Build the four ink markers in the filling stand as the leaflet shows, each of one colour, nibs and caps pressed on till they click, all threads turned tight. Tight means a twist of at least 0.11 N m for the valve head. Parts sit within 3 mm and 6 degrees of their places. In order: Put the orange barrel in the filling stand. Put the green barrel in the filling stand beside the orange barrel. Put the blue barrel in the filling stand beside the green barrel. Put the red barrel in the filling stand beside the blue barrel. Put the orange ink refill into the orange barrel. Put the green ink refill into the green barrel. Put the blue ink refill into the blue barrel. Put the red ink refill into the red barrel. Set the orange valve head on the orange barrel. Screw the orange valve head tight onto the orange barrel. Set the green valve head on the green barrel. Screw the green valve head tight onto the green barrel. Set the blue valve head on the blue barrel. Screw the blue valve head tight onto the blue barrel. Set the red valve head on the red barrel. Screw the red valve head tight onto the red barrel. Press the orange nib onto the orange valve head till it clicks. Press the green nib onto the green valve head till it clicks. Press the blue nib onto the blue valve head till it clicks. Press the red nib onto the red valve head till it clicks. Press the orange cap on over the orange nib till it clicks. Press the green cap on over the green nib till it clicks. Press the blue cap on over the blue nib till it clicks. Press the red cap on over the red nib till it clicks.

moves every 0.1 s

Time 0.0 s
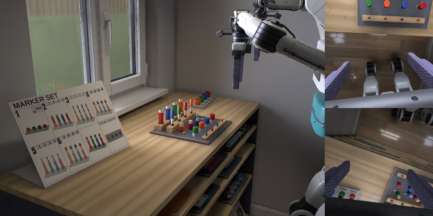C517 R615566665500600500470500405128e689504676 L577581589500600500530500595128e582526515

hold
R500497500 L500497500
R500490500e500491500 L500490500e500491500
R500482500e500482500 L500482500e500482500
R500479500e500478500 L500479500e500478500
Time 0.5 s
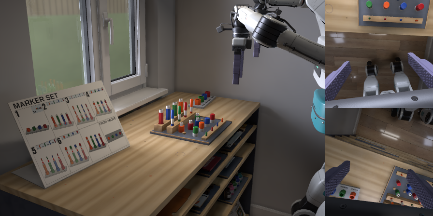C517 R615560665500600500470500405128e689500675 L577576589500600500530500595128e582522515

R500481500e500479500 L500481500e500480500
R500485500e500483501 L500485500e499484500
R500493500 Le499492500
hold
hold
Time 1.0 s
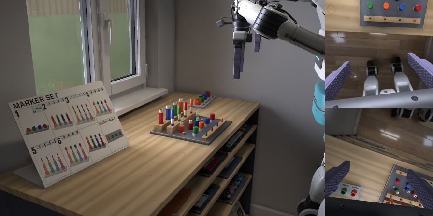C517 R615555665500600500470500405128e689493676 L577571589500600500530500595128e582515515

hold
hold
B501500499
B508500494
B521500483
B536499471
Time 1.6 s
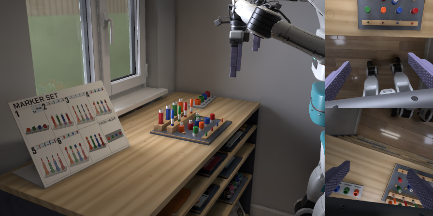C517 R613555669499600500467500406128e688493677 L573570594500600500533500594128e577515519

B548498462
R499501502 L498501502 B556498457
B559498455
L501500501 B556498456
B549498460
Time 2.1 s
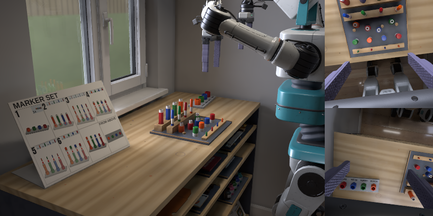C517 R604555691500600500452500412128e680493685 L551571624500600500548500588128e545515547

B539498468
B526499479
L501499498 B511500492
R500499498 B501500506
B498500520
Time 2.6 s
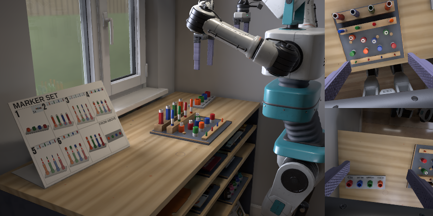C517 R600555697500600500449500414128e676493690 L546571632500600500551500586128e533515560

B499500535
L497501499 B501500549
B501500559
R499500499 B501500566
B500500570
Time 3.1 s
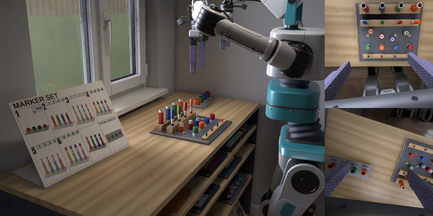C517 R576555686500600500468500405128e654493694 L536571610500600500532500595128e539515539

B500500570
B500500566
B500500560
B500500550
B500500537
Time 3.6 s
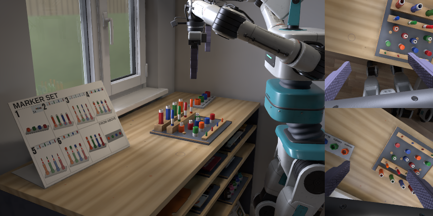C517 R553555668500600500490500401128e625493693 L531571586500600500510500599128e550515516

B500500522
R501500501
L500500502
R501500501
hold
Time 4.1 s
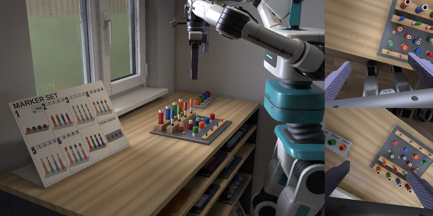C517 R551555666500600500492500400128e621493693 L531571584500600500508500600128e553515513

hold
hold
hold
L502500491
L505500480
L507500466
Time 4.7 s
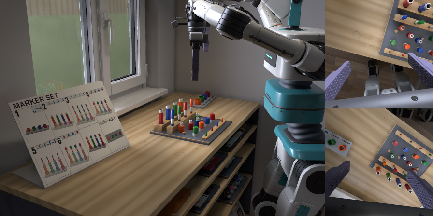C517 R551555666500600500492500400128e621493693 L532571580500600500508500600128e553516508

L510499456
L511499450
L512500448e517503450
L512500448
L512500448
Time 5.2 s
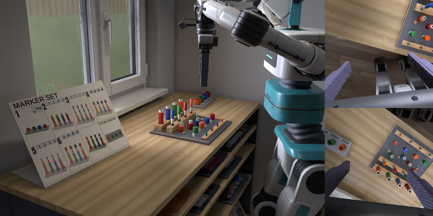C517 R551555666500600500492500400128e621493693 L538571553499600501508500600128e561518482

L512500448
L512500447
L512499449
L512499452e530510467
L509499462e525507476
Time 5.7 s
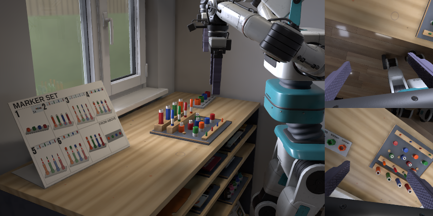C517 R551555666500600500492500400128e621493693 L545571525500600501508499600128e576525460

L506500475
L503500488
L500500496
hold
hold
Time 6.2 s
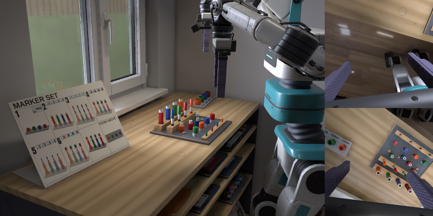C517 R551555666500600500492500400128e621493693 L546571519500600500508500600128e581527456

hold
R500500501
R501499503499502501500
R502497506499505501500
R504496508498507502500
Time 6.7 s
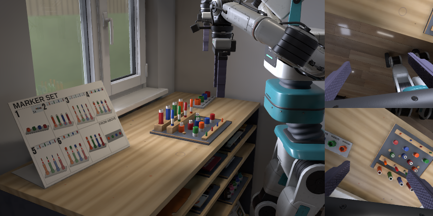C517 R552554668499600499487499401128e622494694 L546571519500600500508500600128e581527456

R505495511497508503500
R506494513496510503500
R507494515495512503500
R509494515494513503500e520512511
R510495516493514503500e522515511
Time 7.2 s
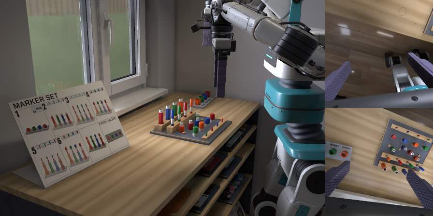C517 R556551676491599490467488406128e632500700 L546571519500600500508500600128e581527456

R510497515491515503500e521520513
R510499514490515503500e520524514
R509500512489515503500
R508502509488515502500
R506504505487514501500
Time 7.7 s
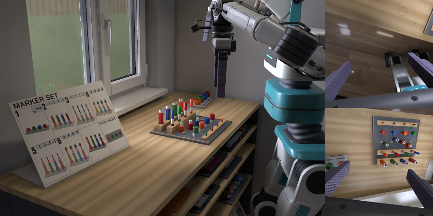C517 R561551682480594473443467425128e642514708 L546571519500600500508500600128e581527456

R504505501486513500500
R501505497485511500500
R499505493485509499500e496538511
R497505487486508498500e488539510
R493504482486506497500e483536508
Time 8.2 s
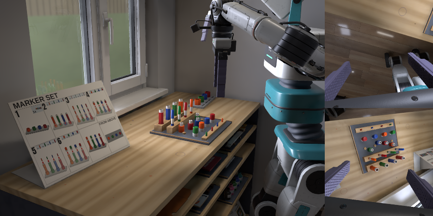C517 R560553679475585454431450447128e642534714 L546571519500600500508500600128e581527456

R492502478487503496500e478531505
R490501475489501496500e472529503
R486506474493499495500e467525501 Le500499501
R482519478499497495500e465518499
R477534483506495495500e464515497
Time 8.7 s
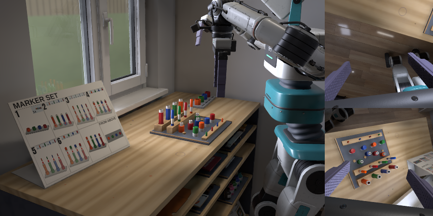C517 R552559666482580442426450454128e627549715 L546571519500600500508500600128e581526456

R477543488510493496500e467511495
R480544492513491497500e473507495 L500500500
R483541494514491498500e474502494
R484537494514491498500e474501493
R486533495514491499500e477500493
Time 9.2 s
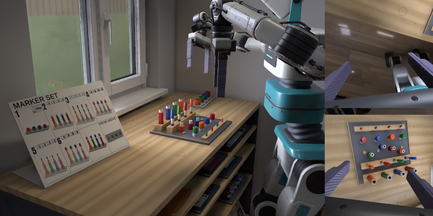C517 R542582661496592462434469432128e610552711 L546571519500600500508500600128e581526456

R487529497514492500500e479497493
R489525498514492500500e481496493
R490522499514492500500e482495493
R491519500513492500500e482494492
R492515501511493500500e485496493
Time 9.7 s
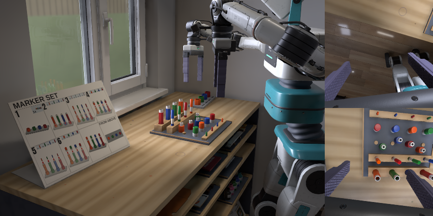C517 R536594661501599486446489417128e599550707 L546571519500600500508500600128e581526456

R493511502509494501500e488495494
R494509503508495501500e492496496
R495507502507496501500e492494496
R497505502505497500500
R498502501503498500500
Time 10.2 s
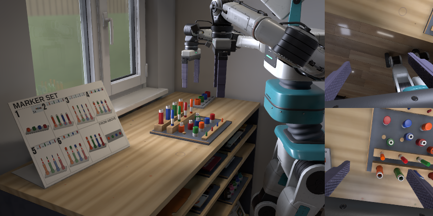C517 R534598662501600499453499412128e594548705 L546571519500600500508500600128e581527456

R499501501
R499500500501500501500
R500500500
R500500500500500500500
hold
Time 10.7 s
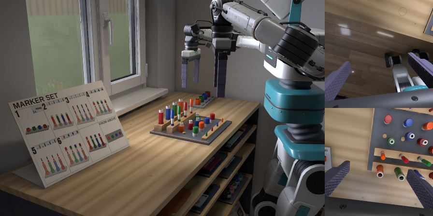C517 R534599662500600500453500412128e593548704 L546571519500600500508500600128e581527456

R498502501500500500460
R494506501500500500460
R487513503499500500460
R479520505
R476525506500500500460
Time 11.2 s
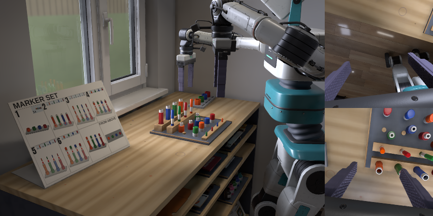C517 R527605664500600499453499412086e591549703 L546571519500600500508500600128e581527456

R479528506501500500460
R486527503500500500460
R493521501500500501500
R498512501
R500505500
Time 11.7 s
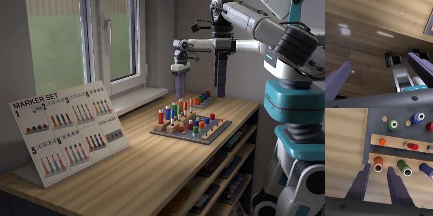C517 R522616665501600500453500412038e587554700 L546571519500600500508500600128e581527456

R500501500
hold
hold
R501506500
R501513501
R501519501
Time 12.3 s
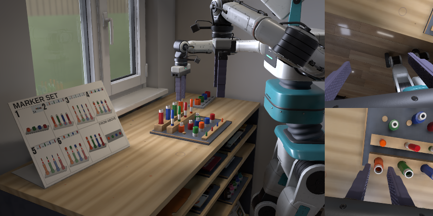C517 R522619665500600500453500412038e588555700 L546571519500600500508500600128e581527456

R500521500
R500520500
R500517500
R500510500
hold
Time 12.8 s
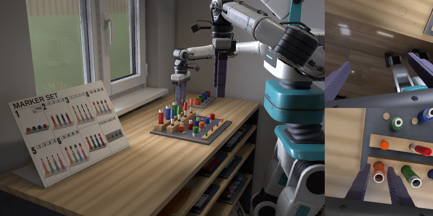C517 R522628665500600500453500412038e588558700 L546571519500600500508500600128e581527456

hold
R500500500500501500477
hold
R500500500500500500500
hold
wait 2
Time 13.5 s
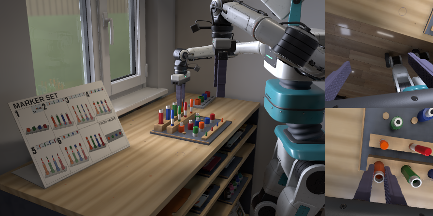C517 R522628665500600500452500412021e588558700 L546571519500600500508500600128e581527456

R500500500500500500492
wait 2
R500491500
R500481500
R501468501
R503459505500502500500
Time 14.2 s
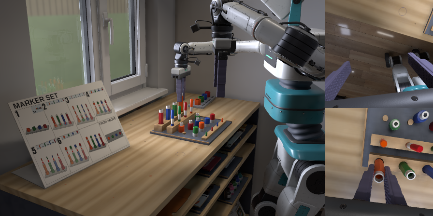C517 R522618665500600500452500412021e588556700 L546571519500600500508500600128e581527456

R509460518500510500500
R517468532500518499500
R523482543500523499500
R526493549500526499500
R527498551500528500500
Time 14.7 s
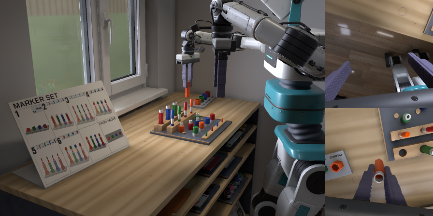C517 R533606686500600499422500437021e601550708 L546571519500600500508500600128e581527456

R527498551500528500500
R527498551501528499500
R526499550501527499500
R524503546500525500500
R521507539500521500500
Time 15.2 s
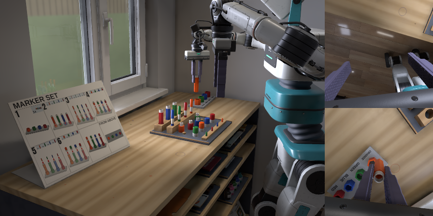C517 R547607713500600499401500483021e620549714 L546571519500600500508500600128e581527456

R512512524501512500500
R504516509501504500500
R500511501
R500504499500500500500
hold
hold
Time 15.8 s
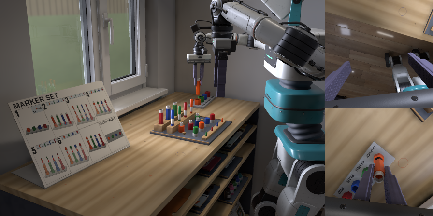C517 R549612717500600500401500490021e624549715 L546571519500600500508500600128e581527456

R500504501
R501510501
R501513501
R500512500
R500512500
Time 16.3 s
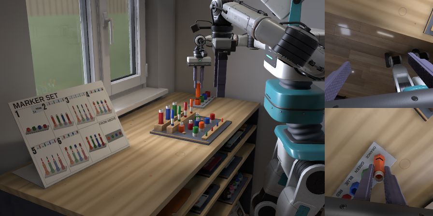C517 R549616717500600500401500490021e624549715 L546571519500600500508500600128e581527456

R500512500
R500514500
R500515500
R500517500
R500516500
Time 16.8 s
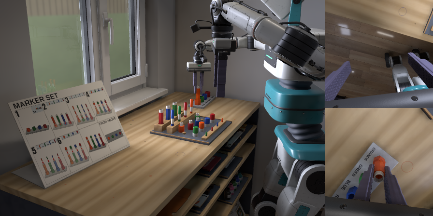C517 R549624717500600500401500490021e624551715 L546571519500600500508500600128e581527456

R500510500
hold
hold
R500501500500500500517
hold
hold
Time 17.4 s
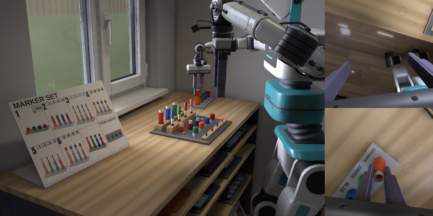C517 R549627717500600500401500490022e623551715 L546571519500600500508500600128e581527456

hold
R500500500
hold
R500498500
R500491500
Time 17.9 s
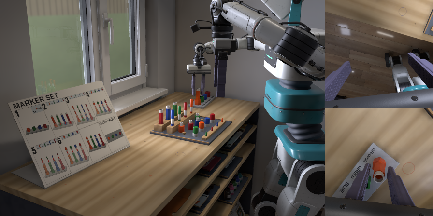C517 R549626717500600500401500490038e624551715 L546571519500600500508500600128e581527456

R500482500e501494501
R499469499e500492501
R497460495
R491464482
R484474469500501499500
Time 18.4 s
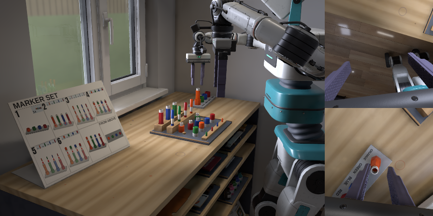C517 R546609712500600500400500490038e622548714 L546571519500600500508500600128e581526456

R479487460
R476497456500501500500
R476501455500502500500
R476502455
R476502454500501500500
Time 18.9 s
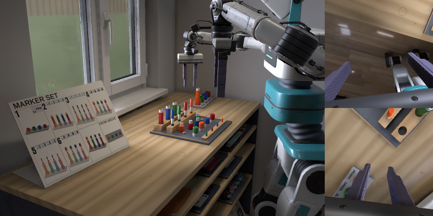C517 R533608688501600500400501493038e606550710 L546571519500600500508500600128e581526456

R476502454500501500500e468501486
R476502455499502500500e466499483
R476501455
R476502455500501501500
R476502456500501501500
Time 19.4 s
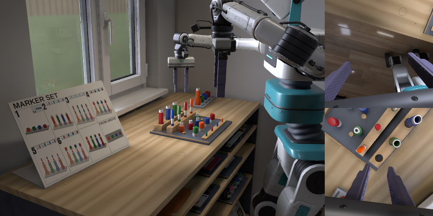C517 R520609663501600500400501496038e587551700 L546571519500600500508500600128e581526456

R478505458
R481509463500501501500
R488515477
R495517491
R499511499
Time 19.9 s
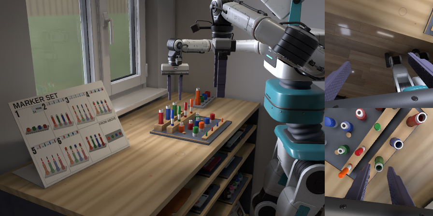C517 R514615650500600501400500497038e576554690 L546571519500600500508500600128e581526456

hold
hold
R500507501
R500515501
R500521501
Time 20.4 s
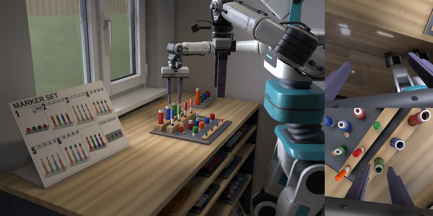C517 R514620650500600500400500497038e577555690 L546571519500600500508500600128e581526456

R500523500
R500522500
R500518500
R500509500
R500503500
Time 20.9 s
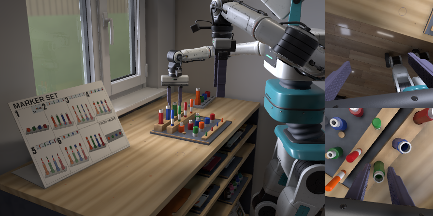C517 R514628650500600500400500497038e577559690 L546571519500600500508500600128e581526456

hold
R500500500500500500476
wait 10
R500500500500500500492
hold
hold
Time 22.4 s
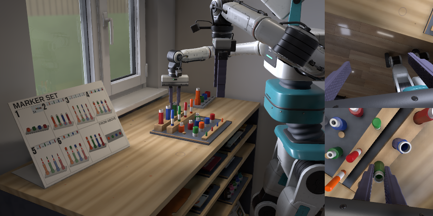C517 R514628650500600500400500497021e577559690 L546571519500600500508500600128e581526456

R500491500
R500480500
R501466501
R502457504
R507456514
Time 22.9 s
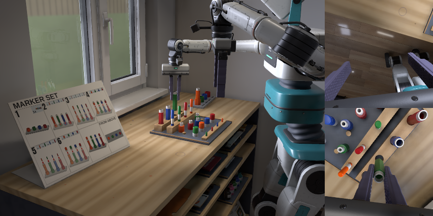C517 R514612651500600500400500497021e577554691 L546571519500600500508500600128e581526456

R514462526
R520475537499499499500
R523487544
R524494547500499499500
R524495548
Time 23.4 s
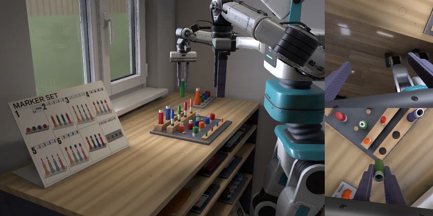C517 R526602674500600499400500495021e591549703 L546571519500600500508500600128e581526456

R525495547501499499500
R525495547500498499500
R524495547
R524495547500499500500
R524495547501499500500
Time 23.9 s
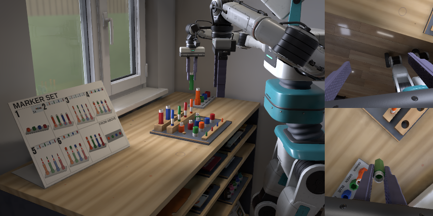C517 R539599699500600499400500493021e610548712 L546571519500600500508500600128e581526456

R525495547501499500500
R525495547
R524496547500499500500
R523501546
R522510543501499499500
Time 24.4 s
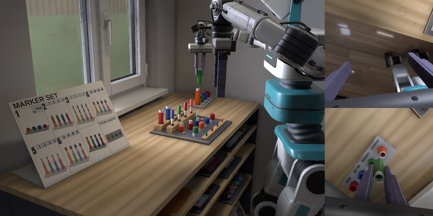C517 R552599725500600499400500491021e624547715 L546571519500600500508500600128e581526456

R516526531
R509538517501499500500
R504534507
R501524502
R500512500
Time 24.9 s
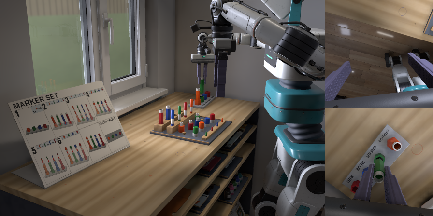C517 R556614732501600500401501489021e628548715 L546571519500600500508500600128e581526456

hold
hold
hold
R499504500
R499509500
R499512500
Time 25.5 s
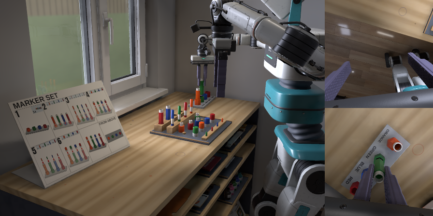C517 R555616732500600500401500490021e628548715 L546571519500600500508500600128e581526456

R499512500
R500514500
R500516500
R500517499
R500515499
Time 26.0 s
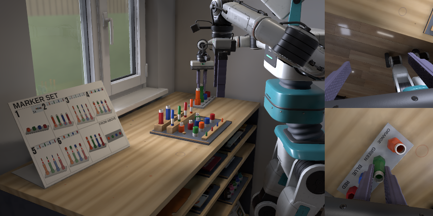C517 R555624732500600500401500490021e628549715 L546571519500600500508500600128e581526456

R500509500
hold
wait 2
R500499499500500500517
hold
hold
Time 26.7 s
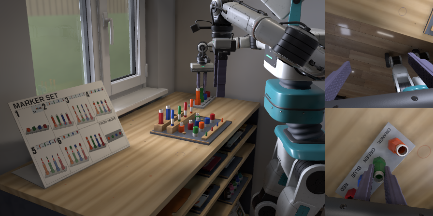C517 R555627732500600500401500490021e628549715 L546571519500600500508500600128e581526456

R500500500
R500500500
hold
R500495500
R500486500
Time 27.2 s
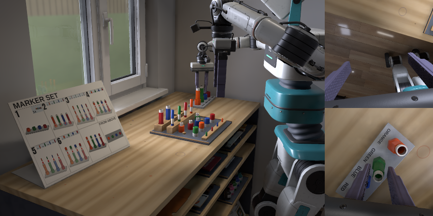C517 R555625732500600500401500490038e628549715 L546571519500600500508500600128e581526456

R499472499
R498459496
R492459485500501500500
R484471469e488496500
R478484457e481498499
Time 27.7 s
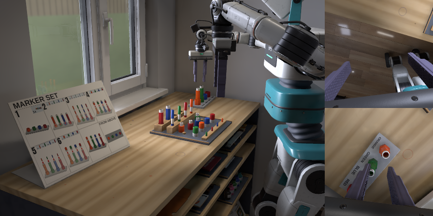C517 R550607722500600500400500491038e626547715 L546571519500600500508500600128e581526456

R475495452500501500500e477501498
R474501451e473503496
R474501451499501500500
R475501451499501500500
R475502451499501500500
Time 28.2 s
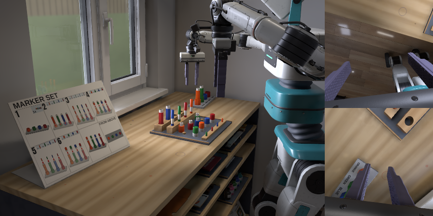C517 R537607695500600500400500493038e611549712 L546571519500600500508500600128e581526456

R475502450499501500500
R474501451500501500500
R474501451500501500500
R474501451e463500479
R475501451500501500500e465499477
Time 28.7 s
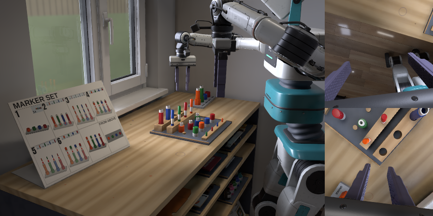C517 R523608668501600500400501494038e591550703 L546571519500600500508500600128e581526456

R474501451500501501500e464500473
R474501451499501501500
R474501451499501501500
R475503452
R476505454500501501500
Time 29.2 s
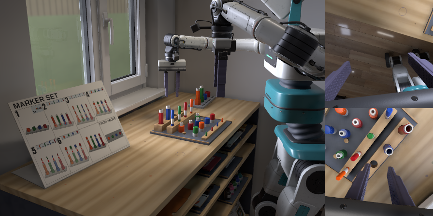C517 R509609642501600500400501496038e572551685 L546571519500600500508500600128e581526456

R482510465
R491517482
R497516495
R499508500
hold
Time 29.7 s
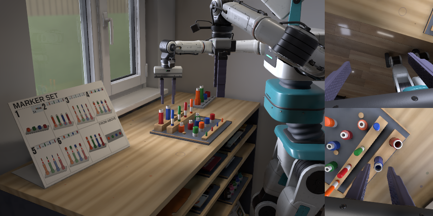C517 R505615634500600500400500497038e566553677 L546571519500600500508500600128e581526456

hold
hold
R501508500
R501516500
R501522501
R500524501
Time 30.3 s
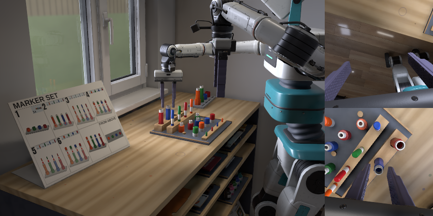C517 R505621634500600500400500497038e567556677 L546571519500600500508500600128e581526456

R500522500
R500518499
R500510500
hold
hold
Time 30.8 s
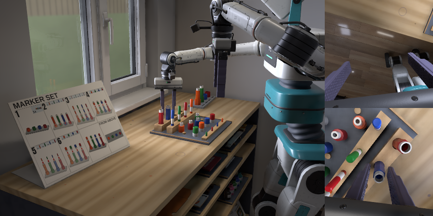C517 R505628635500600500400500497038e567559677 L546571519500600500508500600128e581526456

R500500500500500500476
hold
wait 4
R500500500500500500492
hold
hold
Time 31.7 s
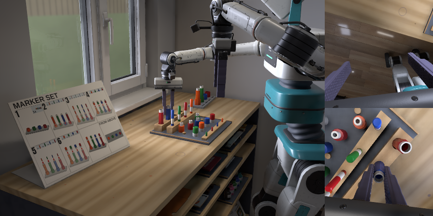C517 R505628635500600500400500497021e567559677 L546571519500600500508500600128e581526456

R500491500
R500480500
R500467501
R501458503
R506455511500500499500
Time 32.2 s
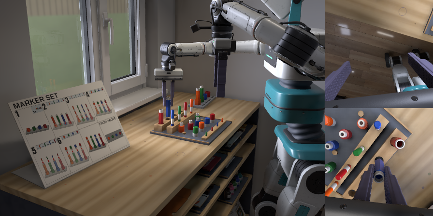C517 R505615635500600500400500497021e567553678 L546571519500600500508500600128e581526456

R512459522
R518473535
R522486543
R523494546500499499500
R524497546
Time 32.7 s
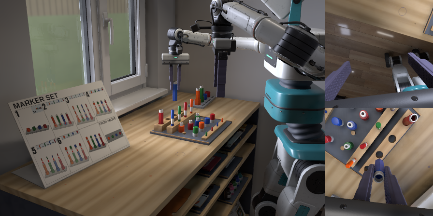C517 R515602654500600500400500496021e578548693 L546571519500600500508500600128e581526456

R524498547500499499500
R524498547500499500500
R524498547
R524498546501499499500
R524498546
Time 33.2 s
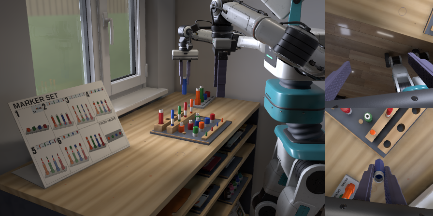C517 R528601680500600500400500494021e597548706 L546571519500600500508500600128e581526456

R524498547500499500500
R524498547500499500500
R524498547
R524497547
R524497547500499500500
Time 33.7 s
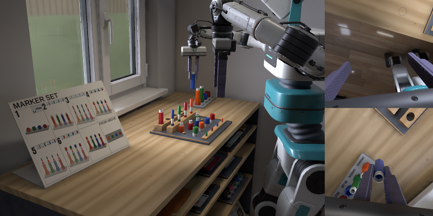C517 R541600706500600499400500493021e615547713 L546571519500600500508500600128e581526456

R524498547
R524498547501499500500
R524498546
R524498546501499499500
R523502546
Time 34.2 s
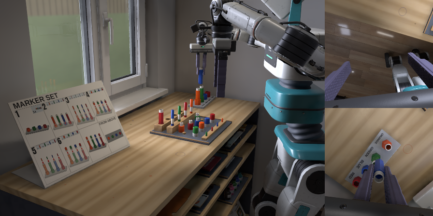C517 R555599731500600499400500491021e626546715 L546571519500600500508500600128e581526456

R522509544501499500500
R516524532
R510535519
R504533508
R501524502500500500500
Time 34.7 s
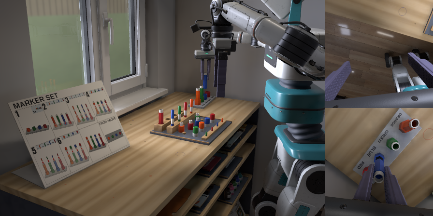C517 R562611746500600500401500490021e630547715 L546571519500600500508500600128e581526456

R500512500
hold
R500500500
hold
R500501500
R500504500
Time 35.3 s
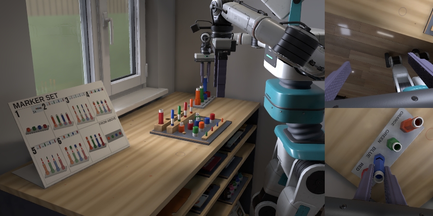C517 R562615746500600500401500490021e630547715 L546571519500600500508500600128e581526456

R499509500
R499511500
R500512500
R500514500
R500515500
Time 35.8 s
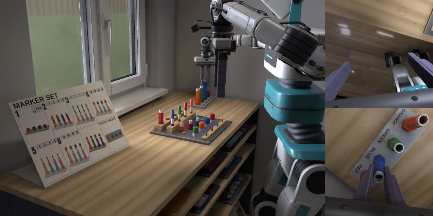C517 R562621746500600500401500490021e630548715 L546571519500600500508500600128e581526456

R500517499
R500516500
R500509500
hold
R500500499
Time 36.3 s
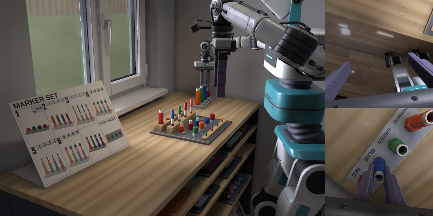C517 R562627746500600500401500490021e629549715 L546571519500600500508500600128e581526456

hold
R500500500500500500517
hold
hold
hold
hold
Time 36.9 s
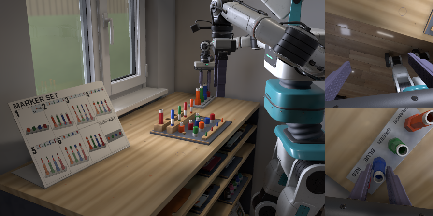C517 R562627746500600500401500490039e629549715 L546571519500600500508500600128e581526456

hold
R500498500
R500491500
R500480499
R499466497
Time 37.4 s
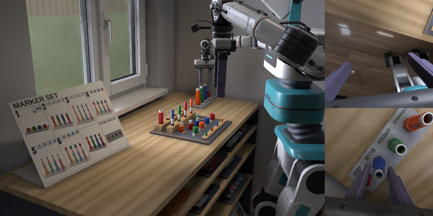C517 R562623746500600500401500490038e630548715 L546571519500600500508500600128e581526456

R496458493
R489464479
R481476464500501500500
R476489455
R475498452e484499499 Le500500500
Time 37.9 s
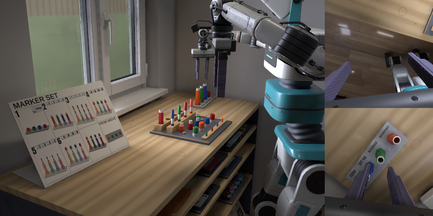C517 R555607732500600501400500491038e627547715 L546571519500600500508500600128e581526456

R475501452499501500500
R475501452499501500500
R476502451
R475501451499501500500
R475501451
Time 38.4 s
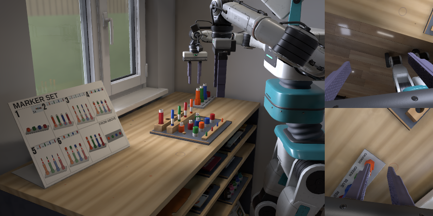C517 R541607706500600500400500492038e615548713 L546571519500600500508500600128e581526456

R475501451
R475501452500501500500e467499489
R475501452
R475501452
R475501452
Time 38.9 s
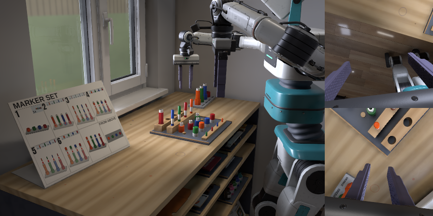C517 R527608679501600501400501494038e596549706 L546571519500600500508500600128e581526456

R475501452499501501500
R475501452
R475501452500501500500
R475501451500501500500
R475501451
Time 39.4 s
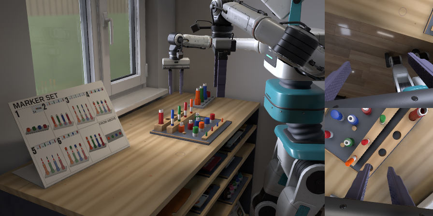C517 R514608652501600500400501496038e577550691 L546571519500600500508500600128e581526456

R475501452
R475500452500501501500
R475501452
R476504454
R478508459
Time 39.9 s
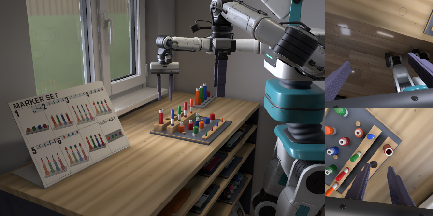C517 R500609626501600500400501497038e562550668 L546571519500600500508500600128e581526456

R486514474
R494518490500501501500
R499513500
hold
R500500500
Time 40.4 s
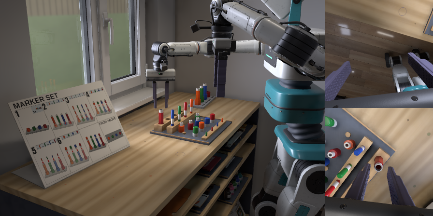C517 R497615619500600500400500498038e559552660 L546571519500600500508500600128e581526456

hold
R500501500
R500507500
R501515500
R501521500
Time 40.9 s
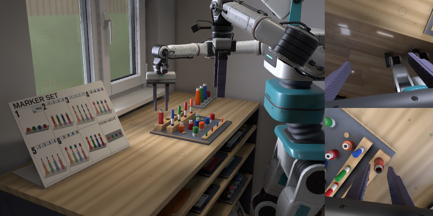C517 R497620619500600500400500497038e559554660 L546571519500600500508500600128e581526456

R500523500
R500521500
R500518500
R500510500
hold
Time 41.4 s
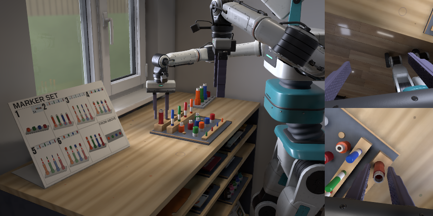C517 R497629619500600500400500497038e560558660 L546571519500600500508500600128e581526456

hold
R500500500499500500476
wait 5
R500500500500500500492
hold
hold
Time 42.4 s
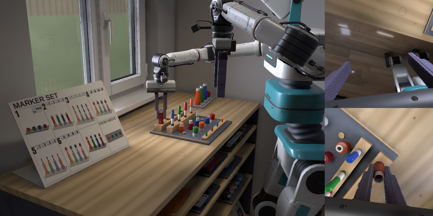C517 R497629619500600499400500497021e560558660 L546571519500600500508500600128e581526456

R500491500
R500480500501500500500
R500466500
R502457502
R506454512500502500500
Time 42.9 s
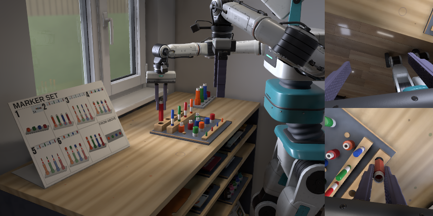C517 R497615619500600500400500497021e559552661 L546571519500600500508500600128e581526456

R511459523500504500500
R517473535500507499500
R522487543500509499500
R524495546500509499500
R524497547500509499500
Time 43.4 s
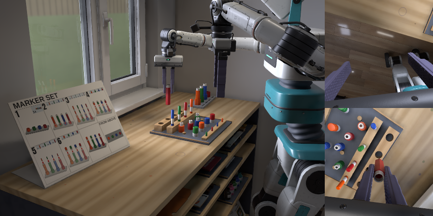C517 R507602638499600500401499510021e568547680 L546571519500600500508500600128e581526456

R524498547500509499500
R524498547500509499500
R524498547500509499500
R524498547500509499500
R524498547500510500500
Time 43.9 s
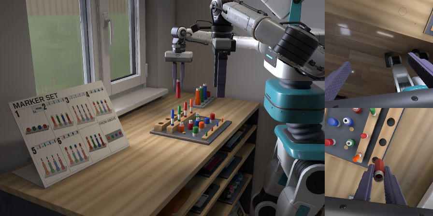C517 R520601664500600500404500528021e585548699 L546571519500600500508500600128e581526456

R524497547500510500500
R524497547500509499500
R524498547500509499500
R524498547501509500500
R524497547501509500500
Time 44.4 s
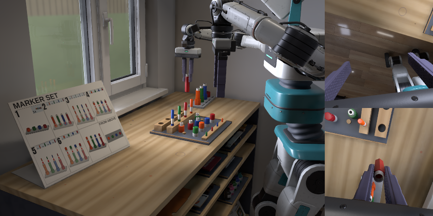C517 R533600690500600500410500544021e604548710 L546571519500600500508500600128e581526456

R523497547500509499500
R523498547500509499500
R524498547501509500500
R524497547501510500500
R524497547500510500500
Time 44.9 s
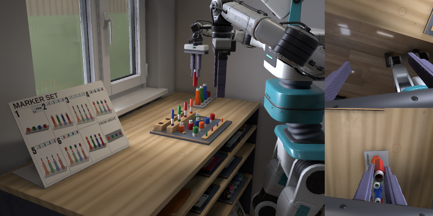C517 R546598716500600500420500560021e619547714 L546571519500600500508500600128e581526456

R524498547500509500500
R524498547501509500500
R523498547501509500500
R523497547501509500500
R524499547501509499500
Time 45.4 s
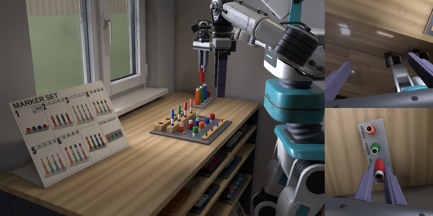C517 R559597742500600499431500573021e627546715 L546571519500600500508500600128e581526456

R523505546501509499500
R520513542501509500500
R514527530501506500500
R508538516501503500500
R502535506
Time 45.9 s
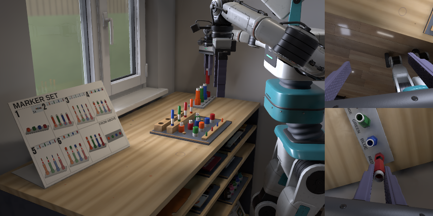C517 R568608761501600500441501581021e627547715 L546571519500600500508500600128e581526456

R500525502
R500513500
hold
hold
hold
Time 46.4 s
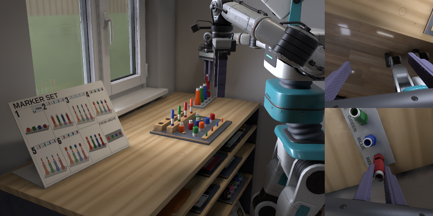C517 R568615761500600500441500581021e628548715 L546571519500600500508500600128e581526456

R500504500
R501509500
R501511499
R500512499
R500514500
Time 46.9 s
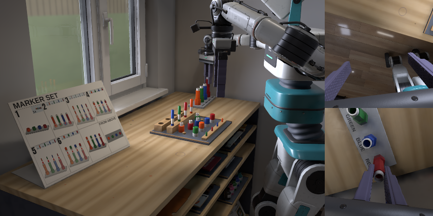C517 R568619761500600500441500581021e628548715 L546571519500600500508500600128e581526456

R500516500
R500517500
R500515500
R500509500
hold
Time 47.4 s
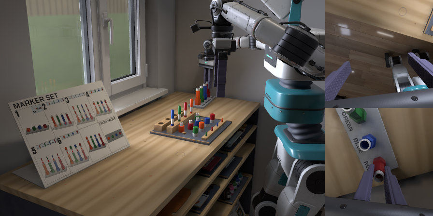C517 R569626761500600500441500581021e627550715 L546571519500600500508500600128e581526456

hold
R500501500500500500517
hold
hold
hold
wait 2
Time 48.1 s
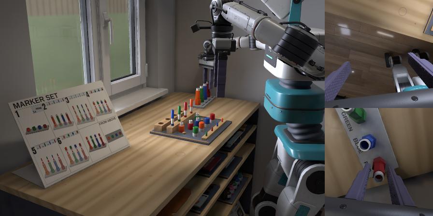C517 R568627761500600500441500581038e627550715 L546571519500600500508500600128e581526456

R500495500
R500486500
R499473498
R498461494
R495461483500500500492
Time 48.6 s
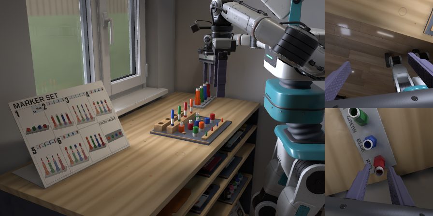C517 R568616760500600500441500581038e629548715 L546571519500600500508500600128e581526456

R489473467
R485486454
R484495449
R483499448
R482501447
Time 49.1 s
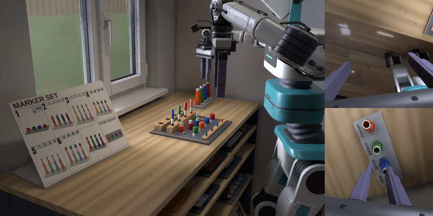C517 R561608737500600501441499581030e633546715 L546571519500600500508500600128e581526456

R482501447
R483500447
R483500448
R483500448
R483500448
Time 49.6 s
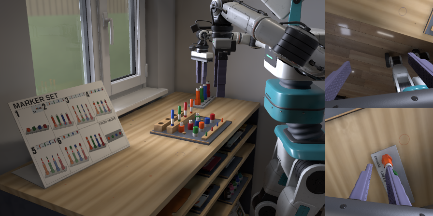C517 R551608708500600501441499581030e625548715 L546571519500600500508500600128e581526456

R483500448e474503497
R483500448
R483499448
R483500449
R483500449
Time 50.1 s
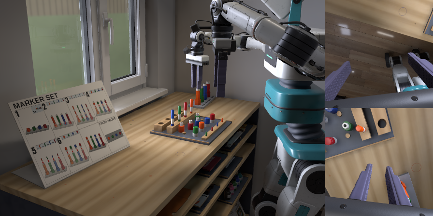C517 R542607679500600501441500581030e609551711 L546571519500600500508500600128e581526456

R484501450
R484504452
R488510463
R494516481
R498515495
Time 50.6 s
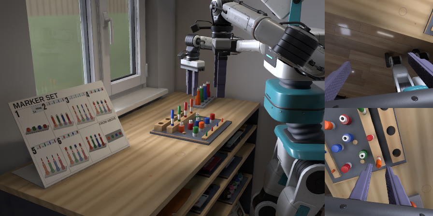C517 R535612658500600501441500581030e593555704 L546571518500600500508500600128e581526456

R500508500
R500502500
hold
hold
R500504500
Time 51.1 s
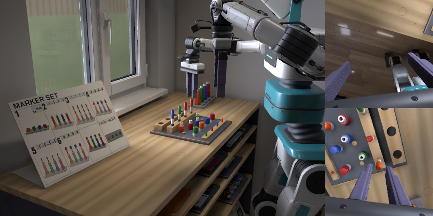C517 R535614658500600500441500581030e594556704 L546571519500600500508500600128e581526456

R500509500
R500512500e501499501
R500511500e500500500
R500506500
hold
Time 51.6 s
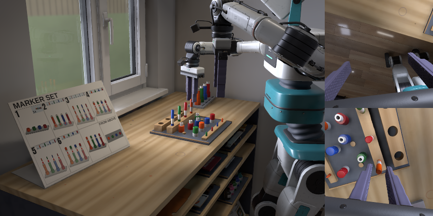C517 R535619658500600500441500581030e594557704 L546571519500600500508500600128e581527456

hold
R500500500500500500477
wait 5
R500500500500500500495
hold
hold
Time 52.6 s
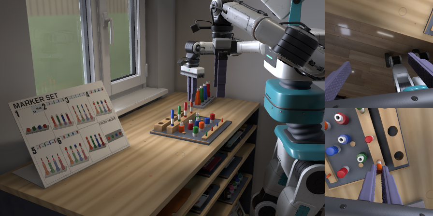C517 R535618658500600500441500581012e594557704 L546571519500600500508500600128e581527456

R500490500
R500479500
R500466500
R500455501
R502450507
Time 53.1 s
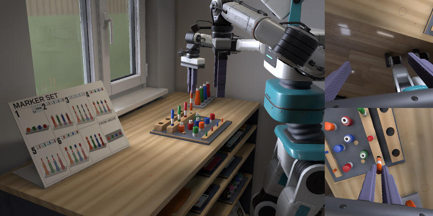C517 R535604658500600500441500581012e593552704 L546571519500600500508500600128e581527456

R504451515e503478503
R507460528e514477508 Le501498499
R509472540e521485511
R511484548e527495513
R512492552
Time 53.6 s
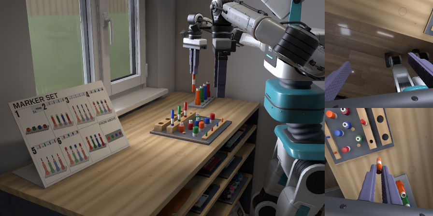C517 R539586675500600500441500581012e602544709 L546571519500600500508500600128e581526456

R513496553
R512497553
R512497552
R512498552
R512500551
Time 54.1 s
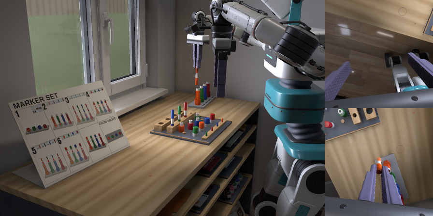C517 R546584704500600499441500581012e615544713 L546571519500600500508500600128e581526456

R511504545
R507512528
R502517511
R500511502
R500504500
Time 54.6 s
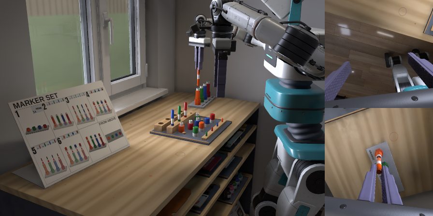C517 R549589717500600500441500581012e620545714 L546571519500600500508500600128e581526456

hold
hold
R500504499
R500509499
R500511499
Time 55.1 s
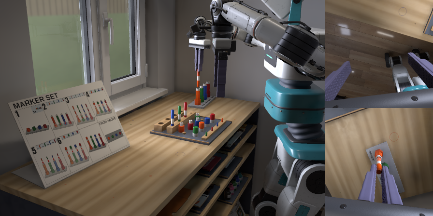C517 R549592717500600500441500581012e621545714 L546571519500600500508500600128e581526456

R500512500
R500516500
R500520500
R500525500
R500529500
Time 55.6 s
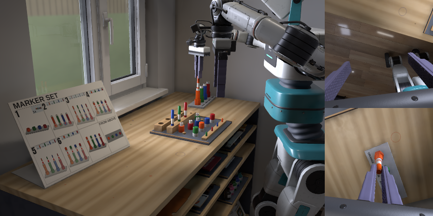C517 R549603717500600500441500581012e623547715 L546571519500600500508500600128e581526456

R500530500
R500529500
R500524500
R500518500
R500510500
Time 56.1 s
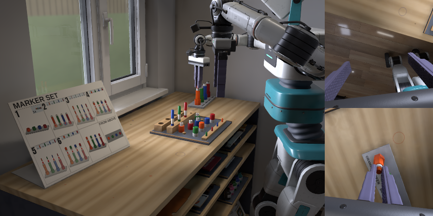C517 R549616717500600500441500581012e624549715 L546571519500600500508500600128e581526456

hold
hold
R500499500500500500518
hold
hold
hold
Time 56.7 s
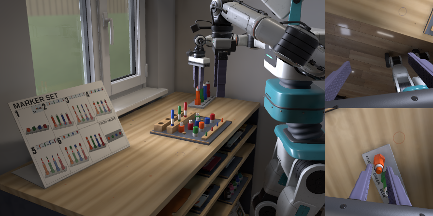C517 R549616717500600500441500581030e624549715 L546571519500600500508500600128e581526456

R500499500
R500491500
R499482496
R494481481
R487485465
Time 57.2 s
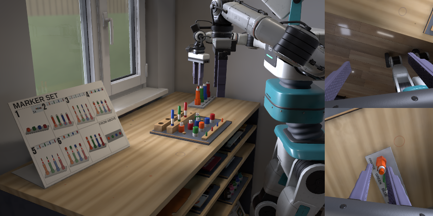C517 R548610713500600500441500581030e623548715 L546571519500600500508500600128e581526456

R483491454e478499497
R483497449e474500495
R483499447e471502493
R482500447e468501491
R482499448499500500500e468503489
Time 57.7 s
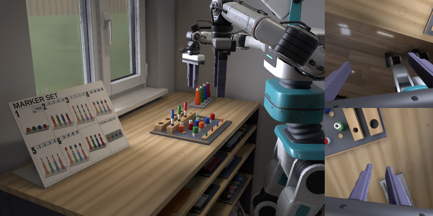C517 R537607683500600501441500581030e608549711 L546571519500600500508500600128e581526456

R482499448e467503487
R482500448
R482499448
R482499448
R482499448
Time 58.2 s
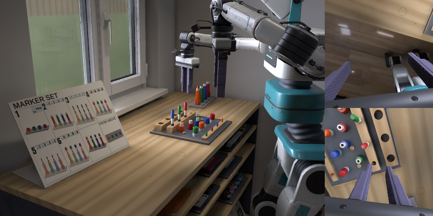C517 R528607655500600500441500581030e589550701 L546571519500600500508500600128e581526456

R482499448
R482500448
R483503450
R485506455
R490512471
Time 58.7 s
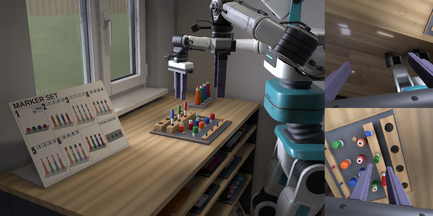C517 R519608628501600500441500581030e571551684 L546571519500600500508500600128e581526456

R496517488
R499513498
hold
hold
hold
R501506501
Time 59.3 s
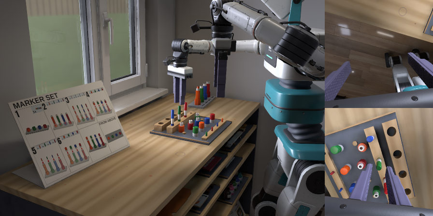C517 R518613627500600500441500581030e570554682 L546571519500600500508500600128e581526456

R501511501
R501513500
R500512500
R500508500
hold
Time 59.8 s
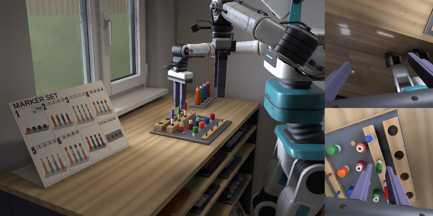C517 R519619627500600500441500581030e570556682 L546571519500600500508500600128e581526456

hold
R500500500500500500477
hold
hold
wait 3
R500499500500500500495
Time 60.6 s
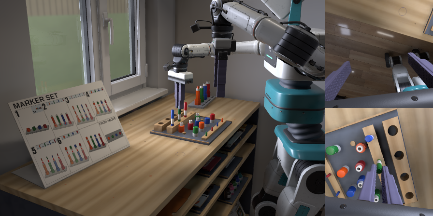C517 R519619627500600500441500581012e570556682 L546571519500600500508500600128e581526456

hold
hold
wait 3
R500491500
R500480500
R500465500
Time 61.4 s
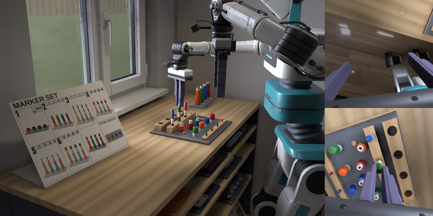C517 R519614627500600500441500581012e570554682 L546571519500600500508500600128e581526456

R500454501
R502449507e500472502 Le500500500
R506451516e507466509
R511461530e516472519
R515473541e525479527
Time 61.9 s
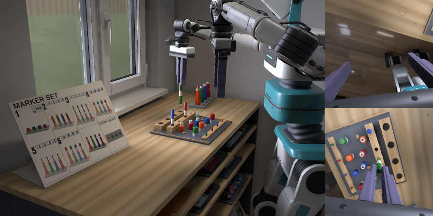C517 R521589635500600500441500581012e573540686 L546571518500600500508500600128e581526456

R517486548e530487530
R518495551
R518498552
R519498552
R519499551
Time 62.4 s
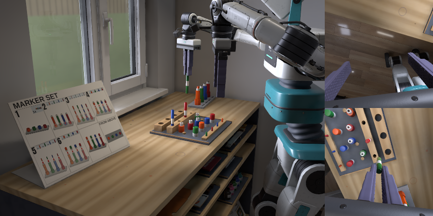C517 R531585662500600499441500581012e591538703 L546571519500600500508500600128e581526456

R518499551
R518498552
R518498552
R518498552
R519498552
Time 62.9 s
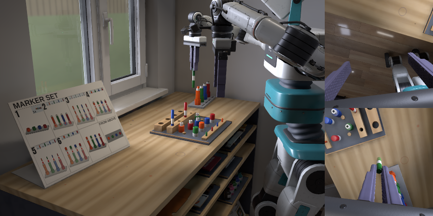C517 R541584691500600499441501581012e609541711 L546571519500600500508500600128e581526456

R519498551
R518498551
R518498552
R518499552
R518502550
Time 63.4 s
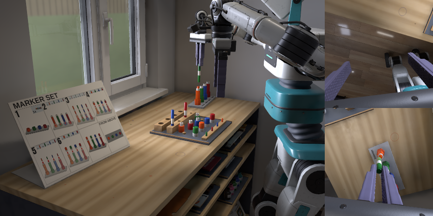C517 R551583719500600499441501581012e621543714 L546571519500600500508500600128e581526456

R516505544
R510512528
R503517511
R500512502
hold
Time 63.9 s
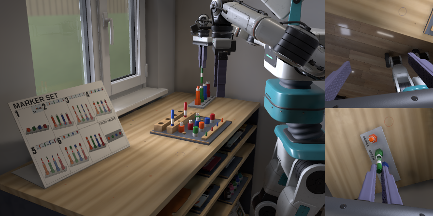C517 R555589732500600500441500581012e625544715 L546571519500600500508500600128e581526456

hold
R500500500
R500501500
R500506500
R500511499
R500514500
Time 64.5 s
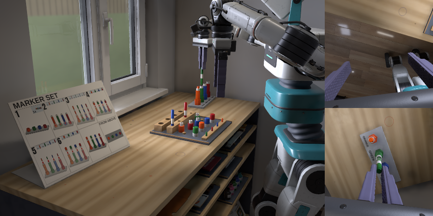C517 R555592732500600500441500581012e626544715 L546571519500600500508500600128e581526456

R500516500
R500523500
R500530500
R500535500
R500535500
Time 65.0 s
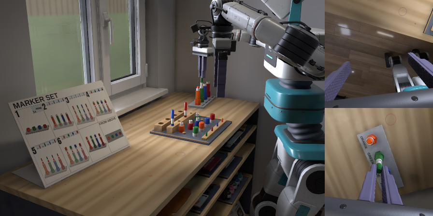C517 R556606732501600500441500581012e628546715 L546571519500600500508500600128e581526456

R501530500
R500523500
R500512499
hold
R500500500
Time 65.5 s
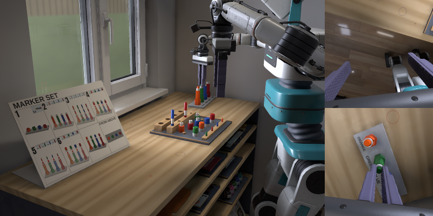C517 R556616731500600500441500581012e629547715 L546571519500600500508500600128e581526456

hold
R500500500500500500518
hold
hold
hold
hold
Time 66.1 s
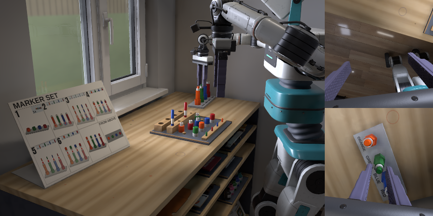C517 R556616732500600500441500581030e629547715 L546571519500600500508500600128e581526456

hold
R500498500
R500491500
R498483497
R493481483
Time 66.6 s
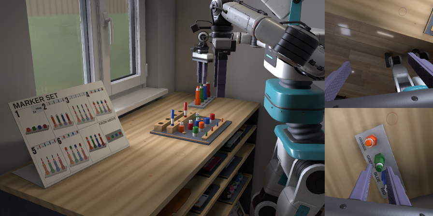C517 R555611730500600500441500581030e629547715 L546571519500600500508500600128e581526456

R487484467
R483491456
R481497451
R481500449
R481500449
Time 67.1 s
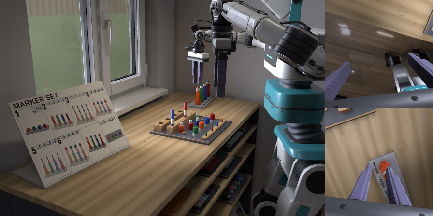C517 R546608705500600500441500581030e621547714 L546571519500600500508500600128e581526456

R481500449
R480500450
R480500450e468499491
R481499449e467498489
R481499449e465498486
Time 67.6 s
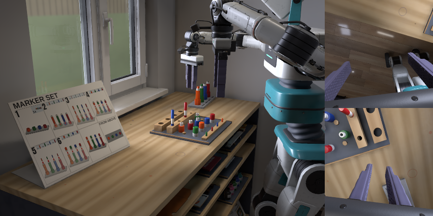C517 R535607677500600500441500581030e604548710 L546571519500600500508500600128e581526456

R481500449e464501483
R480499450
R480499450
R481499450
R481500450
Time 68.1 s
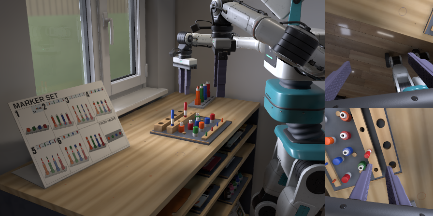C517 R525607650501600500441500581030e584548698 L546571519500600500508500600128e581526456

R480500450
R480500449
R481499449
R481500450
R481503452
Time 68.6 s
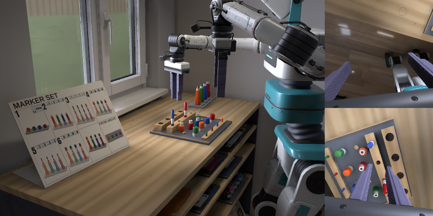C517 R514607622501600500441500581030e567548678 L546571519500600500508500600128e581526456

R483506457
R490512473
R496517489
R499513498
hold
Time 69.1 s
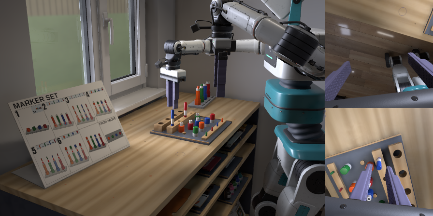C517 R510613612500600500441500581030e561551666 L546571519500600500508500600128e581526456

R500500501
hold
hold
hold
R500505500
R500511499
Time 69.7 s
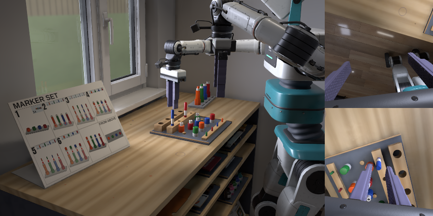C517 R510614612500600500441500581030e561551667 L546571519500600500508500600128e581526456

R500514500
R500512500
R500507500
hold
hold
R500500500500500500477
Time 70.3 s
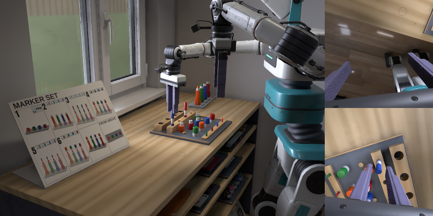C517 R510619612500600500441500581030e561553667 L546571519500600500508500600128e581526456

hold
hold
hold
hold
hold
R500500500500500500495
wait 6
R500491500
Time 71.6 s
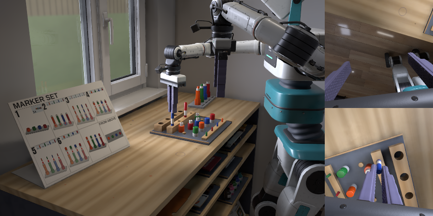C517 R510619612500600500441500581012e561553667 L546571519500600500508500600128e581526456

R500479500
R500465500
R501455501
R503450507
R506451515
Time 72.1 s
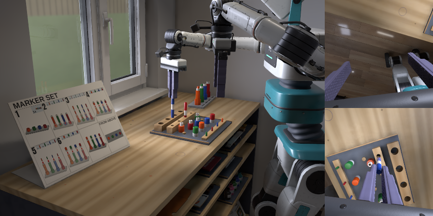C517 R511599613500600500441500581012e561544667 L546571519500600500508500600128e581526456

R511461527e511477520
R515473539e519478532
R518486547e524487538
R519494550
R520498550
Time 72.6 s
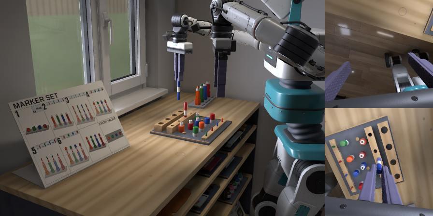C517 R519586634500600500441500581012e572536685 L546571519500600500508500600128e581526456

R520498550
R520499550
R519499550
R519499550
R519499550
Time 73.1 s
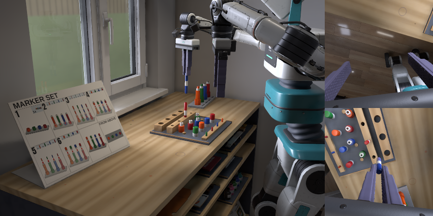C517 R529585662500600500441500581012e590539702 L546571519500600500508500600128e581526456

R520499551
R520499551
R519499550
R519499550
R520498550
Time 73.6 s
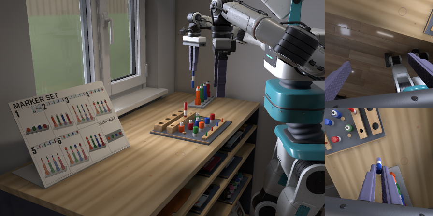C517 R540585690500600499441500581012e608541711 L546571519500600500508500600128e581526456

R520498550
R520499550
R519499550
R519499550
R519499550
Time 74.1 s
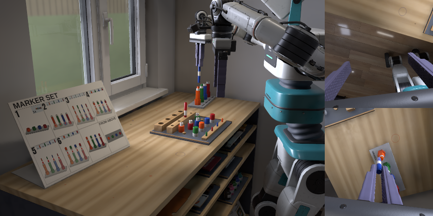C517 R551584717500600499441501581012e621543714 L546571519500600500508500600128e581526456

R520499550
R520499550
R518501549
R516505543
R510513527
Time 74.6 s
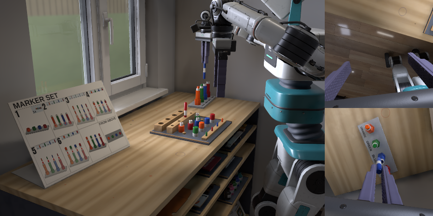C517 R561584743500600499441501581012e625543715 L546571519500600500508500600128e581526456

R504517511
R500511502
hold
hold
hold
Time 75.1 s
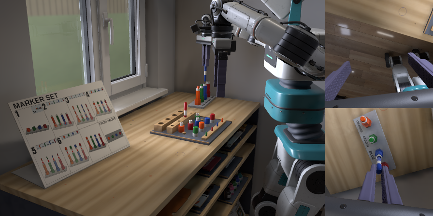C517 R562589746500600500441500581012e626544715 L546571519500600500508500600128e581526456

R499505500
R499510500
R500512500
R500512500
R500515499
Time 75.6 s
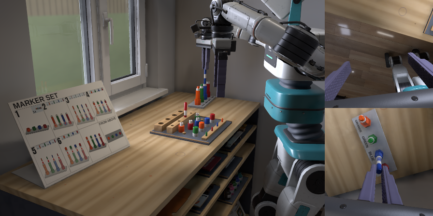C517 R562595746500600500441500581012e627545715 L546571519500600500508500600128e581526456

R500520499
R500526500
R500529501
R500530500
R500529500
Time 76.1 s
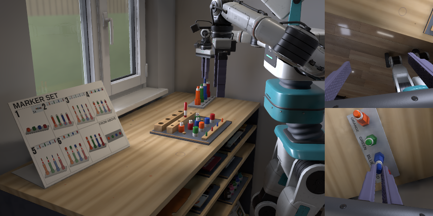C517 R562610746501600500441500581012e630546715 L546571519500600500508500600128e581526456

R500524500
R500517500
R500509500
R500503500
hold
hold
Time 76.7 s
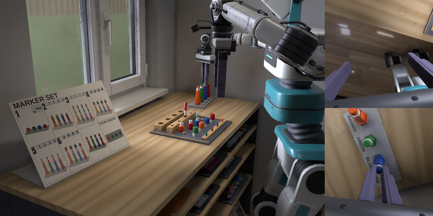C517 R562616746500600500441500581012e630547715 L546571519500600500508500600128e581526456

R500500500500500500518
hold
hold
hold
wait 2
R500495500
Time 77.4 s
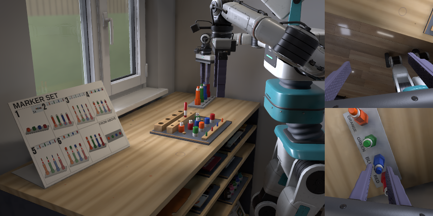C517 R562616746500600500441500581030e630547715 L546571519500600500508500600128e581526456

R500487500
R497482491
R492482477
R488486464
R485494456
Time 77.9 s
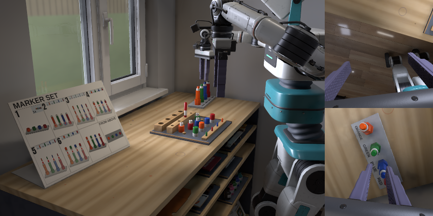C517 R559608737500600500441500581030e630546715 L546571519500600500508500600128e581526456

R483499452
R483500451
R484499451
R484499451
R483500451
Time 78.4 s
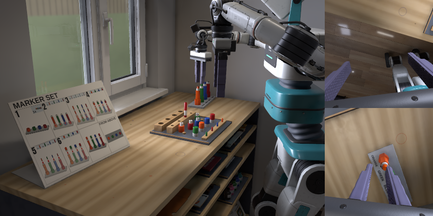C517 R550607710500600501441500581030e624547715 L546571519500600500508500600128e581526456

R483500451
R483499451e474500496
R483499452e472499494
R483499452
R484500451
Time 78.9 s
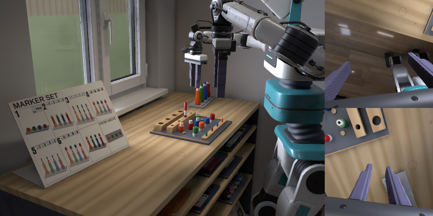C517 R541607684500600501441500581030e610548712 L546571519500600500508500600128e581526456

R484500451
R483499451
R483499451
R483499452
R484501453e468499479
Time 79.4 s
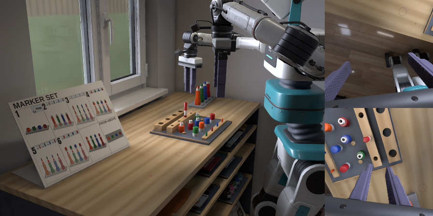C517 R532607657501600500441500581030e590550702 L546571519500600500508500600128e581526456

R485505456
R488510467
R494516484
R499515496
hold
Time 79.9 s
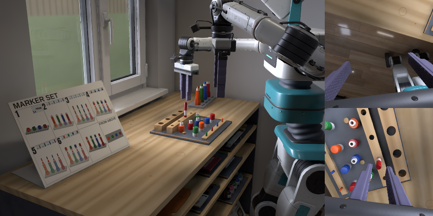C517 R527613643501600500441500581030e580551694 L546571519500600500508500600128e581526456

hold
hold
R500500500
R500503500
R500508499
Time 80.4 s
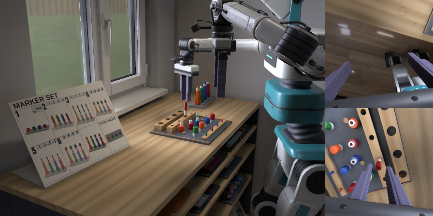C517 R527614643500600500441500581030e581552695 L546571519500600500508500600128e581526456

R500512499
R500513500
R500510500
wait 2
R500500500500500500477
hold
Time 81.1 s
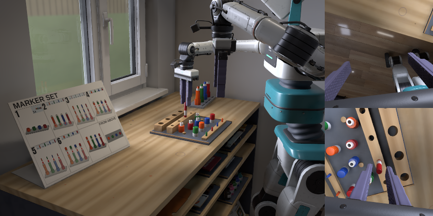C517 R527619643500600500441500581030e581554695 L546571519500600500508500600128e581526456

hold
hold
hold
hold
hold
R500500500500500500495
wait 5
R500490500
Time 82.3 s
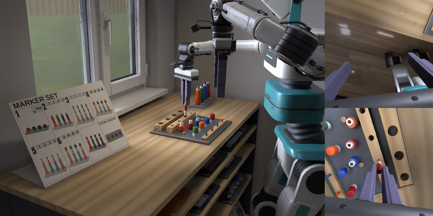C517 R527618643500600500441500581012e581554695 L546571519500600500508500600128e581526456

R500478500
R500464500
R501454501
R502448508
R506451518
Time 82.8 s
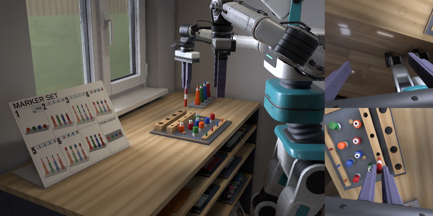C517 R528595645500600500441500581012e581546695 L546571519500600500508500600128e581526456

R511462531e520482516
R515475543500499500500e529481521
R517487549e536490524
R518495552
R519499552
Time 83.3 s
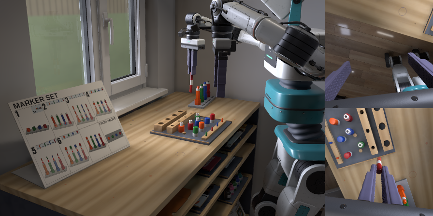C517 R536586670499600499441500580012e596540706 L546571519500600500508500600128e581526456

R519499553500499499500
R519499553
R519498552
R519498552501500500500
R518499552501499500500
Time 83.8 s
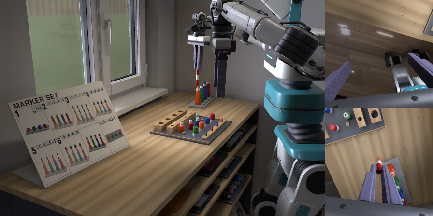C517 R547585698500600499440501580012e615542713 L546571519500600500508500600128e581526456

R518499553
R518498553
R519498553
R519499552501499500500
R518499552
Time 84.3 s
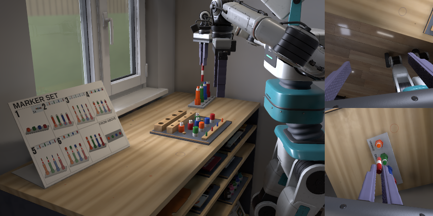C517 R557584727500600499438501579012e625544715 L546571519500600500508500600128e581526456

R518498552
R518498553
R518499553501499500500
R517501551
R515504546
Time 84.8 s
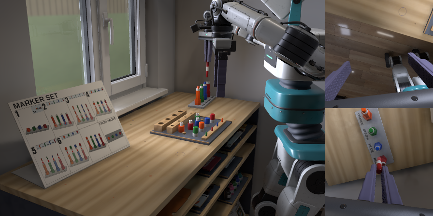C517 R567584755500600498438502578012e624543715 L546571519500600500508500600128e581526456

R509512529
R503517512
R500512503
hold
R499500500
hold
R500501500
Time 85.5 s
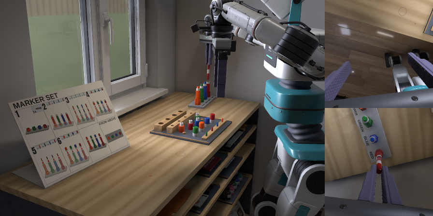C517 R568589761500600499438500578012e623544715 L546571519500600500508500600128e581526456

R500505500
R500511501
R500514501
R500516500
R500523500
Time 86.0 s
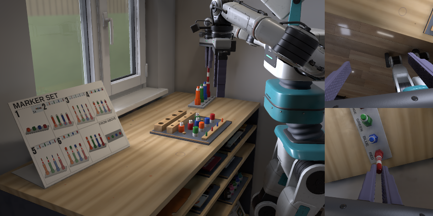C517 R569595761500600500438500578012e625545715 L546571519500600500508500600128e581526456

R500530500
R500534500
R500535500
R499530499
R500523499
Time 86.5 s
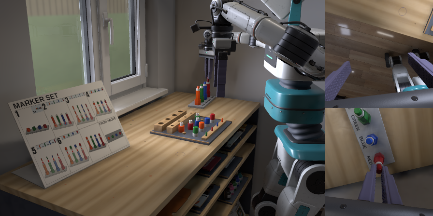C517 R568613761500600499438501578012e627547715 L546571519500600500508500600128e581526456

R500512500
R500504501
hold
hold
R500500500501500500518
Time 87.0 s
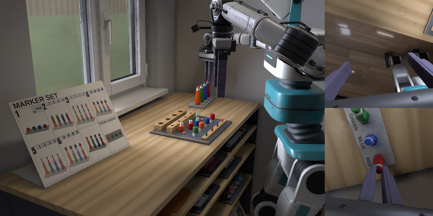C517 R568616761500600499438500578012e628548715 L546571519500600500508500600128e581526456

hold
R500500500500500500500
hold
R500498500
R500490500
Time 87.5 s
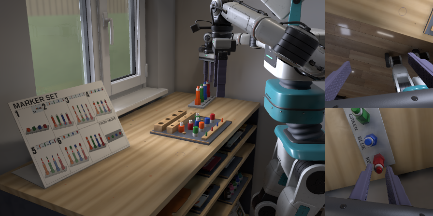C517 R568616761500600500438500578030e628548715 L546571519500600500508500600128e581526456

R499481497500499500511
R495476485500494500500
R491477471500489499500
R486488457500484499500
R482501445500479500500
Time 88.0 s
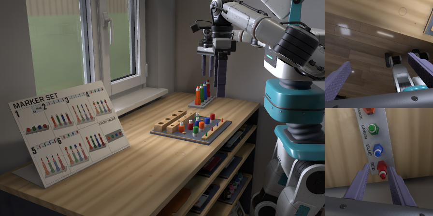C517 R565606749500600501426500567041e631546715 L546571519500600500508500600128e581526456

R481507440499478500500
R481508440499477500500
R480508440499477500500
R480508439499477500500
R480508439498478500500
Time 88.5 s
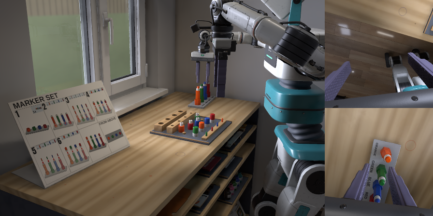C517 R554610717500600501405500530041e629547715 L546571519500600500508500600128e581526456

R481507440499478500500
R481507440499478500500e472504497
R481508440499477499500e467502495
R480507440499477500500e464504492
R481507440499478500500
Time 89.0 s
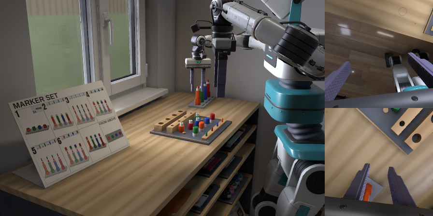C517 R544614684500600501401500488041e613550712 L546571519500600500508500600128e581526456

R481507441499478500500
R481507441499478500500
R481507440499478500500
R481507440500478500500
R480507441500477501500
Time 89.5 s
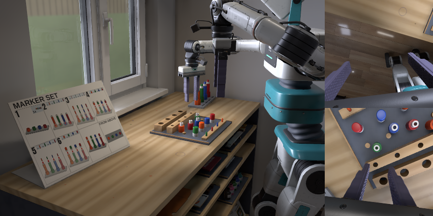C517 R533617651501600501414501448041e589554701 L546571519500600500508500600128e581526456

R480507441499477501500e459503465
R481507441499478500500e461503461
R481507442499478501500e463503457
R482510445499479501500
R484512452499482501500
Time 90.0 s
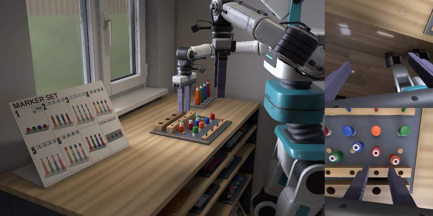C517 R523622619501600500443501418041e568556679 L546571519500600500508500600128e581526456

R491516470500489501500
R497519489
R499513499
R500504500499500500500
hold
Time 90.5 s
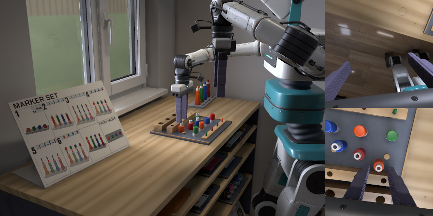C517 R521629611500600500452501412041e565559672 L546571519500600500508500600128e581526456

R500500501
R500501501
R500506501
R499512501
R499517501
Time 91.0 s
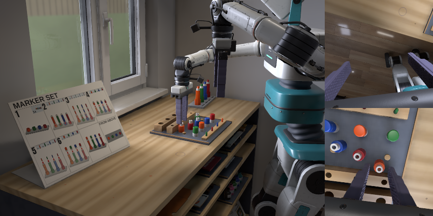C517 R521631612501600500452500412041e565561672 L546571519500600500508500600128e581526456

R499519500
R500518500
R500515499
R500508500
hold
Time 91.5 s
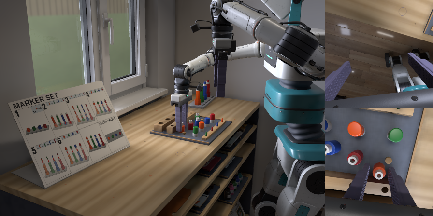C517 R520639611501600500452500412041e565564671 L546571519500600500508500600128e581526456

R500500500
R500500500500500500479
hold
hold
hold
hold
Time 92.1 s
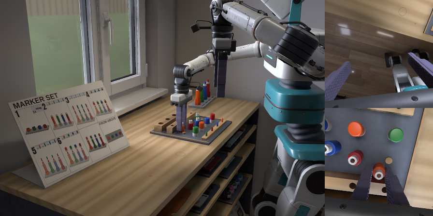C517 R520639612500600500452500412027e565564671 L546571519500600500508500600128e581526456

hold
R500500500500500500492
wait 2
R500490500
R500479500
R500464500
R500453500
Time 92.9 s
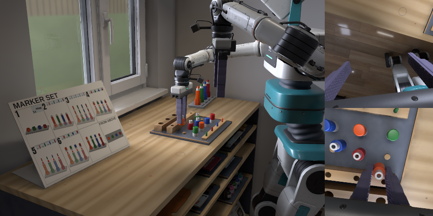C517 R520628612500600500452500412027e565560672 L546571519500600500508500600128e581526456

R501447504500500500500
R503448510
R507456524500502500500
R510466537500502499500
R513480547500502499500
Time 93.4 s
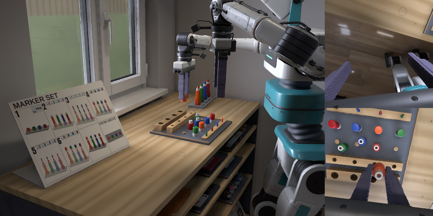C517 R524604624499600500450499413027e569549681 L546571519500600500508500600128e581526456

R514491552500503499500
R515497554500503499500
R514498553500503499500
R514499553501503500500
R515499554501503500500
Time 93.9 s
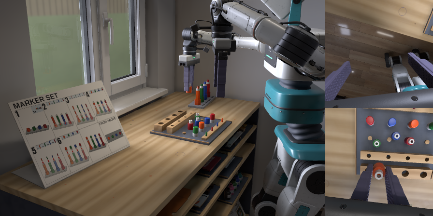C517 R532603653499600500445499416027e586549700 L546571519500600500508500600128e581526456

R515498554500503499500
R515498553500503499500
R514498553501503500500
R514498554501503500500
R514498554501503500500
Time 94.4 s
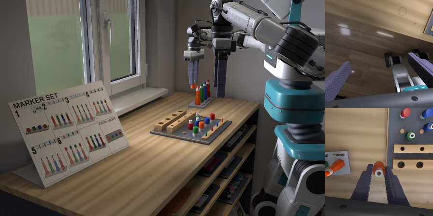C517 R539601683500600499441499419019e606548710 L546571519500600500508500600128e581526456

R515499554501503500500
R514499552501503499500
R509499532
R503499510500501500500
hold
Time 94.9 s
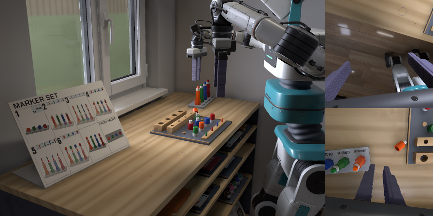C517 R544601700500600499438499422019e617547714 L546571519500600500508500600128e581526456

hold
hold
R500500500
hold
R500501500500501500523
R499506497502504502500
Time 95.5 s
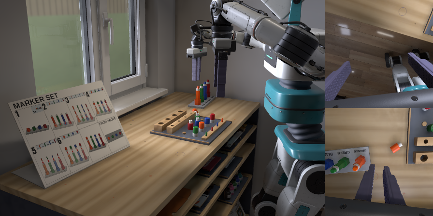C517 R544601700500600500437500422019e617547714 L546571519500600500508500600128e581526456

R499512494506508503500
R498517492509511504500
R498521490510513505500
R497524489512515507500
R497526488513517507500
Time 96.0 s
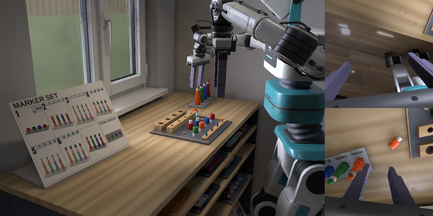C517 R543611696493598517422505438042e617549713 L546571519500600500508500600128e581526456

R498527487513518507500
R498527487513519508500
R498527487514518508500
R499526487514518507500
R499524488512517506500
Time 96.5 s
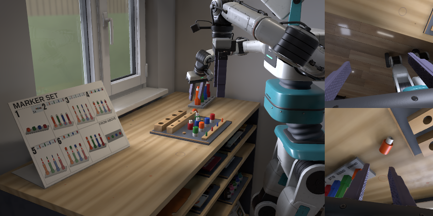C517 R542625688491589545405506469042e603557709 L546571519500600500508500600128e581526456

R499521489511515506500
R500518490509513505500
R500514492508510504500
R501509495505506503500
hold
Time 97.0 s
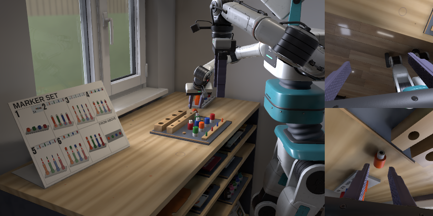C517 R542634684495580560400500491042e592566700 L546571519500600500508500600128e581526456

R500500500
hold
hold
R500502501
R500505502500499500500
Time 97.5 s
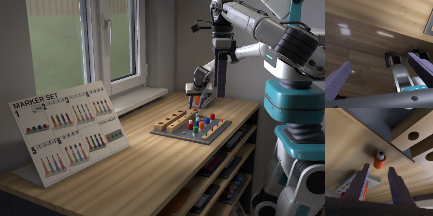C517 R542635684494580560400500491042e592566701 L546571519500600500508500600128e581526456

R500509502
R501511501
R500511500
R500510500
R500509499
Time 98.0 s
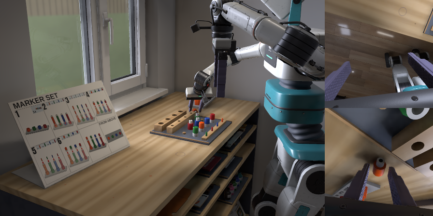C517 R542640684494580560400500491042e592568700 L546571519500600500508500600128e581526456

R500508500
R500505500
hold
hold
R500500500500500500479
hold
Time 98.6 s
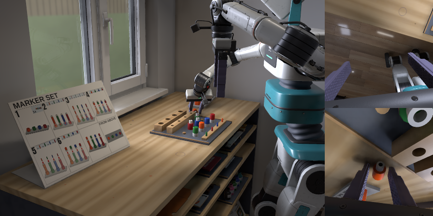C517 R542642684494580560400500491042e592569700 L546571519500600500508500600128e581526456

hold
hold
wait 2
R499500500500500500493
hold
R500500500
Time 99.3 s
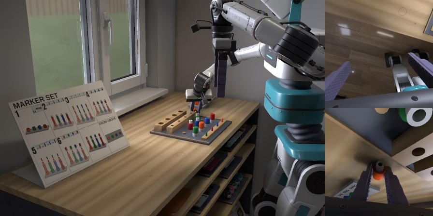C517 R542642684494580560400500491027e592569700 L546571519500600500508500600128e581526456

hold
hold
R500493500
R501487500499500500500
R501487500497500500500
R503490499494502501500
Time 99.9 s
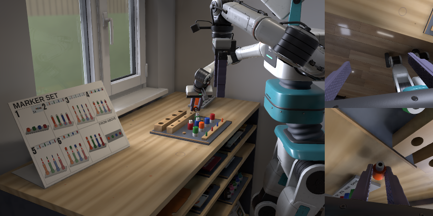C517 R543638684494581558400499491027e593567701 L546571519500600500508500600128e581526456

R504493499490503502500
R505494498487504503500
R506495498484505503500
R506496497482506503500
R507498497480506504500
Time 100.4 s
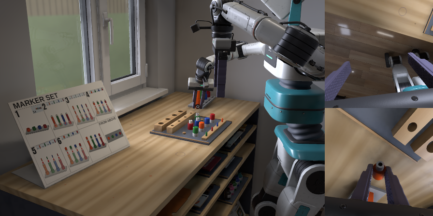C517 R545635683493594533400493501027e605561708 L546571519500600500508500600128e581526456

R508498496478506504500
R509498496477507505500
R508499496476508505500
R508499496475507505500
R507499496475507505504
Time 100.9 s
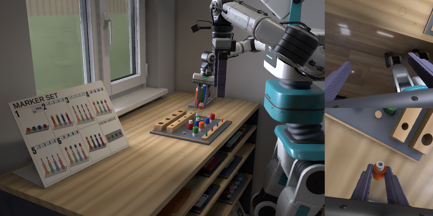C517 R550634681486599491403488519027e625553715 L546571519500600500508500600128e581526456

R508499496475508505500
R508499496475508505500
R507499497476507505500
R506500497477507505500
R506501497478507505500
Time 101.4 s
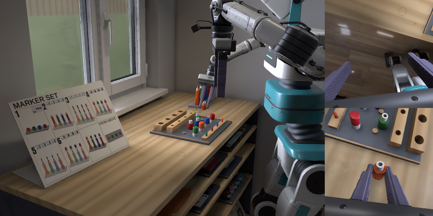C517 R554634679474584452408492537027e639545715 L546571519500600500508500600128e581526456

R506501497480506504500
R505501498482505504500
R504502498483505504500
R503502498486504503500
R503503499489503502500
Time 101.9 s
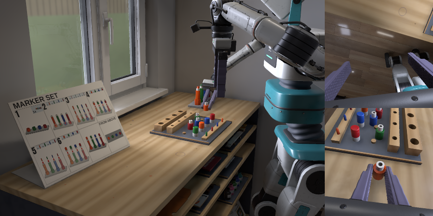C517 R556635678463563432412499547027e640546715 L546571519500600500508500600128e581526456

R502506499494502501500
R501508499
R499509500
R500509500500500500500
R500507500
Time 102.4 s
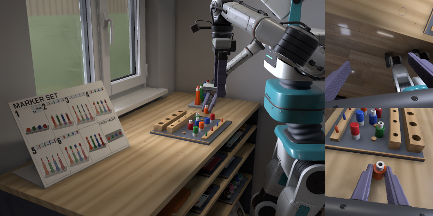C517 R557639678462561430412500548027e637548715 L546571519500600500508500600128e581526456

R500505500
R500503500
R500502500
hold
R500500500500500500515
R500500500
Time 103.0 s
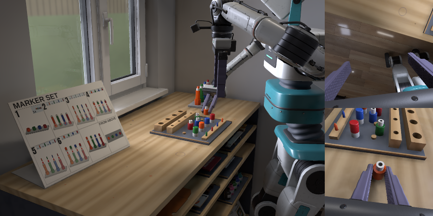C517 R556640678462561430412500548027e637549715 L546571519500600500508500600128e581526456

hold
hold
hold
hold
hold
R501498499505500497500
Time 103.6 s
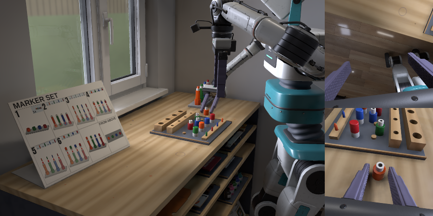C517 R557641678462562431412501548042e637549715 L546571519500600500508500600128e581526456

R501497499510499494500
R500495500515500492500
R500494500518500490500
R500492500520500489500
R500492502521500488500
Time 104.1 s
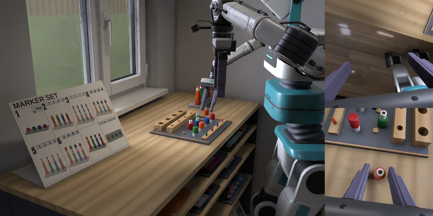C517 R557637678476585454412501548042e640545715 L546571519500600500508500600128e581526456

R501491503522500488500
R501491503522500488500
R500491503521500488500
R500491503520500489500
R500492503517500491500e472512499
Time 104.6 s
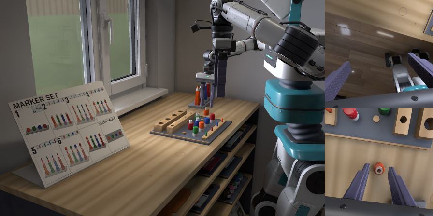C517 R557632679495599490412500548042e630551715 L546571519500600500508500600128e581526456

R501493502513501493500e476507498
R500496501507500496500
hold
hold
R501500500500500500500
hold
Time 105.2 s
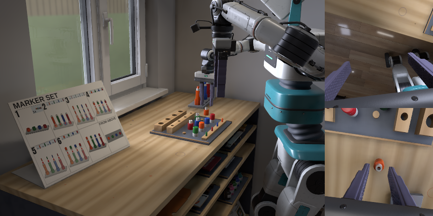C517 R557630680500600500412500548042e623553714 L546571519500600500508500600128e581526456

R500503500
R501509500
R501515500
R500519500
R500519500
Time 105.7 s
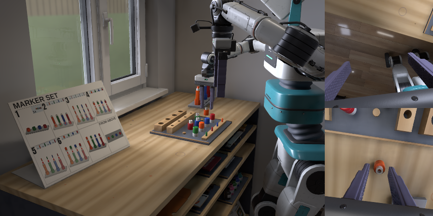C517 R557636680500600500412500548042e623554714 L546571519500600500508500600128e581526456

R500517501
R500512500
hold
hold
hold
R500500500500500500479
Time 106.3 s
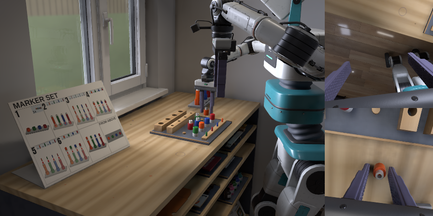C517 R558641680500600500412500548042e622555714 L546571519500600500508500600128e581526456

hold
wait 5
R500500500500500500493
hold
hold
R500491500500500500504
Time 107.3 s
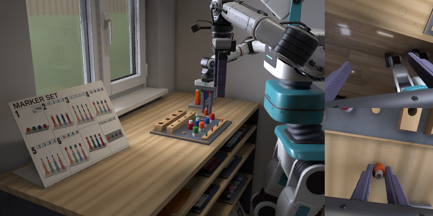C517 R558641680500600500412500548027e622555714 L546571519500600500508500600128e581526456

R499481500
R500467501
R500455500
R500447501500499499500
R499444505500495499500
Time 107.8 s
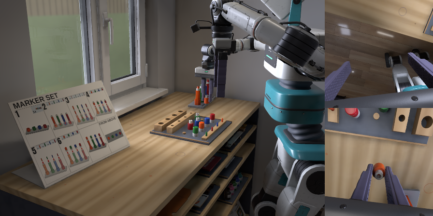C517 R557622680500600500412500547027e624551715 L546571519500600500508500600128e581526456

R496448516500483499500
R494456528500470499500
R492472538500460500500
R490487543501454500500
R489495545501451500500
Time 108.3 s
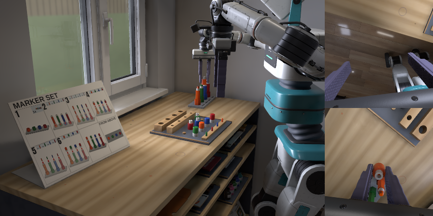C517 R554602696500600499400500491027e625549715 L546571519500600500508500600128e581527456

R489497545501451500500
R490500543501454500500
R491503539501458500500
R494510527501471501500
R497517511501487501500
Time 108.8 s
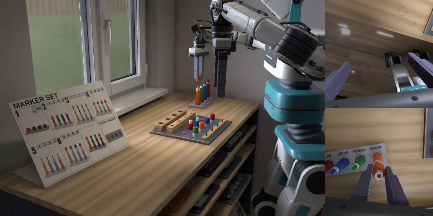C517 R549603716500600499436500423027e622549714 L546571519500600500508500600128e581527456

R499516503
R500510500
R500506500
R500505500
R500504500
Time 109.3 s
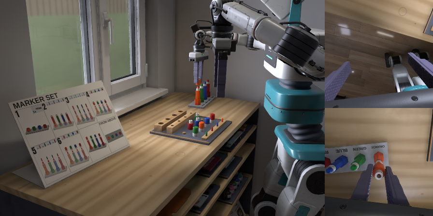C517 R549608717500600500438500422027e623550715 L546571519500600500508500600128e581527456

hold
hold
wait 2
R501501500
R501503500
R501505500
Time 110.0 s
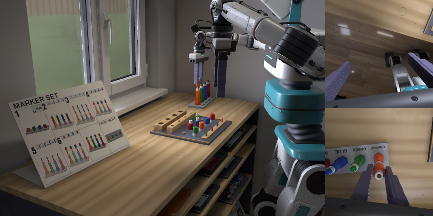C517 R549610717500600500438500422027e624550715 L546571519500600500508500600128e581526456

R500505500
R500505500
R500505500
R500506500
R500506500
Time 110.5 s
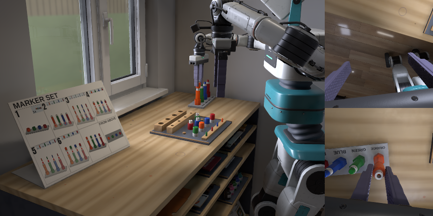C517 R549613717500600500438500422027e624550715 L546571519500600500508500600128e581526456

R500506500
R500505500
R500505500
R500505500
R500505500
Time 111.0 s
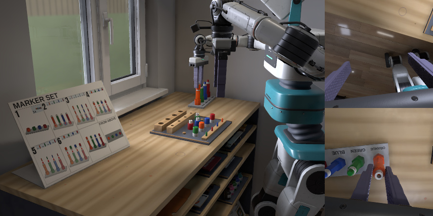C517 R549615717500600500438500422027e624551715 L546571519500600500508500600128e581526456

hold
R500500500
hold
hold
hold
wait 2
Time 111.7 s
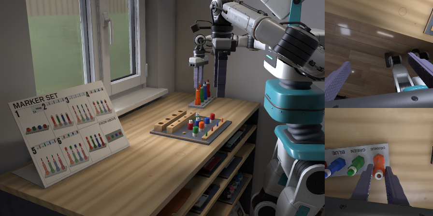C517 R549615717500600500438500422027e624551715 L546571519500600500508500600128e581527456

R500502500500524500500
R500503500500549500500
R500503500500558499500
R500503500500558499500
R500503500500558500500
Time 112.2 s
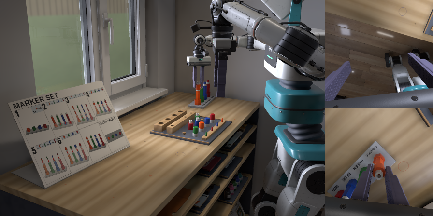C517 R549615717500600500401500489027e623551715 L546571519500600500508500600128e581526456

R501503500500559500500
R500503500500559500500
R500503500500558500500
R500503500500558500500
R500503500500559500500
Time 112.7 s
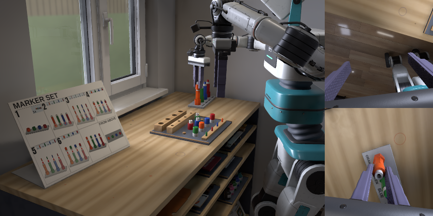C517 R549615717500600500445500584027e624552715 L546571518500600500508500600128e581526456

R500503500500559500500
R500502500500558500500
R500502500500558499500
R500502500500559499500
R500502500500559500500e500497501
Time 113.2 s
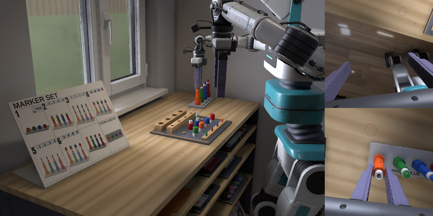C517 R549615717501600500550500587027e623552714 L546571519500600500508500600128e581527456

R500502500500558500500
R500502500500558500500
R500502500500558500500
R500502500500558500500
R500502501500559500500
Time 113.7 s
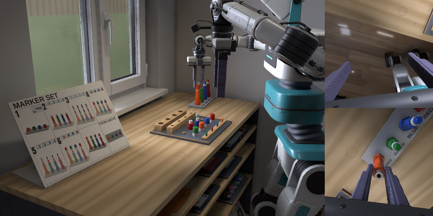C517 R549615717500600500600500496027e624551715 L546571519500600500508500600128e581527456

R500502501500559499500
R500502500500556499500
R500502500501545500500
R501502500501532500512
R501502501500517500500
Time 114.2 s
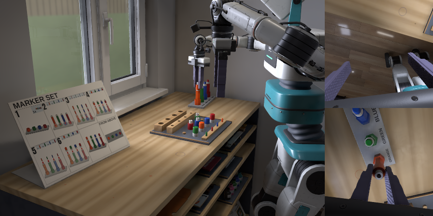C517 R549616717500600500559500419027e624552715 L546571519500600500508500600128e581527456

hold
hold
hold
hold
R500500500500496500500
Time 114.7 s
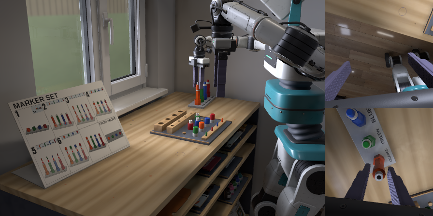C517 R549616717500600500555500416039e624552715 L546571519500600500508500600128e581527456

R499500500500476500500
R499500500500454500500
R500500499500444500500
R500500499500442500500
R500500500500442500500
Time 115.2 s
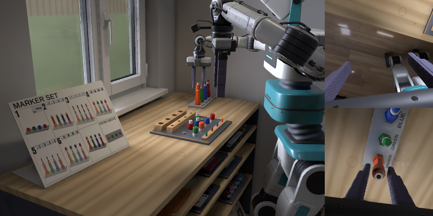C517 R549616717500600500598500480039e624552715 L546571519500600500508500600128e581527456

R500500500500443500500
R500500500500443500500e500496501
R500500500500442500500
R500500500499442500500
R500500500499442500500
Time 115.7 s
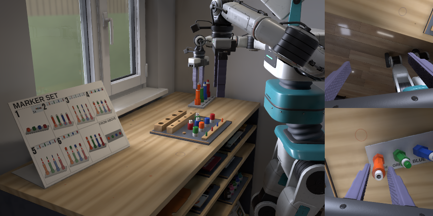C517 R549616717501600500563500578039e624551715 L546571519500600500508500600128e581526456

R499500500500442500500
R500500500500442500500
R500500500500442500500
R500500500500443500500
R500500500500443500500
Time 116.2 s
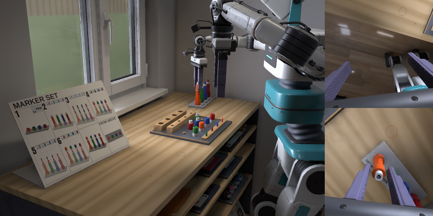C517 R549616717501600500460500592039e624552715 L546571519500600500508500600128e581526456

R500500500499442500500
R500500500499442500500
R500500500500442500500
R500500500500442500500
R500500500500443500500
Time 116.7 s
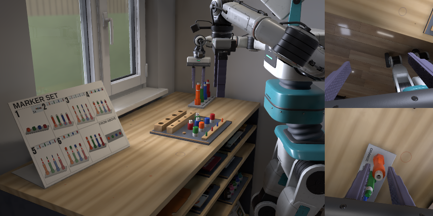C517 R549616717500600500400500506039e624552715 L546571519500600500508500600128e581526456

R500500500500443500500
R500500500500444500500
R500500500500455500500
R500500500500469499482
R500500500500484499500
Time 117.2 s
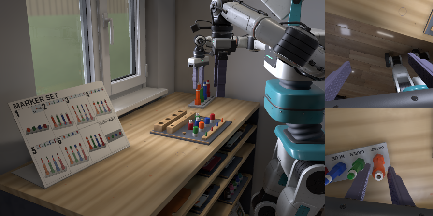C517 R549616717500600500432500426039e624552715 L546571519500600500508500600128e581526456

R500500500500495500500
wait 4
R500500500500500500493
hold
hold
R500500500500524500500
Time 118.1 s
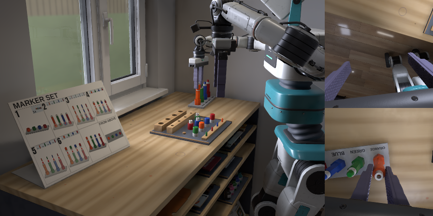C517 R549616717500600500436500423027e624552715 L546571519500600500508500600128e581526456

R500500500500549500500e500497501
R500500500500557500500
R500500500500558500500
R500500500500558500500
R500500500500558500500
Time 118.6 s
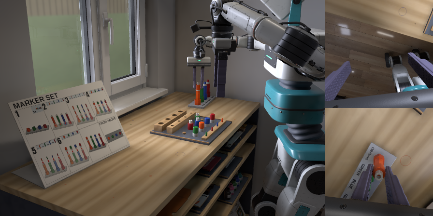C517 R549616717500600500401500514027e624551715 L546571519500600500508500600128e581527456

R500500500500558500500
R500500500501558500500
R500500500501558500500
R500500500500558500500
R500500500500557500500
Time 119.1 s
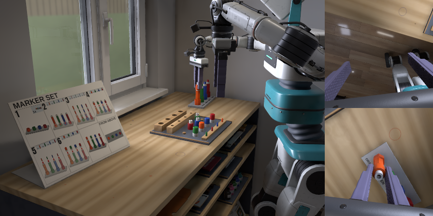C517 R549616717500600500467500594027e624552715 L546571519500600500508500600128e581527456

R500500500500557500500
R500500500500558500500
R500500500500558500500
R500500500500558499500e499496501
R499500500500558499500
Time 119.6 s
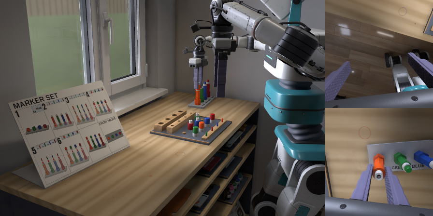C517 R549616717500600500568500573027e624551715 L546571519500600500508500600128e581527456

R500500500500558500500
R500500500501558500500
R500500500501558500500
R500500500500558500500
R500500500500558500500
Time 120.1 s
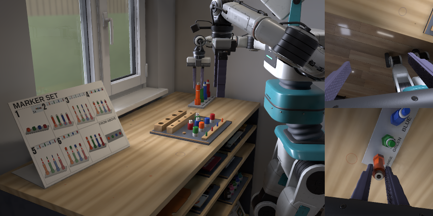C517 R549616717500600500596500472027e624551715 L546571519500600500508500600128e581527456

R500500500500555500500
R500500500500544500500
R500500500500531500512
R500500500500517500500
hold
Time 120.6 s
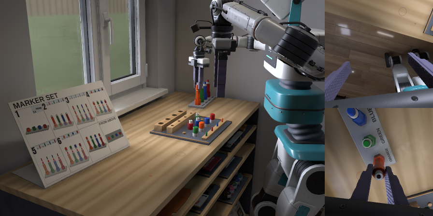C517 R549616717500600500555500416027e624551715 L546571519500600500508500600128e581527456

hold
hold
hold
R500500500500496500500
R500500500500476500500
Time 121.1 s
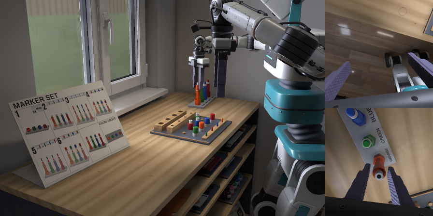C517 R549616717500600500556500417039e624551715 L546571519500600500508500600128e581527456

R500500500500455500500
R500500500500445500500
R500500500500443500500
R500500500500443500500
R500500500500443500500
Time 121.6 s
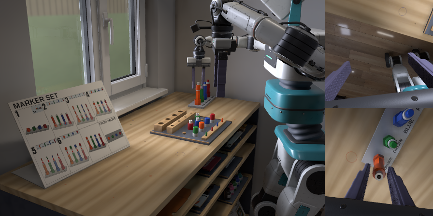C517 R549616717500600500600500500039e624552715 L546571519500600500508500600128e581527456

R500500500500442500500
R500500500500442500500
R500500500500443500500
R500500500500443500500
R500500500500443500500
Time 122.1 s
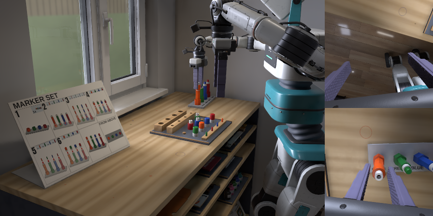C517 R549616717500600500547500588039e624552715 L546571519500600500508500600128e581527456

R500500500500443500500
R500500500499443500500e499496501
R500500500499443499500
R500499501500443500500
R500501500500443500500
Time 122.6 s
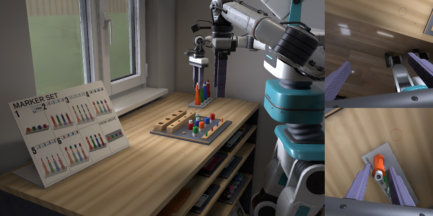C517 R549616717501600500444500583039e624551715 L546571519500600500508500600128e581526456

R500500500500443500500
R500500500500443500500
R500500500500443500500
R500500500499443500500
R500500500499443500500
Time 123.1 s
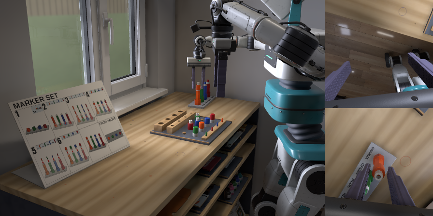C517 R549616717500600500401500490039e624551715 L546571519500600500508500600128e581526456

R500500500500445500500
R500500500500456500500
R500500500500469500482
R500500500500484500500
hold
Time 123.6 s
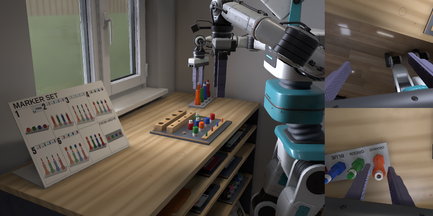C517 R549616717500600500431500427039e624552715 L546571519500600500508500600128e581526456

hold
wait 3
R500500500500500500493
hold
hold
R500500500500523500500
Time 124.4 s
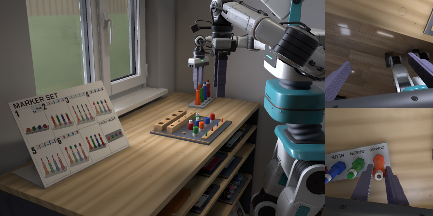C517 R549616717500600500428500430027e624552715 L546571519500600500508500600128e581526456

R500500500500548500504
R500500500501557500500
R500500499501557500500
R500500500500557500500
R500500500500557500500
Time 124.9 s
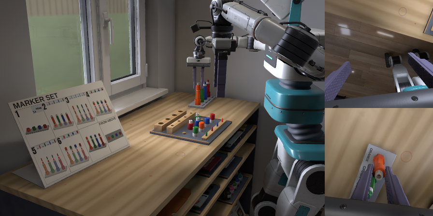C517 R549616717500600500404500529027e624552715 L546571519500600500508500600128e581526456

R500500499500557500500
R500500499500557500500e500496501
R500500499500557500500
R500500499500557500500
R500500499500557500500
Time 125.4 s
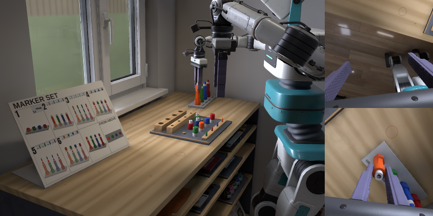C517 R549617717501600500480500598027e624551715 L546571519500600500508500600128e581526456

R500500499500557500500
R500500499500557500500
R499500499500557500500
R499500499500557500500
R499500500500557500500
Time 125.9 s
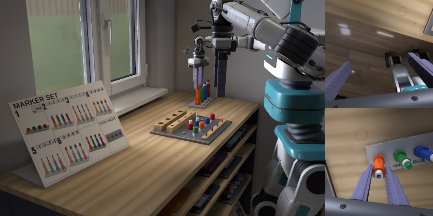C517 R549617717501600500577499564027e623552715 L546571519500600500508500600128e581526456

R499500500500557500500
R500500500500558500500
R500500500500558501500
R500500500500557501500
R499500500500557500500
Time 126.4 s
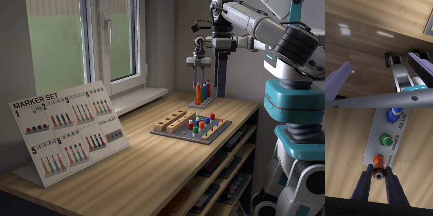C517 R549617717500600500592500462027e624552715 L546571519500600500508500600128e581526456

R499500500500555500500
R499500500500544500500
R500500500500531500512
R500500500500516500500
R500500500500505500500
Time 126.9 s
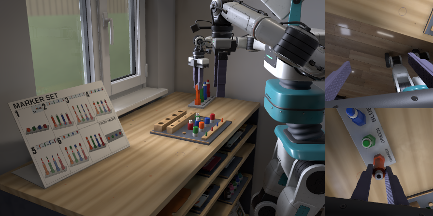C517 R549617717501600500554500416027e623552714 L546571519500600500508500600128e581526456

hold
hold
hold
R500500500500496500500
R500500500500477500500
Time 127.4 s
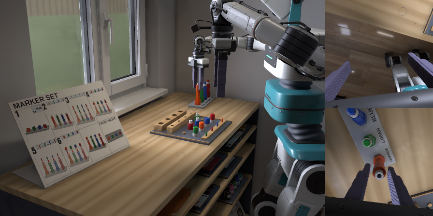C517 R549617717501600500560500420039e623552714 L546571519500600500508500600128e581526456

R500500500500456500500
R500500500499446500500e501496501
R500500500499444500500
R500499500500444501500
R500500500500444500500
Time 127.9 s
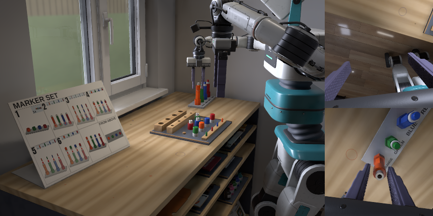C517 R549617717500600500600500509039e623551715 L546571519500600500508500600128e581527456

R500500500500444500500
R500500500500444500500
R501500500500444500500
R501500500499444500500
R500500500499444500500
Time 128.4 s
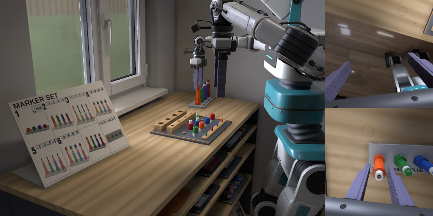C517 R549617717501600500541500591039e623552714 L546571519500600500508500600128e581526456

R500500500500444500500
R500500500500444500500
R500500500500444500500
R500500500500444500500
R500500500499445500500
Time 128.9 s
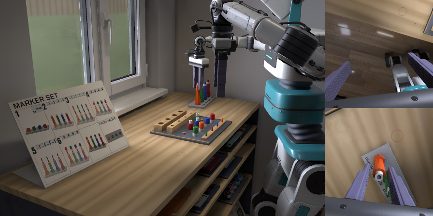C517 R549617717500600500441500580039e624552715 L546571519500600500508500600128e581526456

R500500500499445500500
R500500500500444500500
R500500500500444500500
R500500500500444500500
R500500500500444500500e499496501
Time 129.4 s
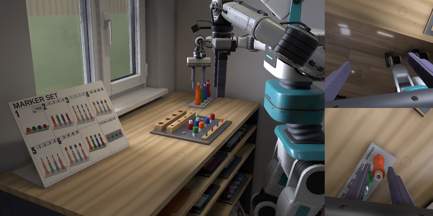C517 R549617717500600500401500488039e624552715 L546571519500600500508500600128e581526456

R500500501500446500500
R500500501500457500500
R500501500500470499477
R500500500500484500500
hold
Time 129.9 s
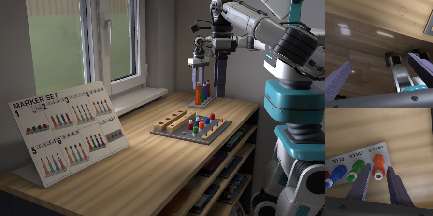C517 R549617717500600500424500434027e624551715 L546571519500600500508500600128e581526456

R500499500500499500500
hold
hold
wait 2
R500500500500524500500
R500500500500548500500
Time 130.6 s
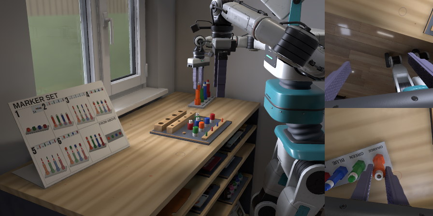C517 R549617717500600500416500445027e624551715 L546571519500600500508500600128e581526456

R500500500500556500500
R501500500500556500500
R501500500500556500500
R501500499500556500500
R500500499500556500500
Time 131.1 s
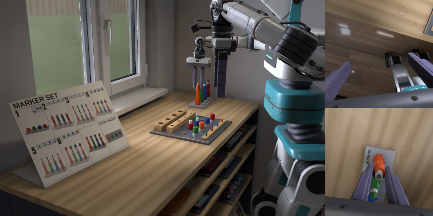C517 R549617717500600500411500546027e624552715 L546571519500600500508500600128e581526456

R500500499500556500500
R500500499500556500500
R501500499500556500500
R500500499500556500500
R500500499500556500500
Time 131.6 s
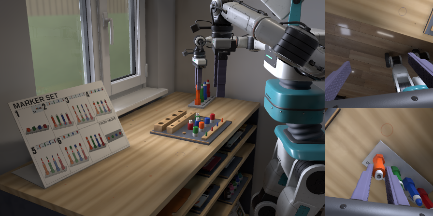C517 R549617717500600501497499600027e624552715 L546571519500600500508500600128e581526456

R500500499500557500500
R500500499500557500500
R500500499500556500500e500497501
R500500499500556500500
R500500500499556500500
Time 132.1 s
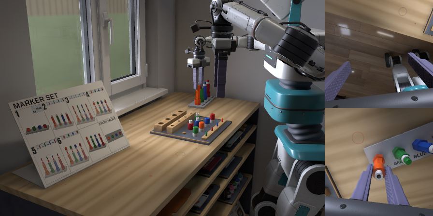C517 R549617717501600501586499551027e624551715 L546571519500600500508500600128e581527456

R500500500499556500500
R500500499500556500500
R500500499500556500500
R500500499500550500500
R500500501500543500500
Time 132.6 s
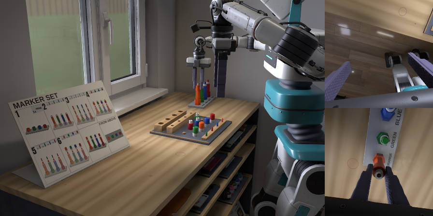C517 R549617716500600500589500454027e624552715 L546571519500600500508500600128e581527456

R501500501500536499500
R501500500500529499500
R501500500500517499500
hold
hold
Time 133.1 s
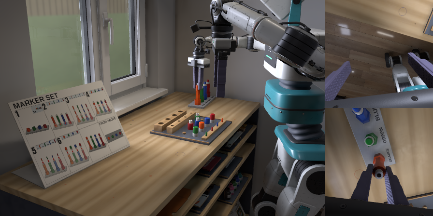C517 R548617717500600500563500422026e624552715 L546571519500600500508500600128e581527456

R501500500500501500514
hold
hold
hold
hold
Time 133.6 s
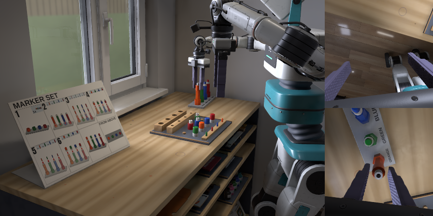C517 R549617717500600500562500422040e624552715 L546571519500600500508500600128e581527456

hold
R500499500
R500492500
R500483500500499500500
R499470497500496500500
R498463490500491500500
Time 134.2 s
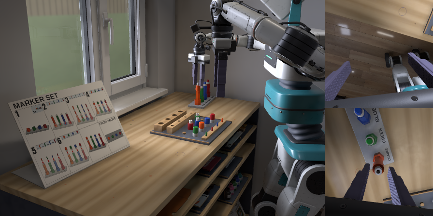C517 R549609716500600500564500423040e623551715 L546571519500600500508500600128e581527456

R497477472500475499500
R495498455500459499500
R494512447500452500500e488503498
R495517446500450500500e486504497
R495517446499450500500
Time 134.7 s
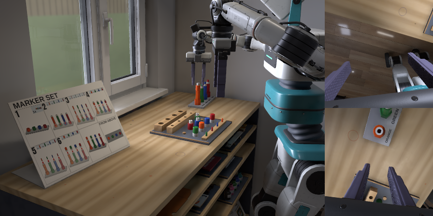C517 R546608694500600501599500485040e617552713 L546571519500600500508500600128e581526456

R495518446499451500500
R494517446499451500500
R494517446499451500500
R495517446499451500500
R495518447499451500500
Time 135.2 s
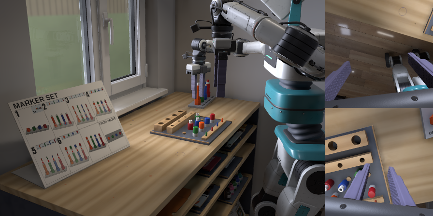C517 R544617664500600500570499571040e603559708 L546571519500600500508500600128e581526456

R495519453499456500500e472512484
R496521461500464500500e476509485
R498521477500479500500e487510490
R499518492499493500500e498508497
R500511500
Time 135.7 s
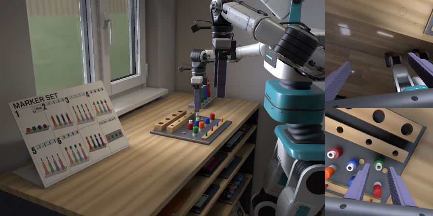C517 R542628647501600500524499597040e593565701 L546571519500600500508500600128e581527456

hold
hold
hold
R500505499
R501512498
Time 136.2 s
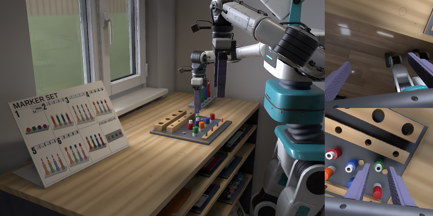C517 R542630647501600500524500597040e593566702 L546571519500600500508500600128e581527456

R501517499
R500519500
R500518500
R500514500
R500507500
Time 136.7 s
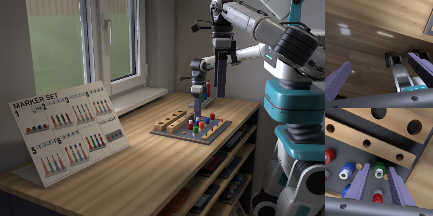C517 R542639647501600500524500597040e594569701 L546571519500600500508500600128e581527456

hold
hold
R500500500500500501480
hold
hold
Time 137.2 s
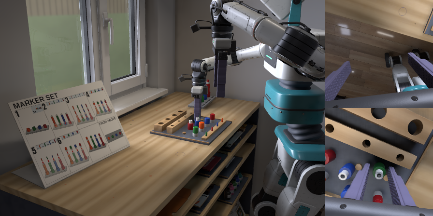C517 R542639647500600500524500597040e594569701 L546571519500600500508500600128e581527456

hold
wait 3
R500500500500500500493
hold
hold
R500492500
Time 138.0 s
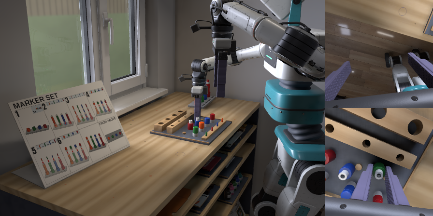C517 R542639647500600500524500597027e594569701 L546571519500600500508500600128e581527456

R500481500
R499467500
R500455500500499499500
R500447503500497499500
R501446508500493499500
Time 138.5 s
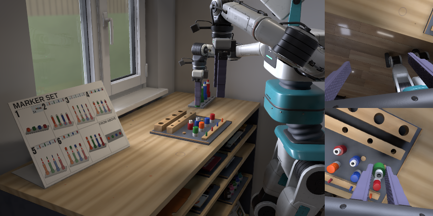C517 R542617648500600500521500598027e593563702 L546571519500600500508500600128e581527456

R504452521500482499500
R506462536500470499500
R507478548500461500500
R508492553500455500500
R509498555501453500500
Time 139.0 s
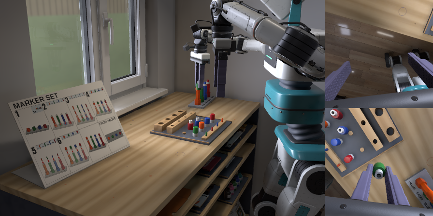C517 R546603671500600499456501590027e605554710 L546571519500600500508500600128e581527456

R509498555501453500500
R509498555500452500500
R508497555500452500500
R508497556501452500500
R509498556501452500500
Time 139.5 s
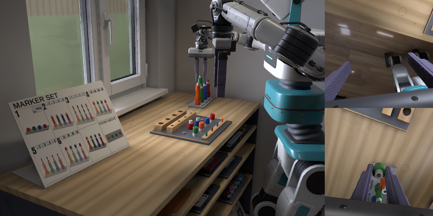C517 R550601701500600499402501522027e621550714 L546571519500600500508500600128e581527456

R509498555501452500500
R509497555501453500500
R508499553501454500500
R508504549501457500500
R506510536501468500500
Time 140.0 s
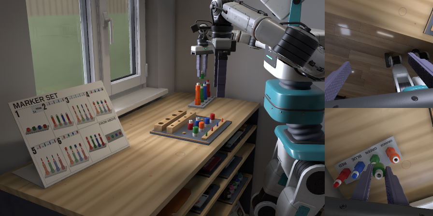C517 R555602729500600499418500443027e627549715 L546571519500600500508500600128e581527456

R502515518501485500500
R500516504501495500500
R500512499
R500507499
R499505500
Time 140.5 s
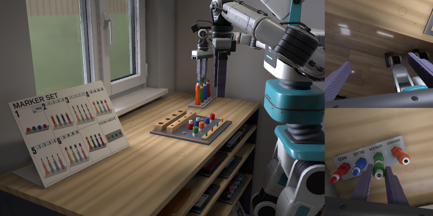C517 R555608732500600500423500436027e628549715 L546571519500600500508500600128e581527456

R500504500
hold
hold
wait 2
R500501501
R500503501
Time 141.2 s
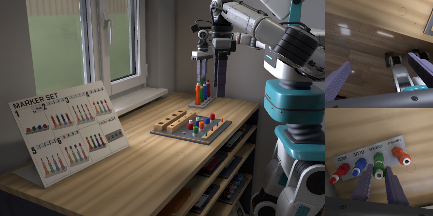C517 R555609732500600500423500436027e628549715 L546571519500600500508500600128e581527456

R500505500
R500506500
R500506500
R500506500
R500505500
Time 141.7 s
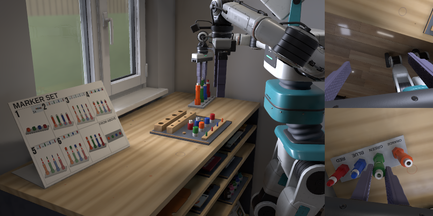C517 R555612732500600500423500436027e628549715 L546571519500600500508500600128e581527456

R500505500
R500506500
R501506500
R500505500
R500505500
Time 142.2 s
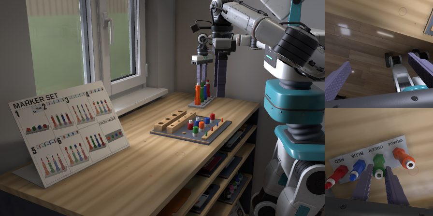C517 R555615732500600500423500436027e628550715 L546571519500600500508500600128e581527456

R500504500
R500500500
hold
hold
hold
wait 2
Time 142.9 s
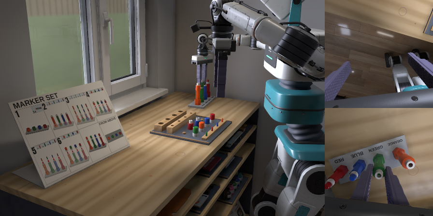C517 R555615732500600500423500436027e628550715 L546571519500600500508500600128e581527456

R500501500500525500500
R500502500500549500500
R501502500500557500500
R500502500500557500500
R500502500500558500500
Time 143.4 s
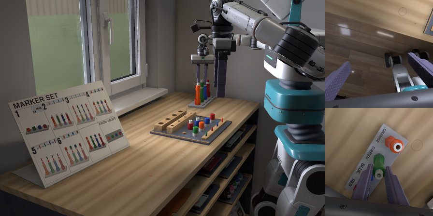C517 R555615732500600500401500510027e629550715 L546571519500600500508500600128e581527456

R500502500500558500500
R500502500500558500500
R500502500500558500500
R500502500500558500500
R500502500500558500500
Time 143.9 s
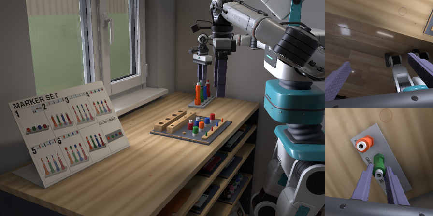C517 R556615732500600500464500593027e629550715 L546571519500600500508500600128e581527456

R500502500500558500500
R500502500500558500500
R500502500500558500500
R500502500500558500500
R500502500500558500500
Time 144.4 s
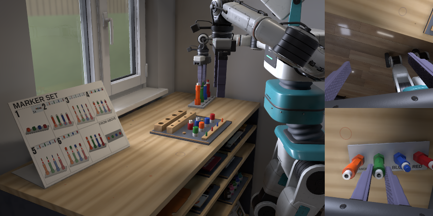C517 R556615732500600500566500575027e629550715 L546571519500600500508500600128e581527456

R500502500500558500500
R500502500500558500500
R500502501500558499500
R500502501500558499500
R500502501500558500500
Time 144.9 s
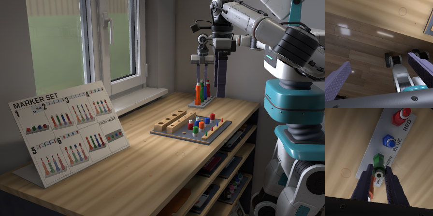C517 R555615732500600500597500475027e628550715 L546571518500600500508500600128e581527456

R500502500500558500500
R500502500500556500500
R500502500500545500500
R500502500500531500512
R500502500500516500500
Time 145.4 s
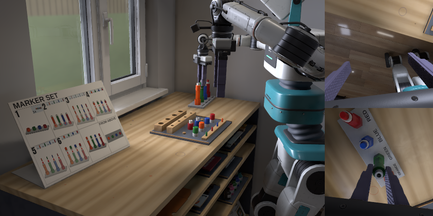C517 R555615732500600500542500409027e629550715 L546571519500600500508500600128e581527456

hold
hold
R500501501500500500500
hold
R500499500500496500500
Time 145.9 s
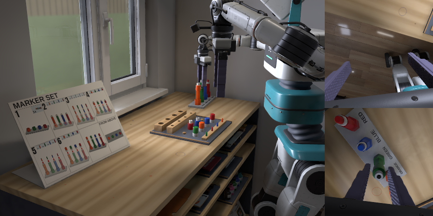C517 R555616732500600500537500407039e629550715 L546571519500600500508500600128e581527456

R500500500500476500500
R500500500500454500500
R500500500500444500500e499498501
R500500500500442500500
R500500500500442500500
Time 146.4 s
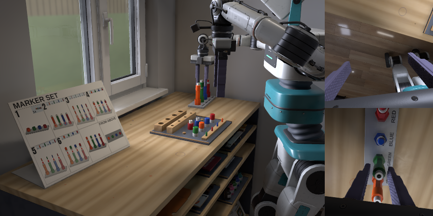C517 R555616732500600500592500461039e629550715 L546571519500600500508500600128e581526456

R500500500500442500500
R500500500500442500500
R500501500500442500500
R500500500500442500500
R500500500500442500500
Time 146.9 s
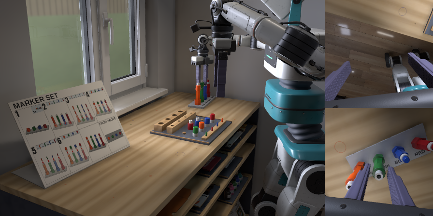C517 R555616732500600500576500565039e629550715 L546571519500600500508500600128e581526456

R500500500500443500500
R500500500500443500500
R500500500500442500500
R500500500500442500500
R500500500500442500500
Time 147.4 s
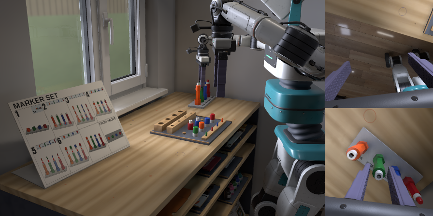C517 R555616732500600500478500598039e629550715 L546571519500600500508500600128e581526456

R500500500500442500500
R500500500500442500500
R500500500500442500500
R500500500500443499500
R500500500500443499500e499498501
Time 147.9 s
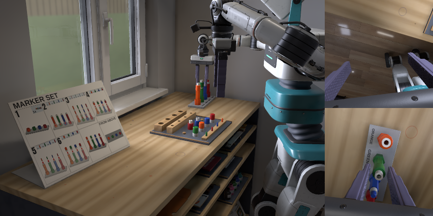C517 R555616732500600500403500525039e629551715 L546571519500600500508500600128e581526456

R500500500499442500500
R500500500499444500500
R500500500500455500500
R500500500500469500482
R500500500500484500500
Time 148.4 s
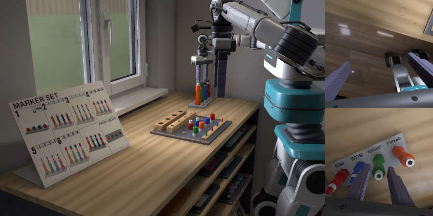C517 R555616732500600500420500440039e628550715 L546571519500600500508500600128e581526456

hold
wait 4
R500500500500500500493
hold
hold
R500500500500524500500
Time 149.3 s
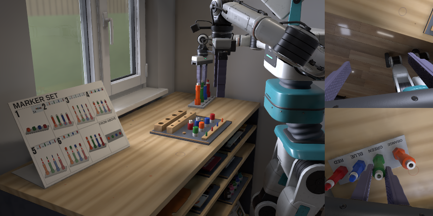C517 R555616732500600500422500437027e628550715 L546571519500600500508500600128e581526456

R500500500501548500500
R500500500501557500500
R501500500500558500500
R501500500500558500500
R500500500500558500500
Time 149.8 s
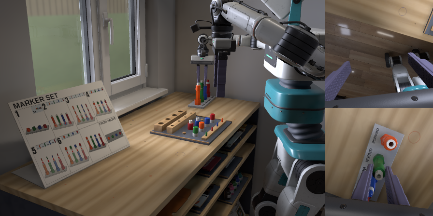C517 R555616732500600500405500532027e629550715 L546571519500600500508500600128e581526456

R500500500500558500500
R500500500500558500500
R500500499500558500500
R500500499500558500500
R500500499500557500500
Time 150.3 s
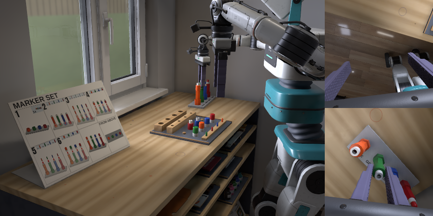C517 R555616732500600500486500599027e629550715 L546571519500600500508500600128e581526456

R500500500500557500500
R500500500500558500500
R500500500500558500500
R500500499500558500500
R500500499500558500500
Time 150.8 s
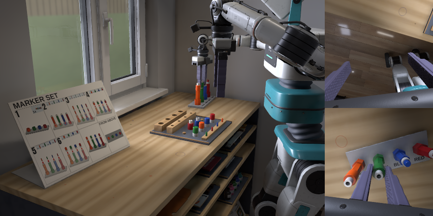C517 R555616732500600500581500559027e629550715 L546571519500600500508500600128e581526456

R500500500500558500500
R500500500500558500500
R500500500500558500500
R500500500500558500500
R500500500500558500500
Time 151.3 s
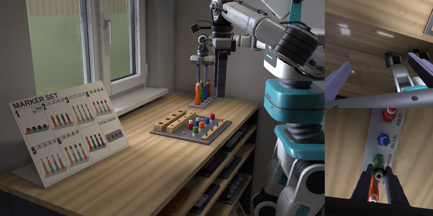C517 R555616732500600500589500455027e628551715 L546571519500600500508500600128e581526456

R500500500500555500500
R500500500500544500500
R500500500500531500512
R500500500500517500500
hold
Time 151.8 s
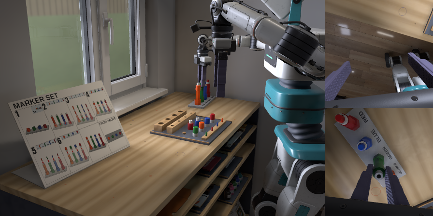C517 R555616732500600500538500407027e628551715 L546571519500600500508500600128e581526456

hold
hold
hold
R500500500500496500500
R500500500500476500500
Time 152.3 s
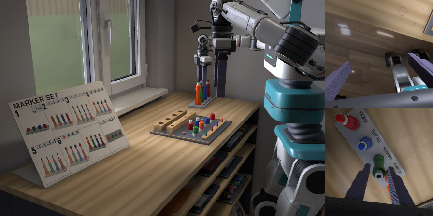C517 R555616732500600500544500410039e628551715 L546571519500600500508500600128e581526456

R500500500500454500500
R500500500500445500500
R500500500500443500500
R500500500500443500500
R500500500500443500500
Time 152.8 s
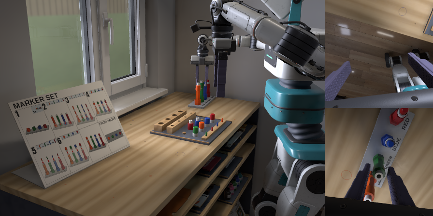C517 R555616732500600500600500492039e628551715 L546571519500600500508500600128e581526456

R500500500500443500500e501497501
R500500500500442500500
R500500500500443500500
R500500500500443500500
R500500500499443500500
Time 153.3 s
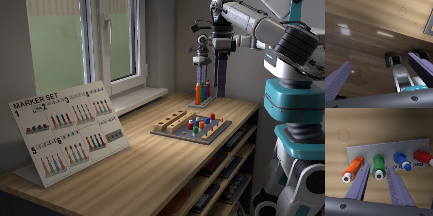C517 R555616732500600500554500584039e629550715 L546571519500600500508500600128e581526456

R500500500499443500500
R500500500500443500500
R500500500500443500500
R500500500500443500500
R500500500500442500500
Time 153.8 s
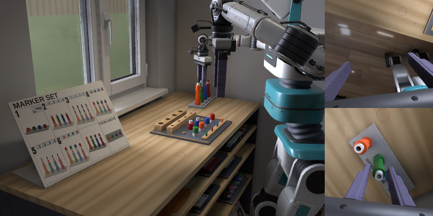C517 R555616732500600500451500587039e629551715 L546571519500600500508500600128e581526456

R500500500500442500500
R500500500499443500500
R500500500499443500500
R500500500500443500500
R500500500500443500500
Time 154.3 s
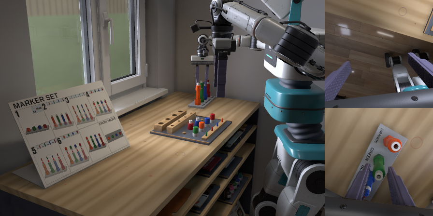C517 R555616732500600500400500497039e629551715 L546571519500600500508500600128e581526456

R500500500500445500500
R500500500500456500500
R500500500500469500482
R500500500500484500500
R500500500500495500500
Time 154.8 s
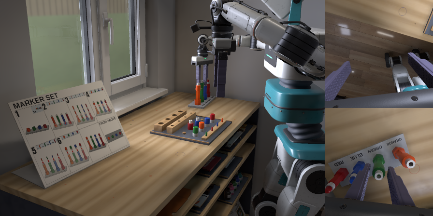C517 R555616732500600500419500441037e629551715 L546571519500600500508500600128e581526456

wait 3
R500500500500500500493
hold
hold
R500500500500524500500
R500500499500548500500
R500500499500557499500
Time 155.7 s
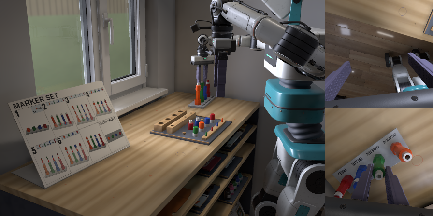C517 R555616732500600500404500472027e629551715 L546571519500600500508500600128e581526456

R500500500500557500500
R500500500500557500500
R500500499500557500500
R500500499500558500500
R500500499500558500500
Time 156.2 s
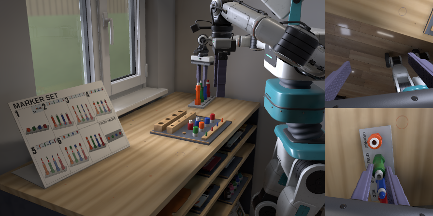C517 R555616732500600500431500572027e629551715 L546571519500600500508500600128e581526456

R500500500499557500500
R500500500499557500500
R500500499500557500500
R500500499500557500500
R500500499500557500500
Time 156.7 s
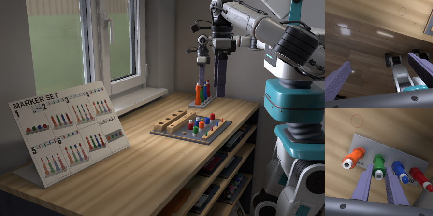C517 R555616732500600501531499595027e629551715 L546571519500600500508500600128e581526456

R500500499499558500500
R500500499500558500500
R500500499500557500500
R500500500500557500500
R500500500500557500500
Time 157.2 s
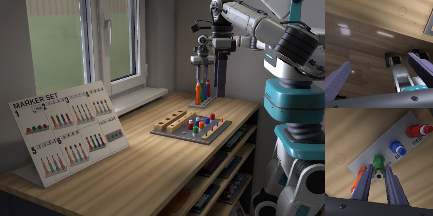C517 R555616732500600500598500517027e629551715 L546571519500600500508500600128e581526456

R500500500500557500500
R500500500500557500500
R500500500500558500500
R500500500500556500500
R500500500500544500500
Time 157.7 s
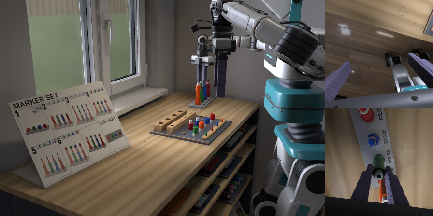C517 R555616732500600500562500422027e628552715 L546571519500600500508500600128e581526456

R500500500500531500512
R500500500500516500500
R500500500500505500500
hold
hold
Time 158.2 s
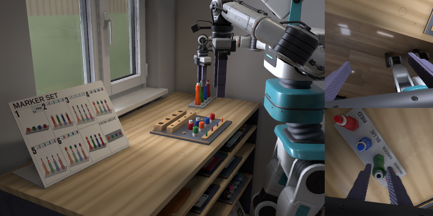C517 R555617732500600500537500407039e628552715 L546571519500600500508500600128e581526456

hold
R500500500500496500500
R500500500500477500500
R500500500500456500500
R500500500500446500500
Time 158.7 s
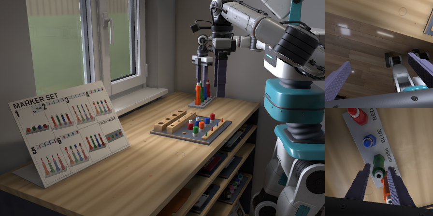C517 R555617732500600500566500425039e628552715 L546571519500600500508500600128e581526456

R500500500500444500500
R500500500500444500500
R500500500500444500500
R500500500500444500500
R500500500499444500500
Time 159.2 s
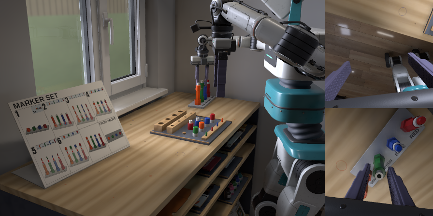C517 R555617731500600500598500521039e629552715 L546571519500600500508500600128e581526456

R500500500499444500500
R500500500500444500500
R500500500500444500500
R500499500500444500500
R500500500500444500500
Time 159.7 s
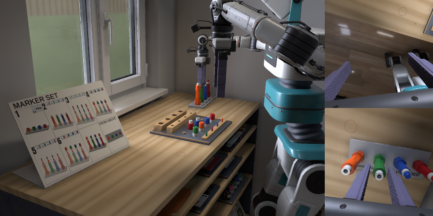C517 R555616731500600500529500596039e628552715 L546571519500600500508500600128e581526456

R500500500500444500500e501496501
R500500500500444500500
R500499500499444500500
R500501500499444500500
R500501500500444500500
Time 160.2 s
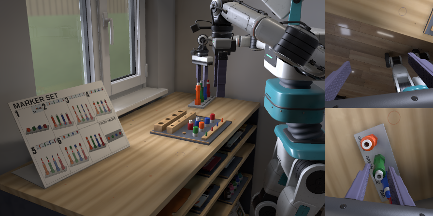C517 R555616732500600500431500572039e628551715 L546571519500600500508500600128e581526456

R500500500500444500500
R500499500500444500500
R500500500500444500500
R500500500500446500500
R500500500500457500500
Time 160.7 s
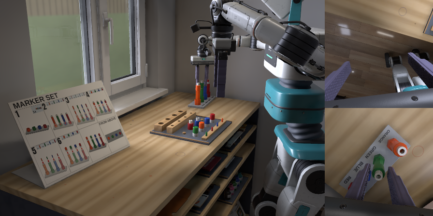C517 R555616732500600500403500476039e629551715 L546571519500600500508500600128e581526456

R500500500500470499477
R500500500500484499500
R500500500500495500500
hold
hold
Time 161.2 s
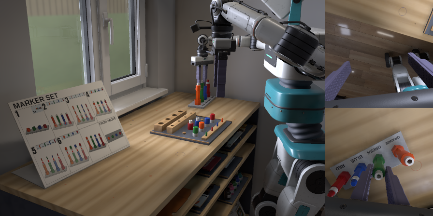C517 R555616732500600500414500450027e628551715 L546571519500600500508500600128e581526456

hold
hold
hold
R500500500500523500500
R500500500500547500500
R500500500500556500500
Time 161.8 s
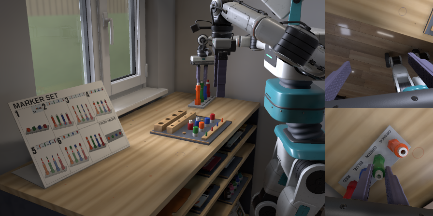C517 R555616732500600500400500493026e628551715 L546571519500600500508500600128e581526456

R500500500500556500500
R500500500500556500500
R500500500500556500500
R500500500500556500500
R500500500500557500500
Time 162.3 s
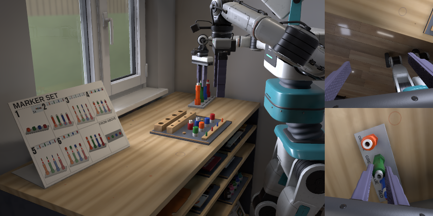C517 R555616732500600500445500584026e628551715 L546571519500600500508500600128e581526456

R500500500500557500500
R500500500500556500500
R500500500500556500500
R500500500500556500500
R500500500500556500500
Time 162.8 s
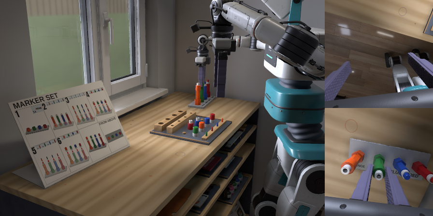C517 R555617732500600500546500589026e628552715 L546571519500600500508500600128e581526456

R500500500500556500500
R500500500500557500500
R500500500500557500500
R500500500500556500500
R500500500500556500500
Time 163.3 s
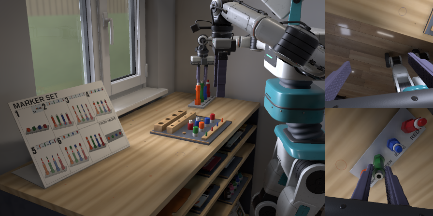C517 R555617732500600500600500502026e628552715 L546571519500600500508500600128e581526456

R500500500500556500500
R500500500500555500500
R500500500500550500500
R500500500500544500500
R500500500500536500500
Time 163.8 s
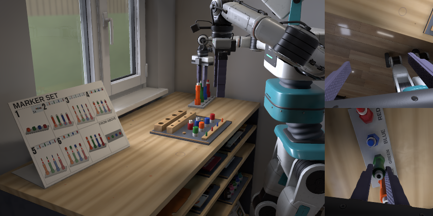C517 R555617732500600500563500423027e629552715 L546571519500600500508500600128e581526456

R500500500500528500500
R500500500500517500500
hold
hold
R500500500500501500512
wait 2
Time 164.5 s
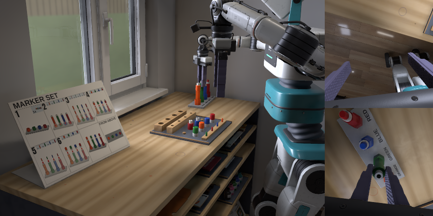C517 R555617732500600500547500412027e629552715 L546571519500600500508500600128e581526456

hold
hold
hold
R500500500500496500500
R500500500500476500500e500497501
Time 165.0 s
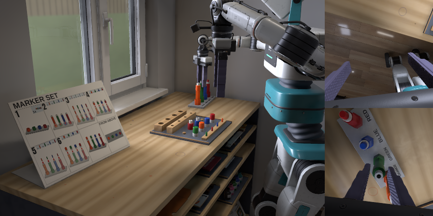C517 R555617732500600500548500412039e629552715 L546571519500600500508500600128e581526456

R500500500500455500500
R500500500500445500500
R500501500500443500500
R500500500500443500500
R500500500500444500500
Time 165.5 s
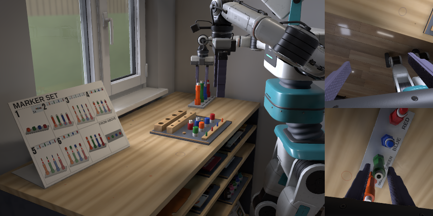C517 R555617732500600500600500491039e629551715 L546571519500600500508500600128e581526456

R500500500500444500500
R500500500500443500500
R500500500500443500500
R500500500500443500500
R500500500500444500500
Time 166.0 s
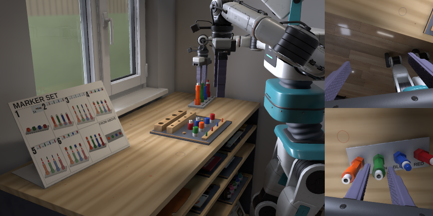C517 R555617732500600500556500583039e629551715 L546571519500600500508500600128e581526456

R500500500500444500500
R500500500500443500500
R500500500500445500500
R500500500500456500500
R500500500500469500477
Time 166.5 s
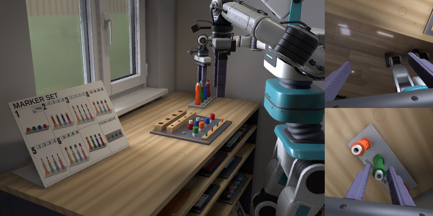C517 R555617732500600500461500592039e629551715 L546571519500600500508500600128e581526456

R500500500500484500500
hold
hold
hold
hold
hold
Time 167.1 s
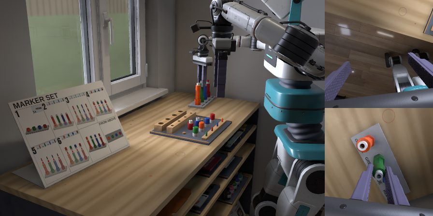C517 R555617732500600500449500586027e629551715 L546571519500600500508500600128e581526456

hold
R500500500500519500500
R500500500500537500500
R500500500500538500500
R500500500500530500500
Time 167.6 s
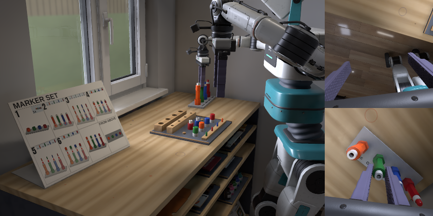C517 R555617732500600500491500600027e629551715 L546571519500600500508500600128e581526456

R500500500500517500500
hold
hold
R500500500500501500514
hold
hold
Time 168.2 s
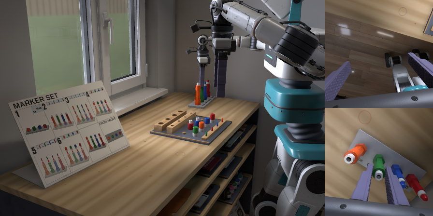C517 R555617732500600500500500600027e628552715 L546571519500600500508500600128e581526456

hold
hold
hold
Re500497501
hold
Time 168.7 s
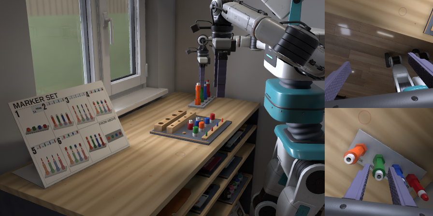C517 R555617732500600500501500600041e628551715 L546571519500600500508500600128e581526456

Re501494501
hold
hold
Re500495500 Le501500500
hold
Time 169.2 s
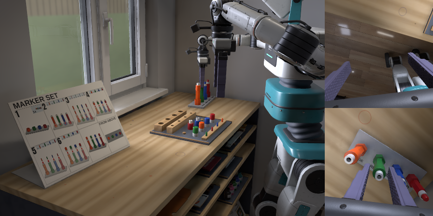C517 R555617732500600500501500600041e628549715 L546571519500600500508500600128e581526456

R500499500
Re500495500 Le501500500
hold
hold
Re500496500 Le501500500
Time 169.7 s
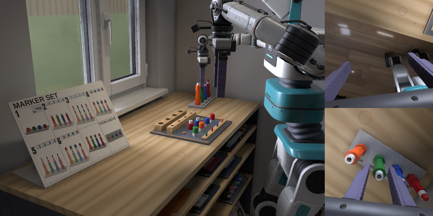C517 R555617731500600500501500600041e629547715 L546571519500600500508500600128e581526456

hold
hold
Re499495500 Le501500500
hold
hold
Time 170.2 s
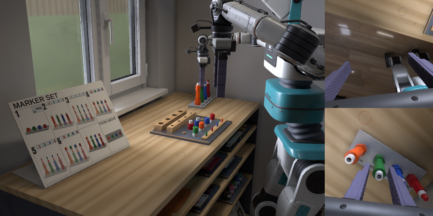C517 R555617732500600500501500600041e628545715 L546571519500600500508500600128e581525456

Re499494500 Le500500501
hold
hold
Re499494500 Le500500500
hold
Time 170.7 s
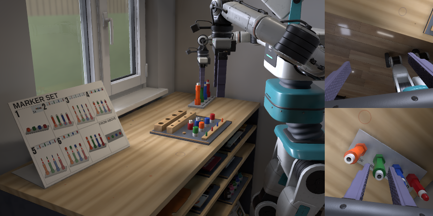C517 R555617732500600500501500600041e628543715 L546571519500600500508500600128e581525456

hold
hold
hold
R500491500
R500481500
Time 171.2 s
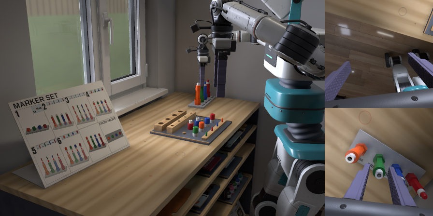C517 R555614732500600500501500600041e628542715 L546571519500600500508500600128e581525456

R499468496500499500500
R499463488500498500500
R496476472500495500500
R494495457500492500500
R493506450500490499500
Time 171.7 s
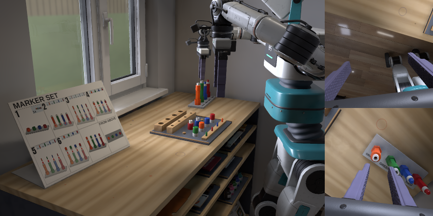C517 R553603717500600501492499600041e629541715 L546571519500600500508500600128e581525456

R492510448499490499500
R492512448499491500500
R493512448499491500500
R493511448499490500500
R492511448499490500500
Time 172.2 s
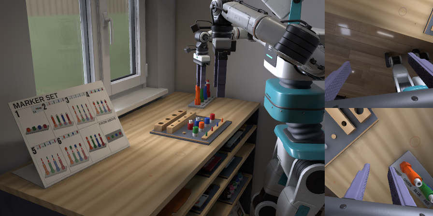C517 R549609689500600501474499596041e621538714 L546571519500600500508500600128e581525456

R492512449499491500500
R493512449499491500500
R493511449499491501500
R492511449499491501500
R492511449499490500500
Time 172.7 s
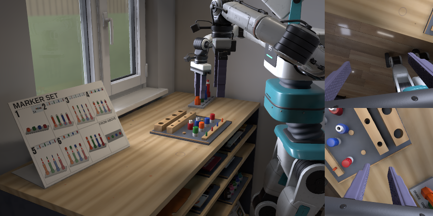C517 R545616661500600501457499590041e604533708 L546571519500600500508500600128e581525456

R492511449499490500500e462489479
R493511449499491500500
R493511449499491500500
R493514452499491501500
R493517459499492501500
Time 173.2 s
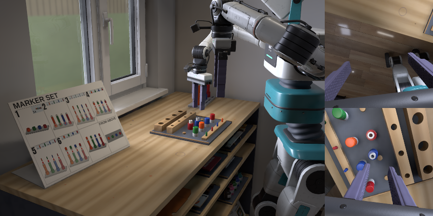C517 R542623634500600501442500581041e582530694 L546571519500600500508500600128e581525456

R496519475
R499518491
R500512499
R500504500500499500500
R500500500
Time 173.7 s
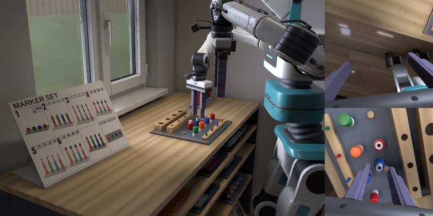C517 R541629629500600500440500580041e576533689 L546571519500600500508500600128e581525456

hold
hold
hold
R499505500
R499512501
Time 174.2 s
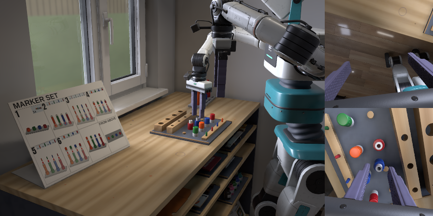C517 R541630630500600500440500580041e576533689 L546571519500600500508500600128e581525456

R500517501e497505498
R500519501e496506497
R500518500e496506497
R500514500e497506498
R500508500
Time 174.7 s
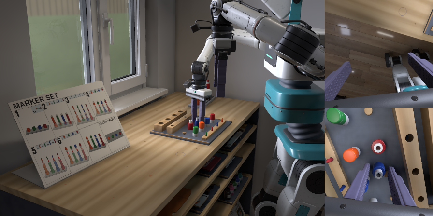C517 R541639630500600500439500580041e574537687 L546571519500600500508500600128e581525456

hold
R500500500
R499499500500500500480
hold
R500500500
hold
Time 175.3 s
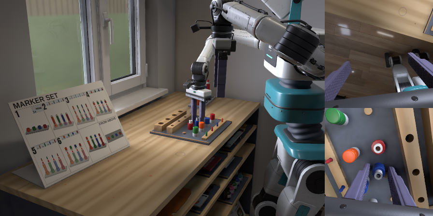C517 R541639630500600500440500580041e574537687 L546571519500600500508500600128e581525456

hold
hold
hold
R500500500500500500493
R500500500500500500504
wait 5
R500491500
R500479500
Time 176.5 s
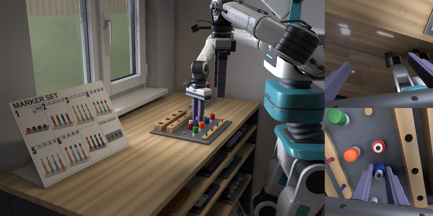C517 R541636630500600500440500580027e574536688 L546571519500600500508500600128e581525456

R500464500
R500453501
R501448503500499500500
R502448508500497500500e517477509
R504455521500493499500
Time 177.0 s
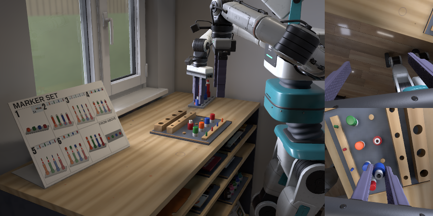C517 R541611633499600500437500577027e582526692 L546571519500600500508500600128e581525456

R507465534500489499500
R509480546500485499500
R509493552501482500500
R510499554501481500500
R510499554501481500500e539514521
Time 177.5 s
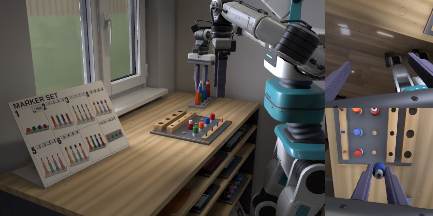C517 R546603659499600499416500554027e602529707 L546571519500600500508500600128e581525456

R510499555501482500500e537512516
R510499555501482499500
R510499555501481499500
R510499554501481500500
R510499554501481500500
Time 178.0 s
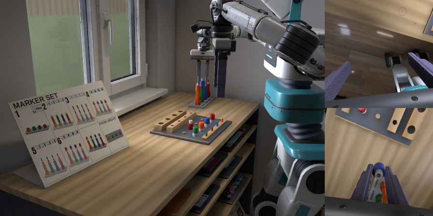C517 R552602688500600499402500522027e621538714 L546571519500600500508500600128e581525456

R510498555501481500500
R509498555501482500500
R509499555501482500500
R510499555502481500500
R510498555502481500500
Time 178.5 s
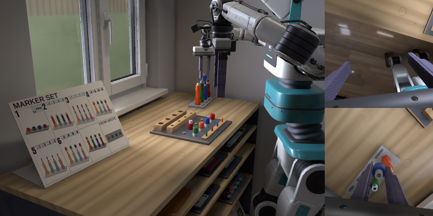C517 R557601718500600499401499487027e631544715 L546571519500600500508500600128e581525456

R510499555501481500500
R509499554501481500500
R509501553502482500500
R508504547502484500500
R504512530501490500500
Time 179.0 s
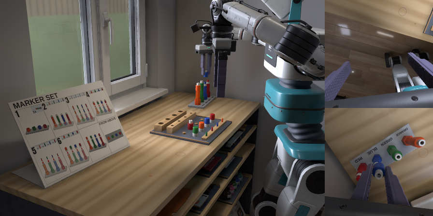C517 R563602745500600498410499456027e631544715 L546571519500600500508500600128e581525456

R500518512502496500500
R499516503
R499509500
R500506500
R500505500
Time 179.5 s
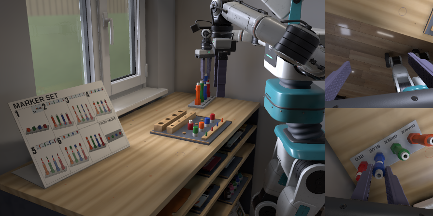C517 R563609746500600500411500455027e631545715 L546571519500600500508500600128e581525456

hold
hold
hold
R498500500
hold
R498500500
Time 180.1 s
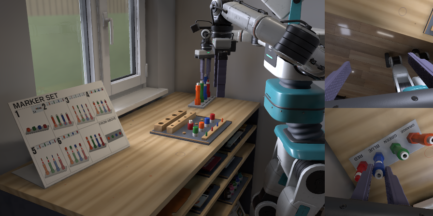C517 R562609746500600500411500455027e630544715 L546571519500600500508500600128e581525456

hold
R500500500
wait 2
R500501500
R501502500
R501503500
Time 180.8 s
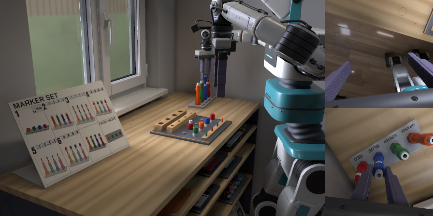C517 R562610746500600500411500455027e630544715 L546571519500600500508500600128e581525456

R501504500
R500505500
R500505500
R500505500
R500505500
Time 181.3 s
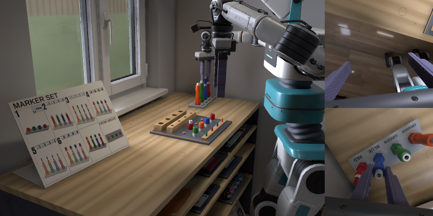C517 R562612746500600500411500455027e631545715 L546571519500600500508500600128e581525456

R500505500
R500505500
R500506500
R500506500
R500500500
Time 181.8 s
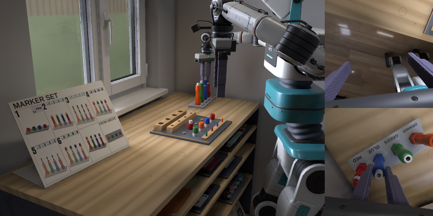C517 R562614746500600501411500455027e631545715 L546571518500600500508500600128e581525456

hold
hold
hold
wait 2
R500500500499504500500
R500502500499524500500
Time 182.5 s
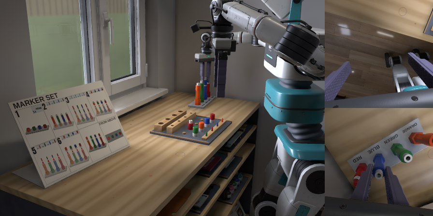C517 R562614746500600500410500457027e630545715 L546571519500600500508500600128e581525456

R500504500500545500500
R500504500500555500500
R500504500500558500500
R500504500500558500500
R500504500500558500500
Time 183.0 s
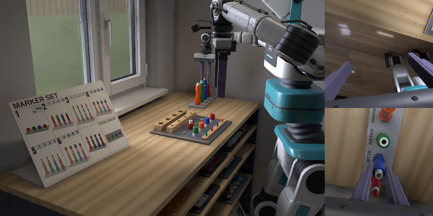C517 R562615746500600500414500551027e630545715 L546571518500600500508500600128e581525456

R500504500500558500500
R500504500500558500500
R500504500500558500500
R500504500500558500500
R500504500500558500500
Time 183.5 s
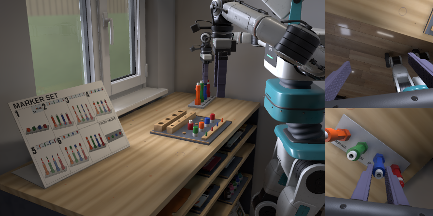C517 R562615746500600500505500600027e630545715 L546571518500600500508500600128e581525456

R500504500500558500500
R500504500500558500500
R500504500500558500500
R500504501500558500500
R500504501500558500500
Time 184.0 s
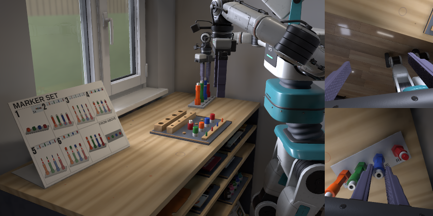C517 R562615746500600500591500542027e630546715 L546571518500600500508500600128e581525456

R500504500500558499500
R500504500500558499500
R501504500500558500500
R501504500500558500500e500498500
R500504500499558500500e499498499
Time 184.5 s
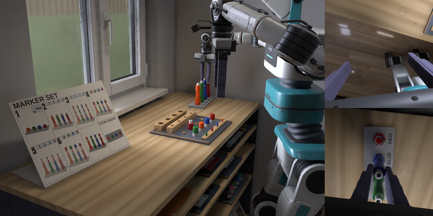C517 R562615746500600500579500439027e630546715 L546571518500600500508500600128e581525456

R500504500499556499500e498499499
R501504500500545499500e499501499
R501504500500532499513e500499500 Le501500500
R501504500499517500500
hold
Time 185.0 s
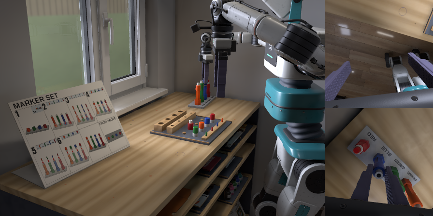C517 R562615746499600500519500402027e630545715 L546571518500600500508500600128e581525456

hold
R500501500
R500499500500500500500
R500499500500496500500
R499500500500476500500
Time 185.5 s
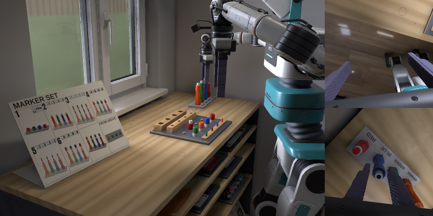C517 R562616746500600499521499402040e630545715 L546571519500600500508500600128e581525456

R500500500500454500500
R500500500500444500500
R500500500500442500500
R500500500500442500500
R500500500500442501500
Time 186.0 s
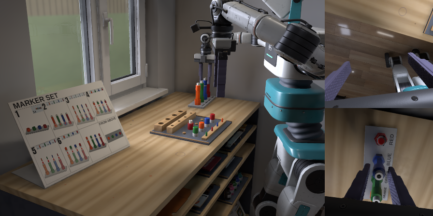C517 R562616746501600499593499464040e630545715 L546571519500600500508500600128e581525456

R500500500500442501500
R500500500500442500500
R500500500500443500500
R500500500500443500500
R500500500500442500500
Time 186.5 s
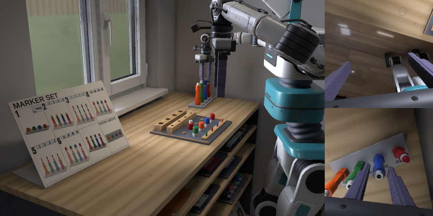C517 R562616746501600500575500566040e630545715 L546571519500600500508500600128e581525456

R500501500500442500500
R500500500500442501500
R500500500500442501500
R500500501500442500500
R500500501500442500500
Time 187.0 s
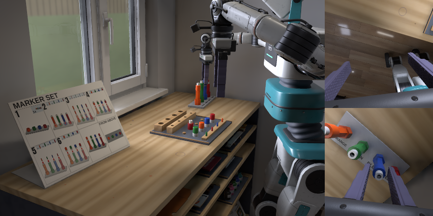C517 R562616746500600500475500597040e630546715 L546571519500600500508500600128e581525456

R500500500499442500500
R500500500499442500500
R500500500500442500500
R500500500500443500500
R500500500500443500500
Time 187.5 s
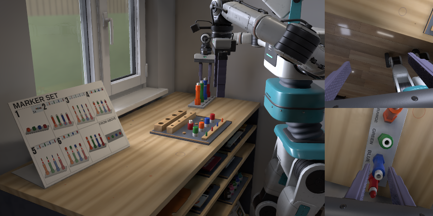C517 R562616746500600500403500523040e630546715 L546571519500600500508500600128e581525456

R500501500500444500500
R500500500500455500500
R500500500500469500481
R500500500500484500500
R500500500500495500500
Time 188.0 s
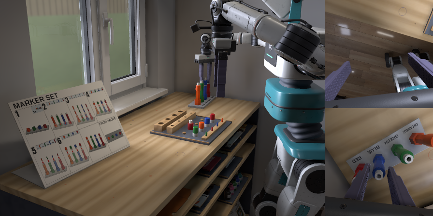C517 R562616746500600500412500453034e630546715 L546571519500600500508500600128e581525456

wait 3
R500500500500500500492
hold
hold
R501500500500525500500
R501500500500549500500
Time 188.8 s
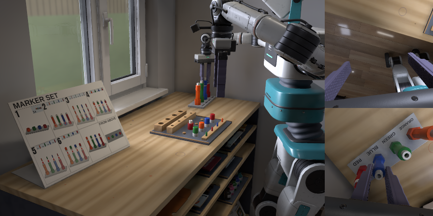C517 R562616746500600500403500477027e630546715 L546571519500600500508500600128e581525456

R501500500500557500500
R501500500500558499500
R501500500500558499500
R501500499500558500500
R501500499500558500500
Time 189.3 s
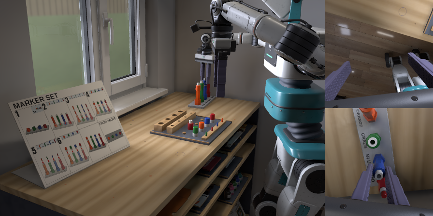C517 R562616746500600500434499575027e631546715 L546571519500600500508500600128e581525456

R501500499500558499500
R501500499500558499500
R501500499499558499500
R501500499499558500500
R500500499500558499500
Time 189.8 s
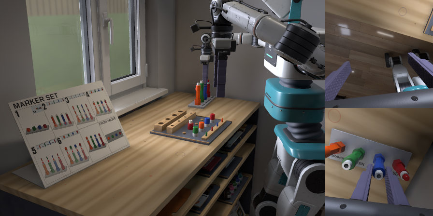C517 R562616746500600500537500593027e631546715 L546571519500600500508500600128e581525456

R500500499500558499500
R500500499500558500500
R500500499500558500500
R500500499499558500500
R500500499499558499500
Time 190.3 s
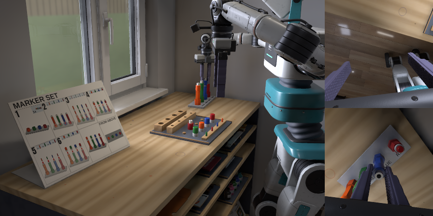C517 R562616746500600500600500510027e631546715 L546571519500600500508500600128e581525456

R500500499499558499500
R500500499500558499500
R500500499500558500500
R500500500500558500500
R500500500499556500500
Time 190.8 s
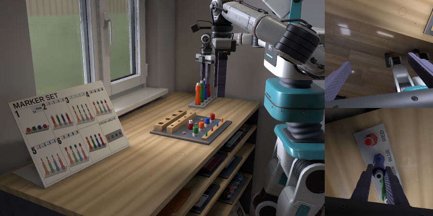C517 R562616746500600500554500416027e631547715 L546571519500600500508500600128e581525456

R500500500499545499500
R500500500499532499512
R500500499500517500500
R500500499500505500500
hold
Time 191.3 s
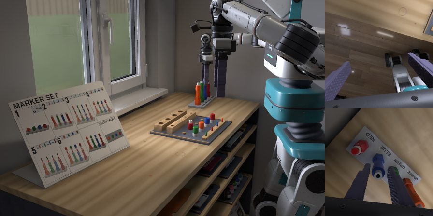C517 R562616746500600500517500401039e631547715 L546571519500600500508500600128e581525456

R500500500499496500500
R500500500500476500500
R500500500500454500500
R500500500500444500500
R500500500500443500500
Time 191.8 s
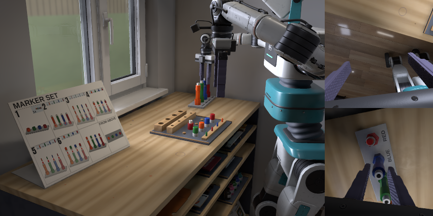C517 R562616746500600499575499434039e630547715 L546571519500600500508500600128e581525456

R500500500500443500500
R500500500500443500500e501498501
R501500500500443500500
R500500500500443501500
R500500501500443501500
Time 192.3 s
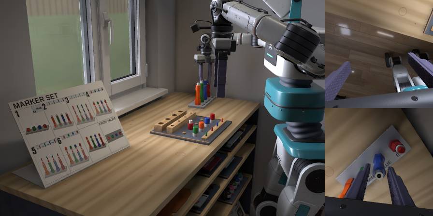C517 R562616746500600500594500535039e630547715 L546571519500600500508500600128e581525456

R500499501500443500500
R501500500500443500500
R500500500500442500500
R500500500500442500500
R500500500500443500500
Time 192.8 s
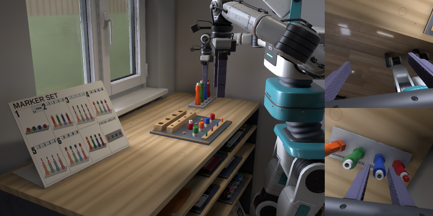C517 R562616746501600500512500599039e630547715 L546571519500600500508500600128e581525456

R500500500500443500500
R500500500499443500500
R500500500499443500500
R500500500500443500500
R500500500500443500500
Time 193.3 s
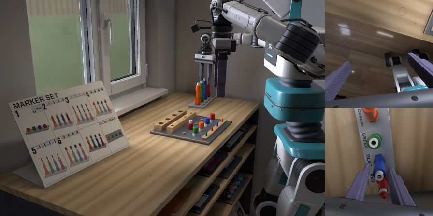C517 R562616746500600500418500558039e630547715 L546571519500600500508500600128e581525456

R500500501500443500500
R500500500500443500500
R500500500500445500500
R500500500500456500500
R500500500499469500482
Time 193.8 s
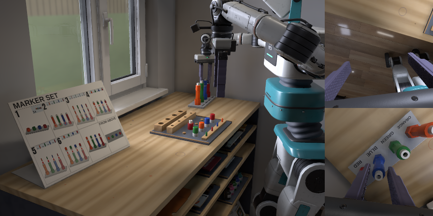C517 R562616746500600500405500467039e631547715 L546571519500600500508500600128e581525456

R500500500499484500500
R500500500500495500500
hold
hold
hold
R500500500500524500493
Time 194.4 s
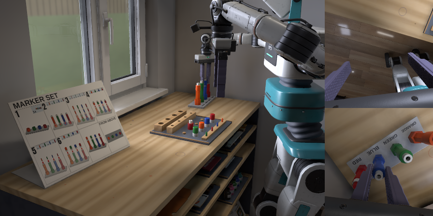C517 R562616746500600500409500459027e630547715 L546571519500600500508500600128e581525456

R500500500500548500504
R500500500500556500500
R500500500500557500500
R500500500500557500500
R500500500500557499500
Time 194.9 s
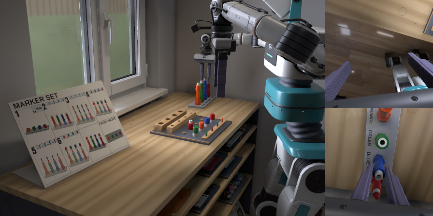C517 R562616746500600500416500554026e631547715 L546571519500600500508500600128e581525456

R500500500500557499500
R501500500500557499500
R501500500500557500500
R500500500500557500500
R500500500500557499500
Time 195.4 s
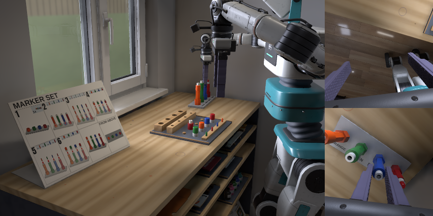C517 R562616746500600500508500600026e630547715 L546571519500600500508500600128e581525456

R500500500500558499500
R501500500500558500500
R501500500500557500500
R500500500500557499500
R500500499500557499500
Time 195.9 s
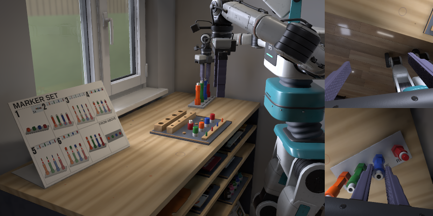C517 R562616746500600499592500539026e630547715 L546571519500600500508500600128e581525456

R501500499500557499500
R501500499500557500500
R501500500500557500500
R500500500499557499500
R500500500499557499500
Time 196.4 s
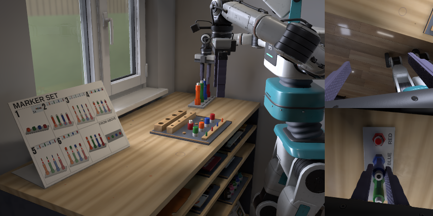C517 R562616746500600499578500438026e630547715 L546571519500600500508500600128e581525456

R500500499500555499500
R501500499500545500500
R501500499500531500513
R500500500499516500500
hold
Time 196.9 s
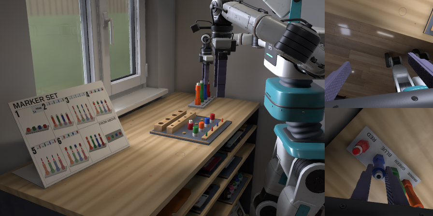C517 R562616746500600500519500402037e631547715 L546571519500600500508500600128e581525456

hold
R500500499500496500500
R500500500500477500500
R500500500500456500500
R500500500500446500500
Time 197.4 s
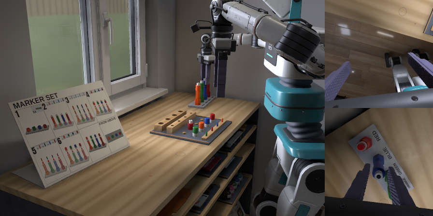C517 R562616746500600499550499413039e630548715 L546571519500600500508500600128e581525456

R500500500500444500500
R500500500500443500500
R500500500500443500500
R500500500500444500500
R500500500500444501500
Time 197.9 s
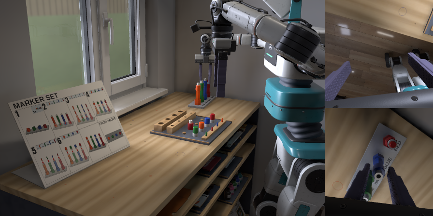C517 R562616746501600499600499502039e630548715 L546571519500600500508500600128e581525456

R500500500500444501500
R500500500500444500500
R499500500500444500500
R500500500500444500500
R500500500500444500500
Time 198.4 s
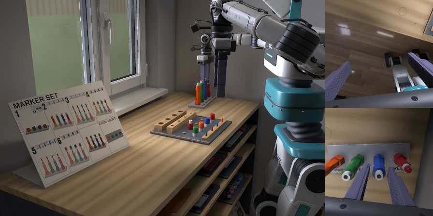C517 R562616746501600500547500588039e630548715 L546571519500600500508500600128e581525456

R500500500500444500500e501496500 Le500500501
R500500500499444500500
R500499500499444501500
R500501500500444500500
R500500500500444500500
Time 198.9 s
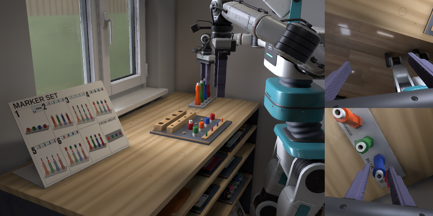C517 R562616746500600500446500584039e630547715 L546571519500600500508500600128e581525456

R500500500500444500500
R500500500500444500500
R500500500500444500500
R500500500499446500500
R500500500499457500500
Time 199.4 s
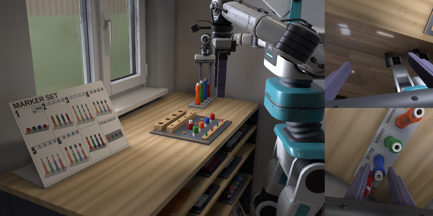C517 R562616746500600500400500495039e630547715 L546571519500600500508500600128e581525456

R500500500500470500477
R500500500500484500500
R500500500500495500500
hold
hold
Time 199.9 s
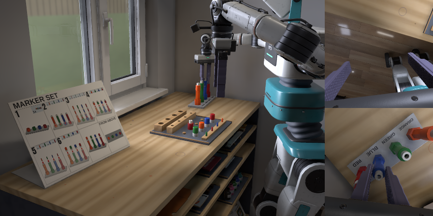C517 R562616746500600500406500467027e630547715 L546571519500600500508500600128e581525456

hold
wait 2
R500500501500523500500
R500500501500547500500
R500500500501556500500
R500500500501556500500
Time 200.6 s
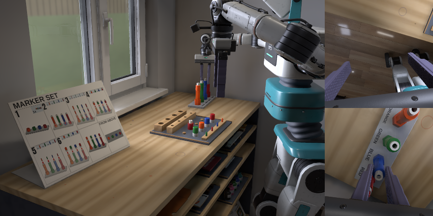C517 R562616746500600500402500522026e630547715 L546571519500600500508500600128e581525456

R500500501500556500500
R500500501500557499500
R500500500500557499500
R501500500500556500500
R501500500500556500500
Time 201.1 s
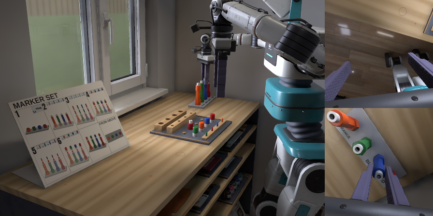C517 R562616746500600500472500596026e630548715 L546571519500600500508500600128e581525456

R501500500500557499500
R501500500500557499500
R501500500500556499500
R500500500500556499500
R500500499500556499500
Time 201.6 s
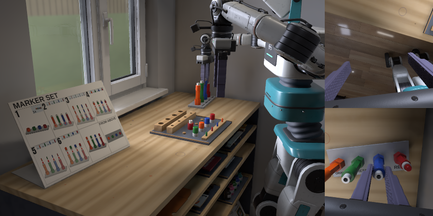C517 R562617746500600499571500571026e630548715 L546571519500600500508500600128e581525456

R501500499500557500500
R501500499500557500500
R500500500500556500500
R500500500500556499500
R500500499500557499500
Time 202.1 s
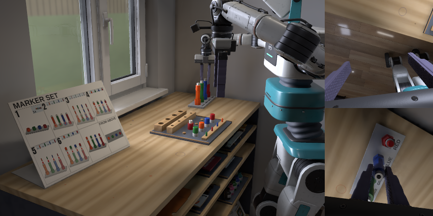C517 R562617746500600499596500473026e630548715 L546571519500600500508500600128e581525456

R500500499500556500500
R500500500500549500500
R501500501500543499500
R501500500500536499500
R501500500500528500500
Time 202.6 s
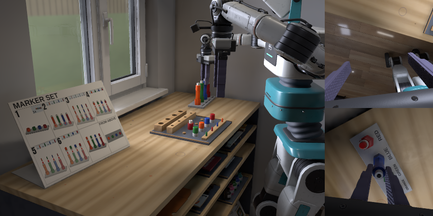C517 R562617746500600500542500409027e630548715 L546571519500600500508500600128e581525456

R501500500500517500500
hold
hold
R501500500499509500500
R501501500499516500500
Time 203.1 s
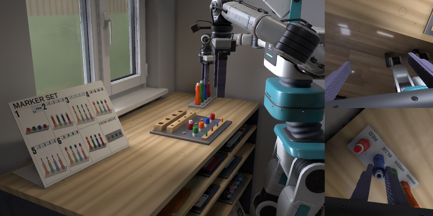C517 R562617746500600500524500403027e631548715 L546571519500600500508500600128e581525456

R501501500500519500500
R500501499500518499500
R500501500500511499500
hold
R499501500
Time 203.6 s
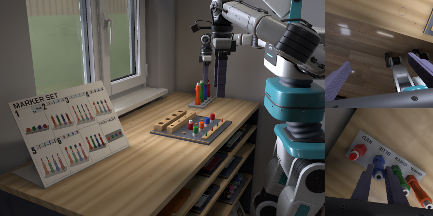C517 R562617746500600500501500400027e630548715 L546571519500600500508500600128e581525456

hold
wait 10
R499501500499501501513
hold
R499501500500501500500
hold
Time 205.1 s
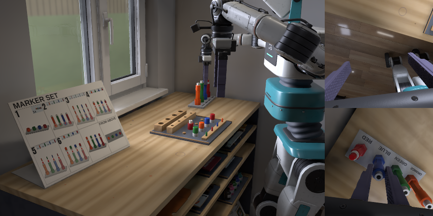C517 R562617746500600500501500400034e630548715 L546571519500600500508500600128e581525456

hold
hold
R501500500500496500500
R500500500500476500500
R499500500500455500500
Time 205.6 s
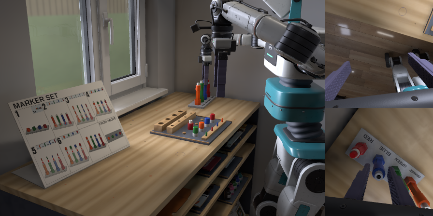C517 R562617746500600500516500401039e630548715 L546571519500600500508500600128e581525456

R499500500500445500500
R499500500500443500500
R499500500500443501500
R499500500500443501500
R500500500500442500500
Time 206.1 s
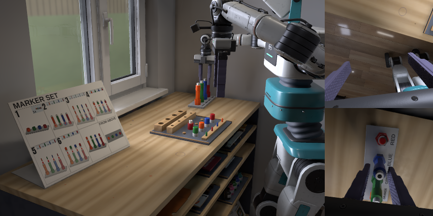C517 R561617746500600500594500465039e630548715 L546571519500600500508500600128e581525456

R500500500500442500500
R500500500500443500500
R500500500500443501500
R500500500500443501500
R500500501501445500500
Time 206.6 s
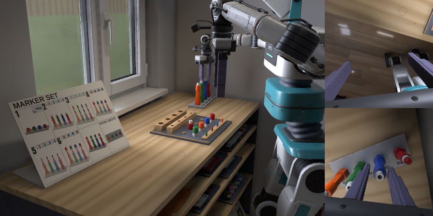C517 R561617746500600499574501567039e630548715 L546571519500600500508500600128e581525456

R500500500501456500500
R500500500500469500477
R500499500500484500500
R499500500500495500500
hold
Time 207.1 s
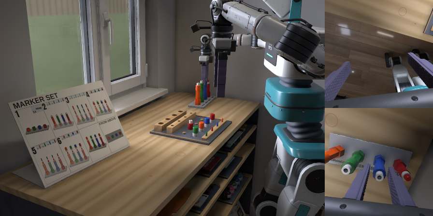C517 R561617746500600500533500594039e630549715 L546571519500600500508500600128e581525456

R500500500
hold
R500500500500504500500
R500500500500523500500
R500500500499544500500
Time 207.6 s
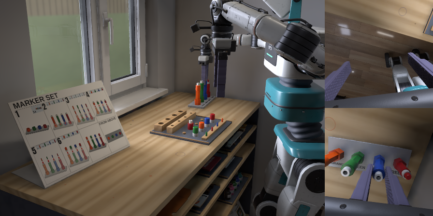C517 R561617746500600500546500589027e630549715 L546571519500600500508500600128e581525456

R500500499499555500500
R500500498500557500500
R499500498500557500500
R499500499499557500500
R499500498499558500500
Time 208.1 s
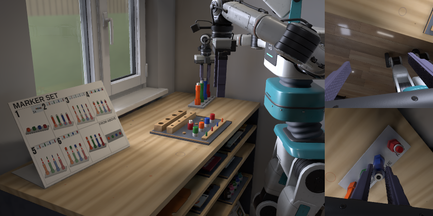C517 R562617747500600500600500505027e630549715 L546571519500600500508500600128e581525456

R498500499500557500500
R498500499500551500500
R498500499500543501500
R498500500500535501500
R499500500500529500500
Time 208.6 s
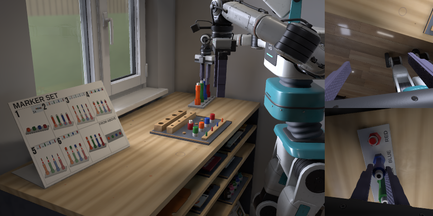C517 R562617746500600500569500427027e630549715 L546571519500600500508500600128e581525456

R499500500500517500500
R499500501500506500500
R500500501
hold
R500500501500501500514
hold
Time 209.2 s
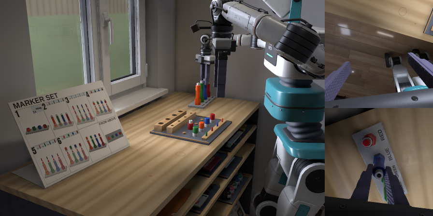C517 R561617746500600499557499418027e630549715 L546571519500600500508500600128e581525456

hold
hold
hold
hold
R500499499
R500491500
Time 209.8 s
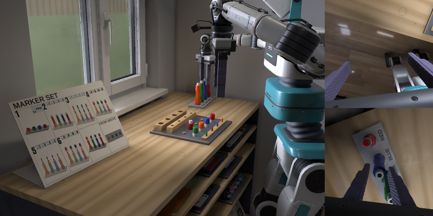C517 R561616746500600499557499418041e630549715 L546571519500600500508500600128e581525456

R500481500
R499467497501497500500
R497459490501491500500
R493471472500476500500
R489490453499460500500
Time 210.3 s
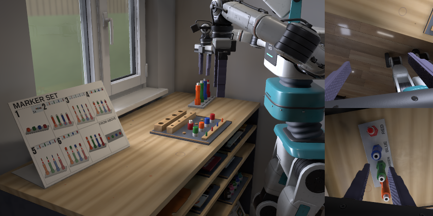C517 R559601738499600500576501435041e630547715 L546571519500600500508500600128e581525456

R487504444500452499500
R486510442500449500500
R485512441499449500500e491504500
R486512441499450500500e485507499
R486511441499450500500e481510498
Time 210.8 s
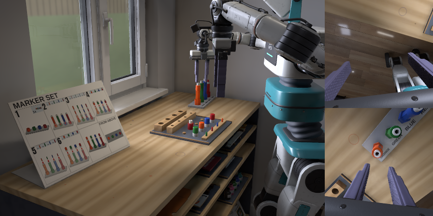C517 R552606706500600501597500524041e627549715 L546571519500600500508500600128e581524456

R486511442499450500500
R485511442499450500500
R486512442499450500500
R486511442499450500500
R486510442500450500500
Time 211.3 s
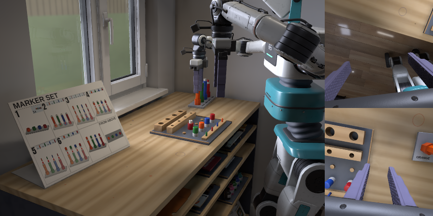C517 R544612674500600500536500593041e611558711 L546571519500600500508500600128e581525456

R485511442500450500500
R485511443499450500500
R486511443499450500500
R486511442500450500500
R486510442500450501500
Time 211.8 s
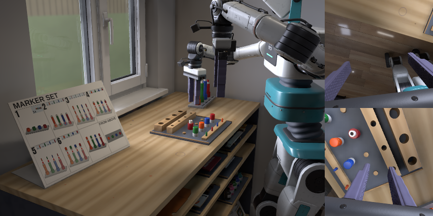C517 R536618642500600501444500583041e588567697 L546571519500600500508500600128e581525456

R486511444499451501500
R487513448499455500500
R489516456499461500500
R493518473499476501500
R498518490500491501500
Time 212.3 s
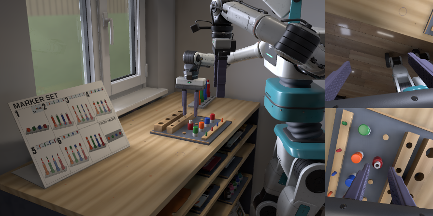C517 R531626620500600500405500531041e574571681 L546571518500600500508500600128e581525456

R500512499
hold
hold
hold
R502503500
R503507499
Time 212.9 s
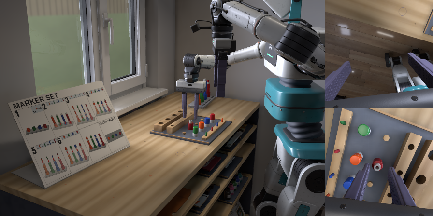C517 R531629621500600500405500531041e575572681 L546571519500600500508500600128e581525456

R502515499
R501521500
R501522500
R501518500
R499510500
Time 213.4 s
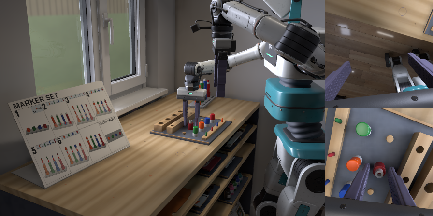C517 R532638620500600500405500531041e576576681 L546571519500600500508500600128e581525456

hold
hold
R501500500499500500480
hold
R500500500
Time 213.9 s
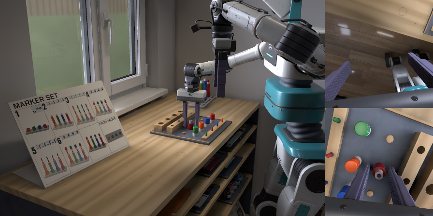C517 R532639620500600499405500531041e577576681 L546571519500600500508500600128e581525456

hold
hold
hold
hold
R500500500500500500493
hold
R500500500500500500504
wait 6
R500490500
R500479500
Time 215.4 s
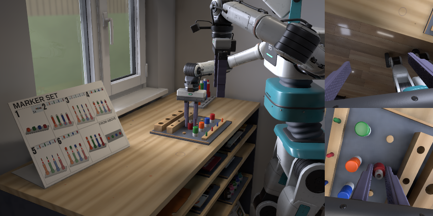C517 R532638620500600499405500531027e576576681 L546571519500600500508500600128e581525456

R500464500
R500453501e490476501
R501448504501499499500e490465505
R503448510e494457510
R506455523500498499500e506457521
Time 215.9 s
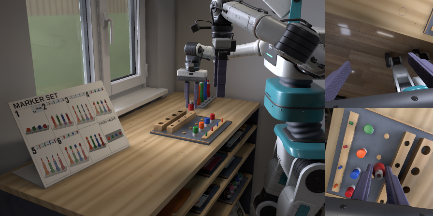C517 R532613622500600500405500530027e573560684 L546571519500600500508500600128e581525456

R510466537500496500500e519467529
R513481547500495500500e530481534
R514492551500494499500
R514497553500494499500
R514498554500494499500
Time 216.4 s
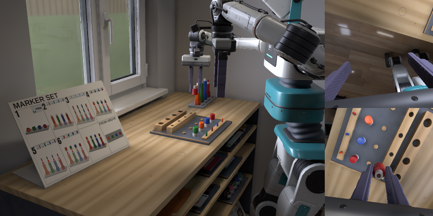C517 R539603647500600499402500521027e589551702 L546571519500600500508500600128e581525456

R514499554501494499500
R514499553501494500500
R514499553501494500500
R515499554501494500500
R515499554500494500500
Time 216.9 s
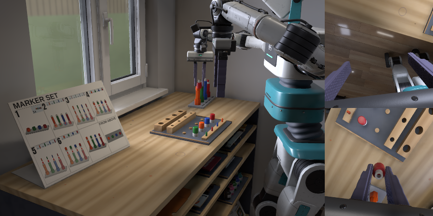C517 R547602677500600500400500509027e612549712 L546571519500600500508500600128e581525456

R514498554500494500500
R514498553501494500500
R514499553501494500500
R514499554501494499500
R514498554501494499500
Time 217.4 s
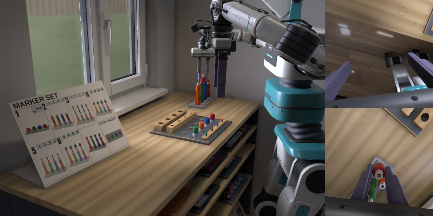C517 R554602706500600499400500498027e628546715 L546571519500600500508500600128e581525456

R514498553501494500500
R514499553501494500500
R514499554501494500500
R514499554501494500500
R515498554501494500500
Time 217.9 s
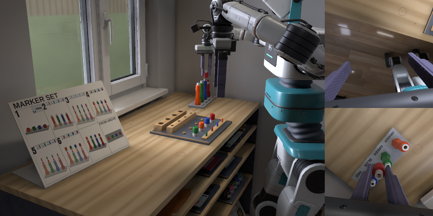C517 R562601736500600499401500486027e633545715 L546571519500600500508500600128e581525456

R514499553501494500500
R513501551501494500500
R511505547501494500500
R507512530
R502518512502499500500
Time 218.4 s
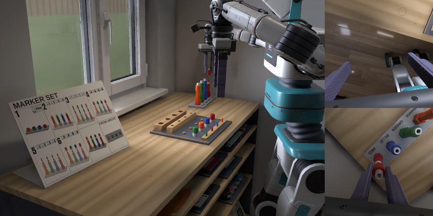C517 R569603760500600498403500477027e627546715 L546571519500600500508500600128e581525456

R500515502
R500509500
R499506500
R499505500
hold
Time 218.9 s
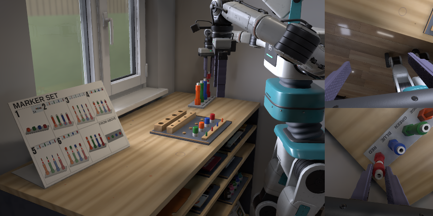C517 R569609761500600500403500477027e628547715 L546571519500600500508500600128e581525456

hold
R500500500
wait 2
R499501500
R499503500
R499504500
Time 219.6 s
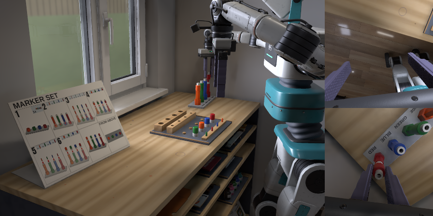C517 R569610761500600500403500477027e628547715 L546571519500600500508500600128e581525456

R499505500
R500506500
R500506500
R500505500
R500505500
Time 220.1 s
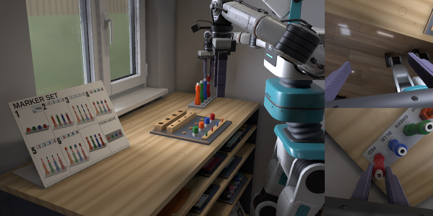C517 R568613761500600500403500477027e628547715 L546571519500600500508500600128e581525456

R500506500
R500506500
R500505500
R500505500
R500505500
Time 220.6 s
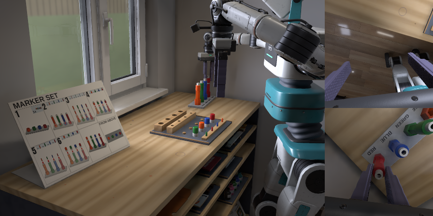C517 R568615761500600500403500477027e628548715 L546571518500600500508500600128e581525456

R500505500
R500501500
hold
hold
hold
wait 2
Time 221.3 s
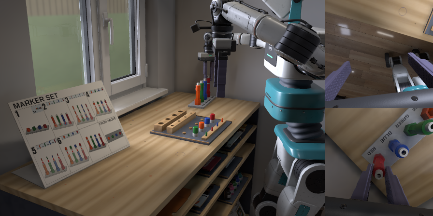C517 R568615761500600500403500477027e628548715 L546571519500600500508500600128e581525456

R500502500500522500500
R500503500500544500500
R500503500500552500500
R500503500500553500500
R499503501500553500500
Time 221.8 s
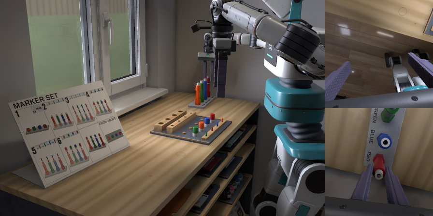C517 R568615761500600500411500546027e628548715 L546571518500600500508500600128e581525456

R499503501500554500500
R500503500500554500500
R500503500500553500500
R499503501500553500500
R499503501500553500500
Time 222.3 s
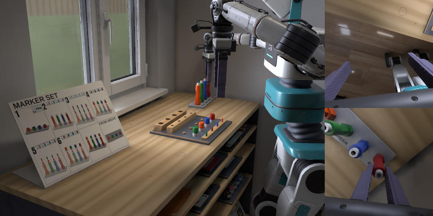C517 R568615761500600500491500600027e627548715 L546571518500600500508500600128e581525456

R499503500500553500500
R500503500500554500500
R500503501500554500500
R499503501500553500500
R499503500500553500500
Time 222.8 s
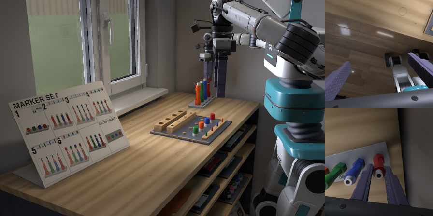C517 R568615761500600500579500561027e627549715 L546571518500600500508500600128e581525456

R499503501500552500500
R500503501500543500500
R500503501500531500512
R500503501500517500500
hold
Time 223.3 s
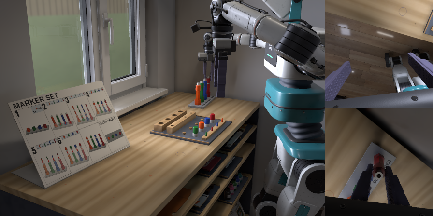C517 R569616761500600500600500499037e628549715 L546571518500600500508500600128e581525456

hold
R499499500500496500500
R499499499500477500500
R500500500500457500500
R500500500500448500500
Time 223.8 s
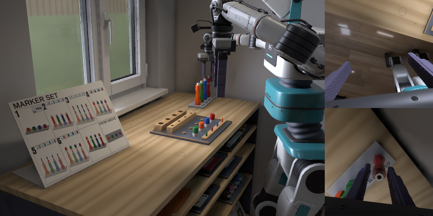C517 R568616761500600500595500531039e627549715 L546571519500600500508500600128e581525456

R500500500500447500500
R500500500500447500500
R500500500500446501500
R500500500500446501500
R500500500500447500500
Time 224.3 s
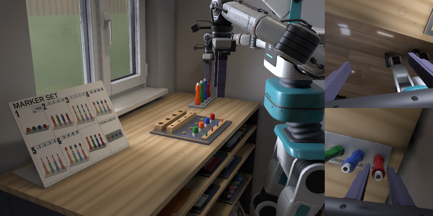C517 R568616761500600500524500597039e628549715 L546571519500600500508500600128e581525456

R500500500500447500500
R500500500500446500500
R500500500500446500500
R500500500500446500500e499497501
R500500500500446500500
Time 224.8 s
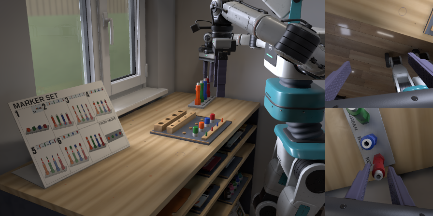C517 R568616761500600500430500571039e628548715 L546571519500600500508500600128e581525456

R500500500500447500500
R500501500500447499500
R500500500500448499500
R500500500500458500500
R500500500500470500482
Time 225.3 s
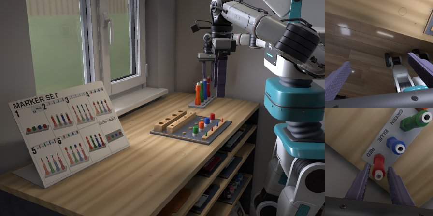C517 R568616761500600500401500486039e628548715 L546571519500600500508500600128e581524456

R500500500500484500500
hold
R500500500500499500500
hold
hold
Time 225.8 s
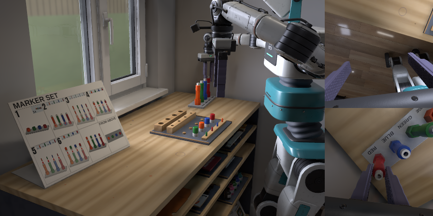C517 R568616761500600500404500471027e628548715 L546571519500600500508500600128e581524456

R500500500500501500492
hold
hold
R500500500500522500500
R500500499500545500500
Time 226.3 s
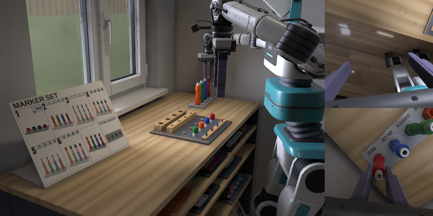C517 R568616761500600500401500485027e628548715 L546571519500600500508500600128e581524456

R501500499500553500500
R501500499500553500500
R500500499499554500500
R500500499499554500500
R500500498500553500500
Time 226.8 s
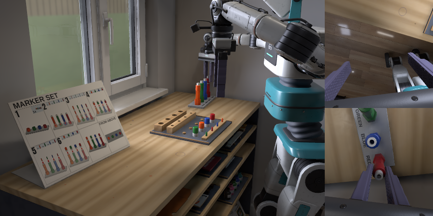C517 R569616761500600500435500576027e628548715 L546571519500600500508500600128e581524456

R500500498500553500500
R500500499500554500500
R499500499500554500500
R499500499500554501500
R499500499500554501500
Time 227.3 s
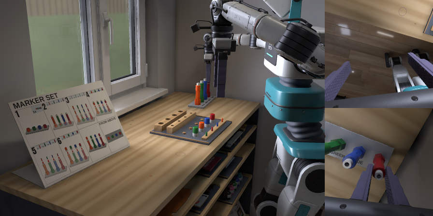C517 R569616761501600501530499596027e628548715 L546571519500600500508500600128e581524456

R499500499500554501500
R498500499500553500500
R498500499500553500500
R499500500500552501500
R499500500500542501500
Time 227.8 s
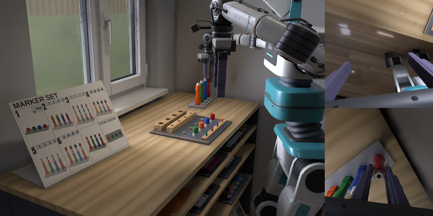C517 R568616760501600500596499526027e628549715 L546571519500600500508500600128e581524456

R499499500500530501512
R499499500500516501500
hold
R499499500500501500500
hold
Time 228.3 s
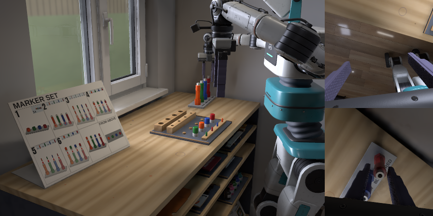C517 R568616760500600500600500498039e628549715 L546571519500600500508500600128e581524456

hold
R501501501500496500500
R501501500500478500500
R500500500499458500500
R500499500499448500500
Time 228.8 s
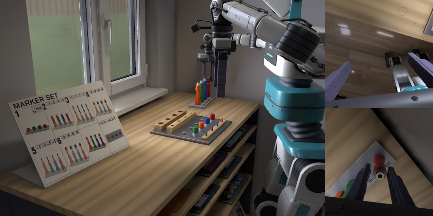C517 R568616760501600500595500530039e627549715 L546571519500600500508500600128e581524456

R500500501500447500500
R501500501500447500500
R500500500500447500500
R500500500500446500500
R500500501500446500500
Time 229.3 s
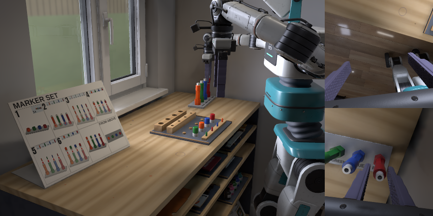C517 R568616761501600500525500597039e627549715 L546571519500600500508500600128e581524456

R500500500500447500500
R500500500499447500500
R500500500499447500500
R500500500500447500500
R500500500500447500500
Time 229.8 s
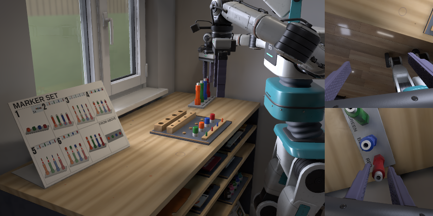C517 R568616761500600500432500573039e628549715 L546571519500600500508500600128e581524456

R500500500500447500500
R500501500500447500500
R500500500500448500500
R500500500499458500500
R500500500500470500482
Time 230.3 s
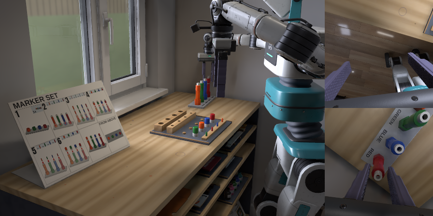C517 R568616761500600500401500488039e628549715 L546571519500600500508500600128e581524456

R500500500500484500500
hold
hold
R500500500500500500500
hold
R500500500500500500493
R500500500500500500504
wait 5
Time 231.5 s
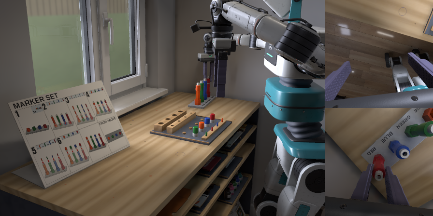C517 R568616761500600500404500474027e628549715 L546571519500600500508500600128e581524456

R500500500500523500500
R500500500500545500500
R500500500500552500500
R500500500500553500500
R500500500500553500500
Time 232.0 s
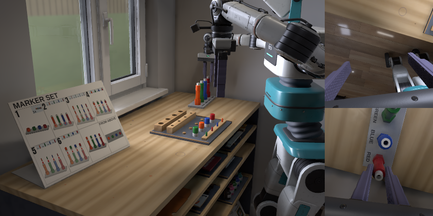C517 R568616761500600500411500545027e628549715 L546571519500600500508500600128e581524456

R500500500500553500500
R500500499500554500500
R500500499500554500500
R500500499500553500500
R500500500499553500500
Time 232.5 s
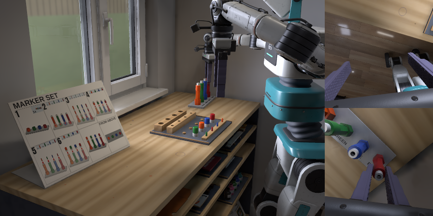C517 R568616761500600501490499600027e628549715 L546571519500600500508500600128e581524456

R499500500499553500500
R499500499500553500500
R500500499500553500500
R500500499500553501500
R500500499500554500500
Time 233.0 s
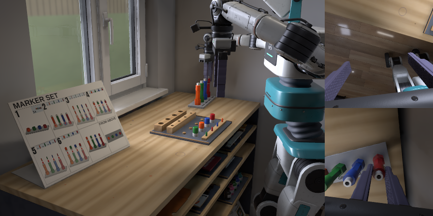C517 R568616761500600500579499562027e628550715 L546571519500600500508500600128e581524456

R499500499499552500500
R499500500499542500500
R499500500500530501512
R499500500500516501500
R499500500500505500500
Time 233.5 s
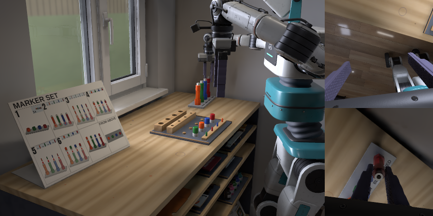C517 R568616761500600500600500499027e627550715 L546571519500600500508500600128e581524456

hold
hold
R500500500500500501500
hold
hold
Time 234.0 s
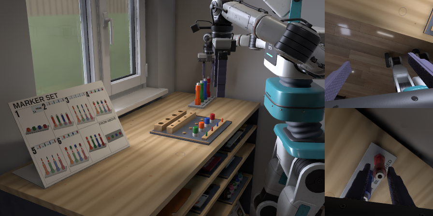C517 R568616761500600500600500498039e627550715 L546571519500600500508500600128e581524456

R500500500500496500500
R500500500500478500500
R500500500500458500500
R500500500500449500500
R500500500500448500500
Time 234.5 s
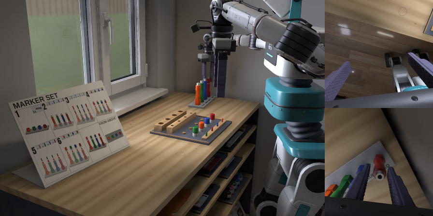C517 R568617761500600500587500548039e627550715 L546571519500600500508500600128e581524456

R500500500500447500500
R500500500500447500500
R500500500500447500500
R500500500500447500500
R500500500500448500500
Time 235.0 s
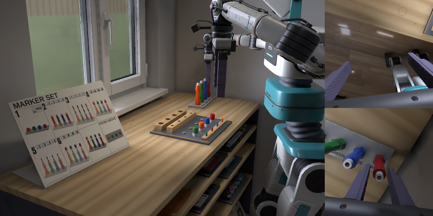C517 R568617761500600500506500600039e628550715 L546571519500600500508500600128e581524456

R501500500499448500500
R501500500499447500500
R500500500500447500500
R500500500500447500500
R500500500500448500500
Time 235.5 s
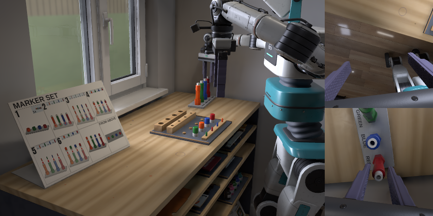C517 R568616761500600500420500560039e628550715 L546571519500600500508500600128e581524456

R499500500500448500500
R500500500500449500500
R500500500500458500500
R500500500500470500482
R500500500500484500500
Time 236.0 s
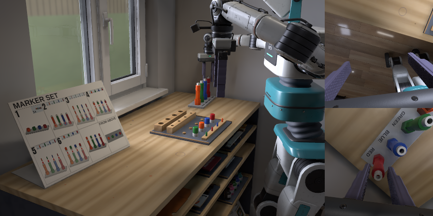C517 R568616761500600500402500481039e628550715 L546571519500600500508500600128e581524456

hold
hold
hold
hold
R500500500500500500492
R500500500500512500500
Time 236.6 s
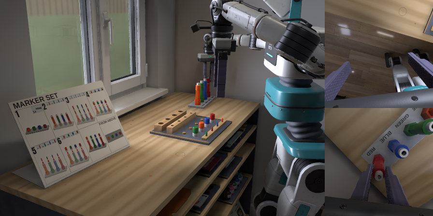C517 R568616761500600500403500477027e628550715 L546571519500600500508500600128e581524456

R500500500500533500500
R500500500500547500500
R500500500500552500500
R500500500500553500500
R500500500500553500500
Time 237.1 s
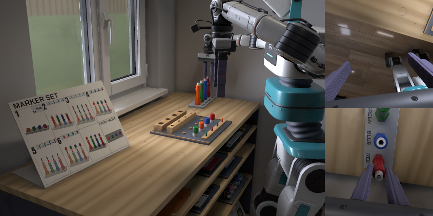C517 R568617761500600500417500556027e628550715 L546571519500600500508500600128e581524456

R500500500500553500500
R500500500500553500500
R500500500500552500500
R500500500500552500500e500496501
R500500500500553500500
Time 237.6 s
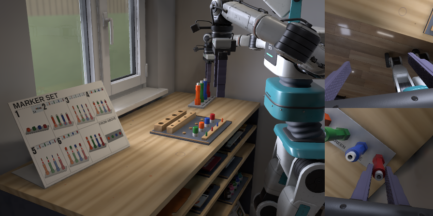C517 R568617761501600501501499600027e627550715 L546571519500600500508500600128e581524456

R500500500500553501500
R500500500500553501500
R500500500500553500500
R500500499500553500500
R500500499500552500500
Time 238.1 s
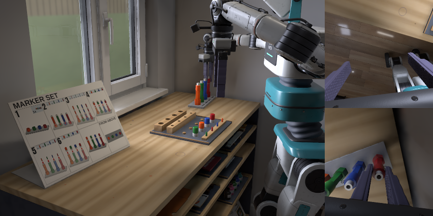C517 R568617761501600500585499552027e628549715 L546571519500600500508500600128e581524456

R500500500500546501500
R500500500500536500500
R500500499500523500512
R500500499500510500500
hold
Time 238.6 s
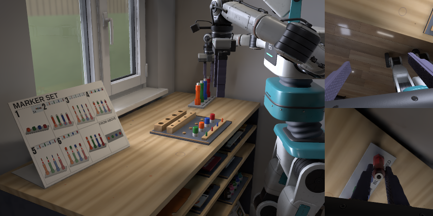C517 R569617761501600500600499498032e628549715 L546571519500600500508500600128e581524456

hold
hold
R500500501
R500500501500489500500
R500500500500468500500
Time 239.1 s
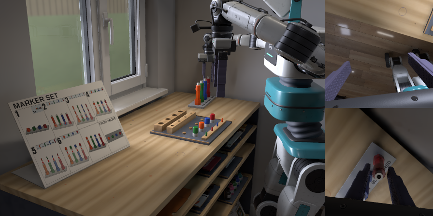C517 R568617761501600500599499512039e628549715 L546571519500600500508500600128e581524456

R500500500500453500500
R500499500499449500500
R500500500499448500500
R499500500500448501500
R500500500500448501500
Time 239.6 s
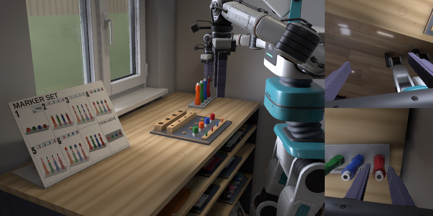C517 R568617761500600500547500588039e628550715 L546571519500600500508500600128e581524456

R500500500500448500500
R500500500500448500500
R499500500500448500500
R500500500500448500500
R500500500500448500500
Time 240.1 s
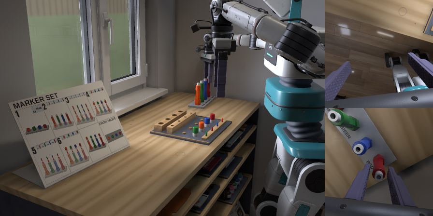C517 R568617761500600500452500588039e628550715 L546571519500600500508500600128e581524456

R500500500500449500500
R500500500500449500500
R500500500500448500500
R500500500500448500500
R500500500500454500500
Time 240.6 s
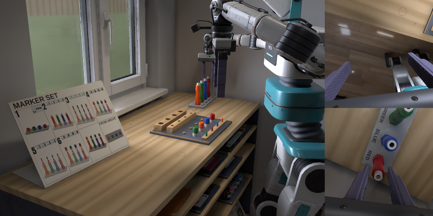C517 R568617761500600500401500510039e628550715 L546571519500600500508500600128e581524456

R500500500500464500500
R500500500500477500482
R500500500500490500500
hold
hold
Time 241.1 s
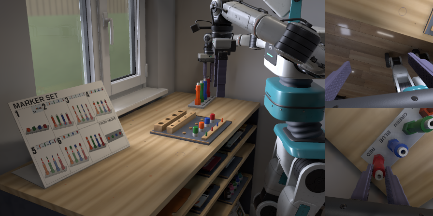C517 R568617761500600500402500482027e628550715 L546571519500600500508500600128e581524456

hold
hold
R500500500500500500492
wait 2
R500500500500522500500
R500500500500544500500
R500500500500551500500
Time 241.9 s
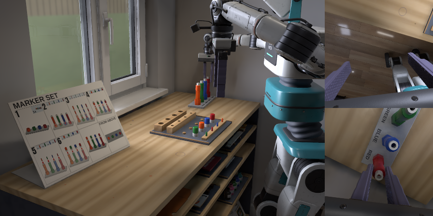C517 R568617761500600500403500523027e628550715 L546571519500600500508500600128e581524456

R500500500500552500500
R500500500500552500500
R500500500500552500500
R500500499499552500500
R500500499499552500500
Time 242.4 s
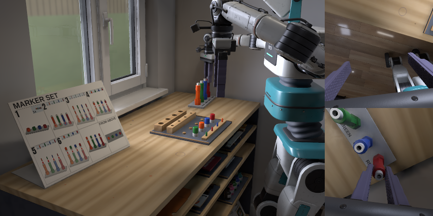C517 R568617761500600500466500594027e628550715 L546571519500600500508500600128e581524456

R500500499500552500500
R500500499500552500500
R500500499499552500500
R500500500499552500500
R500500499500551500500
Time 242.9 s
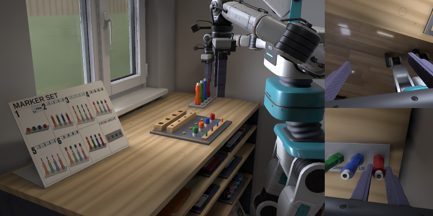C517 R568617761501600500559500581027e627550715 L546571519500600500508500600128e581524456

R500500499500552500500
R500500499500552501500
R500500500500550501500
R499500500499541500500
R499500500499530500512
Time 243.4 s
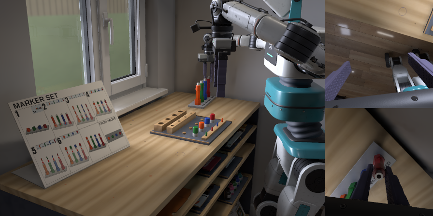C517 R568617761501600500599499512027e627550715 L546571519500600500508500600128e581524456

R499500499500516500500
hold
R500500500
hold
hold
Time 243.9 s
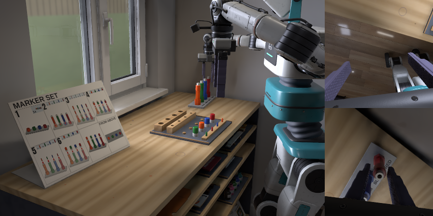C517 R568617761501600500600499498039e627551715 L546571519500600500508500600128e581524456

R500500500500496500500
R500500500500476500500
R500500500500455500500
R500500500500445500500
R500500500500443500500
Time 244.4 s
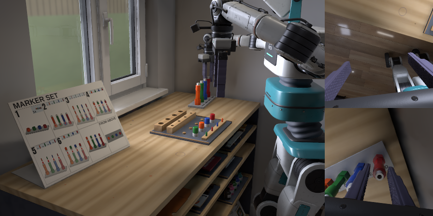C517 R568617761500600500579499561039e628550715 L546571519500600500508500600128e581524456

R500500500500442500500
R500500500499442500500
R500500500499443500500
R500500500500443500500
R500500500500442500500
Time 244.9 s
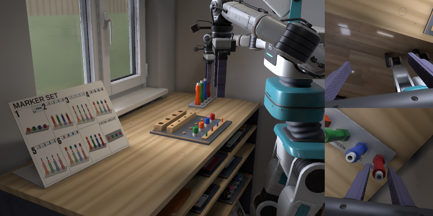C517 R568617761500600500482500598039e628550715 L546571519500600500508500600128e581524456

R500500500500442500500
R500500500500443500500
R501500500500443500500
R500500500499443500500
R500500500499445500500
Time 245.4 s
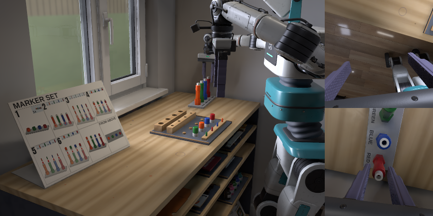C517 R568617761500600500405500531039e628550715 L546571519500600500508500600128e581524456

R500500500500455500500
R500500500500469500477
R500500500500484500500e501496501
hold
hold
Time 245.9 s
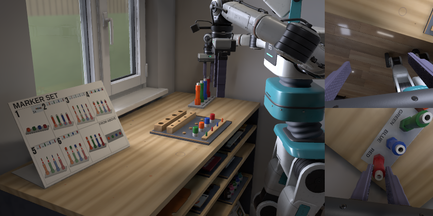C517 R568617761500600500400500492027e628549715 L546571519500600500508500600128e581524456

R500500500500500500500
hold
hold
hold
R500500500500525500500
R500500500500549500500
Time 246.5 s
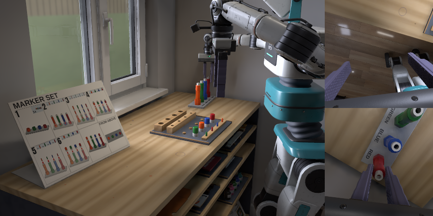C517 R568617761500600500402500517026e628549715 L546571519500600500508500600128e581524456

R500500500500557500500
R500500499500558500500
R500500499500558500500
R500500499499558500500
R500500499499558500500
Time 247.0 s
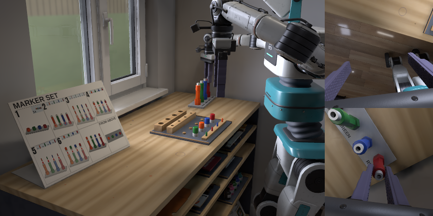C517 R568617761500600500470500595026e628549715 L546571519500600500508500600128e581524456

R500500499500558500500
R500500499500559500500
R500500499499559500500
R500500499499559500500
R499500499500558500500
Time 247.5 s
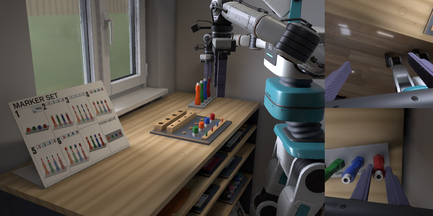C517 R568617761500600500571500570027e628550715 L546571519500600500508500600128e581524456

R499500499500551500500
R499500500500543500500
R499500500500536500500
R499500500500528500500
R500500499500517500500
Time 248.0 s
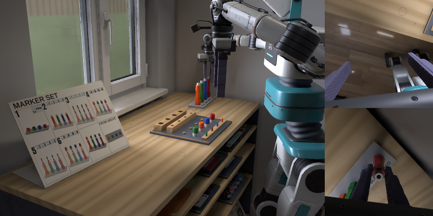C517 R568617761501600500599499511027e627550715 L546571519500600500508500600128e581524456

hold
R499500500
hold
hold
R499500500500501501514
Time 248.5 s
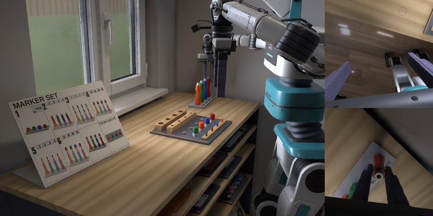C517 R568617761501600500600499509027e627550715 L546571519500600500508500600128e581524456

hold
hold
R500500500
hold
hold
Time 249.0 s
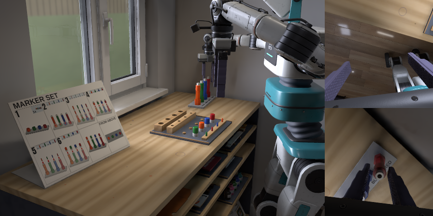C517 R568617761500600500600500508041e628550715 L546571519500600500508500600128e581524456

hold
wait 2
Re500495501
hold
hold
Re499496500 Le501500500
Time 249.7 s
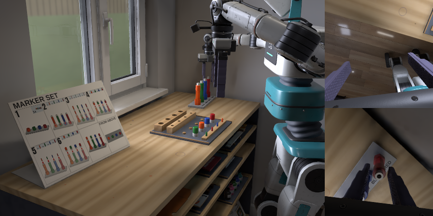C517 R568617761500600500600500508041e628549715 L546571519500600500508500600128e581524456

hold
hold
Re500495500 Le501500500
hold
hold
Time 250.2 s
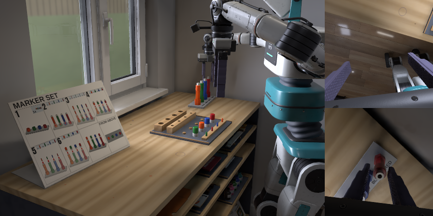C517 R568617761500600500600500508041e628546715 L546571519500600500508500600128e582524456

hold
hold
R500492500e500506500 Le499505502
R500481500501500499500
R500467497501499499500
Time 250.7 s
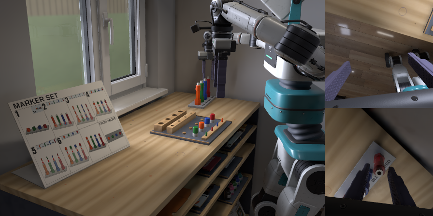C517 R568611760500600500600499508041e628548715 L546571519500600500508500600128e581525456

R500460492500498500483
R501472476500496500500
R501489459500493500500
R502502451499491499500
R502509448498490499500
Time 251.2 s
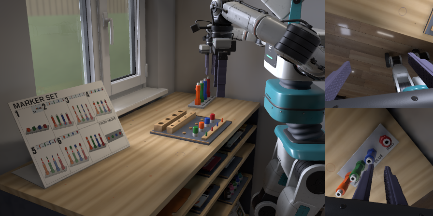C517 R569602743500600501598499520024e637545715 L546571519500600500508500600128e581525456

R502513448498490500500
R502513448499490500500
R502512447499491500500
R501513447498491500500
R501513448498490500500
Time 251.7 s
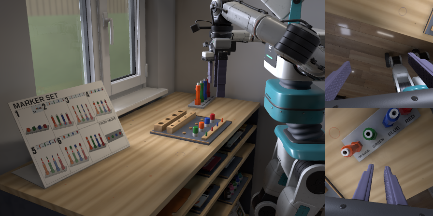C517 R570609715500600501593500537024e645544714 L546571519500600500508500600128e581525456

R502513448498490499500
R502512448499491499500
R501512448499491500500
R501511448499490500500
R502511448499490500500
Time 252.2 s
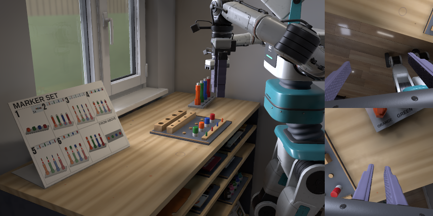C517 R571615686500600501585499553024e641545715 L546571519500600500508500600128e581525456

R501512448499491500500
R501512449499491500500
R502511449499490499500
R502511449499490500500e461509497
R501511449499491500500e457509494
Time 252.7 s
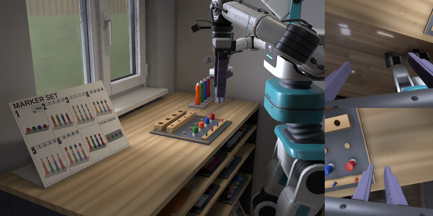C517 R572621658500600501574499568024e623550715 L546571519500600500508500600128e581525456

R501511450499491500500e454513490
R502515453499491500500e454514486
R501517459499492500500e459515484
R500518475
R501518491
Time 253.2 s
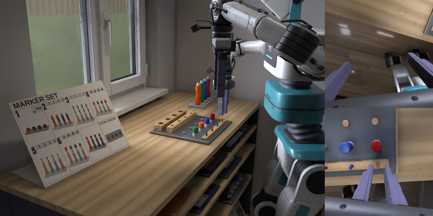C517 R572630638501600501565499576024e601558707 L546571519500600500508500600128e581525456

R501512499
R500504500500499500500
hold
hold
R499505500
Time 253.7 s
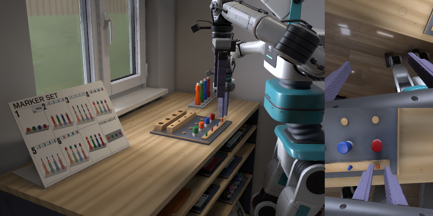C517 R572632638501600501564499577024e601559707 L546571519500600500508500600128e581525456

R499511499
R499513499
R500512500
R501507500
hold
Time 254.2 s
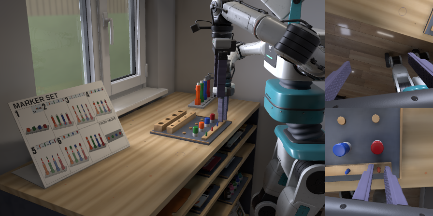C517 R572638638501600501564499577024e601561707 L546571519500600500508500600128e581525456

R500500500
R500500500500500501476
hold
R500500500
hold
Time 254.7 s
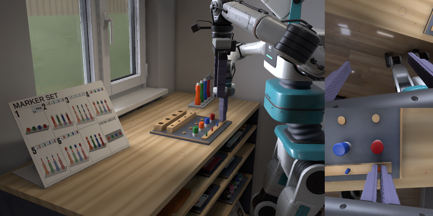C517 R572638638500600500564500577007e601561707 L546571519500600500508500600128e581525456

hold
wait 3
R500492500
R500481500499500499500
R500468500
R500457500
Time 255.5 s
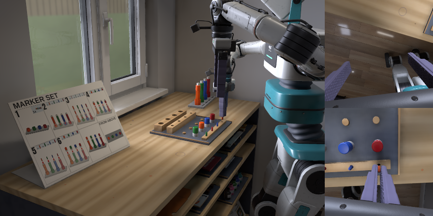C517 R572630638500600499564500577007e601558707 L546571519500600500508500600128e581525456

R500451500
R499449502e496479500
R497451509e503477504
R495454518
R492464530
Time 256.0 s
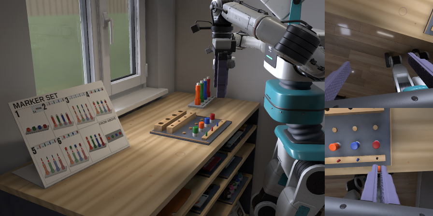C517 R571603642500600499564500577007e603548709 L546571519500600500508500600128e581525456

R488476541
R486487547
R485494549
R485498551
R485498551
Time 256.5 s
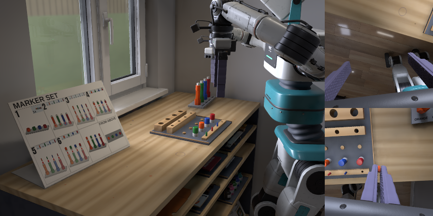C517 R563596667501600499564500577007e619546714 L546571519500600500508500600128e581525456

R485498550
R486498550
R486498551
R485498551
R484498550
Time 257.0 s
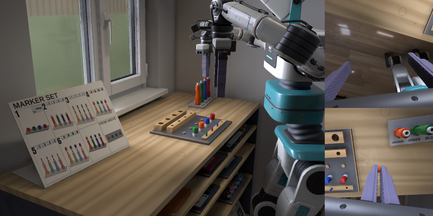C517 R555594694501600499564500577007e625546715 L546571519500600500508500600128e581525456

R485499549
R486502547e494498498
R487506542e493498499
R491512526e497501500
R496518510e501503501
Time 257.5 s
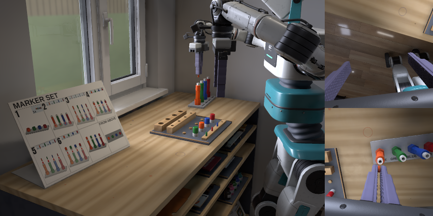C517 R549597717501600498564501577007e621546714 L546571519500600500508500600128e581525456

R499515502e503502501
R499509500
R499506499
R499505499
hold
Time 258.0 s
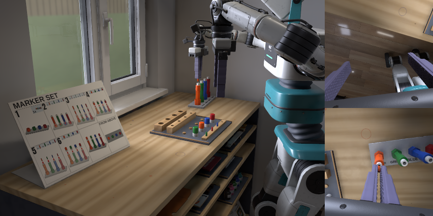C517 R548602717501600500564500577007e622547715 L546571519500600500508500600128e581525456

hold
R500500500
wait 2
R501501500
R502503500
R502504500
R501505500
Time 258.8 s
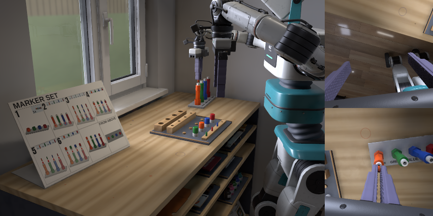C517 R549603717501600500564500577007e623547715 L546571519500600500508500600128e581525456

R500506500
R500506500
R500505500
R500505500
R500505500
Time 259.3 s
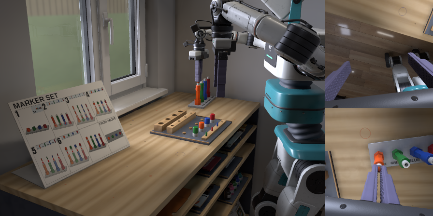C517 R549606717501600500564500577007e623547715 L546571519500600500508500600128e581525456

R500504500
R500504500
R500505500
R500506500
R500508500500500500500
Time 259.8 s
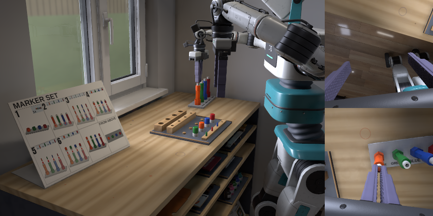C517 R549607717500600500564500577007e623548715 L546571518500600500508500600128e581525456

R501510500
R501511500
R500501501
hold
hold
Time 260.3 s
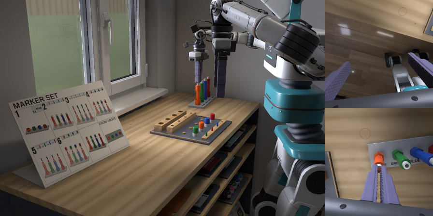C517 R549607717500600499564500577007e623548715 L546571519500600500508500600128e581525456

hold
hold
hold
R500498500
R500497500
R500495500
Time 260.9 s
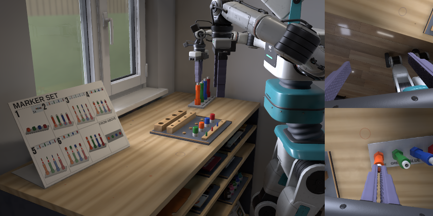C517 R549607717500600500564500577007e623548715 L546571519500600500508500600128e581525456

R500495500
hold
R500499500
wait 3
R500502500
R500503500
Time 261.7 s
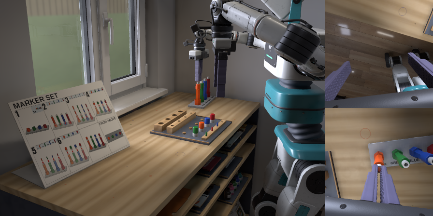C517 R549606717500600500564500577007e623547715 L546571519500600500508500600128e581525456

R500504500
R500503500500500500520
hold
hold
hold
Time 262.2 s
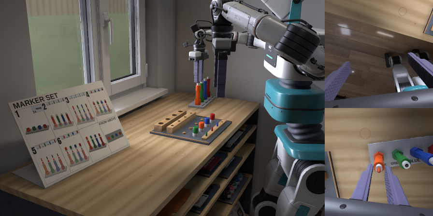C517 R549607717500600500564500577027e623548715 L546571519500600500508500600128e581525456

R500499500
R500491500
R500483497
R500482483
R500486467500498500497
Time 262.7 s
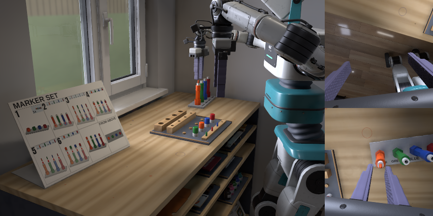C517 R549601714500600500564500577027e623547715 L546571519500600500508500600128e581525456

R499497455500497500500
R498507449500497500500
R498512446500497500500
R499512446499497499500
R499512446499497499500
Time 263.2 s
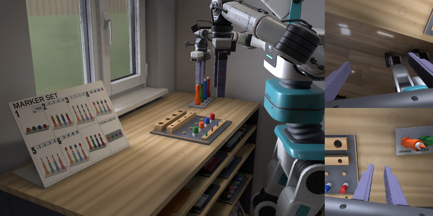C517 R548604687500600501560499580024e617549714 L546571519500600500508500600128e581525456

R499512447499497500500e478502495
R499512447499496500500
R499512446499496500500
R499513446499497500500
R499512447499497500500
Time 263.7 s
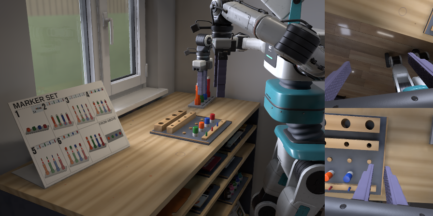C517 R548611657500600500555500584024e602552709 L546571519500600500508500600128e581525456

R499511447500497500500
R499512447500497500500
R499512447499496500500
R499512447499496500500
R499512447499497500500
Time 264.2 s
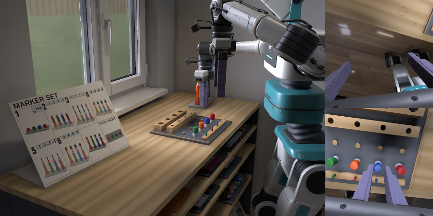C517 R548617628500600501549499587024e581557694 L546571519500600500508500600128e581525456

R499512446499497500500
R498512446500497501500e469507460
R499512447500497501500e472506457
R499514450499497500500e478509459
R499517456499497500500e484511463
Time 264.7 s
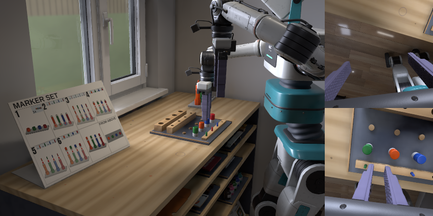C517 R547624599501600501544499590024e565562672 L546571519500600500508500600128e581525456

R499519472
R500519489
R500512498
R499504500
hold
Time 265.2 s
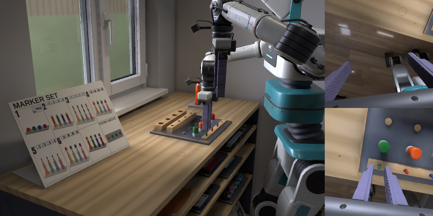C517 R547632592500600500543500590024e563566665 L546571519500600500508500600128e581525456

hold
R501505501
R502511501
R501514501
R500513501
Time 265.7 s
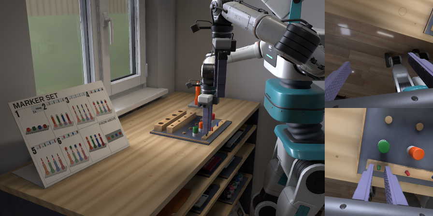C517 R547636592500600500543500590024e564568665 L546571519500600500508500600128e581525456

R500508500
hold
hold
R500500500500500500476
hold
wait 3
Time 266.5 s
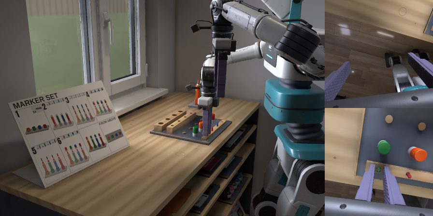C517 R547638592500600500543500590008e564569665 L546571519500600500508500600128e581525456

hold
hold
hold
R500491500
R500479500
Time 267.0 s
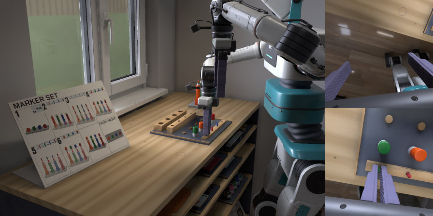C517 R547636592500600500543500590007e564569665 L546571519500600500508500600128e581525456

R500464500
R500453501
R500447501
R500446504e495470501
R501450514e500461511
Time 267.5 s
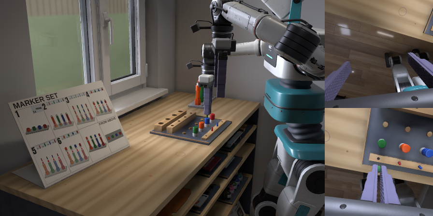C517 R547611593500600500543500590007e561556666 L546571519500600500508500600128e581525456

R502456526e508457524 Le500500500
R503469539e517467535
R503482548e525483543
R503492554e530496544
R503497555
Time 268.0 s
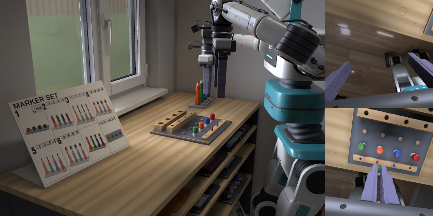C517 R548596615500600499543501590007e572542685 L546571519500600500508500600128e582525456

R504499555
R504499555
R503499556
R503499555
R503499555
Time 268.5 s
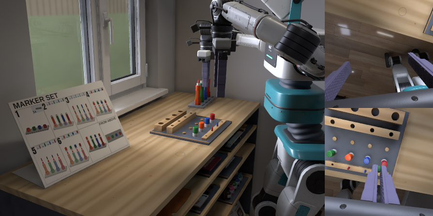C517 R550596645500600499543500590007e594545704 L546571519500600500508500600128e582525456

R503499555
R504499555
R504499555
R503498555
R503498556
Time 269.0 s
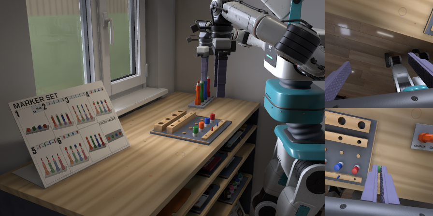C517 R552595675500600499543500590007e614546713 L546571519500600500508500600128e582525456

R503499556
R503499555
R503498555
R503498555
R504499555
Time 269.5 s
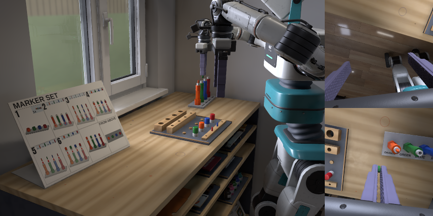C517 R554594706500600499543501590007e626546715 L546571519500600500508500600128e581525456

R504500555
R503502553
R502505548
R500512530
R499517512
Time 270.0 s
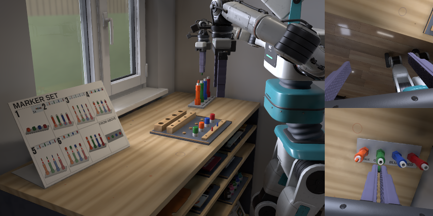C517 R556597731500600499543501590007e627546715 L546571519500600500508500600128e581525456

R499515503
R499510500
R500507499
R500505499
hold
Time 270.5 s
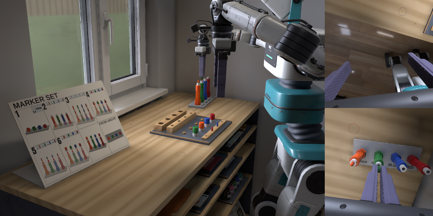C517 R555602732500600500543500590007e628546715 L546571519500600500508500600128e581525456

hold
hold
hold
R500502499
R500504499
R501505500
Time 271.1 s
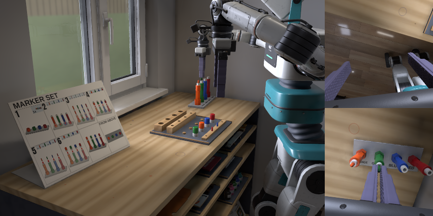C517 R555603731500600500543500590007e628547715 L546571519500600500508500600128e581525456

R501505500
R500505500
R500505500
R500505500
R500505500
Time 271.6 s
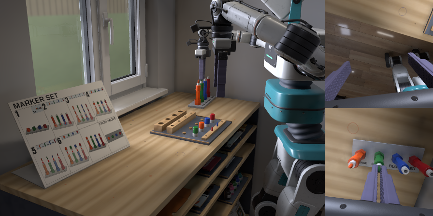C517 R556606732500600500543500590007e628547715 L546571519500600500508500600128e581525456

R500505500
R500504500
R500504500
R500505500
R500507500
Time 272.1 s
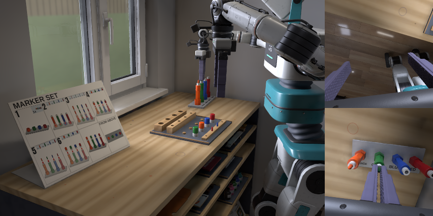C517 R555607731500600500543500590007e628547715 L546571518500600500508500600128e581525456

R500509500
R501510500
R501511500
R500501501
hold
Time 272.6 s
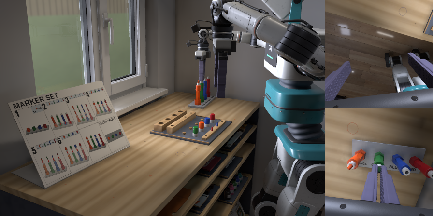C517 R555608732500600500543500590007e628547715 L546571519500600500508500600128e582525456

hold
hold
hold
hold
R501499499
R501497499
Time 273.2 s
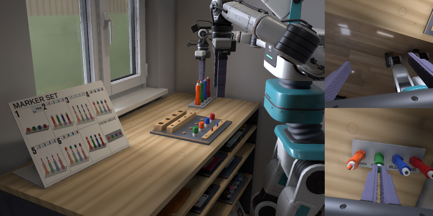C517 R555608732500600500543500590007e628547715 L546571519500600500508500600128e581525456

R500495500
R500495500
R500497500
hold
hold
R500501500
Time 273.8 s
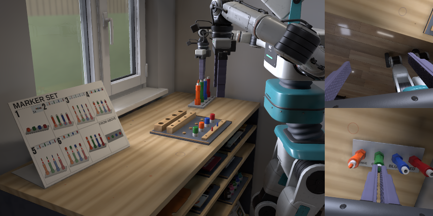C517 R556606732500600500543500590007e628547715 L546571519500600500508500600128e581525456

R500503500
R500504500
R500503500500500500520
hold
hold
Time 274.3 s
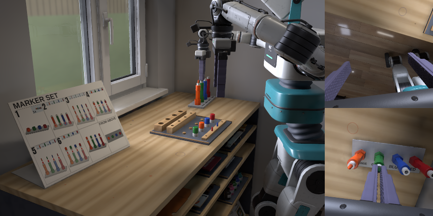C517 R556607732500600500543500590007e628547715 L546571519500600500508500600128e581525456

hold
hold
hold
R500498500
R500491500
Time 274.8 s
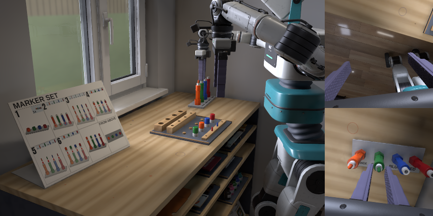C517 R556606732500600500543500590027e628547715 L546571519500600500508500600128e581525456

R500483497
R501479486500500500497
R502480472
R503493460
R504507451
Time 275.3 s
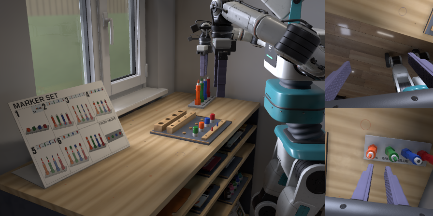C517 R557599718500600501543499590024e630546715 L546571519500600500508500600128e581525456

R504514448
R504515448
R504515448
R503514447
R503514447
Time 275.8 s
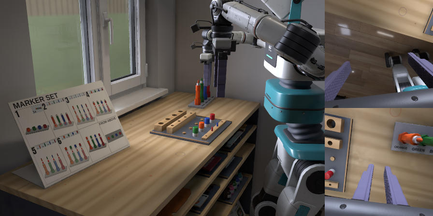C517 R559607689500600501543499590024e629547715 L546571519500600500508500600128e581525456

R504514447
R504514448
R504514448e474504497
R504514448
R503514448
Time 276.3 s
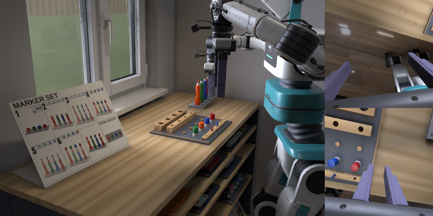C517 R561615661500600501543499590024e616550713 L546571519500600500508500600128e581525456

R504515448
R504514448
R504513448
R504514449
R503516451
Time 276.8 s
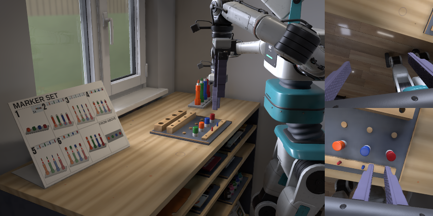C517 R563622632500600501543499590024e593558703 L546571519500600500508500600128e581525456

R503519457
R502520473
R501519489
R500512498
Re501497502
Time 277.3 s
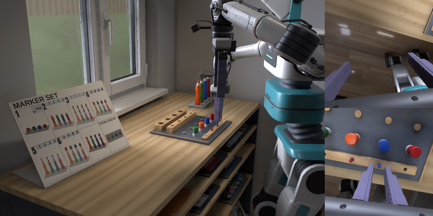C517 R564631622500600500543499590024e584565694 L546571519500600500508500600128e581525456

hold
hold
R499507501
R499513501
R500516501
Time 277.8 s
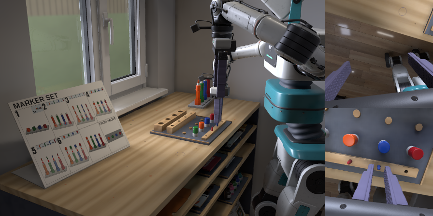C517 R564635623500600500543500590024e584566695 L546571519500600500508500600128e581525456

R500514500
R500509500
hold
hold
R500499500499500500476
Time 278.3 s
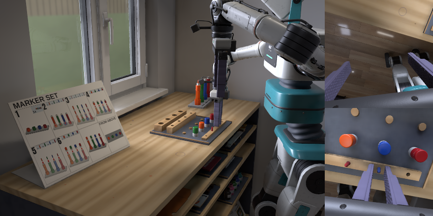C517 R564638623500600500543500590024e585567695 L546571519500600500508500600128e581525456

hold
hold
hold
hold
hold
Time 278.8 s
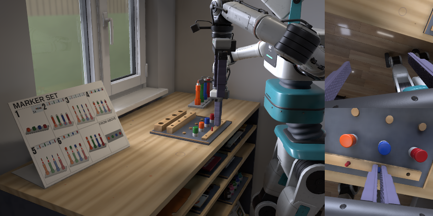C517 R564638623500600499543501590007e585567695 L546571519500600500508500600128e581525456

hold
hold
R500491500
R500480500
R500466500
R500455501
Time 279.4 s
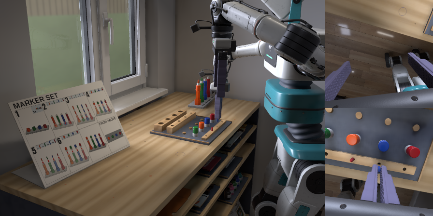C517 R564627623500600499543501590007e584564696 L546571519500600500508500600128e581525456

R500449501
R500448503
R500450511
R500454523
R499467536
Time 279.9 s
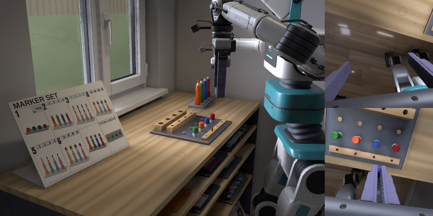C517 R563600630499600499543501590007e585551699 L546571519500600500508500600128e581525456

R499480547
R499490553
R500496554501500500500
R500499554
R499499554
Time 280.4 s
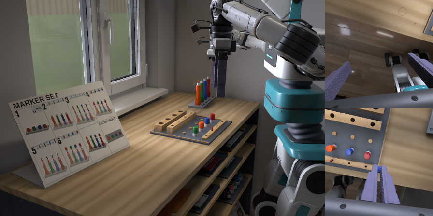C517 R563596659500600499543501590007e610548712 L546571519500600500508500600128e582525456

R499499554
R499499554
R499498554
R499498554
R499499554
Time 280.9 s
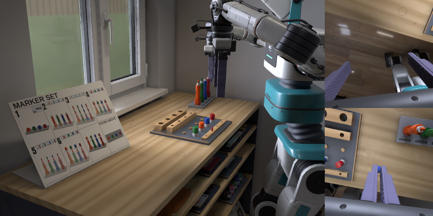C517 R563595688500600499543501590007e629546715 L546571519500600500508500600128e582525456

R499499554
R499499554
R499498554
R499498554
R499499554
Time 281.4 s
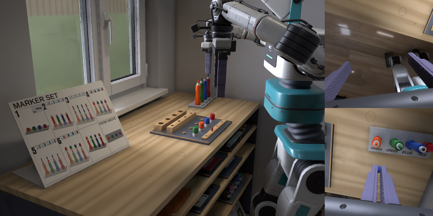C517 R562594718500600499543501590007e635545715 L546571519500600500508500600128e582525456

R499499554
R499499554
R499502552
R498506546
R498512529
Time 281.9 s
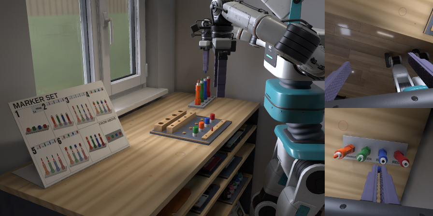C517 R562596745500600498543502590007e629546715 L546571519500600500508500600128e582525456

R498517511
R499515502
R499509500
R499506499
R500505499
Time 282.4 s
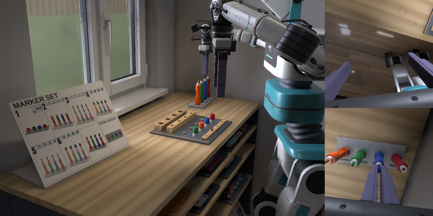C517 R562602746500600500543500590007e629547715 L546571519500600500508500600128e581525456

hold
hold
R499500500
hold
hold
R501501500
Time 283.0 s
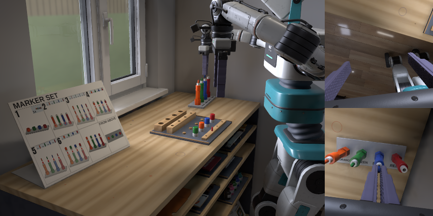C517 R562602746500600500543500590007e629547715 L546571519500600500508500600128e581525456

R501503500
R501504500
R500505500
R500505500
R500505500
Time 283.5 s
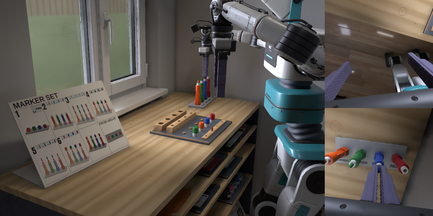C517 R562605746500600500543500590007e629547715 L546571519500600500508500600128e581525456

R500505500
R500505499
R500505499
R500505500
R500504500
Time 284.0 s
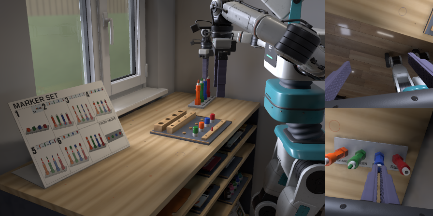C517 R562607746500600500543500590007e630547715 L546571519500600500508500600128e581525456

R500505500
R500507501
R500508501
R500510500
R500511500
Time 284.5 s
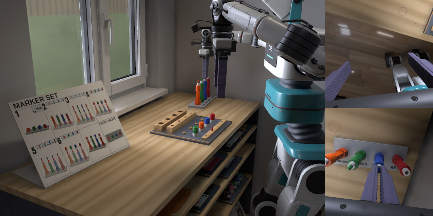C517 R562608746499600500543500590007e630547715 L546571518500600500508500600128e581525456

R500501501
hold
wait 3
R500501500
hold
R501499500
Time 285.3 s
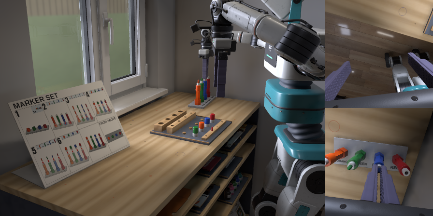C517 R562608746500600500543500590007e630547715 L546571519500600500508500600128e581525456

R501497500
R500495500
R500495500
R500497499
hold
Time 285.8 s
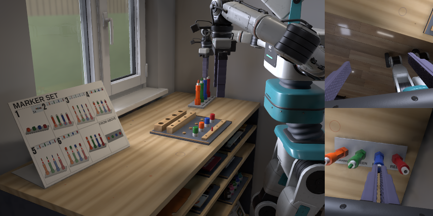C517 R562606746500600500543500590007e630547715 L546571519500600500508500600128e581525456

hold
R500500500
R500501500
R500503500
R500503500
R500502500500500500520
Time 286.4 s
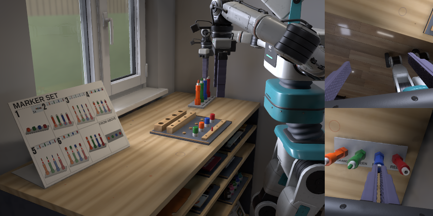C517 R562607746500600500543500590007e630547715 L546571519500600500508500600128e581525456

hold
R500501500
hold
R500499500
R500490500
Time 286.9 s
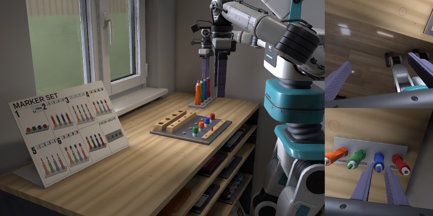C517 R562607746500600500543500590027e630547715 L546571519500600500508500600128e581525456

R500481497
R499478484
R499480470500500500497
R498492457
R498505449
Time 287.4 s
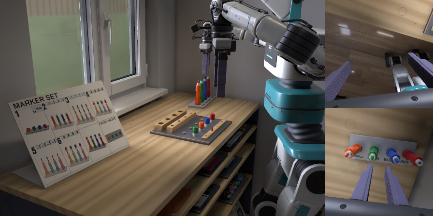C517 R561599731499600501543499590027e633546715 L546571519500600500508500600128e581525456

R498512446499500499500
R498513445
R497512444
R497512445
R497512445
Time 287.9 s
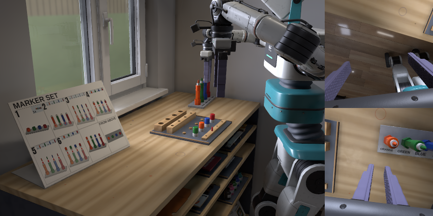C517 R560605702500600501543499590024e634546715 L546571519500600500508500600128e581525456

R497512445
R497512445
R497512445
R497512445e472511497
R498512445e467511494
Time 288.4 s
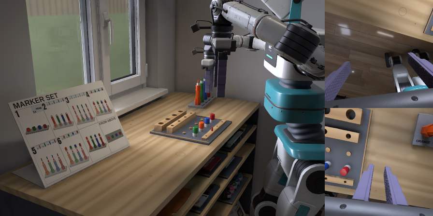C517 R559612672500600500543500590024e622551714 L546571519500600500508500600128e581525456

R497511445e464513492
R497511446
R497511446
R498512445
R497512445
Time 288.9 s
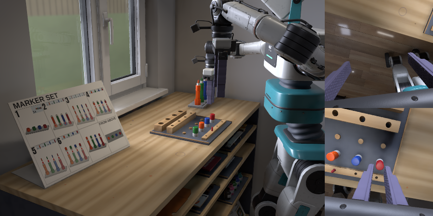C517 R557618642500600500543500590024e599560706 L546571519500600500508500600128e581525456

R497511446
R497511446
R497512446
R498514448
R498516454
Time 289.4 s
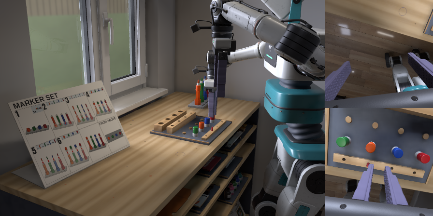C517 R556625613501600501543499590024e577570686 L546571519500600500508500600128e581525456

R498519471
R499520488
R500513498
hold
hold
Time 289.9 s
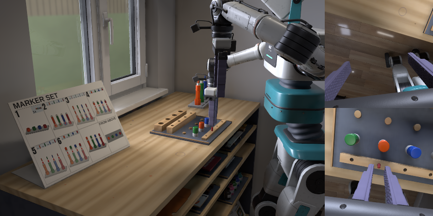C517 R556631607500600500543500590024e574574679 L546571519500600500508500600128e581525456

hold
R500506500e501500501
R500513500e502502501
R500515501
R500514500
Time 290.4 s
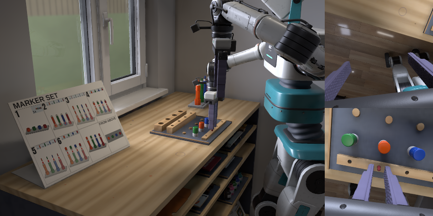C517 R555636607500600500543500590024e575575680 L546571519500600500508500600128e581525456

R500508500
R500503500
hold
R500500500500500500476
hold
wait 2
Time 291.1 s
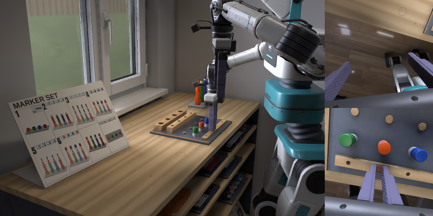C517 R555638607500600500543500590007e575576680 L546571519500600500508500600128e581525456

hold
hold
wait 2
R500491500
R500480500
R500467500
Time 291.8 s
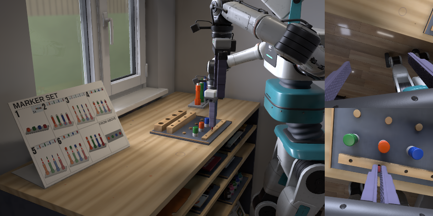C517 R555632607500600500543500590007e574575680 L546571519500600500508500600128e581525456

R500457500e489473501
R500450501e486456502
R500448503e489450503
R501450510500501499500e498452509
R502455519500502499500e507462515
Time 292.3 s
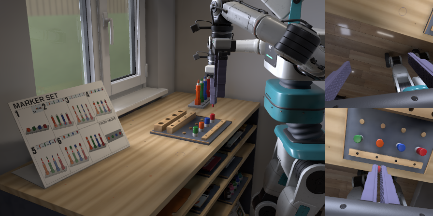C517 R556605610500600500544500590007e570553682 L546571519500600500508500600128e581525456

R503466532500504500500
R504478544500505500500
R504490551500506499500
R504496552501507499500
R505499552501507500500
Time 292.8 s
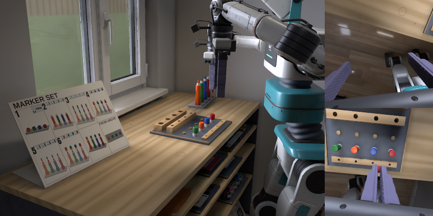C517 R558596635500600499553501585007e587547700 L546571519500600500508500600128e582525456

R505499553501506500500
R505499553501506500500
R504499553501507500500
R504499552501507500500
R504499552500506500500
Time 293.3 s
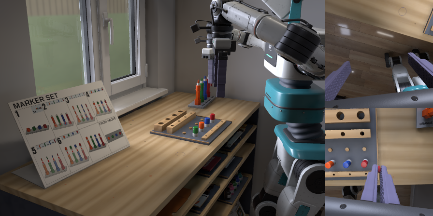C517 R560596664500600499563501578007e612547712 L546571519500600500508500600128e582525456

R504499553500506500500
R505499553501506500500
R505499552501506500500
R504499552501507500500
R504499553501507500500
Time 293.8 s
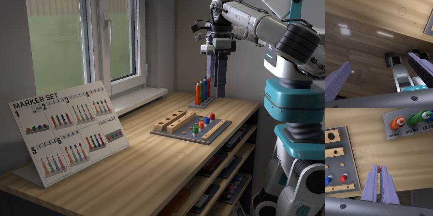C517 R563595693500600499572501569007e632545715 L546571519500600500508500600128e582525456

R505499553501506500500
R505499552501506500500
R504499552501507500500
R504499553501507500500
R505499553501506500500
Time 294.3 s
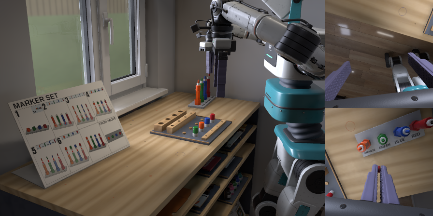C517 R565595722500600499580501560007e638544715 L546571519500600500508500600128e582525456

R504498553501506500500
R504498552501507500500
R504499552501507500500
R503500552502506500500
R503503550502506500500
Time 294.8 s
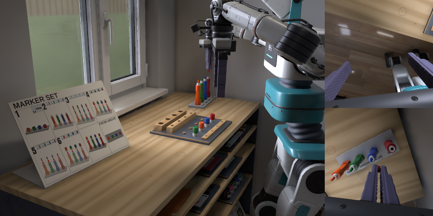C517 R568594751500600499587501550007e632545715 L546571519500600500508500600128e582525456

R502506544502505500500
R501512528501503500500
R499516511
R499514502
R499509500
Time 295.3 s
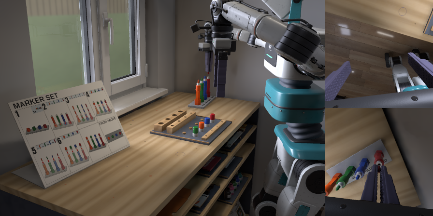C517 R568601761500600500588500547007e626547715 L546571519500600500508500600128e582525456

R499506500
R499505500
hold
R500501499
hold
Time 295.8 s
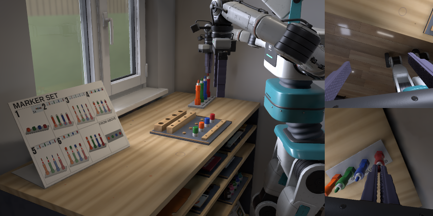C517 R568603761500600500588500547007e627547715 L546571519500600500508500600128e581525456

R500500500
hold
R500501500
R501502500
R501504500
R500505500
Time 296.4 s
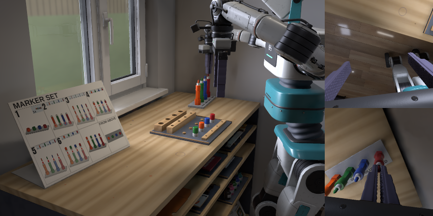C517 R569604761500600500588500547007e627547715 L546571519500600500508500600128e581525456

R500506500
R500505500
R500505500
R500505500
R500505500
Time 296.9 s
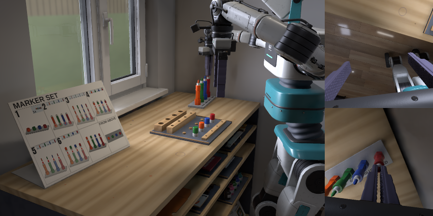C517 R568607761500600500588500547007e627547715 L546571519500600500508500600128e581525456

R500504500
R500504500
R500504500
R500506500
R500508500
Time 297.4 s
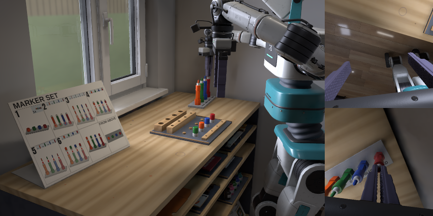C517 R568607761499600500588501547007e628547715 L546571518500600500508500600128e581525456

R500509500
R500501501500500500500
hold
hold
hold
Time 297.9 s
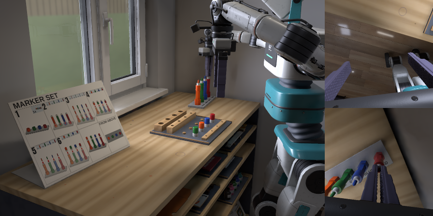C517 R569608761499600500588501547007e628547715 L546571519500600500508500600128e581525456

hold
hold
R500499500
R500497500
R500495500
R500495500
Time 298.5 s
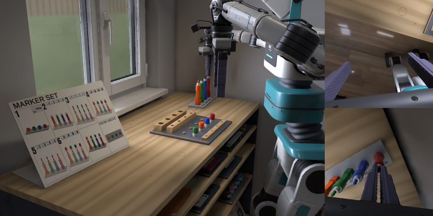C517 R569606761499600500588501547007e628547715 L546571519500600500508500600128e581525456

R500497500500500499500
hold
hold
hold
R500502500
R500504500
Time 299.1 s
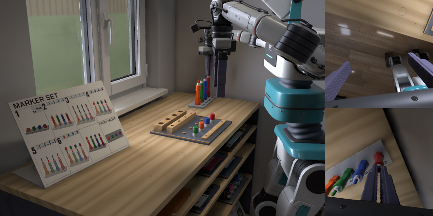C517 R569606761500600500588500547007e628547715 L546571519500600500508500600128e581525456

R500504499
R500503500500500500520
hold
R500501500
hold
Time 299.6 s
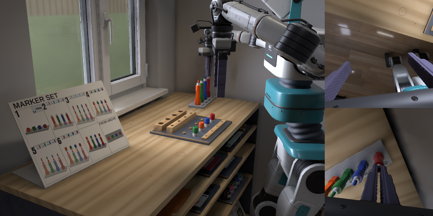C517 R568607761500600500588500547008e628547715 L546571519500600500508500600128e581525456

hold
hold
R500498500
R500490500
R500483497500500500511
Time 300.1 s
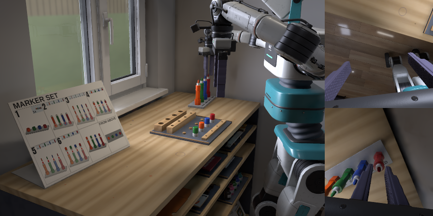C517 R569606761500600500588500547027e628547715 L546571519500600500508500600128e581525456

R497481483500499500500
R494484468500497500500
R493494457500495500500
R492505450500495500500
R491510446499495500500
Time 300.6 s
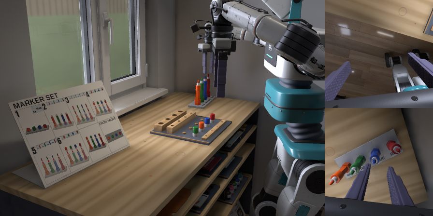C517 R565600743500600501585500552038e635545715 L546571519500600500508500600128e581525456

R491510446498494500500
R491509446499494500500
R491509446499495500500
R491509446499495500500
R490509446499494500500
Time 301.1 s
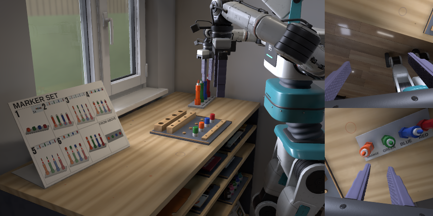C517 R561605714500600501580500560038e636545715 L546571519500600500508500600128e581525456

R490509447499494500500
R491509447499495499500
R491510447499495499500
R491510447499495500500e473508498
R491509447499494500500
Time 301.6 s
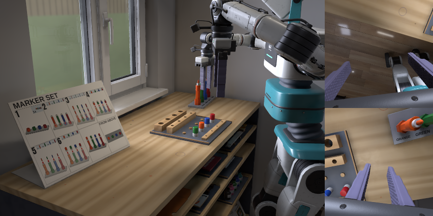C517 R556611684500600501573499568038e624549715 L546571519500600500508500600128e581525456

R490508447499494500500
R491509447499495500500
R491509447499495500500
R491509447499494500500
R491509447500494500500
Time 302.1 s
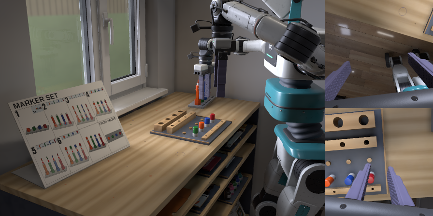C517 R551615655500600500565500576038e603557708 L546571519500600500508500600128e581524456

R491509447500495500500e458510477
R490508447499495501500e459510472
R490508447499495501500e461511469
R491509448499495500500
R492511451500495500500
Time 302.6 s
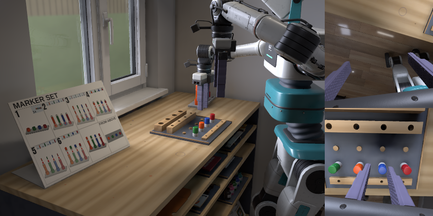C517 R546620626500600500558500582038e580563692 L546571519500600500508500600128e581525456

R492514456500495501500
R495518472499497501500
R498519489
R500512498
hold
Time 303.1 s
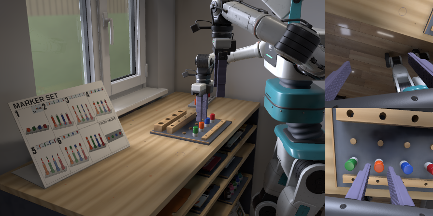C517 R544628613500600500554500584038e573569682 L546571519500600500508500600128e581525456

R500500500500499500500
hold
hold
R501506501
R501512501
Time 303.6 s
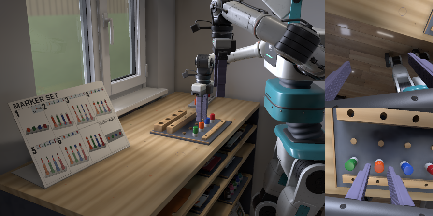C517 R544629613500600500553500585038e574569682 L546571519500600500508500600128e581525456

R501517501
R500519500
R500517500
R500514500
R500508500
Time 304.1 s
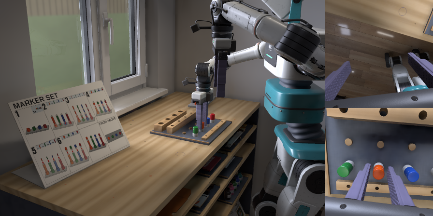C517 R544638614500600500553500585038e575573682 L546571519500600500508500600128e581525456

hold
hold
R500500500500500500474
hold
hold
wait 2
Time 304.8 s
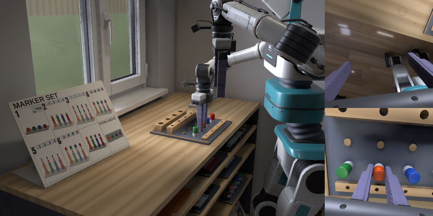C517 R544639614500600500553500585023e575573682 L546571519500600500508500600128e581525456

hold
hold
hold
R500491500
R500481500
R500468500
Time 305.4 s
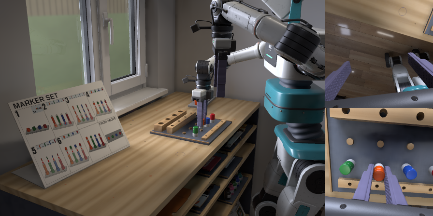C517 R544633614500600500553500585023e575572682 L546571519500600500508500600128e581525456

R500457500
R500450500e492476501
R500449501e492466503
R500450506e496458508
R501453515e502459511
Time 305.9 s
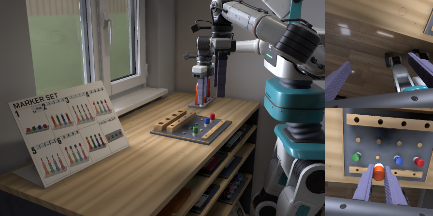C517 R544606616499600500553500585023e571556684 L546571519500600500508500600128e581525456

R502462528e514465522
R502472539e524474528
R502484547e531488532
R503493551e534496530
R503498552
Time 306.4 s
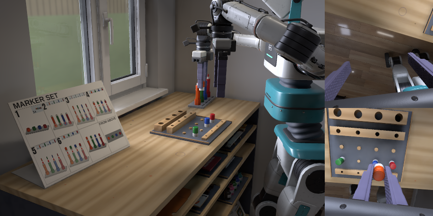C517 R545596639500600500553500585023e585544698 L546571519500600500508500600128e582525456

R503498552
R503498552
R503499552
R502499552
R502498552
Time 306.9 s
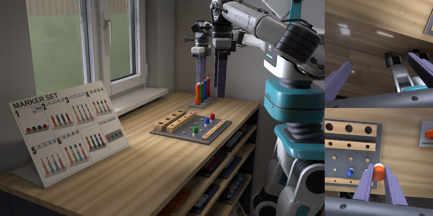C517 R547595668500600500553500585023e604545710 L546571519500600500508500600128e582525456

R503498552
R504498552
R503498551
R502498551
R503498552
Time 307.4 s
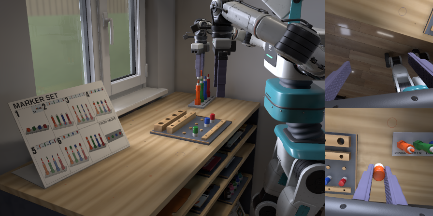C517 R548594696500600499553500585023e618545714 L546571519500600500508500600128e582525456

R503499552
R503502549
R502506543
R501513527
R500517510
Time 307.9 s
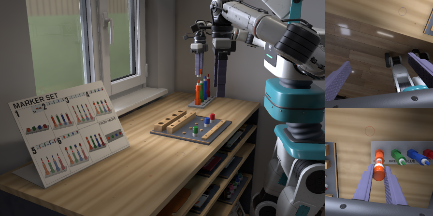C517 R549597717500600500553500585023e622546715 L546571519500600500508500600128e582525456

R500514501
R500509499
R499506500
R500505500
hold
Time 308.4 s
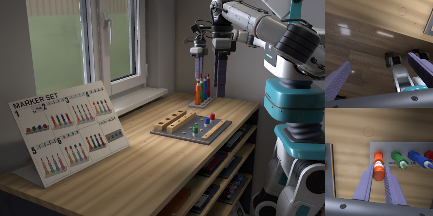C517 R549602717500600500553500585023e623546715 L546571519500600500508500600128e581525456

hold
hold
R499500500
R498501500
R498501500
R499501500
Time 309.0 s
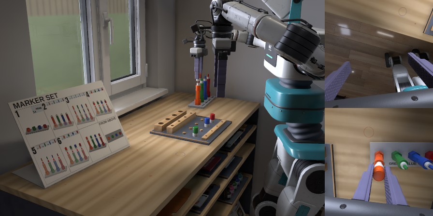C517 R549602717500600500553500585023e623547715 L546571519500600500508500600128e581525456

hold
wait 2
R500501500
R500503500
R500505501
R500505501
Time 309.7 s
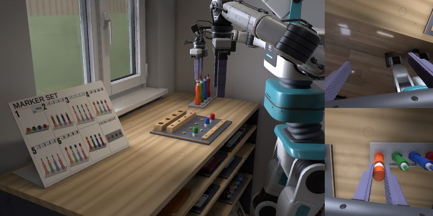C517 R549604717500600500553500585023e623547715 L546571519500600500508500600128e581525456

R501505500
R501506500
R500506500
R500505500
R500505500
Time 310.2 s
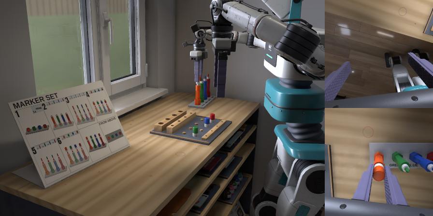C517 R549606717500600500553500585023e623547715 L546571519500600500508500600128e581525456

R500505500
R500505500
R500505500
R500505500
R500504500
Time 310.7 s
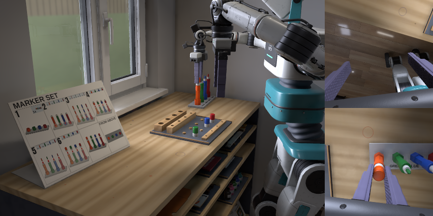C517 R549608717500600500553500585023e624547715 L546571518500600500508500600128e581525456

R500506500
R500508500
R501509500
R501511500
R500512500
R500501501
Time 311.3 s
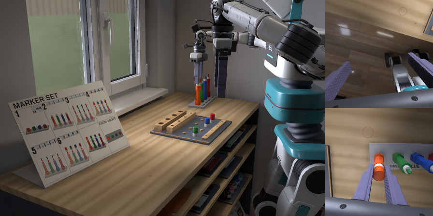C517 R549609717500600501553500585023e624547715 L546571518500600500508500600128e581525456

R500501501
hold
hold
hold
hold
R500499500
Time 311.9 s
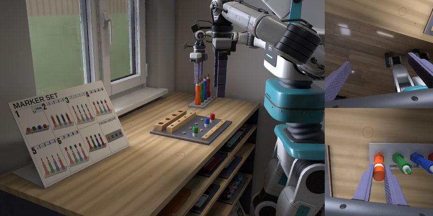C517 R549609717500600500553500585023e624548715 L546571519500600500508500600128e581525456

R500497500
R500496500
R500495500
hold
hold
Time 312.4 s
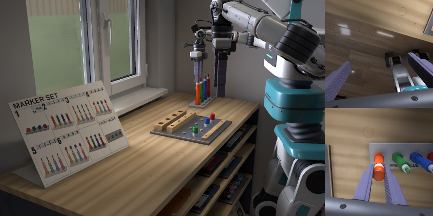C517 R549607717500600500553500585023e624547715 L546571519500600500508500600128e581525456

hold
R500501500
R500503500
R500504500
R500503500500500500515
hold
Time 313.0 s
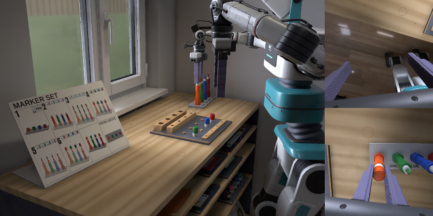C517 R549608717500600500553500585026e623548715 L546571519500600500508500600128e581525456

hold
hold
R500499500
R500491500
R500481499
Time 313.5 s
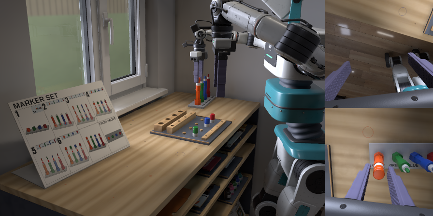C517 R549606717500600500553500585038e623547715 L546571519500600500508500600128e581525456

R500469497
R499461493
R497469478
R495485462
R494500453
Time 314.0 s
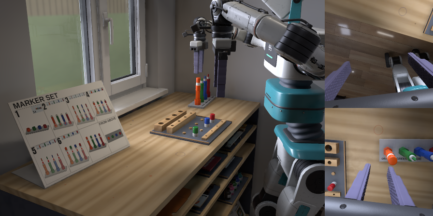C517 R547592705500600501553500585038e620546714 L546571519500600500508500600128e581525456

R494510450
R495514450
R495515450
R494515450e480502495
R494514450
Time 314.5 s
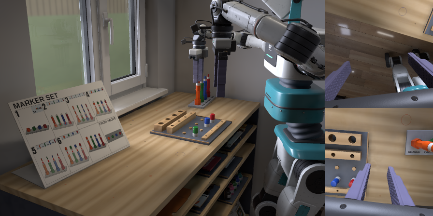C517 R544599678500600501553499585038e611548712 L546571519500600500508500600128e581525456

R494513450
R494515451499500500500
R494514451
R494514450
R494514450
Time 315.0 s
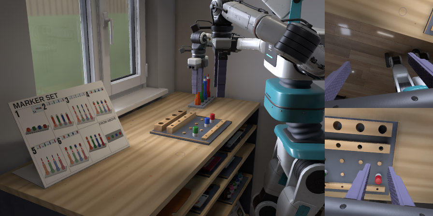C517 R541607650500600500553500585038e594552705 L546571519500600500508500600128e581525456

R494514450
R494514450e467506474
R494514450e469506473
R494514451e470507470
R494514451
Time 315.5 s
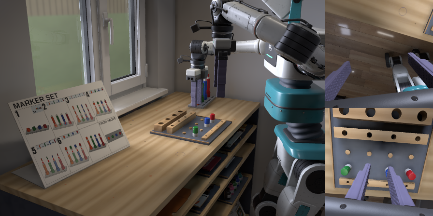C517 R538615623500600500553499585038e576556690 L546571519500600500508500600128e581525456

R494514450
R494515451
R495517454
R495519460
R497520476
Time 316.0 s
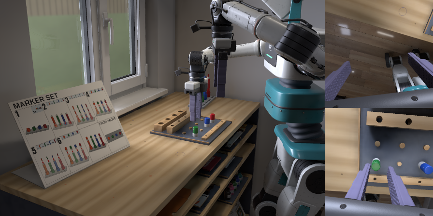C517 R535624599501600500553499585038e564561669 L546571519500600500508500600128e581525456

R499518491
R500511499
hold
hold
hold
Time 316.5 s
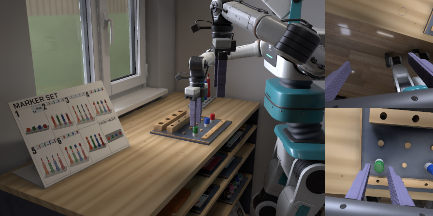C517 R535628598500600500553500585038e564564668 L546571519500600500508500600128e581525456

R500505500
R501512500
R501517500
R500518500
R500518500
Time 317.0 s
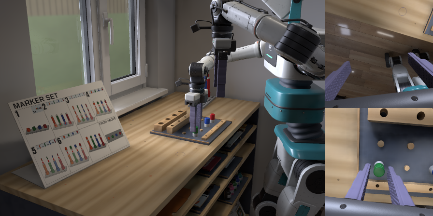C517 R536636598500600500553500585038e564567667 L546571519500600500508500600128e581525456

R500514500
R500508500
hold
R500500500
R500499500500500500474
hold
R500500500
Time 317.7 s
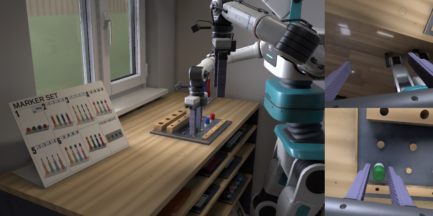C517 R536639598500600500553500585038e565569667 L546571519500600500508500600128e581525456

hold
hold
hold
hold
hold
R500491500
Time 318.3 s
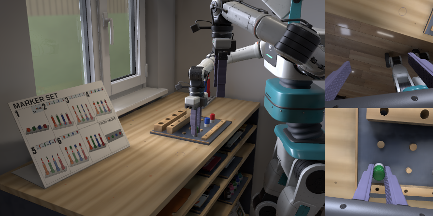C517 R536639598500600500553500585023e565569667 L546571519500600500508500600128e581525456

R500479500
R500465500
R500454501
R500448501
R500447502
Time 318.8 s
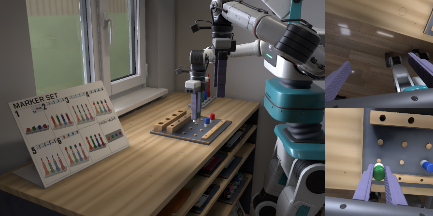C517 R536619598500600500554501584023e563560668 L546571519500600500508500600128e581525456

R502448509e499466508
R504453519e505464518
R505464533e513473529
R506477545e521477536
R508489551e529485543
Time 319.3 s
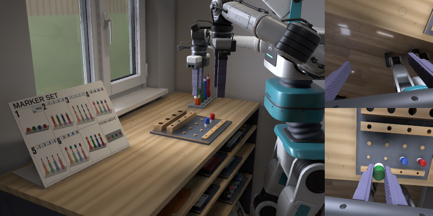C517 R538597612500600500553501585023e568544680 L546571519500600500508500600128e582524456

R509496553
R508499554
R507498554
R509499554
R509499554
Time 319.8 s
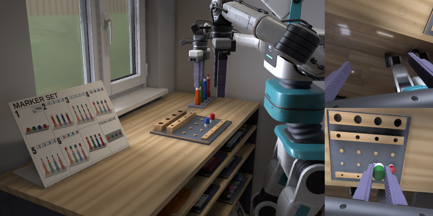C517 R542595641500600499553501585023e587544700 L546571519500600500508500600128e582525456

R508499554
R508499554
R508499554
R508499554
R508499554
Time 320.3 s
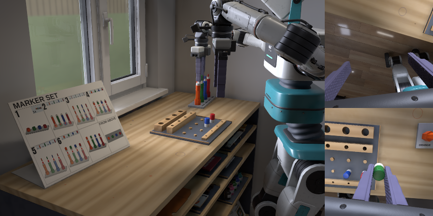C517 R547595671500600499553501585023e608545711 L546571519500600500508500600128e582525456

R508499553e531497508
R508498553
R508498554
R508499554
R508499554
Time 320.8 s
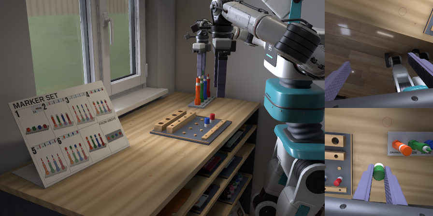C517 R551594701500600499553501585023e623545715 L546571519500600500508500600128e582525456

R509499554
R509499553
R508502551
R507506546
R504512529
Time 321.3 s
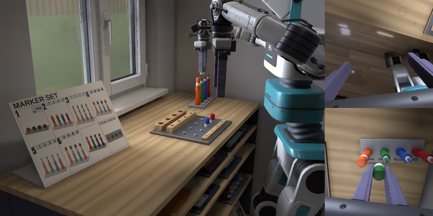C517 R556595729500600499553501585023e627545715 L546571519500600500508500600128e582525456

R501517512
R499515502
R499510499
R500506499
R500504500
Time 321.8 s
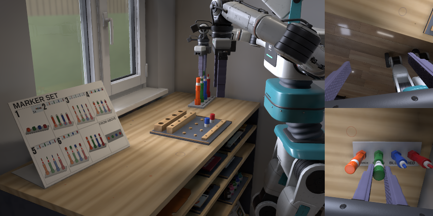C517 R556601732500600500553500585023e628546715 L546571519500600500508500600128e582525456

hold
R500501500
hold
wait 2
R499501499
R498503499
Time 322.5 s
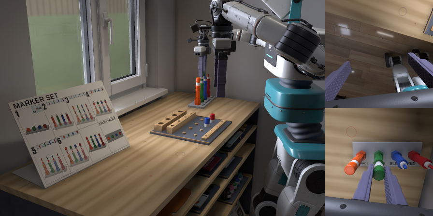C517 R556602732500600500553500585023e628546715 L546571519500600500508500600128e581525456

R499504499
R500505500
R500506500
R500505500
R500505500
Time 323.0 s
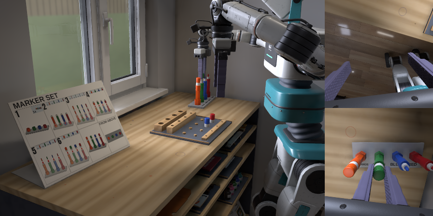C517 R555605731500600500553500585023e628546715 L546571519500600500508500600128e581525456

R500505500
R500505500
R500505500
R500506500
R500505500
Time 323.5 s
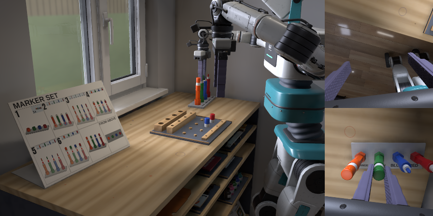C517 R555608731500600500553500585023e628546715 L546571519500600500508500600128e581525456

R500504500
R500504500
R500506500
R500507501
R500509501
R500511500
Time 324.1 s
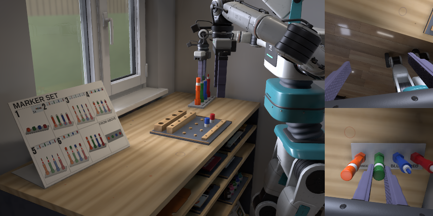C517 R555608731499600500554500584023e629546715 L546571518500600500508500600128e581525456

R499501501500500500500
R500500501
hold
hold
R499501500500500500500
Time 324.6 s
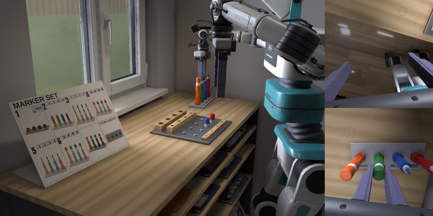C517 R555608732500600500554500584023e629546715 L546571519500600500508500600128e581525456

hold
R500501500
R500499500
R500497500
R500495500
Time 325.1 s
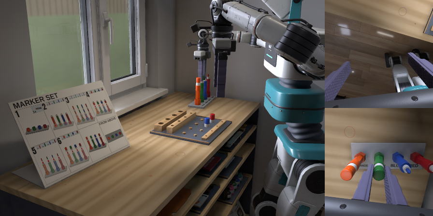C517 R555608732500600500554500584023e628546715 L546571519500600500508500600128e581525456

R500495500
R500497500
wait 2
R500501500
R500503500
R500503500
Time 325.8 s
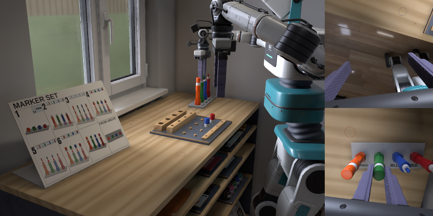C517 R555607732500600500554500584023e628546715 L546571519500600500508500600128e581525456

R500503500500500500515
hold
hold
hold
R500498500
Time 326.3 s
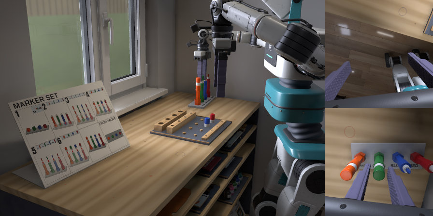C517 R555608732500600500554500584038e628546715 L546571519500600500508500600128e581525456

R500491500
R500480499
R500466496
R500459490
R499472474
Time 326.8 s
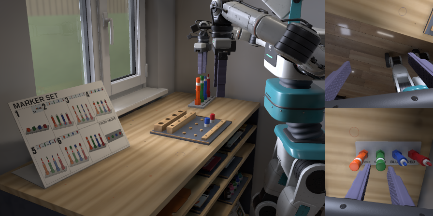C517 R555595730500600500553500584038e627545715 L546571519500600500508500600128e581525456

R498491458
R498506450
R498515448
R498518447
R498519447
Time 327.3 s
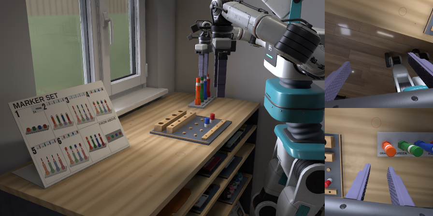C517 R554597704500600501554499584038e627546715 L546571519500600500508500600128e581525456

R498518447
R498518447
R498517448e480502498
R499517448e477502496
R498517448e473505494
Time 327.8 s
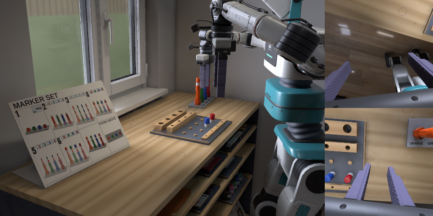C517 R553606675500600501554500584038e617547714 L546571519500600500508500600128e581524456

R498518448e469506492
R498517448e466507489
R498516449
R498517448
R498518448
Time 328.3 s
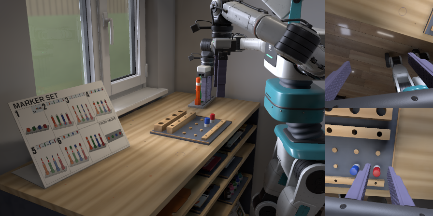C517 R552616647500600500554500584038e598552706 L546571519500600500508500600128e581525456

R498519452
R499521458
R499522473
R500520489
R500512499
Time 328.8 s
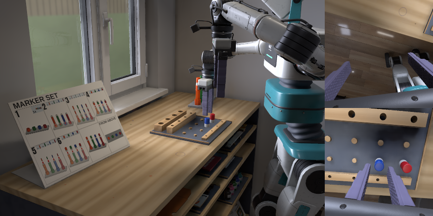C517 R552627629500600500554499584038e584559696 L546571519500600500508500600128e581525456

R500504500
hold
hold
R500506501
R500512501
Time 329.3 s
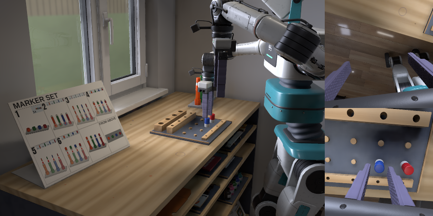C517 R552630629500600500554500584038e585560697 L546571519500600500508500600128e581525456

R501517500
R501519500
R500518500
R500514500
R500508500
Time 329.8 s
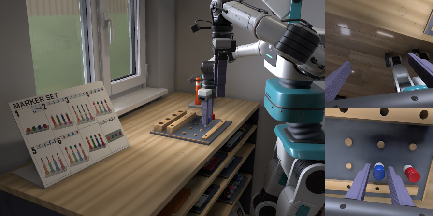C517 R552639629500600500554500584038e585564696 L546571519500600500508500600128e581525456

hold
R500500500
R500500500500500500474
hold
hold
hold
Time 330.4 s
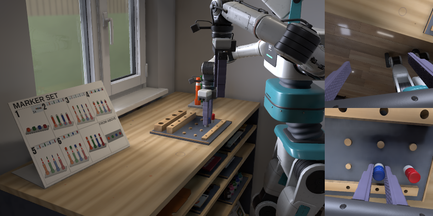C517 R552639629500600500554500584023e585565696 L546571519500600500508500600128e581525456

hold
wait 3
R500491500
R500480500
R500466500e498484503
R500456500e496478502
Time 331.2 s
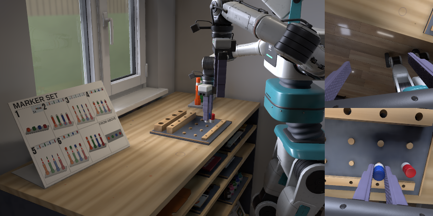C517 R552630629500600500553500585023e585561697 L546571519500600500508500600128e581525456

R500450500
R500449501
R500449508
R501452517
R503463530
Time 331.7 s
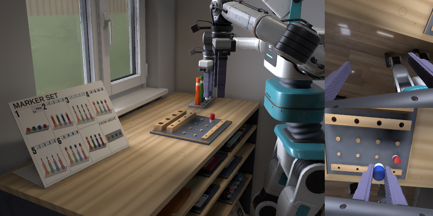C517 R552603632500600500553500585023e586549699 L546571519500600500508500600128e581525456

R504475541
R504486549
R504494552
R505498552
R505499553
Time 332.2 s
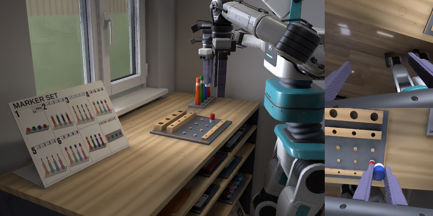C517 R555595658500600499553501585023e606546710 L546571519500600500508500600128e582525456

R504499553
R504499553
R504499553
R504499552
R505498552
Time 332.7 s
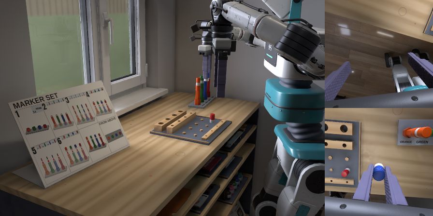C517 R557595687500600499553501585023e624546715 L546571519500600500508500600128e582525456

R505498553
R505499553
R504499553
R504498552
R504498552
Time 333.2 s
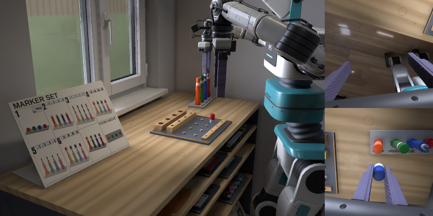C517 R559594716500600499554501584023e632545715 L546571519500600500508500600128e582525456

R504499552
R504500552
R504502550
R503506544
R501512528
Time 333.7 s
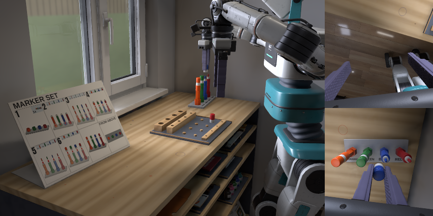C517 R562595743500600499554501584023e629545715 L546571519500600500508500600128e582525456

R499517511
R499514502
R500509499
R499506499
R499505500
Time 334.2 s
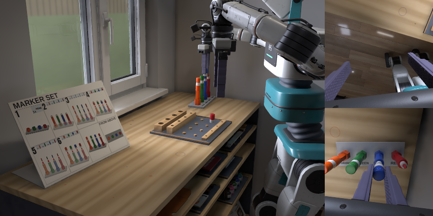C517 R562601746500600500554500584023e629546715 L546571519500600500508500600128e582525456

R499503500
hold
hold
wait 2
R501502500
R501503500
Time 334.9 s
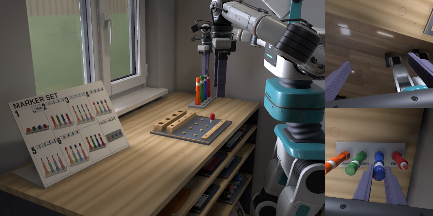C517 R562602746500600500554500584023e629546715 L546571519500600500508500600128e582525456

R500505500
R500505500
R500506500
R500506500
R500505499
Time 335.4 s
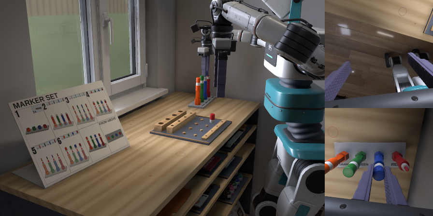C517 R562605746500600500553500584023e630546715 L546571519500600500508500600128e582525456

R500505500
R500505500
R500506500
R500505500
R500505500
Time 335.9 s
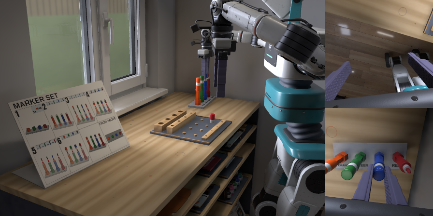C517 R562608746500600500553500585023e630546715 L546571519500600500508500600128e581525456

R500504500
R500504500
R500506500
R501508500
R501509501
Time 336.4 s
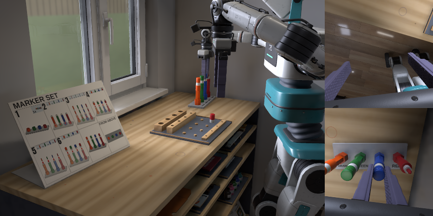C517 R562608746499600500554500584023e630546715 L546571518500600500508500600128e581525456

R501511501
R499501501500500500500
hold
R500502501499500500500
hold
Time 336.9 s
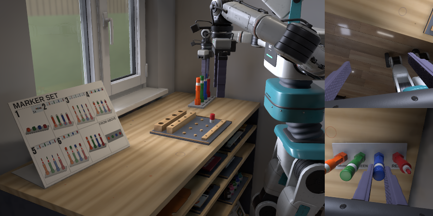C517 R562609746500600500554500584023e630546715 L546571519500600500508500600128e581525456

hold
hold
R500501499
R500500499
R500498500
R500496500
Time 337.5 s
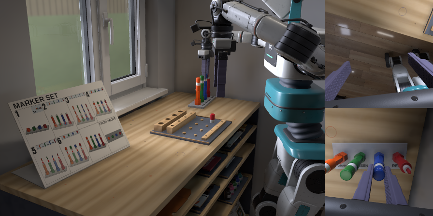C517 R562608746500600500554500584023e630546715 L546571519500600500508500600128e582525456

R500495500
hold
hold
hold
R500501500
R500502500
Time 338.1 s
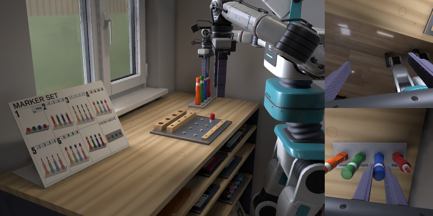C517 R562607746500600500554500584023e630546715 L546571519500600500508500600128e582525456

R500503500
R500502500500500499515
hold
R500500499500500500500
hold
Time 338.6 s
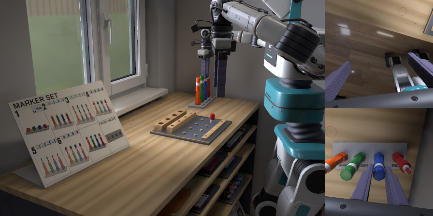C517 R562608746500600500554500584037e630546715 L546571519500600500508500600128e582525456

R500500500
hold
R500499500
R500491500
R500480500
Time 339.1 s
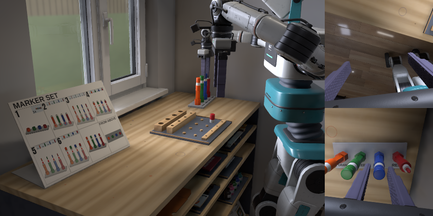C517 R562607746500600500554500584038e630546715 L546571519500600500508500600128e581525456

R500467497
R499460491
R499471474
R499490457
R500506450
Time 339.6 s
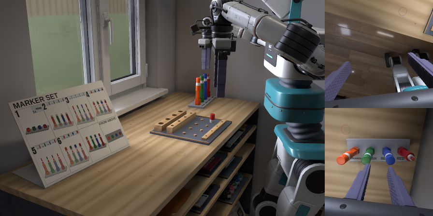C517 R562592735500600500553500584038e631545715 L546571519500600500508500600128e581525456

R500515448
R499519447
R499519447
R499518447
R500518447
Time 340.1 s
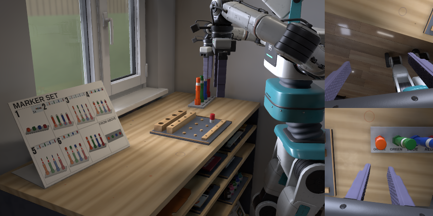C517 R561601707500600501554499584038e635545715 L546571519500600500508500600128e581525456

R500518447
R499518447
R499518447
R499518448
R499517449e472509497
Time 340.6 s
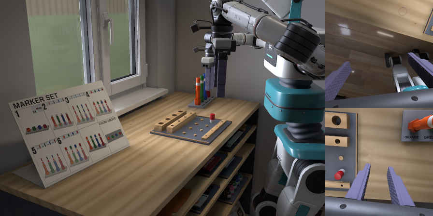C517 R561610679500600501554500584038e626548715 L546571519500600500508500600128e581525456

R499517448e468508495
R499517448
R499518449
R499520452
R499521457
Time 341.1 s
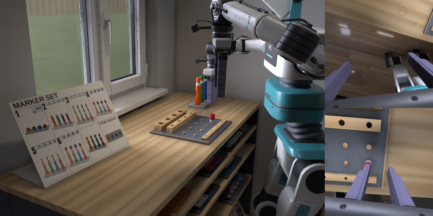C517 R560620651500600500554500584038e607556710 L546571519500600500508500600128e581524456

R500522473
R500520490
R501512499
R500503500
hold
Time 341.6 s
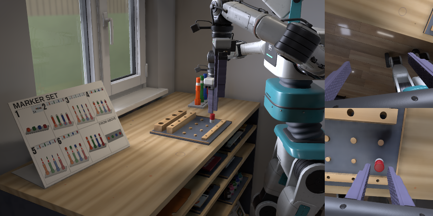C517 R561628644500600500554500584038e601560707 L546571519500600500508500600128e581524456

hold
R500506501
R500512501
R500517501
R500519500
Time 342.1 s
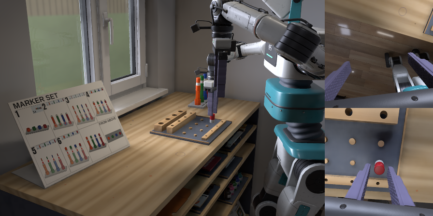C517 R560633644500600500554500584038e602562707 L546571519500600500508500600128e582524456

R501518500
R501515500
R500508500
hold
R500500500
R500500500500500500474
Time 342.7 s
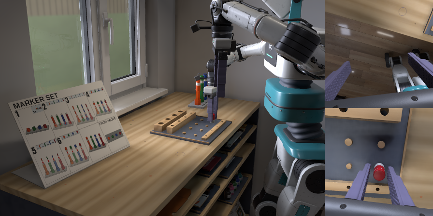C517 R560639644500600500554500584038e602564706 L546571519500600500508500600128e582524456

hold
hold
hold
hold
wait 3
R500491500
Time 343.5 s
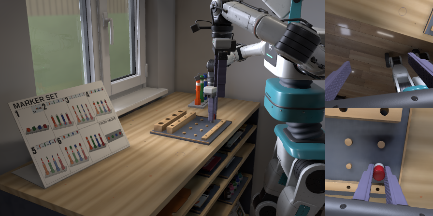C517 R561639644500600500554500584023e602564706 L546571519500600500508500600128e581524456

R500481500
R500467501
R500456500
R500450500e495482501
R500449501e494479501
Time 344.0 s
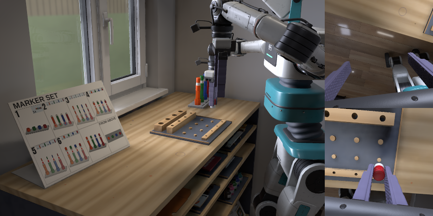C517 R560617644500600500554501584023e601558707 L546571519500600500508500600128e581524456

R500449507500501499500
R501452515500502499500
R502462529500504499500
R503474541500505500500
R503486549500506500500
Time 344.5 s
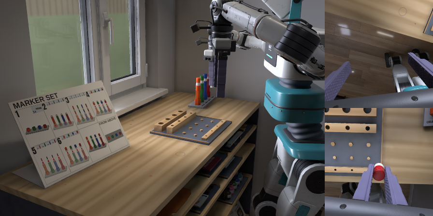C517 R561596659500600499559501581023e609549711 L546571519500600500508500600128e581525456

R503494552501506500500
R504498553501506499500
R504499553501507500500
R504499553501507500500
R503499553501506500500
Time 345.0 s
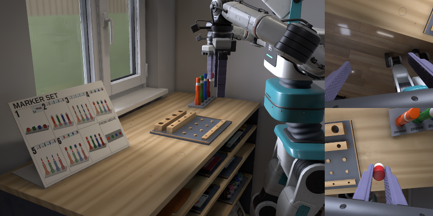C517 R563595688500600499568500573023e630546715 L546571519500600500508500600128e582525456

R503499552501506500500
R503499552501507500500
R504498553501507500500
R504498553501507500500
R504498552501506500500
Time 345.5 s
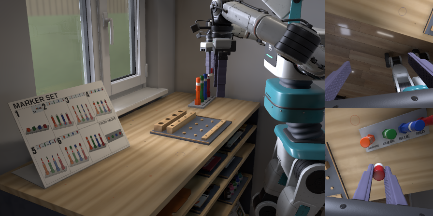C517 R565594717501600499577500564023e638544715 L546571519500600500508500600128e582525456

R503498552501506500500
R503499553501507501500
R503499553501507500500
R503498553501506500500
R503499552501506500500
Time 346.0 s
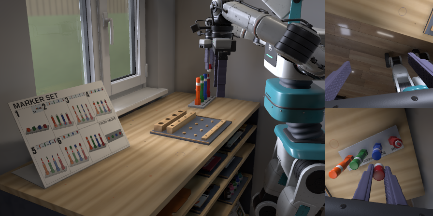C517 R568593746500600498584501554023e634545715 L546571519500600500508500600128e582525456

R503502550502506500500
R502506544502505500500e477502499
R500513527502503500500e487501500
R499517510e498501501
R499514502e503502501
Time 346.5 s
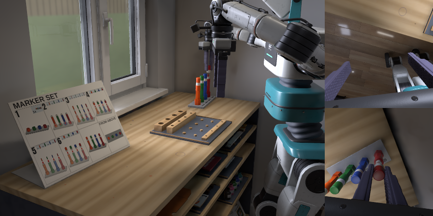C517 R569599761500600500587500549023e626546715 L546571519500600500508500600128e582524456

R499508500e502501501
R499506500500501500500e501501500
R499505500e501500501
hold
hold
hold
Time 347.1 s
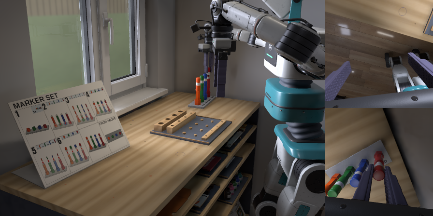C517 R568602761500600500588500548023e626546715 L546571519500600500508500600128e582524456

R500501500
R501502500
R501503499
R500504499
R500505500
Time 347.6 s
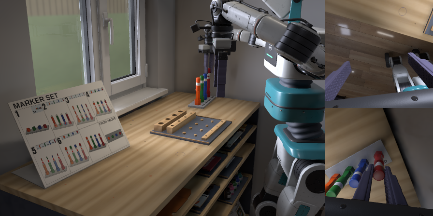C517 R568603761500600500588500548023e627546715 L546571519500600500508500600128e582524456

R500506500
R500506500
R500506500
R500506500
R500505500
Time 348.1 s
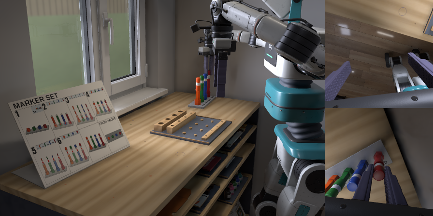C517 R569607761500600500588500548023e627547715 L546571519500600500508500600128e582524456

R500505500
R500505500
R499505500
R500504500
R500504500
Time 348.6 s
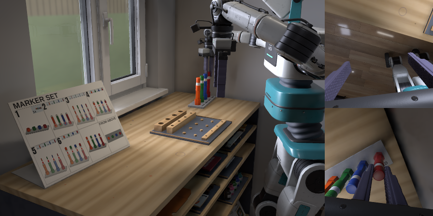C517 R568608761500600500588500548023e628547715 L546571518500600500508500600128e582524456

R500506500
R500508500
R500509500
R500511500
R499501501
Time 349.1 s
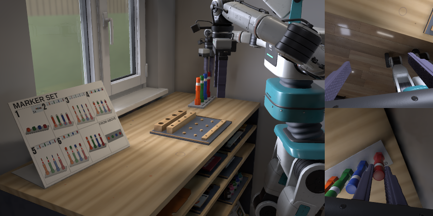C517 R569609760500600500588500548023e628547715 L546571518500600500508500600128e582524456

hold
hold
R500501500
hold
hold
R500499500
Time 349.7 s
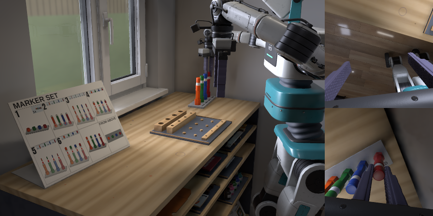C517 R568609761500600500588500548023e627547715 L546571519500600500508500600128e582524456

R500497500
R500495500
R500495500
R500497500
hold
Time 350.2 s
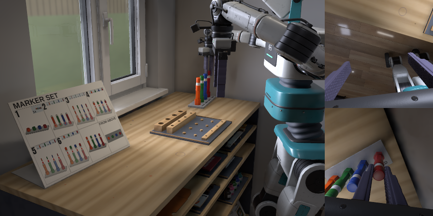C517 R568607761500600500588500548023e627547715 L546571519500600500508500600128e582524456

hold
R500502500
R500503500
R500503500
R500503500500500500515
hold
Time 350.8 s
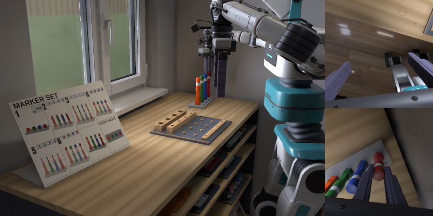C517 R568608761500600500588500548023e627547715 L546571519500600500508500600128e582524456

hold
hold
hold
hold
R500498500
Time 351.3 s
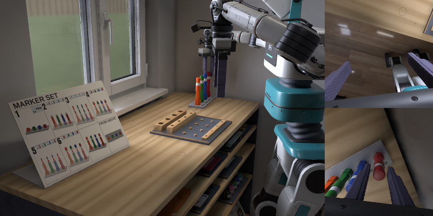C517 R568608761500600500588500548038e627547715 L546571519500600500508500600128e582524456

R500491500
R500481500
R500467500
R500456498500500500522
R505457488
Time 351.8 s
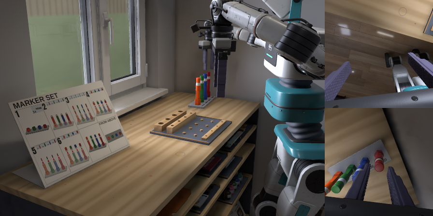C517 R568594760500600500588500548038e625546715 L546571519500600500508500600128e582524456

R510466476500500500500
R515480465
R517494458
R515501463
R510502474
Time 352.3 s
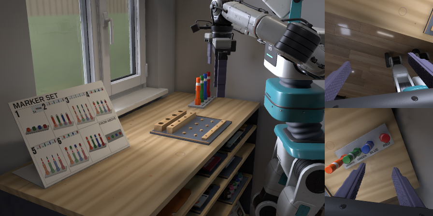C517 R575585743500600501588500548060e641542715 L546571519500600500508500600128e581524456

R505501487
hold
R500501499
hold
hold
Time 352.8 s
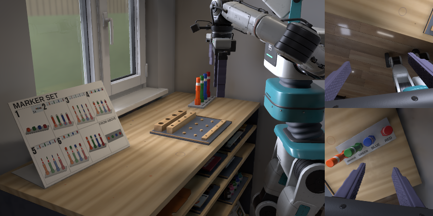C517 R577585740500600500588500548060e643542715 L546571519500600500508500600128e581524456

hold
hold
hold
hold
hold
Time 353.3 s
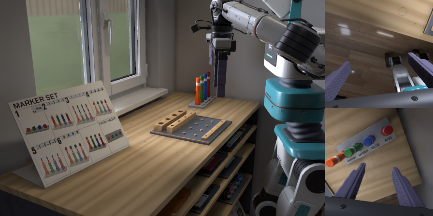C517 R577585740500600500588500548060e643542715 L546571519500600500508500600128e582524456

done
